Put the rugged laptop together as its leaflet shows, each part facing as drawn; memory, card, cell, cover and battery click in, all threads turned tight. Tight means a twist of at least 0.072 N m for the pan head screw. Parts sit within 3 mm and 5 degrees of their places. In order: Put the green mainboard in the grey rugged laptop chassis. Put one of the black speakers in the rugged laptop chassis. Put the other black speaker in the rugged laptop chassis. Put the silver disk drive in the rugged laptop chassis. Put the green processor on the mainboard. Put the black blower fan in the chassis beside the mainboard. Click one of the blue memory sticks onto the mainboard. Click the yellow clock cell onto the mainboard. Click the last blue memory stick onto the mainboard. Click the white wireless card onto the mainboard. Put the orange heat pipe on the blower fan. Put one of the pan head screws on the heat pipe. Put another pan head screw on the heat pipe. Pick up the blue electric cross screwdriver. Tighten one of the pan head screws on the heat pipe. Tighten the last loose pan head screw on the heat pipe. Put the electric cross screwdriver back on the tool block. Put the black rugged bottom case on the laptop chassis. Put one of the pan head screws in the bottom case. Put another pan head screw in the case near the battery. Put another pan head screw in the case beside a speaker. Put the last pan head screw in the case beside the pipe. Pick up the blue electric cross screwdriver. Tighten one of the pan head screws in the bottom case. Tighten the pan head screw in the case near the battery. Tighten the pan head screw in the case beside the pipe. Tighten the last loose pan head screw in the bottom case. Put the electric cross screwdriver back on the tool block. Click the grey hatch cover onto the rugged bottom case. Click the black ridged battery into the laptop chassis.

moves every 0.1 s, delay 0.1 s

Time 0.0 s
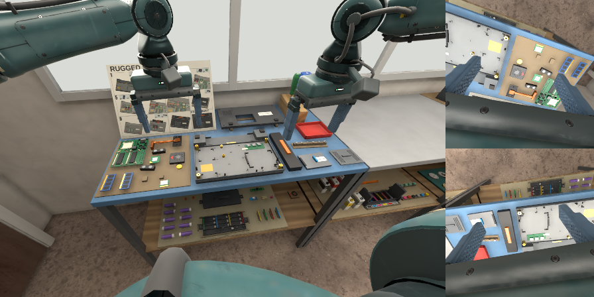C542 R552561332500600501403500475110e608496283 L471562338500600500403500475110e416516288 E486542

hold
R500497500 L500497500
R500490500e500491500 L500490500e500491500
R500481500e500482500 L500481500e500482500
R500475500e500476500 L500475500e500476500
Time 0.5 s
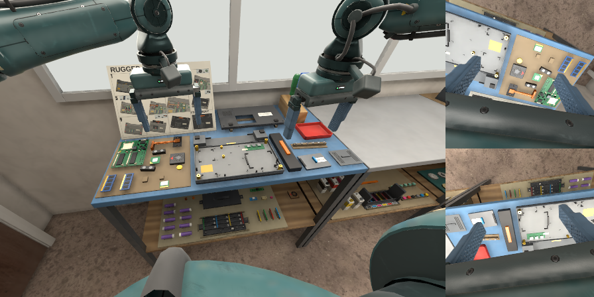C542 R552560332500600501403500475110e608497283 L471561338500600500403500475110e416517288 E486542

R500474500e500476499 L500474500e501476500
R500476500e500477499 L500476500e501477500
R500481500e500479500 L500481500e500479500
R500489500e500484502 L500489500e499484500
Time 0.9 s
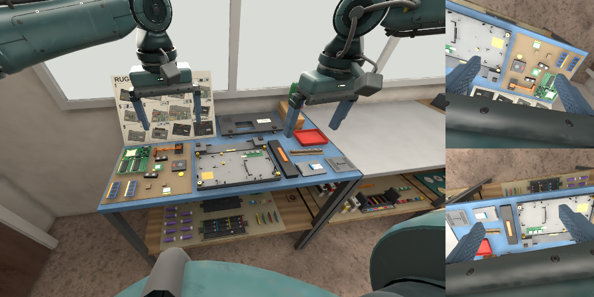C542 R552559332500600501403500475110e608496283 L471560338500600500403500475110e416517288 E486542

hold
hold
R500500500
hold
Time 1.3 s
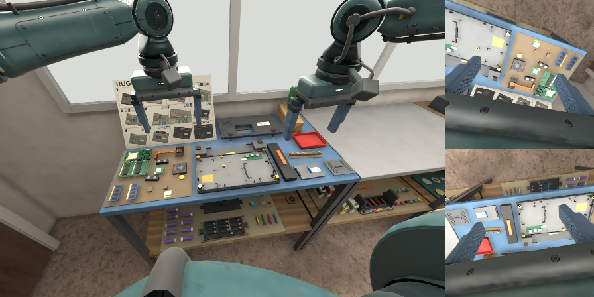C542 R552561332500600501403500475110e608496283 L471562338500600500403500475110e416516288 E486542

hold
B501498500
B504494498
B508489497
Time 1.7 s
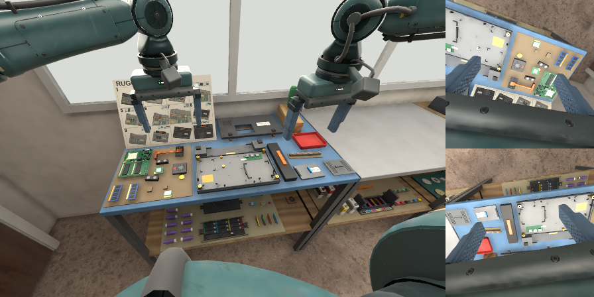C542 R552561332500600501403500475110e608496283 L471562338500600500403500475110e416516288 E486542

B512483495
B516477494
B519472492
B522468492
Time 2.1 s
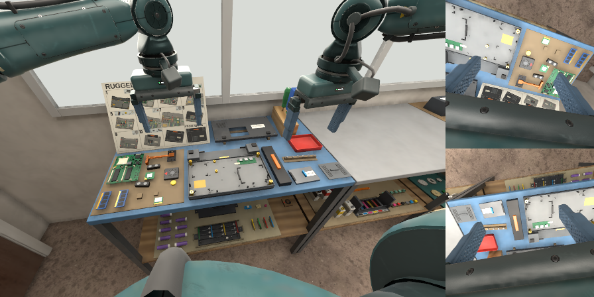C542 R552561332500600501403500475110e607496282 L471562338500600500403500475110e415516287 E486542

B524466491
B525464490
L500500500 B526463489
B526462490
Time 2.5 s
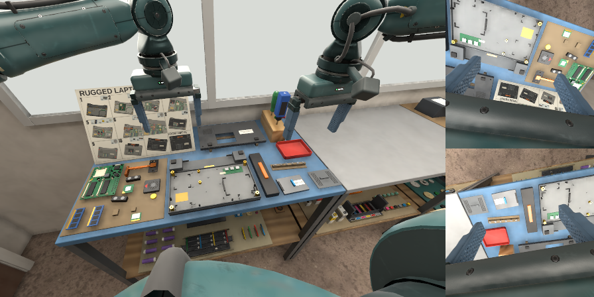C542 R552561332500600501403500475110e607496282 L471562338500600500403500475110e414516286 E486542

B525463490
B524465491
B522468491
B520471492
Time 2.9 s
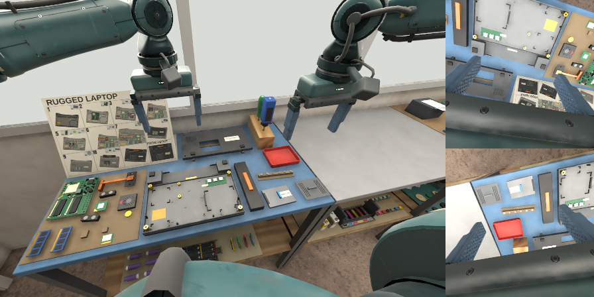C542 R552561332500600501403500475110e607496282 L471562338500600500403500475110e414516286 E486542

B517475493
B513480495
B509486496
B506493498
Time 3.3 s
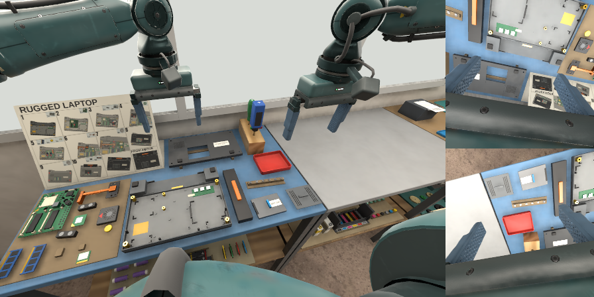C542 R552561332500600501403500475110e607496282 L471562338500600499403500475110e415516287 E486542

hold
hold
hold
hold
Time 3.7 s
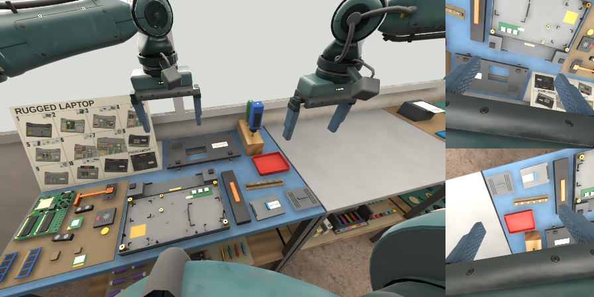C542 R552561332500600501403500475110e609496283 L471562338500600500403500475110e416516288 E486542

hold
hold
hold
E501500
E514500
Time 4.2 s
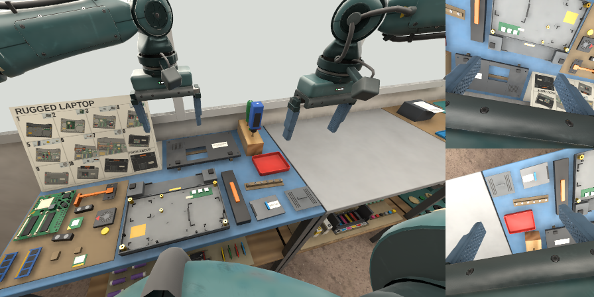C542 R552561332500600501403500475110e608496283 L471562338500600500403500475110e416516288 E486542

E542500
E575500
E601501
E610501
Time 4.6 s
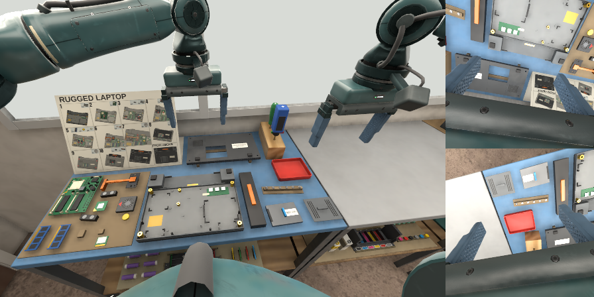C542 R570561321500600501400500494110e617496262 L492562341500600500400500494110e428516303 E496542

E597501
E567500
hold
hold
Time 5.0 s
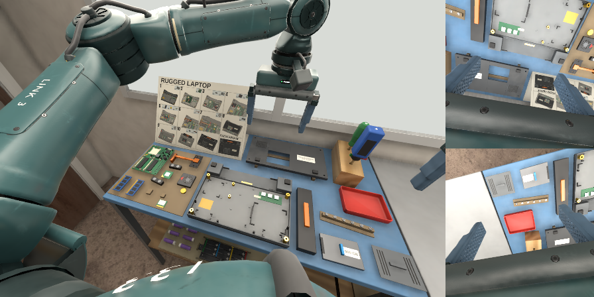C542 R599561288501600501405500532110e621496217 L535561336500600500405500532110e461516325 E518542

hold
hold
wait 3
L501500501
L502501503501501498500
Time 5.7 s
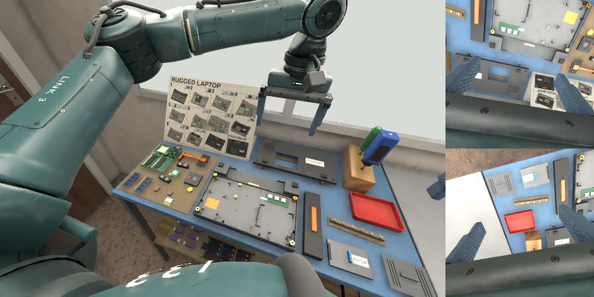C542 R601561285501600501406500534110e620496213 L538562335500600500406500534110e464516326 E520542

L504502507503502497500
L507503512505503495500
L510503517507505493500
L512503522509506490500
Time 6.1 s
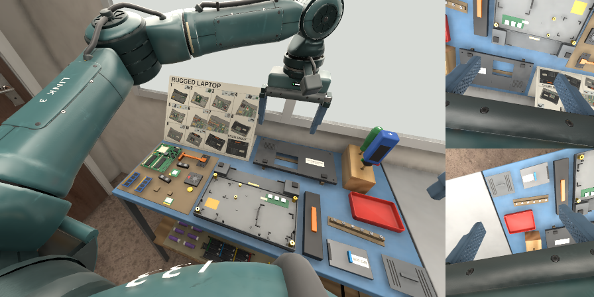C542 R601561285501600501406500534110e620496213 L540562339505600505407503538110e464517326 E520542

L514502526511508489500
L516500530514509488500
L518498534517510487500e492513505
L519494537519512486500
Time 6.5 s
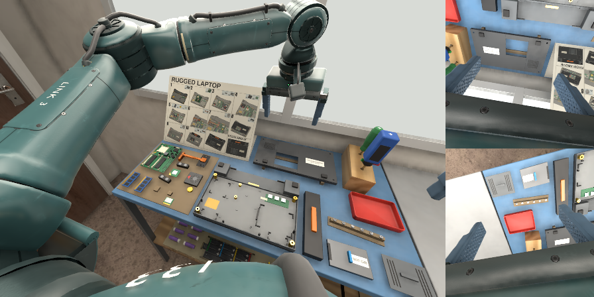C542 R601561285501600501406500534110e620496213 L546563350523595520414510549110e461519328 E520542

L519491540522514486500
L518486541526516487500e487514504
L517481540530517488500e486516504
L515475538533518489500e485517504
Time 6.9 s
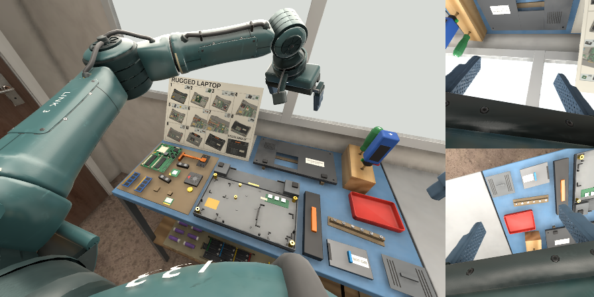C542 R601561285500600501406500534110e620495213 L554558367546578542428506569110e456525330 E520542

L513469535536519490500e482517503
L510466529540520492500e483519503
L508464522543520494500e483518502
L505463514546521496500e481520501
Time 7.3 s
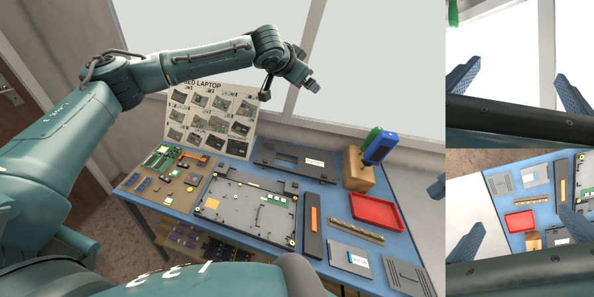C542 R601561285501600501406500534110e620496213 L559546380569543558449472581110e450533331 E520542

L502465503548520499500e480519500
Re500500500 L497468494551520501500e480519499
L490473492553517505500
L480481496555513510500
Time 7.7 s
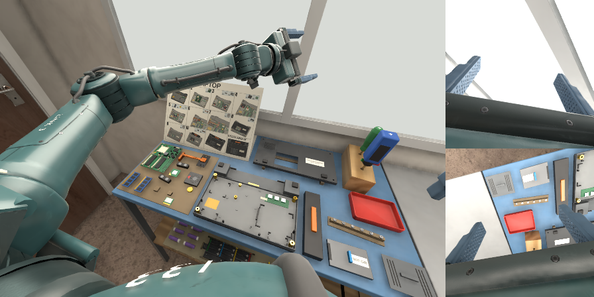C542 R601561285500600501406500534110e620495213 L559532381586503551470422555110e442539331 E520542

L475491496556511514500
L472503493555511518500
L472517489553512521500
L470530488551513524500e473502492
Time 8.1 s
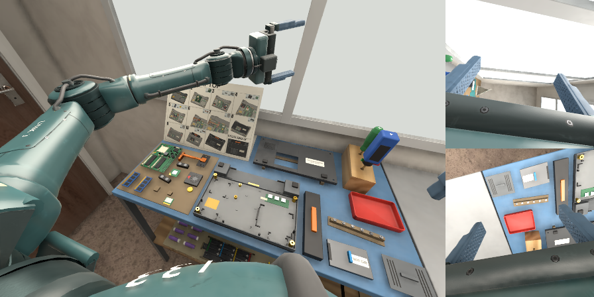C542 R601561285500600501406500534110e620496213 L549530378595489531494402483110e431543329 E520542

L467543488549514527500e475503492
L462553490545515529500e474503490
L456560493542516531500e477502491
L449564497537517533500e478502490
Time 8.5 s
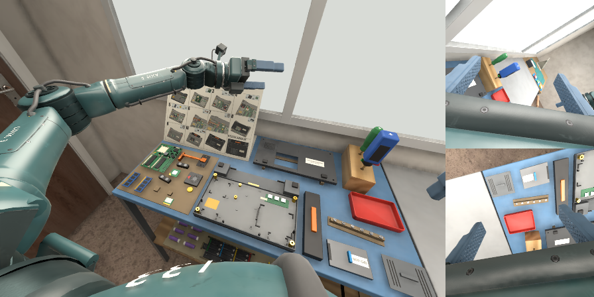C542 R601561285500600501406500534110e620496213 L534549374599514510516439423110e420544326 E520542

L442567499533517534500e479500490
L436565502528517534500e478499488
L430562503524517534500e481500489
L427555504519517534500e483501489
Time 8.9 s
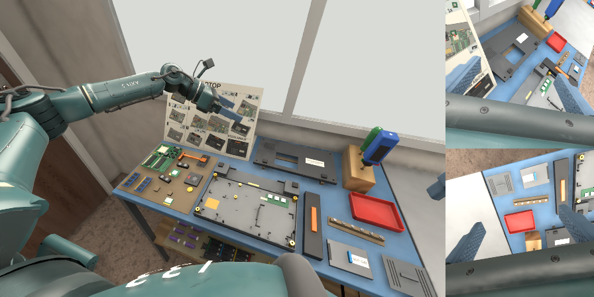C542 R601561285500600501406500534110e620495213 L509576374583556503511488401110e410544321 E520542

L424548503515516533500e484497490
L423543502511514532500e485498490
L425534502508513529500e486501489
L430526500505511527500
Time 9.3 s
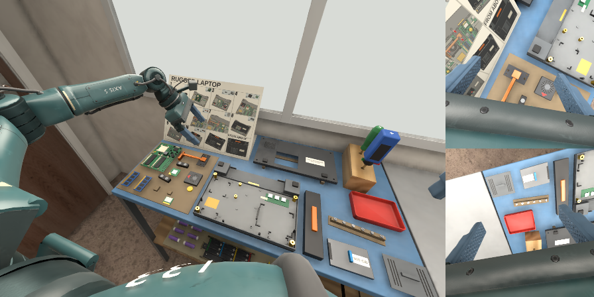C542 R601560285501600501406500534110e620496213 L477595375550587503489509401110e403544316 E520542

L435521499503510525500
L442516498501508522500
L449510497500507519500
L456507497500505516500e494502495
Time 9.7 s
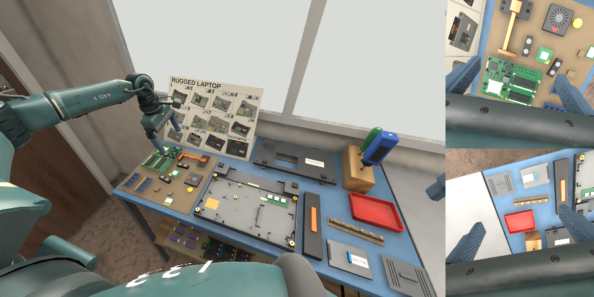C542 R601561285500600501406500534110e620496213 L450604374518598501472506404110e398544312 E520542

L465504497499504512500
L474503497499503509500
L484501498499502506500
L493501499
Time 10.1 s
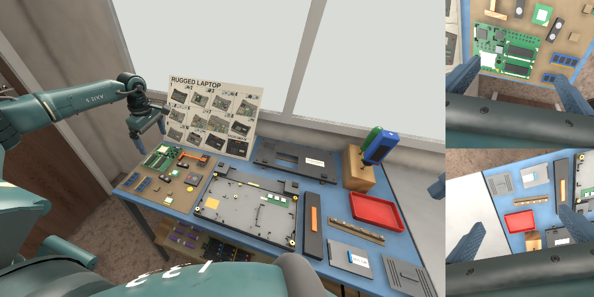C542 R601561285501600501406500534110e620496213 L437605373502600500466500406110e396544310 E520542

L498500500500500501500
hold
hold
L501503502500500500492
L502507505500500500469
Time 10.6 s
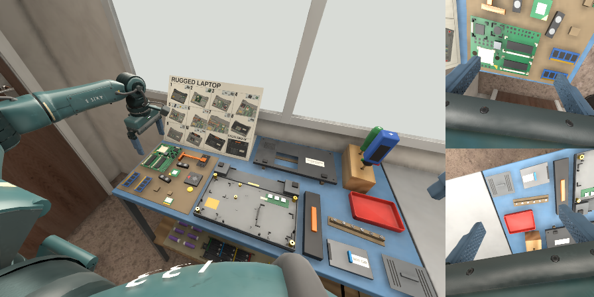C542 R601561285501600501406500534110e620496213 L436605373501600499465500406110e395544310 E520542

L504514510
L505520515500500501460
L506525519500499501460
L507528520500499501460
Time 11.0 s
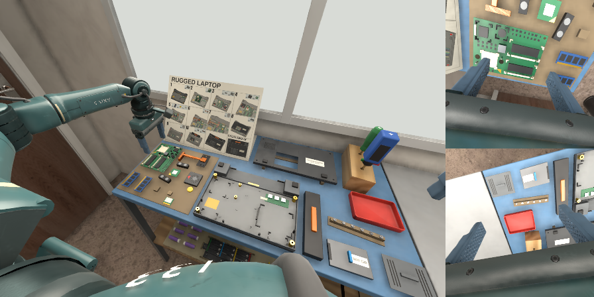C542 R601561285501600501406500534110e620496213 L437610377500600499465499406080e399546313 E520542

L506529517501500500465
L504527511
L502519506
L501512502
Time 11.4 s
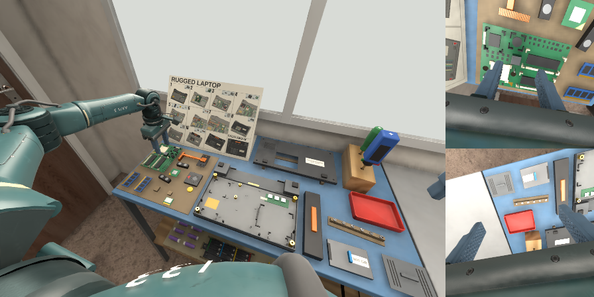C542 R601561285501600501406500534110e620495213 L439622383500600499466499406044e407550318 E520542

L500506501
hold
L500500500
hold
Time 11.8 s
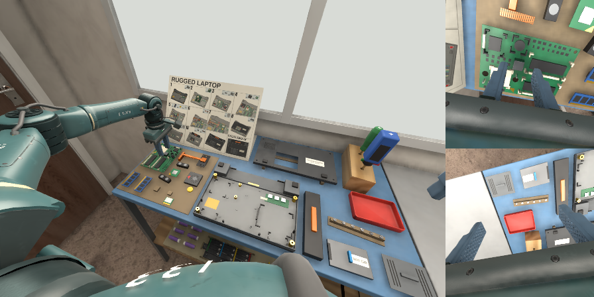C542 R601561285501600501406500534110e620496213 L439626384500600500466500406036e408552319 E520542

L500500500500500500492
L501502500
L502504500499500500500
L503505500
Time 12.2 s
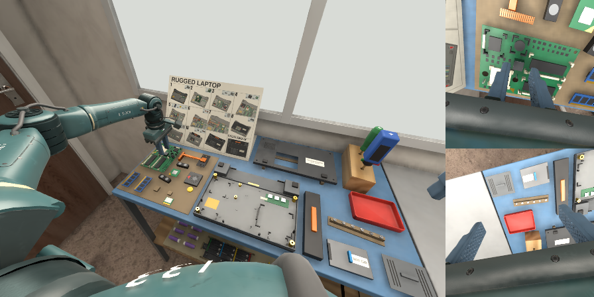C542 R601561285501600501406500534110e620496213 L440626384500600500466500406028e408552319 E520542

L503505500
L503505500
L501506500
L500506500
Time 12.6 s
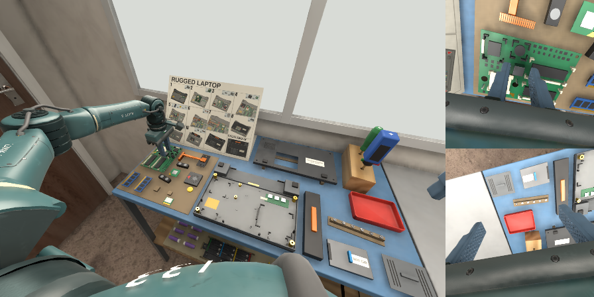C542 R601561285501600501406500534110e620496213 L441628384500600499466499406028e409553319 E520542

L500506500
L500505500
hold
hold
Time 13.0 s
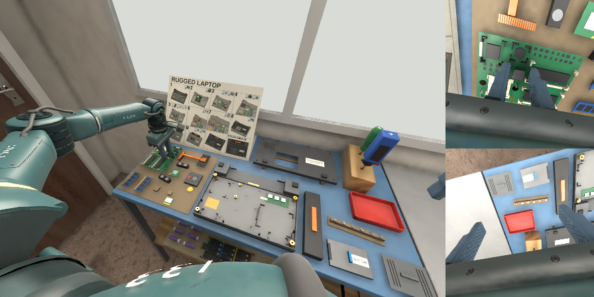C542 R601561285501600501406500534110e620496213 L441630384500600499466499406028e410554319 E520542

L500499500500500500480
hold
hold
hold
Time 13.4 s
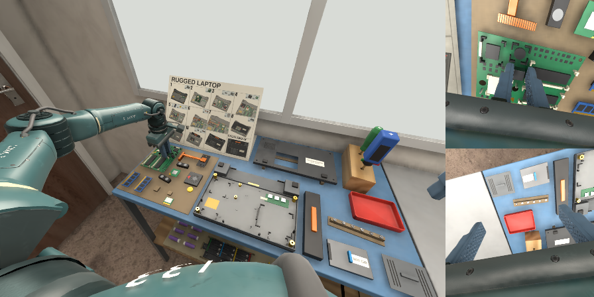C542 R601561285501600501406500534110e620496213 L441630384500600499466499406016e410554319 E520542

hold
hold
L500492500
L502483499
L510473494
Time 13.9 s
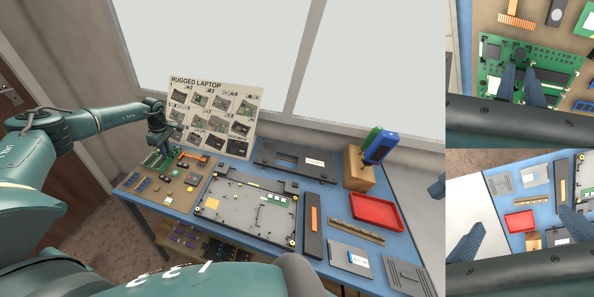C542 R601561285501600501406500534110e620496213 L441628384500600499466499406015e410554319 E520542

L521471486
L533479478
L541492472
L545500469
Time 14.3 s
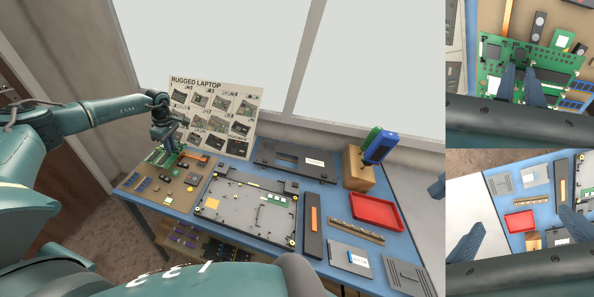C542 R601561285501600501406500534110e620496213 L451619377500600499466499406015e407550318 E520542

L546501469
L546500469
L546500468
L545500468e517501509
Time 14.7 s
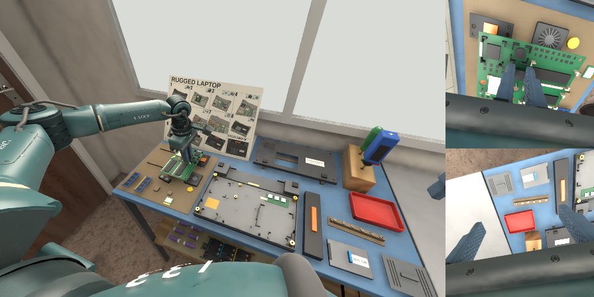C542 R601561285501600501406500534110e620496213 L470619364499600499466499406015e410551320 E520542

L545500469e520500510
L545499470
L545500469
L545500468
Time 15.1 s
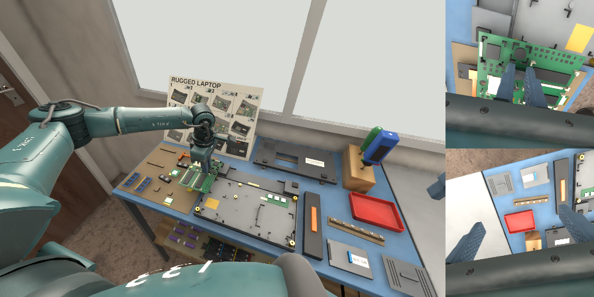C542 R601561285501600501406500534110e620496213 L489619351499600499466499406015e419552324 E520542

L546500469
L545500469
L545501469
L543504470
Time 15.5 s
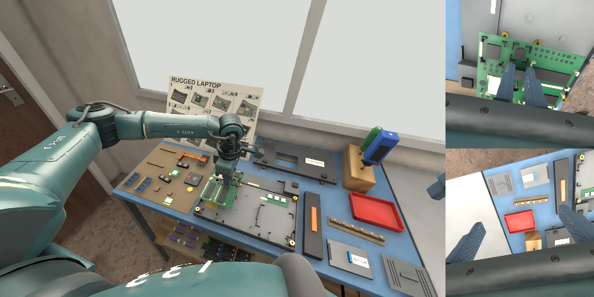C542 R601561285501600501406500534110e620496213 L508620338499600499466499406015e432554328 E520542

L538508474
L525513483
L510516493
L502512499
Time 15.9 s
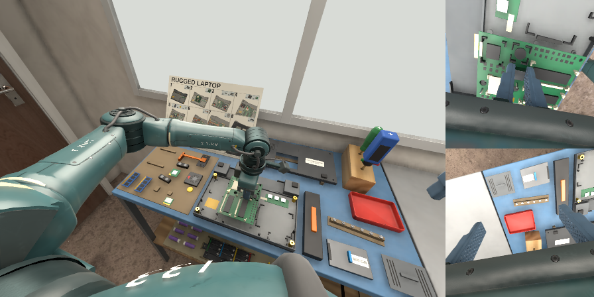C542 R601561285501600501406500534110e620496213 L521624329499600499466499406015e446558329 E520542

hold
hold
hold
L499499500500501498500
L498498500499501494500
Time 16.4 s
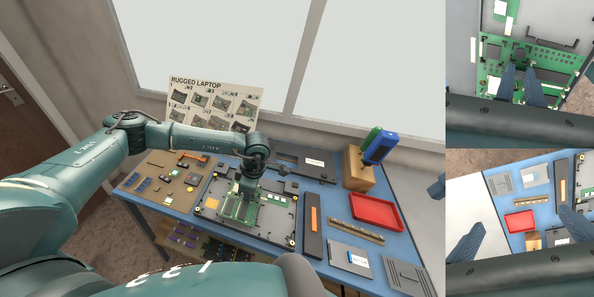C542 R601561285501600501406500534110e620496213 L521626329500600499466499406015e447559329 E520542

L497498500498500492500
L498499500497500492500
L499501500498500495500
L500501500499500498500
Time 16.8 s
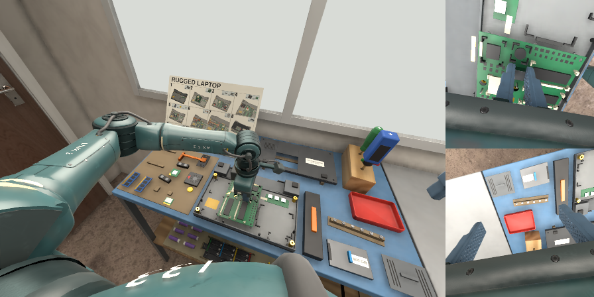C542 R601561285501600501406500534110e620496213 L520625329509600497465500406015e441560328 E520542

L500502500
L501501500
hold
L502500499
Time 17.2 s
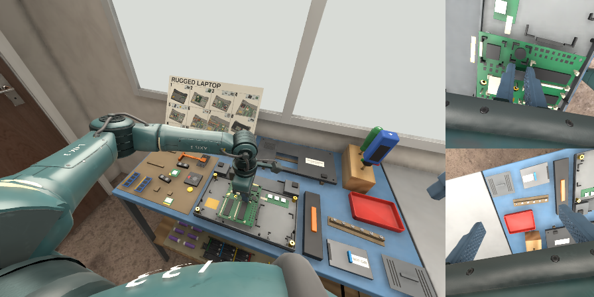C542 R601561285500600501406500534110e620496213 L520626329511599496465500406015e440561328 E520542

L502501499500500501500
L501503500501500503500
L500504500502500505500
L500505500503500506500
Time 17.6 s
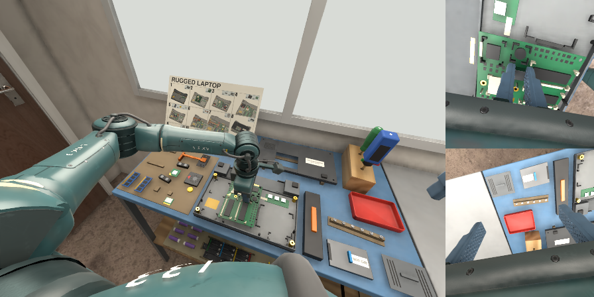C542 R601561285501600501406500534110e620496213 L521627329509600496466500406015e442561328 E520542

L500505500502500506500
L500504500501501505500
L500503500
L500502500501500501500
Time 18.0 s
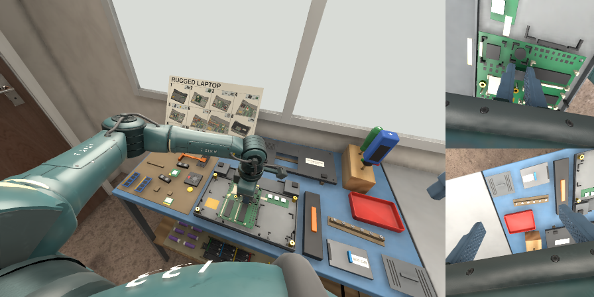C542 R601561285501600501406500534110e620496213 L521629329501600499465499406015e446561328 E520542

hold
hold
L500501500500500500510
L500501500500500500508
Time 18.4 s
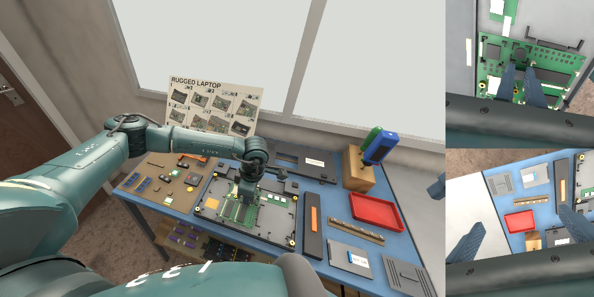C542 R601561285501600501406500534110e620496213 L521629329500600500465500406015e447561328 E520542

hold
hold
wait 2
L500492500
L498484502
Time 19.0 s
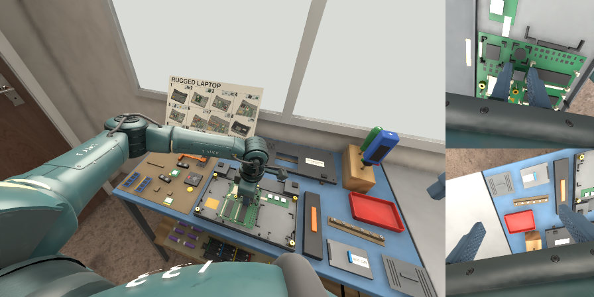C542 R601561285501600501406500534110e620496213 L521629329500600500465500406023e447561328 E520542

L488478509
L476478516500499500500
L465486524
L459495528500499500505
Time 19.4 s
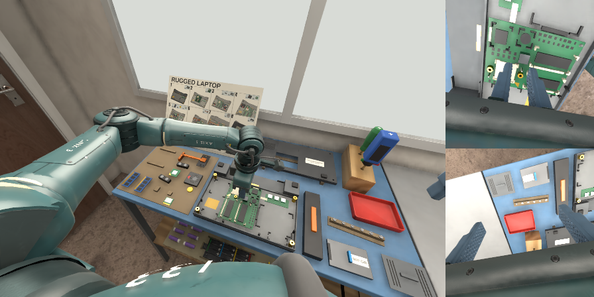C542 R601561285500600501406500534110e620496213 L516622332500600500466500406023e441557329 E520542

L456499530
L456500530500499500507
L456500530e467491491
L455501531
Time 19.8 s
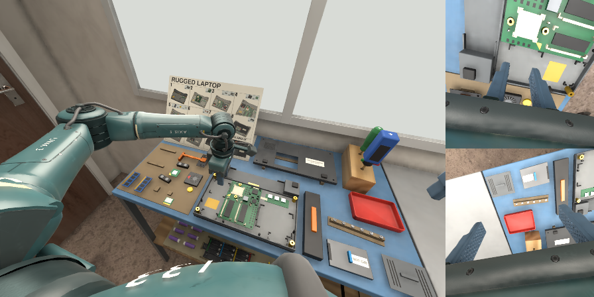C542 R601561285500600501406500534110e620496213 L498620344500600500467500406030e426554326 E520542

L455500531500499500500
L456500530500498500504
L456500530
L456501530500499501500
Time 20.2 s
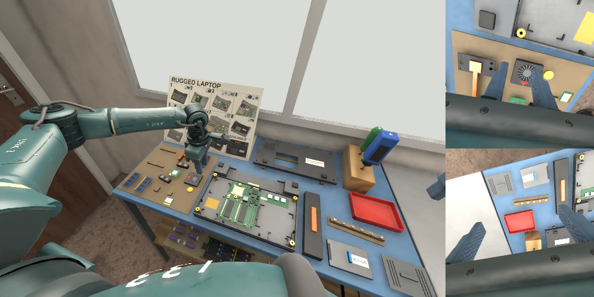C542 R601561285500600501406500534110e620496213 L480620357500600500468500405034e414552322 E520542

L459505528
L464510525
L476514516500499500500
L490516507
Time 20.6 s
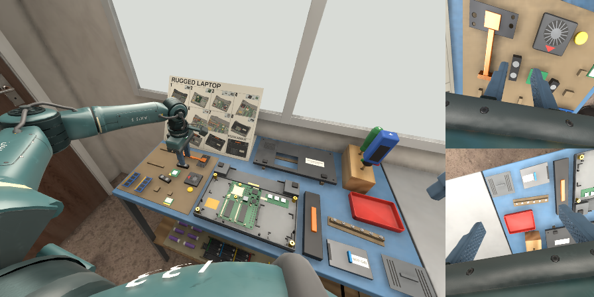C542 R601561285500600501406500534110e620496213 L463623369500600499469499405034e409552319 E520542

L498511502
hold
hold
hold
L501501499500500500493
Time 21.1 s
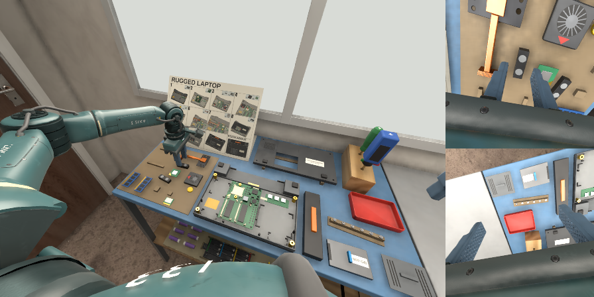C542 R601561285501600501406500534110e620496213 L460627371500600499470499405034e409553319 E520542

L500504499
L500506499
L500506500
L500506500
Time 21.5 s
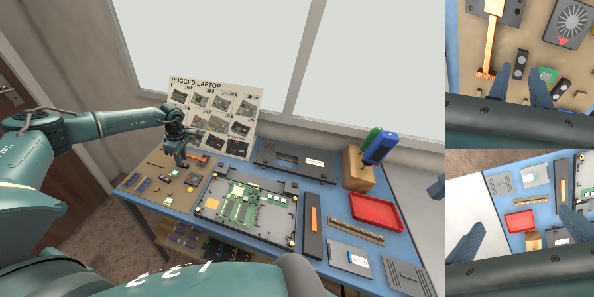C542 R601561285501600501406500534110e620496213 L460628370500600499470499405027e409554319 E520542

L500506500
L500506500
L500505500
L499505500
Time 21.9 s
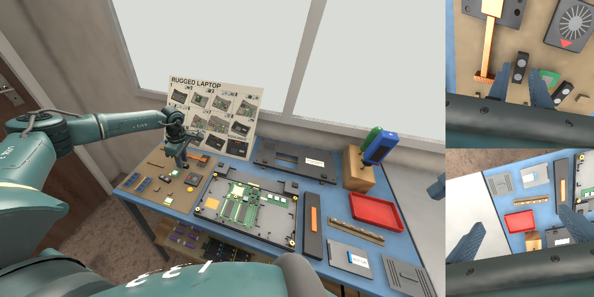C542 R601561285501600501406500534110e620496213 L460631370500600499470499405027e410555319 E520542

hold
hold
L500500500500500500480
hold
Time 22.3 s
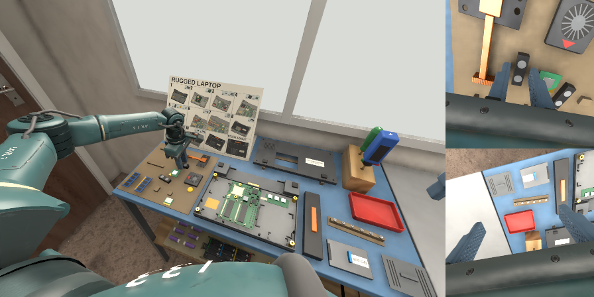C542 R601561285501600501406500534110e620496213 L460632370500600499470499405027e410555319 E520542

hold
hold
hold
hold
L500492500
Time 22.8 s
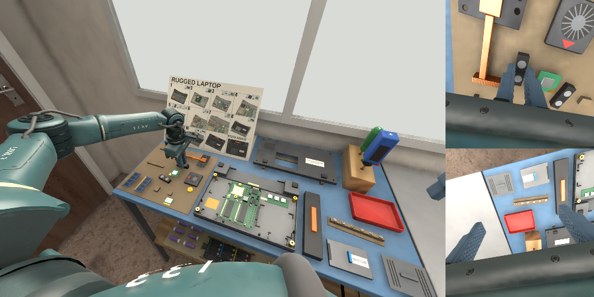C542 R601561285501600501406500534110e620496213 L460632370500600499470499405014e410555319 E520542

L501482498
L505470492
L511466482
L518475469500501500500
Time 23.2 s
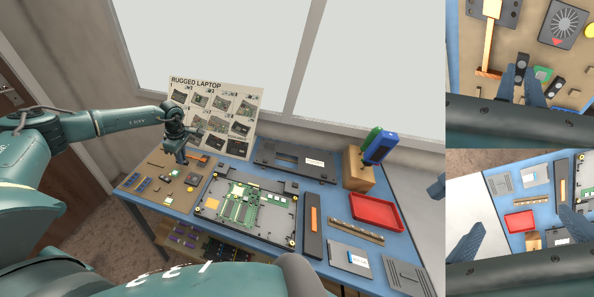C542 R601561285501600501406500534110e620496213 L461623368500600500470500405014e408553318 E520542

L524489458e494494497
L526498452499501500500e498498499
L527500451499501500500e502501501
L527501451499502500500e503502502
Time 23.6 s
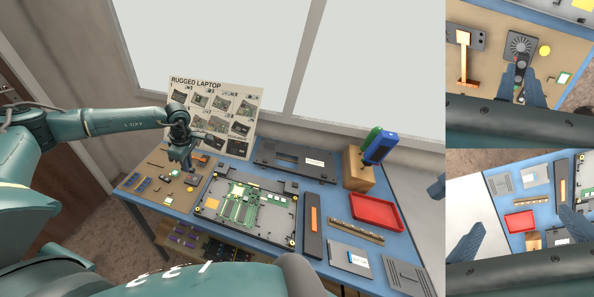C542 R601561285500600501406500534110e620495213 L471618351500600500469500405014e405550317 E520542

L527501452
L528500452500501500500
L527501452500501500500
L525507455
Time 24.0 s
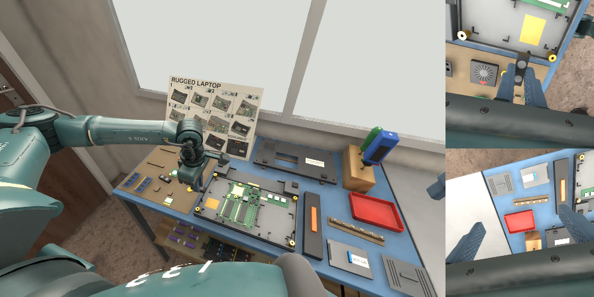C542 R601561285501600501406500534110e620496213 L482618331499600500467500406014e408551319 E520542

L522513460499501500500
L514517475
L506517489
L501511498
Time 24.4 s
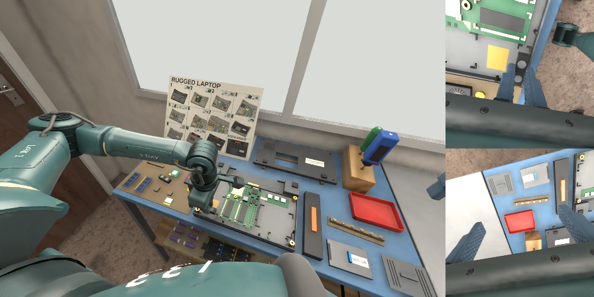C542 R601561285501600501406500534110e620496213 L489624317499600500466499406014e416556322 E520542

L500504500
hold
hold
L500501501501501500500
L500502501
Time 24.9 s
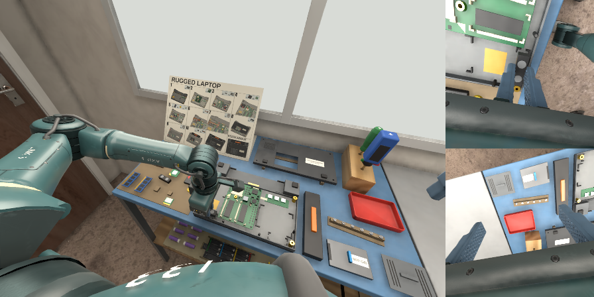C542 R601561285501600501406500534110e620496213 L490626317500600499466499406014e416558322 E520542

L500505500
L500507500
L500508500
L500506500
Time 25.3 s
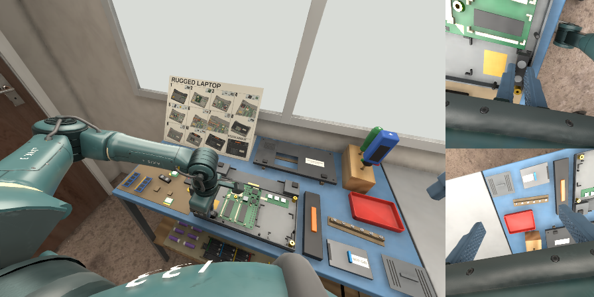C542 R601561285501600501406500534110e620496213 L490628317500600500465500406014e416559322 E520542

L500505500
L500505501
L500504501
L500503501500500499500
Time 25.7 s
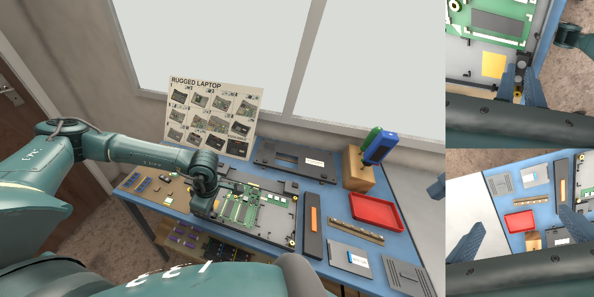C542 R601561285501600501406500534110e620496213 L490629317499600500465499406014e417559322 E520542

hold
hold
L500500500500500500500
hold
hold
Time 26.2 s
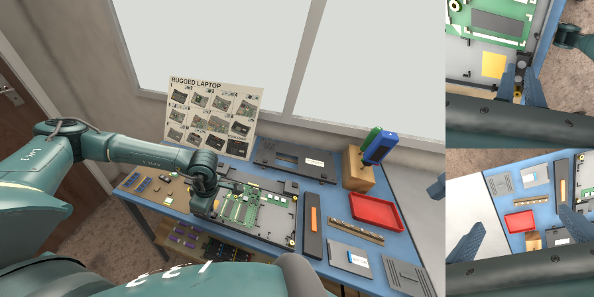C542 R601561285501600501406500534110e620496213 L490629317500600499465499406014e416559321 E520542

hold
L500500501500500500510
L500500501500500500509
hold
hold
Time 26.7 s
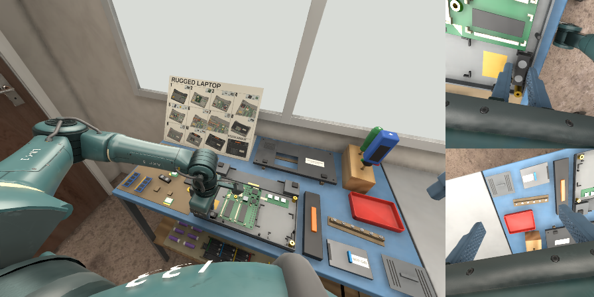C542 R601561285501600501406500534110e620496213 L490629317500600499465499406024e416559321 E520542

hold
hold
L500493500
L498485502501500500500
L486481511501501500500
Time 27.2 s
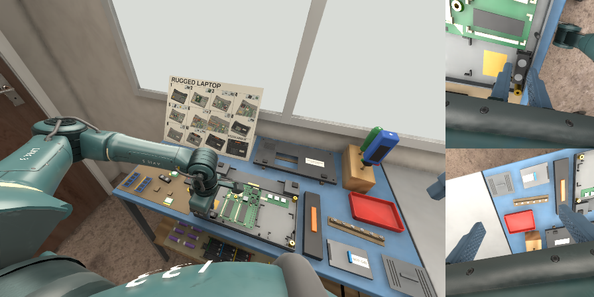C542 R601561285501600501406500534110e620496213 L490627317500600500465500406023e416559321 E520542

L472482522500503500504
L462488531500504500500
L458495535500504500505
L456499536500505500500
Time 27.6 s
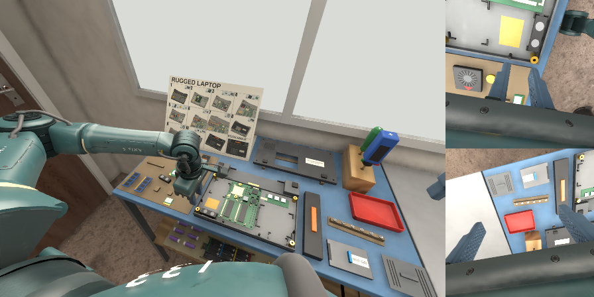C542 R601561285501600501406500534110e620496213 L478621327500600500461500408031e406553317 E520542

L455500536500505500500
L455500536500505501500
L456501536500504501505
L458504535500504500500
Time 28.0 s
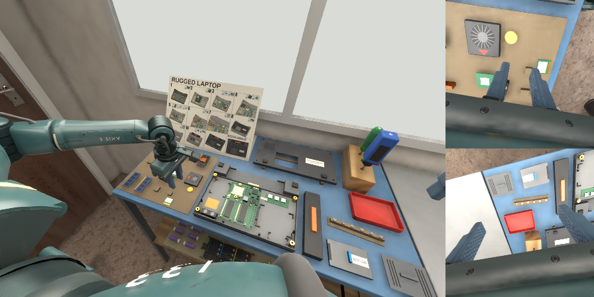C542 R601561285500600501406500534110e620496213 L459621342500600500455500411035e395549309 E520542

L462508531500504500500
L474514520500503501500
L489517509
L498512502e502501502
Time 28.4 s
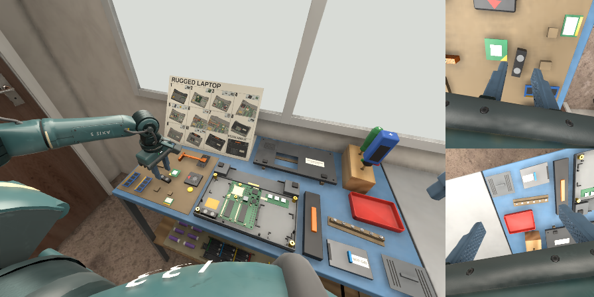C542 R601561285501600501406500534110e620496213 L446625353500600499451499413036e392549305 E520542

Le501496502
L500500501
hold
hold
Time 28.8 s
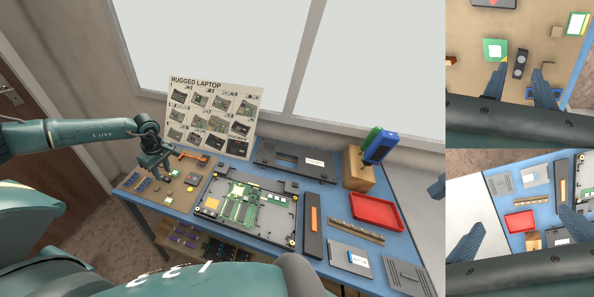C542 R601561285501600501406500534110e620496213 L446627353499600499451499413036e392548306 E520542

L500500499500500500492
L500502500
L500505500
L500506500
L500506500
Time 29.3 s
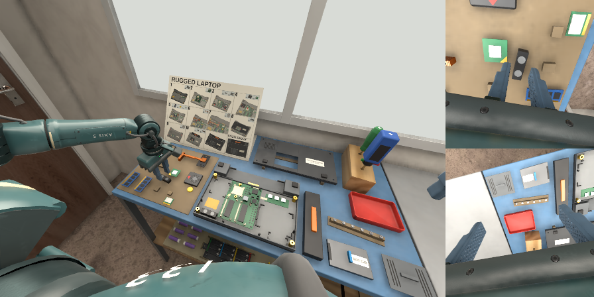C542 R601561285501600501406500534110e620496213 L446628353499600500451499413028e393549306 E520542

L500506500
L500506500
L500506500500500499500
hold
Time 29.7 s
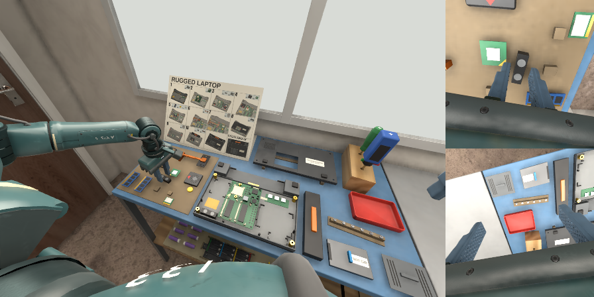C542 R601561285501600501406500534110e620496213 L446631353499600499451499413028e393549307 E520542

hold
hold
L500500500500500500480
hold
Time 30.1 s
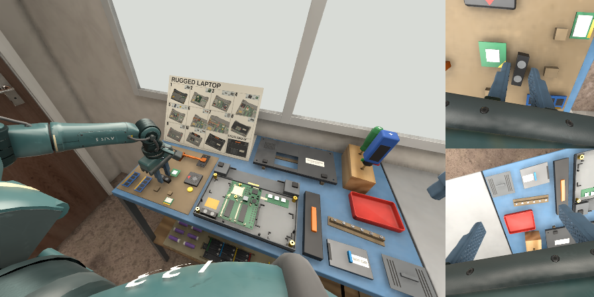C542 R601561285501600501406500534110e620496213 L446632353500600499451500413028e393550307 E520542

hold
hold
hold
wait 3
L500492500
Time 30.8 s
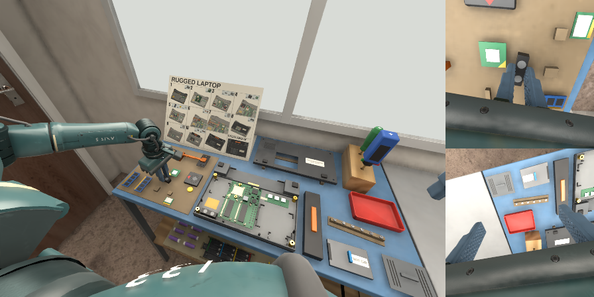C542 R601561285501600501406500534110e620496213 L446632353500600499451500413015e393550307 E520542

L501482499
L509471495
L520466489500499500500
L533476481
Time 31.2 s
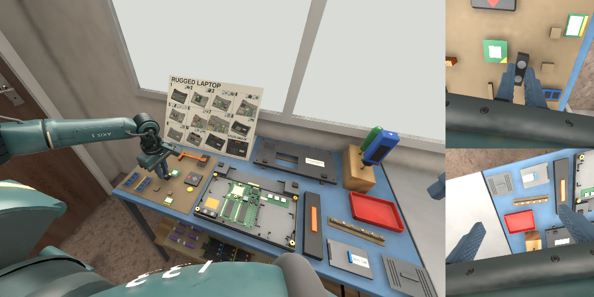C542 R601561285501600501406500534110e620496213 L447625352500600500451500413015e392548306 E520542

L543490475499498500500
L548499472499497500500
L549500472500497500500
L549500472500498500500
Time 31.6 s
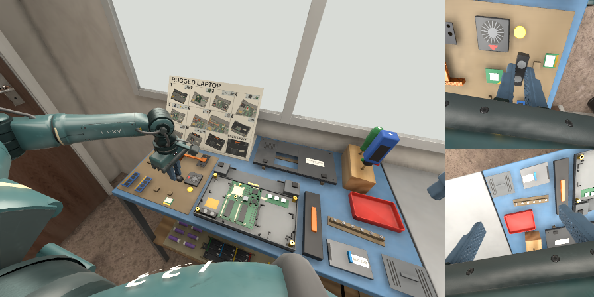C542 R601561285501600501406500534110e620496213 L463618343500600499453499412015e397548311 E520542

L549500472500498500500
L548501472500498500500e536507522
L548501472500498499500e540505521
L548500472500497499500e544507519
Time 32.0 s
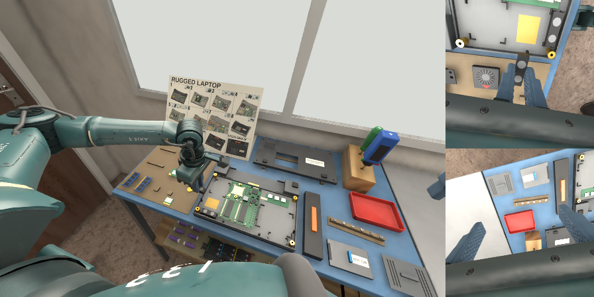C542 R601561285501600501406500534110e620495213 L483619331499600500456499410015e410552320 E520542

L548500472500497500500
L548500472500498500500
L549500472500498500500
L549500472500498499500
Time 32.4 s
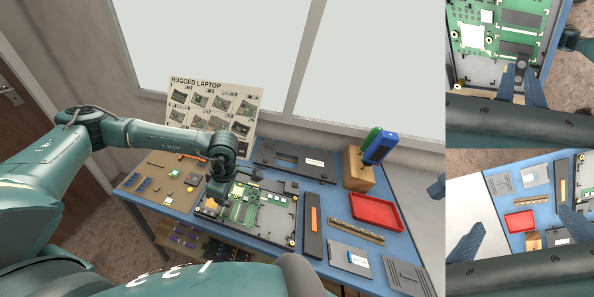C542 R601561285501600501406500534110e620496213 L503619319499600500459500409015e429556327 E520542

L548500472500498499500
L548500472500497500500
L547501473500497500500
L545506474
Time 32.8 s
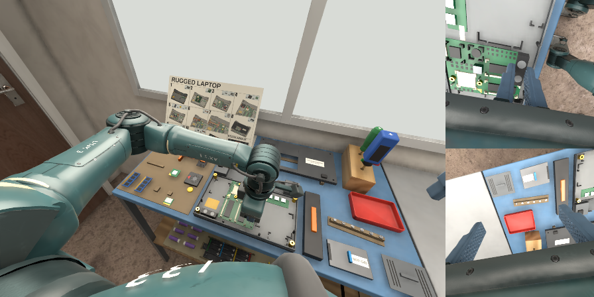C542 R601561285501600501406500534110e620496213 L524619308499600500463500407015e452559329 E520542

L540512477500498499500
L525516485
L510517494
L501512499
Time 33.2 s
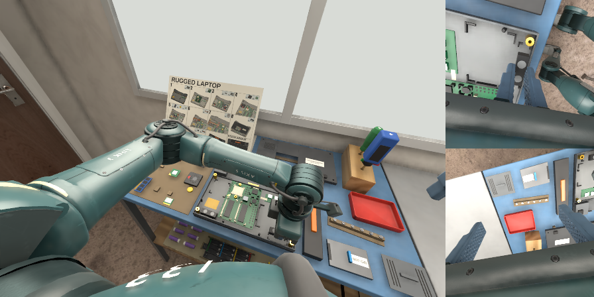C542 R601561285501600501406500534110e620496213 L539623298499600500466500406015e469563325 E520542

L500505500
hold
hold
hold
L499502500500501501500
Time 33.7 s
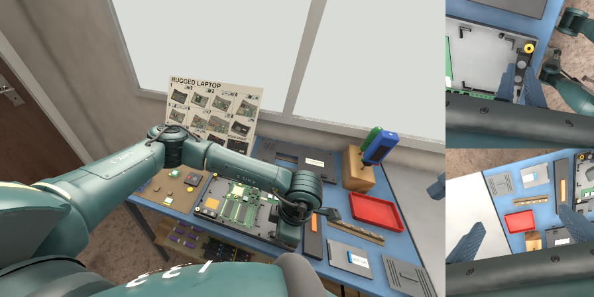C542 R601561285501600501406500534110e620496213 L540626298500600500465500406015e470565324 E520542

L500504500
L500505500
L500505500
L499505500
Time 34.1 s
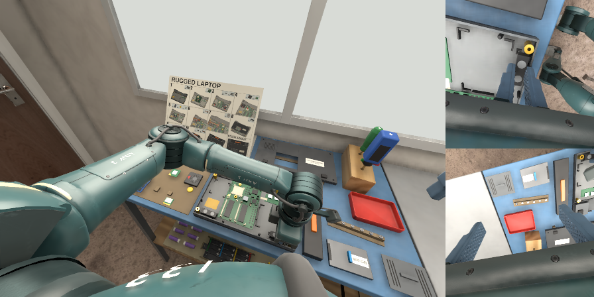C542 R601561285500600501406500534110e620496213 L540627298499600500465500406015e470565324 E520542

L500505500
L500504500
L500502500
L500502500
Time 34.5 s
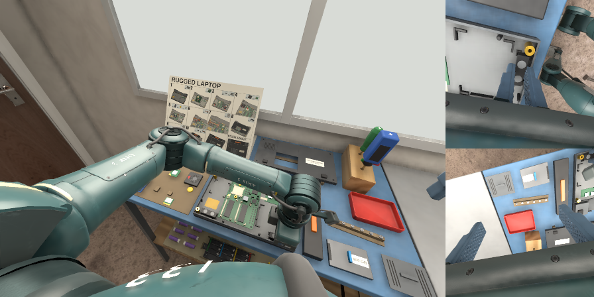C542 R601561285501600501406500534110e620496213 L540629298499600500465500406015e470566324 E520542

hold
hold
L500500500
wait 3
L500500500500500500510
L500500500500500500509
hold
hold
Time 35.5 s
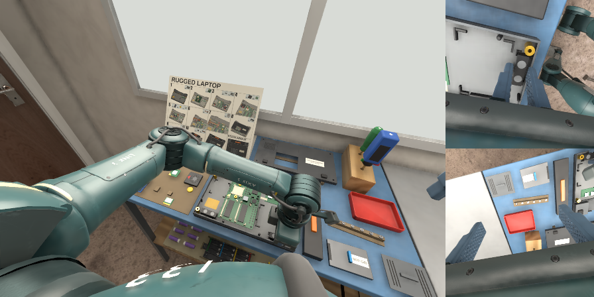C542 R601561285501600501406500534110e620496213 L540629298499600500465500406024e470566324 E520542

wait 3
R502500499500501500500
R505500497500502500500
R510501495501504500500
R514502492501505500500e502504487
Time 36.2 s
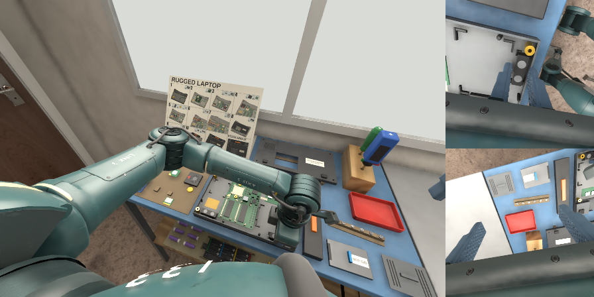C542 R602561285501600501407500536110e620496212 L540629298499600500465500406024e470566324 E520542

R517503489501507500500e502505483
R519504487502508500500e503508481
R521506485502510500500e505513478
R522509483502510501500e505515477
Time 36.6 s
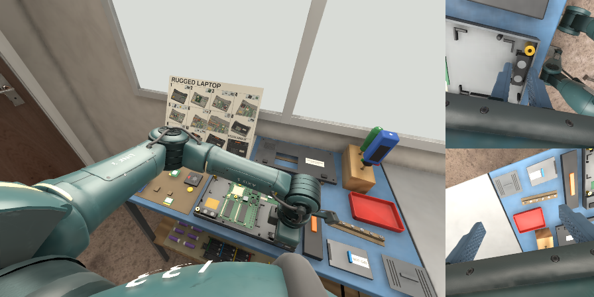C542 R609562280501600503410499544110e622499205 L540629298499600500465500406024e470566324 E520542

R521512482501510502500e505518476
R518515482501510503500e505521477
R515519483501510504500
R511523484501510504500
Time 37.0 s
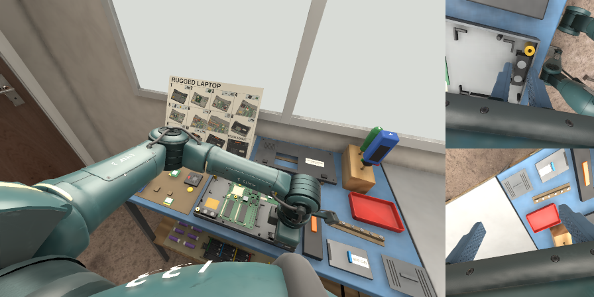C542 R617567273498600506418495557110e624507195 L540629298499600500465500406024e470566324 E520542

R506526487501508505500e507533483
R501528491501506506500e507536488
R495530496500504507500e508537494
R489531500500502506500e508539501
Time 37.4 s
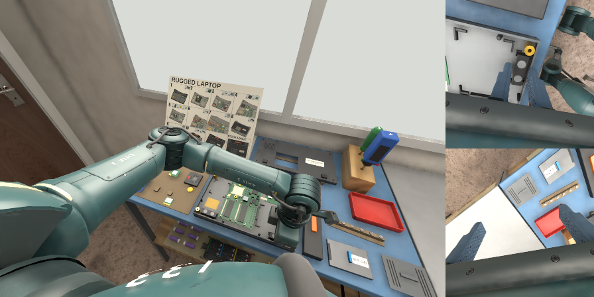C542 R620577268491599508426488566110e627521188 L540629298499600500465500406024e470566324 E520542

R483530505500500506500e508538505
R478528509500498505500e508535512
R475527512499496504500e507534518
R473524515499494503500e507530523 Le501500500
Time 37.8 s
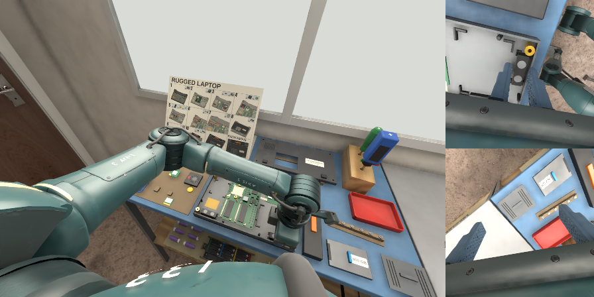C542 R614590270482598508428481567110e630536190 L540629298499600500465500406024e470566324 E520542

R471521517499492501500e506527528
R470516519500490499500e505521532
R470514517500490498500e504514531
R473511516500490497500e503508531
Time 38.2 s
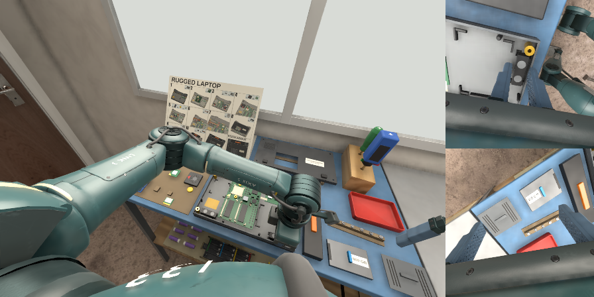C542 R602599276480598505421481559110e632547201 L540629298499600500465500406024e470566324 E520542

R475509515500490496500e502505532
R479507513500490495500e500502532
R482505511500491494500e500499528
R485503510500492493500e499496528
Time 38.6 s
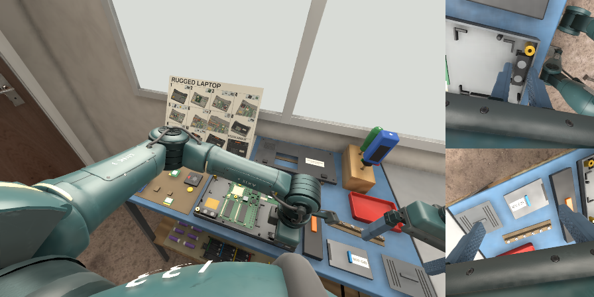C542 R592603283485599502413486547110e633550214 L540629298499600500465500406024e470566324 E520542

R488502509500492493500e499494525
R491501507500493494500e498492522
R494501505500495495500e498492517
R496500504501496495500e498494513
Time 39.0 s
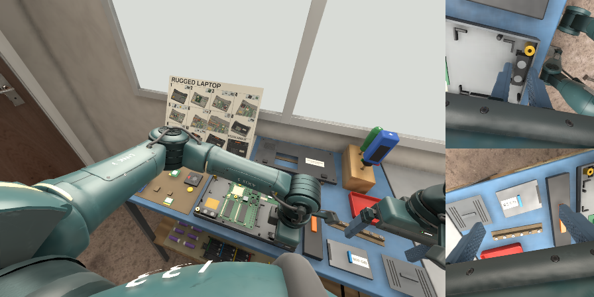C542 R587604286495600500407495536110e633548225 L540629298499600500465500406024e470566324 E520542

R497500503501497496500e498496510
R498500502500498498500
hold
hold
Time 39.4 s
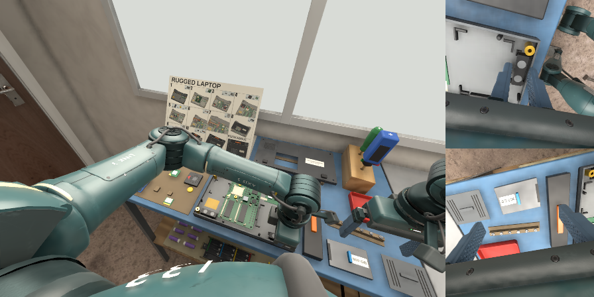C542 R585604288500600501405500532110e632546229 L540629298499600500465500406024e470566324 E520542

hold
R500503500500500500495 L500493500
R500506500500500500481 L498485501
R500511500 L491473504
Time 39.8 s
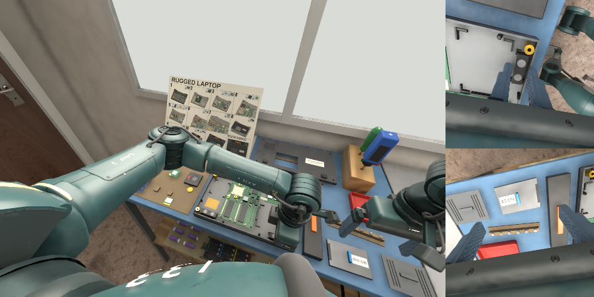C542 R585605288500600501405500532105e632546229 L540627298499600500465500406024e470566324 E520542

R500516500500500500467 L481465508
R500522500 L468468514
R499527499500499500462 L458477519
R499529500 L453483521499500500500
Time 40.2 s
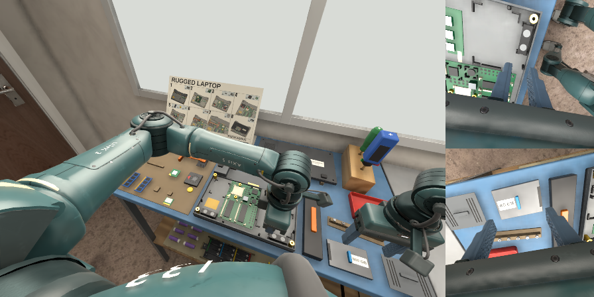C542 R585613288500600501405500532069e632548230 L530615303500600500465500406024e462559328 E520542

R500528500501500500466 L453484520
R500524500 L453485520
R500520499500500499479 L452484521
R500513500 L452485521
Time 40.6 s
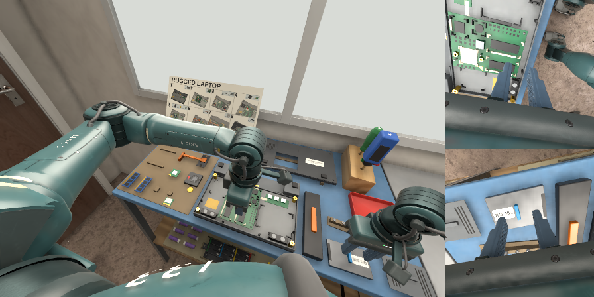C542 R585624288500600501405500531033e631553230 L510608311500600499465500406024e440554330 E520542

R500508500500500500500 L453484521
L453484521
R500501500 L453484520
L453485520
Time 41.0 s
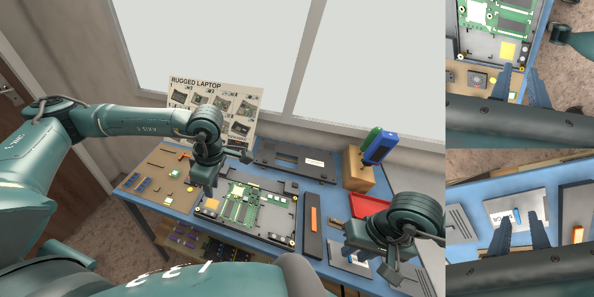C542 R585627288501600501405500531026e631554231 L490602320500600499465499406024e418549324 E520542

L457486519
L468489514
L479493509
L489497505
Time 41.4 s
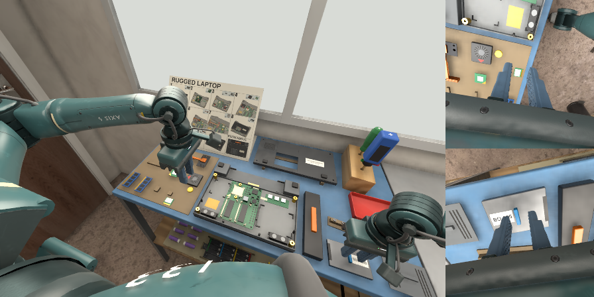C542 R585627288501600501405500531026e631554231 L475596327500600499465499406024e402545315 E520542

hold
hold
hold
R501501500500500500492
R502503501
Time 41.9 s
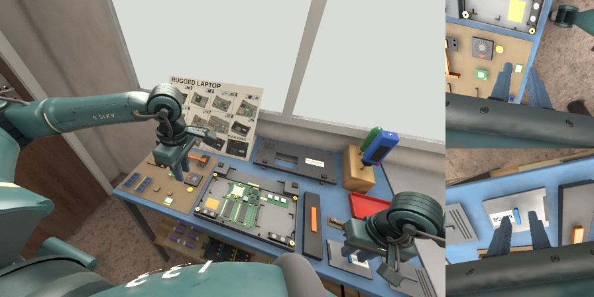C542 R585627288501600501405500531026e631554231 L473596327500600499465499406024e399545313 E520542

R502505501500501500500
R502506501
R502506501
R502506500
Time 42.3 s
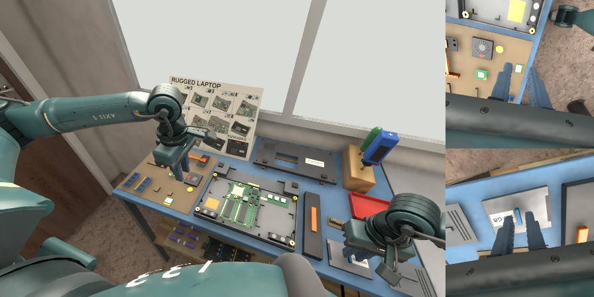C542 R586629288501600501405501532018e631555231 L473596327499600499465499406024e400545313 E520542

R501505500
R500506500
R500506501
R500504500
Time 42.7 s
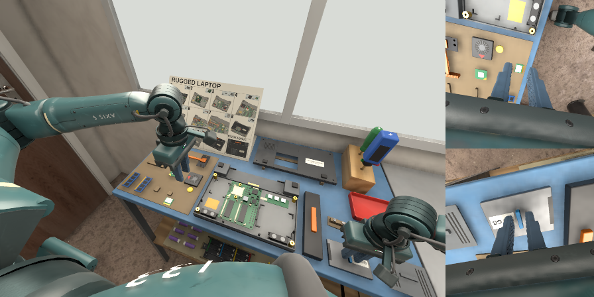C542 R586631288501600501405500532018e631556231 L473596327499600499465499406024e400545314 E520542

hold
hold
R500500500500500500482
hold
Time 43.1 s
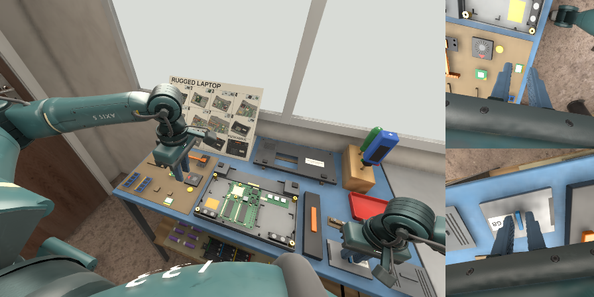C542 R586632288501600501405500532018e630556231 L473596327500600499465499406024e400545314 E520542

hold
hold
hold
hold
R500492500
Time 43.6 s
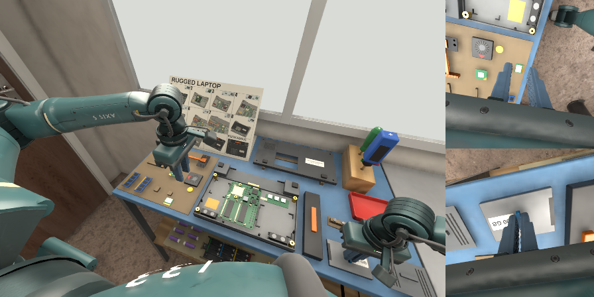C542 R586632288501600501405500532005e630556231 L473596327499600499465499406024e400545314 E520542

R499482501
R492469505500501500500e501487507
R481463511
R468472518
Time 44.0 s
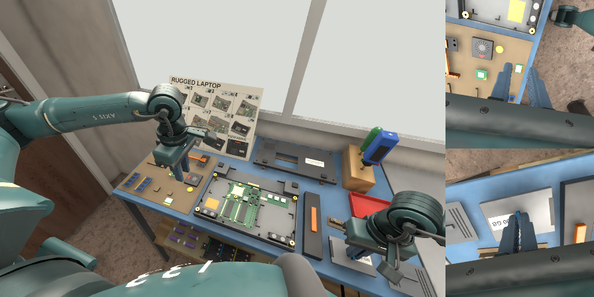C542 R585625289501600501405500533005e631554232 L473596327499600499465499406024e399545314 E520542

R457487524
R451497527500501500500
R450500527
R451500527500501500500
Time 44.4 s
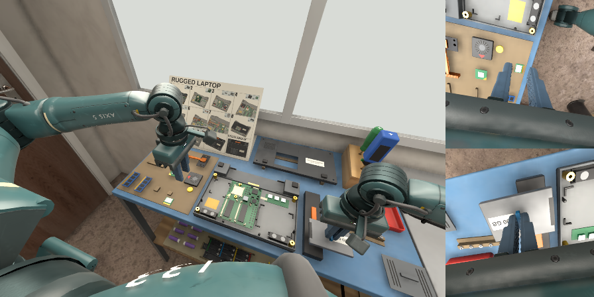C542 R569617298501600501406501533005e625554249 L473596327499600499465499406024e400545313 E520542

R452501527500501500500
R454505526
R459511522501501500500
R473516514
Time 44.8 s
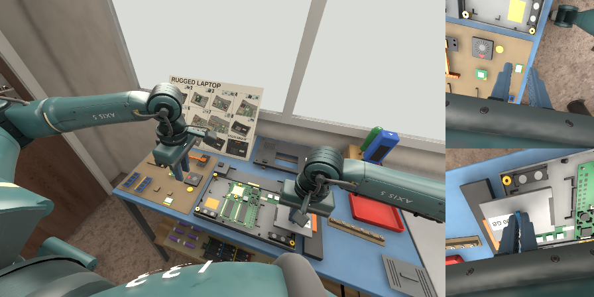C542 R549618309501600500406501535005e610557267 L473596327499600499465499406024e400545313 E520542

R489518506
R499512501
hold
hold
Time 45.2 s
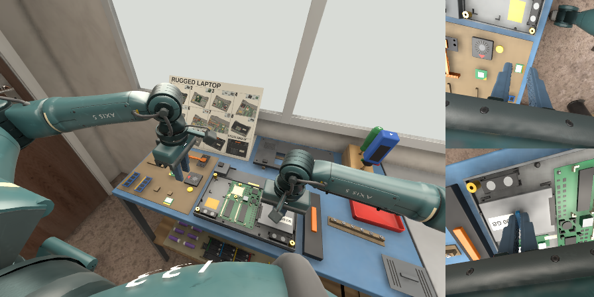C542 R542625313501600501406501535005e604561272 L473596327499600499465499406024e400545313 E520542

hold
R500501501
R501502502
R500505502499500501500
R500507501
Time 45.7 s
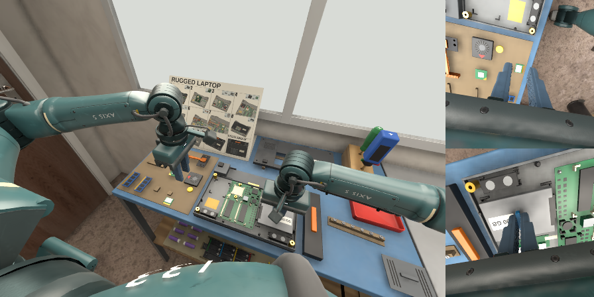C542 R542625314501600501406501535005e604561272 L473596327499600499465499406024e400545313 E520542

R500507500500500500500
R500505500
R500504500
R500505500
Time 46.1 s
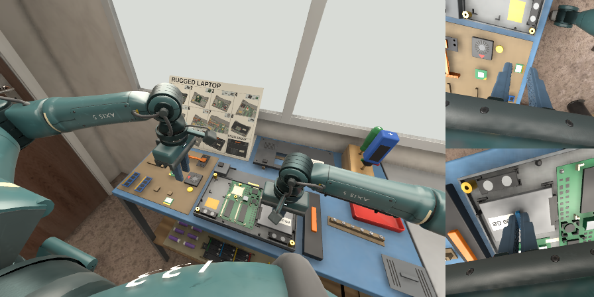C542 R542627314501600501406500535005e603562272 L473596327500600499465499406024e400545314 E520542

hold
hold
R500500500
hold
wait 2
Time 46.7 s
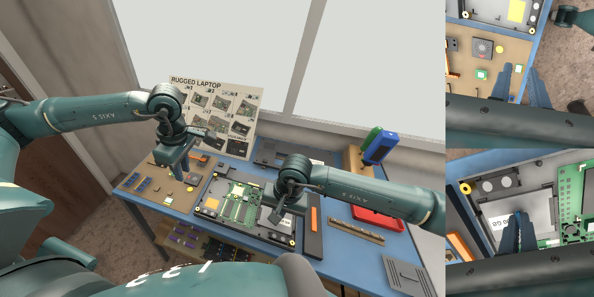C542 R542628314501600501406501535005e603563272 L473596327499600499465499406024e400545313 E520542

R500500500500500500510
hold
hold
hold
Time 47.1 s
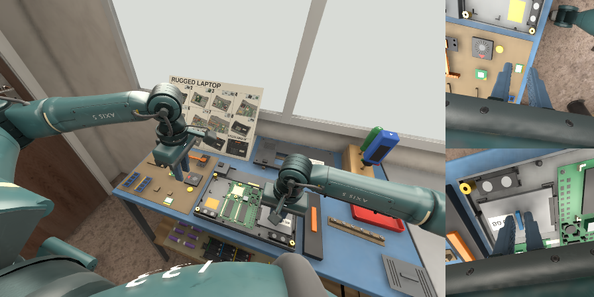C542 R542628314501600501406501535015e603563272 L473596327499600499465499406024e400545314 E520542

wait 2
R500493500 L497503505500506500503
R502484499 L494508511500514500508
R509471495 L489514518500525500500
R519462490 L485519524500534500506
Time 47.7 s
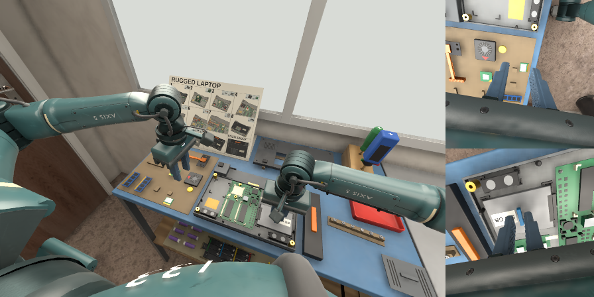C542 R543624313501600501406501535015e604561272 L471598330499600499452499412032e399545313 E520542

R530464483 L483521529501539500500
R539472477 L483522530501540500506
R544477474 L483522530500541500500
R545478474 L482522529500541500506
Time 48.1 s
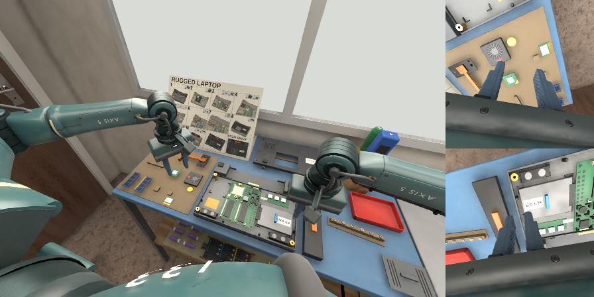C542 R556610305501600501406500535015e615554263 L464607342499600499413499451044e397547311 E520542

R544478474 L482522529500541500500
R544478474 L482523529501541500505
R543479475 L484526528501539500500e505503504
R541480476 L486530525500535500500
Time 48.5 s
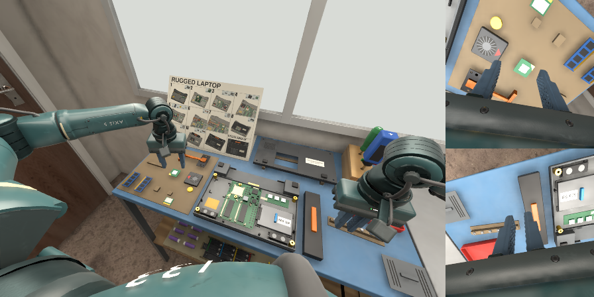C542 R574600294501600501406500535015e627548245 L457616354500600499400500507055e397550311 E520542

R532485481 L491527516500523500500
R521490488 L496523507501510500500
R510495495 L499513502501503500500
hold
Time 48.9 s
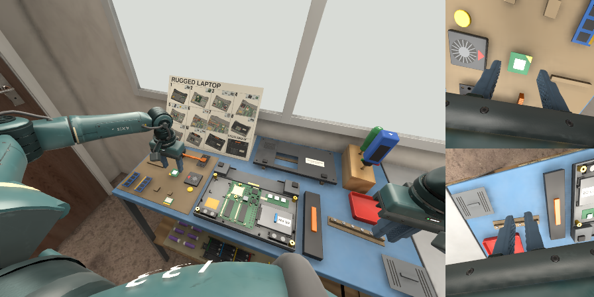C542 R586595287501600501406500535015e633544229 L454627360500600499406500534055e400552312 E520542

R500500500
hold
L500500500500500500492
L500502500
L500505500
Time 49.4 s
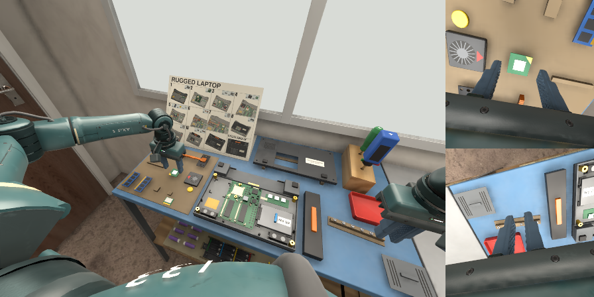C542 R586594287501600501406500535015e633544228 L454627360500600499406500534049e400552312 E520542

L501506500
L501506500
L500506500
L500506500
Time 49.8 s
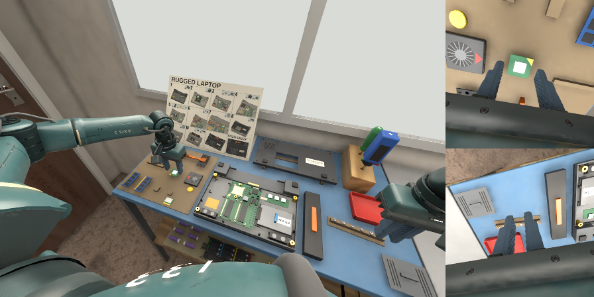C542 R586594287501600501406501535015e633544228 L454629360500600499406500534047e400553313 E520542

L500506500
L500505499
L500503499
hold
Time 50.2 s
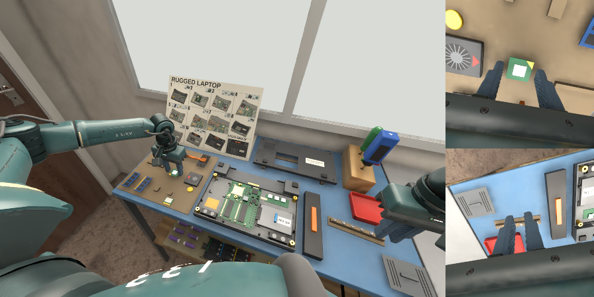C542 R586595287501600501406501535015e633544228 L454632360500600499406500534047e401554313 E520542

L500500500500499500478
hold
hold
hold
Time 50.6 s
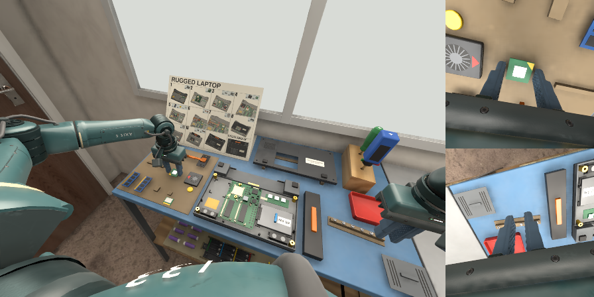C542 R586595287501600501406501535015e633544228 L454632360500600499406500534037e401554313 E520542

hold
hold
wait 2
L500492501
L502483500
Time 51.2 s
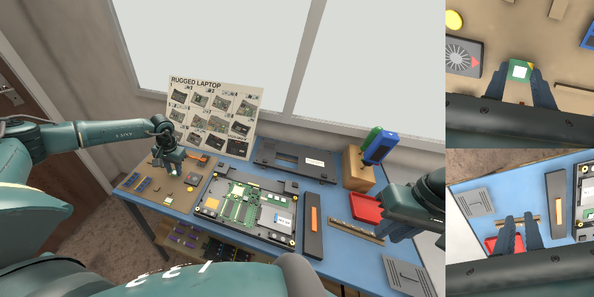C542 R586595287501600501406501535015e633544228 L454632360500600499406500534033e401554313 E520542

L512474496
L525472490
L539481486
L548493483500501500500
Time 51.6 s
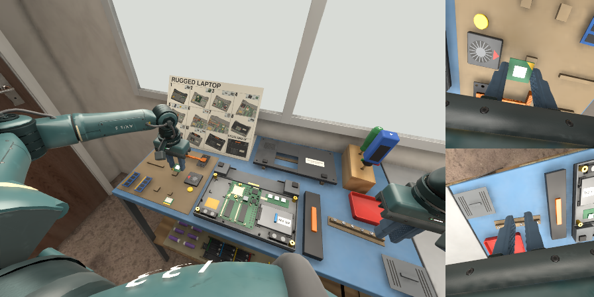C542 R586594287501600501406501535015e633544228 L461622358500600500406500534033e401552314 E520542

L551499481
L552500481
L552500481e535504518
L552500481
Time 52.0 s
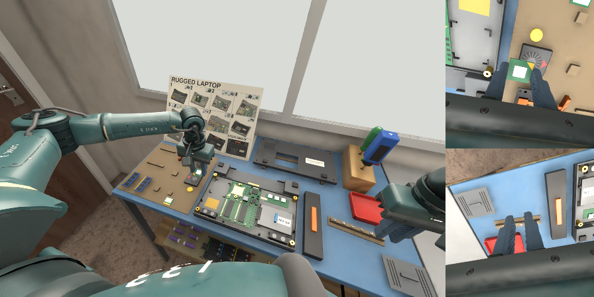C542 R586594287501600501406501535015e633544228 L482621350499600500406500534033e412554321 E520542

L552500481
L552501481
L550504481
L544508484
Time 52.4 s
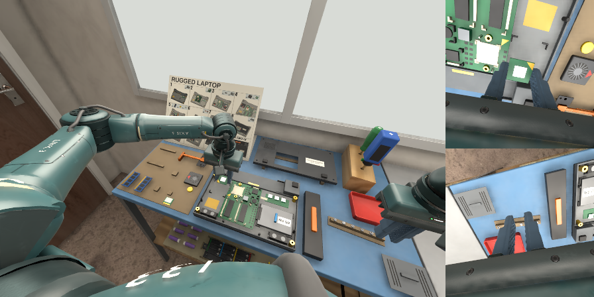C542 R586594287501600500406501535015e633544228 L504621342499600500406500534033e429556327 E520542

L529513489
L512516495
L502512499
hold
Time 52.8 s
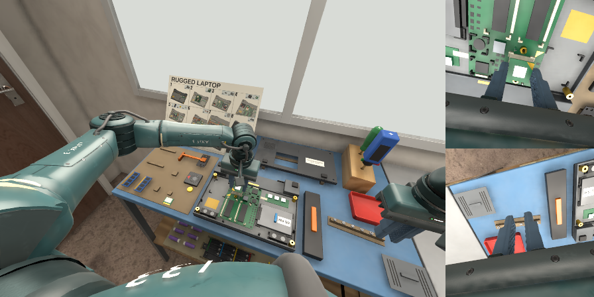C542 R586594287501600501406501535015e633544228 L514627338499600499406500534033e440560328 E520542

hold
hold
L501501500500501500500
L501502500
L501503500
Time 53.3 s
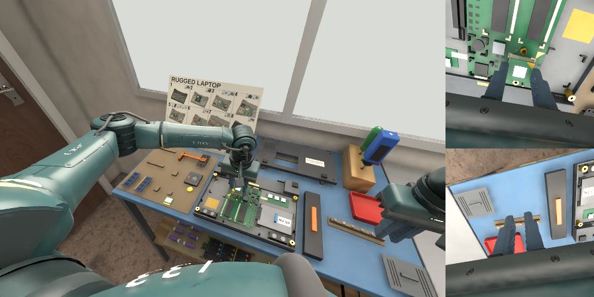C542 R586594287501600501406501535015e633544228 L514627338500600500406500535033e441560328 E520542

L500504500
L500506500
L500507500
hold
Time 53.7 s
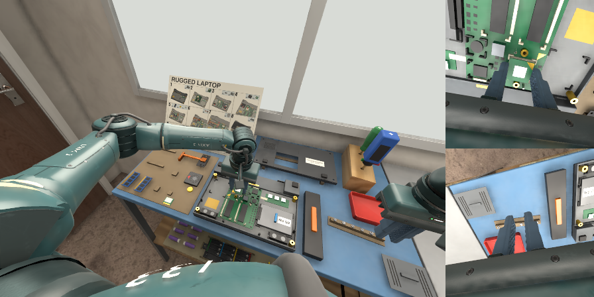C542 R586594287501600501406501535015e633544228 L514629338500600500406500535033e441561328 E520542

hold
hold
L500501500500500500510
L500501500500500500509
hold
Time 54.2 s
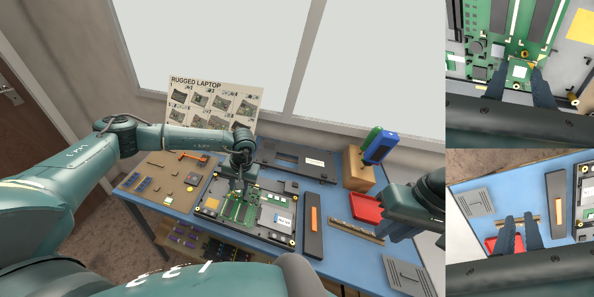C542 R586594287501600501406501535015e633544228 L514630338500600500406500535039e441562328 E520542

hold
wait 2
L500491500
L497482501
L484476506
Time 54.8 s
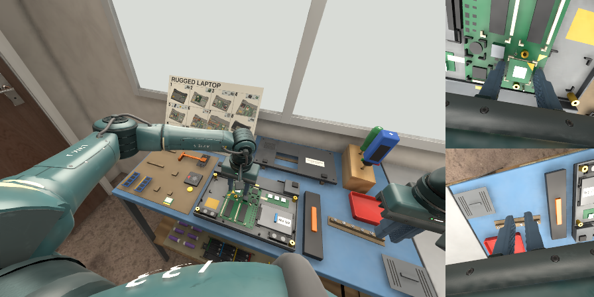C542 R586594287501600500406501535015e633544228 L514629338500600500406500535042e441561328 E520542

L469478511500500500516
L455485517
L449494519500500500525
L446500520
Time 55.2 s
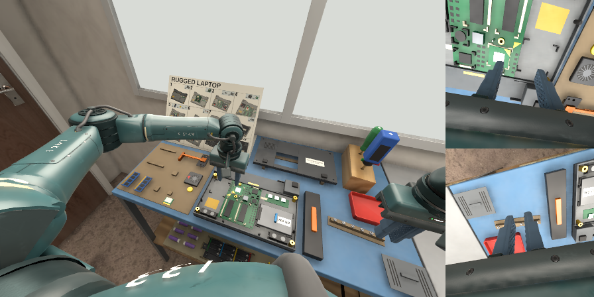C542 R586594287501600501406500535015e633544228 L503620342500600500406500535051e430556327 E520542

L447502519499500501515
L448507519
L455513517
L471518511
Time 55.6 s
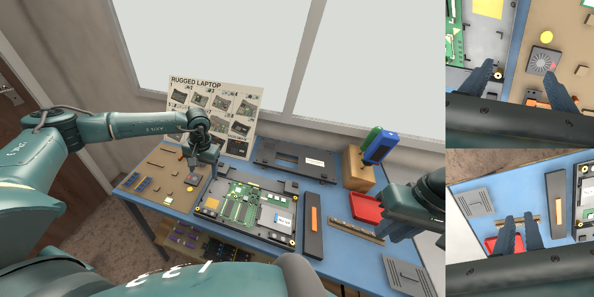C542 R586594287501600501406500535015e633544228 L481621350500600499406500535075e413554321 E520542

L487519504
L497512501
hold
L501500500
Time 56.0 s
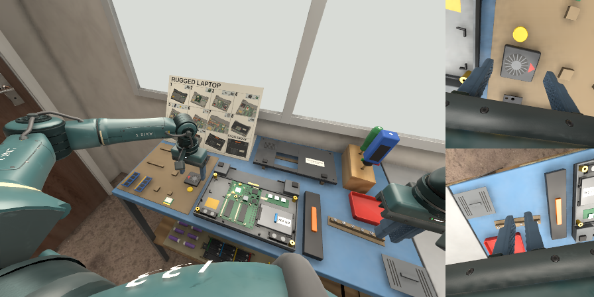C542 R586594287501600501406501535015e633544228 L473628353499600499406500535075e409556319 E520542

hold
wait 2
L500501500500500500492
L500503500
L500506500500499500500
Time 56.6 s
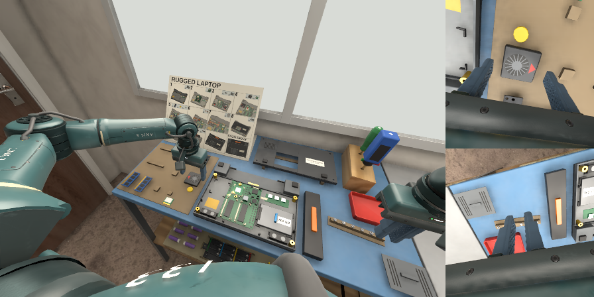C542 R586594287501600501406501535015e633544228 L473628353499600499406500535071e409556319 E520542

L500506500
L500506500
L500506500
L500506500
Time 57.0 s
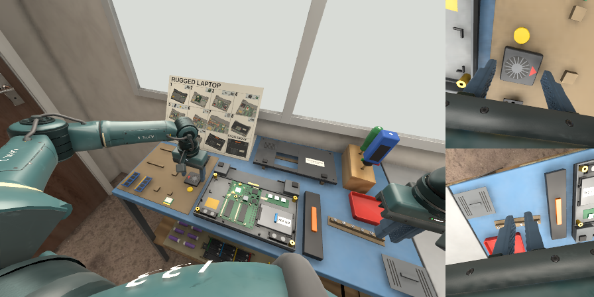C542 R586594287501600501406501535015e633544228 L473631353499600499406500534067e410557319 E520542

L500506500
L500505500
hold
hold
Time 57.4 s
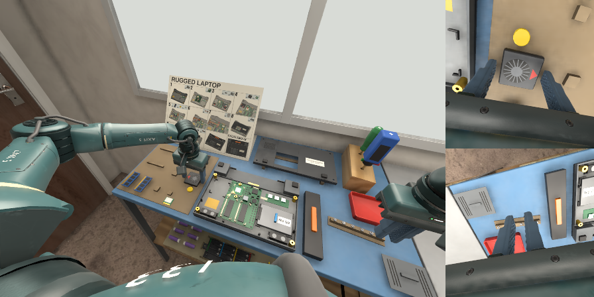C542 R586594287501600501406501535015e633544228 L473633353499600499406500534067e410558319 E520542

L500500500500500500478
hold
hold
hold
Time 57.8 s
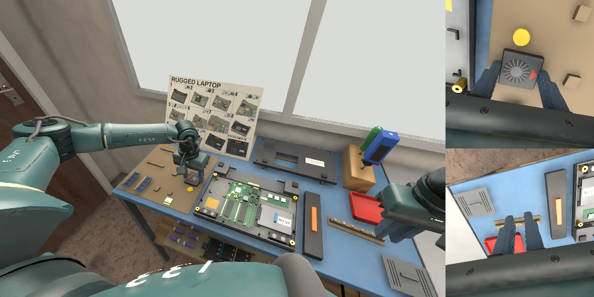C542 R586594287501600501406501535015e633544228 L473633353499600499406500534055e410558319 E520542

hold
hold
L500491500
L502482499
L510470496
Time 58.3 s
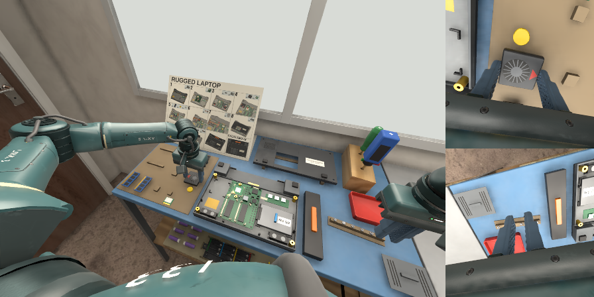C542 R586594287501600500406501535015e633544228 L473631353499600499406500534054e410557319 E520542

L520466491
L535475485
L545490480e529499515
L547504479
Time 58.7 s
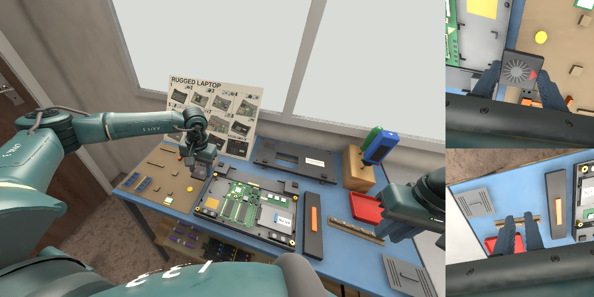C542 R586594287501600501406501535015e633544229 L484620348499600499406499534054e413554321 E520542

L543512481
L527517487
L512518495
L502512499
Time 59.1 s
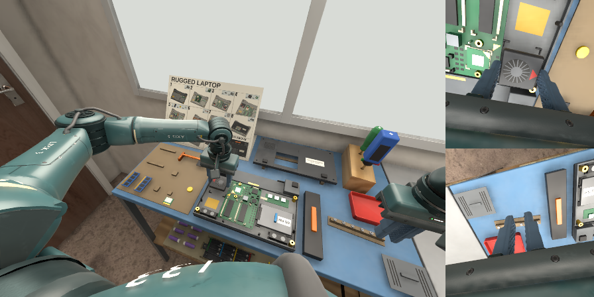C542 R586594287501600500406501535015e632544228 L498625342499600499406499534054e426557326 E520542

hold
hold
L499501500501501499500
L499503500
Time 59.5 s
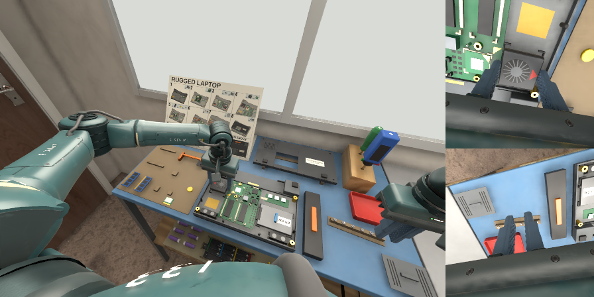C542 R586594287501600501406501535015e633544228 L499627342499600499406500534054e427558326 E520542

L499505499
L500507499
L500507500
L500506500
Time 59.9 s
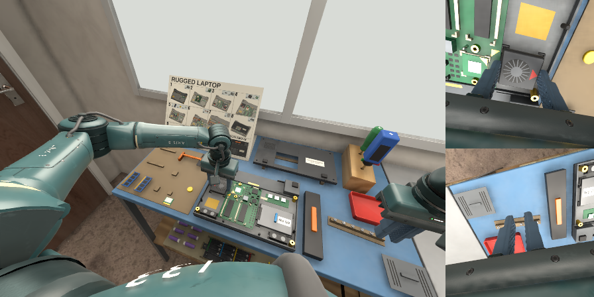C542 R586594287501600501406501535015e633544228 L498629341500600500406500535054e426559325 E520542

L500505500
L500506500
hold
L500504500
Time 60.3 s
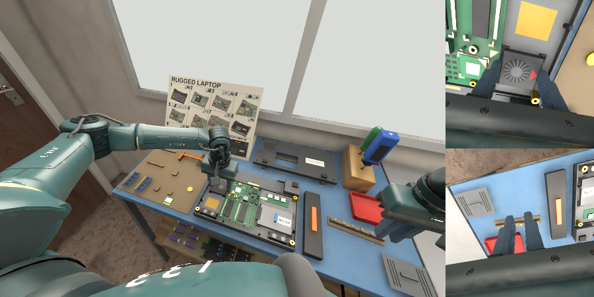C542 R586594287501600501406501535015e633544229 L498630342500600500406500535054e427560326 E520542

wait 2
L500500500
L500497500
L500493500
L501490499
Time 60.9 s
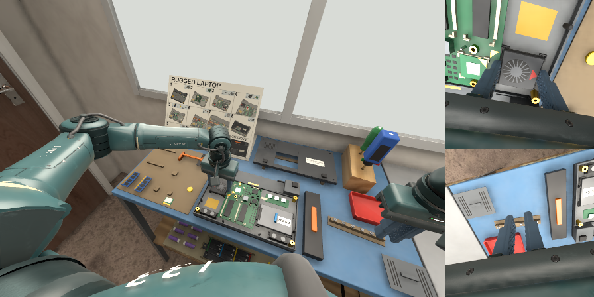C542 R586594287501600500406501535015e633544228 L498630341500600500406500535054e427560325 E520542

L501493500
hold
hold
hold
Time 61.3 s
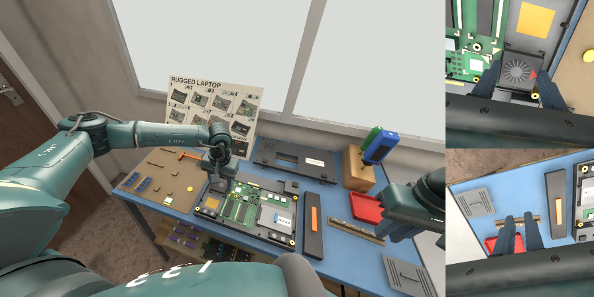C542 R586594287501600501406501535015e633544228 L499627342500600500406500535054e426559326 E520542

L499501500499500501500
L499502500
L499504500499499501500
L499505500
L500505500500500500500
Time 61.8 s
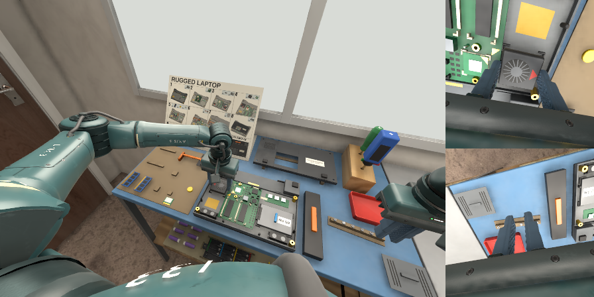C542 R586594287501600501406501535015e633544228 L498628342499600499406499535054e427559326 E520542

L500505500
L500504500
L500503500
hold
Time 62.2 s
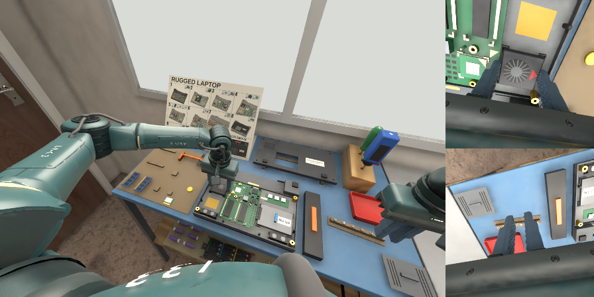C542 R586594287501600501406501535015e633544228 L498630342499600499406499535054e427560325 E520542

hold
L500501500500500500510
L500501500500500500509
hold
hold
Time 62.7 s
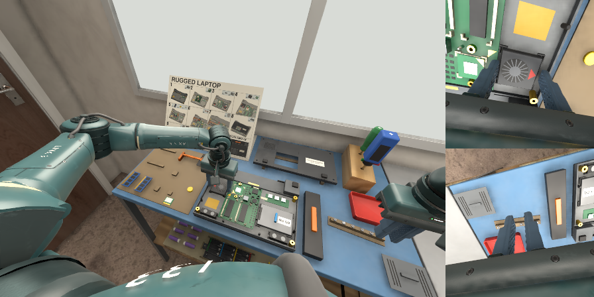C542 R586594287501600501406501535015e633544229 L498630342500600499406500535063e427560325 E520542

hold
hold
L500494500
L498486500
L488476501
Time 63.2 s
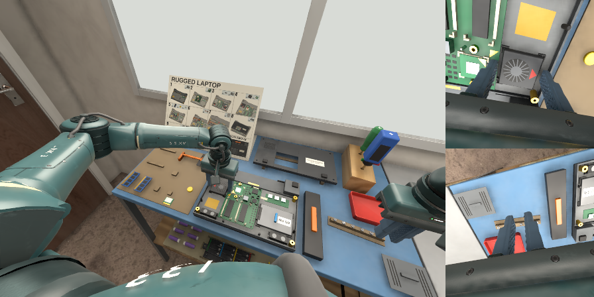C542 R586594287501600500406501535015e633544228 L498629341499600499406500535063e427560325 E520542

L475473502
L461481503
L452493503500500500494
L447500503
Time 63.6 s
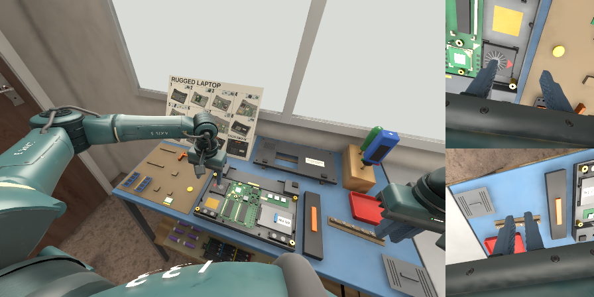C542 R586594287501600501406500535015e633544228 L486620343499600499406500535063e417555323 E520542

L447501503500500501493
L448500504
L448500504
L447500504
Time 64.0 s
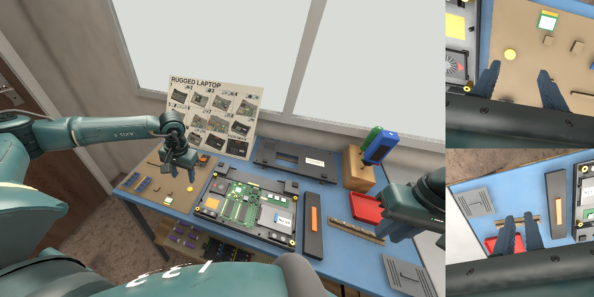C542 R586594287501600501406500535015e633544228 L464620344499600499406499535056e400552313 E520542

L447500503500500500496
L447500503
L448501504
L452506504
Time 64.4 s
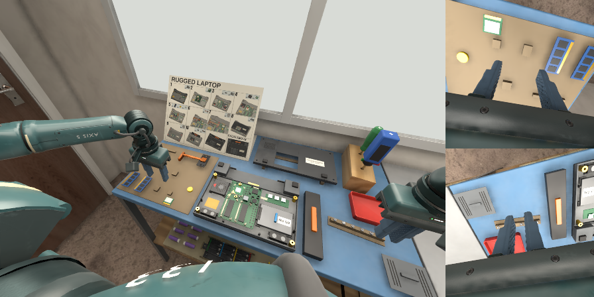C542 R586594287501600501406500535015e633544228 L442620345499600499406500535052e388547301 E520542

L457512503
L473516501
L488516501501499500497
L498510501
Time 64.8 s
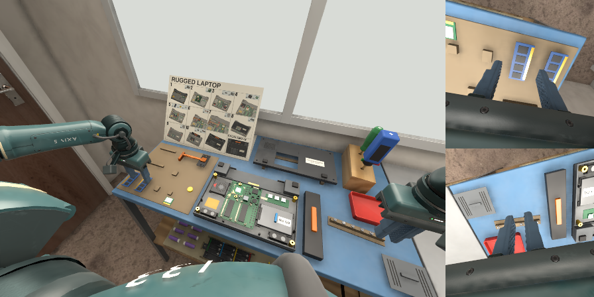C542 R586594287501600501406501535015e633544228 L428625346499600499406500535051e382545293 E520542

L500504500500500500500
hold
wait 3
L501501500500500500493
L501504500
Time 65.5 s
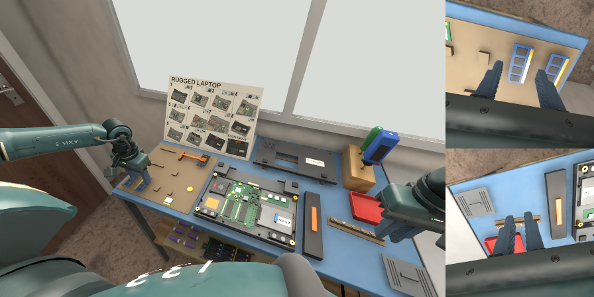C542 R586594287501600501406501535015e633544228 L427627346499600499406500534049e382546293 E520542

L500506501
L500506501
L500506500
L500506500
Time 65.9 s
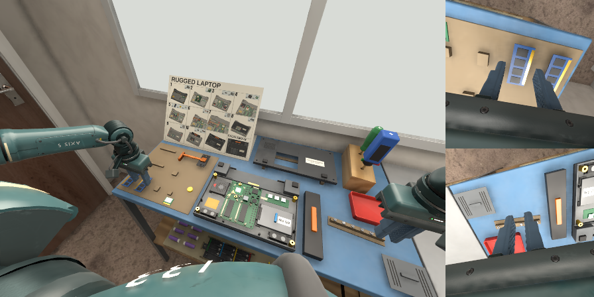C542 R586594287501600501406501535015e633544228 L428629347499600499406500534042e383546294 E520542

L500506500
L500506500
L500504500
L500502500
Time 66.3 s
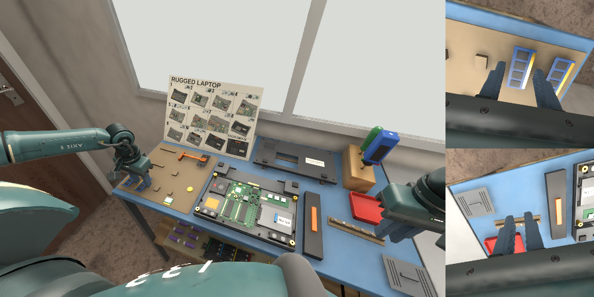C542 R586594287501600501406501535015e633544228 L428631346499600499406500534042e383547294 E520542

hold
L500500500500500500478
hold
hold
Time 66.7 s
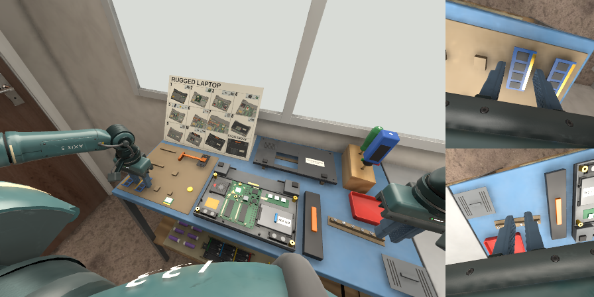C542 R586594287501600501406501535015e633544228 L428632346499600499406500534039e383547294 E520542

hold
hold
hold
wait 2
L500493500
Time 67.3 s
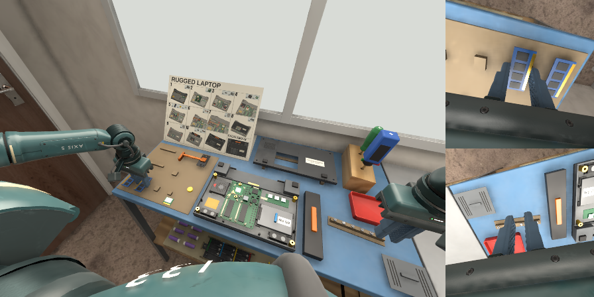C542 R586594287501600501406501535015e633544228 L428632347499600499406500534029e383547294 E520542

L502484500
L510474497
L521471493
L535480489e506496511
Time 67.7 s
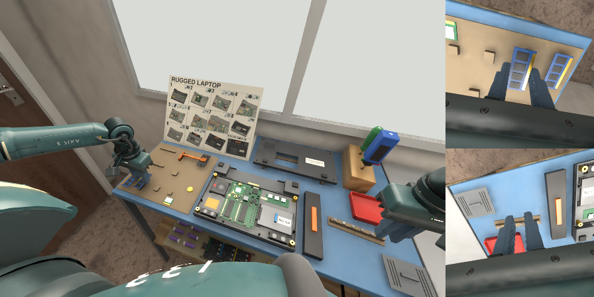C542 R586594287501600501406501535015e633544228 L431624346499600500406500534029e383546294 E520542

L546493485e513503519
L550499484e517508523
L550501483e519509524
L551500483
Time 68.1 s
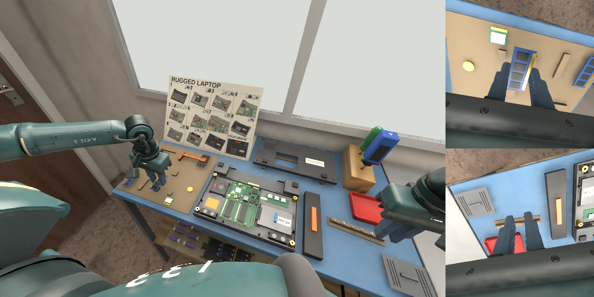C542 R586595287501600500406501535015e633544228 L449621340499600500406499534029e387547300 E520542

L551500483
L551501484
L551501483
L551500483
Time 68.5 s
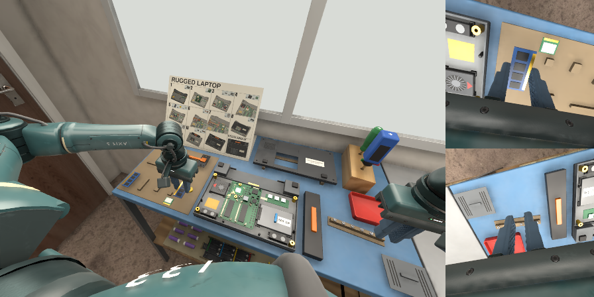C542 R586595287501600501406501535015e633544228 L470621333499600500406499534029e398551311 E520542

L550500483
L550500484
L551500484
L551500483
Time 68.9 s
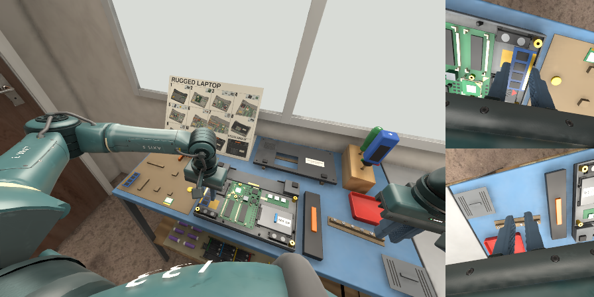C542 R586595287501600500406501535015e633544228 L491621326499600500406499534029e415557321 E520542

L550501483
L548503484
L543507486
L528512491
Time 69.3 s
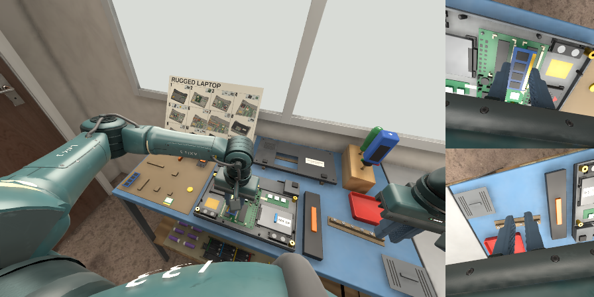C542 R586595287501600501406501535015e633544228 L512622319499600500406499534029e436561327 E520542

L512515496
L502511500500500499500
hold
hold
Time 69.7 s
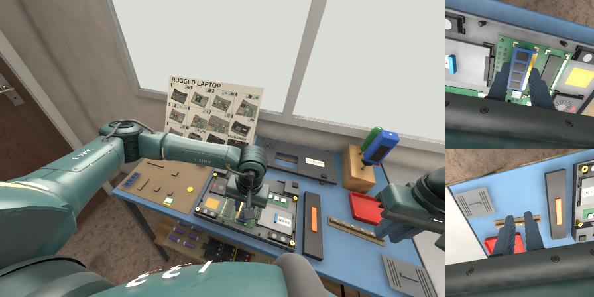C542 R586595287501600501406501535015e633544228 L517627317499600500406500534029e443564327 E520542

hold
L499500500
L499502499
L499504499
L500505500
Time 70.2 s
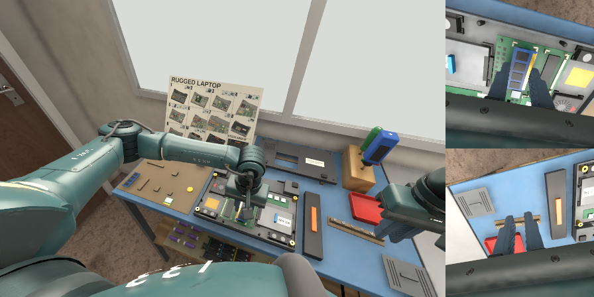C542 R586595287501600501406501535015e633544228 L517627317499600500406500534029e443564327 E520542

L500505501
L500506500
hold
hold
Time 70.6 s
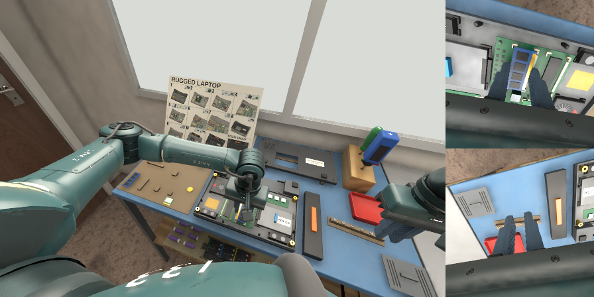C542 R586595287501600501406501535015e633544228 L517629317499600500406500534029e443565327 E520542

hold
L500504500
L500507500
L500509500
L500510500
hold
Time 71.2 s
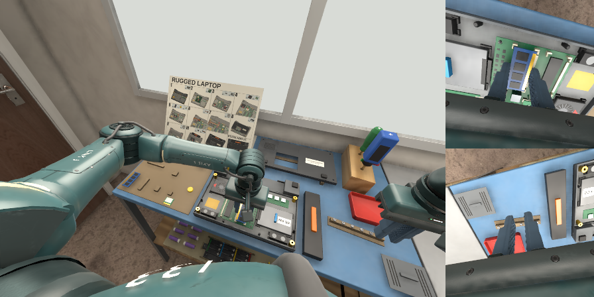C542 R586595288501600501406501535015e633544229 L517629318500600500406500534029e443566327 E520542

hold
L500505500
L500501500
L500500500
hold
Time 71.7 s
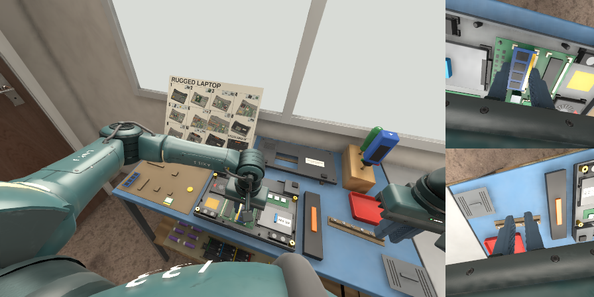C542 R586595287501600500406501535015e633544228 L517629317499600500406499534029e443565327 E520542

hold
hold
L500500500500500500510
L500500500500500500508
hold
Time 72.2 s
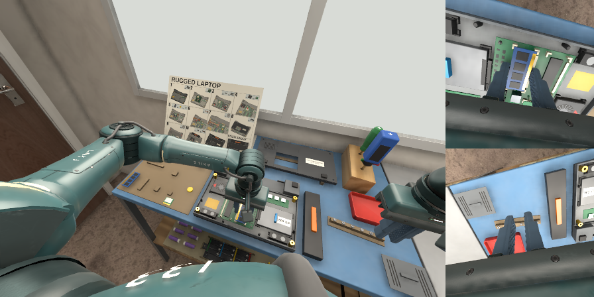C542 R586595287501600501406501535015e633544228 L517629317499600500406500534036e443565327 E520542

hold
hold
hold
L500492500
L498484501
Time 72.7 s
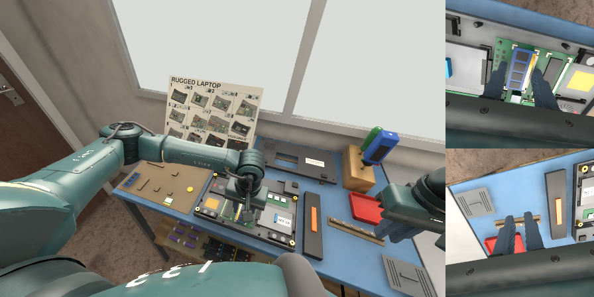C542 R586595287501600501406501535015e633544228 L517629317499600500406500534037e443565327 E520542

L487478507
L473479514500499500503
L460486520500498500500
L454495523
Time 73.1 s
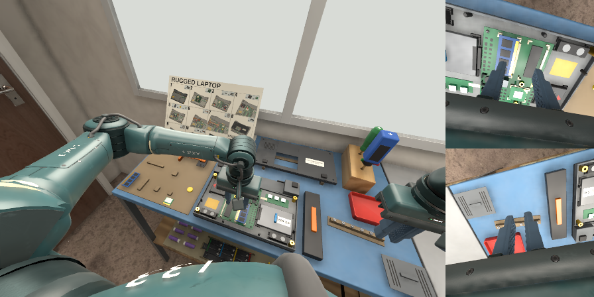C542 R586595287501600501406500535015e633544228 L509621321500600500406500534040e437561327 E520542

L452500525499498500500
L451501525499498501500
L452500524500498501500
L452501524
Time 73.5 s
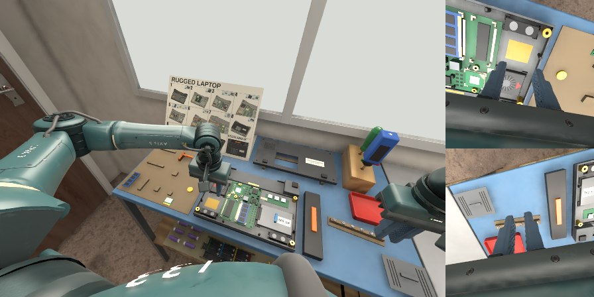C542 R586595287501600501406500535015e633544228 L489620331499600499405500531040e418557323 E520542

L455508522500498500500
L462516519500498500500e476495485
L477519512
L490518506
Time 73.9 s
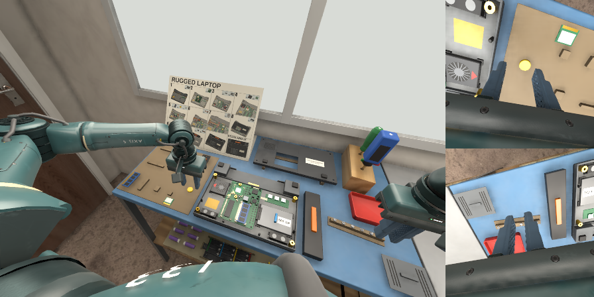C542 R586595287501600501406501535015e633544228 L472625340499600499404500529040e404554315 E520542

L498512501
hold
hold
hold
L500501500500500500493
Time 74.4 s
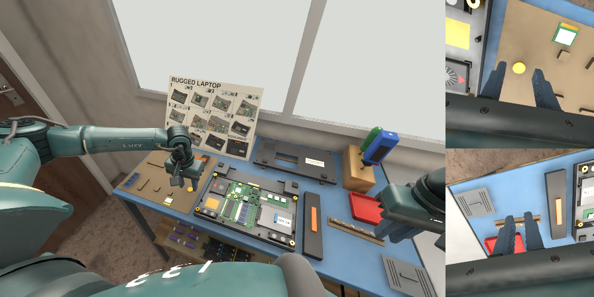C542 R586595287501600501406501535015e633544228 L471629340499600499404500529040e403555315 E520542

L500503500
L500505500500499500500
L501506500
L500506500
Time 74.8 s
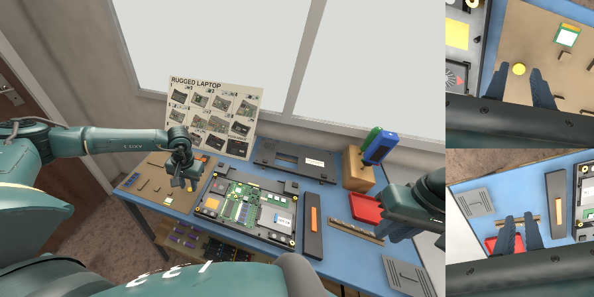C542 R586595287501600501406501535015e633544228 L471630340499600499404500528033e403556315 E520542

L500506500
L500506500
L500506500
L500504500
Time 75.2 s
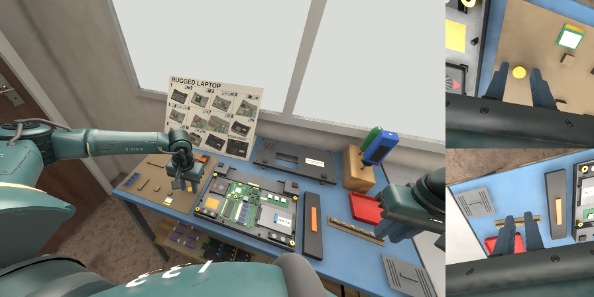C542 R586595287501600501406501535015e633544228 L471633340499600499404500528033e404557315 E520542

hold
hold
L500500500500500500478
hold
hold
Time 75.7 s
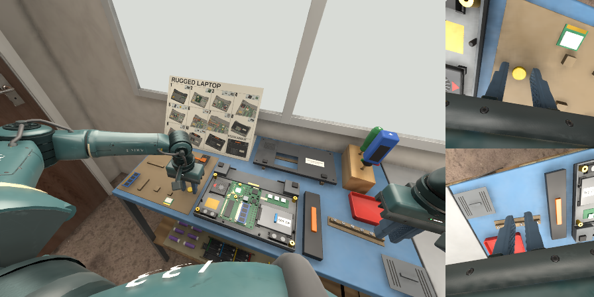C542 R586595287501600501406501535015e633544228 L471633340499600499404500528031e404557315 E520542

hold
hold
hold
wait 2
L500492500
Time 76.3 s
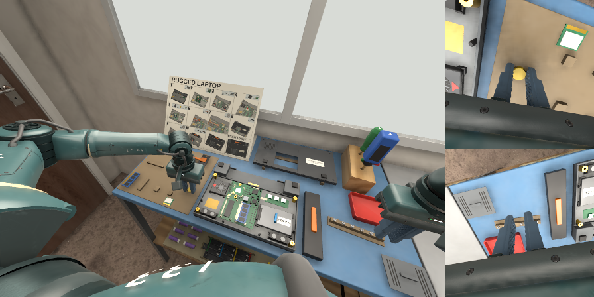C542 R586595287501600501406501535015e633544228 L471633340499600499404500528019e404557315 E520542

L502483500500499500500
L509471498500493500500
L519467495500486500500
L533475492500476500500
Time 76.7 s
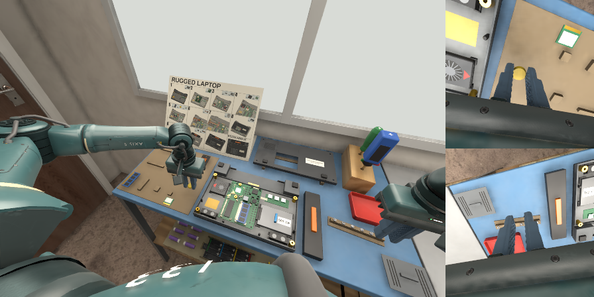C542 R586595287501600501406501535015e633544228 L473625340500600499402500521019e404555315 E520542

L545489490500467501500
L551498489500462500500
L552500489500461500500
L551500488500461499500e545509515
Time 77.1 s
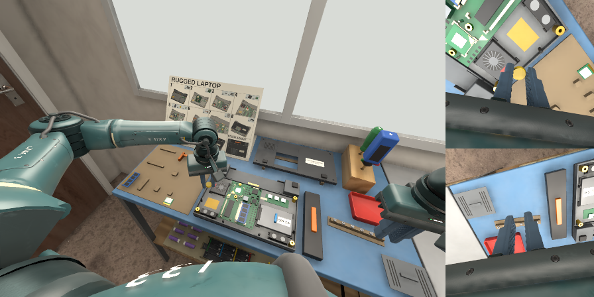C542 R586595287501600500406501535015e633544228 L492620336499600499403499475019e416557322 E520542

L551500488501461500500
L551500489501462500500
L550501489500462499500
L548504489500463499500
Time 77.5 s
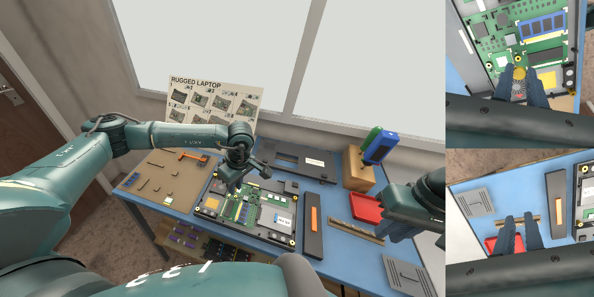C542 R586594287501600500406501535015e633544228 L513620331499600499431499428019e436561327 E520542

L543508490501467500500
L529512493501478500500
L512515497500490499500
L502511500500497499500
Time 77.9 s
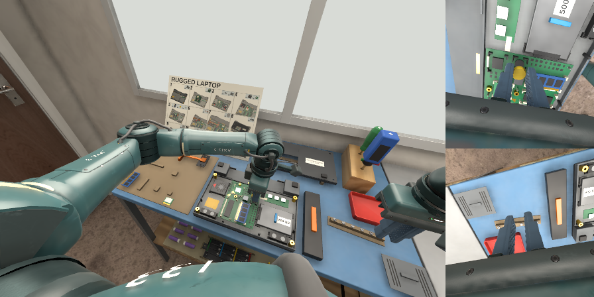C542 R586594287501600501406501535015e632544229 L528624328499600500464499407019e453565327 E520542

hold
hold
L500500500
hold
L500501500
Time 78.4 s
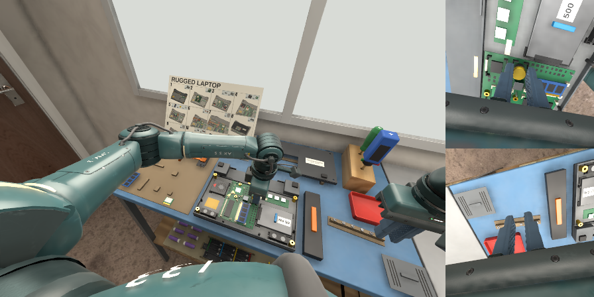C542 R586594287501600501406501535015e633544228 L528626327499600500466499406019e454567326 E520542

L500502500
L500504500
L500505500
L500505500
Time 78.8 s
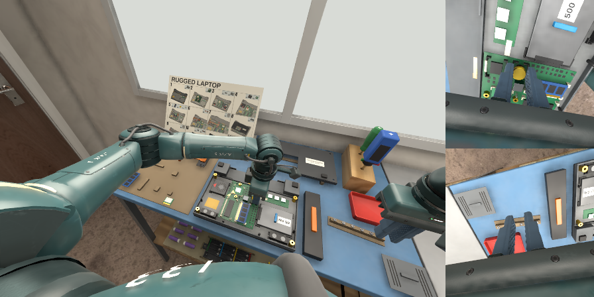C542 R586594287501600501406501535015e633544228 L528627327499600499465499406019e454567326 E520542

L500505500
L500504500500500499500
L500503500
hold
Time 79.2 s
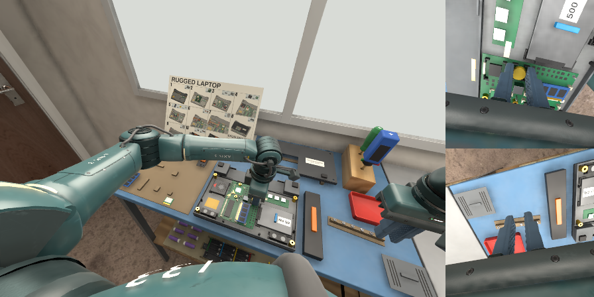C542 R586594287501600501406501535015e633544229 L528628328500600500465500406019e454568326 E520542

hold
L500500500
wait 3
L500500500500500500510
L500500500500500500509
hold
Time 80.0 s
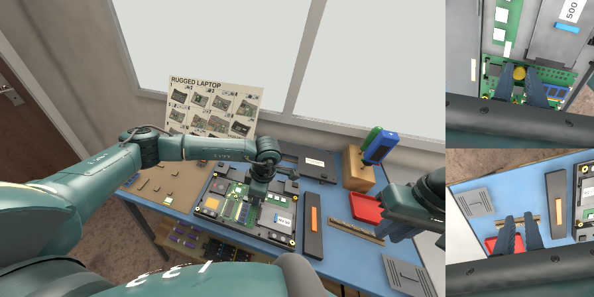C542 R586594287501600501406501535015e633544228 L528628327500600499465500406020e453568326 E520542

hold
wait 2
L500498500
L500497500500500500484
L498495501
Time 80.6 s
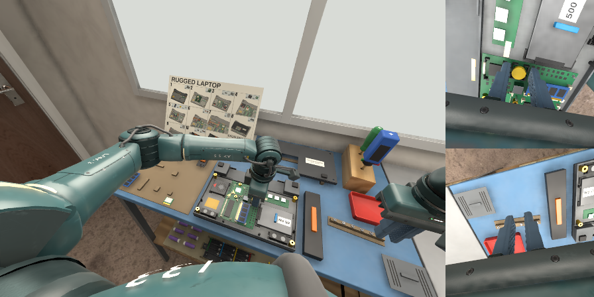C542 R586594287501600501406501535015e633544228 L528628327500600499465500406028e453568326 E520542

L496496501
L497497501
L499499500
hold
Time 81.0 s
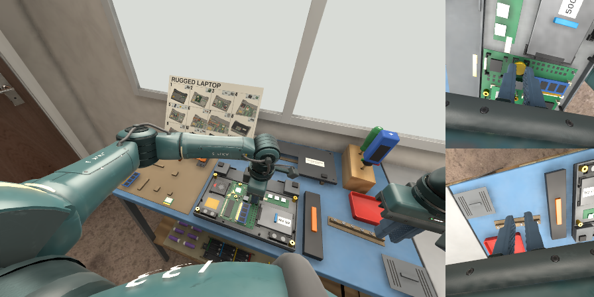C542 R586594287501600501406501535015e633544228 L527627328500600499465500406012e452567326 E520542

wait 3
L500504500
L500508500
L500510500
L500510500
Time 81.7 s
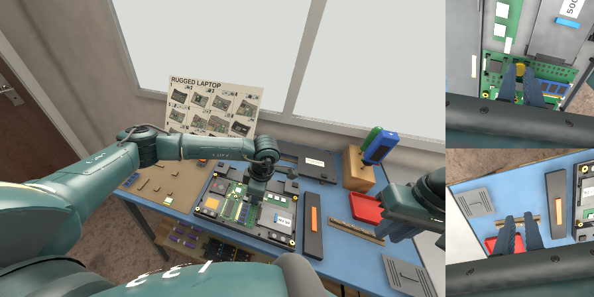C542 R586594287501600501406501535015e633544228 L527628328500600499465500406012e452568326 E520542

hold
hold
L500504500
L500499500
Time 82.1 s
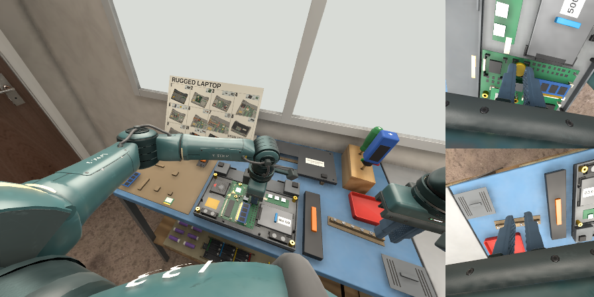C542 R586594288501600501406501535015e633544229 L527628328500600500465500406012e452568326 E520542

L500498500
hold
hold
hold
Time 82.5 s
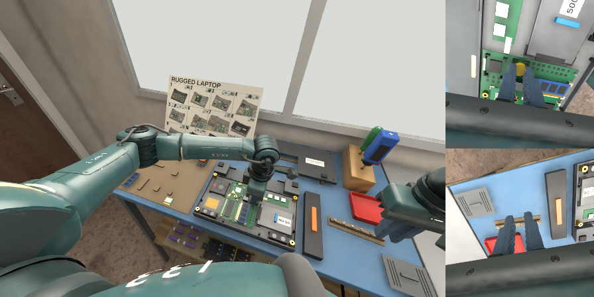C542 R586594287501600501406501535015e633544228 L527628328500600499465499406012e452568326 E520542

L500492500
L497484501500499500500
L482481504500493500500
L464485508500486501507
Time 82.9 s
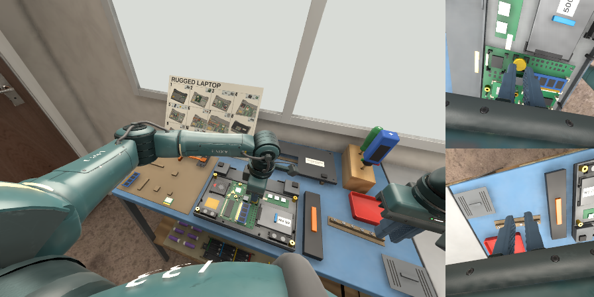C542 R586594287501600501406500535015e633544228 L526623328500600500467500406012e451566327 E520542

L451491511500480500500
L447497511499478500508
L445500511499478500500
L444501512500478501504
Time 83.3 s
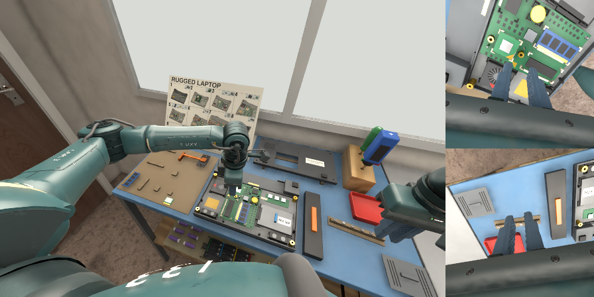C542 R586594287501600501406500535015e633544228 L506620332500600499495499400023e434564326 E520542

L445500512500478501500
L445500512500478501503
L444500512500478500500
L445501512500478500504
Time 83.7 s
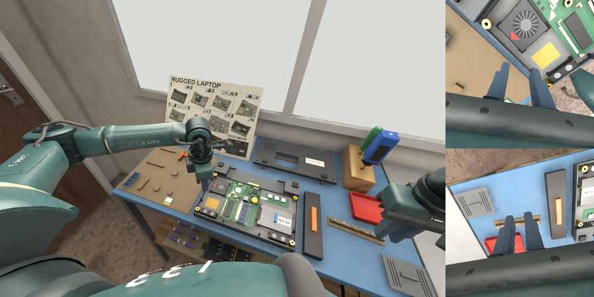C542 R586594287501600501406500535015e633544228 L483620337500600500526500404030e413561319 E520542

L444500512500478501500
L445500512500478501504
L444500512500478500500
L445500512500478500504
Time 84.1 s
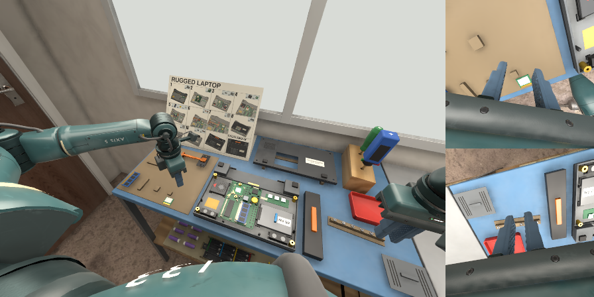C542 R586594287501600501406500535015e633544228 L460620342499600500556500417038e396556308 E520542

L445500512500478500500
L445500512500478501504
L444500512500478501500
L445501512500478500503
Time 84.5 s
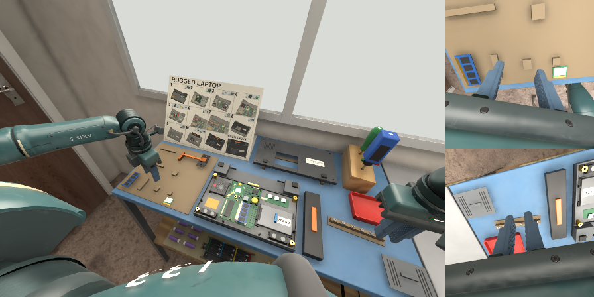C542 R586594287501600501406500535015e633544228 L437620347499600499579500439046e385550297 E520542

L447505511500479500500
L453510510500482500500
L470515506500488501500
L487517503501495501500
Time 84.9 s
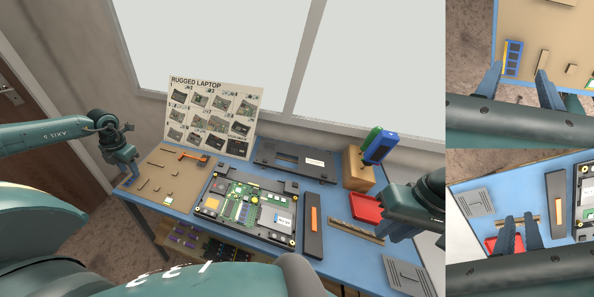C542 R586594287501600501406500535015e633544228 L416623352500600499593500463049e381546290 E520542

L498512501
L499505500
L500501500500500500500
L500500500
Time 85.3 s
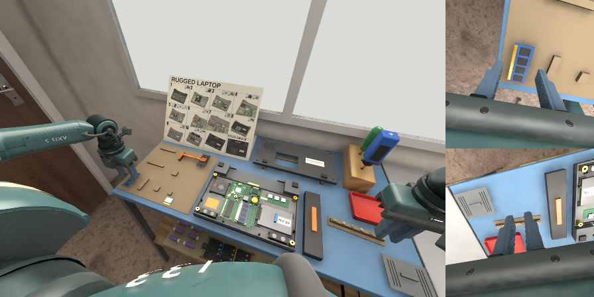C542 R586594287501600501406501535015e633544228 L414627352499600500594501465049e381546290 E520542

hold
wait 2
L500501500500500500493
L501503500
L500506500
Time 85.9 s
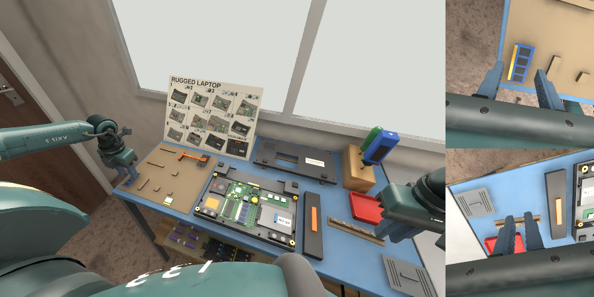C542 R586594287501600501406501535015e633544228 L414627352499600499594501466043e381546290 E520542

L500507500500500499500
L500506500
L500506500
L500506500
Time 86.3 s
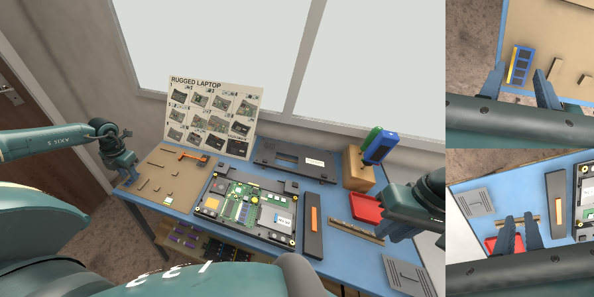C542 R586594287501600501406501535015e633544228 L414630352500600499594500466042e381547291 E520542

L500506500
L500504500
hold
hold
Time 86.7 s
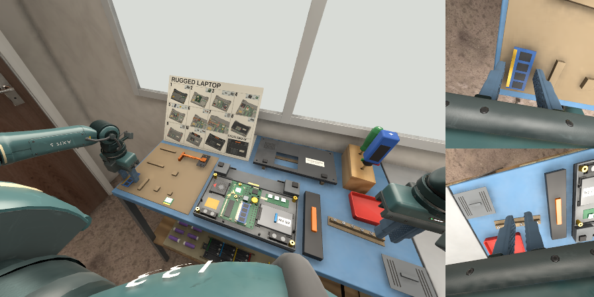C542 R586594287501600501406501535015e633544228 L414632352500600499594500466042e381548291 E520542

L500500499500500500477
hold
L500500500
hold
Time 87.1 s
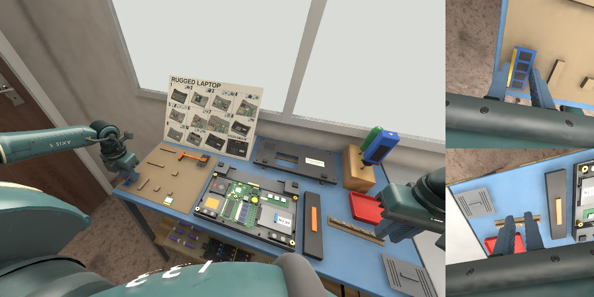C542 R586594287501600501406501535015e633544228 L414632352500600500594500466029e381548291 E520542

hold
hold
L500492500
L502484499
L511474496
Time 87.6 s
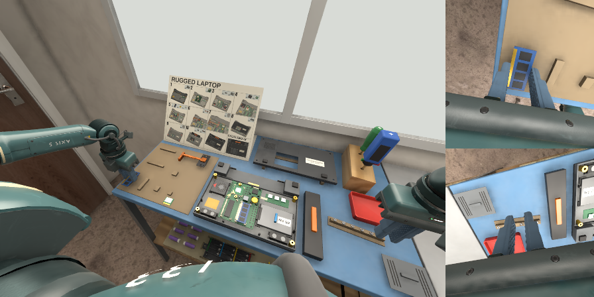C542 R586594287501600500406501535015e633544228 L414630352500600499594500465028e381548291 E520542

L523471493
L537480488
L547492485
L552500483e510509516
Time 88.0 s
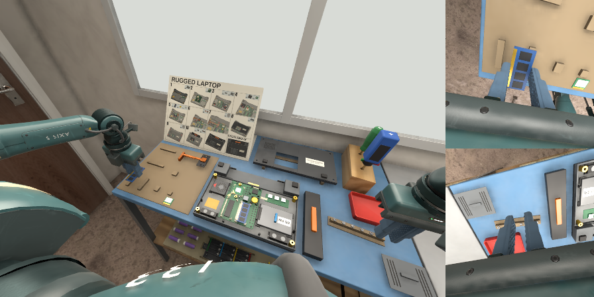C542 R586594287501600501406501535015e633544229 L426620348500600500594500466028e381546291 E520542

L552501483e513510519
L552501483e516513521
L552501482e518514522
L552500482
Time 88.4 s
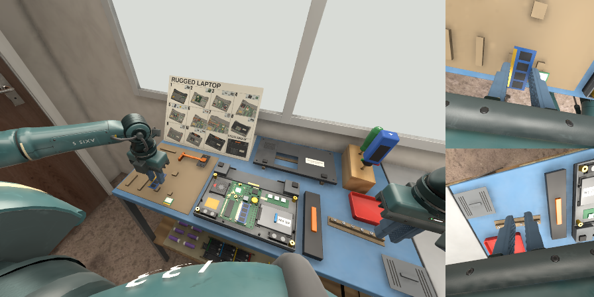C542 R586594287501600501406501535015e633544228 L447621341500600500594500466028e386550298 E520542

L551500483
L552500483
L552500483
L552500482
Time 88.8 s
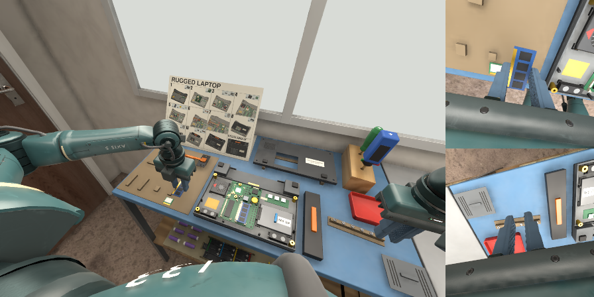C542 R586595287501600501406501535015e633544228 L469621334500600500594500466028e397558308 E520542

L552501482
L552500483
L551501483e547512520
L549503483
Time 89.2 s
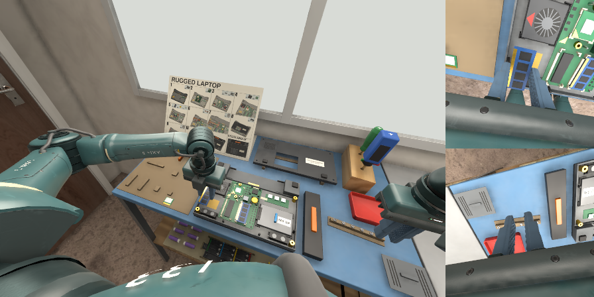C542 R586595287501600500406501535015e633544228 L491621327500600500594500466028e414565318 E520542

L544507485
L529512490
L513515496
L503511499
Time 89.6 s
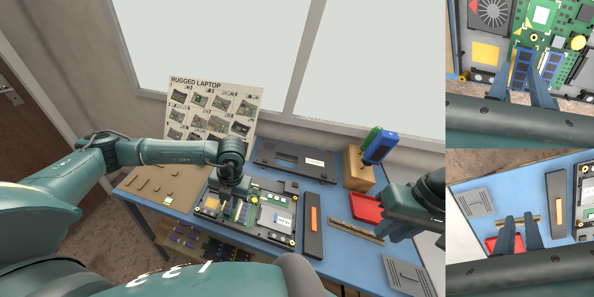C542 R586594287501600501406501535015e632544228 L506625321499600500594501466028e430570323 E520542

hold
hold
hold
L499501500
L499502500499501500500
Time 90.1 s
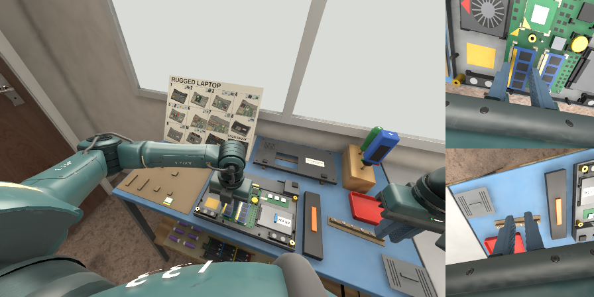C542 R586594287501600501406501535015e633544228 L506626321500600500594500466028e431571323 E520542

L500504500
L500504500
L500505500
L500505500
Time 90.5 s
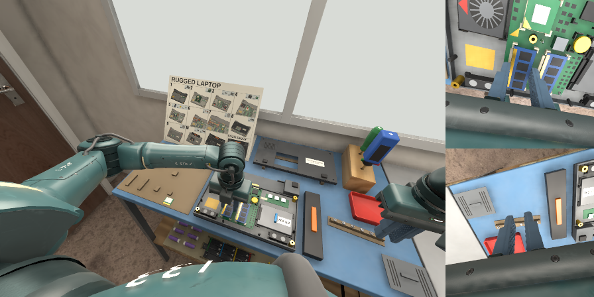C542 R586594287501600501406501535015e633544228 L506628321500600499594500465028e431572322 E520542

L500504500
L500504500
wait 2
L500506500
L500508500
L500510499
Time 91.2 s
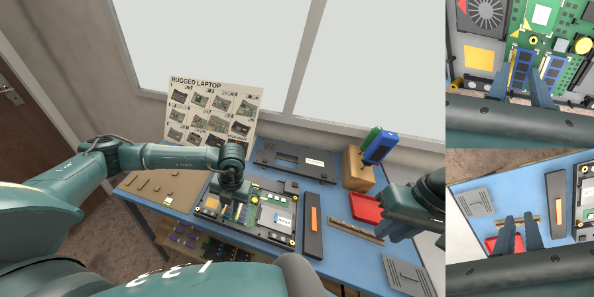C542 R586594287501600501406501535015e633544229 L506629322500600499594500465028e431572322 E520542

L500511499
L500511500
L500510500
L500506500
L500502500
L500501500
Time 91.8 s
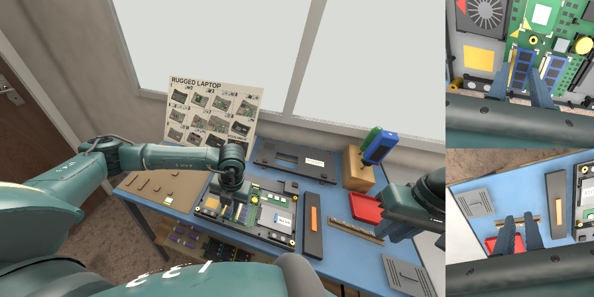C542 R586595287501600501406501535015e633544229 L506629322500600499594500465028e431572322 E520542

hold
hold
hold
L500501500500500500510
L500501500500500500509
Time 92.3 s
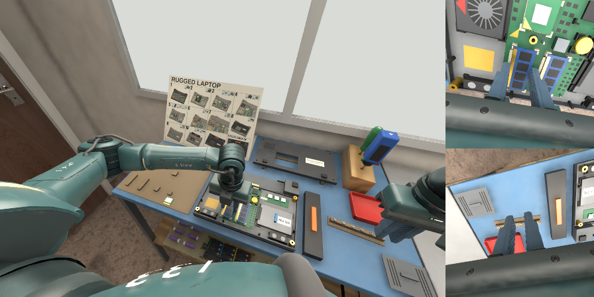C542 R586594287501600501406501535015e633544229 L506629321500600499594500465028e431572322 E520542

hold
hold
hold
hold
L500492500
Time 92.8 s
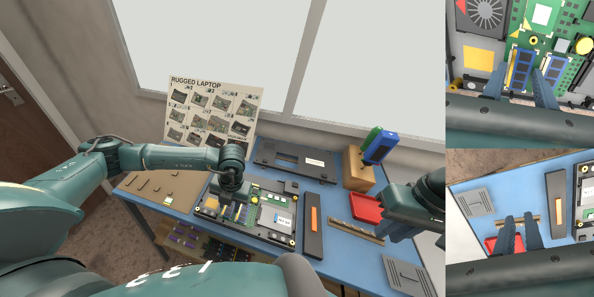C542 R586594287501600501406501535015e633544228 L506629321500600499594500465037e431572322 E520542

L497483500
L485478503
L469479506500499500503
L456487508
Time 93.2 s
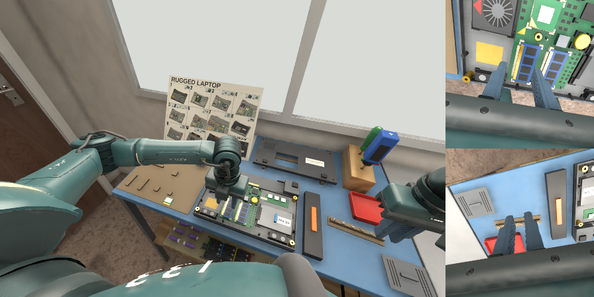C542 R586594287501600501406500535015e632544228 L502622322500600499594500465037e428570322 E520542

L449495510
L446500510500499501500
L445500510
L446500509
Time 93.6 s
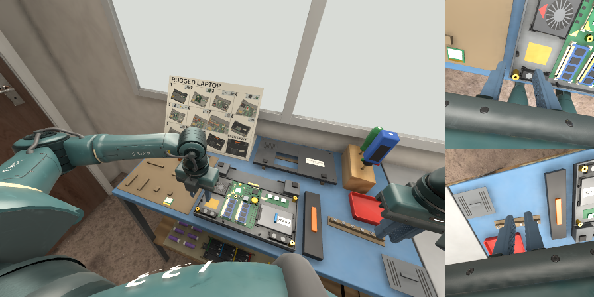C542 R586594287501600501406500535015e633544228 L481620326500600500594500466040e409564316 E520542

L446502509500499500503
L450508509
L457515508
L473520505
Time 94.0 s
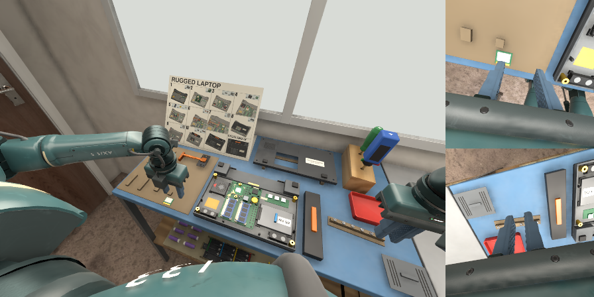C542 R586594287501600501406500535015e633544228 L459622330500600500594500467043e392556304 E520542

L489519502
L498512501
hold
hold
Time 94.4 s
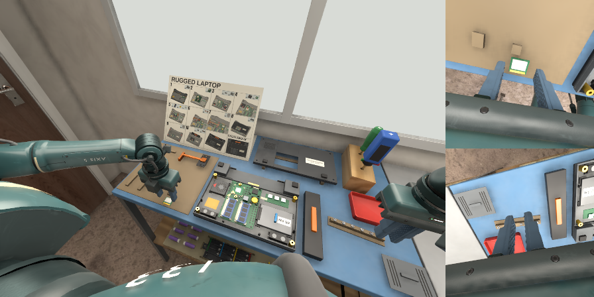C542 R586594287501600501406501535015e633544228 L454628331500600500594500467043e388555300 E520542

hold
L500501500500500500492
L500504500
L500506500
L500506500
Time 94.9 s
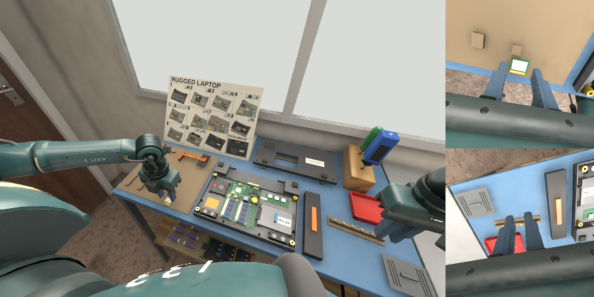C542 R586594287501600501406501535015e633544228 L454629331500600500594500467035e389556300 E520542

L499506500
L500506500
L500506500
L500506500
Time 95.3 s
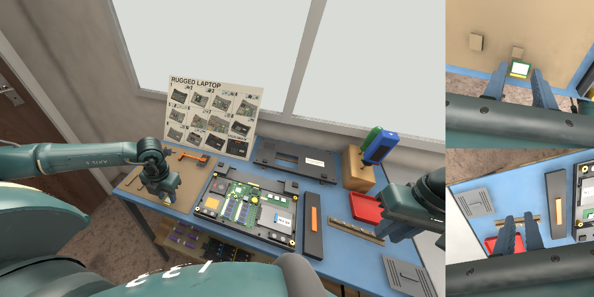C542 R586594287501600501406501535015e633544228 L454632331500600500594500467035e389556300 E520542

L500505500
hold
hold
L500500500500500500478
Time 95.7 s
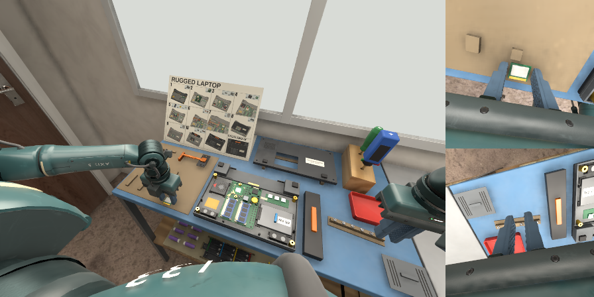C542 R586594287501600501406501535015e633544228 L454634331500600499594500467035e389557300 E520542

hold
hold
hold
hold
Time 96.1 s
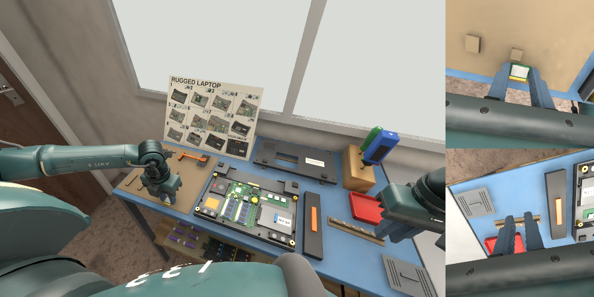C542 R586594287501600501406501535015e633544228 L454633331500600499594500467023e389557300 E520542

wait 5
L500500500
hold
L500499500
hold
hold
hold
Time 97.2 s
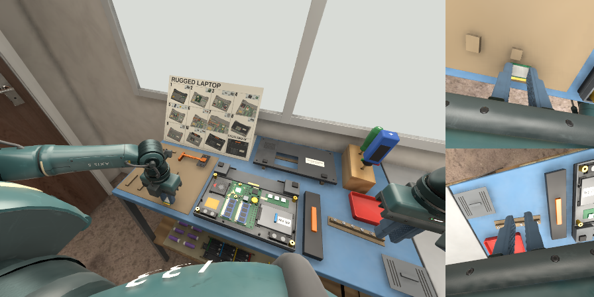C542 R586594287501600501406501535015e633544228 L454633330500600499594500467022e389557300 E520542

L500492500
L501482500500502500500
L508470501500510500500
L517466501500519500500
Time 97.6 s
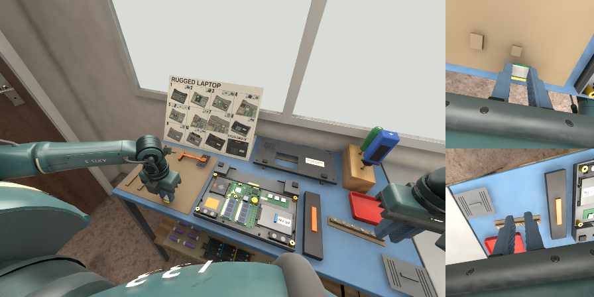C542 R586594287501600501406501535015e633544228 L455628331500600500594500465022e389556300 E520542

L526476502500530500500
L531492502499537500500
L533500503499540500500
L533500502500541500500
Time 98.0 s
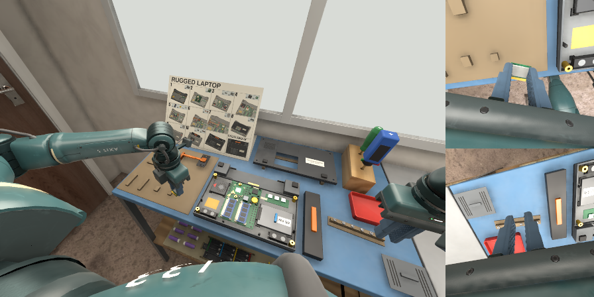C542 R586594287501600501406501535015e633544228 L466620331500600499569499427022e394557306 E520542

L533500502501540500500
L533500502501540499500e529504520
L534500503500541500500
L533500503500541500500
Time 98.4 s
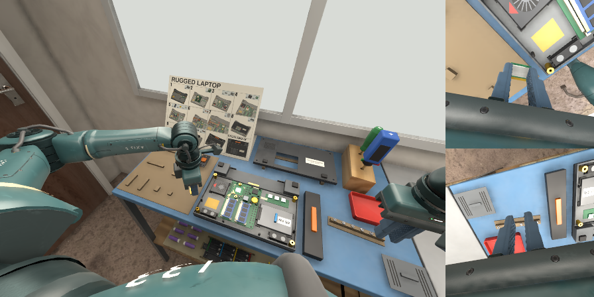C542 R586594287501600501406501535015e633544228 L479620332500600500517500401022e405561314 E520542

L533500502500541500500
L533499503500541499500
L533500502500540499500
L534500502500540499500
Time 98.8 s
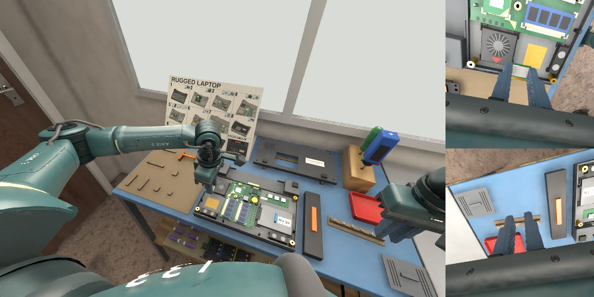C542 R586594287501600501406501535015e633544228 L493620334500600499459499409022e418562321 E520542

L534500502500541500500
L533499503500541500500
L533499503501541500500
L533500503501541499500
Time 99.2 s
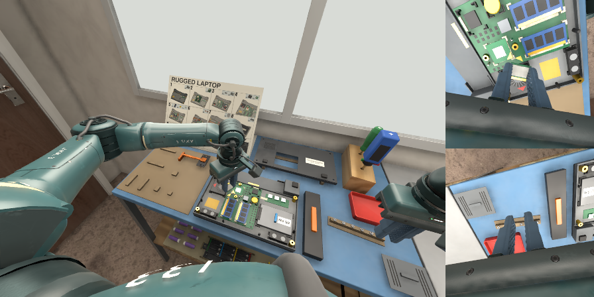C542 R586594287501600501406501535015e633544228 L507620335500600499415499447022e431562326 E520542

L534500503500541499500
L533500503500541500500
L533502502500540500500
L530505502501537500500
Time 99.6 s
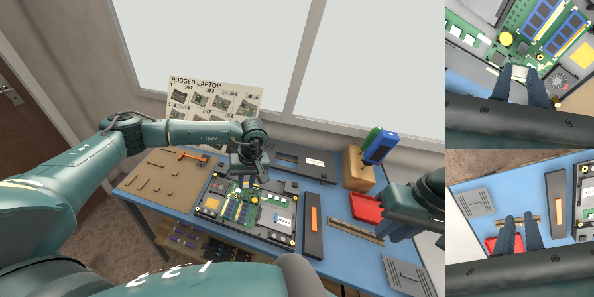C542 R586594287501600501406501535015e633544228 L521620336500600499400500504022e445560328 E520542

L520511502501525500500
L509516501500512499500
L502512500500504499500
L500505500
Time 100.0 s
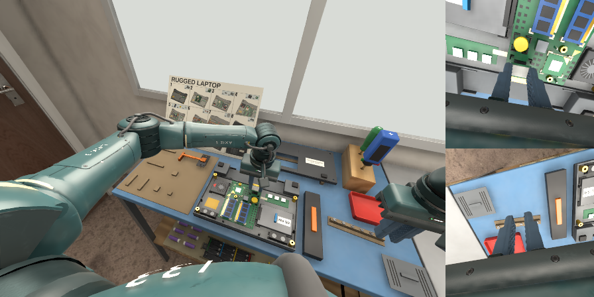C542 R586594287501600501406501535015e633544228 L529625336500600499406500534022e454561328 E520542

hold
hold
L500501499499500501500
L500502499
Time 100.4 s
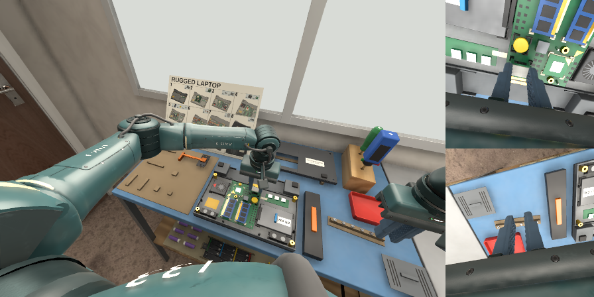C542 R586594287501600501406501535015e633544228 L529626336500600500406500534022e454562328 E520542

L500503499500500501500
L500504499
L500505499
L500506500
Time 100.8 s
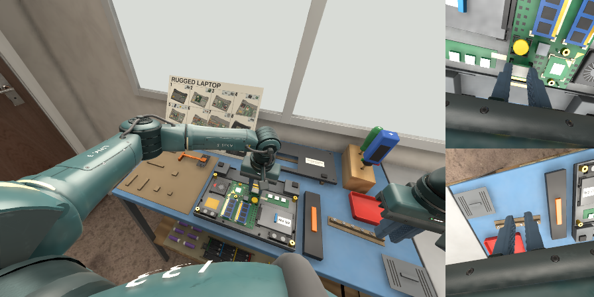C542 R586594287501600501406501535015e633544228 L529627336499600499406499534022e455562328 E520542

L500505500
L500503500
L500502500
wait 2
L500504500
L500507500
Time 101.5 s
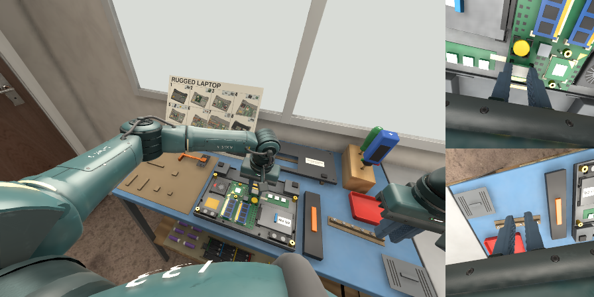C542 R586594287501600501406501535015e633544229 L529629336499600499406499534022e455563328 E520542

L500509500
L500510500
hold
hold
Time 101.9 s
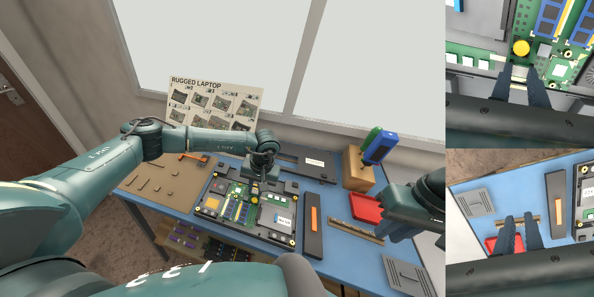C542 R586594288501600501406501535015e633544229 L529629336499600499406499534023e456563328 E520542

L500505500
L500501500
L500500500
hold
hold
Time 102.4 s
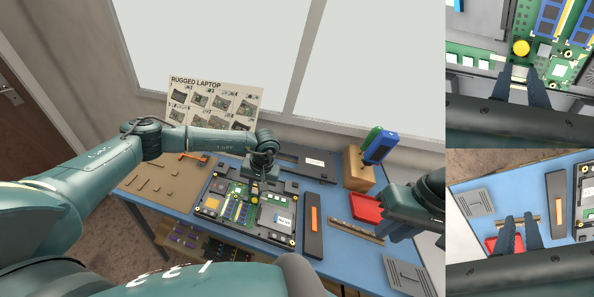C542 R586594287501600500406501535015e633544228 L529629336499600499406500535022e455563328 E520542

L500500500500500500510
L500500500500500500509
hold
hold
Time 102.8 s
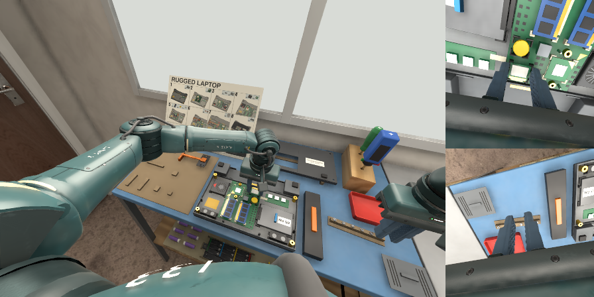C542 R586594287501600501406501535015e633544228 L529629336499600499406500535031e455563328 E520542

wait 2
L500493500
L499485501500499500500
L490479508500491500500
L478479517500483501500
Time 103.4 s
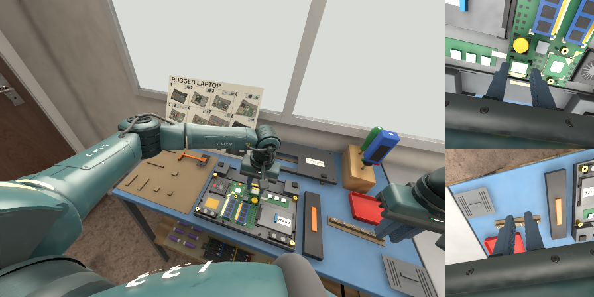C542 R586594287501600501406501535015e633544228 L528625336499600499406500533031e455562328 E520542

L468487525500475500500
L462495529500469500500
L459500531500467500500
L459500532500467500500
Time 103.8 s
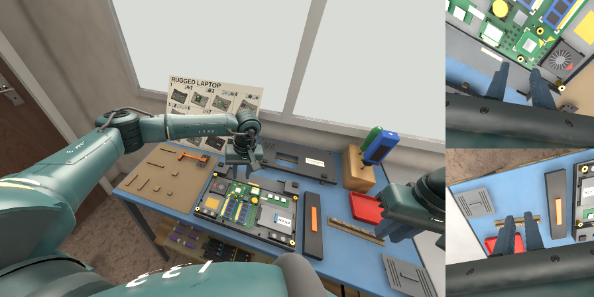C542 R586594287501600501406500535015e633544228 L514620347499600499400499495031e444559329 E520542

L459500531500467500500
L459500531500467501500
L459500532500467501500
L459500532500467500500
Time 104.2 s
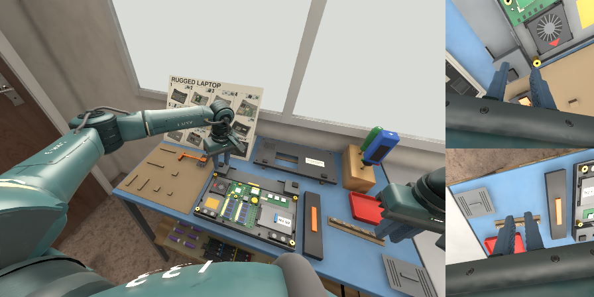C542 R586594287501600501406500535015e633544228 L497620360499600499414499449031e432558327 E520542

L459500531501467500500
L460501530501467500500
L462505529500469500500
L467510526500473500500
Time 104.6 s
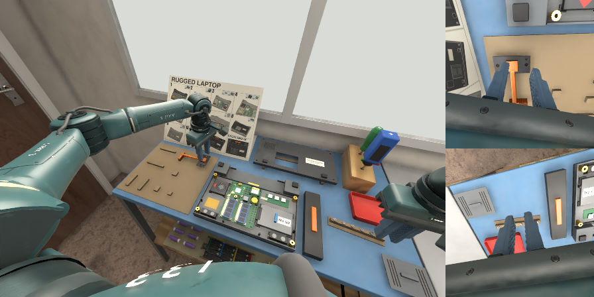C542 R586594287501600501406500535015e633544228 L480620373500600499448499415031e424557325 E520542

L479514516501483501500
L491515507
L499510502500499500500
L501504500500500500500
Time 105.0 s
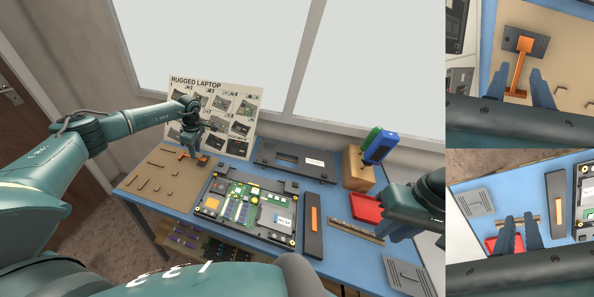C542 R586594287501600501406501535015e633544228 L473626379499600499466499406031e423559325 E520542

hold
hold
L500501500500500500490
L500503500
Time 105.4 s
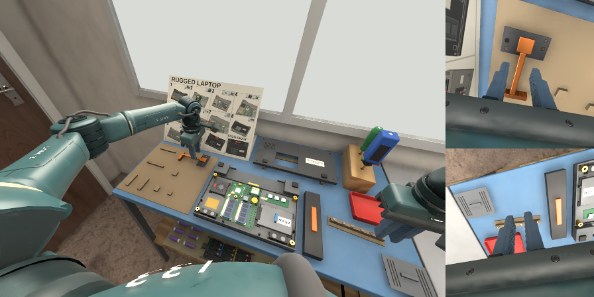C542 R586594287501600501406501535015e633544228 L473626379499600499466499406031e424559325 E520542

L500505499
L500505499
L500506499
L500506500
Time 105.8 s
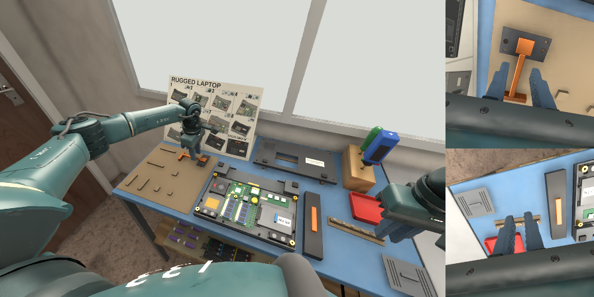C542 R586594287501600501406501535015e633544228 L473628379499600499466499406030e424560324 E520542

L500506500500501500500
L500505500
L500506500
L500505500
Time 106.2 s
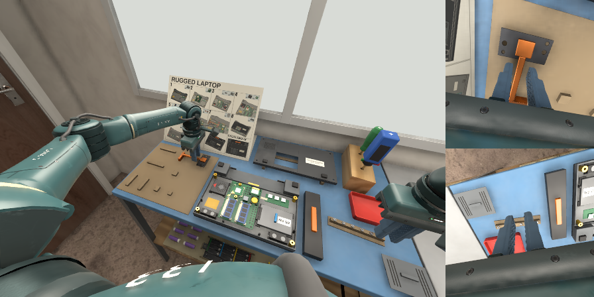C542 R586594287501600501406501535015e633544228 L473630379499600499466499406021e424561324 E520542

hold
hold
L500500500500500500478
hold
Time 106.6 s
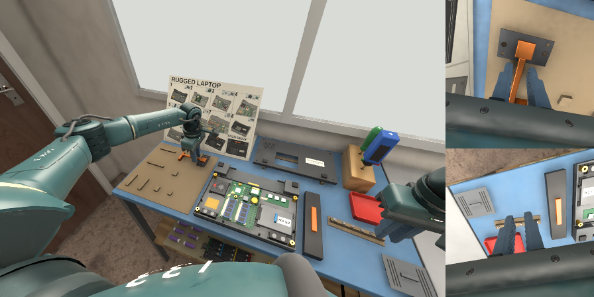C542 R586594287501600501406501535015e633544228 L473632378499600499466499406021e424561324 E520542

hold
hold
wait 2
L500492500
L501482499
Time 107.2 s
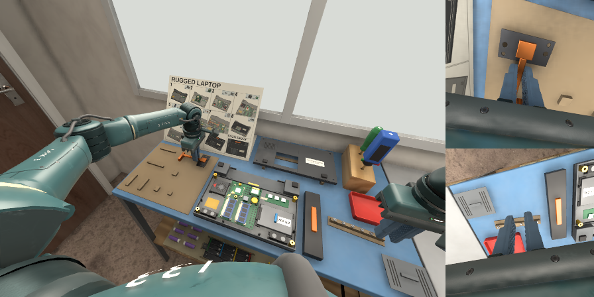C542 R586594287501600501406501535015e633544228 L473632378499600499465499406009e424561324 E520542

L507470493
L514465484
L524475473
L532489464
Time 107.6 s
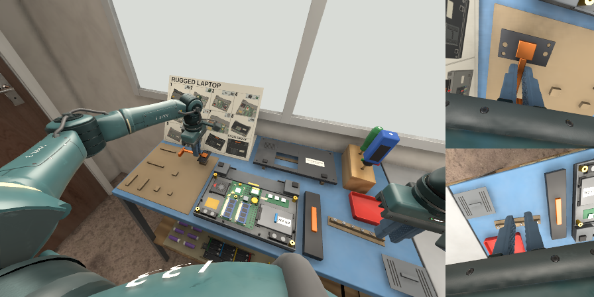C542 R586594287501600500406501535015e633544228 L476621375499600499466499406009e422557324 E520542

L537499459
L537500458
L536500458
L536501459
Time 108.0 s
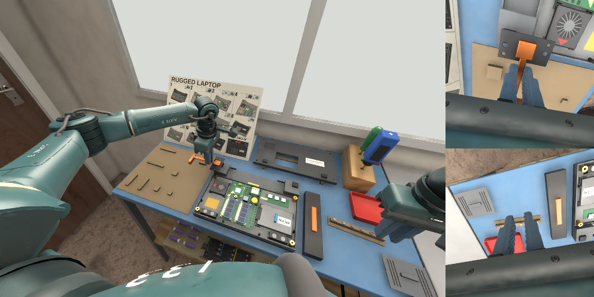C542 R586594287501600500406501535015e633544228 L490618359499600499466499406009e424558325 E520542

L535505461
L531510465
L520515477
L509517490500500499500
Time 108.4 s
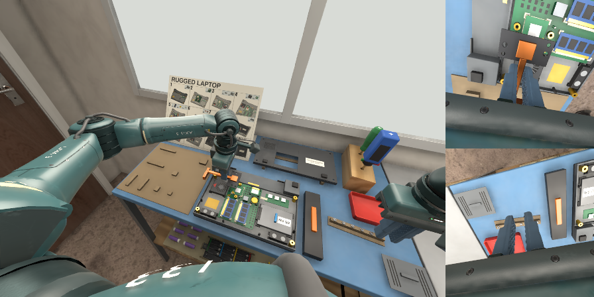C542 R586594287501600500406501535015e633544228 L504620343499600499466499406009e432562326 E520542

L502512499
hold
hold
hold
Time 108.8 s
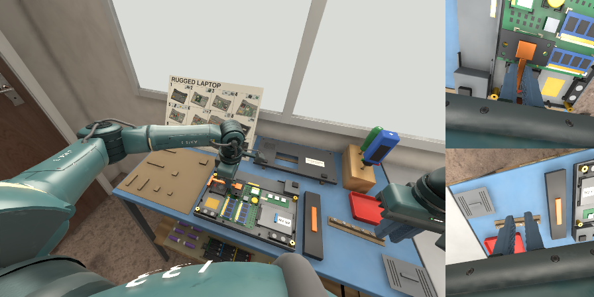C542 R586594287501600501406501535015e633544228 L506625341500600499466499406009e433564326 E520542

L500500501
L500502501
L500505500500501500500
L500507500
L500507500
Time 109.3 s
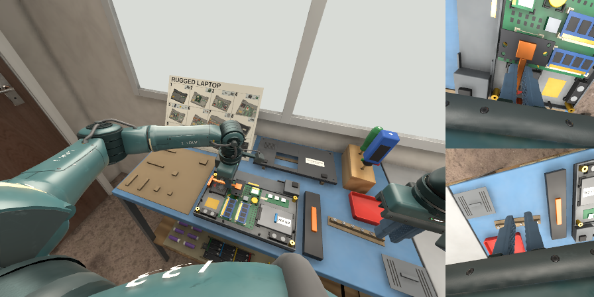C542 R586594287501600501406501535015e633544228 L506626341500600499465499406009e433565326 E520542

L500506500
L500505500
L500504500
hold
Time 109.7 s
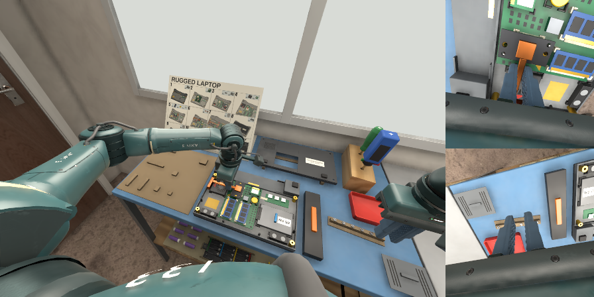C542 R586594287501600501406501535015e633544228 L506628341500600499465499406009e434566325 E520542

hold
L499501500500500500510
L499501500500500500509
L500501500
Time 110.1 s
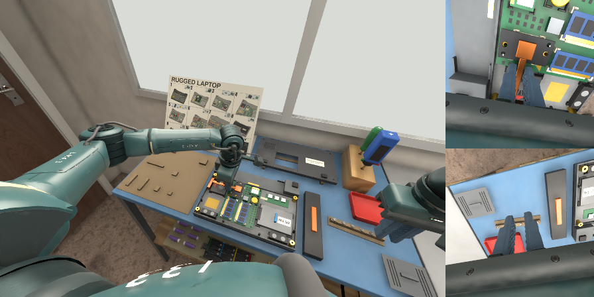C542 R586594287501600501406501535015e633544228 L506629341500600499465499406016e434566325 E520542

hold
hold
hold
L500492500
L499483499
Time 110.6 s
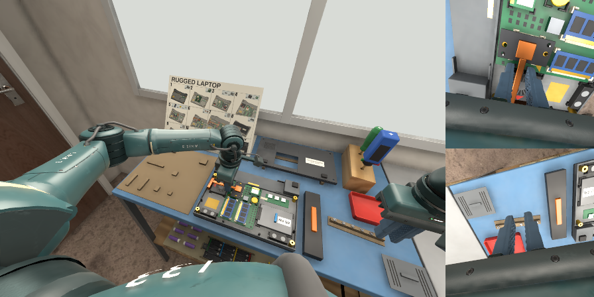C542 R586594287501600501406501535015e633544228 L506629341500600499465499406018e434566325 E520542

L493469497
L484461494
L472461489
L463466485
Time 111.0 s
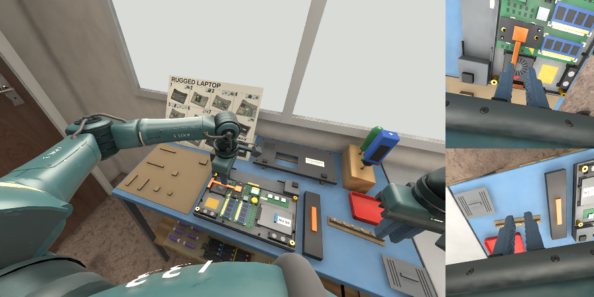C542 R586594287501600501406500535015e633544228 L502616339500600500465500406018e429561326 E520542

L458470483
L457471483
L458472483
L461474484
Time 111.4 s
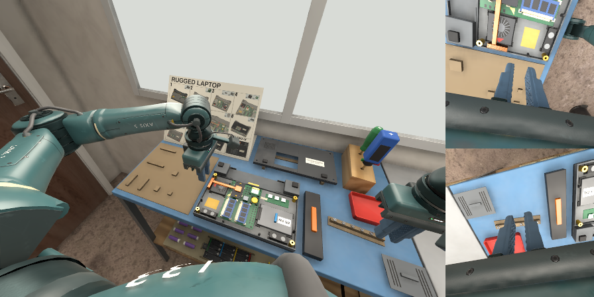C542 R586594287501600501406500535015e633544228 L485603332500600500465500406018e413554321 E520542

L470480488
L480487492
L490494496
hold
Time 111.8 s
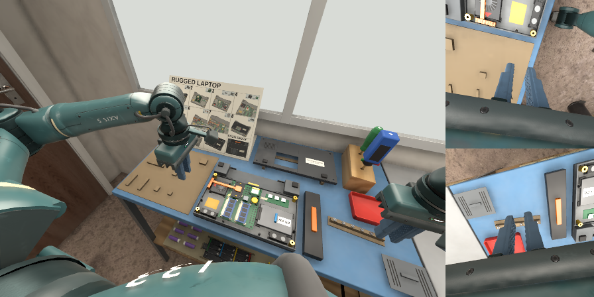C542 R586594287501600501406500535015e633544228 L473595328500600500465500406018e401549314 E520542

hold
hold
B500500503
B499499513
B499497528
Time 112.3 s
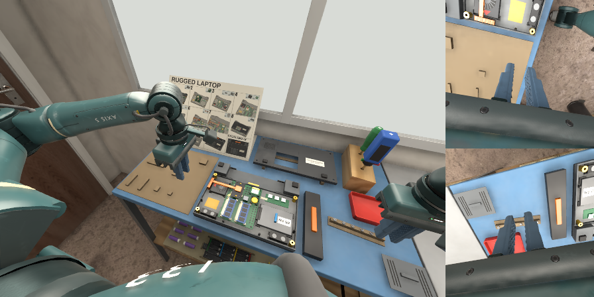C542 R586594287501600501406501535015e633544228 L473595328500600499465499406018e400549313 E520542

B498495544
B498493556
B497493565
B497492571
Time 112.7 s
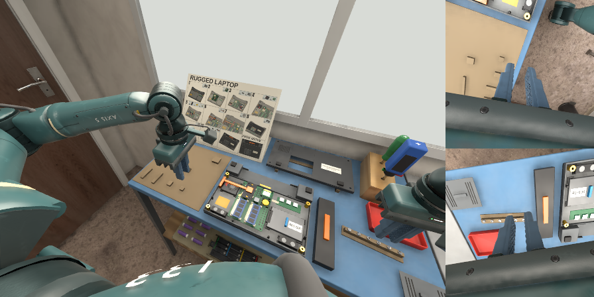C542 R586594287501600500406501535015e633544228 L473595328500600499465499406018e400549313 E520542

B497492576
B498492575
B498492571
B498493564
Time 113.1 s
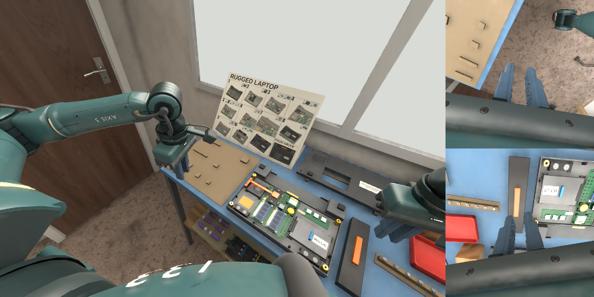C542 R586594287501600500406501535015e633544229 L473595328500600499465499406018e400549314 E520542

B498494554
B498495542
B498497528
B499499513
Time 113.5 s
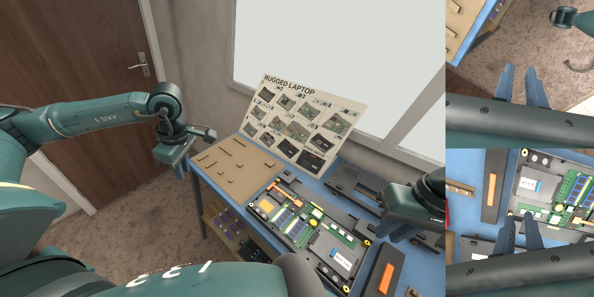C542 R586594287501600500406501535015e633544228 L473595328500600499465499406018e400549313 E520542

hold
hold
hold
hold
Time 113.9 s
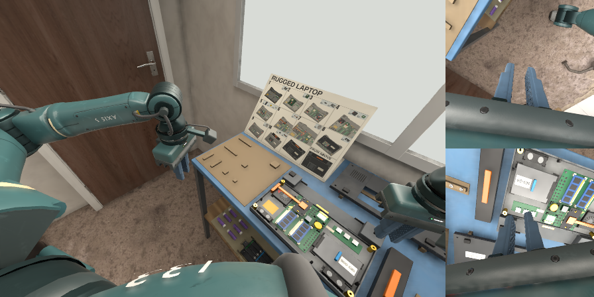C542 R586594287501600500406501535015e633544228 L473595328500600499465499406018e400549313 E520542

hold
E493500
E473500
E441500
E407500
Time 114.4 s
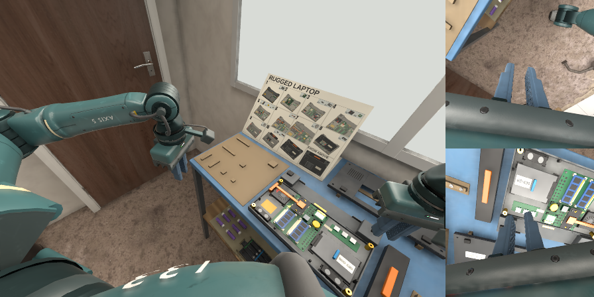C542 R585594290501600501405501533015e633544232 L470595327500600499467499405018e398549311 E518542

E380500
E366500
E368500
E385500
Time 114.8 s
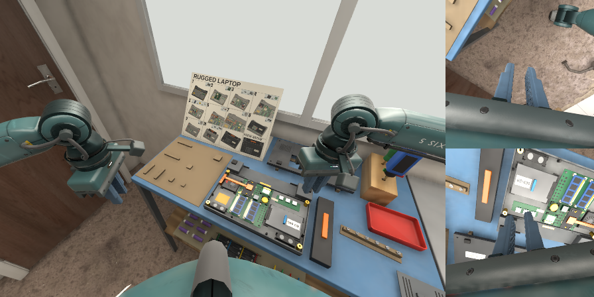C542 R551594320500600501401501489015e619544288 L432595305500600499511499401018e373549259 E493542

E415500
hold
hold
hold
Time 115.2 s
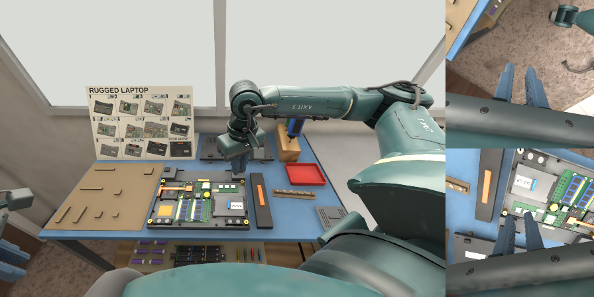C542 R510594332500600501413501450015e585544331 L407595270500600499550499413018e372549205 E469542

hold
hold
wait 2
R506504502500502500500
R514509504500505500503
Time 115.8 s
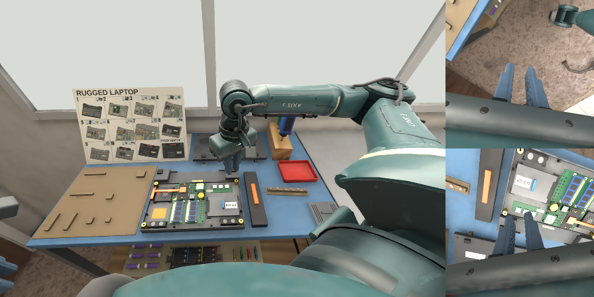C542 R507594332500600501415501448015e582544333 L406595268500600499552499415018e372549202 E468542

R526517506500509500500
R535523509500511500500
R541527511500513500500
R543529512500514500500
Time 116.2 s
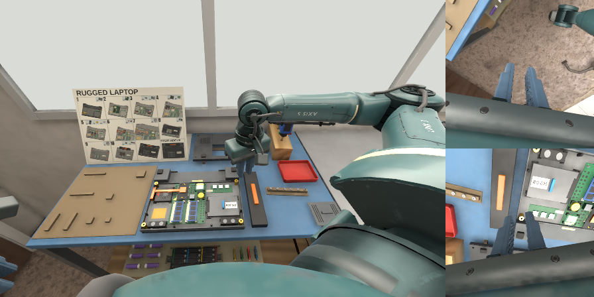C542 R519602336500600501409501460018e592545327 L406595268500600499552499415018e372549201 E468542

R543529511500515500500
R542528511501514500504
R539530511501513500500
R534532509500511500500
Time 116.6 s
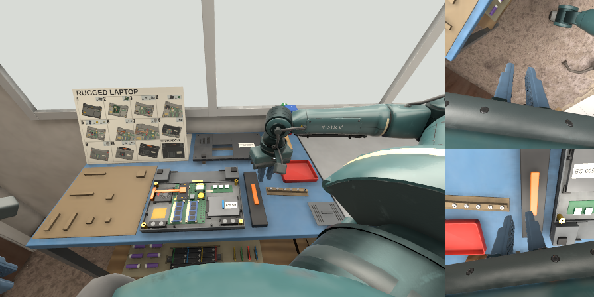C542 R537614340500600501402500479018e605544315 L406595268500600499552499415018e372549201 E468542

R521527506500507499500
R509520502
R501510500501501500500
R500504500
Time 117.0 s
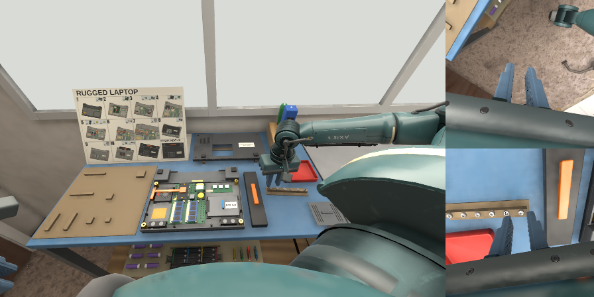C542 R545625342501600501401501488022e608543312 L406595268500600499552499415018e372549201 E468542

hold
R500500500
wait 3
R500501500500500500492
R499503500
R499505500
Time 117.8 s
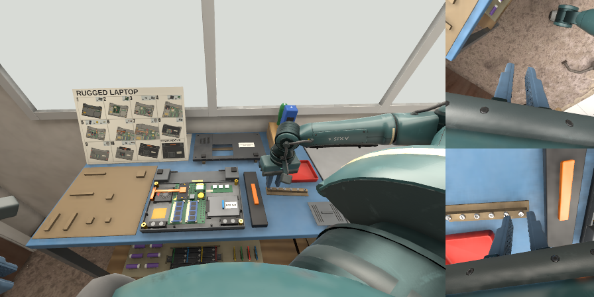C542 R545625342501600502401501488020e608544312 L406595268500600499552499415018e372549202 E468542

R498506500
R498506500500499500500
R499506499
R500506499
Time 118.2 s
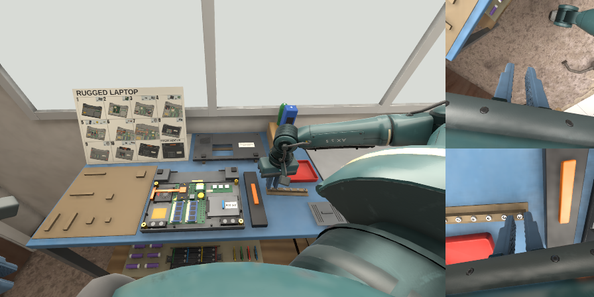C542 R544628342501600502401501488014e607544313 L406595268500600499552499415018e372549202 E468542

R500506500
hold
hold
R500500500500500500486
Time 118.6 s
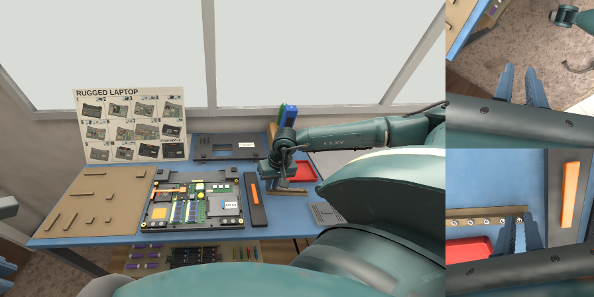C542 R544630342501600502401501487014e606545313 L406595268500600499552499415018e372549201 E468542

hold
hold
hold
hold
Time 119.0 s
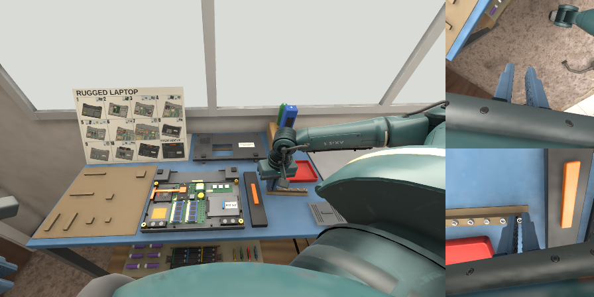C542 R544630342501600502401501487007e606545313 L406595268500600499552499415018e372549202 E468542

hold
R500492500
R498482500
R488472499500501500500
R474470497
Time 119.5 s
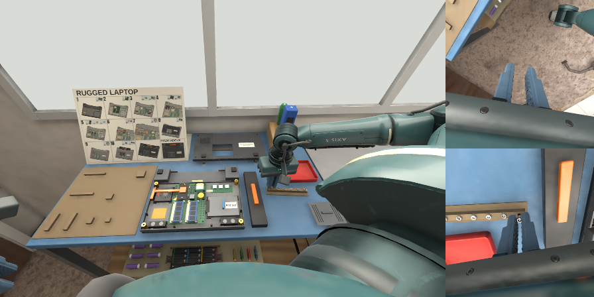C542 R543625342501600502401501488007e607544312 L406595268500600499552499415018e372549202 E468542

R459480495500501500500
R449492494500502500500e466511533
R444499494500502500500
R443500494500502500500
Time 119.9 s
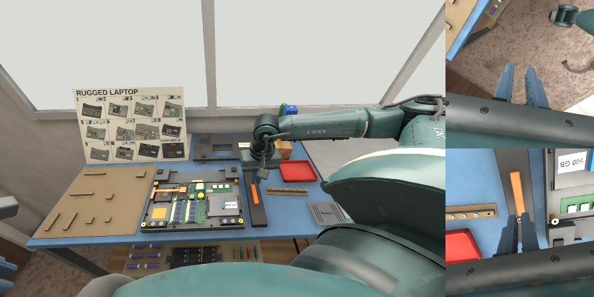C542 R525618340501600502401501490007e599547321 L406595268500600499552499415018e372549202 E468542

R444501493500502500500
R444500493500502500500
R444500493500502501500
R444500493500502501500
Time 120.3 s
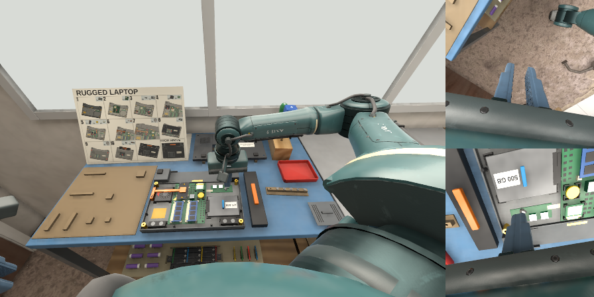C542 R502618337501600501400501493000e578552334 L406595268500600499552499415018e372549202 E468542

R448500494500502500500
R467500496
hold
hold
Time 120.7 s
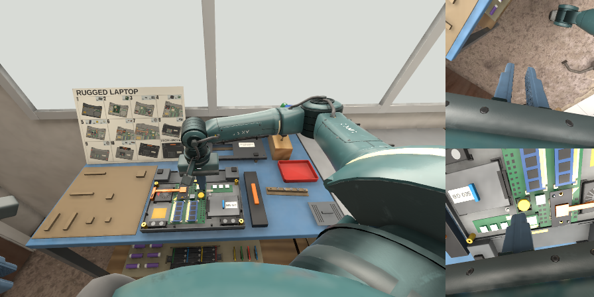C542 R484618335501600501400502495000e559556339 L406595268500600499552499415018e373549202 E468542

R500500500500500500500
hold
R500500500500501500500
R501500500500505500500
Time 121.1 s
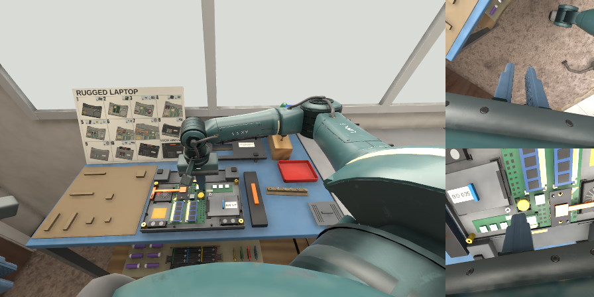C542 R484618335502600501400502495000e558556339 L406595268500600499552499415018e373549202 E468542

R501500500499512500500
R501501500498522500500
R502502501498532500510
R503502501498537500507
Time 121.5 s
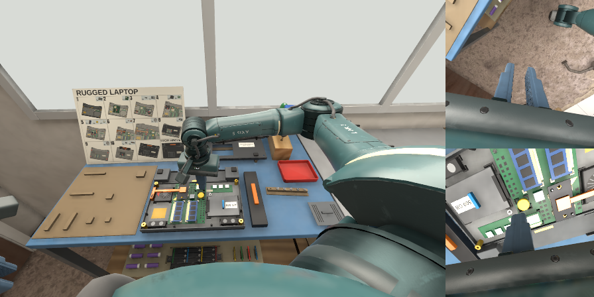C542 R485618335501600499402501519000e559557339 L406595268500600499552499415018e372549202 E468542

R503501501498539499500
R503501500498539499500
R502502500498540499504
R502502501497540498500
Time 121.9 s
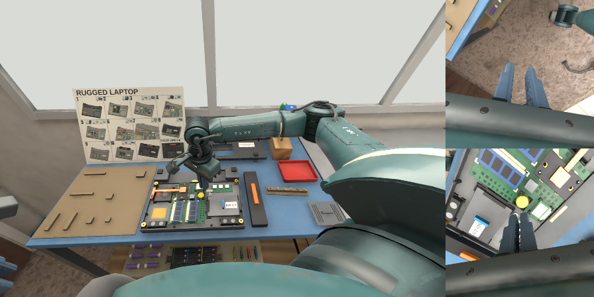C542 R486619336501600496427503568005e560559338 L406595268500600499552499415018e372549202 E468542

R502502501497540497503
R502501501497539497500
R503501500497539497500
R503502500497539497500
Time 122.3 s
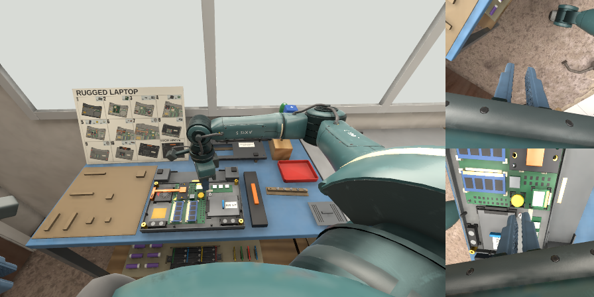C542 R487619336500600491475509597008e561561337 L406595268500600499552499415018e372549202 E468542

R503502501498540496503
R502501501497540495500e501499500
R503501500497539495500
R503501501497539495500
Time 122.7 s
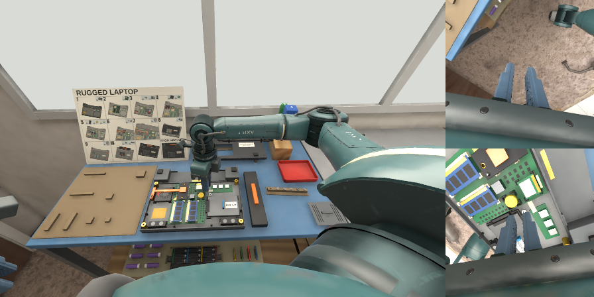C542 R488620336499599487532513594011e563562337 L406595268500600499552499415018e372549202 E468542

R503502500497539494504
R502502501497539494500
R502501501497539494500
R502501500497539493500
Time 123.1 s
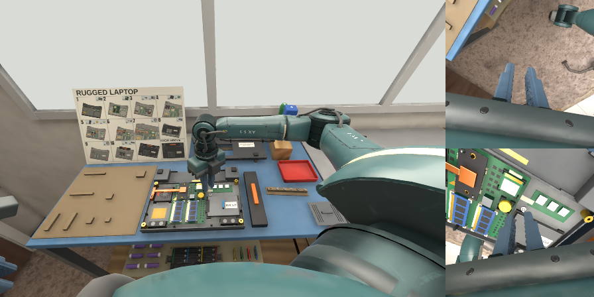C542 R489621336498599483579512561015e564562336 L406595268500600499552499415018e372549202 E468542

R502502500496539493503
R502502500496538493500
R503502501497536492500
R502505501498526494500
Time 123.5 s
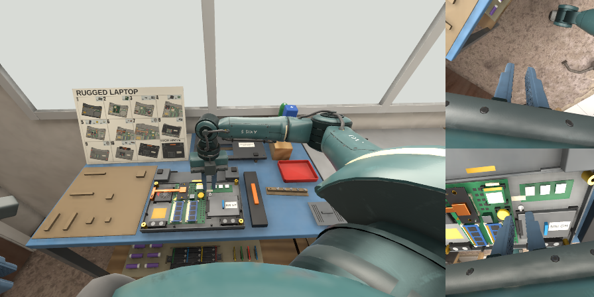C542 R490621336497598479599505509018e565564335 L406595268500600499552499415018e372549202 E468542

R501509500499516496500
R500507500499507498500
R500503500
hold
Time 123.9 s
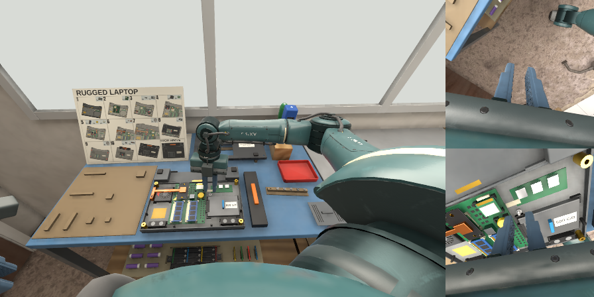C542 R490624337498597478599499488018e565565335 L406595268500600499552499415018e372549202 E468542

hold
R500501500500500501494
R500503500
R500505500
R500506501
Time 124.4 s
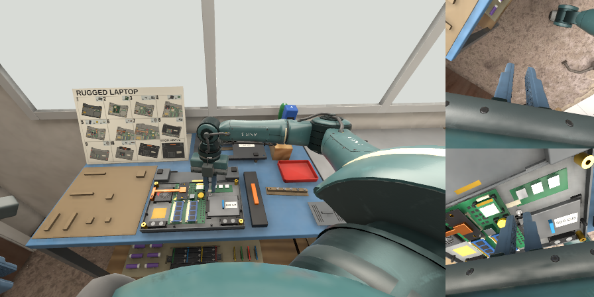C542 R490624337497597477599500488012e565565335 L406595268500600499552499415018e372549202 E468542

R500506501499500501500
R500506500
R500506500
R499506500
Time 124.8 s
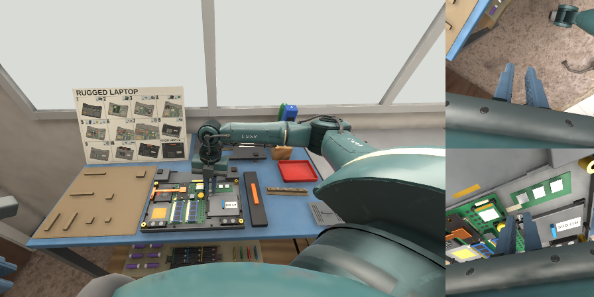C542 R490627337496597477599501488012e566566334 L406595268500600499552499415018e372549202 E468542

R499505500
hold
hold
R500500500500499500488
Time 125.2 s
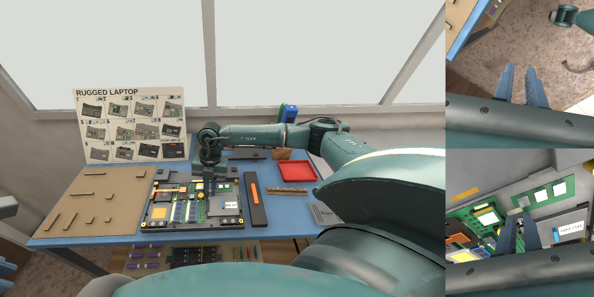C542 R490629337496597477599501488012e565567334 L406595268500600499552499415018e372549202 E468542

hold
R500500500500500500500
hold
hold
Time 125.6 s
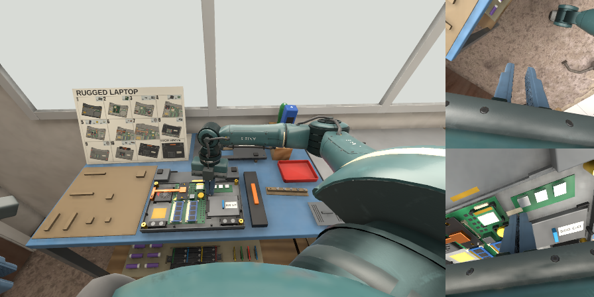C542 R490629337497597477599501489000e565567334 L406595268500600499552499415018e372549202 E468542

hold
hold
R500492500
R502484500500499500500
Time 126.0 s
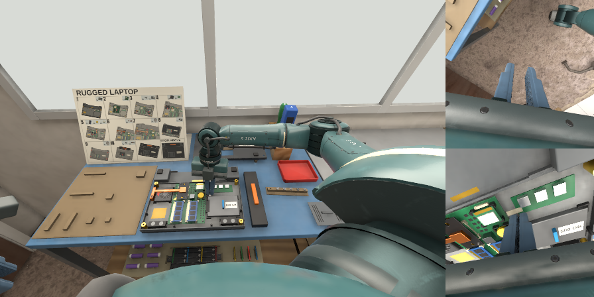C542 R490629337496597477599501489002e565567334 L406595268500600499552499415018e372549202 E468542

R512478501502495501500
R524477502503490501500
R534485503505486502500
R538495503505484503500
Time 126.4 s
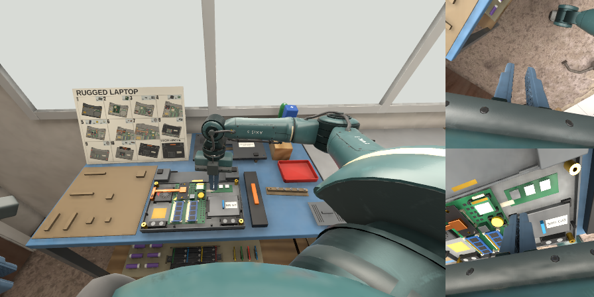C542 R495621337497598479600502496002e570563334 L406595268500600499552499415018e372549202 E468542

R541500502505483502500
R541500503506482502500
R541501502506482502500
R541501502506483502500
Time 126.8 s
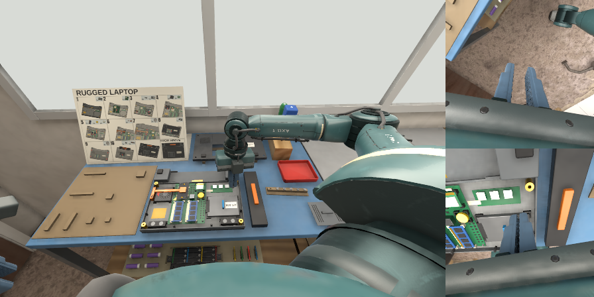C542 R511619338498599487598505521002e585558329 L406595268500600499552499415018e372549201 E468542

R539501501507484503500
R537500500508484504500
R534500498509484505500
R530500497510486506500
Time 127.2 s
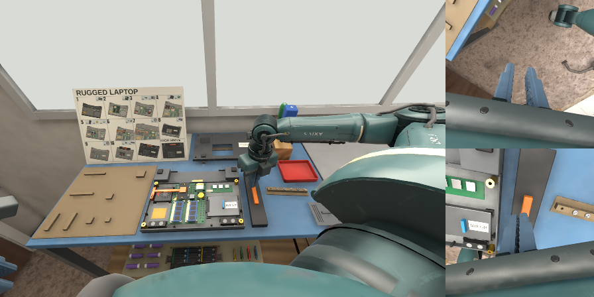C542 R528620339496600496590505544002e601550319 L406595268500600499552499415018e372549201 E468542

R527500496510487508500
R523499495511489509500
R518499493512491510500
R514499492512492511500
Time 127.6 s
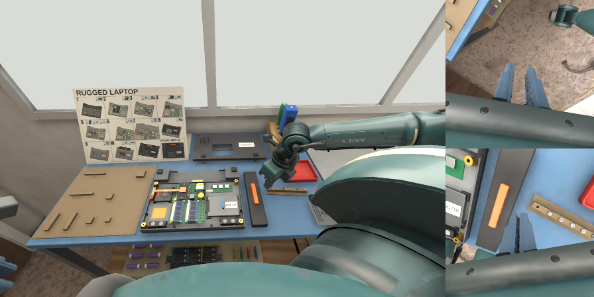C542 R539620337485598510579506561002e612539305 L406595268500600499552499415018e372549201 E468542

R511499491512493512500e514476466
R508498491512494513500
R506497491513495514500
R505497490513496513500
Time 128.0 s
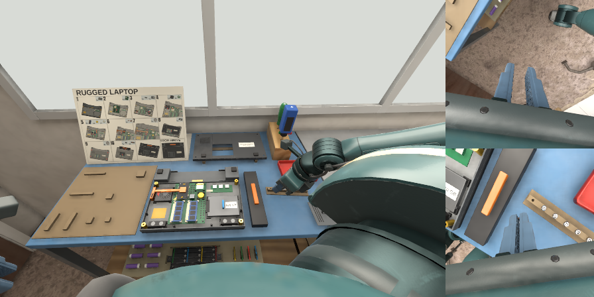C542 R544619334467591524571506571002e618528291 L406595268500600499552499415018e372549202 E468542

R505497490513496513500
R505496490512496513500
R506496489513496513500
R506497489513496513500
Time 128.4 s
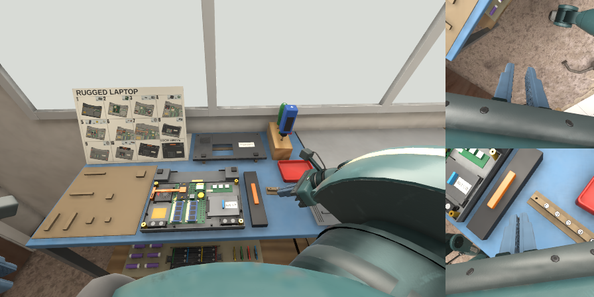C542 R547618329450578538565505576002e621525278 L406595268500600499552499415018e372549202 E468542

R506498489514496513500
R507501490513497511500e502518467
R505510492510498509500e501520483
R503520494507499507500e502521497
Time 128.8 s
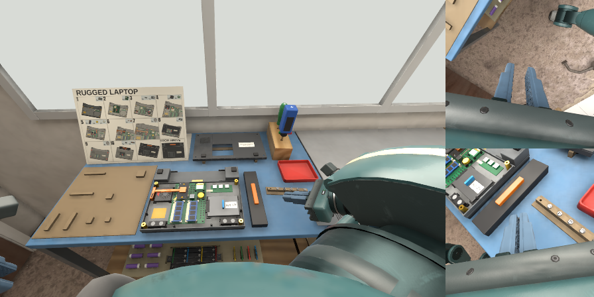C542 R549617325435559548560501580002e624532261 L406595268500600499552499415018e372549202 E468542

R501525494505498505500e501514522
R502522496503499503500e498496553
R502519499502500500500e494491563
R501514501e493498544
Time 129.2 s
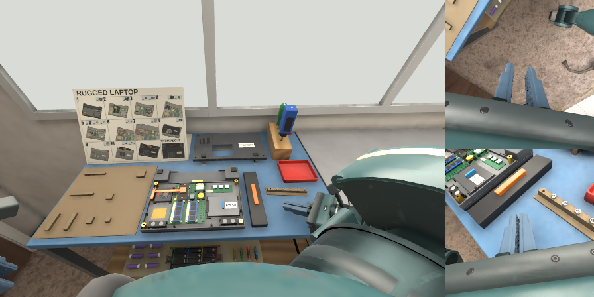C542 R550626322429549551558500581002e624537270 L406595268500600499552499415018e372549202 E468542

R501506501e496501518
hold
R500501500
hold
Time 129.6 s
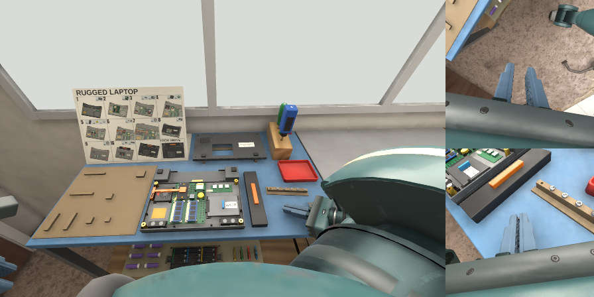C542 R551629322430549552558498581002e622536281 L406595268500600499552499415018e372549202 E468542

hold
R500501500
R500503500e498501508
R500505500e497502512
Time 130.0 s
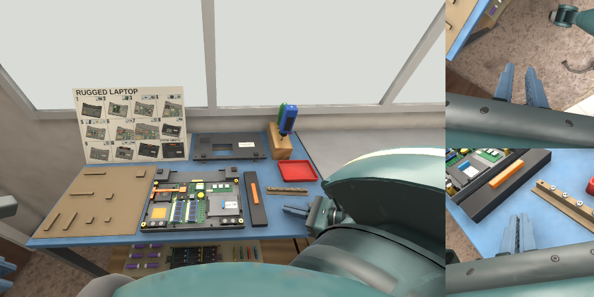C542 R551629323430549552559498581002e622536282 L406595268500600499552499415018e372549202 E468542

R500505500e497502511
R500504500e497502510
R500503500e497500510
Re497501508
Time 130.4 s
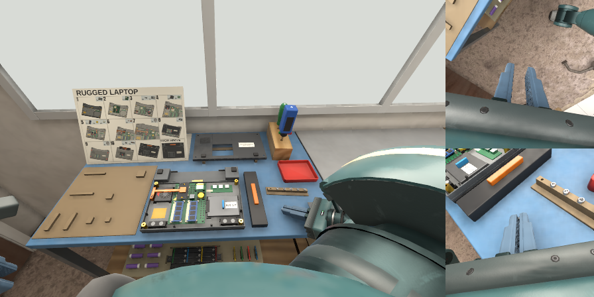C542 R551632322430549552558498581002e621537286 L406595268500600499552499415018e372549202 E468542

R500501500
R500501500e498500505
Re498500505
R500500500
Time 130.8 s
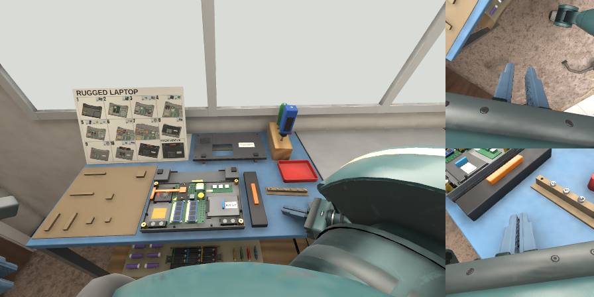C542 R551632323430549552558498581002e620537289 L406595268500600499552499415018e372549202 E468542

hold
hold
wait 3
R500500500500500500517
hold
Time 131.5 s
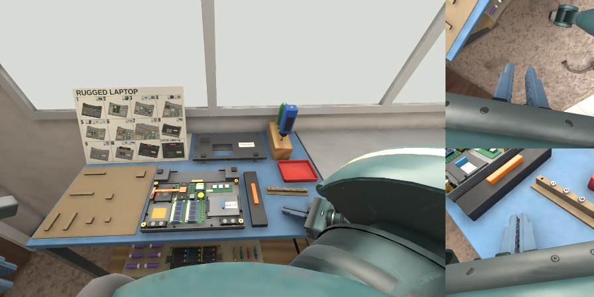C542 R551632323430549552558498581002e620536289 L406595268500600499552499415018e372549202 E468542

hold
hold
hold
hold
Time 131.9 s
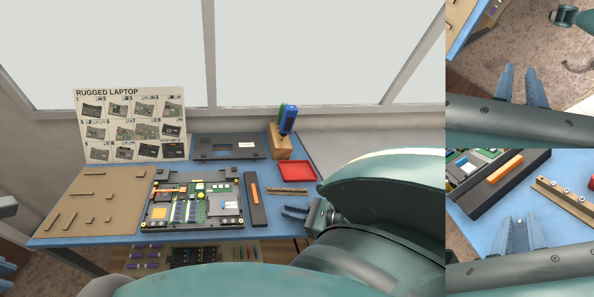C542 R551632323430549552558498581019e620536289 L406595268500600499552499415018e372549202 E468542

R500492500
R500484500499500499500e503485487
R499485501496500494500e503480485
R498490501493500488500e502480485
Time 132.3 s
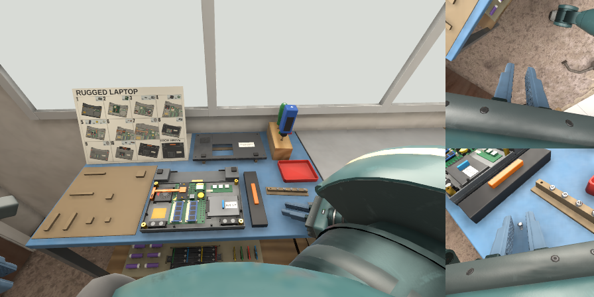C542 R551629323430550552559498581019e621534286 L406595268500600499552499415018e372549202 E468542

R499496501492500487500e501486488
R499500500492499488500e499488498
R499502501492499488503e495488511
R498501500492499488500
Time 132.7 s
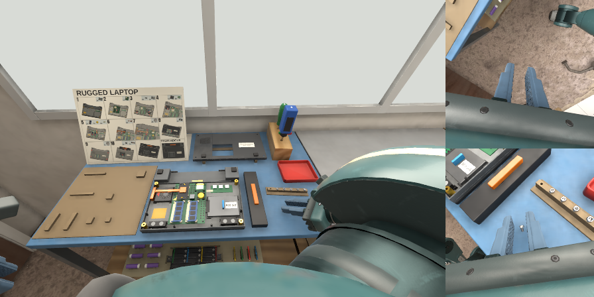C542 R550626323440566545558497581019e621527282 L406595268500600499552499415018e372549202 E468542

R499502500492500488500
R500503500492500488500
R499502500492500488500e483484530
R500501500491500487500e481485528
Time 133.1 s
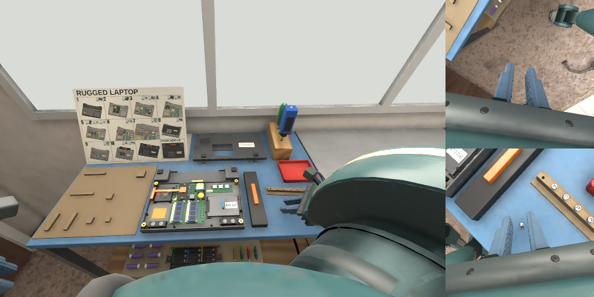C542 R550627323452580536557497582022e616520293 L406595268500600499552499415018e372549202 E468542

R500501500490499486500e480486527
R500502500490499485500
R500501500490499484500e474488530
R500501500489499484500
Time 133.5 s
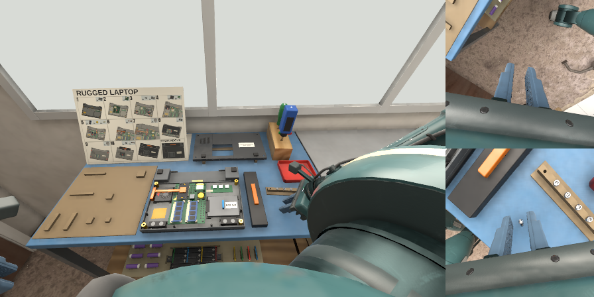C542 R550628323469592525555497583022e607514305 L406595268500600499552499415018e372549202 E468542

R500500500489499484500
R500500500489499484500
R500499500489500484500
R500499500489500485500e444483528
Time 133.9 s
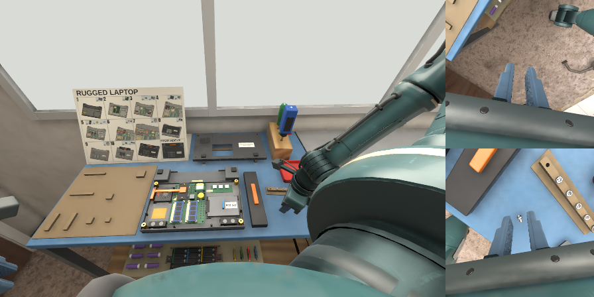C542 R550628323491599509553497584022e592509318 L406595268500600499552499415018e372549202 E468542

R499499499491500489500
R499499499494500493500e477496509
R500499500497500496500
hold
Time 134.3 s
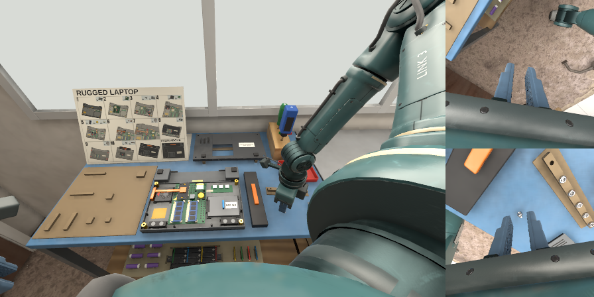C542 R550627323508600497553498585022e575504327 L406595268500600499552499415018e373549202 E468542

hold
hold
R500501500500500500495
R499503500500499500500
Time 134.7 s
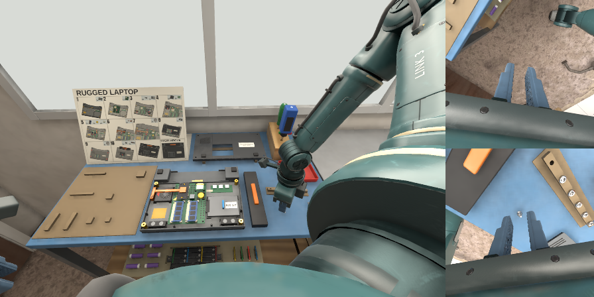C542 R549627323510599496553498585022e574504327 L406595268500600499552499415018e372549202 E468542

R499505500
R499506500500499501500
R500506500
R500506501
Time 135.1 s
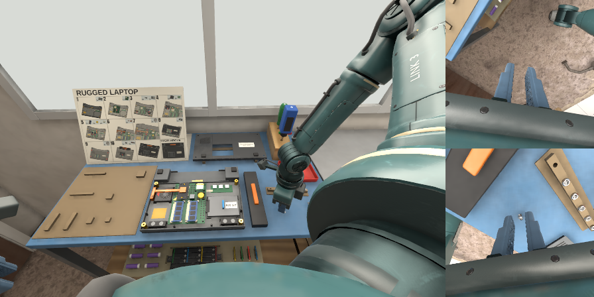C542 R549629323509599496552499586017e574506328 L406595268500600499552499415018e372549202 E468542

R500506500
R500506500
R500506500
R500506500
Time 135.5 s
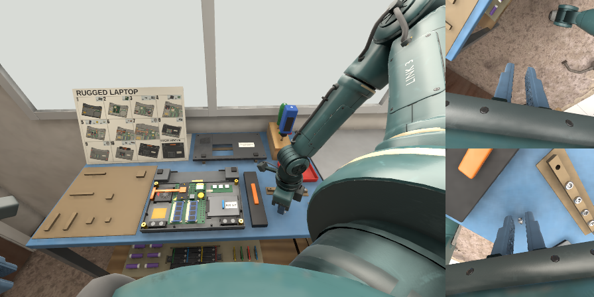C542 R549632323509600496552499586017e574508329 L406595268500600499552499415018e372549202 E468542

R500506500
R500504500
hold
hold
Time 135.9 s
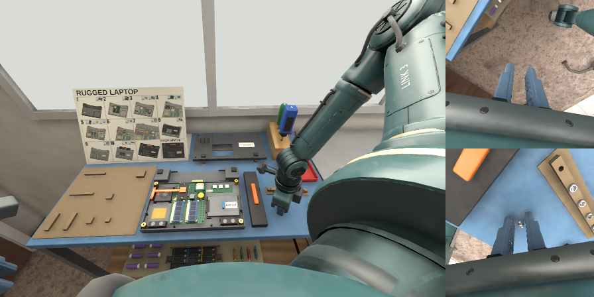C542 R549634323509600496551499586017e575511330 L406595268500600499552499415018e372549201 E468542

R500500500500499500482
hold
hold
hold
hold
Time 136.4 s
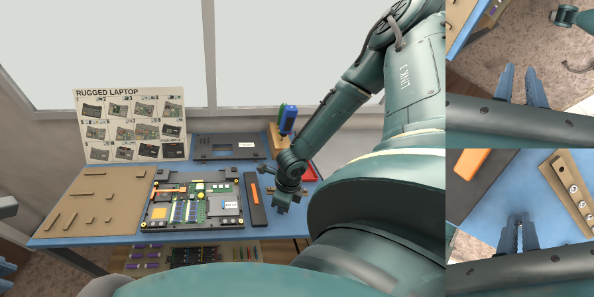C542 R549634323509600496551499586008e574511330 L406595268500600499552499415018e372549202 E468542

hold
R500493500
R500483500
R499470501e511475482
R499462500e516470475
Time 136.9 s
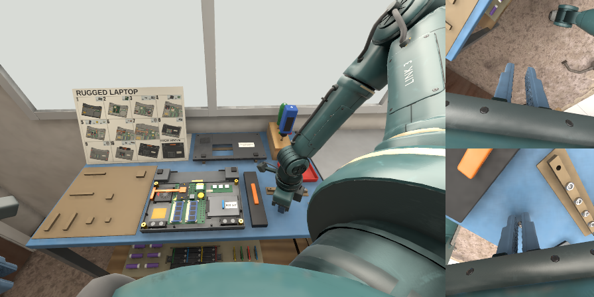C542 R549631323509600496551499586007e574507329 L406595268500600499552499415018e372549201 E468542

R500466499e517476476
R501476499e516486481
R500488500e512496490
hold
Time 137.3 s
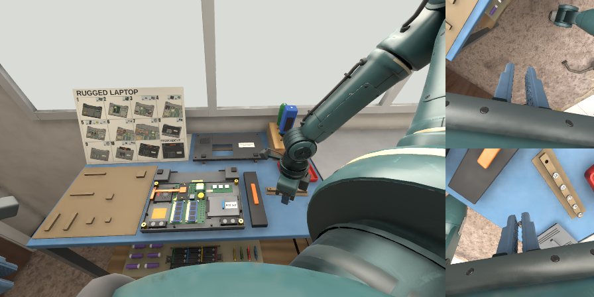C542 R549617323509600496551499586007e581498319 L406595268500600499552499415018e372549202 E468542

R500500500
hold
hold
R498500500501500503500
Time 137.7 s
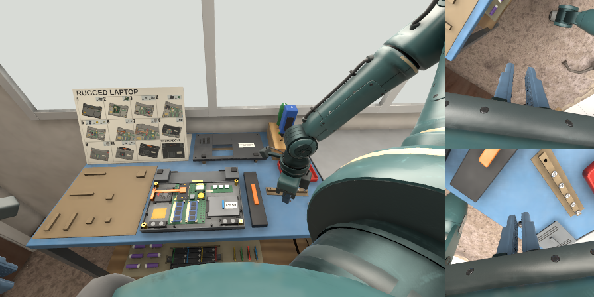C542 R549617323509600496551499586007e582498319 L406595268500600499552499415018e372549202 E468542

R497501501502499506500
R495501501503497511500
R493501500504496515500
R491501500505496517500
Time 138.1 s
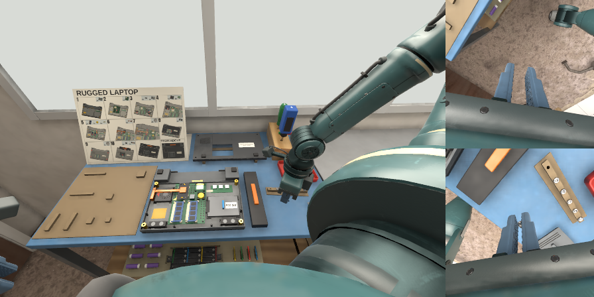C542 R547617323498600499548502587007e586498316 L406595268500600499552499415018e372549201 E468542

R490501500505496518500
R490500501505496518500e509499490
R491500501506496518500e506499492
R492499501506496518500
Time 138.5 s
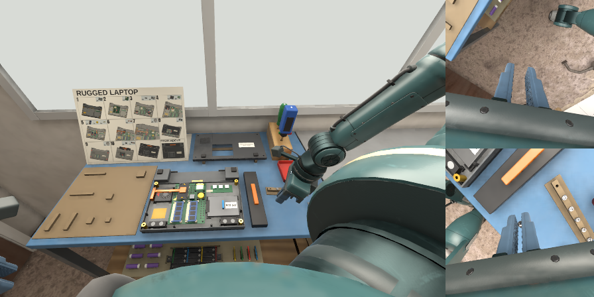C542 R543617324472596506542507591007e594499310 L406595268500600499552499415018e372549201 E468542

R492499500506496518500
R492499501507496518500
R492499501507497518500e531524481
R492498501507497517500e530527479
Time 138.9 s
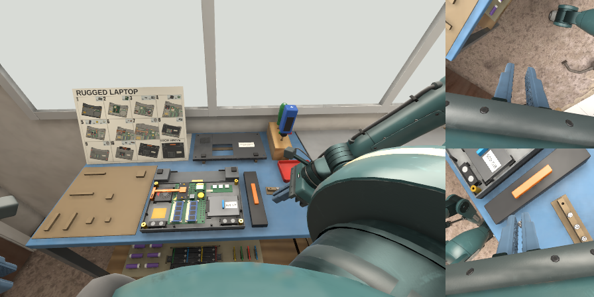C542 R540616324448584512534508594007e601503305 L406595268500600499552499415018e372549202 E468542

R491498500507497517500e528529478
R492498500508497517500e523529480
R492498500508497517500e519528483
R493498501508497517500e516528485
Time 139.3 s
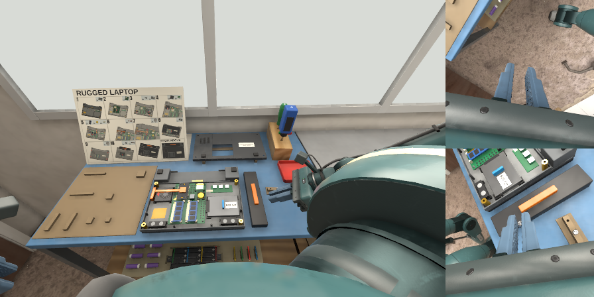C542 R537616324428567518528505596007e612515297 L406595268501600499552499415018e372549201 E468542

R492498501508497517500e512528490
R486497502508496516500
R479497504507494513500
R470499508505491507500
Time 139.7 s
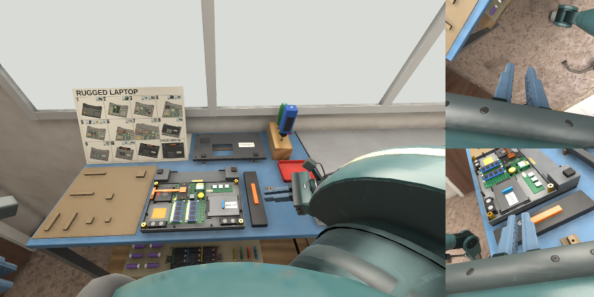C542 R532614325413546519522500598007e617526293 L406595268500600499552499415018e372549202 E468542

R463499510503488501500
R460500511501487498500
R460500511500487497500
R461500512500488497500
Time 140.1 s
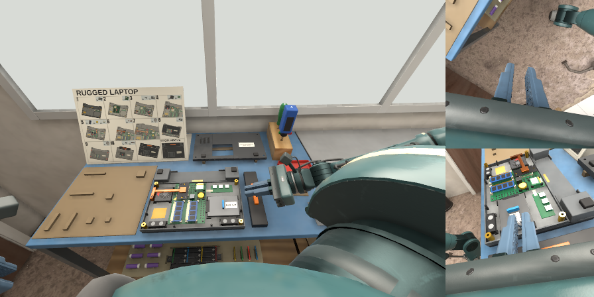C542 R516614329410544505505497600007e614535302 L406595268500600499552499415018e372549202 E468542

R461499512500488497500
R461499512499487497500
R462499513499487498500
R462499513500487499500
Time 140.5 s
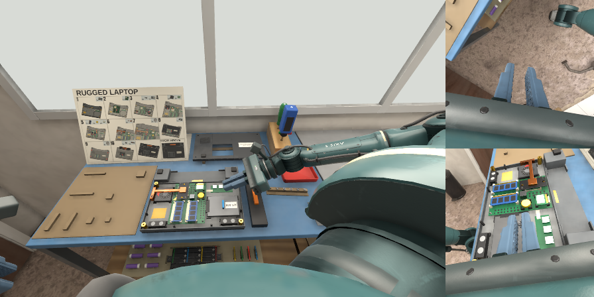C542 R500614334413547488486498599007e608548311 L406595268500600499552499415018e372549202 E468542

R462499511500487499500
R461499511499487500500
R461499511499487501500
R461499512499487502500
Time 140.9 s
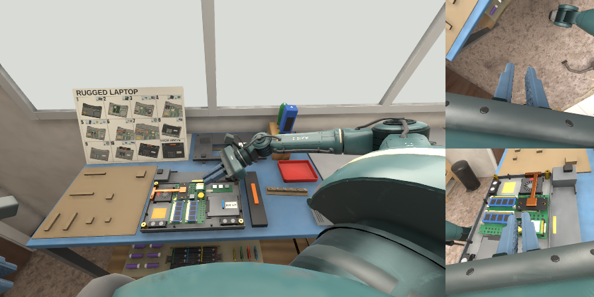C542 R484613339417547472467499594007e595560322 L406595268500600499552499415018e372549202 E468542

R462500512499488503500
R464508511498489503500
R469516509498490503500
R481521506499494502500
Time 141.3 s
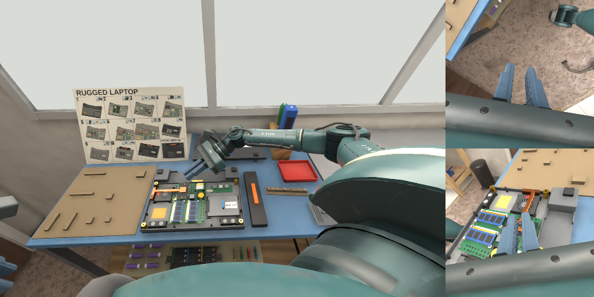C542 R468615343421543456451500587007e576569330 L406595268500600499552499415018e372549202 E468542

R493519503
R500513500501500500500
hold
hold
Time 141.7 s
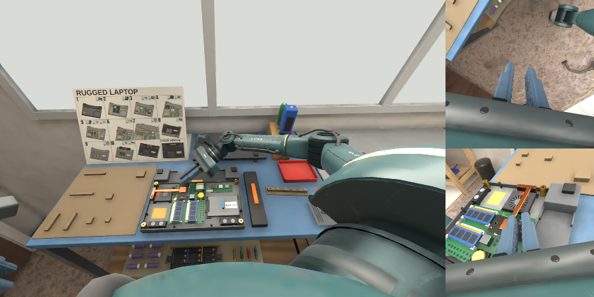C542 R465622344422542453448499585007e567574331 L406595268500600499552499415018e372549202 E468542

hold
R500503500
R501505500500499499500
R501504500
hold
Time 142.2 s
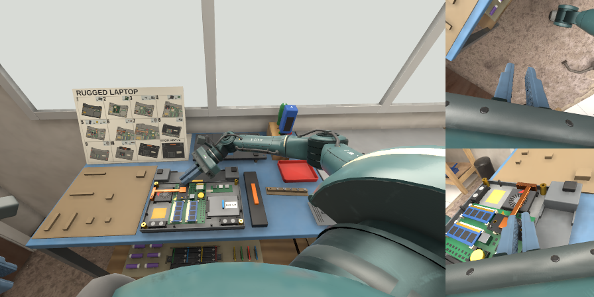C542 R465623344423543453447499585007e566575330 L406595268500600499552499415018e372549202 E468542

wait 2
R499501500
R499502499
R500503499501500499500
R500503499
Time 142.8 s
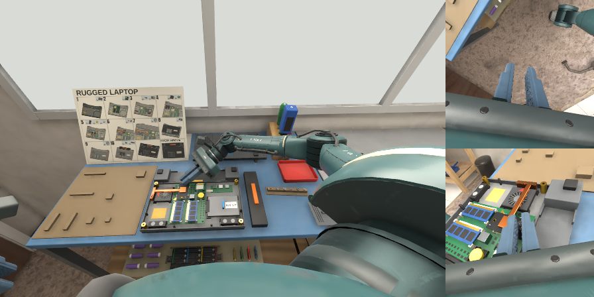C542 R465624344423543452447499585007e566575331 L406595268500600499552499415018e372549202 E468542

R500502500500500500500
R500502500
R500502500
R500502500
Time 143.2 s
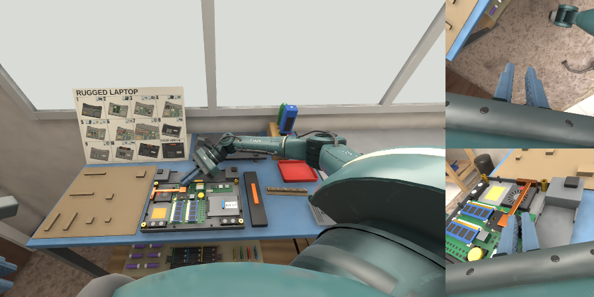C542 R465625344424544452447499585007e566575330 L406595268500600499552499415018e372549202 E468542

R500502500
hold
hold
R500502500
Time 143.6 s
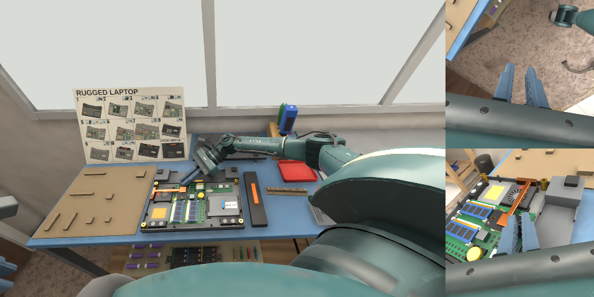C542 R465625344424543452447499585007e565575330 L406595268500600499552499415018e372549202 E468542

hold
R500500500
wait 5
R500500500500500500510
R500500500500500500508
hold
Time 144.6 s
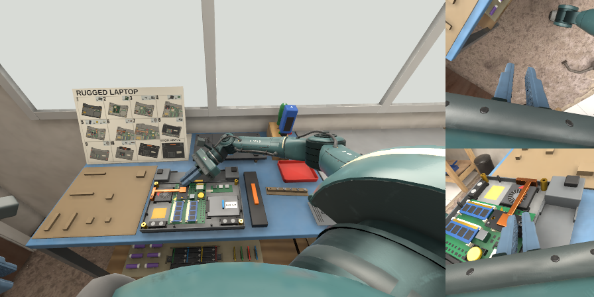C542 R465625344423543452447499585013e565575330 L406595268500600499552499415018e372549202 E468542

hold
hold
hold
hold
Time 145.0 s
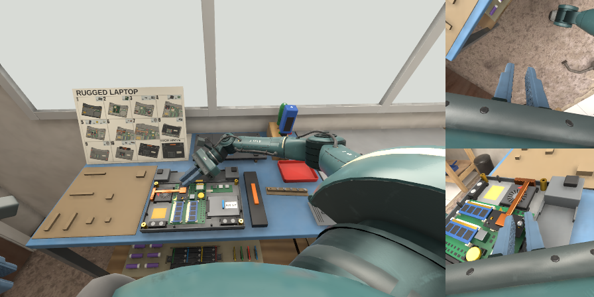C542 R465625344423543453447499585015e565575330 L406595268500600499552499415018e372549202 E468542

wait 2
R500493499
R502485499501500499500
R512477499503500496500
R524476500505500492500
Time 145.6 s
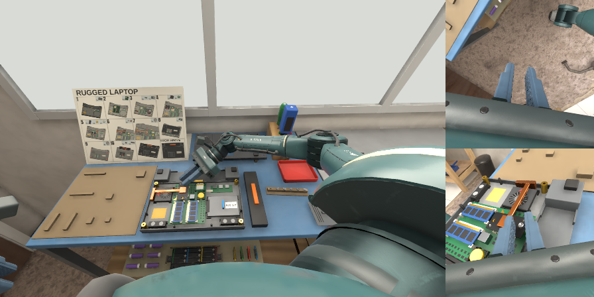C542 R465622344424544453447499585015e567574331 L406595268500600499552499415018e372549201 E468542

R536485500508499489500
R542497498510499487503
R546503498510499485500
R547503498510499485500
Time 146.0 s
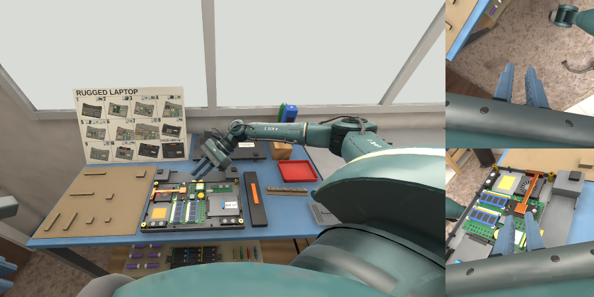C542 R479616344431560458446498584018e579563330 L406595268500600499552499415018e372549202 E468542

R546503499510498485500
R547504499510498485500
R547503499510499485500
R548503499511499485500
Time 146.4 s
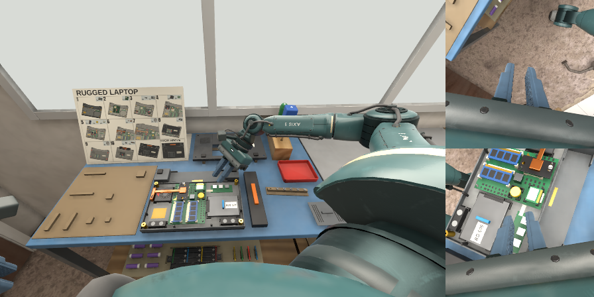C542 R498617343447578468445497583018e591554326 L406595268500600499552499415018e372549202 E468542

R547502499511498485500
R547502499510498485503
R547502499510499484500
R548502499510499484500
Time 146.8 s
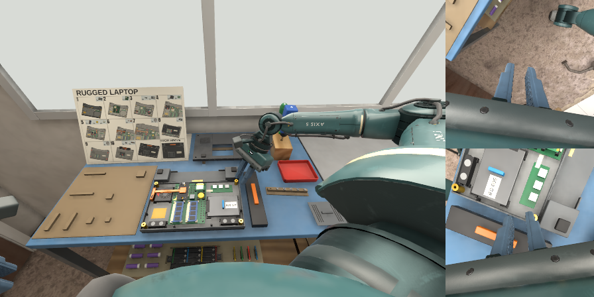C542 R518618342466592480443496582021e601548319 L406595268500600499552499415018e372549202 E468542

R548501499510499485500
R547502499509498485500
R545505500509498485500
R541509500508499486500
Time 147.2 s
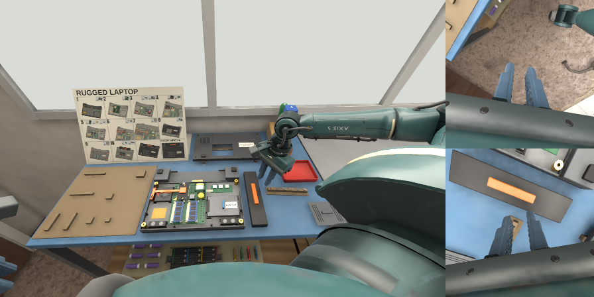C542 R538619342487599494441497580021e608543311 L406595268500600499552499415018e372549202 E468542

R527513499505500491500
R512515499502500496500
R502511500
hold
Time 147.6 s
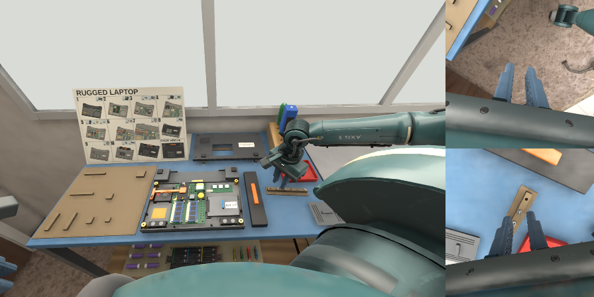C542 R550624342501600502440499580021e611541308 L406595268500600499552499415018e372549202 E468542

hold
hold
R500501500500500500492
R500504500
R500506500
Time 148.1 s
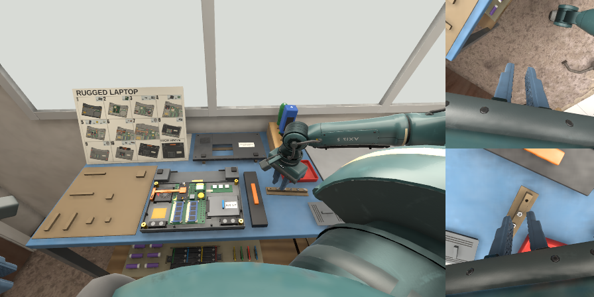C542 R550625342501600502440499580018e610542308 L406595268500600499552499415018e372549202 E468542

R500506500
R500506500
R499506500
R499506500
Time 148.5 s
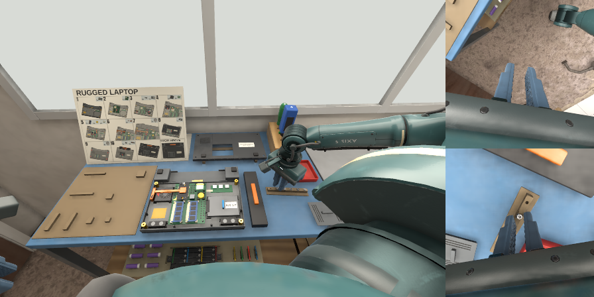C542 R550628342501600502440499580013e610542309 L406595268500600499552499415018e372549202 E468542

R500506500
R500504500
hold
hold
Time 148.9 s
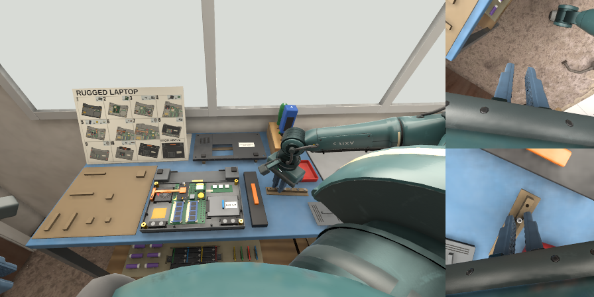C542 R550630342501600502440499580013e609543309 L406595268500600499552499415018e372549202 E468542

R500500500500500500486
hold
hold
hold
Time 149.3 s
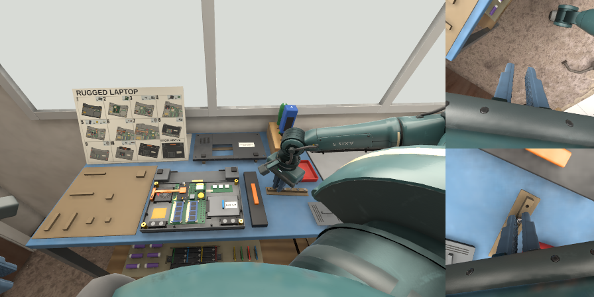C542 R550630342501600502440499580008e609543310 L406595268500600499552499415018e372549202 E468542

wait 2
R500492500
R499483500
R490473500500497500500
R478469498500492500500
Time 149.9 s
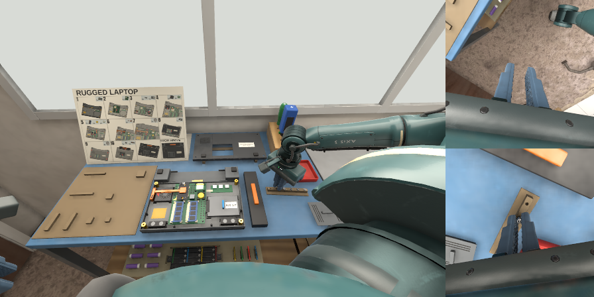C542 R550627342501600502440499580007e610542309 L406595268500600499552499415018e372549201 E468542

R463478496500487500500
R453492495500484500500e475514530
R447499495499483500500e465516536
R446500495499483500500
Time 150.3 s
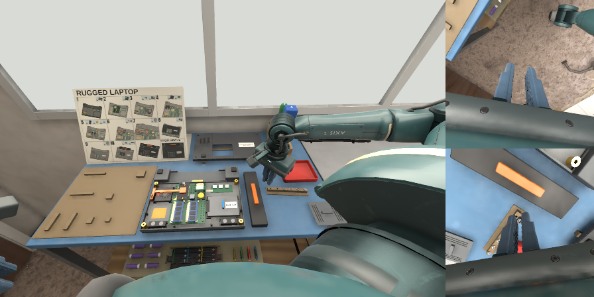C542 R536618341500600502427499569007e604545316 L406595268500600499552499415018e372549202 E468542

R446500494500483500500
R446500494500482501500
R446500494500482501500
R447500494500482500500
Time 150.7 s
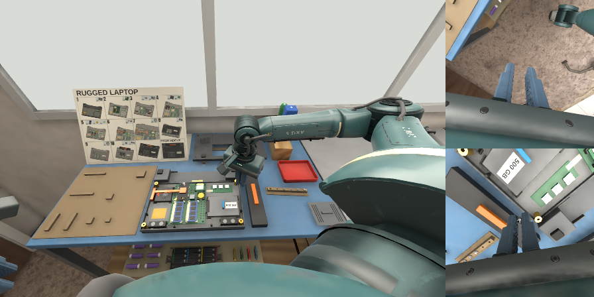C542 R513618338500600501413500549007e587552329 L406595268500600499552499415018e372549202 E468542

R447500494500483500500e448506520
R447500494500483501500e448504516
R446500495500482501500e448506511
R447501494500482501500e447506507
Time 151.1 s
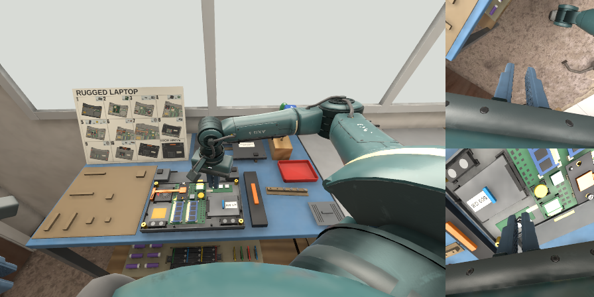C542 R491618336500600501403500525007e565555338 L406595268500600499552499415018e372549202 E468542

R449505494500483501500
R455509495500485501500
R471513497500491500500
R488516499500496500500
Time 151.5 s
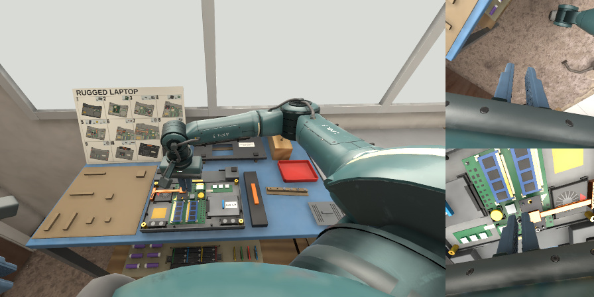C542 R470620334500600501400500501007e545558339 L406595268500600499552499415018e372549202 E468542

R498511500
R500504500
hold
hold
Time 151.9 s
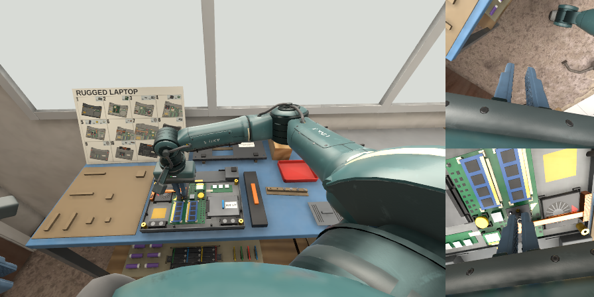C542 R467624333500600501400500497007e541560339 L406595268500600499552499415018e372549202 E468542

R500500498
R500501496
R500502495
R500502496
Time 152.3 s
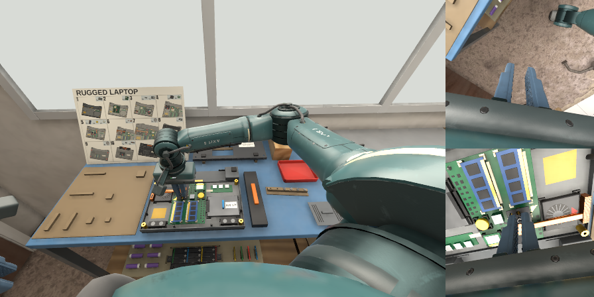C542 R467624332500600501400500497007e541560339 L406595268500600499552499415018e372549202 E468542

R500501497
hold
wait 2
R500501500
R500502500
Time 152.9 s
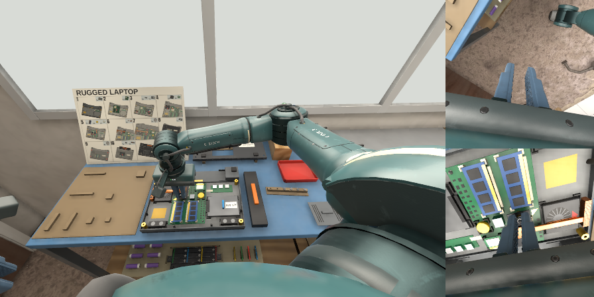C542 R467625331500600501400500497007e541561338 L406595268500600499552499415018e372549202 E468542

R500503500
R500504500
R500504500
R500503500
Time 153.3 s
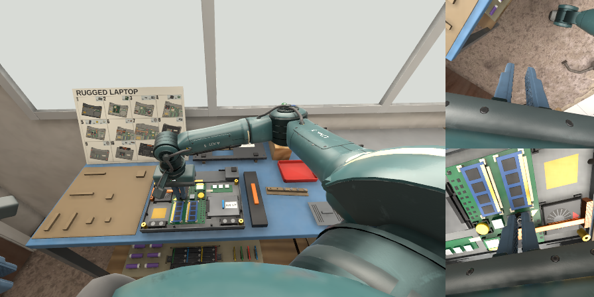C542 R467626331500600501400500497007e541561338 L406595268500600499552499415018e372549202 E468542

R500502500
hold
hold
R500500500
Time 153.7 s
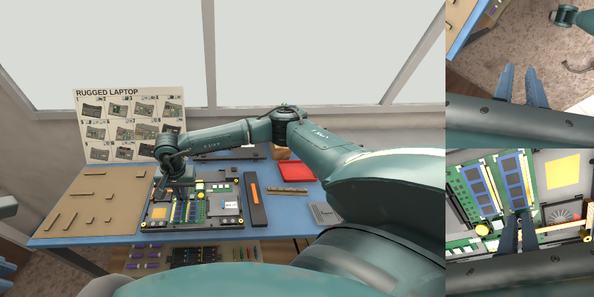C542 R467626331500600501400500497007e541561338 L406595268500600499552499415018e372549202 E468542

hold
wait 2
R500500500500500500510
R500500500500500500509
hold
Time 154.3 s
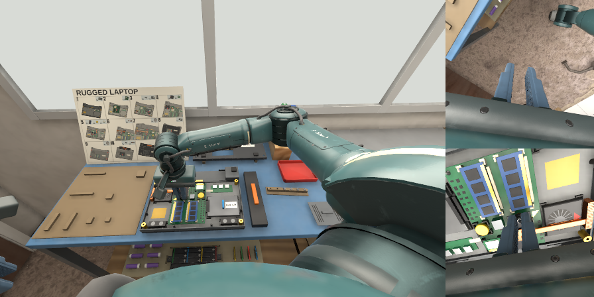C542 R467626331500600501400500497007e541561338 L406595268500600499552499415018e372549202 E468542

hold
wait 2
R500493500
R502484501
R513475507
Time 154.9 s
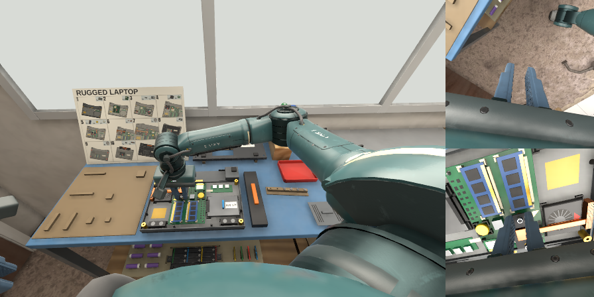C542 R467625331500600501400500497016e541561338 L406595268500600499552499415018e372549202 E468542

R526470514500501500500
R537471520
R542473523500501500500
R544476524
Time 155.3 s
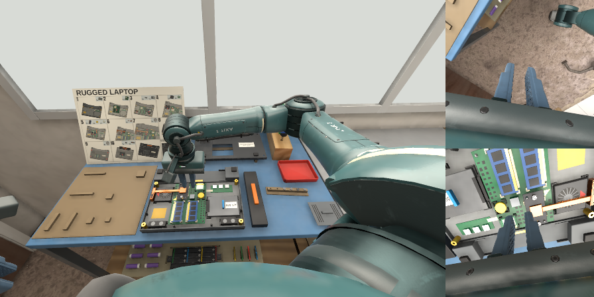C542 R476614336499600501400499498016e551555340 L406595268500600499552499415018e372549202 E468542

R544476524500501499500
R545477523500501499500
R545476524
R544476524500501500500
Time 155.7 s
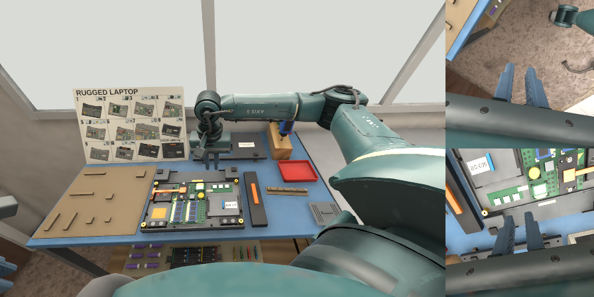C542 R495604346500600501400500499016e570549337 L406595268500600499552499415018e372549201 E468542

R544476524500502500500
R544477523
R544477524499501499500
R544476524499501499500
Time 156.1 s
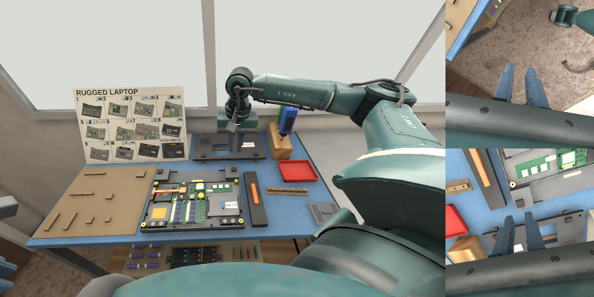C542 R513594356499600501400499501016e585544331 L406595268500600499552499415018e372549201 E468542

R543476524500501499500
R544477524
R544477526500502500506
R544479527
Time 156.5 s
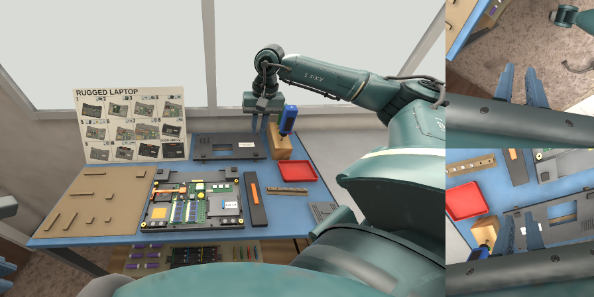C542 R532584366500600500400500502016e594541325 L406595268500600499552499415018e372549202 E468542

R543480528500501499517
R542481530501501499500
R540484534501501499540e499493501 Le500501500
R536490539501501500533
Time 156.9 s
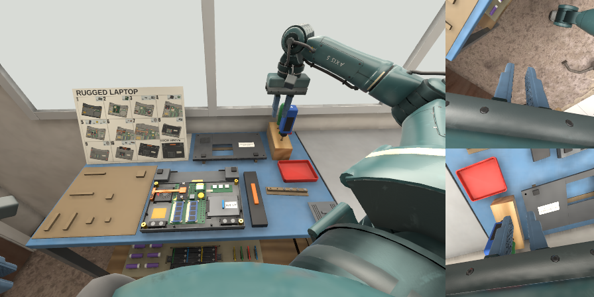C542 R550575377500600500400500504026e598539322 L406595268500600499552499415018e372549202 E468542

R530496540501501499530
R520504530501501499500
R510508517
R504507507
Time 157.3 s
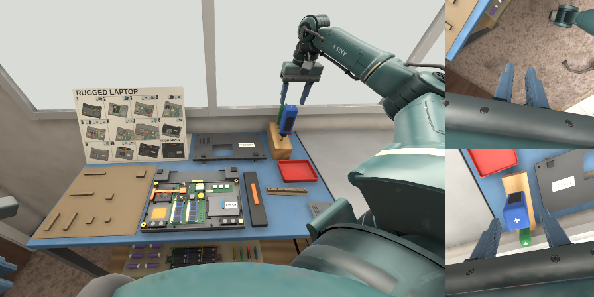C542 R563573392500600500400500506062e593538326 L406595268500600499552499415018e372549201 E468542

hold
hold
hold
R500507500500500500495
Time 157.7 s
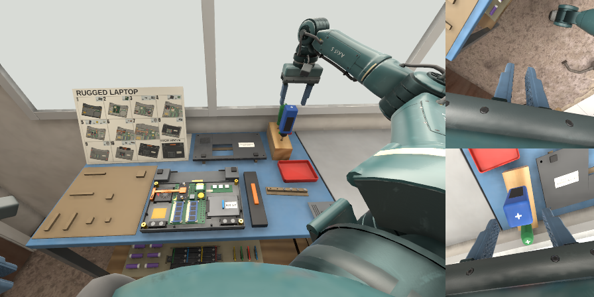C542 R564575394500600501400500506065e593538326 L406595268500600499552499415018e372549202 E468542

R501515500500501501493
R501526500
R501534500
R500538500
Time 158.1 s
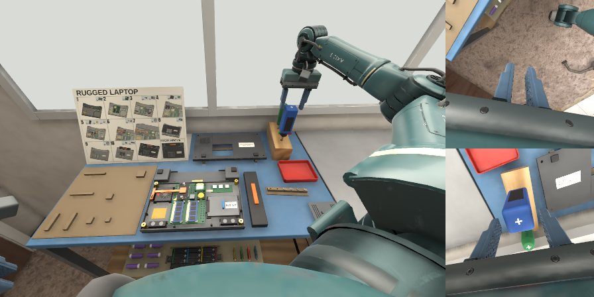C542 R564580394499600501400499507058e594540326 L406595268500600499552499415018e372549202 E468542

R500536500
R500529499
R500521499500500500497
R499510500
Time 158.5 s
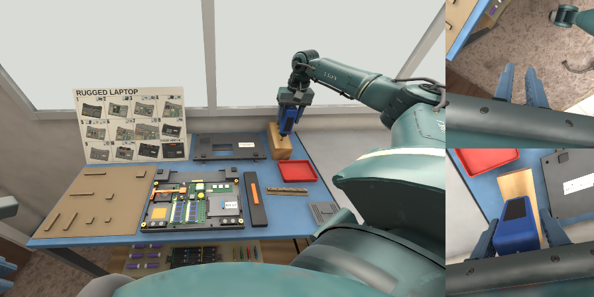C542 R564595394500600501400500507058e595543325 L406595268500600499552499415018e372549202 E468542

hold
R500500500
R500500500500500500460
R500500500500500500460
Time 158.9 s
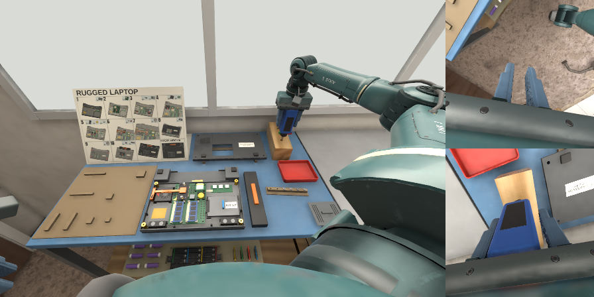C542 R564598394500600501400500507055e595544325 L406595268500600499552499415018e372549202 E468542

R500500500500500500460
R500500500500500500490
R500500500500500500490
R500500500500500500490
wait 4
R500492500
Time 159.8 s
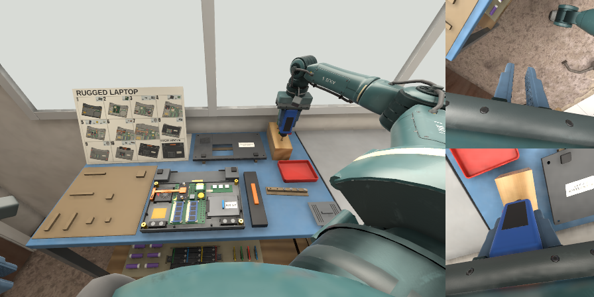C542 R564598394500600501400500507042e595544325 L406595268500600499552499415018e372549202 E468542

R500483500
R500473500
R500468500
R500466500
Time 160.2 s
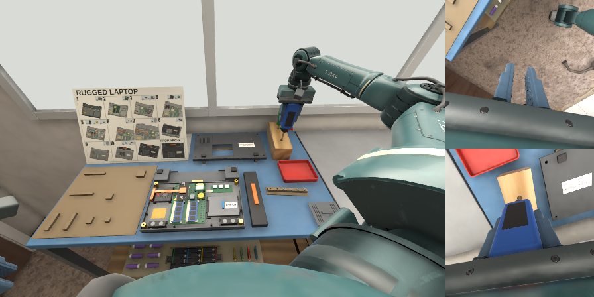C542 R564590394500600501400500507042e595542325 L406595268500600499552499415018e372549201 E468542

R498467500
R492474496
R483482492
R469492485
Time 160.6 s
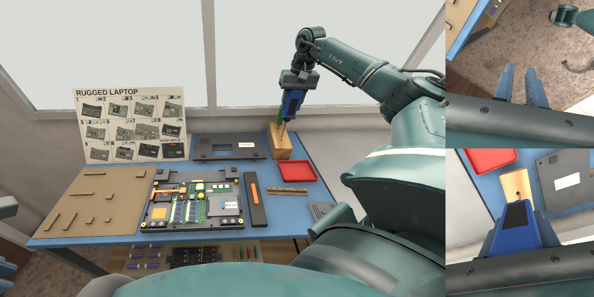C542 R562579392500600501400500507042e594540326 L406595268500600499552499415018e372549201 E468542

R458499479
R451503475e494499504 Le500500500
R450503474e491498506
R451503475
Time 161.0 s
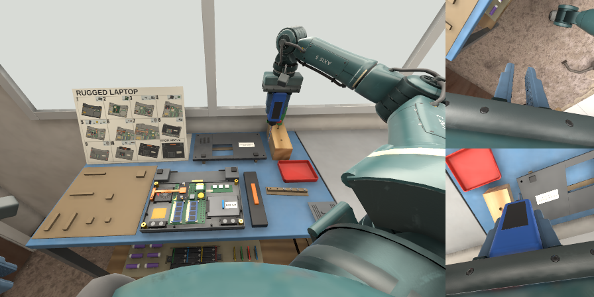C542 R544578384500600501400500507042e592540327 L406595268500600499552499415018e372549201 E468542

R451504475
R450504475
R450503475
R451503475
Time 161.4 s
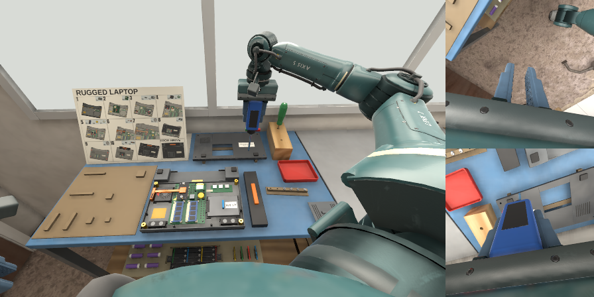C542 R524580374500600501400500507042e586540331 L406595268500600499552499415018e372549201 E468542

R451503475
R451503475
R451503475
R451504475e465499511
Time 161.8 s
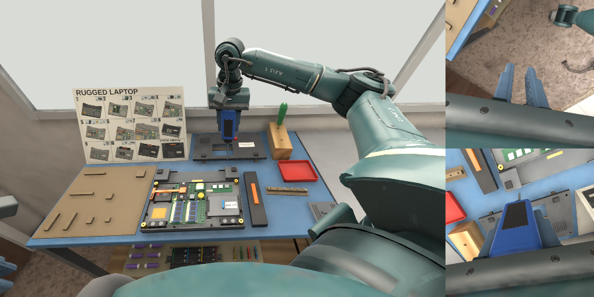C542 R503582363500600501400500507042e574541336 L406595268500600499552499415018e372549202 E468542

R451504475
R451503476
R451503476
R452503476
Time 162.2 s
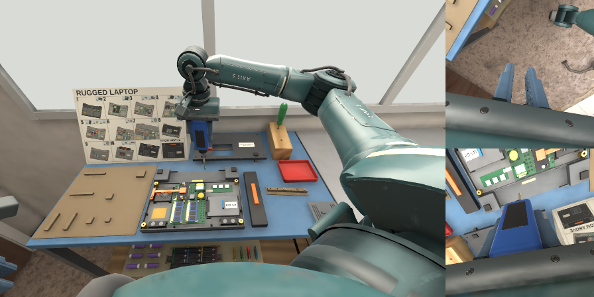C542 R482584353500600501400500507042e558542341 L406595268500600499552499415018e372549202 E468542

R455504477
R469508484
R485511492
R496508498
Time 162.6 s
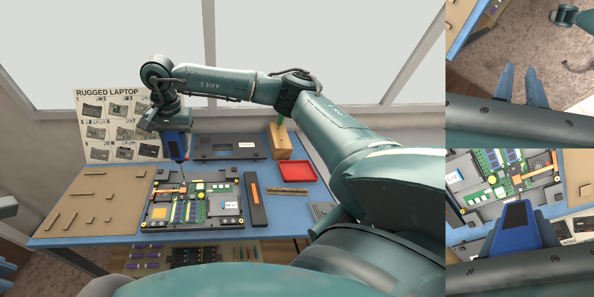C542 R467587345500600501400500507042e542543341 L406595268500600499552499415018e373549202 E468542

hold
hold
hold
R501500499
R501501499499500500500
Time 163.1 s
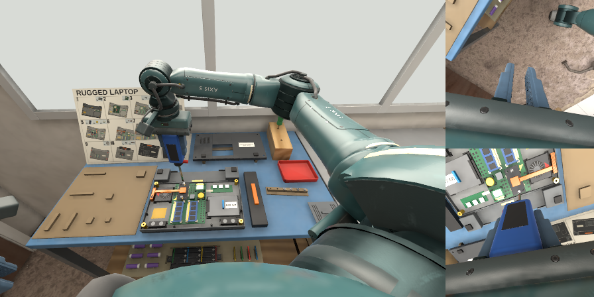C542 R466589345500600501400500507042e541544341 L406595268500600499552499415018e372549201 E468542

R500503500
R500504500
R500504500
R500503500
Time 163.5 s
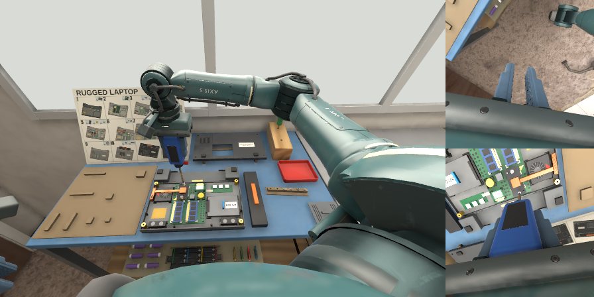C542 R466590345500600500400500507042e541545341 L406595268500600499552499415018e372549201 E468542

R500502500
hold
hold
hold
R500502500
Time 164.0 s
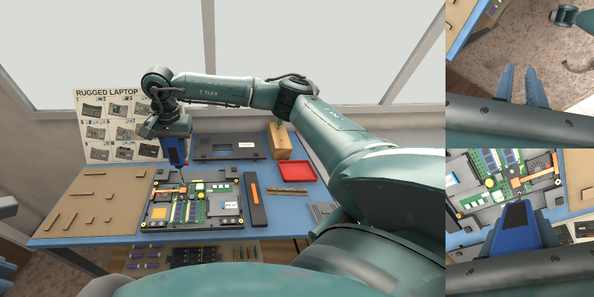C542 R466591345500600501400500507042e541545341 L406595268500600499552499415018e372549202 E468542

R500504500
R500506500
R500507500
hold
R500508500
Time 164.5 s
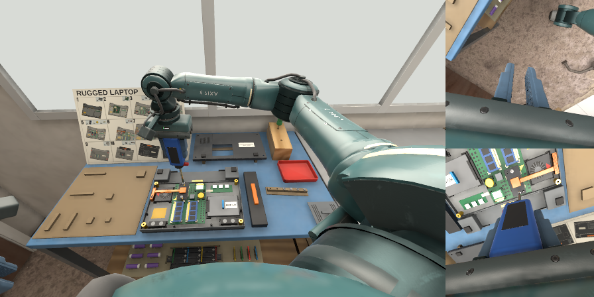C542 R466591345500600501400500507042e541545341 L406595268500600499552499415018e372549202 E468542

hold
hold
hold
hold
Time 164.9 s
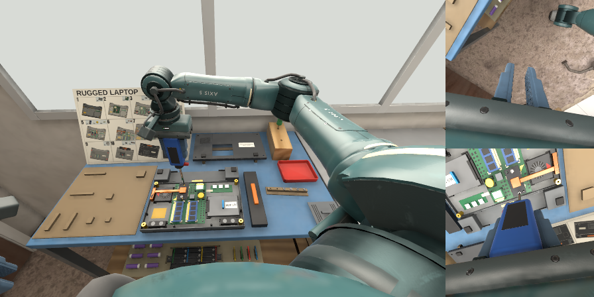C542 R466591345500600501400500507042e541545341 L406595268500600499552499415018e372549202 E468542

hold
hold
hold
hold
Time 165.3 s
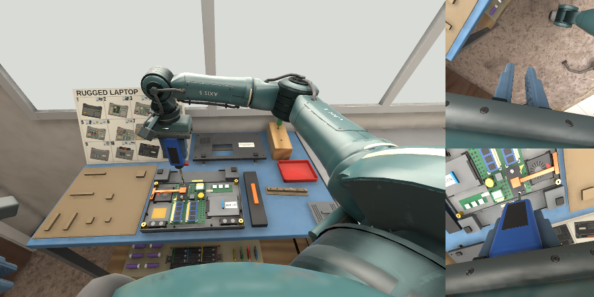C542 R466591345500600501400500507042e541545341 L406595268500600499552499415018e372549202 E468542

hold
R500508500
hold
hold
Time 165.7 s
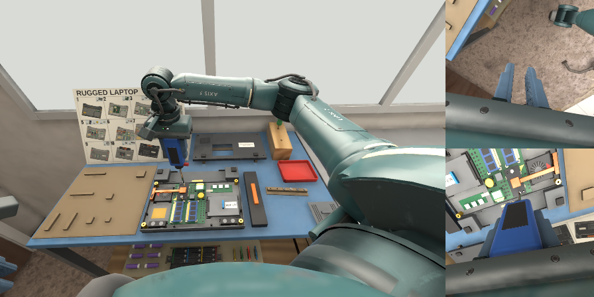C542 R466592345500600501400500507042e541545341 L406595268500600499552499415018e372549202 E468542

hold
hold
hold
R500508500
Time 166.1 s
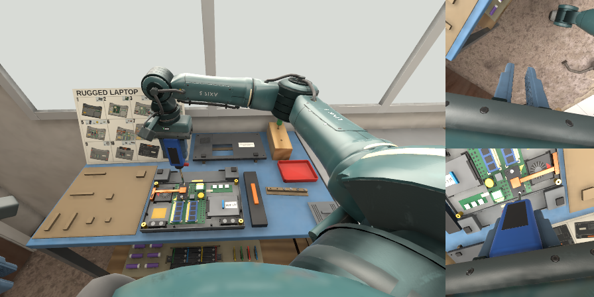C542 R466592345500600501400500507042e541545341 L406595268500600499552499415018e372549202 E468542

hold
hold
hold
hold
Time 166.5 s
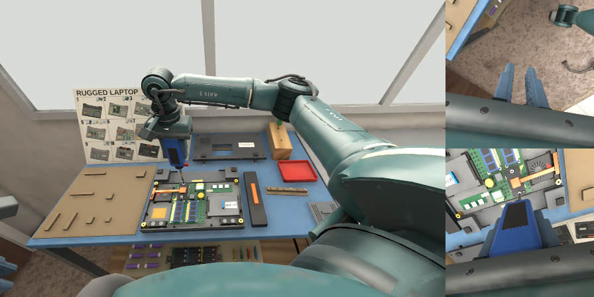C542 R466592345500600501400500507042e541546341 L406595268500600499552499415018e372549202 E468542

hold
R500508500
hold
hold
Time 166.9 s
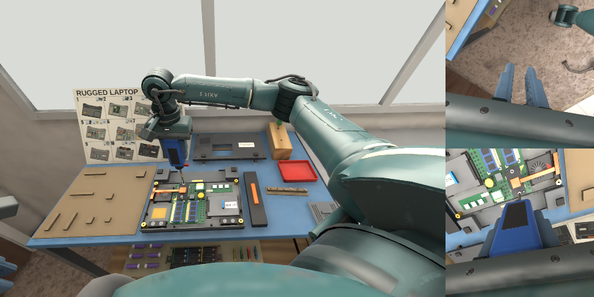C542 R466592345500600501400500506042e541546341 L406595268500600499552499415018e372549202 E468542

R500508500
hold
hold
hold
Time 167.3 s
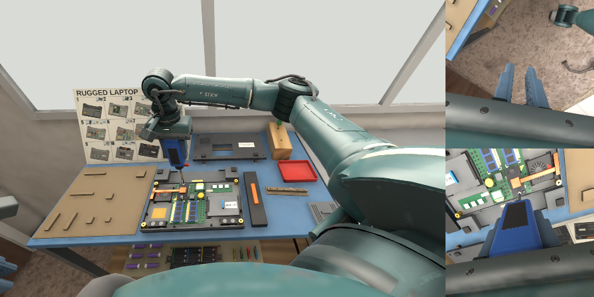C542 R466592345500600501400500505042e541546341 L406595268500600499552499415018e372549202 E468542

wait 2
R500508500
hold
R500508500499502500500
hold
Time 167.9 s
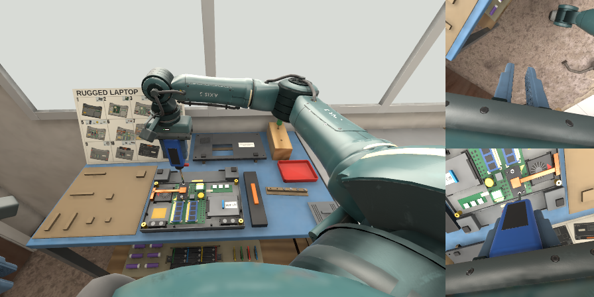C542 R466592345500600501400500505042e541546341 L406595268500600499552499415018e372549202 E468542

hold
R500506500499499500500
R500504500499497500500
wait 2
R500498499
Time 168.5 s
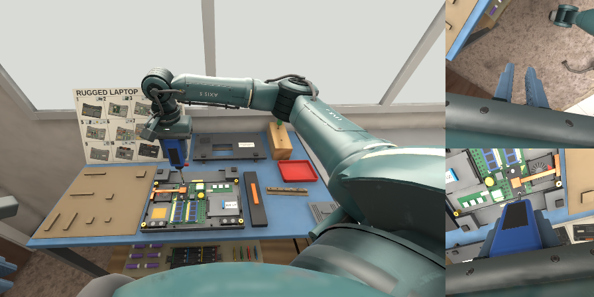C542 R466592345500600501400500502042e541546341 L406595268500600499552499415018e372549202 E468542

R500493499
R500487499
R500483498
R501487493
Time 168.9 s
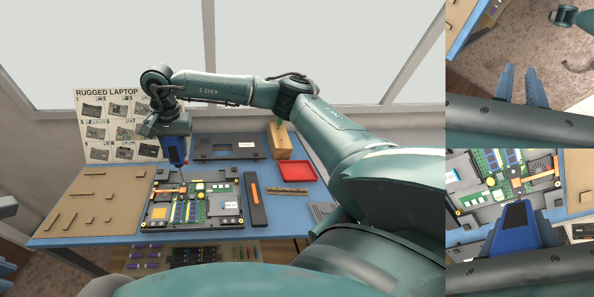C542 R466589345500600500400500502042e541545341 L406595268500600499552499415018e372549202 E468542

R500492487
R501496476
R501499468
R502505473
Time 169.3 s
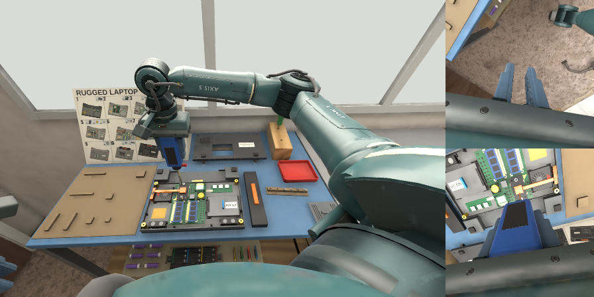C542 R466586337500600500400500502042e541543341 L406595268500600499552499415018e372549201 E468542

R501510485
R500508494500500500500
R500503498
hold
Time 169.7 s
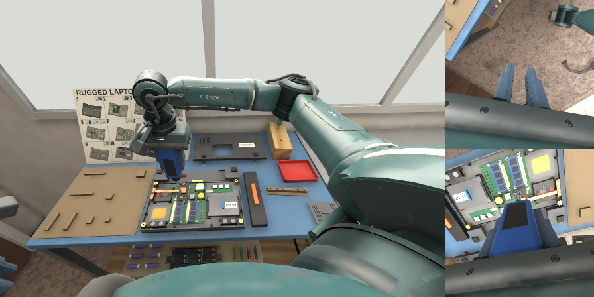C542 R467590331500600500400500502042e541545341 L406595268500600499552499415018e372549201 E468542

hold
R500500500
R500501500
R500503500
R500504500
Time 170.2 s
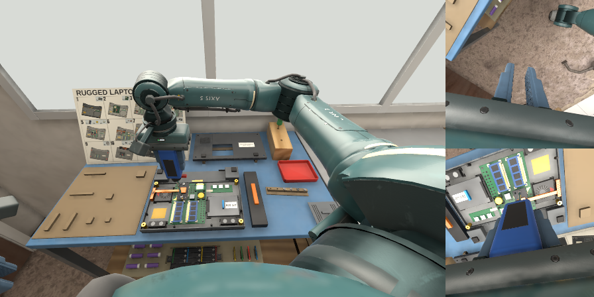C542 R467590331500600500400500502042e541545341 L406595268500600499552499415018e372549201 E468542

R500503500
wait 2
R500500500
R500502500
R500504500
R500506500
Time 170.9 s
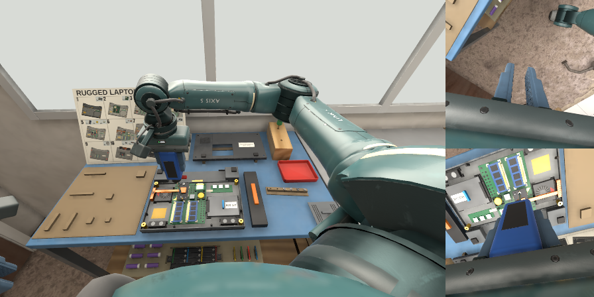C542 R467591332500600501400500502042e541546341 L406595268500600499552499415018e372549202 E468542

R500507500
hold
hold
R500507500
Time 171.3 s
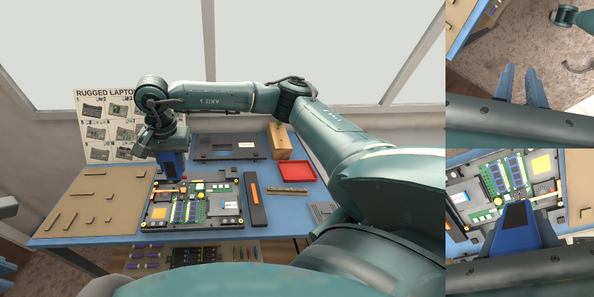C542 R466592332500600501400500502042e540546341 L406595268500600499552499415018e372549202 E468542

hold
hold
hold
hold
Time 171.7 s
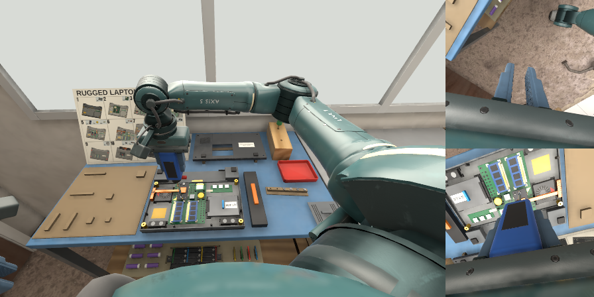C542 R466592332500600501400500502042e540546341 L406595268500600499552499415018e372549202 E468542

hold
hold
R500507500
hold
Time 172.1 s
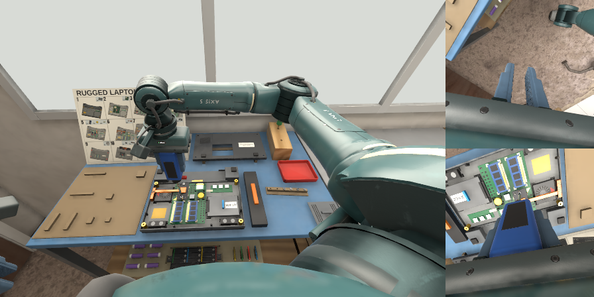C542 R466592332500600501400500502042e540546341 L406595268500600499552499415018e372549202 E468542

hold
hold
hold
R500507500
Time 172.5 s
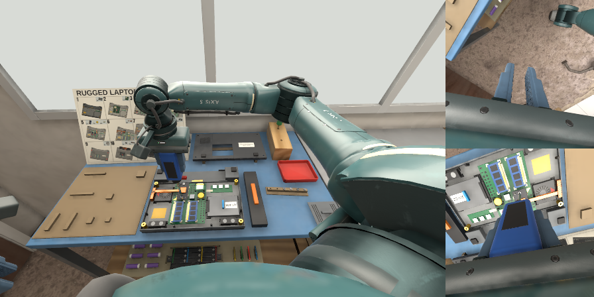C542 R466592332500600501400500502042e540546341 L406595268500600499552499415018e372549202 E468542

hold
hold
hold
R500507500
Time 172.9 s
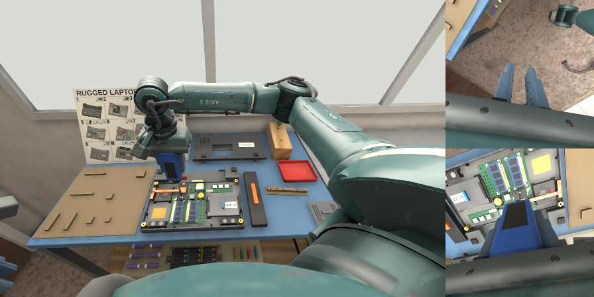C542 R466592332500600501400500502042e540546341 L406595268500600499552499415018e372549202 E468542

hold
hold
hold
R500507500
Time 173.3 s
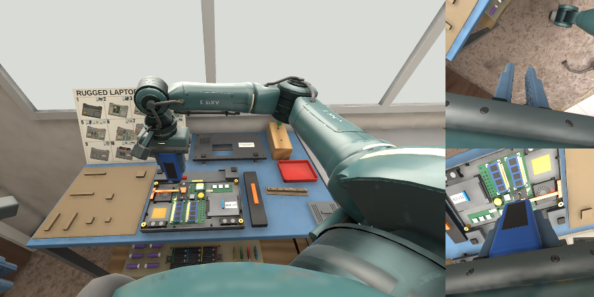C542 R466592332500600501400500502042e540546341 L406595268500600499552499415018e372549202 E468542

hold
hold
hold
hold
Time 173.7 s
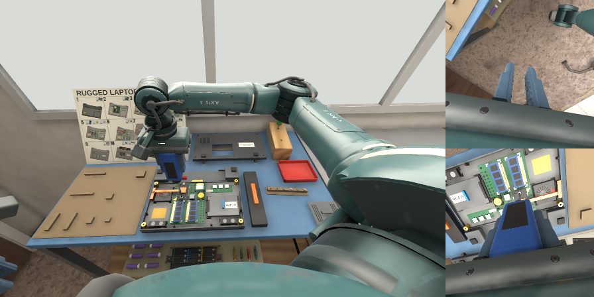C542 R466592332500600501400500501042e540546341 L406595268500600499552499415018e372549202 E468542

hold
hold
hold
hold
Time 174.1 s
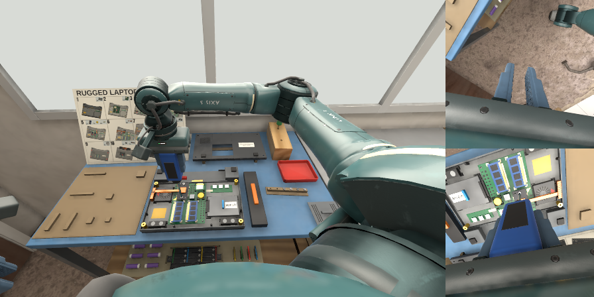C542 R466592332500600501400500500042e540546341 L406595268500600499552499415018e372549202 E468542

hold
hold
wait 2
R500505500500500500500
R500503500500498500500
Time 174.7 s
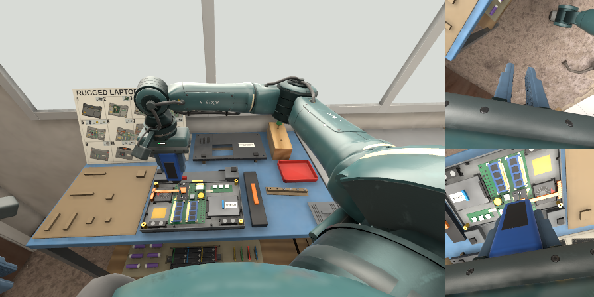C542 R466592332500600501400500500042e540546341 L406595268500600499552499415018e372549202 E468542

R500503500500498500500
hold
hold
R500498500
R500492500
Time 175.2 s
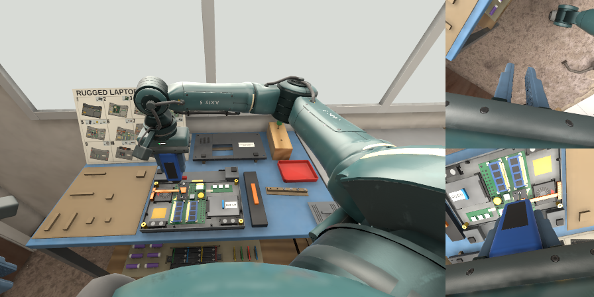C542 R466592332500600501400500498042e540546341 L406595268500600499552499415018e372549202 E468542

R501486501
R502482501
R506487504
R511491508
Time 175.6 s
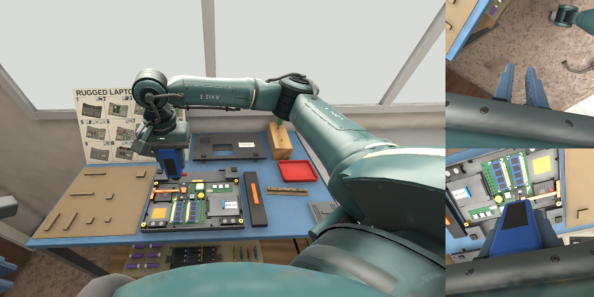C542 R467588332500600501400500498042e541544341 L406595268500600499552499415018e372549202 E468542

R521494513
R529495518500501500500
R537496524
R542496528500501499500
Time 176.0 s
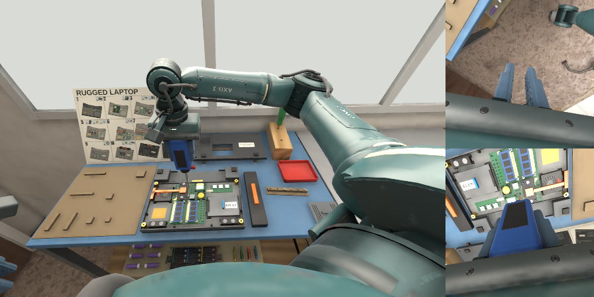C542 R475585337500600501400500499042e549543341 L406595268500600499552499415018e373549202 E468542

R545495529500501499500
R546495529
R546495529500501500500
R546495530
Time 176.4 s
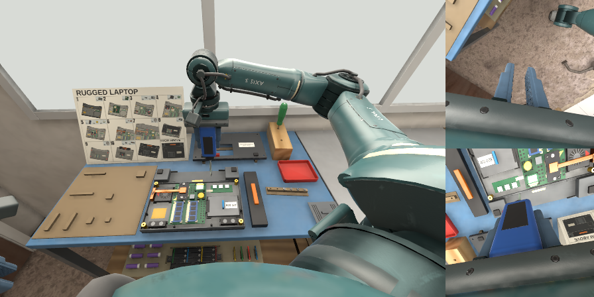C542 R493584349500600501400500500042e566543339 L406595268500600499552499415018e372549201 E468542

R545495529500502500500
R545495529
R545495530
R546494530501501499500
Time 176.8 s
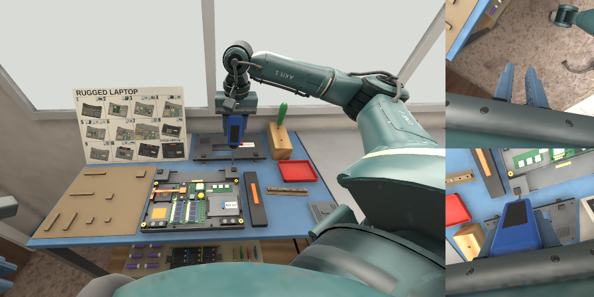C542 R512582361500600500400500502042e581542333 L406595268500600499552499415018e372549201 E468542

R545495529
R545495529500501499500
R546495530500502500500
R546495530
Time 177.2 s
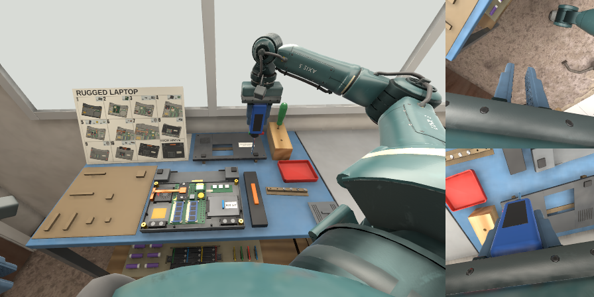C542 R532580373501600501400501503042e590541328 L406595268500600499552499415018e372549201 E468542

R545495529
R544495529501501499500e506495497
R543494529e502495499
R541495527e498497501
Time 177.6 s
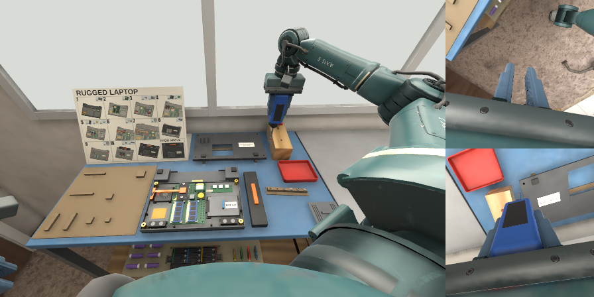C542 R551579385500600501400500505042e593540326 L406595268500600499552499415018e372549201 E468542

R529501518500501500500e499500501
R516506510e499501501
R505505504
hold
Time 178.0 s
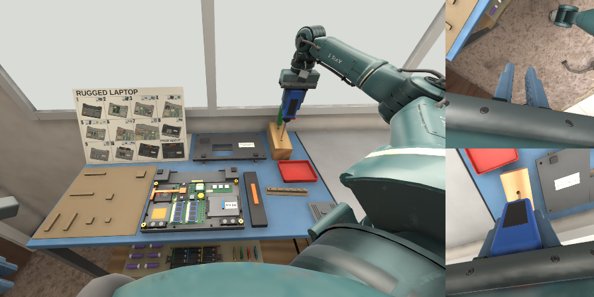C542 R563579393500600501400500506042e593540326 L406595268500600499552499415018e372549201 E468542

R499499500
hold
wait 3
R499503499
R500508499
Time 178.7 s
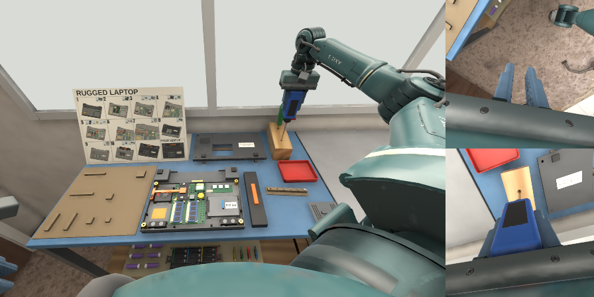C542 R564580394500600501400500506042e593540326 L406595268500600499552499415018e372549201 E468542

R500515499
R500520500
R500524500
R500524500
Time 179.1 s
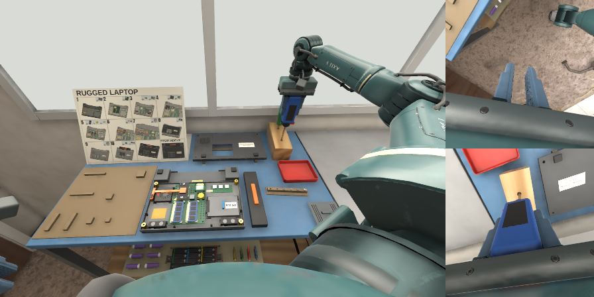C542 R564586394501600501400501506042e594542325 L406595268500600499552499415018e372549201 E468542

R500520500
R500516500
R500510500
R500507500
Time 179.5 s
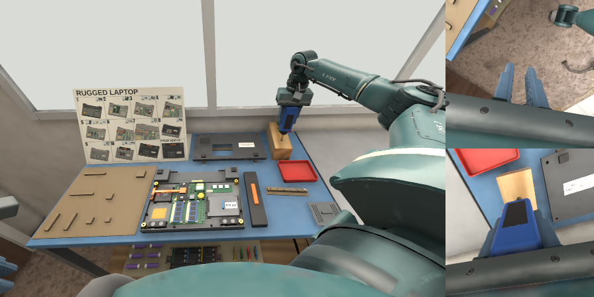C542 R564595394500600501400500506042e594544325 L406595268500600499552499415018e372549201 E468542

R500503500
hold
hold
R500501500500500499518
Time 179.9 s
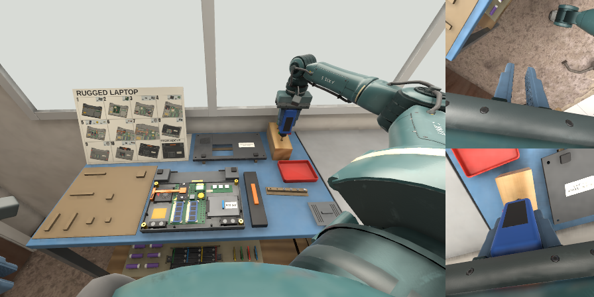C542 R564597394500600501400500506042e594544325 L406595268500600499552499415018e372549202 E468542

hold
R500501500500500500500
hold
hold
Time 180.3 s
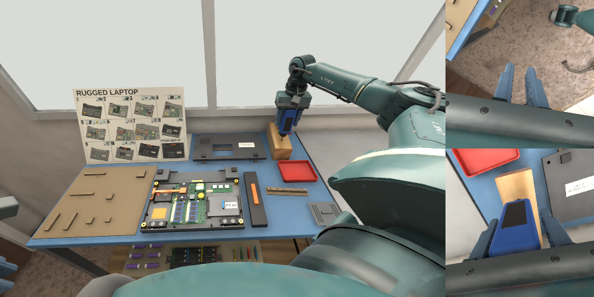C542 R564597394501600501400501506060e594544325 L406595268500600499552499415018e372549202 E468542

hold
R500492500
R500482500
R500468500
R499457500
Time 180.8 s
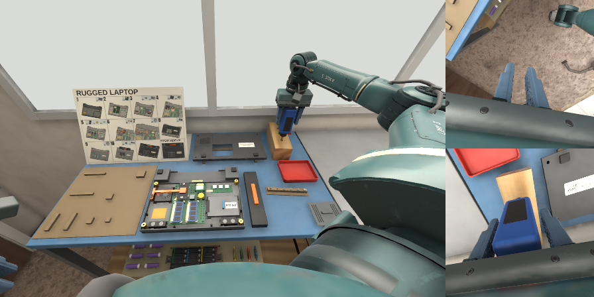C542 R564594394501600501400501506060e594544325 L406595268500600499552499415018e372549201 E468542

R498451498
R494454494
R480472485
R465491479499499500500e499496501 Le500501500
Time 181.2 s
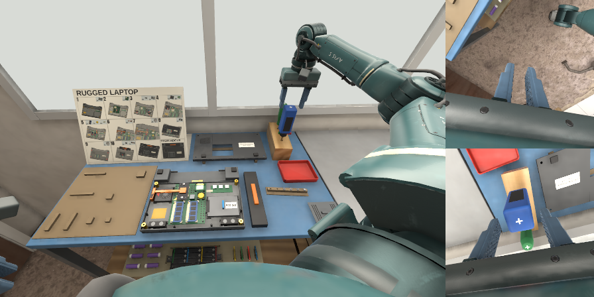C542 R563575393501600501400501506060e593540326 L406595268500600499552499415018e372549202 E468542

R454502483499498500500
R449504492499497501500
R448510499
R451517504500498500497
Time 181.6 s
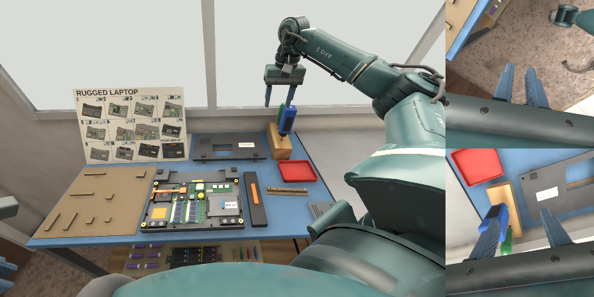C542 R546573387501600501400500504060e589539329 L406595268500600499552499415018e372550202 E468542

R456526506500498500500
R460533507
R463538508500499501500
R466541509501499501497
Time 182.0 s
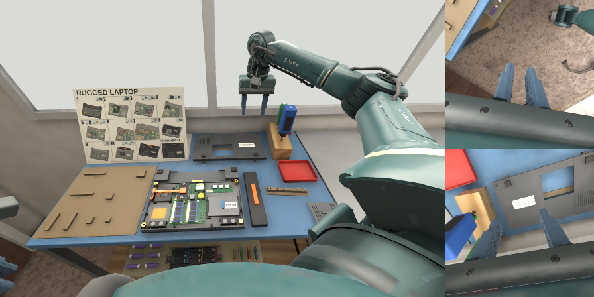C542 R527583389501600500400501501057e577542335 L406595268500600499552499415018e372550202 E468542

R469543509501498500500
R471543509
R471543509
R472544509501499501497
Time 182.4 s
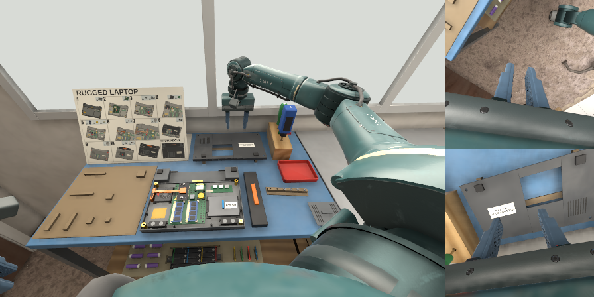C542 R513601392501600500400501499054e565548339 L406595268500600499552499415018e372550202 E468542

R474543508
R477541507500499500500
R485532505
R494522503
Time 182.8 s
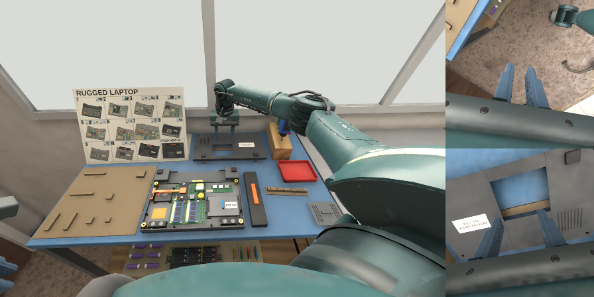C542 R502619396500600500400500498051e551556340 L406595268500600499552499415018e372550202 E468542

R500511501
hold
hold
hold
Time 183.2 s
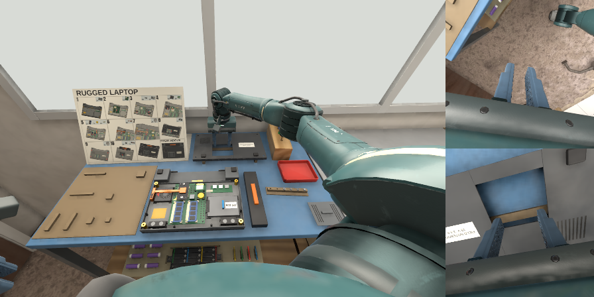C542 R501625397501600500400501498051e548558339 L406595268500600499552499415018e372550202 E468542

R500501500501500500507
R500503501
R501506500500499500500
R501506500
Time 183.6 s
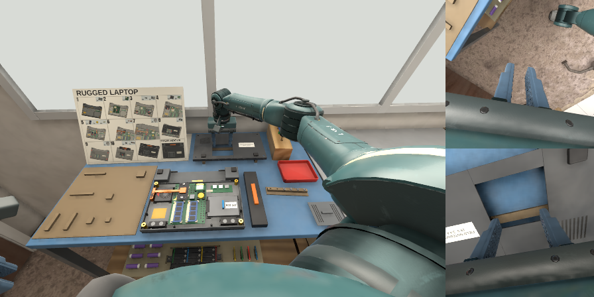C542 R501625397501600501400501498058e548558339 L406595268500600499552499415018e372550202 E468542

R501506500
R500506500
R500506500
R500504500
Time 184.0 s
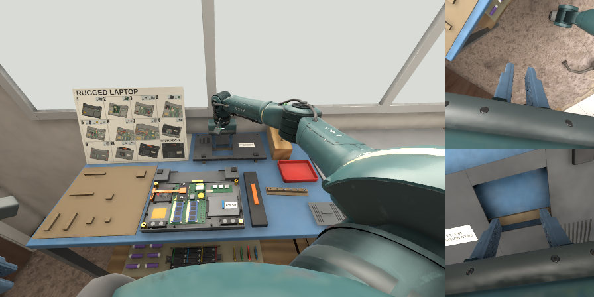C542 R501628397500600501400500497058e547559339 L406595268500600499552499415018e372550202 E468542

R500502500500500500516
R500500500
hold
hold
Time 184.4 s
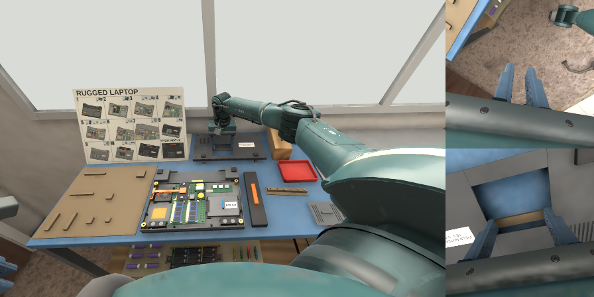C542 R501629397501600501400501497070e547560339 L406595268500600499552499415018e372550202 E468542

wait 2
R500491500
R500483498
R500474488
R501473473
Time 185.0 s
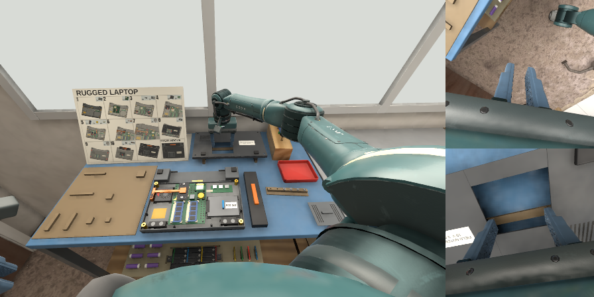C542 R501624396500600501400500497070e549559339 L406595268500600499552499415018e373550201 E468542

R502481459
R502492449
R502499444
R501500443e529497493
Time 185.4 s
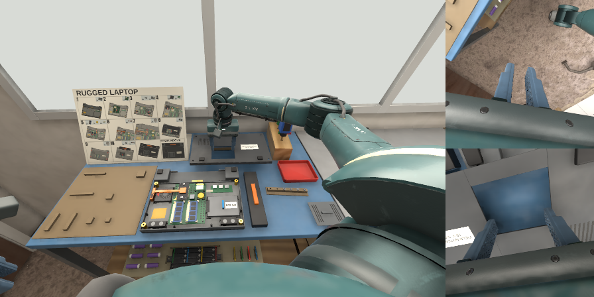C542 R501618378500600501400500497070e563556338 L406595268500600499552499415018e372550201 E468542

R500501443499500500500
R498500444
R494500444
R490500446
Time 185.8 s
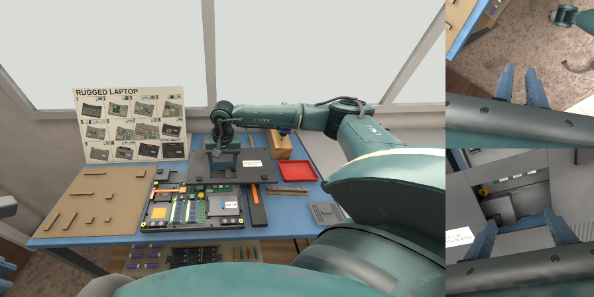C542 R501618355500600501400500497070e573555335 L406595268500600499552499415018e372549202 E468542

R482500448
R474500452
R464499461
R456499471
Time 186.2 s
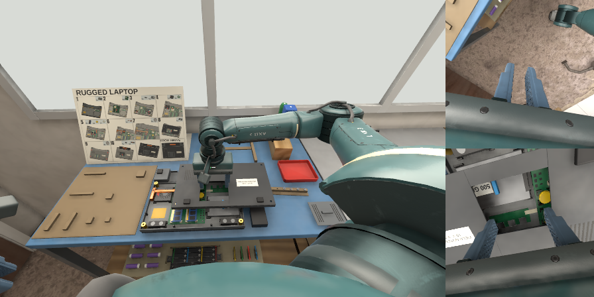C542 R492618335500600501400500497070e569558336 L406595268500600499552499415018e372549202 E468542

R451499478
R453501483
R468507489
R485512495501500501500
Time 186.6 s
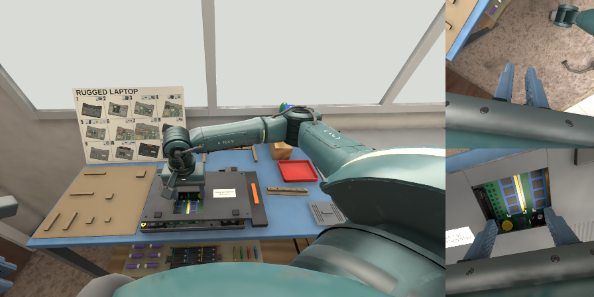C542 R473619326500600501400500497070e549562338 L406595268500600499552499415018e373549202 E468542

R496510499
hold
hold
hold
R501500500499499499500
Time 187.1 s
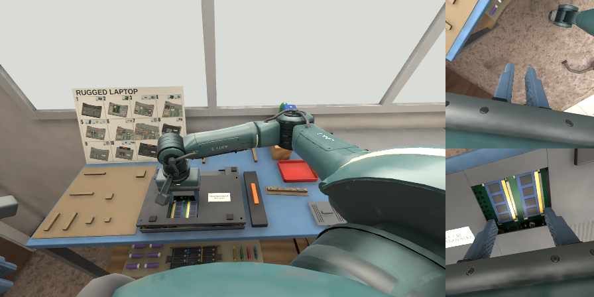C542 R471622326499600502400499497070e545564338 L406595268500600499552499415018e372549202 E468542

R501502500
R500504499
R500507499
R500507500
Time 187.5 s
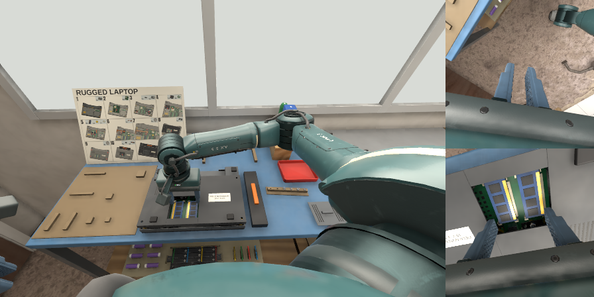C542 R471623325500600501400500497070e545564337 L406595268500600499552499415018e372549202 E468542

R500505500
R500504500
R500504500
R500503500
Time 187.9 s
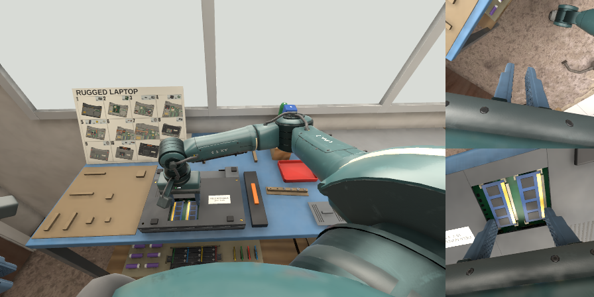C542 R471626325500600501400500497070e545566337 L406595268500600499552499415018e373549202 E468542

hold
hold
R500501500500500500492
hold
R500501500
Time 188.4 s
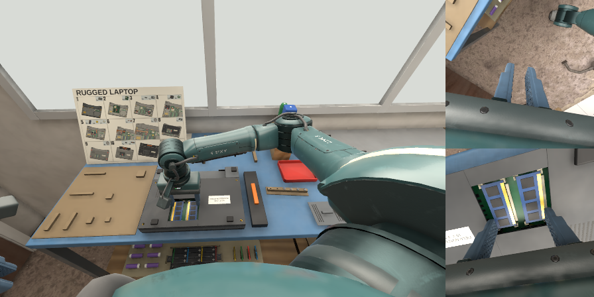C542 R471626325500600501400500497067e545566337 L406595268500600499552499415018e372549202 E468542

hold
hold
hold
R500492500
R502483500
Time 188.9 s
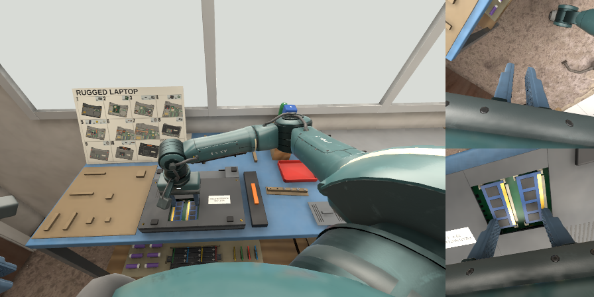C542 R471626325500600501400500497062e545566337 L406595268500600499552499415018e372549202 E468542

R509470502
R520463504
R532463507
R541469508
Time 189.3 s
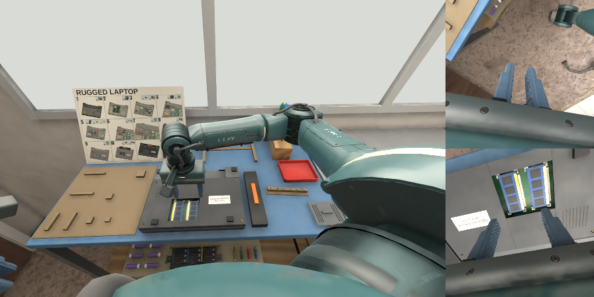C542 R477613326500600501400500497062e549561339 L406595268500600499552499415018e373549202 E468542

R545472509
R546472509
R544473508
R542475508500500500500
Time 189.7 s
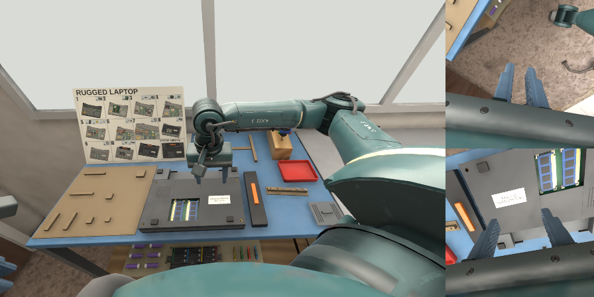C542 R495601330500600501400500497062e567553337 L406595268500600499552499415018e372549202 E468542

R532481506
R521487504
R510494502
R503498501
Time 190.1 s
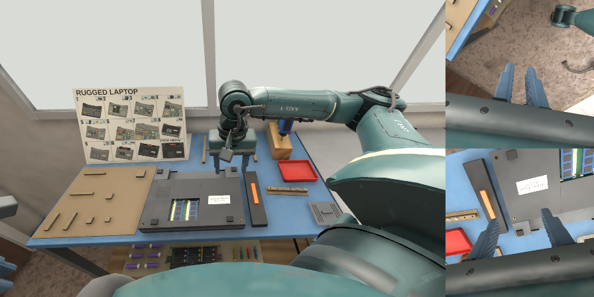C542 R507594332499600501400499497062e581548333 L406595268500600499552499415018e372549202 E468542

hold
hold
B496501504
B484504517
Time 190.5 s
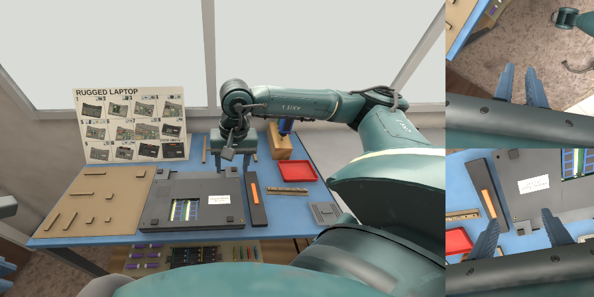C542 R507594332500600501400500497062e582548332 L406595268500600499552499415018e372549202 E468542

B468508534
B456511547
B454512549
B461510542
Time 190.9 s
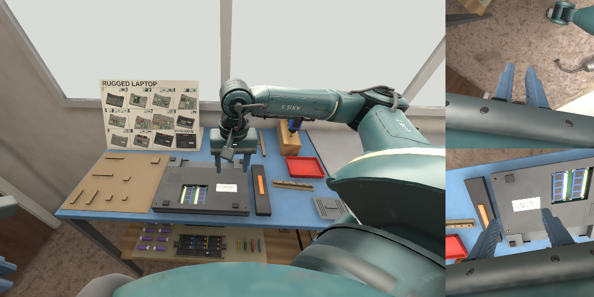C542 R507594332500600501400500497062e584548334 L406595268500600499552499415018e372549207 E468542

B475506528
hold
hold
hold
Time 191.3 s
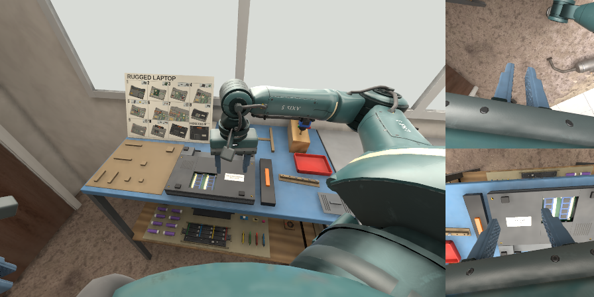C542 R507594332500600501400500497062e582548333 L406595268500600500552500415018e372549202 E468542

hold
hold
hold
hold
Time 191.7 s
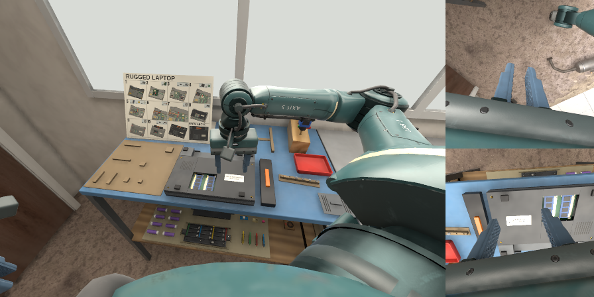C542 R507594332500600501400500497062e582548333 L406595268500600499552499415018e372549202 E468542

R507503503
R516506505500501500492
R530511510
R540516514500501500492
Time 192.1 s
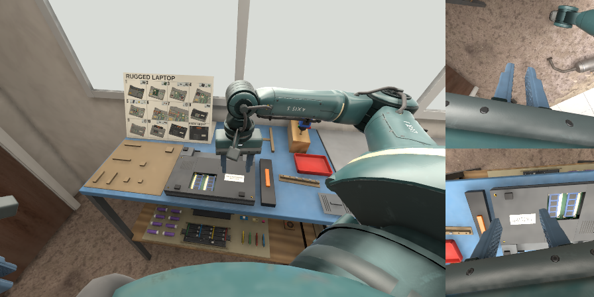C542 R512596334500600501400500497054e585548331 L406595268500600499552499415018e373549202 E468542

R547518516500502500500
R548519516500502500493
R549519517500502500500
R549519517500502500493
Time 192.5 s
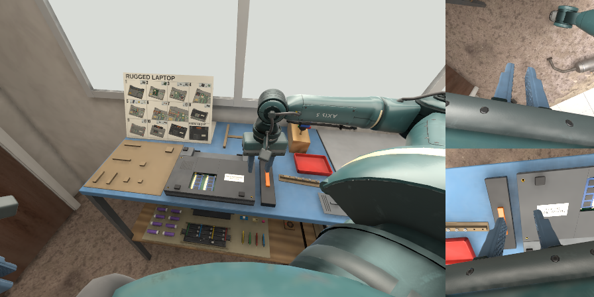C542 R531603340500600501400500500041e601545319 L406595268500600499552499415018e372549202 E468542

R549519517500502499500
R549519517500502499494
R548519517501502500500
R548519517501502500494
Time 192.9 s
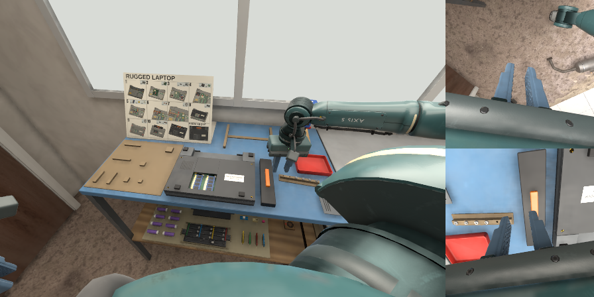C542 R552611347500600501400500502028e611540307 L406595268500600499552499415018e372549202 E468542

R546522516500502500500
R540524514500502499500
R526523509
R511519504
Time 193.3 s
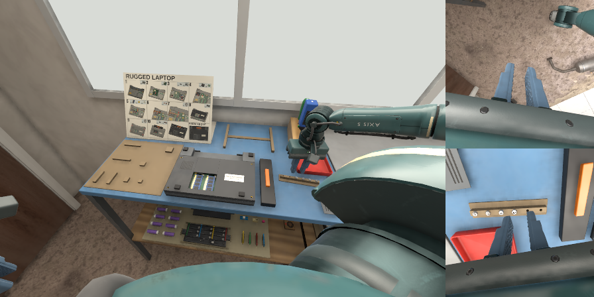C542 R570621354501600501400501505022e615536301 L406595268500600499552499415018e372549202 E468542

R502512501
hold
hold
hold
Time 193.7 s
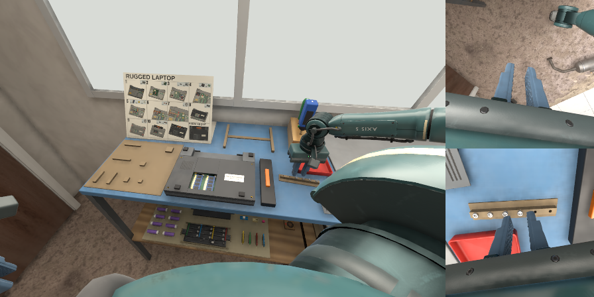C542 R571625354501600501400501505022e614537302 L406595268500600499552499415018e372549202 E468542

R499501499500500500492
R499503499
R499505499
R500506499501500500500
R500506499
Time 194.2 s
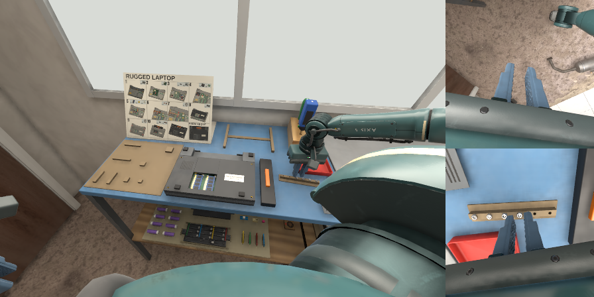C542 R571626354501600501400501505014e614537303 L406595268500600499552499415018e372549202 E468542

R500506499
R500506500
R500506501
R500504501
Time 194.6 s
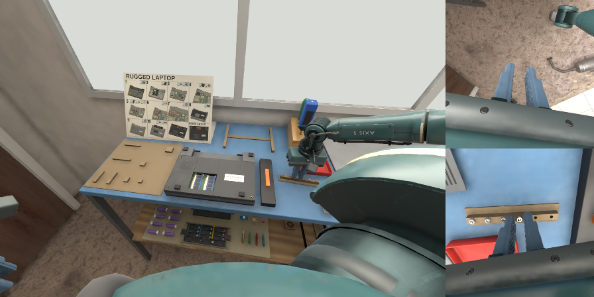C542 R571629354501600502400501505014e614538303 L406595268500600499552499415018e372549202 E468542

hold
hold
R500500499500500500486
hold
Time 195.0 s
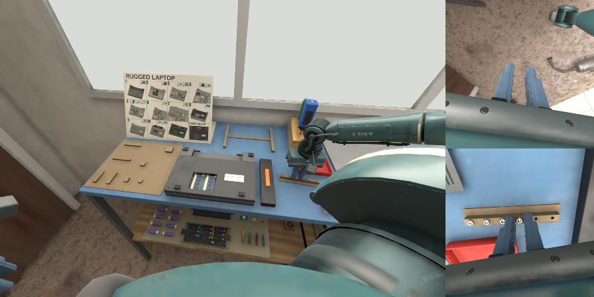C542 R571630354501600502400501505014e613538304 L406595268500600499552499415018e372549202 E468542

R500500500
hold
hold
hold
R500492500
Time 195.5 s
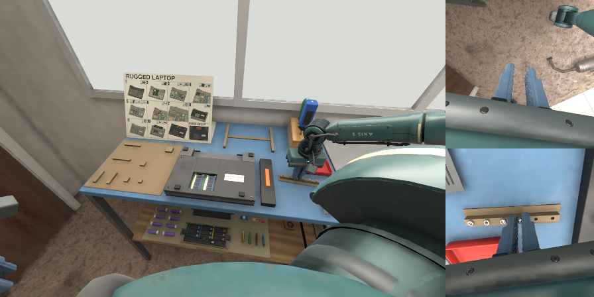C542 R571630354501600502400501505007e613538303 L406595268500600499552499415018e372549202 E468542

R498483499
R491473496500501500500
R481469491
R467478485500502500500
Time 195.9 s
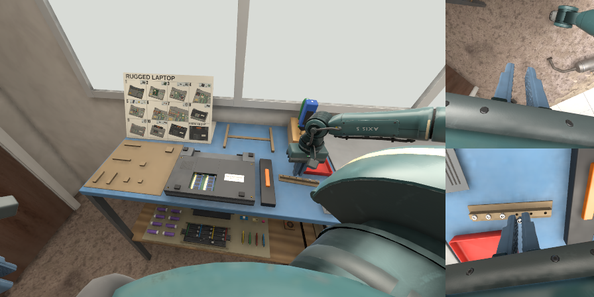C542 R568622353501600502400501506007e614536302 L406595268500600499552499415018e372549202 E468542

R457491480500503500500
R452499477499503500500
R452500477499503500500
R452500477
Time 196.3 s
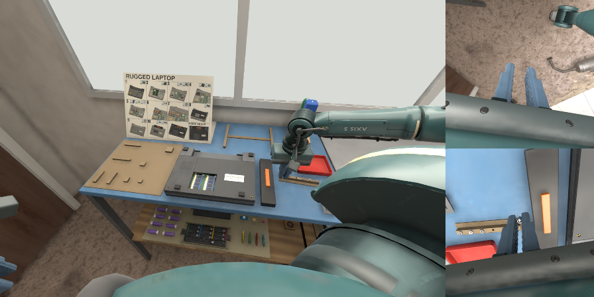C542 R551618344501600502400501510007e612539306 L406595268500600499552499415018e372549202 E468542

R451500477500502501500e478517528
R453501477500503501500
R457502480500503500500
R471508486
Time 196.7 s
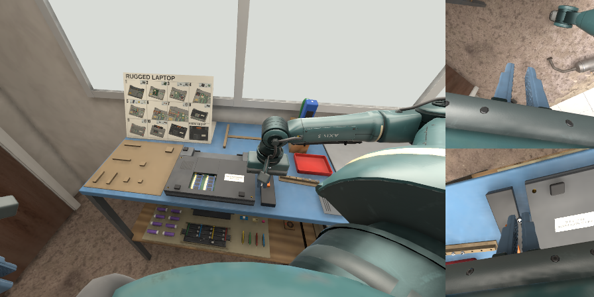C542 R531618335501600502401500513007e603546317 L406595268500600499552499415018e372549202 E468542

R486512493
R496509498
R499504499
hold
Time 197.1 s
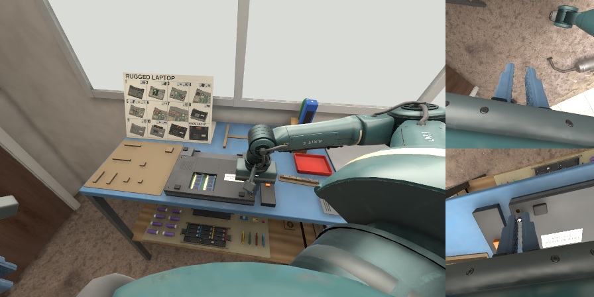C542 R525621332501600502401501514007e597551322 L406595268500600499552499415018e372549202 E468542

hold
R501500498
R500501496
R500501495499500501500
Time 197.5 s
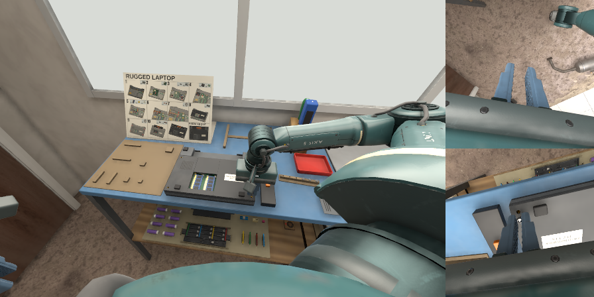C542 R525621332501600501401501514007e597551322 L406595268500600499552499415018e372549202 E468542

R500501495
R500501497
hold
hold
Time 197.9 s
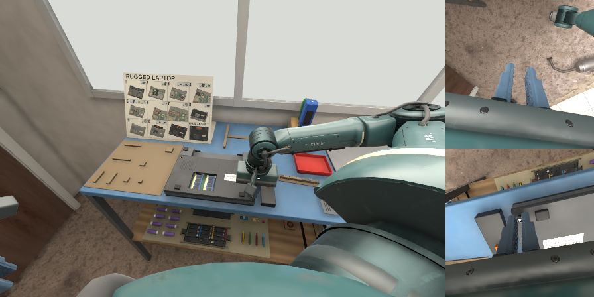C542 R525622330500600501401500514007e598551321 L406595268500600499552499415018e372549202 E468542

hold
R500501500500500499500
R500502500
R500504500
R500505500
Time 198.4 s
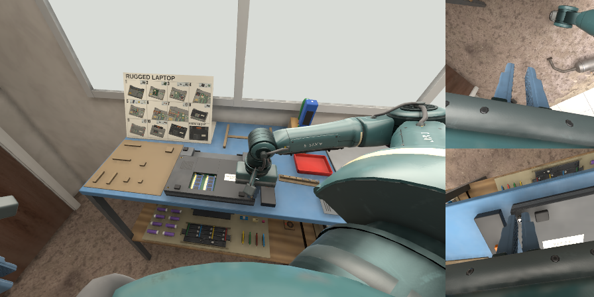C542 R525622330501600501401501514007e597551322 L406595268500600499552499415018e372549202 E468542

R500504500
R500503499
hold
hold
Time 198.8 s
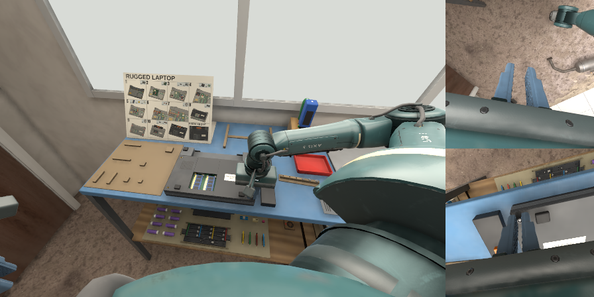C542 R525624330501600501401501514007e597552322 L406595268500600499552499415018e372549202 E468542

R500500500
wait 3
R500500500500500500510
R500500500500500500509
hold
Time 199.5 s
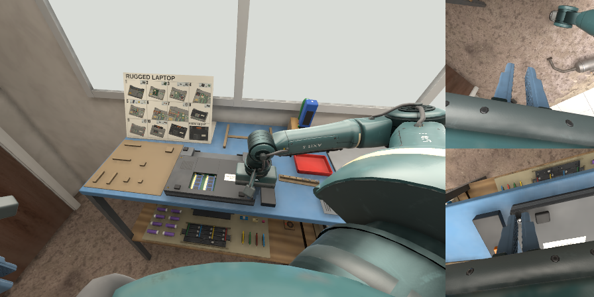C542 R525624330501600501401501514007e597552322 L406595268500600499552499415018e372549202 E468542

hold
hold
hold
R500492500
R504486502
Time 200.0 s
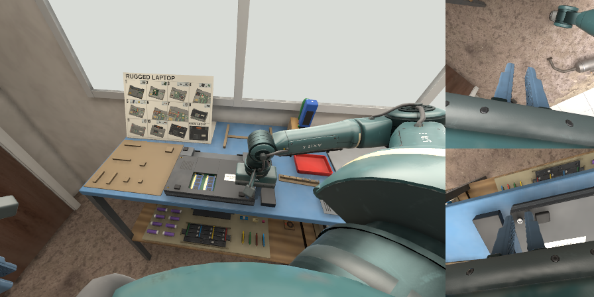C542 R525624330501600500401501514016e597552322 L406595268500600499552499415018e372549202 E468542

R519487509500501500500
R536493516500502500503
R547497521501502500500
R550499522501502500500
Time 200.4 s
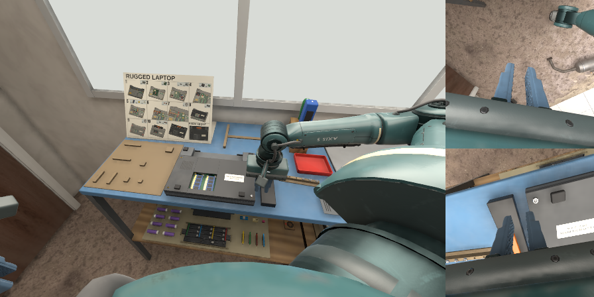C542 R535619334501600501401501516019e603547317 L406595268500600499552499415018e372549202 E468542

R551500522500502500500
R551500522500503500500
R550500522
R550501522501502500503
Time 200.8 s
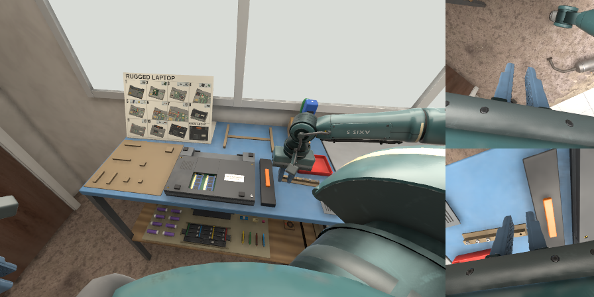C542 R556619344500600501402500519019e613539304 L406595268500600499552499415018e372549202 E468542

R549504522501503499500
R544508520
R528513512500501500500
R513516505500501500500
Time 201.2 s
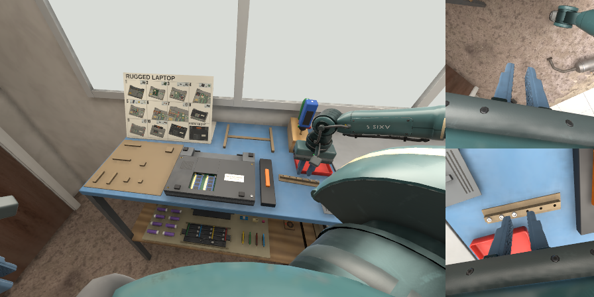C542 R575621352501600502402501522022e616534298 L406595268500600499552499415018e372549202 E468542

R503512501
hold
hold
hold
R500501500500500500491
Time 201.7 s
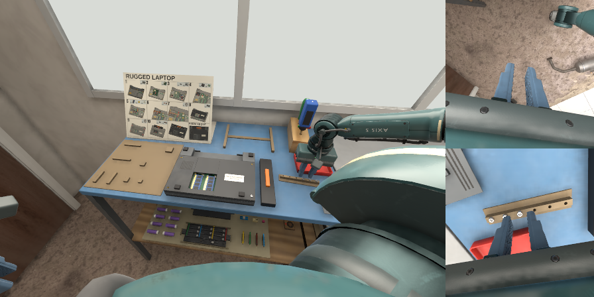C542 R577625353501600502403501523022e616535299 L406595268500600499552499415018e372549202 E468542

R499503500
R499505500
R499506500
R500506499
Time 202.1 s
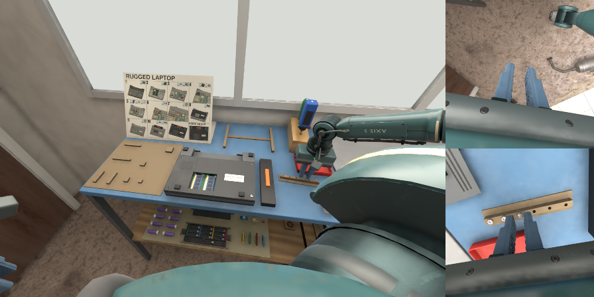C542 R576626353501600502403501523013e616535299 L406595268500600499552499415018e372549202 E468542

R500506499501500500500
R500506500
R499506500
R500504500
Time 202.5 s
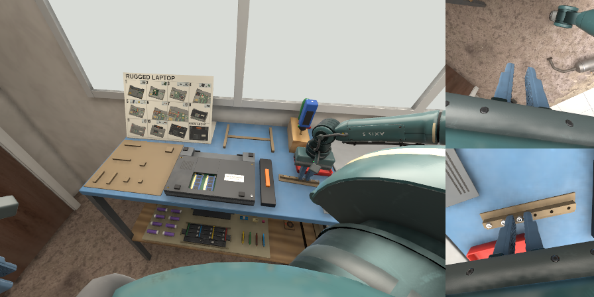C542 R576629353501600503403500523013e615535300 L406595268500600499552499415018e372549202 E468542

hold
hold
R500500500500500500486
hold
hold
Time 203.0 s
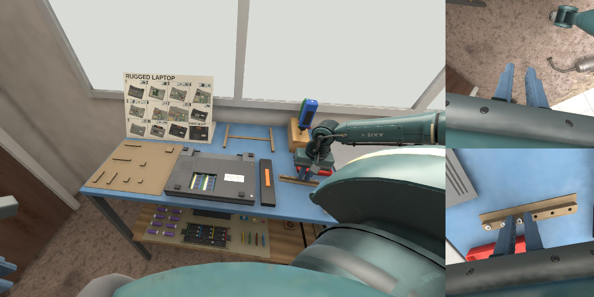C542 R576630352501600503403500523010e615536300 L406595268500600499552499415018e372549202 E468542

hold
hold
hold
R500493501
R498484501e503501495
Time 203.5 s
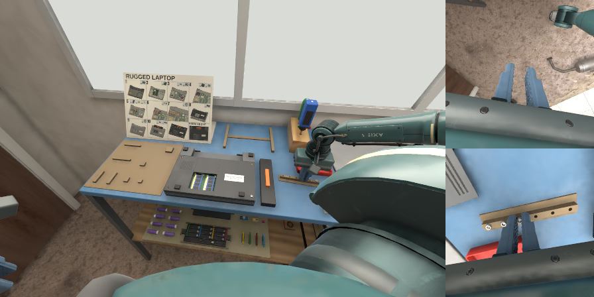C542 R576630352501600502403501523007e615536300 L406595268500600499552499415018e372549202 E468542

R491473503500499500500
R481469507
R468478511499498500500
R456491515499498500500
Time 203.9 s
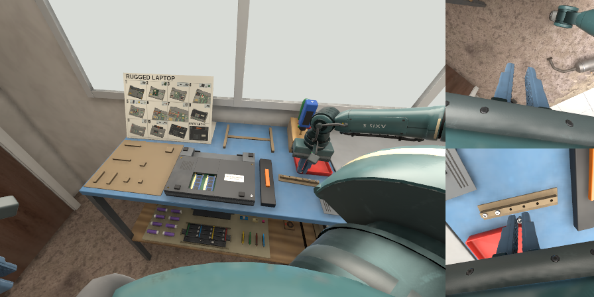C542 R571619355501600503402500522007e616536299 L406595268500600499552499415018e372549202 E468542

R450499517499497500500
R450501518500497500500
R451500518500497500500
R451500517500498500500
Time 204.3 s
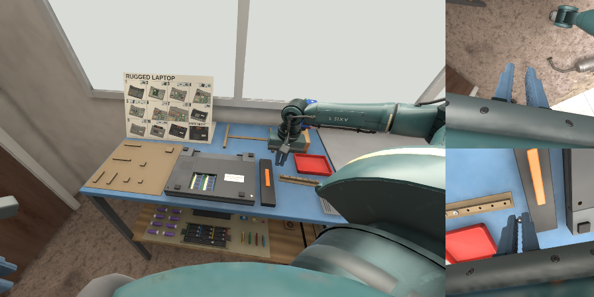C542 R551618362501600501402501517007e607543312 L406595268500600499552499415018e372549202 E468542

R452501517500498500500
R456503515500498500500
R470507510
R486511505
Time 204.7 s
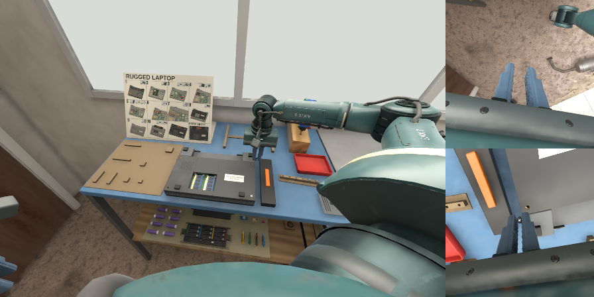C542 R532619368501600501401501514007e594551325 L406595268500600499552499415018e373549202 E468542

R496509502
hold
R500501500
hold
hold
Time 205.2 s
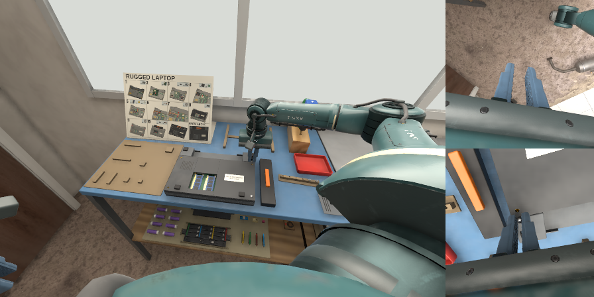C542 R530622369501600501401501515007e590553327 L406595268500600499552499415018e373549202 E468542

hold
R500500497500499500500
R500501495
R500502494
R500502494
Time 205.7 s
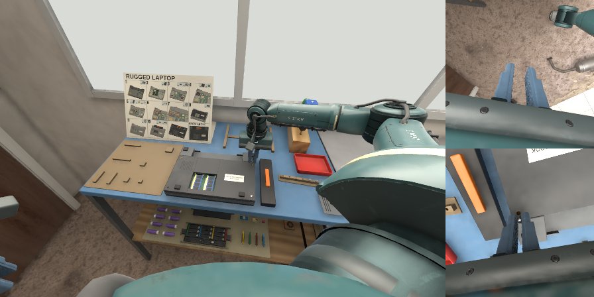C542 R530622368501600501401501514007e591553327 L406595268500600499552499415018e372549202 E468542

hold
hold
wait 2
R500502500
R500504500
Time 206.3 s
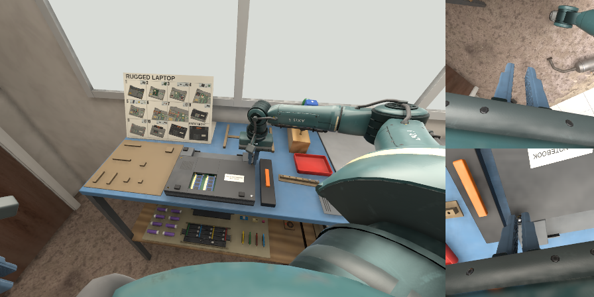C542 R530622367501600501401501514007e591553326 L406595268500600499552499415018e372549202 E468542

R501505500
R501504500
R500503500499501501500
hold
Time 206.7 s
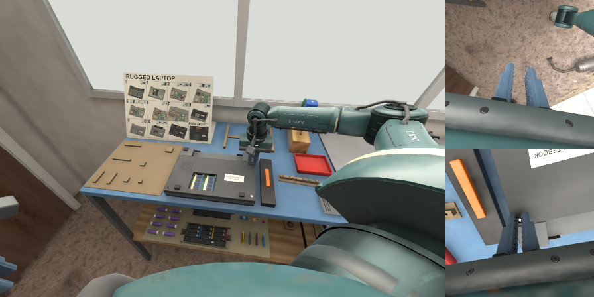C542 R530624367501600501401501514008e591553326 L406595268500600499552499415018e372549202 E468542

R500501500500500500500
hold
hold
R500501500500500500510
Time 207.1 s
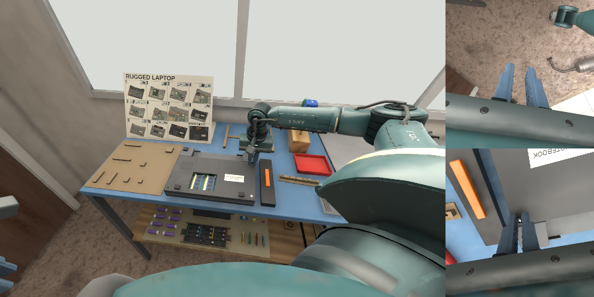C542 R530624367500600501401500514007e591553326 L406595268500600499552499415018e372549202 E468542

R500501500500500500509
R500501500
hold
hold
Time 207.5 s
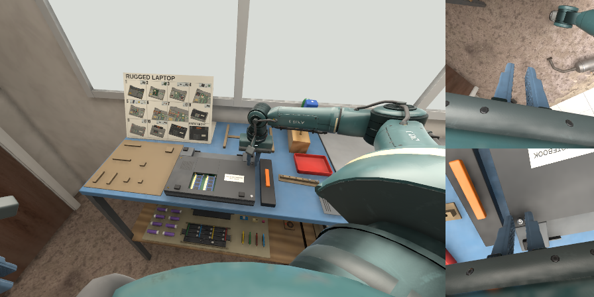C542 R530624367501600501401500514016e591553326 L406595268500600499552499415018e372549202 E468542

hold
R500492500
R504485500
R519485495500501500500
R536491489500502500500
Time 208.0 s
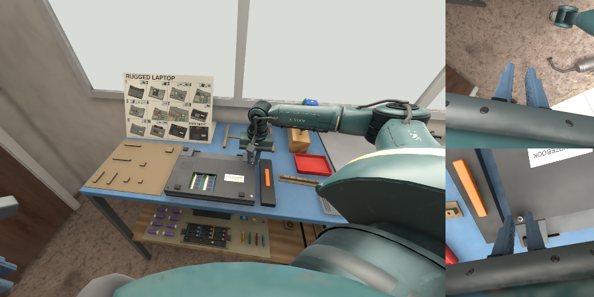C542 R530621367501600501401500514016e592552326 L406595268500600499552499415018e373549202 E468542

R548497486500502500500
R551499486500502500503
R552500485500502500500
R552500485500503500504
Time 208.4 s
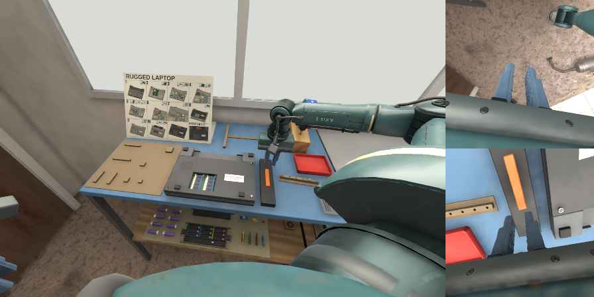C542 R548619361500600501401500517016e605546315 L406595268500600499552499415018e372549202 E468542

R552501485
R551501486500502500500
R549504486500502499500e516485470
R545508487500503499500e512488474
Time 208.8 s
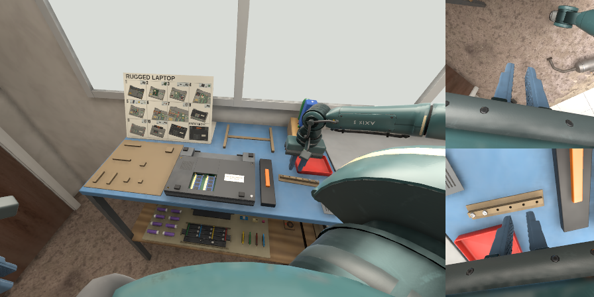C542 R570619355500600502402500520020e615536301 L406595268500600499552499415018e372549202 E468542

R528513492
R513516496
R502511500
hold
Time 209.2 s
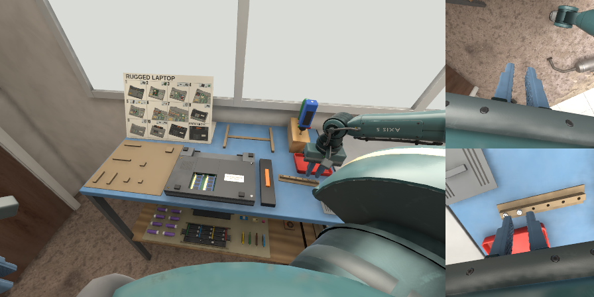C542 R582624351501600502403500523020e617533295 L406595268500600499552499415018e372549202 E468542

R500500500
hold
R500501500500500500494
R500503500
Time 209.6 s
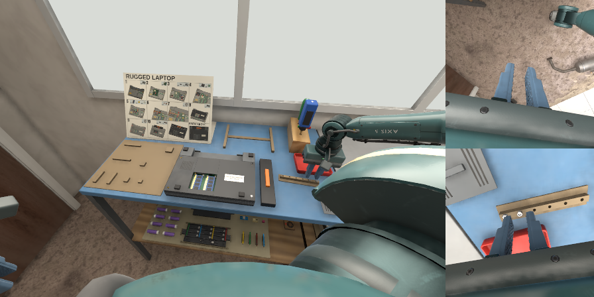C542 R582625351501600502403501523020e617533295 L406595268500600499552499415018e372549202 E468542

R500505499
R500505499501500500500
R500505500
R500506500
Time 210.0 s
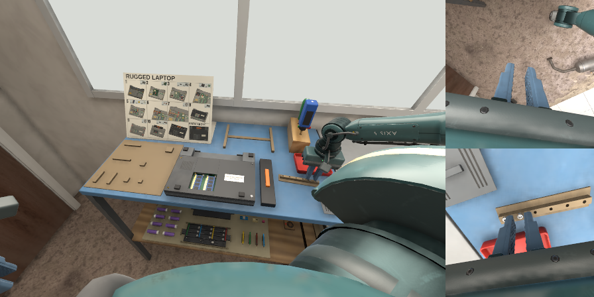C542 R583627351501600502403501523014e617534296 L406595268500600499552499415018e372549202 E468542

R500506500
R500506500
R500504500
hold
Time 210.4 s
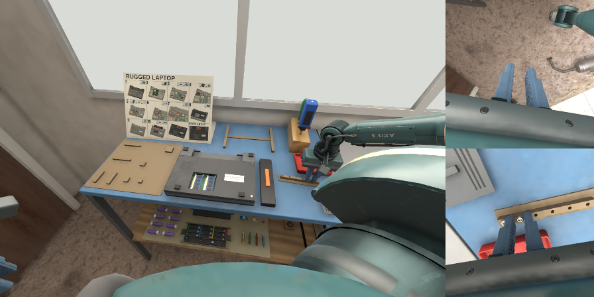C542 R582629351501600503403501523014e617534297 L406595268500600499552499415018e372549202 E468542

hold
R500500500500499500485
hold
hold
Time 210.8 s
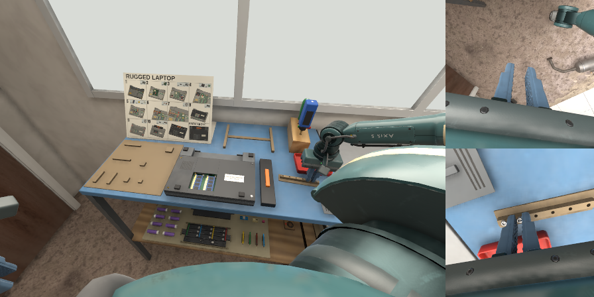C542 R582630351501600503402501522008e617534297 L406595268500600499552499415018e372549202 E468542

hold
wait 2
R500493500
R498484500
R490473499
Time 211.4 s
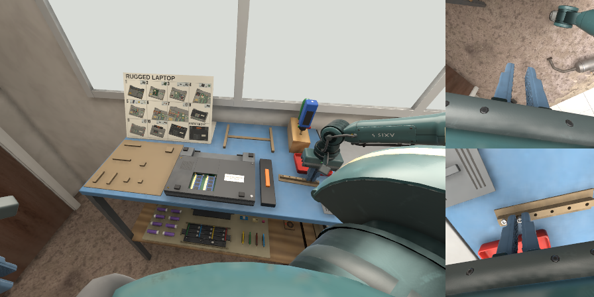C542 R582628351501600503402501522007e617534297 L406595268500600499552499415018e372549202 E468542

R479469498
R464478497
R453491497499499500500
R447499497
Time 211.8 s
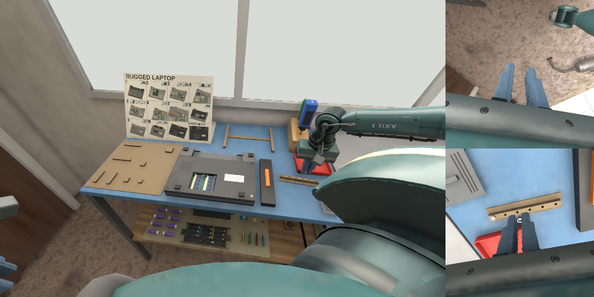C542 R572618350501600503402501522007e617533296 L406595268500600499552499415018e372549202 E468542

R446500496
R446500495500499501500
R447500496
R446501496500499501500
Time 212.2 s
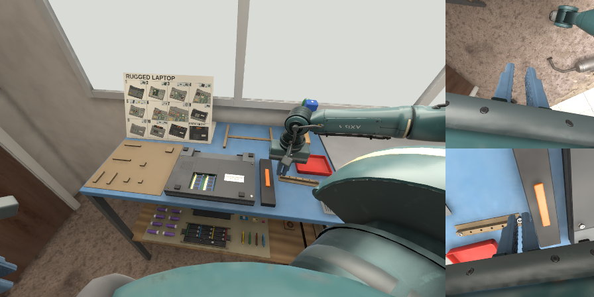C542 R549618349501600502402500520007e611541308 L406595268500600499552499415018e372549202 E468542

R447501496500499500500
R447500496500499500500e465519532
R447499496500499500500e462515531
R447500496500498500500e459514529
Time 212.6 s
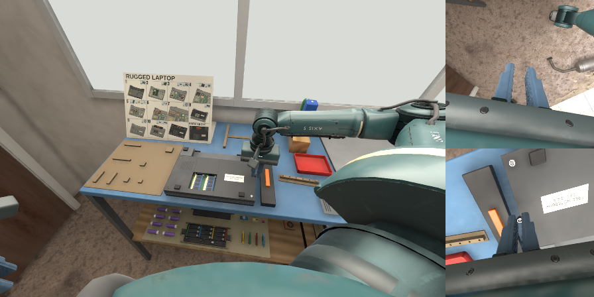C542 R527618347501600502402500519007e598549321 L406595268500600499552499415018e372549202 E468542

R447500496e458517525
R447500496e455516522
R447500496500499501500
R447500496
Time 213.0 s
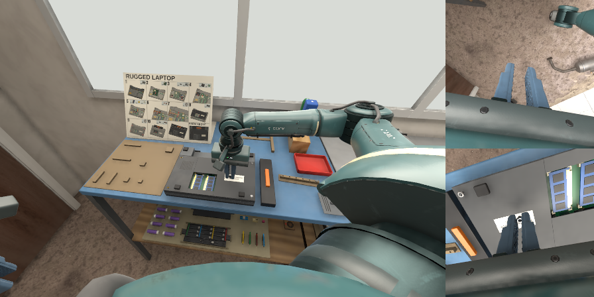C542 R504618345501600502402501517007e580556332 L406595268500600499552499415018e372550202 E468542

R447500496500499500500
R447500496500499500500
R447500496
R447500496500499501500
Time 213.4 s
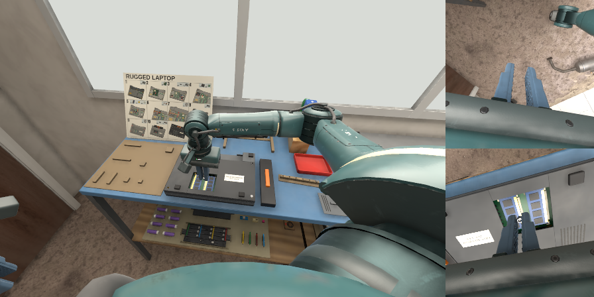C542 R482618344501600501401501516007e559560338 L406595268500600499552499415018e372549202 E468542

R447500496
R448501496500499500500
R453502496500499500500
R468507497
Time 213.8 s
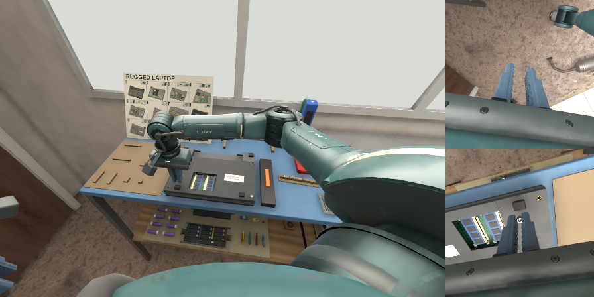C542 R460618342501600501401501515007e537562338 L406595268500600499552499415018e372549202 E468542

R485511499
R496510500
hold
hold
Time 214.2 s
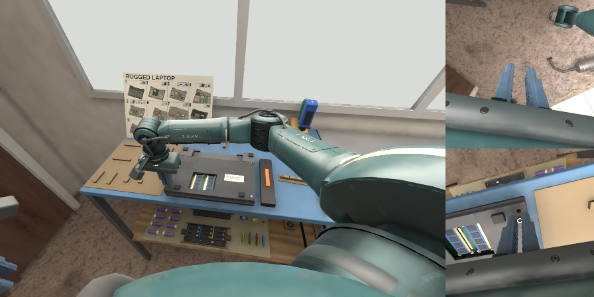C542 R454621342501600501401501514007e528563336 L406595268500600499552499415018e372549202 E468542

hold
R500500499
R500501497
R499502495500499501500
R499502495
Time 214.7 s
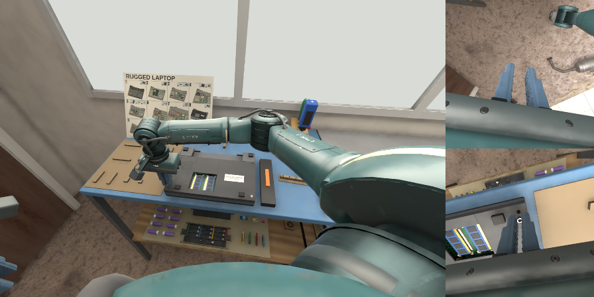C542 R454622341501600501401501514007e528563336 L406595268500600499552499415018e372549202 E468542

hold
hold
hold
R500501500500501500500
R500502499
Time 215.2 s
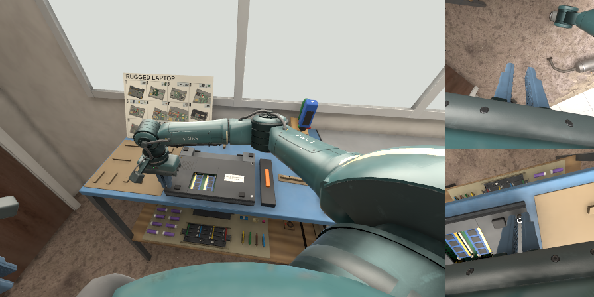C542 R454622340500600501401500514007e529564336 L406595268500600499552499415018e372549202 E468542

R500504499
R500505499
R500504500
R500503500
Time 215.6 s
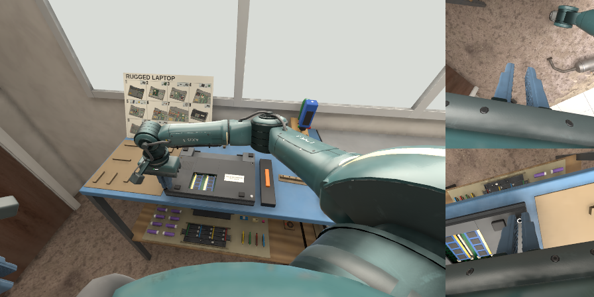C542 R454623340500600501401500514007e529564335 L406595268500600499552499415018e372549202 E468542

hold
hold
R500500500
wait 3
R500500500500500500510
R500500500500500500509
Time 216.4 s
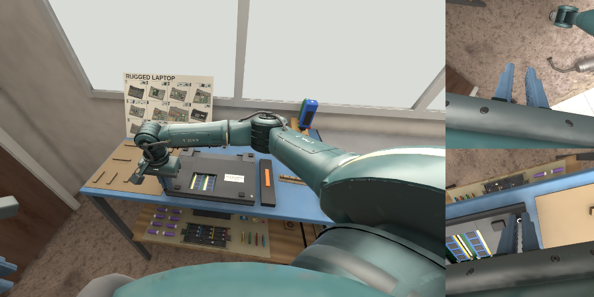C542 R454623340500600501401500514007e529564335 L406595268500600499552499415018e372549202 E468542

hold
hold
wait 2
R500494500
R504488500
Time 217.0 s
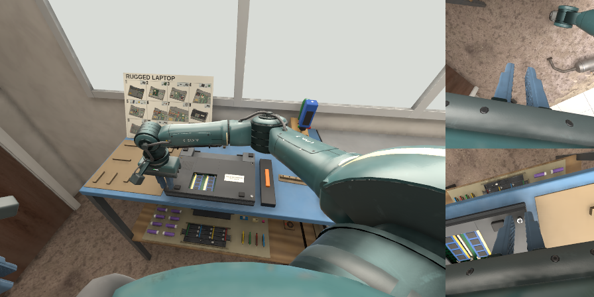C542 R454623340500600501401500514016e529564335 L406595268500600499552499415018e372549202 E468542

R520487502
R538492503500501499500
R550497504
R553500504
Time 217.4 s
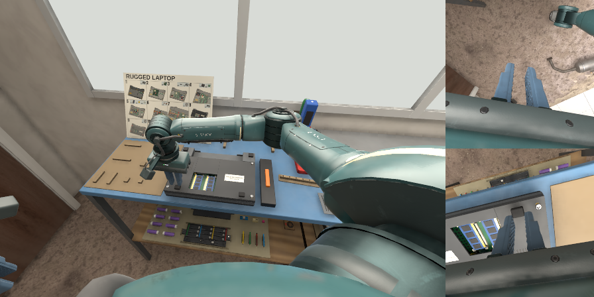C542 R464619341500600502401500515016e537562337 L406595268500600499552499415018e372549202 E468542

R555500505500501500500
R554500504
R554500504
R554501504499501499503
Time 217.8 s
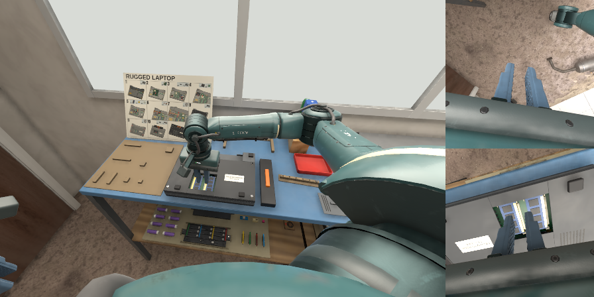C542 R487619342500600502401499516016e559561338 L406595268500600499552499415018e372549202 E468542

R554500505
R554500504500501499500
R554500504500501499500
R554500504500501500500
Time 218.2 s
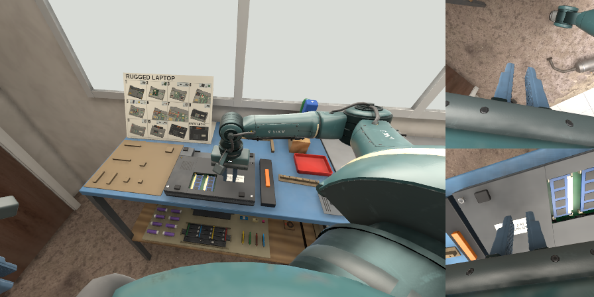C542 R510619344501600502402500517019e580557332 L406595268500600499552499415018e372549201 E468542

R554501504500501500500
R554501504
R554500505500501499500
R554499505
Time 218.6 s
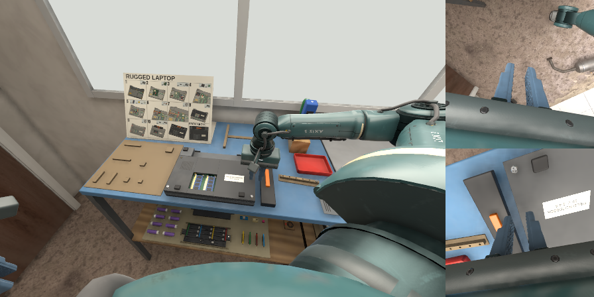C542 R532619346500600502402500519019e599550320 L406595268500600499552499415018e372549201 E468542

R554500504500501500500
R554500504500502500500
R555500505
R554500505500501499503
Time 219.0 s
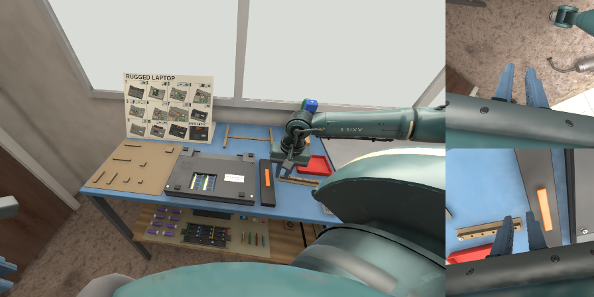C542 R555619347501600502402500521019e611540307 L406595268500600499552499415018e372549202 E468542

R554501504
R554501504500501500500e512486473
R552504504
R546508504500501500500
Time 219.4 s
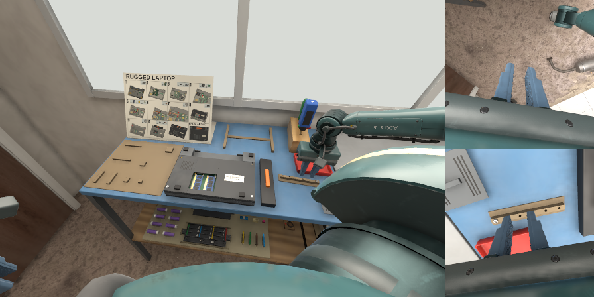C542 R578620349501600502402500522022e617532295 L406595268500600499552499415018e372549202 E468542

R530513502
R513515501
R503511500
hold
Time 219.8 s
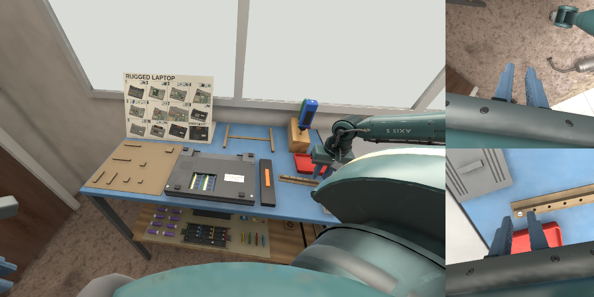C542 R588625350501600502402500522022e618531292 L406595268500600499552499415018e372549202 E468542

hold
R499500500
hold
hold
R500501500500500500492
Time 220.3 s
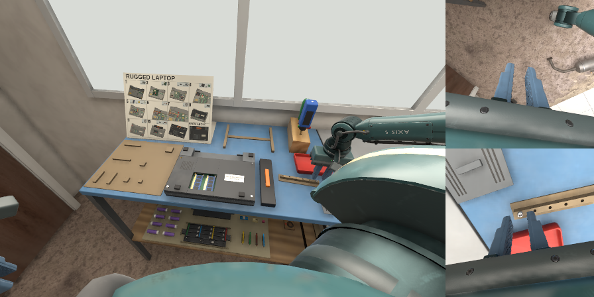C542 R588625350501600502402501522022e618531293 L406595268500600499552499415018e372549202 E468542

R500504500
R500506500
R500506500
R499506501
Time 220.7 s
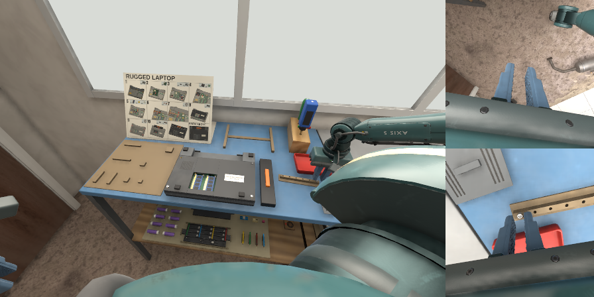C542 R588627350501600502402501522014e618531293 L406595268500600499552499415018e372549202 E468542

R499506501501501500500
R500506500
R500505499
hold
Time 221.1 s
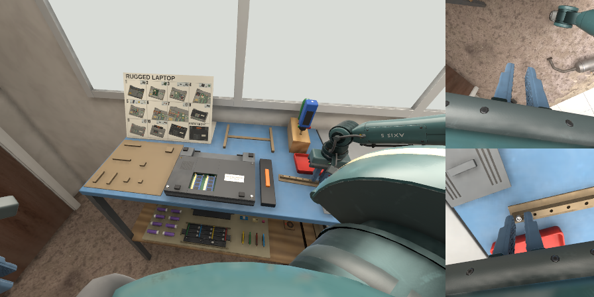C542 R588629350501600503403500523014e618532294 L406595268500600499552499415018e372549202 E468542

hold
R501500501500500500485
hold
R500500500
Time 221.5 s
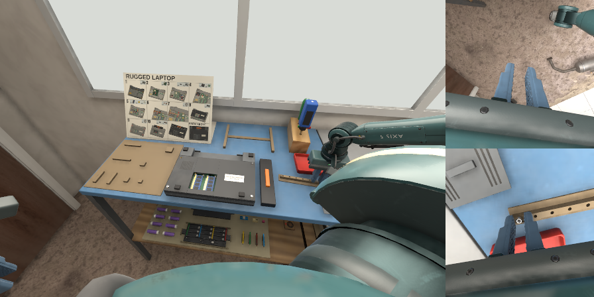C542 R588630350501600503403500523014e617532295 L406595268500600499552499415018e372549202 E468542

hold
hold
hold
R500492500
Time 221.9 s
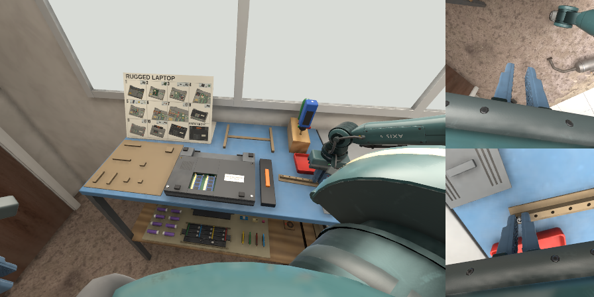C542 R588630350501600503403501523007e617532295 L406595268500600499552499415018e372549202 E468542

R498483501
R489473503500499500500
R477469505
R463478508
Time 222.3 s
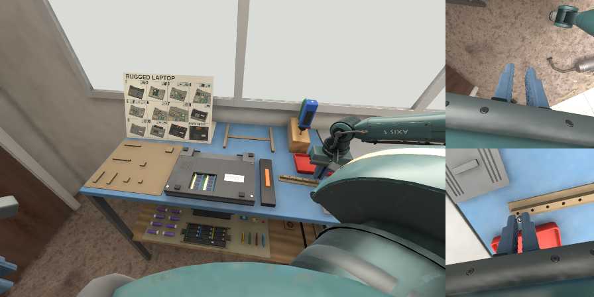C542 R586624351501600503403500522007e618531293 L406595268500600499552499415018e372549202 E468542

R452492510499499500500
R447500512
R446501512500499500500
R447501511
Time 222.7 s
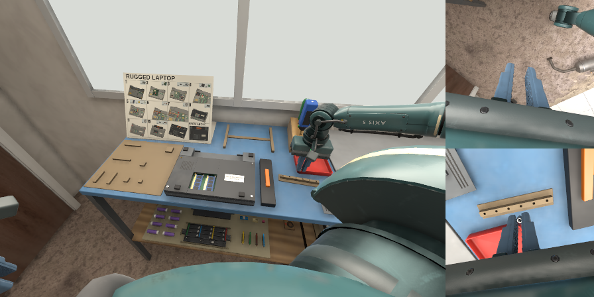C542 R568618354501600502402501521007e614536301 L406595268500600499552499415018e372549202 E468542

R447501511500499501500
R446500512500499501500
R446500512500498500500e468519533
R446500512
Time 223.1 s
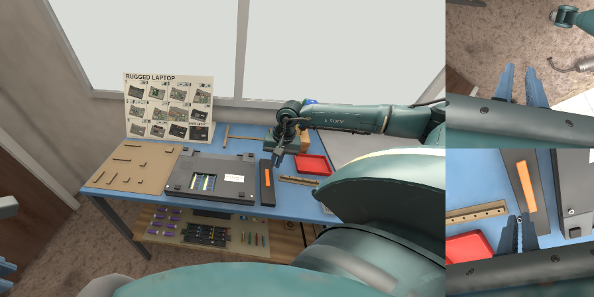C542 R546618359501600502402500520007e605546315 L406595268500600499552499415018e372549202 E468542

R447500512
R447501511500499501500
R446501512
R447501512
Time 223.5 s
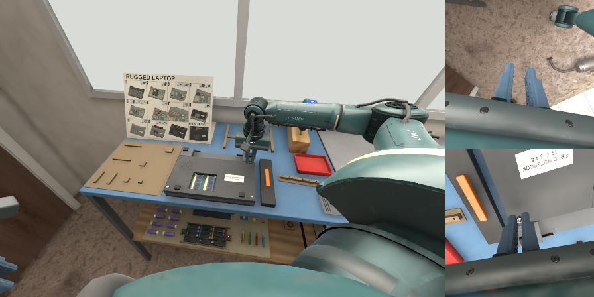C542 R524618364501600502402501518007e588553328 L406595268500600499552499415018e372549202 E468542

R447500512500499500500
R447500511
R447500511501498500500
R447501511
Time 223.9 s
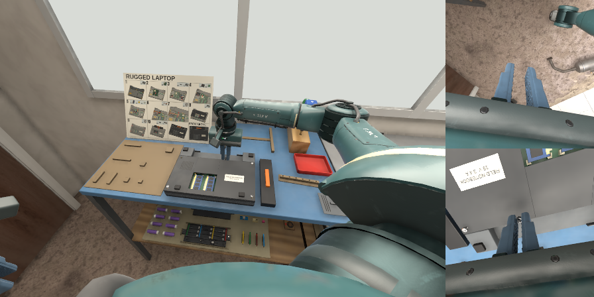C542 R501618369501600501401501517007e568558336 L406595268500600499552499415018e372549202 E468542

R447500512
R447500512500499501500
R447500512
R448501511
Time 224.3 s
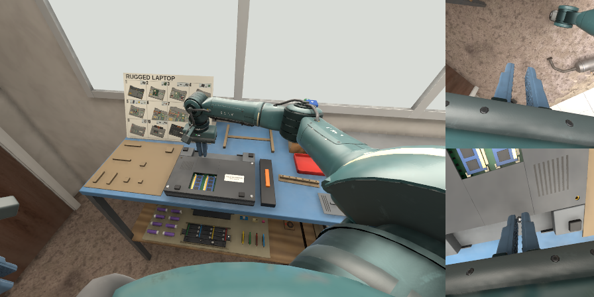C542 R479618374501600501401501516007e545559339 L406595268500600499552499415018e372549202 E468542

R451503511501499500500
R467508508
R484512504
R497510502
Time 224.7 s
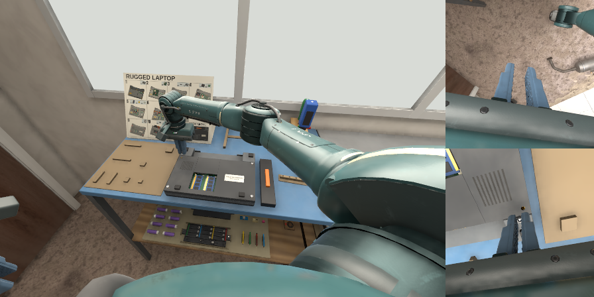C542 R460620378501600501401501514007e521558335 L406595268500600499552499415018e373549202 E468542

R500504501
hold
hold
R500501497499500500500
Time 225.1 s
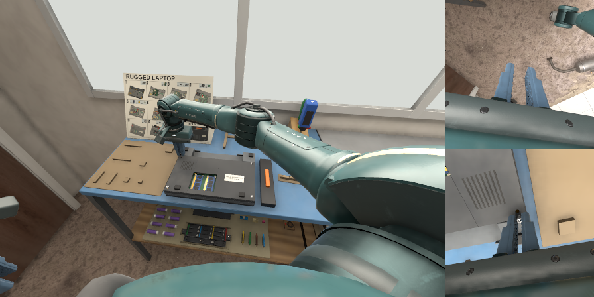C542 R459622379501600502401500514007e519559334 L406595268500600499552499415018e372549202 E468542

R501502494
R501502495499499500500
hold
hold
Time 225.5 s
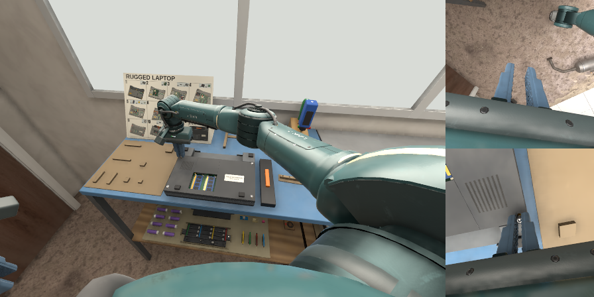C542 R459622377500600501401500514007e520559334 L406595268500600499552499415018e372550202 E468542

R500504499500501500500
R500506499
R500508499
R500510499
hold
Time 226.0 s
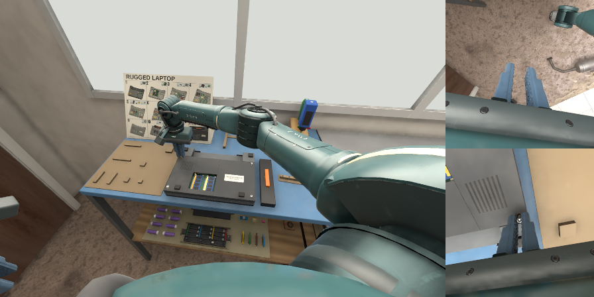C542 R459623377500600501401500514007e520559335 L406595268500600499552499415018e372550202 E468542

hold
R501506499
R501501499
R501499503
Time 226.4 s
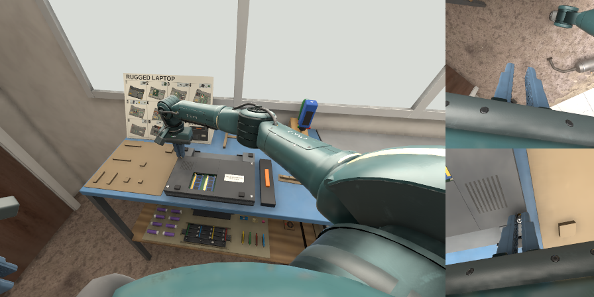C542 R459622377500600501401500514007e520559334 L406595268500600499552499415018e372550202 E468542

R501498506
R501498506
hold
hold
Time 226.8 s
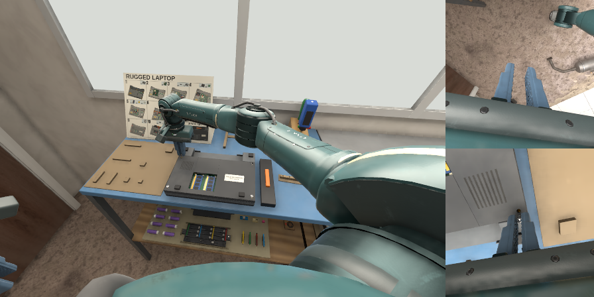C542 R460622379500600500401500514007e519559334 L406595268500600499552499415018e372549202 E468542

hold
R499500498
R499501496
R499502495
R499502496500499500500
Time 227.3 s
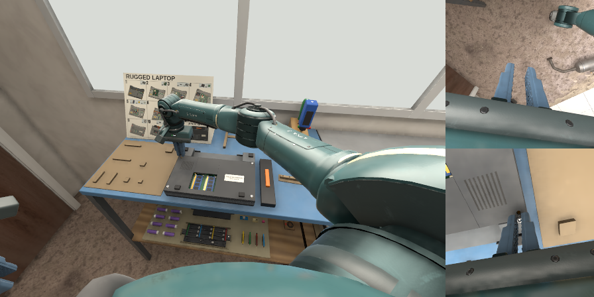C542 R459622378500600501401500515007e520559334 L406595268500600499552499415018e372549202 E468542

hold
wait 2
R501502499
R501503499
R501505499500501499500
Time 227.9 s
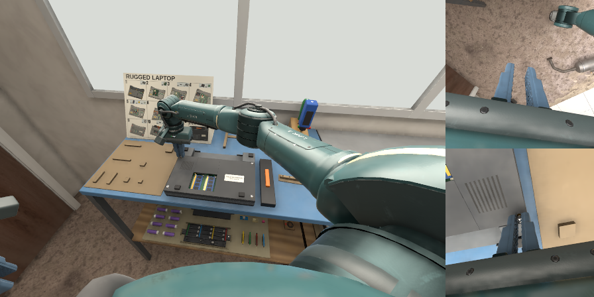C542 R459622377500600501401500514007e520559334 L406595268500600499552499415018e372550202 E468542

R501507499
R501508499
R501509499
hold
hold
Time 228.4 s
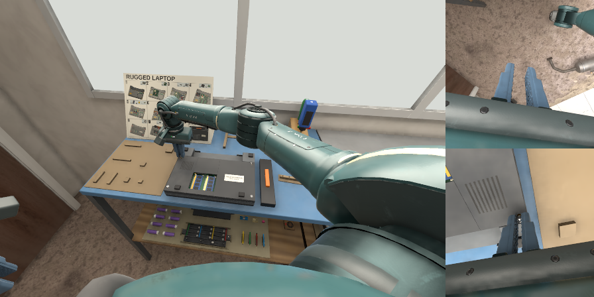C542 R459622377501600502401500514007e520559335 L406595268500600499552499415018e372550202 E468542

R501504500
R501500500
R502498503
R502498507
R500498506
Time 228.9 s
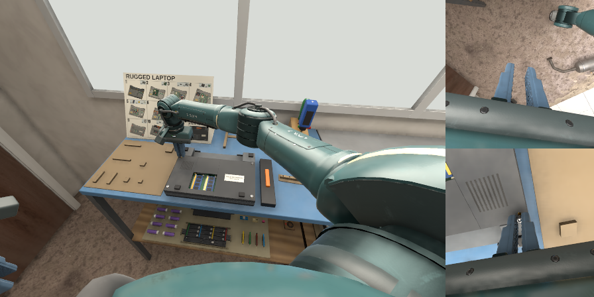C542 R460622378501600501401501515007e520559334 L406595268500600499552499415018e372550202 E468542

hold
hold
hold
R500500498
R499501496500499501500
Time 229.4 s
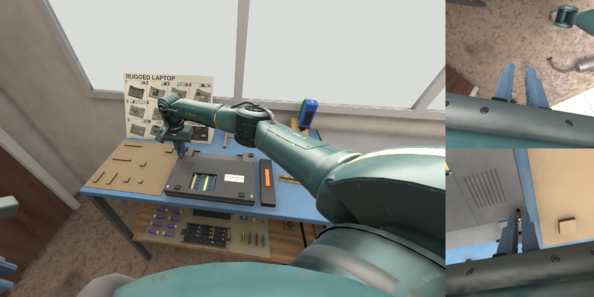C542 R459622379501600501401501514007e519558334 L406595268500600499552499415018e372549202 E468542

R499502495
R500502495
R500501497499500500500
hold
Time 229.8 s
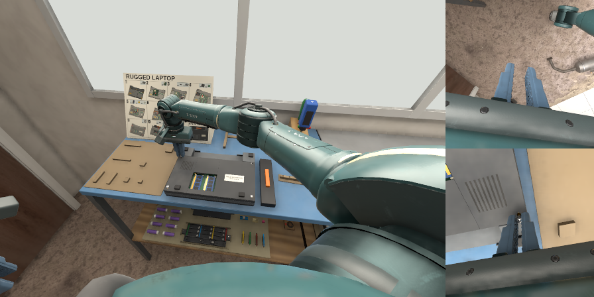C542 R459622377500600501401500514007e521559334 L406595268500600499552499415018e372549202 E468542

hold
hold
R499501500501500500500
R499502500
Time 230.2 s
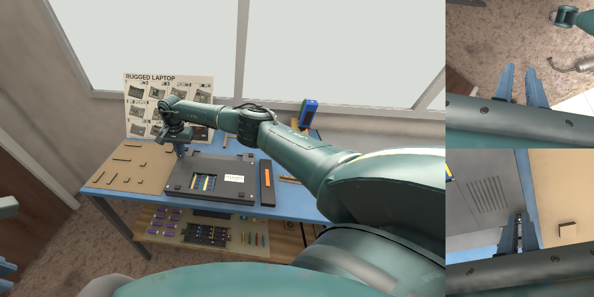C542 R459622377500600500401500514007e520559334 L406595268500600499552499415018e372549202 E468542

R499504500
R500505500
R499504500
R499504500
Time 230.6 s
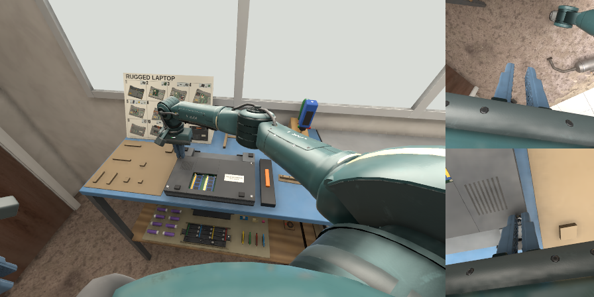C542 R459623377500600501401500514007e520560334 L406595268500600499552499415018e372550202 E468542

hold
hold
R500501500
hold
hold
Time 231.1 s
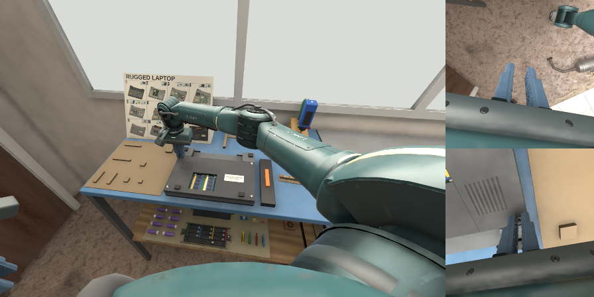C542 R459623377500600501401500514007e520560334 L406595268500600499552499415018e372550202 E468542

hold
R499501501500500500510
R499501500500500500509
R500501500
hold
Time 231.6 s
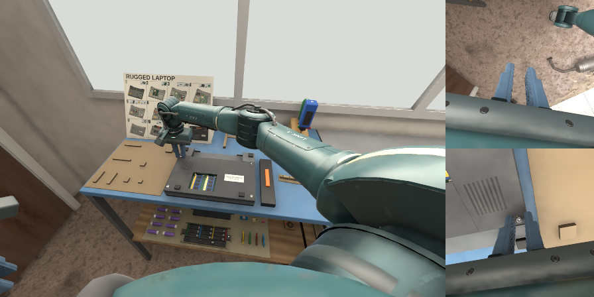C542 R459624377500600501401500514016e520560334 L406595268500600499552499415018e372550202 E468542

hold
hold
R500493500
R503486501
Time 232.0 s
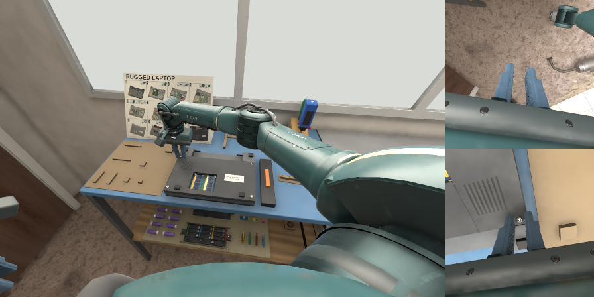C542 R459624377500600501401500514016e520560334 L406595268500600499552499415018e372549202 E468542

R518480503500501500500
R536477506
R548477507
R551478507499501500500
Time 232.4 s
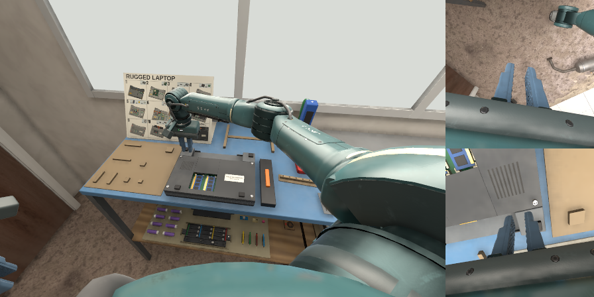C542 R469615378500600501401500515016e530557338 L406595268500600499552499415018e372549202 E468542

R552479507
R551479507
R551478507500501500500
R551478508
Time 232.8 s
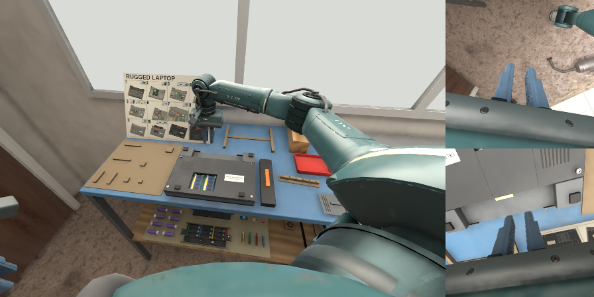C542 R490606381500600501401500516016e551553340 L406595268500600499552499415018e373549201 E468542

R551479508499501500500
R551479507499501499500
R552479507
R551479507500501500500
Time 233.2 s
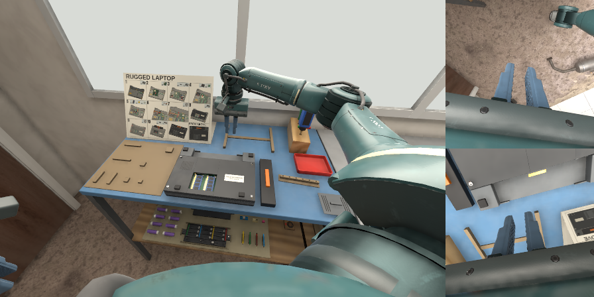C542 R512597384500600501401500517016e568549338 L406595268500600499552499415018e372549201 E468542

R551479508500502500500
R550478508
R551479508
R551479508499501500503
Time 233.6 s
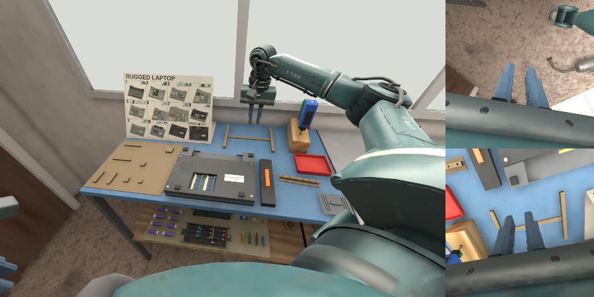C542 R533588387500600501402500519016e582545333 L406595268500600499552499415018e372549202 E468542

R551479508
R551480509500501500505
R551481511500501499500
R551482513500502499512
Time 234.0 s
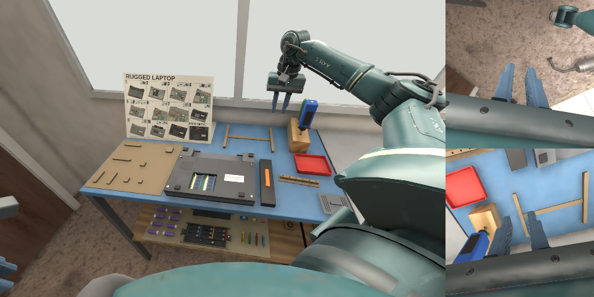C542 R555580391500600500402500520024e591542328 L406595268500600499552499415018e372549202 E468542

R551484516
R551487519501501500527
R548492524501501499500
R543498527501501499520
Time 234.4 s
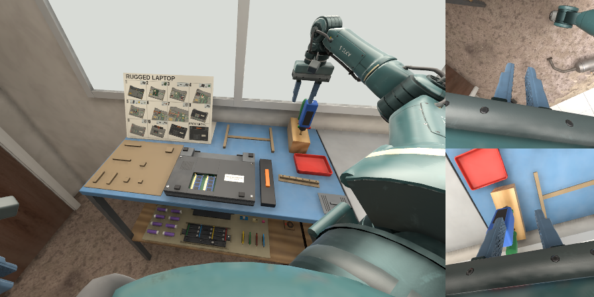C542 R576573397499600500402499522049e593539327 L406595268500600499552499415018e372549202 E468542

R530504521
R517508512
R506507505
hold
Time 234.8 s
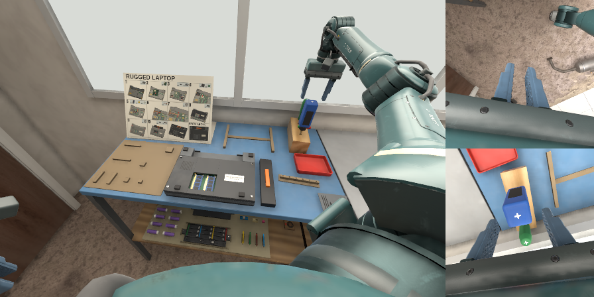C542 R587575404500600501403499522064e586537331 L406595268500600499552499415018e372549202 E468542

hold
hold
R501507500499501499495
R502515499499501499494
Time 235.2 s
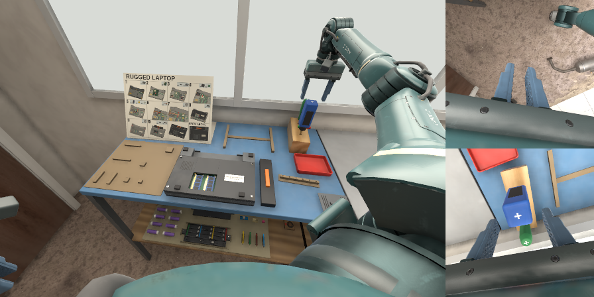C542 R587576405500600501403500523064e586537331 L406595268500600499552499415018e372549202 E468542

R501525499
R501533499
R500537499
R500536500500500500497
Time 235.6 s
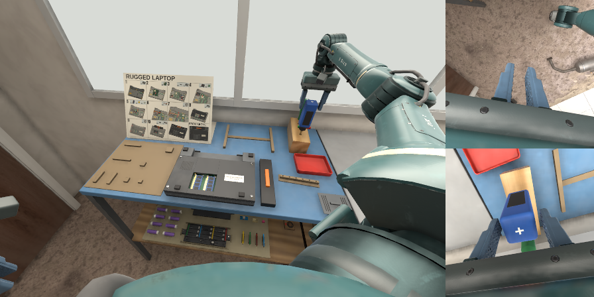C542 R588587404501600500403501523058e587541330 L406595268500600499552499415018e372549202 E468542

R501528500
R500520500
R500510500
hold
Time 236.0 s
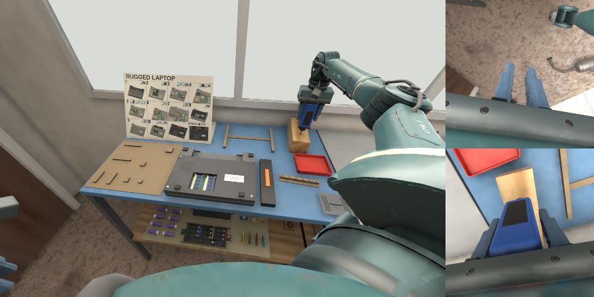C542 R588598404502600500403501523055e588545329 L406595268500600499552499415018e372549202 E468542

R500500500
R500500500500500500460
R500500500500500500460
R500500500500500500460
R500500500500500500460
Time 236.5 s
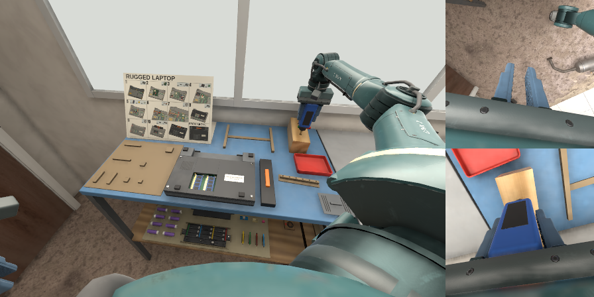C542 R588598404501600500403501523043e588546329 L406595268500600499552499415018e372549202 E468542

R500500500500500500490
R500500500500500500490
R500500500500500500490
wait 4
R500492500
R500483500
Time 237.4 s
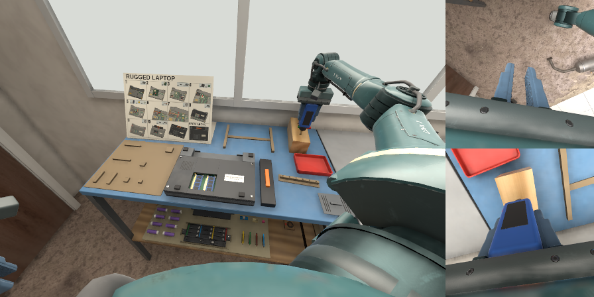C542 R588598404501600500403501523042e588546329 L406595268500600499552499415018e372549202 E468542

R500474500
R500469500
R500467500
R499468499
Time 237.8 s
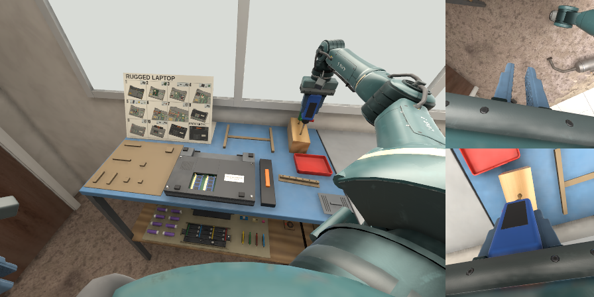C542 R588587404501600500403501523042e588543329 L406595268500600499552499415018e372549201 E468542

R495472494
R488480486
R479490475
R470499465
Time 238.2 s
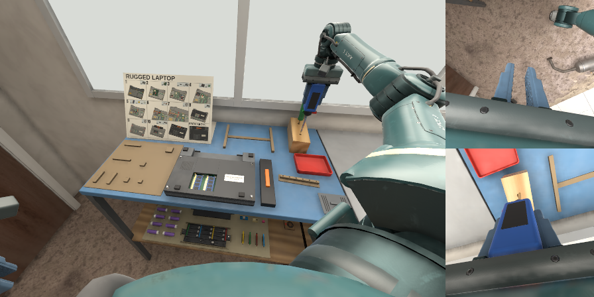C542 R584578400502600500403501523042e590540328 L406595268500600499552499415018e372549201 E468542

R465503458
R464503456
R464503456
R464503457
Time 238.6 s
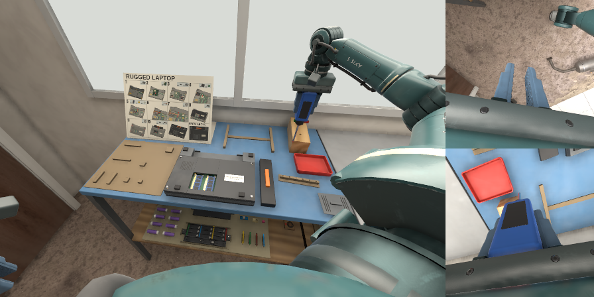C542 R570579384502600501403502523042e601541319 L406595268500600499552499415018e372549202 E468542

R464504457
R464503457
R464503458
R463503458
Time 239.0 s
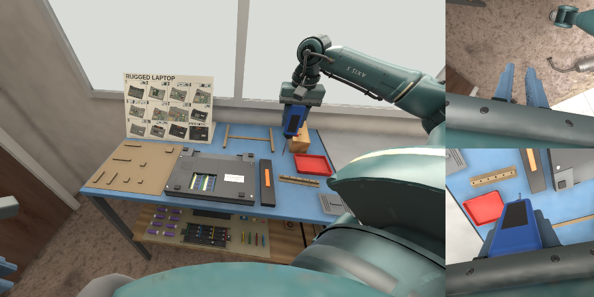C542 R556580366502600501403502523042e606540314 L406595268500600499552499415018e372550202 E468542

R463503458
R464503457
R464503457
R463503457e490500511 Le500500501
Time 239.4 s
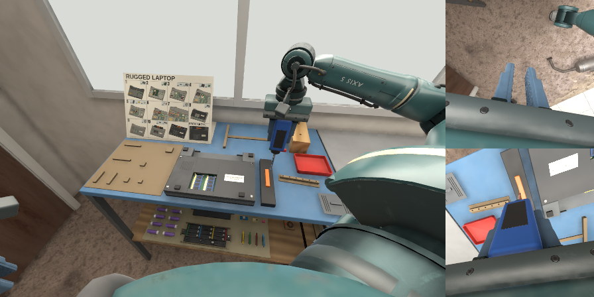C542 R541582349502600501403501523042e606541314 L406595268500600499552499415018e372549202 E468542

R464503458
R467503462500500501500
R477507472
R487509485
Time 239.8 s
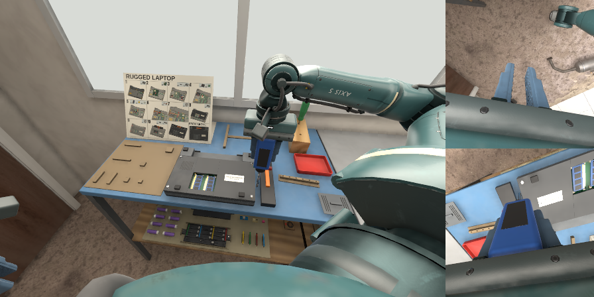C542 R527584333501600501403501523042e600541320 L406595268500600499552499415018e373550202 E468542

R495507494
hold
hold
hold
R499500500
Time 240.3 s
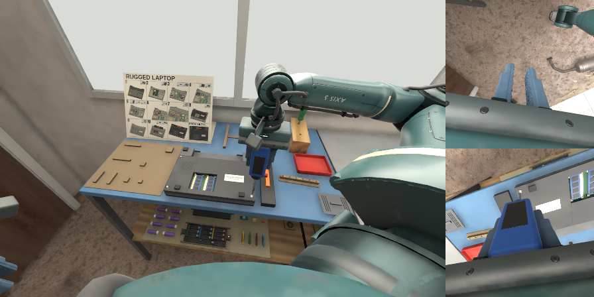C542 R525586330501600501403500523042e598542322 L406595268500600499552499415018e372550202 E468542

R499501501
R499503501
R500504500500499501500
R500505499
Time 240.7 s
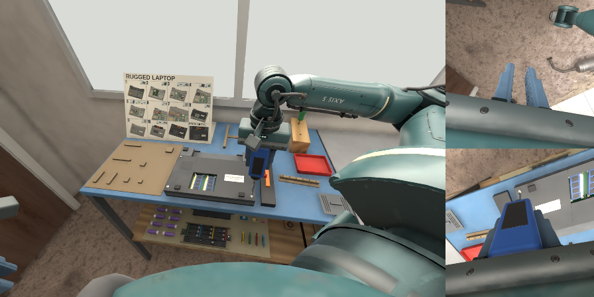C542 R524588331501600501403500523042e598543322 L406595268500600499552499415018e372550201 E468542

R500505500500500500500
hold
hold
hold
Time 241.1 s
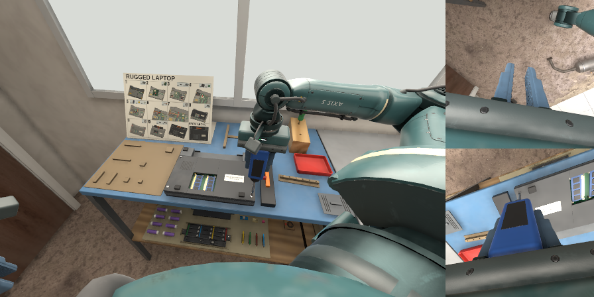C542 R524589331500600500403500523042e598543322 L406595268500600499552499415018e372550202 E468542

R500500500
R500502500
R500504500
R500505500
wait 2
R500506500
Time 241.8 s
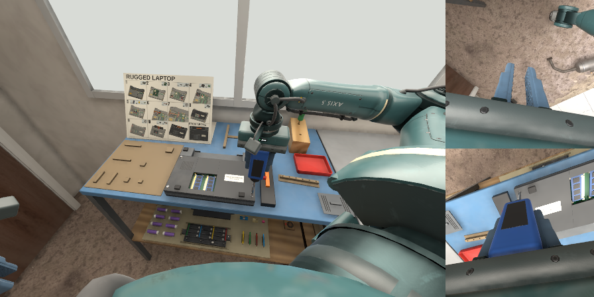C542 R525589331500600501403500523042e598543322 L406595268500600499552499415018e372550202 E468542

hold
hold
hold
R500505500
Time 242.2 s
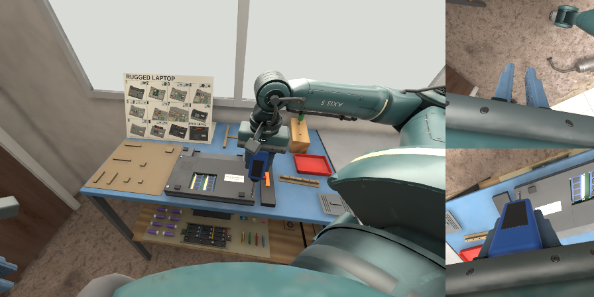C542 R524589331500600501403500523042e598543322 L406595268500600499552499415018e373550202 E468542

hold
R500505500
hold
R500506500
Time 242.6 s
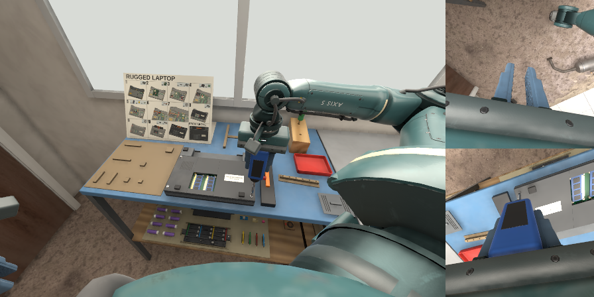C542 R524590331500600501403500523042e598543322 L406595268500600499552499415018e373550202 E468542

hold
hold
hold
hold
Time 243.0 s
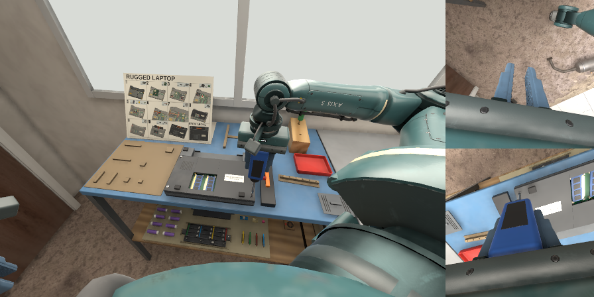C542 R524590331500600501403500523042e598543322 L406595268500600499552499415018e373550202 E468542

hold
hold
R500506500
hold
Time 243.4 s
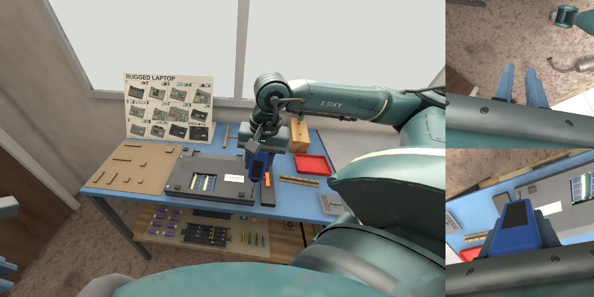C542 R524590331501600501403500523042e598543322 L406595268500600499552499415018e372550202 E468542

hold
hold
hold
hold
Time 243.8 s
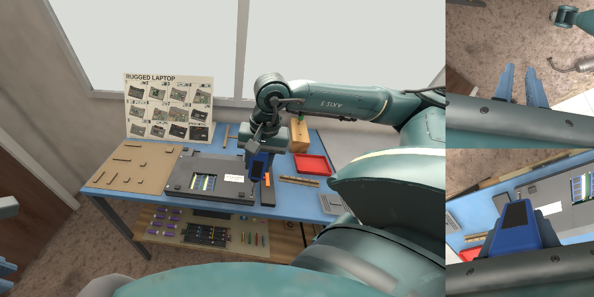C542 R524590331501600501403500523042e598543322 L406595268500600499552499415018e372550202 E468542

hold
R500505500
hold
R500506500
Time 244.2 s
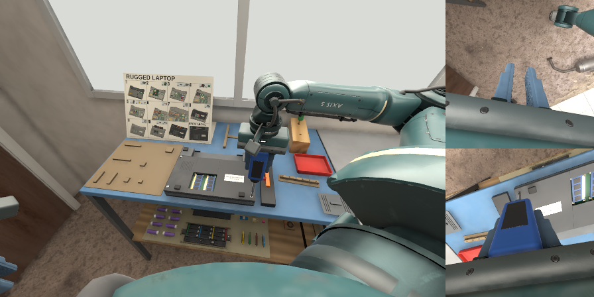C542 R524590331500600501403500522042e598543322 L406595268500600499552499415018e372550202 E468542

hold
hold
hold
R500505500
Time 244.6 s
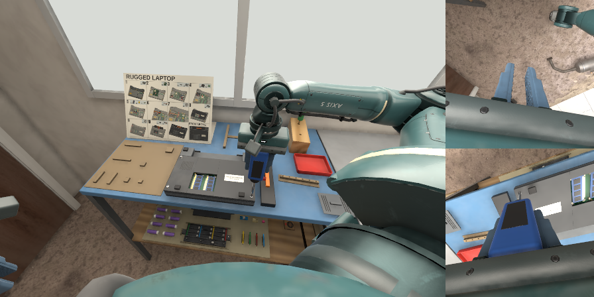C542 R524590331500600501402500521042e598543322 L406595268500600499552499415018e372550202 E468542

hold
hold
R500503500500500500500
R500501500500498500500
hold
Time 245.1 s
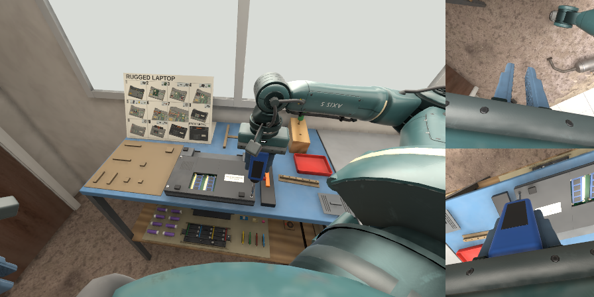C542 R524590331500600501402500520042e598543322 L406595268500600499552499415018e372550202 E468542

hold
hold
R500496500
R500491500
R500485501
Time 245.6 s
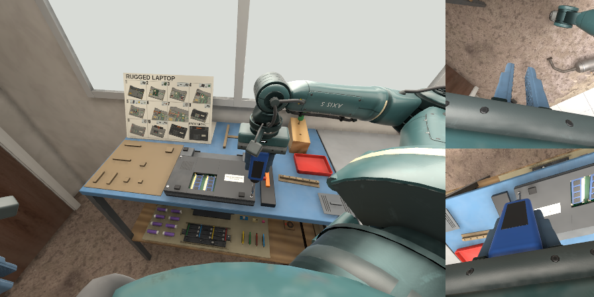C542 R524590330500600501402500519042e598543322 L406595268500600499552499415018e372549201 E468542

R500484502
R501489509
R502494517
R504497529
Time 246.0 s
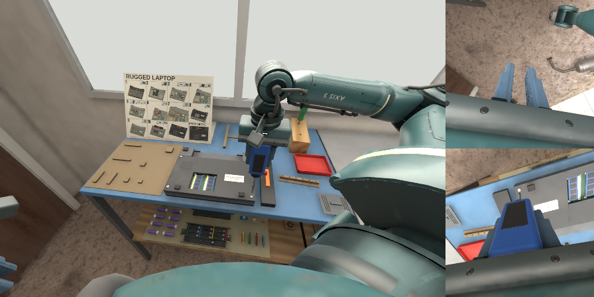C542 R525585332500600501402500519042e598542322 L406595268500600499552499415018e372549202 E468542

R505499540
R507500548
R507499551
R507499551
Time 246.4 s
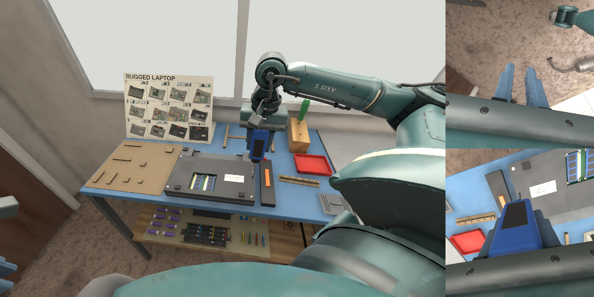C542 R527585347500600500402500519042e597543323 L406595268500600499552499415018e372549201 E468542

R506500546
R504504532
R502507518
R501506506
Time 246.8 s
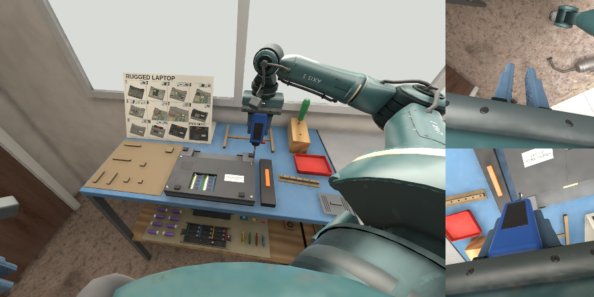C542 R529585365500600500402500519042e592544327 L406595268500600499552499415018e372549201 E468542

hold
hold
hold
hold
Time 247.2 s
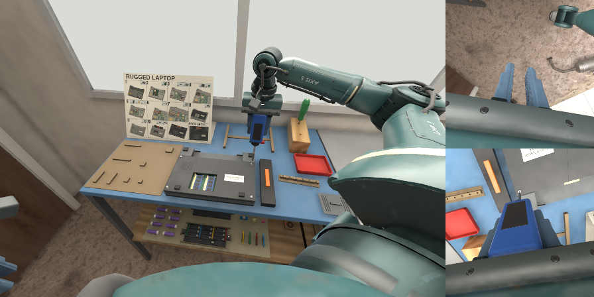C542 R530587367501600501402500519042e592544327 L406595268500600499552499415018e372550201 E468542

R500501499500500501500
R500503499
R500504499
R500504500
hold
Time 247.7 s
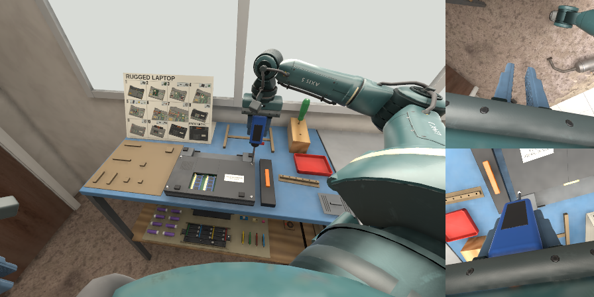C542 R530588367500600501402500519042e592545326 L406595268500600499552499415018e372550201 E468542

R500501500
hold
hold
R499501500
R499504500
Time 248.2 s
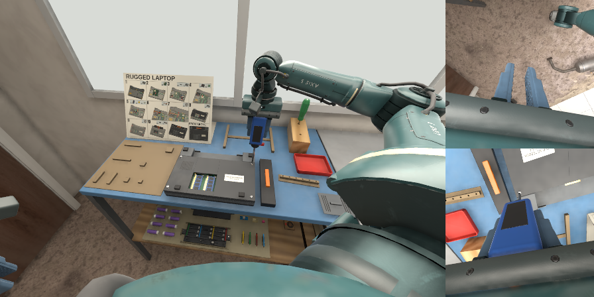C542 R530589367500600501402500519042e592545326 L406595268500600499552499415018e372550202 E468542

R500505500
R500506500
R500507500
hold
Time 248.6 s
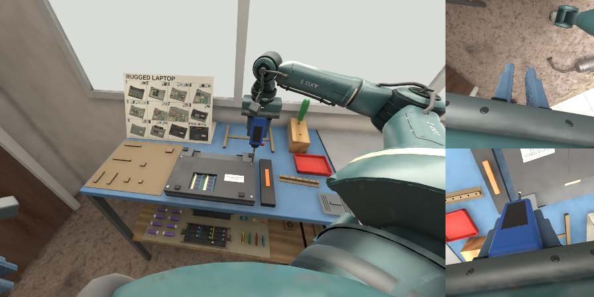C542 R530589367500600501402500519042e592545327 L406595268500600499552499415018e372550202 E468542

hold
hold
hold
hold
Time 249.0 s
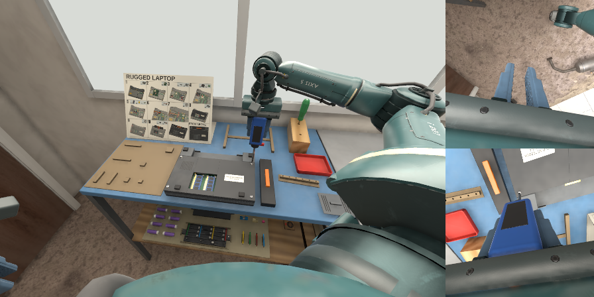C542 R530589367500600501402500519042e592545327 L406595268500600499552499415018e372550202 E468542

R500507500
hold
hold
R500507500
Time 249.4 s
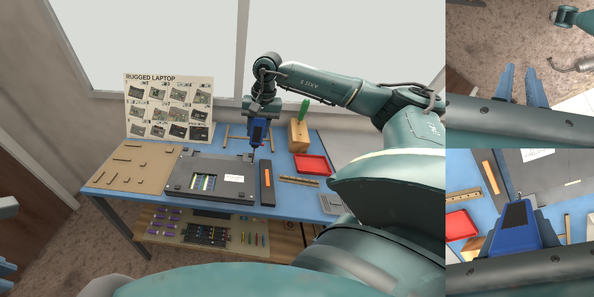C542 R530589367500600501402500519042e592545327 L406595268500600499552499415018e372550202 E468542

hold
R500507500
hold
hold
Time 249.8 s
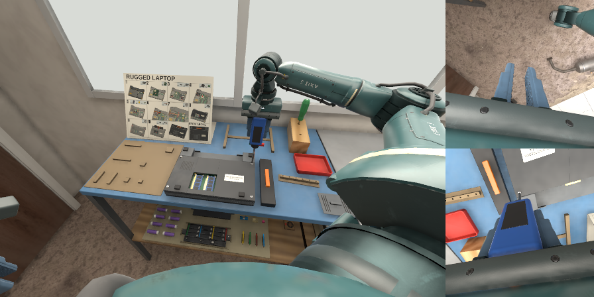C542 R530590367500600501402500519042e592545327 L406595268500600499552499415018e372550202 E468542

R500507500
hold
R500507500
hold
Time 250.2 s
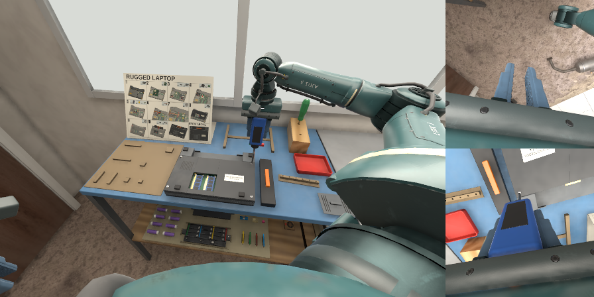C542 R530590367500600501402500519042e592545327 L406595268500600499552499415018e372550202 E468542

hold
R500507500
hold
R500507500
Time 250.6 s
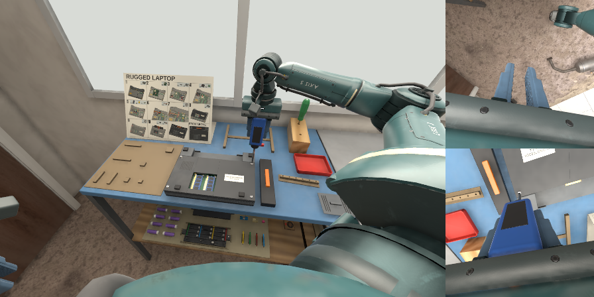C542 R530590367500600501402500519042e592545327 L406595268500600499552499415018e372550202 E468542

hold
R500507500
hold
hold
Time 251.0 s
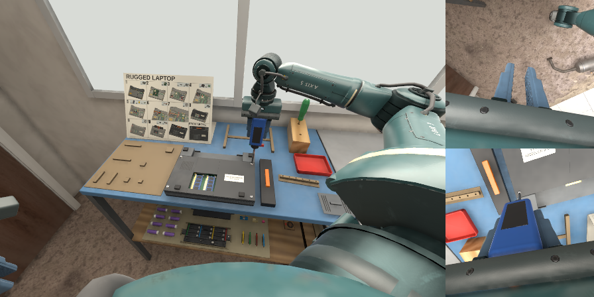C542 R530590367500600501402500519042e592545327 L406595268500600499552499415018e372550202 E468542

hold
hold
hold
hold
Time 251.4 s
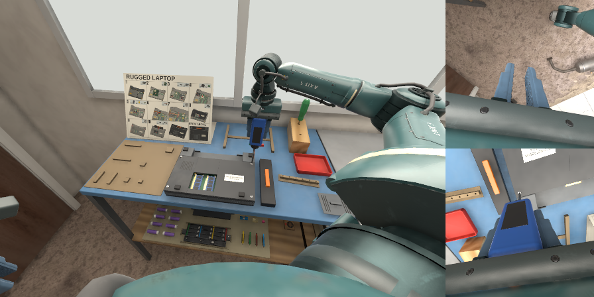C542 R530590367500600501402500517042e592545327 L406595268500600499552499415018e372550202 E468542

hold
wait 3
R500508500
hold
hold
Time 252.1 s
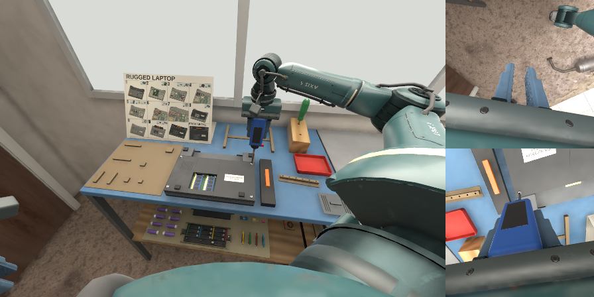C542 R530590367500600501401500517042e592545327 L406595268500600499552499415018e372550202 E468542

R500506500499500501500
R500504500499498501500
R500503500
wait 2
R499498500
R499493500
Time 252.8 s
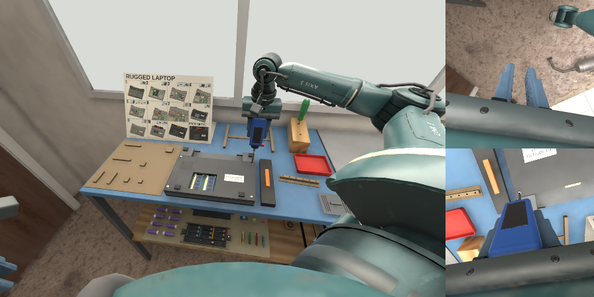C542 R530590367500600501401500515042e592545326 L406595268500600499552499415018e372550202 E468542

R499487500
R497482500
R491488501
R482495502
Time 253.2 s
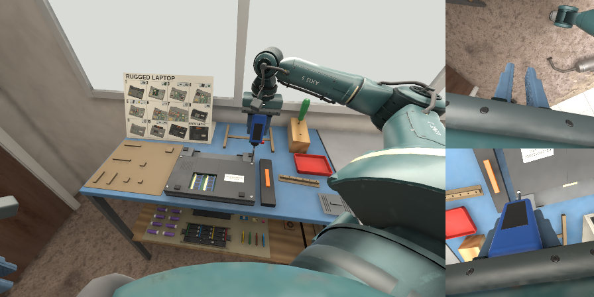C542 R529586367499600500401499515042e592544327 L406595268500600499552499415018e372549202 E468542

R469498504500499499500
R458498506
R450499507
R448500507
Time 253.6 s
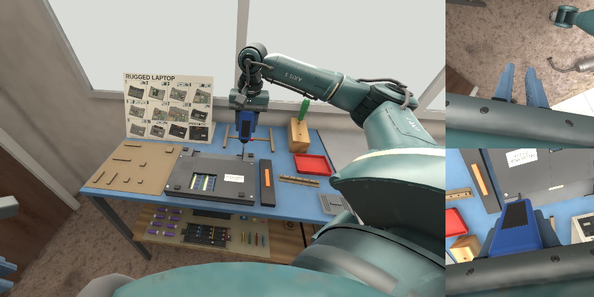C542 R518585369500600500401500515042e582546333 L406595268500600499552499415018e372549202 E468542

R448500507
R448499507
R447499507
R447499508
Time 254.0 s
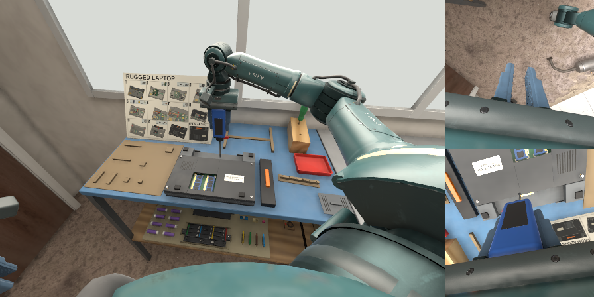C542 R496585372500600500401500515042e562546340 L406595268500600499552499415018e372549202 E468542

R447499508
R447499507
R449499507501500500500
R452500507
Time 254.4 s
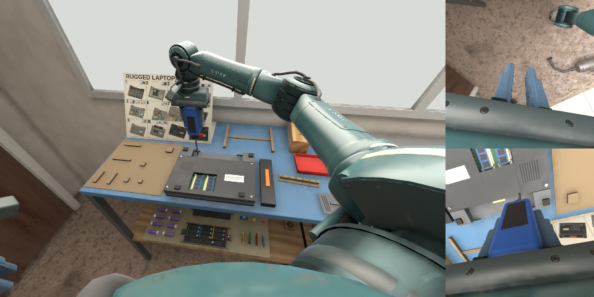C542 R474585375500600500401501515042e539545341 L406595268500600499552499415018e372550201 E468542

R466504505
R483507503
R495506502
hold
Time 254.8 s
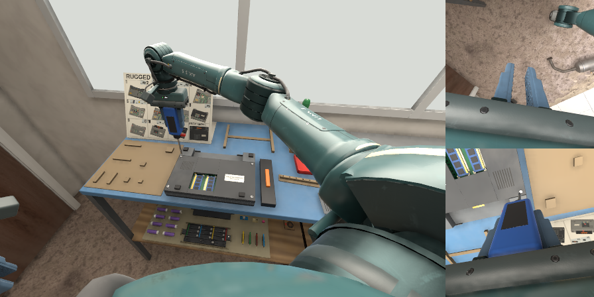C542 R459587377501600500401501515042e522543337 L406595268500600499552499415018e373550202 E468542

hold
hold
R500500500500501500500
R500501499
R500503499
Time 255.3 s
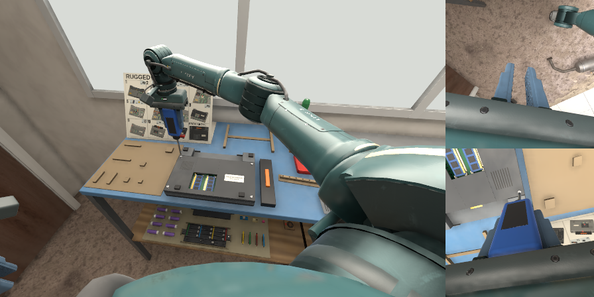C542 R459588377500600501401500515042e522543337 L406595268500600499552499415018e372550201 E468542

R500504500
R500503500
R500501500500500500500
hold
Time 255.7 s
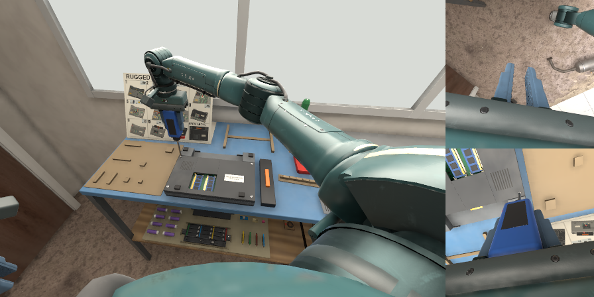C542 R459589377501600500401500516042e522544337 L406595268500600499552499415018e372550202 E468542

hold
R500503500
R500504500
R500506500
hold
R500507501
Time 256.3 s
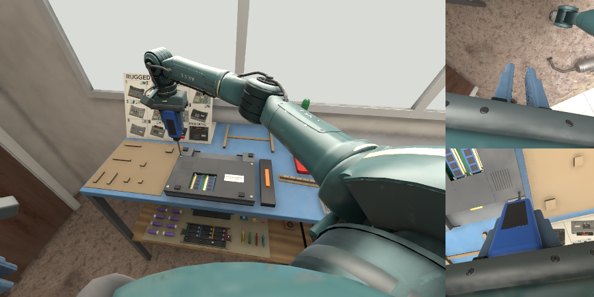C542 R459589377500600501401500516042e522544338 L406595268500600499552499415018e372550202 E468542

R500508501
hold
hold
hold
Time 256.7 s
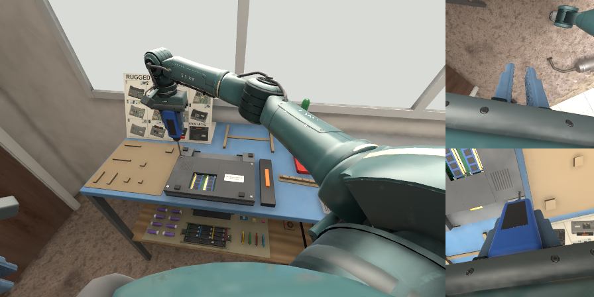C542 R459589377500600500401500516042e522544338 L406595268500600499552499415018e372550202 E468542

R500508500
hold
hold
hold
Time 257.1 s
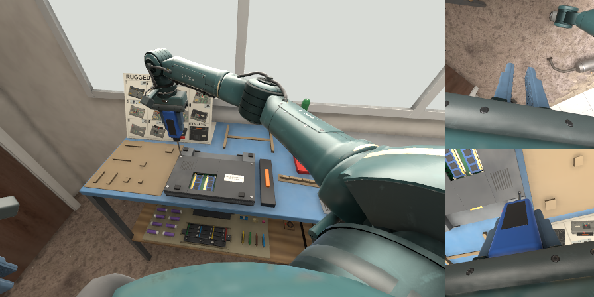C542 R459589377500600501401500516042e522544338 L406595268500600499552499415018e372550202 E468542

R500508501
hold
hold
R500508500
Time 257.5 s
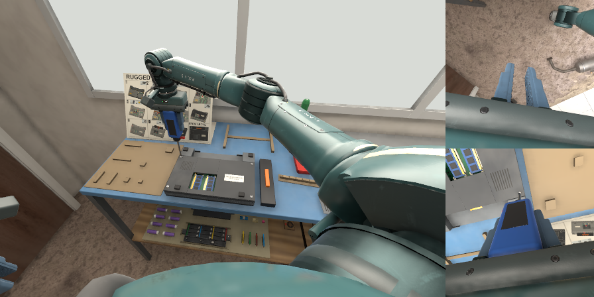C542 R459589377500600500401500516042e522544338 L406595268500600499552499415018e372550202 E468542

hold
hold
R500508501
hold
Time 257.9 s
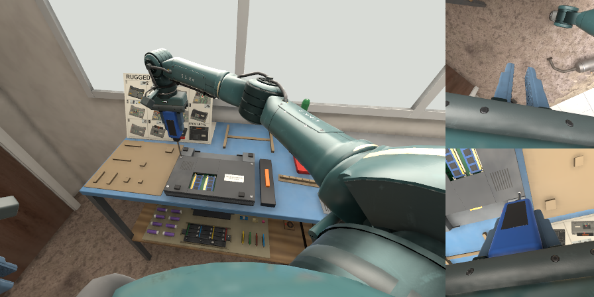C542 R459589377500600501401500516042e522544338 L406595268500600499552499415018e372550202 E468542

hold
R500508500
hold
hold
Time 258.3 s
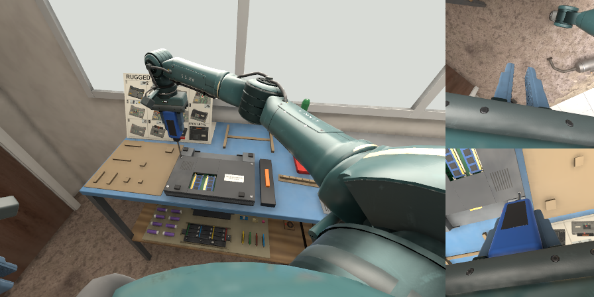C542 R459590377500600501401500516042e522544338 L406595268500600499552499415018e372550202 E468542

R500508501
hold
hold
R500508500
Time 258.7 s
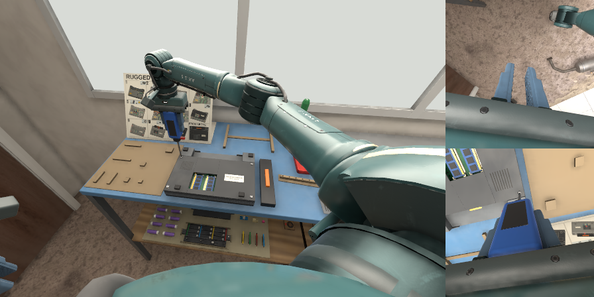C542 R459590377500600501401500515042e522544338 L406595268500600499552499415018e372550202 E468542

hold
hold
hold
hold
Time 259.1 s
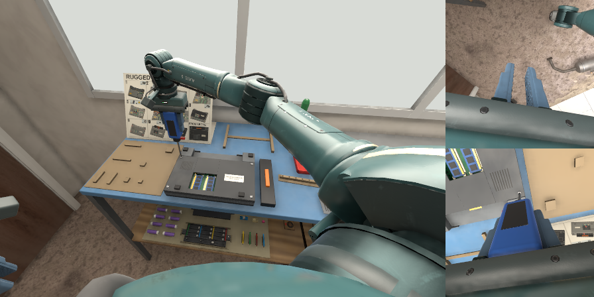C542 R459590377500600501401500514042e522545338 L406595268500600499552499415018e372550202 E468542

hold
hold
hold
R500506501499500500500
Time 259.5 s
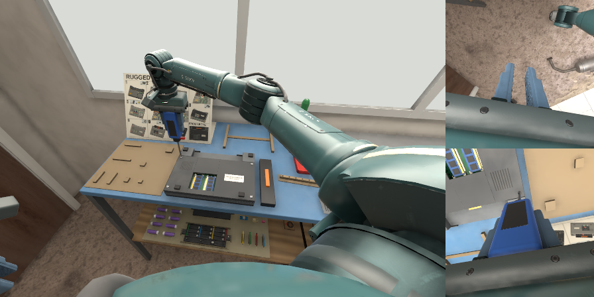C542 R459590377500600501401500513042e522545338 L406595268500600499552499415018e372550202 E468542

R500504501499498500500
hold
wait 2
R500499500
R500494500
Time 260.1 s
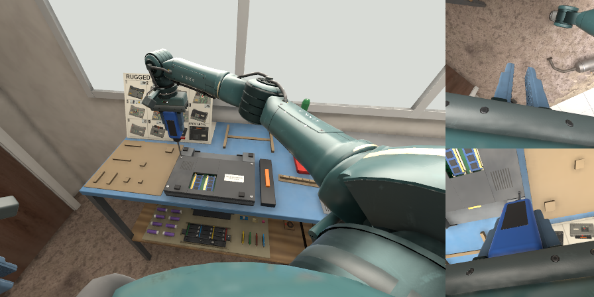C542 R459590377500600500401500512042e522544337 L406595268500600499552499415018e372550202 E468542

R500488499
R500483497
R499485491
R498494484
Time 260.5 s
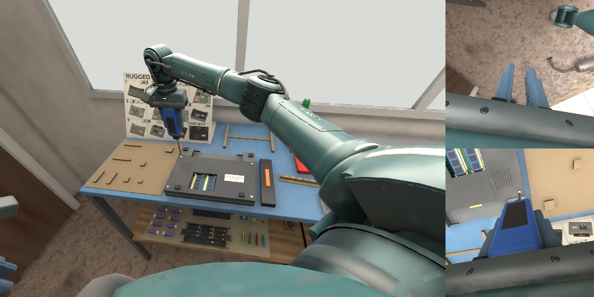C542 R459586376500600500401500512042e522543337 L406595268500600499552499415018e372549202 E468542

R496498472
R495499459
R494499451
R493499450
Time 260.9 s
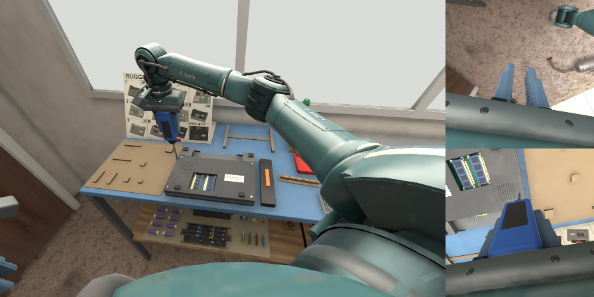C542 R457585365500600500401500512042e526544338 L406595268500600499552499415018e372549201 E468542

R493499450e502503500
R494501453e499498500
R496505466e498499500
R498508482e499502500
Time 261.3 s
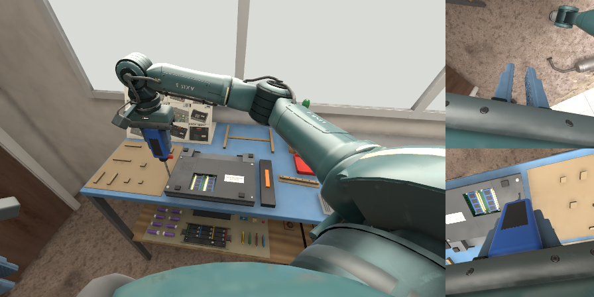C542 R454586345500600500401500512042e528546339 L406596268500600499552499415018e373550201 E468542

R499506494e499502500
R499501498500500500500
R500499500
hold
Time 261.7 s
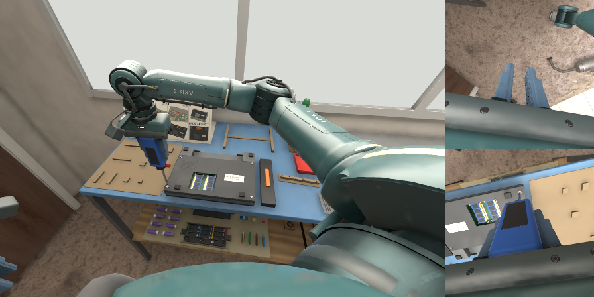C542 R454588340500600500401500512042e528546339 L406595268500600499552499415018e372549201 E468542

hold
hold
R500500499
R500501498501500500500
R500503499
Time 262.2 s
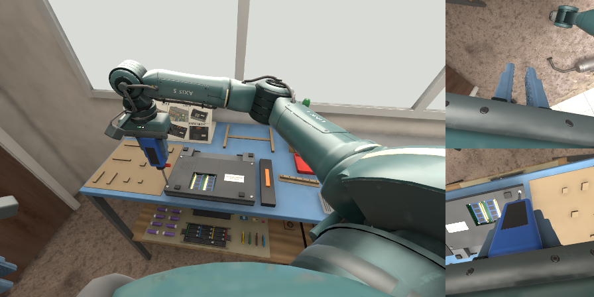C542 R454588341500600500401500512042e528546339 L406595268500600499552499415018e372549202 E468542

R500504500
R500503500
hold
hold
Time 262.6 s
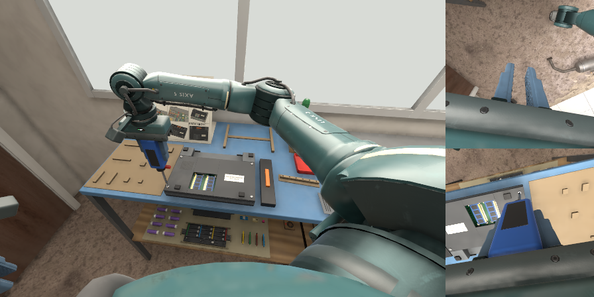C542 R454589340500600501401500512042e528547339 L406595268500600499552499415018e372549202 E468542

R500502500
R500504500
R500506501
hold
R500507501
hold
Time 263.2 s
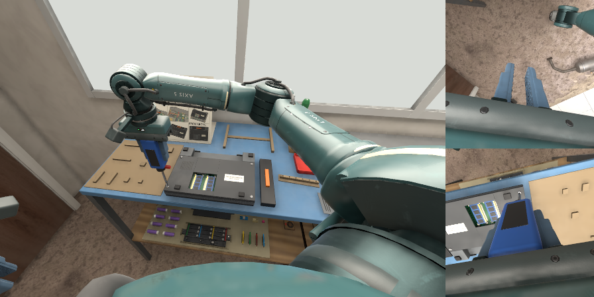C542 R454589340500600501401500512042e527547339 L406595268500600499552499415018e372550202 E468542

hold
hold
R500507500
hold
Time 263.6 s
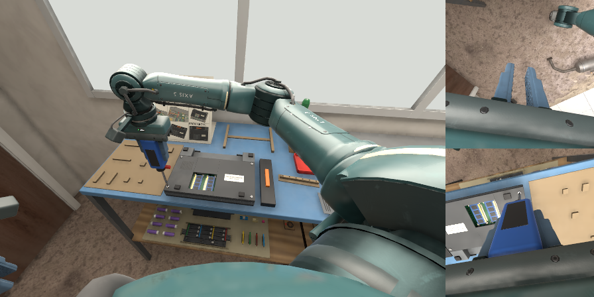C542 R453589340500600501401500512042e527547339 L406595268500600499552499415018e372550202 E468542

R500508500
hold
R500507501
hold
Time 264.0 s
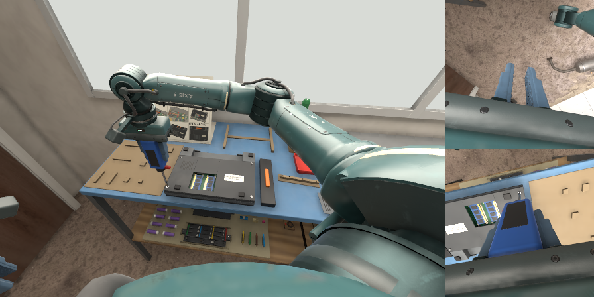C542 R453589340500600501401500512042e527547339 L406595268500600499552499415018e372550202 E468542

hold
hold
R500507500
hold
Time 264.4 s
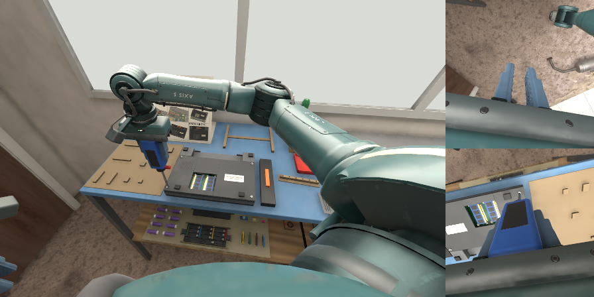C542 R453589340500600501401500512042e527547339 L406595268500600499552499415018e372550202 E468542

R501508501
hold
R500507501
hold
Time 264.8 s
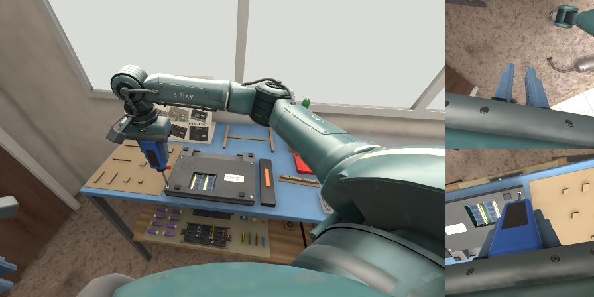C542 R454590340500600501401500512042e528547339 L406595268500600499552499415018e372549202 E468542

R500507500
hold
hold
R500507501
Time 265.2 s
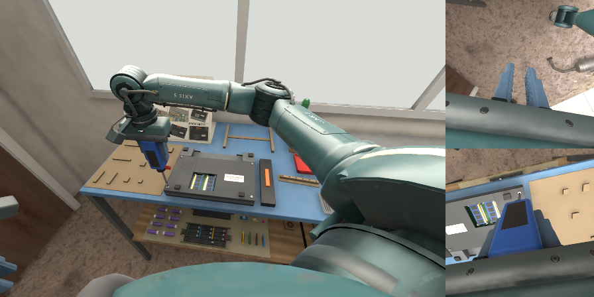C542 R453590340500600501401500512042e527547339 L406595268500600499552499415018e372549202 E468542

R500508501
hold
R501506500
hold
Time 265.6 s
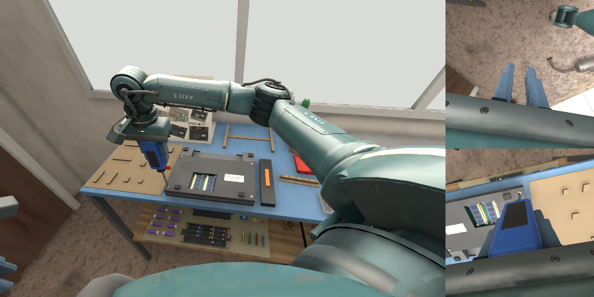C542 R453590340500600501401500511042e527547339 L406595268500600499552499415018e372550202 E468542

R500507501
hold
hold
R500508501
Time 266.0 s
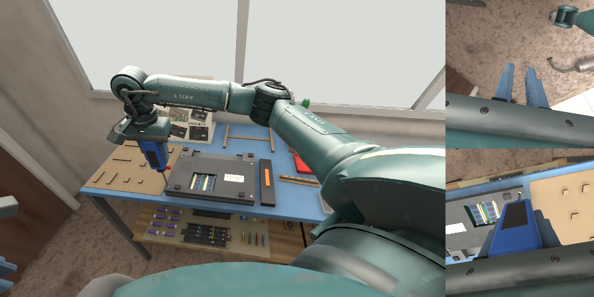C542 R453590340500600501400500510042e527547339 L406595268500600499552499415018e372550202 E468542

hold
hold
hold
R500506501500501500500
R500504501500498500500
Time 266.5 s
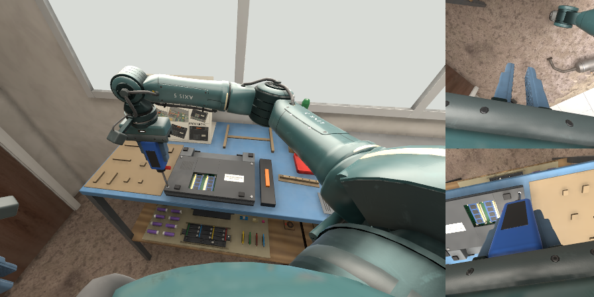C542 R453590340500600501400500509042e527547339 L406595268500600499552499415018e372550202 E468542

hold
hold
R500503500
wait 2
R500498501
R501493501
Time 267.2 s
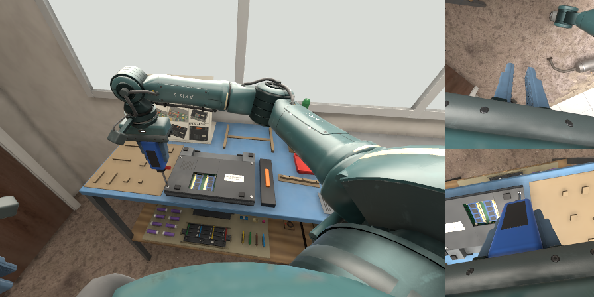C542 R454590340500600501400500508042e528547339 L406595268500600499552499415018e372549202 E468542

R502486501
R504481502
R510487504
R519494509
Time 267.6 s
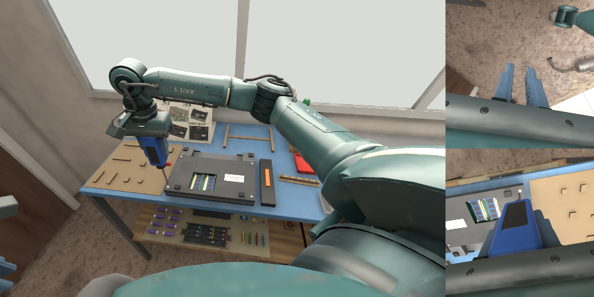C542 R454586341500600501400500508042e528545339 L406595268500600499552499415018e372549202 E468542

R532496516500501500500
R543497520500502500500
R550497523
R551497524499502499500
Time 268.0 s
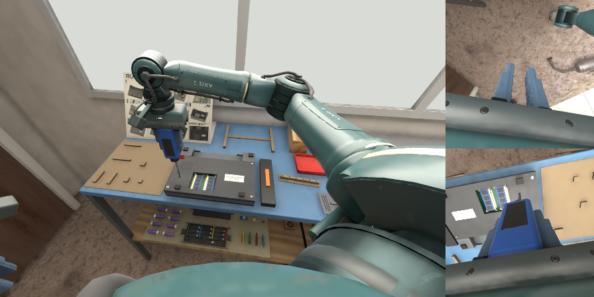C542 R467584346500600501400500509042e540544341 L406595268500600499552499415018e373549202 E468542

R550496524499502499500
R550496524500502500500
R551497524500502500500
R551497524
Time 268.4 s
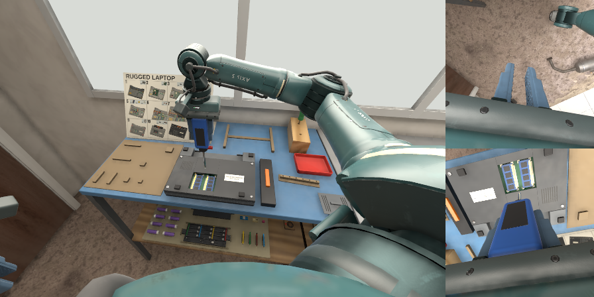C542 R488583357500600501401500512042e560544340 L406595268500600499552499415018e373549201 E468542

R550496525500502499500
R550496524
R550496524500502500500
R550496524500502500500
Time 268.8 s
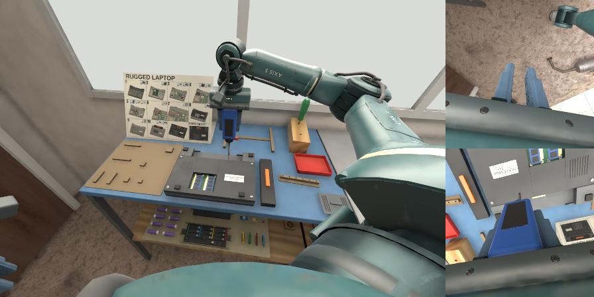C542 R509582367501600500401500514042e576544336 L406595268500600499552499415018e372549201 E468542

R550496525500502500500
R550497524
R551497524501502500500
R551497524
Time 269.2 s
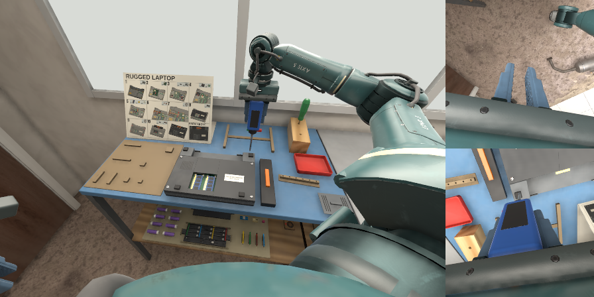C542 R530581377500600500401500516042e587543330 L406595268500600499552499415018e372549201 E468542

R551496524500502499500
R550496524500502499500
R550495525500502500500
R551496525500502500500
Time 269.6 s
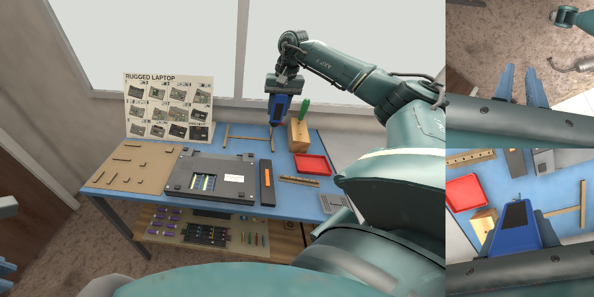C542 R552580387500600500402500519042e593542326 L406595268500600499552499415018e372549201 E468542

R551496525
R550496524501502499500
R548496524
R545497523501502499500
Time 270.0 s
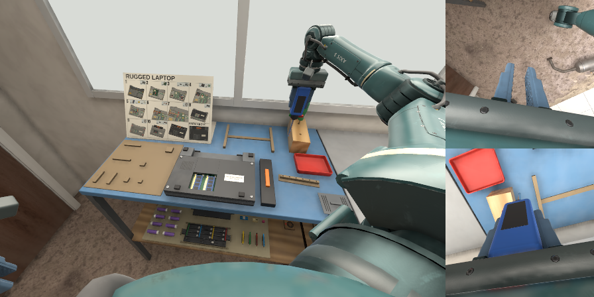C542 R573578397500600500402500521042e592541326 L406595268500600499552499415018e372549201 E468542

R532502516
R518506509
R506505504
R501501501500500500500
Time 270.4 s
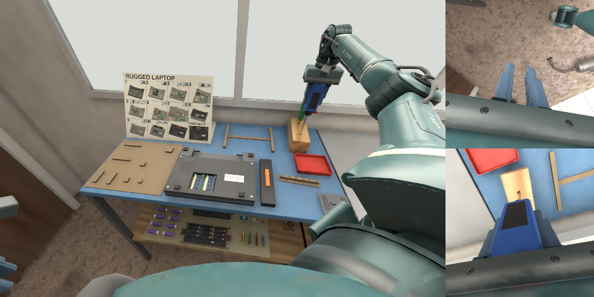C542 R587580404500600500403500523042e588539330 L406595268500600499552499415018e372549201 E468542

hold
hold
R500499500
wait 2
R498500500
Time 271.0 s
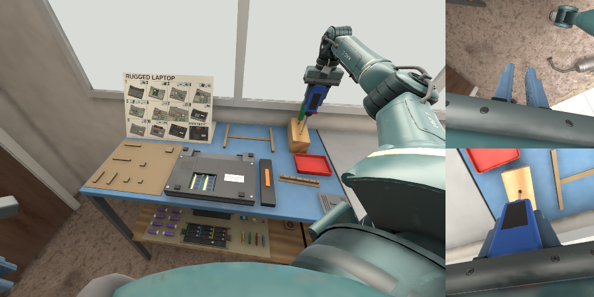C542 R588580404500600500403500523042e587539330 L406595268500600499552499415018e372549201 E468542

R498502500
R499506500
R500512500
R500518499
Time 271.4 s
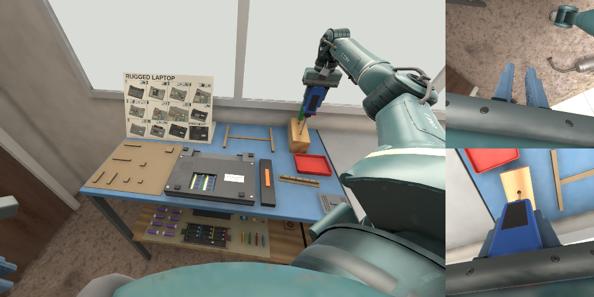C542 R588582404500600500403500523042e587540330 L406595268500600499552499415018e372549202 E468542

R500522499
R500524499
R500523500
R500518500e502502499
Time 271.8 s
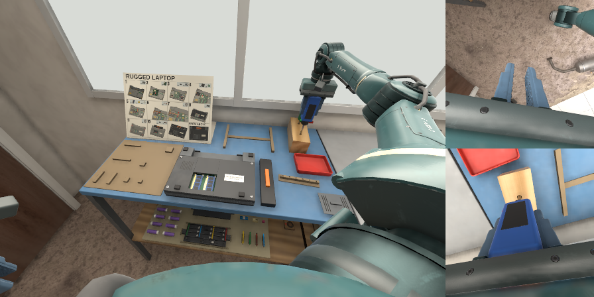C542 R588592404500600500403500523042e588543329 L406595268500600499552499415018e372549202 E468542

R500513500
R500508500
R500505500
hold
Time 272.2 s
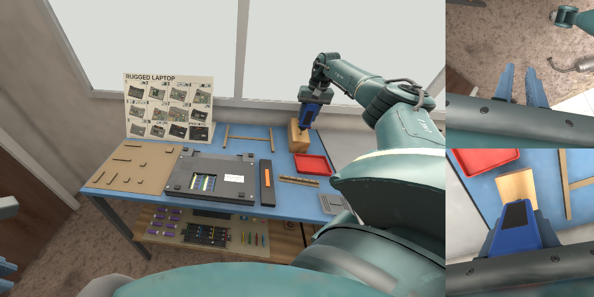C542 R588598404500600500403500523042e589545329 L406595268500600499552499415018e372550202 E468542

hold
R500500500500500500518
hold
hold
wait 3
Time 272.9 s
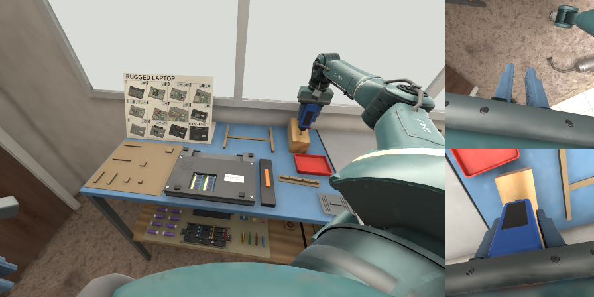C542 R588598404500600500403500523053e589545329 L406595268500600499552499415018e372550202 E468542

hold
hold
R500492500
R500481500
R500464500
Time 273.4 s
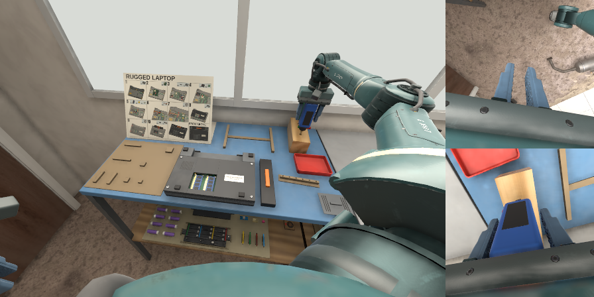C542 R588597404500600500403500523060e589544329 L406595268500600499552499415018e372550201 E468542

R499452499
R498452495
R497462488
R495487476
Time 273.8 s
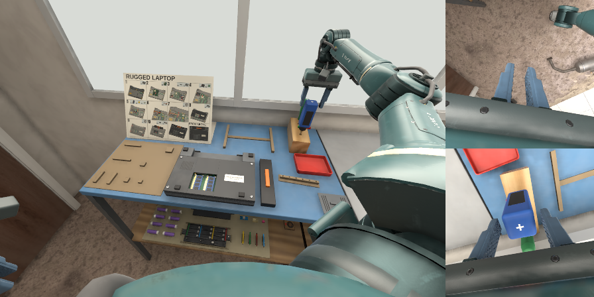C542 R587580403500600500403500523060e589539329 L406595268500600499552499415018e373550202 E468542

R492511464500501500500
R492526455500503500500
R492529452500506501496
R493530450499510501500
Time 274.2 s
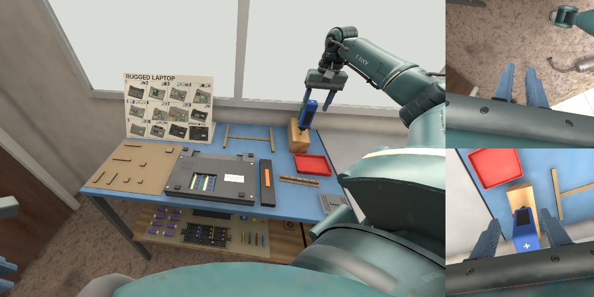C542 R584581390501600501403501525060e602540318 L406595268500600499552499415018e372550201 E468542

R495531449499513501492
R499531449499518501500
R503531449499523501494
R507530451499529501500e518491461
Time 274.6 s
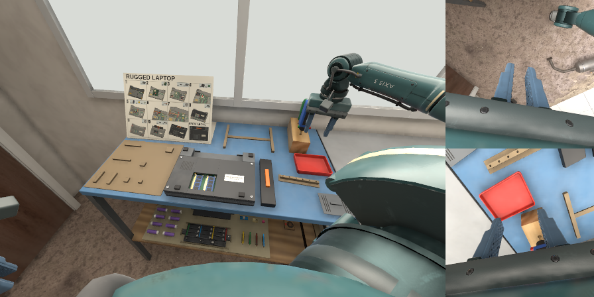C542 R583593370501600501409500542052e615537301 L406595268500600499552499415018e372550202 E468542

R510529452500534501494e515492461
R513527455500538501500
R516526457500540500494
R517525460500541500500
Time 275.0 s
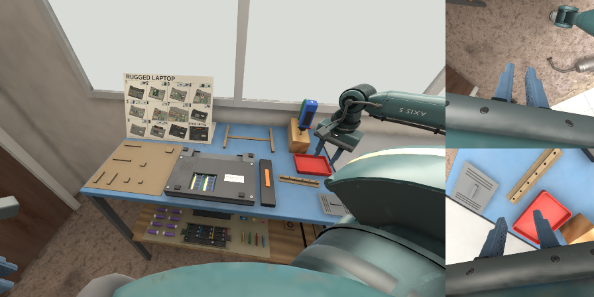C542 R586605350500600501438499579040e621534285 L406595268500600499552499415018e372550202 E468542

R517524461501541500494e504491469
R517528464501538500500e503493473
R515532468501535501500e501496481
R510531477500525501500e500499493
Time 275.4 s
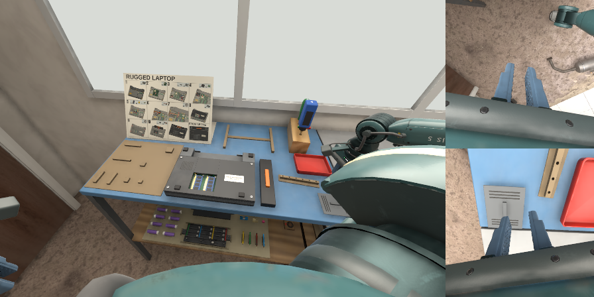C542 R594616334501600502491498600028e623529272 L406595268500600499552499415018e372550202 E468542

R505526488500512500500e500503502
R501516497
hold
hold
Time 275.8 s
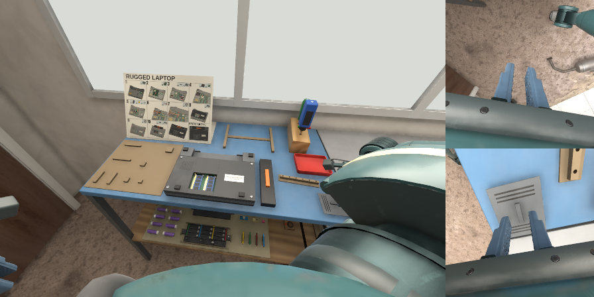C542 R596627328501600502514498599028e623529271 L406595268500600499552499415018e372550202 E468542

R500500500500500500492
R500502500
R501504500
R501505500
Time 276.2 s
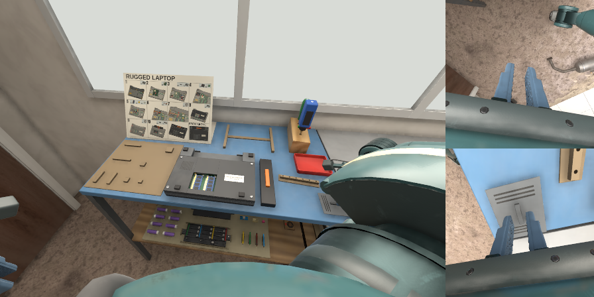C542 R596627328501600502514498599020e623529272 L406595268500600499552499415018e372550202 E468542

R500506500499500500500
R500506500
R500506500
R501506500
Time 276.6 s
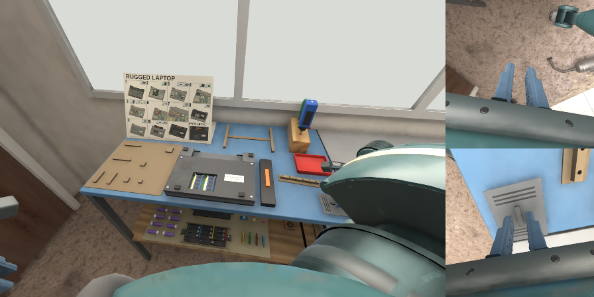C542 R596630328501600501514499599020e623530273 L406595268500600499552499415018e372549202 E468542

R500506500
R500506500
R500505500
hold
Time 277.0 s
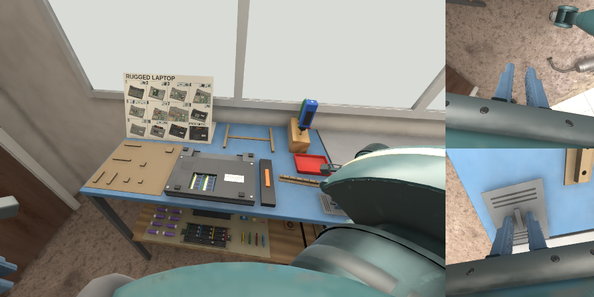C542 R596632328501600501514499599020e623530275 L406595268500600499552499415018e372550202 E468542

R500500500
hold
hold
hold
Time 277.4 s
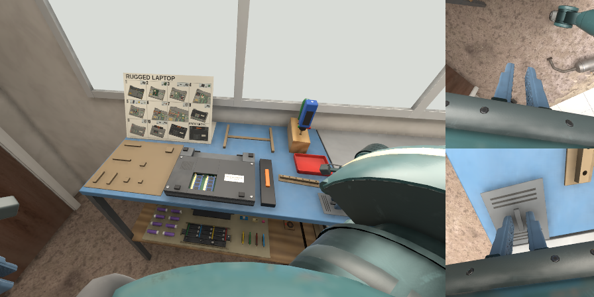C542 R596632328501600501514499599020e623530275 L406595268500600499552499415018e373550202 E468542

hold
hold
R500500500500500500480
hold
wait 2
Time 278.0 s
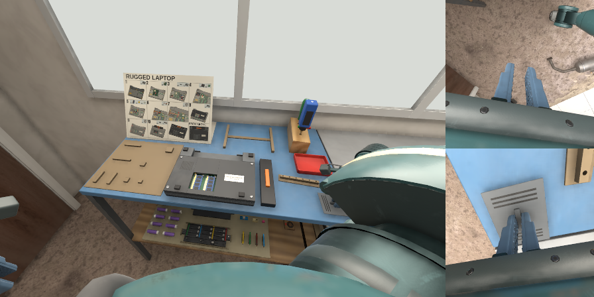C542 R596632328501600501514499599007e623530275 L406595268500600499552499415018e372550202 E468542

hold
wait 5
R500491500
R498481500
R490469502
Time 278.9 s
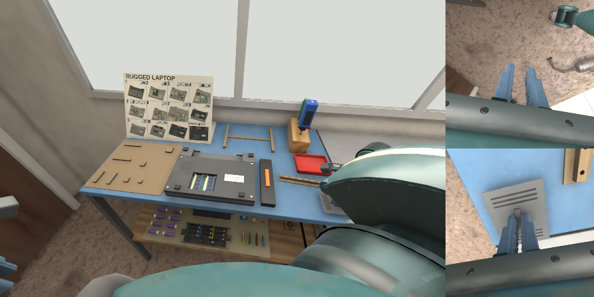C542 R596630328501600501514499599006e623530274 L406595268500600499552499415018e372550201 E468542

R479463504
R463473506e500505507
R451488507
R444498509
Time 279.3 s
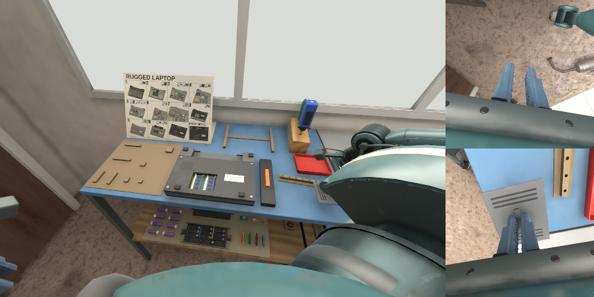C542 R585618330501600501514499599006e623529272 L406595268500600499552499415018e373550202 E468542

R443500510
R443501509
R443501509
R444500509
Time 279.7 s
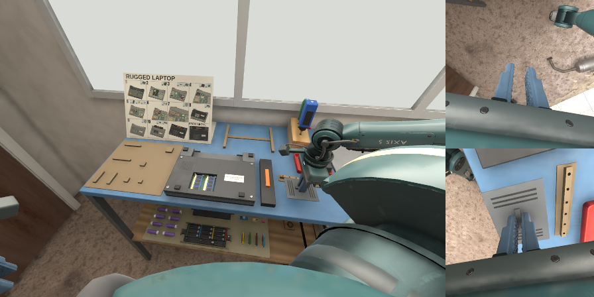C542 R561618334501600501514499599007e619535291 L406595268500600499552499415018e372550202 E468542

R444500509
R444500509
R444500510
R444500510
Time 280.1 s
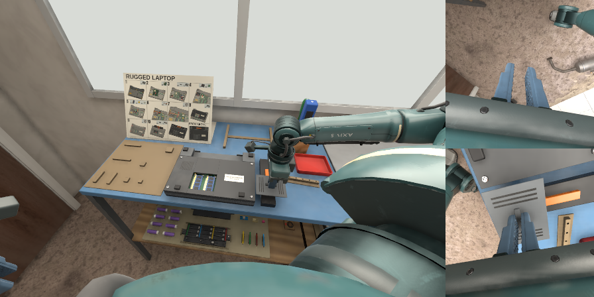C542 R538618337501600501514499599006e608543311 L406595268500600499552499415018e372550202 E468542

R444500509e456512539
R444500509e453510535
R444500509e450509531
R444500509e449509526
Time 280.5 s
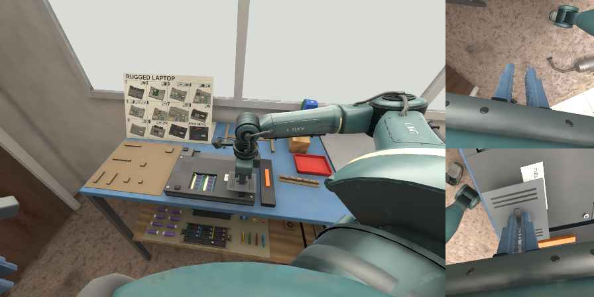C542 R514618342501600501514499599006e589549328 L406595268500600499552499415018e372550202 E468542

R444500509500500501500e447507522
R445500509
R449501509
R464506506
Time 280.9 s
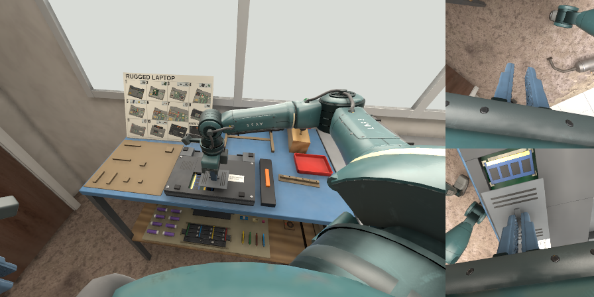C542 R491618345501600501514499599006e567552338 L406595268500600499552499415018e372549202 E468542

R481511503
R494509501
hold
hold
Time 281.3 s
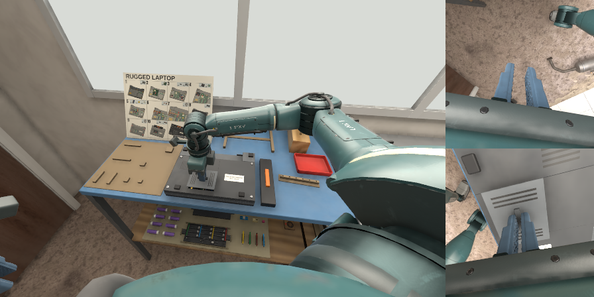C542 R483621347500600501514499599006e557554339 L406595268500600499552499415018e372549202 E468542

hold
R500501500
R500502499500499500500
R500504499
R500505500
R500506500
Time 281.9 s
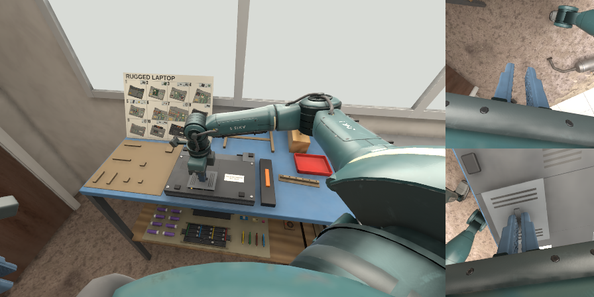C542 R483622346500600501513499599006e557554339 L406595268500600499552499415018e372549202 E468542

R500505500
R501505500
R500504500
R500504500
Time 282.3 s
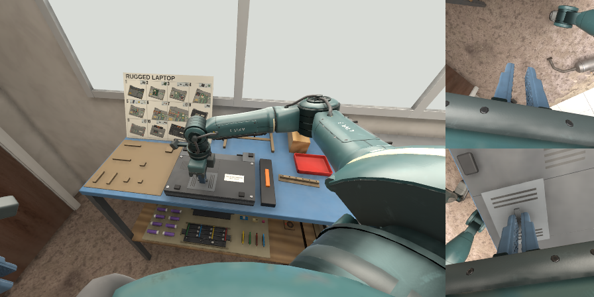C542 R483624347500600501513499599006e557555339 L406595268500600499552499415018e372549202 E468542

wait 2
R500506500
R500508500
R500511500
R500512500
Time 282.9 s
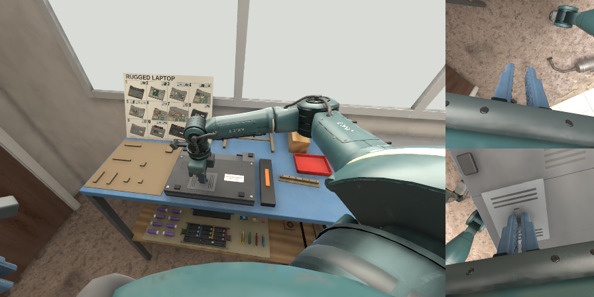C542 R483624347500600501513499599006e556556340 L406595268500600500552499415018e372550202 E468542

R501513500
R500511499
R500507499
R500502499
R500501499
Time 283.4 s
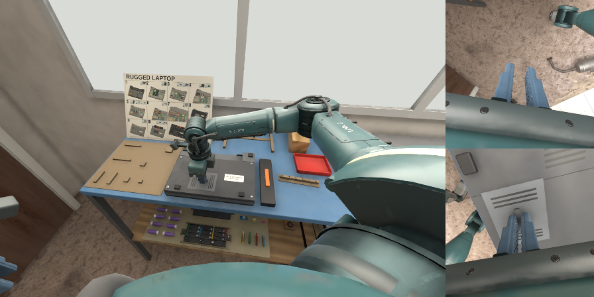C542 R483624347500600501513498599006e557556340 L406595268500600499552499415018e372550202 E468542

hold
hold
hold
R500501499500500500510
R500501499500500500509
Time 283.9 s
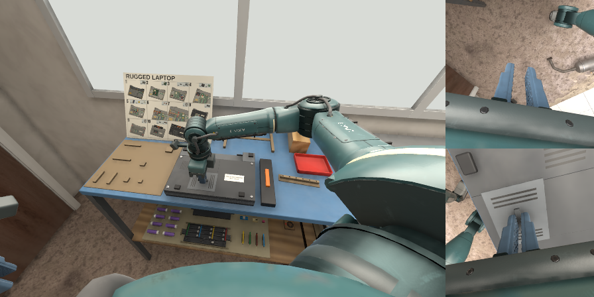C542 R484624347500600501513499599006e557556339 L406595268500600499552499415018e372549202 E468542

hold
hold
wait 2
R500494500
R503487501500498500500
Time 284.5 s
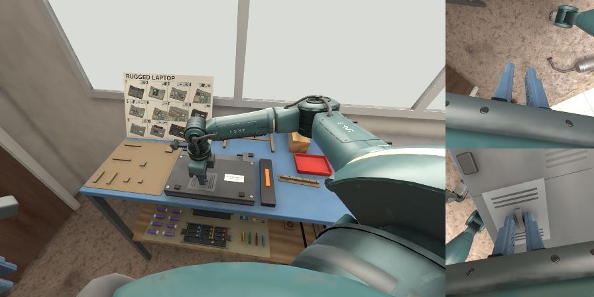C542 R484624346500600501513498599015e557556339 L406595268500600499552499415018e372549202 E468542

R516486503500487500500
R532490503500475500506
R543495504500468500500
R547498505499465500503
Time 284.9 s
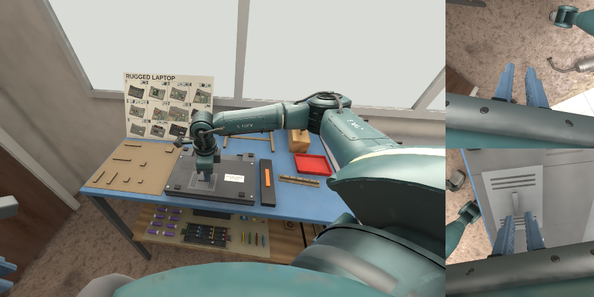C542 R490619347500600502495498600021e564553338 L406595268500600499552499415018e373549202 E468542

R548500505499463500500
R548501504500463500504
R548501504500463500500
R548500505500463499503
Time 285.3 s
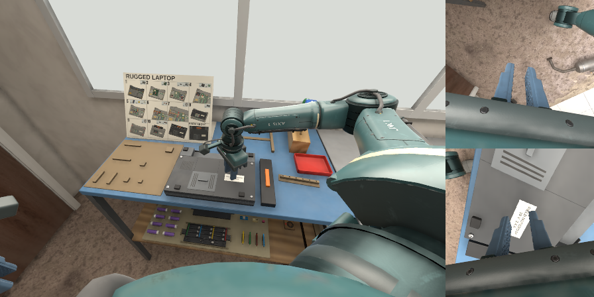C542 R510619349500600501446499584028e582549332 L406595268500600499552499415018e372549202 E468542

R548500505499463499500
R548501504499463499503
R546503504500464500500
R542505504500468500500
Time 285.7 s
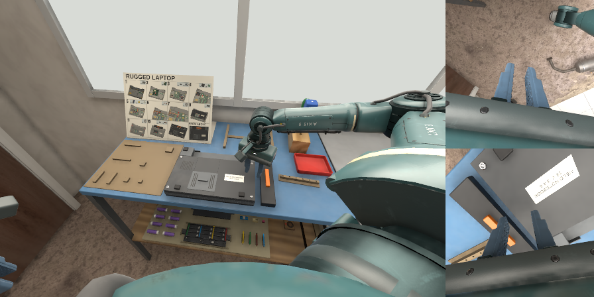C542 R530619351500600501411500545034e598546322 L406595268500600499552499415018e372549202 E468542

R528509503500479499500
R512513502500490499500
R503510501
hold
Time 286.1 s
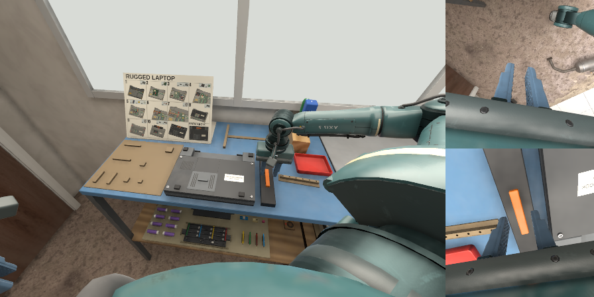C542 R543623352500600501401500515034e604544316 L406595268500600499552499415018e372549202 E468542

R500500500500500500500
hold
R499500500500500500492
R499502500
R499505500
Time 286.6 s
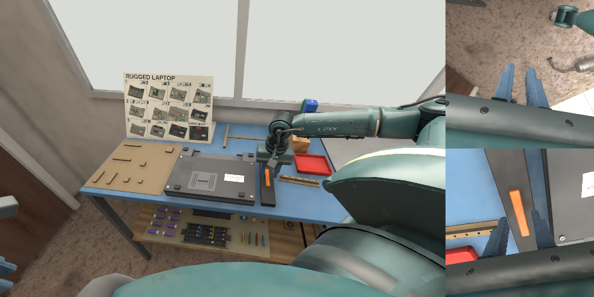C542 R543624352500600501401500514032e604545316 L406595268500600499552499415018e372549202 E468542

R500507500501500500500
R500506500
R500506500
R500506501
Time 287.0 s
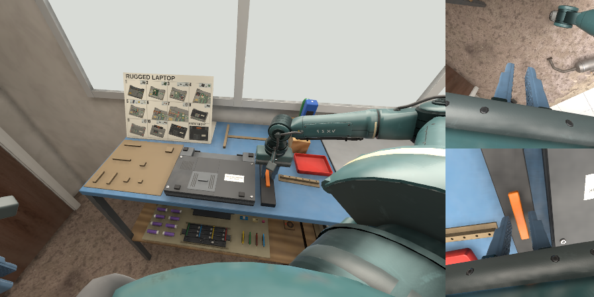C542 R542626352500600502401500514026e604545316 L406595268500600499552499415018e372549202 E468542

R500506501
R500505500
hold
R500501500
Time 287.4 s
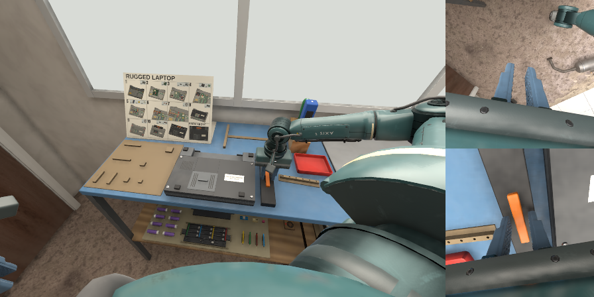C542 R542628352500600502401500514026e603546317 L406595268500600499552499415018e372549202 E468542

hold
R500500500500499500481
hold
R500500500500500500500
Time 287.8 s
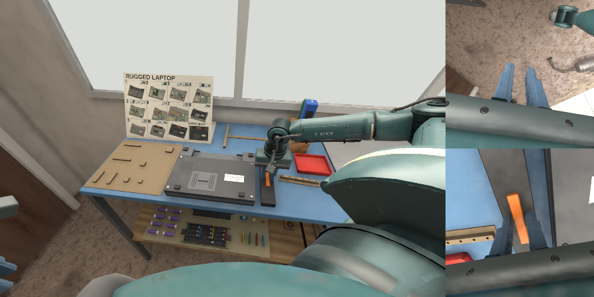C542 R542629352500600502401500513016e603546317 L406595268500600499552499415018e372549202 E468542

hold
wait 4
R500492500
R499482501500501500500
R492469505500507500500
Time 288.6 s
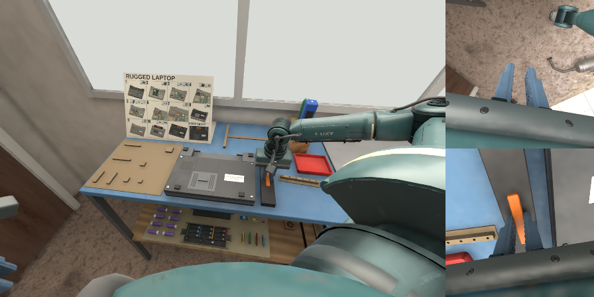C542 R543628352501600502401500514013e603546317 L406595268500600499552499415018e372549201 E468542

R484462510499515500500e493493509
R472471518497525500500
R464486524496534500500
R460497525496538500500
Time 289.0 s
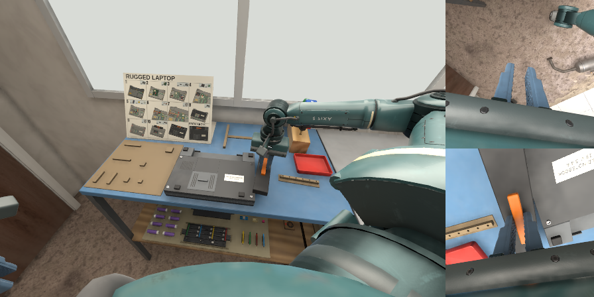C542 R536615356500600500406500534013e600544320 L406595268500600499552499415018e372549202 E468542

R460499525497538499500
R460499525497538498500
R459499526496539498500
R459499526496539498500
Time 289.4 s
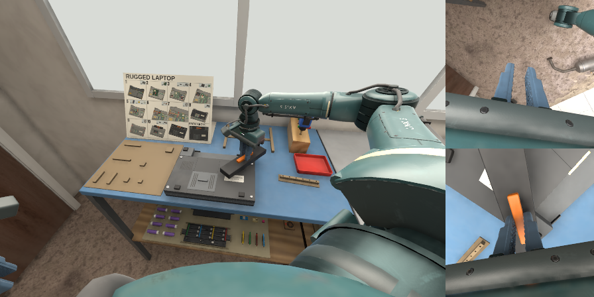C542 R520615367500600494438505578013e583547332 L406595268500600499552499415018e372549202 E468542

R460499525496538497500
R460499525497538496500
R463500523497535496500
R475505516498524497500
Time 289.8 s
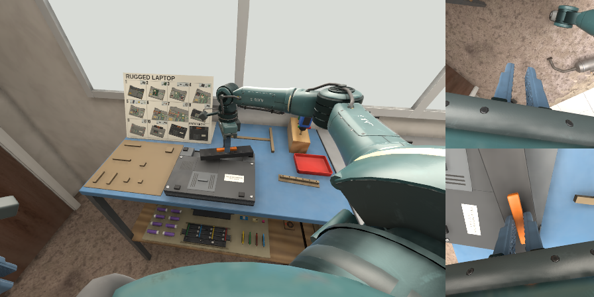C542 R503615377499599487490513599013e562549339 L406595268500600499552499415018e372549202 E468542

R487510509499513499500
R497509503
hold
R500499500
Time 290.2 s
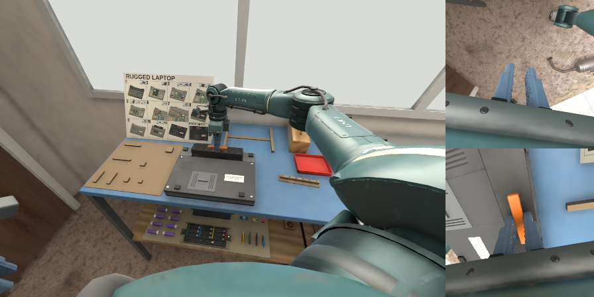C542 R496618382498599485514515598013e552552340 L406595268500600499552499415018e372549201 E468542

hold
hold
R500500500
R500501499499500499500
R500504499
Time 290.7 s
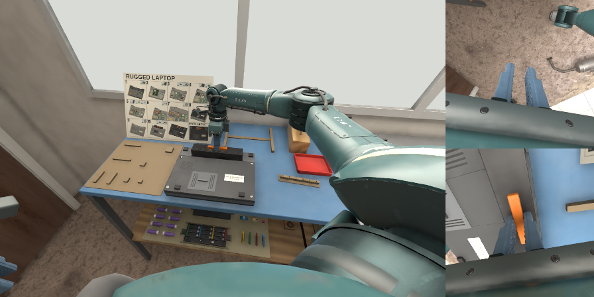C542 R496618382498599485513515598013e552552340 L406595268500600499552499415018e372549202 E468542

R500507499
R500508498
R500507497
R500506498
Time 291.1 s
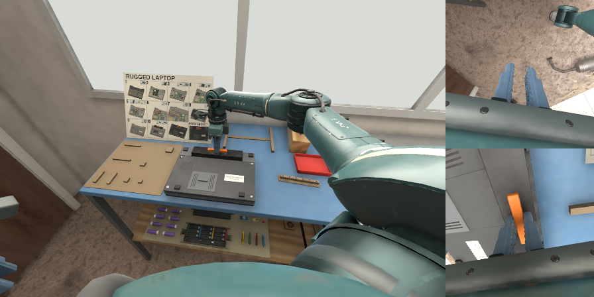C542 R495621381498599485514515598013e551553340 L406595268500600499552499415018e372549201 E468542

R501506500
R500504502
R500502504
R501500506501500500500
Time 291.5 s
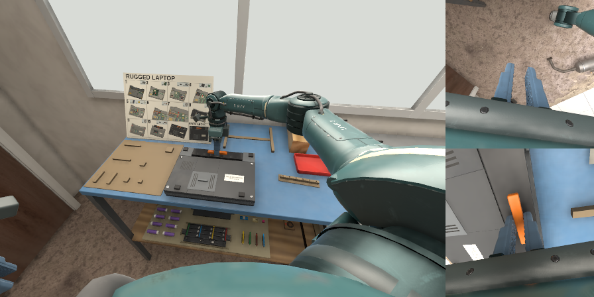C542 R496623381499599484514516598013e551554340 L406595268500600499552499415018e372549202 E468542

R501500508503500500500
R501501507505500499500
R501501506508500499500
R501502505509500499500
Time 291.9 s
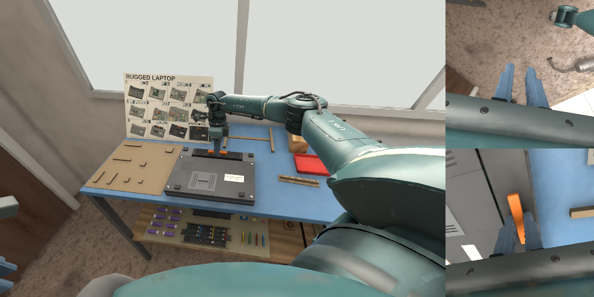C542 R496624382499599486513514598013e550554340 L406595268500600499552499415018e372550202 E468542

R501503505509500499500e509495500
R501505504508500499500e509496499
R501507503508500499500e507498500
R501509501
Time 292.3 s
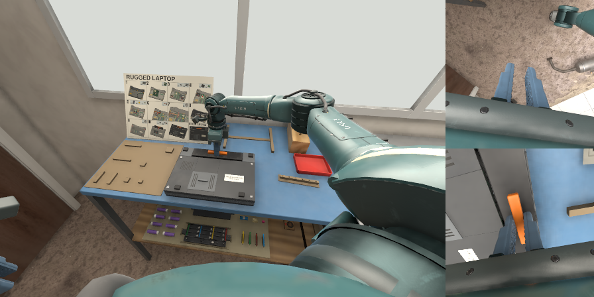C542 R495624382500600495514505599013e553553341 L406595268500600500552499415018e372550202 E468542

R500511500504500500500
R500511499
R500508498
R500505499
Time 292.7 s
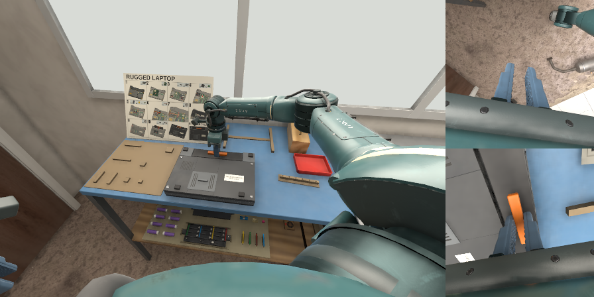C542 R495625382501600501514499599013e555553340 L406595268500600499552499415018e372550202 E468542

R500502499
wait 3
R500499500500500500500
hold
hold
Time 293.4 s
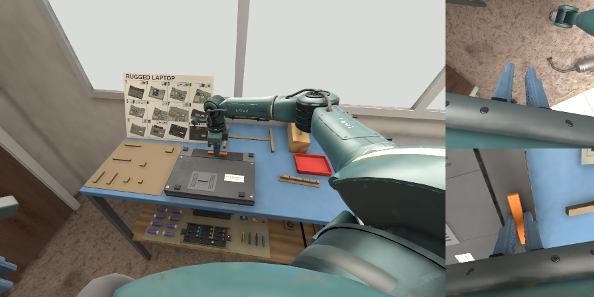C542 R496625381501600501514499599013e555552340 L406595268500600499552499415018e372549201 E468542

hold
R500500500500500500510
R500500500500500500509
hold
hold
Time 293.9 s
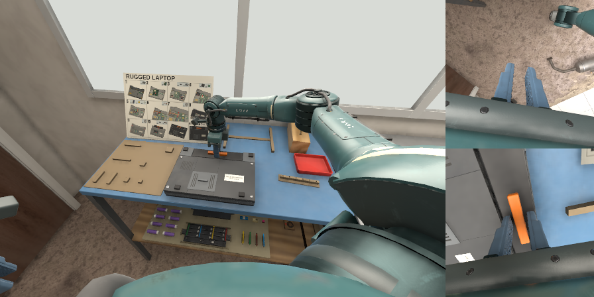C542 R495625382501600501514499599022e555552340 L406595268500600499552499415018e372549202 E468542

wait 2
R500494499499500500500
R501486497
R503475490
R505467480
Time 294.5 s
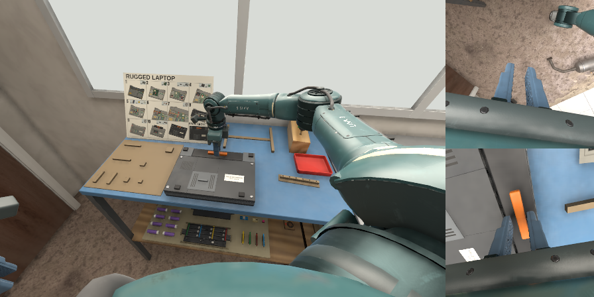C542 R496621381501600500514500599022e556551340 L406595268500600499552499415018e373549202 E468542

R507464470
R508466463500500500520
R509468460
R510468459499500500528
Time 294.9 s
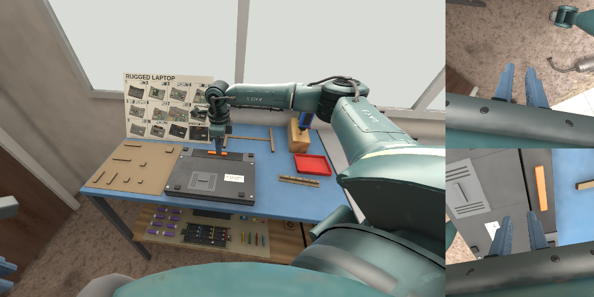C542 R499606368500600501514499599022e566545339 L406595268500600499552499415018e372550202 E468542

R510469459
R509469459499500500535
R509469460
R509471463499500500530
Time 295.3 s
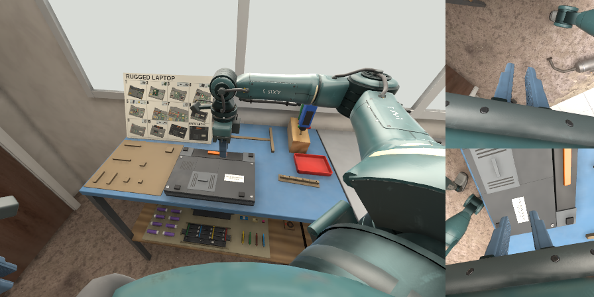C542 R502594351500600501514499599034e575541336 L406595268500600499552499415018e372550202 E468542

R507478472
R504486481
R502494491
hold
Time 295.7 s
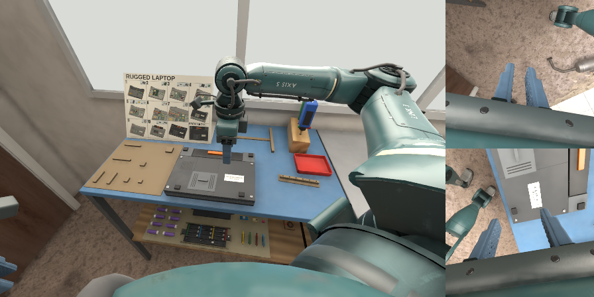C542 R505585340500600500514500599059e579538334 L406595268500600499552499415018e372550202 E468542

R500500500500500500500
hold
hold
R500500500
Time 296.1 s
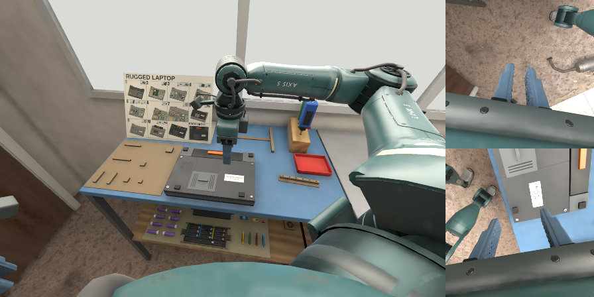C542 R505585340500600500514500599059e580538334 L406595268500600499552499415018e372549202 E468542

hold
hold
hold
hold
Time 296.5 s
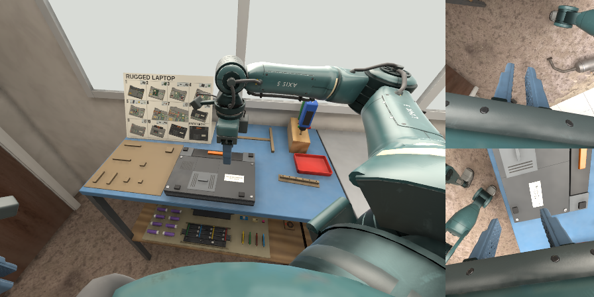C542 R505585340500600500514500599059e580538334 L406595268500600499552499415018e372549202 E468542

done
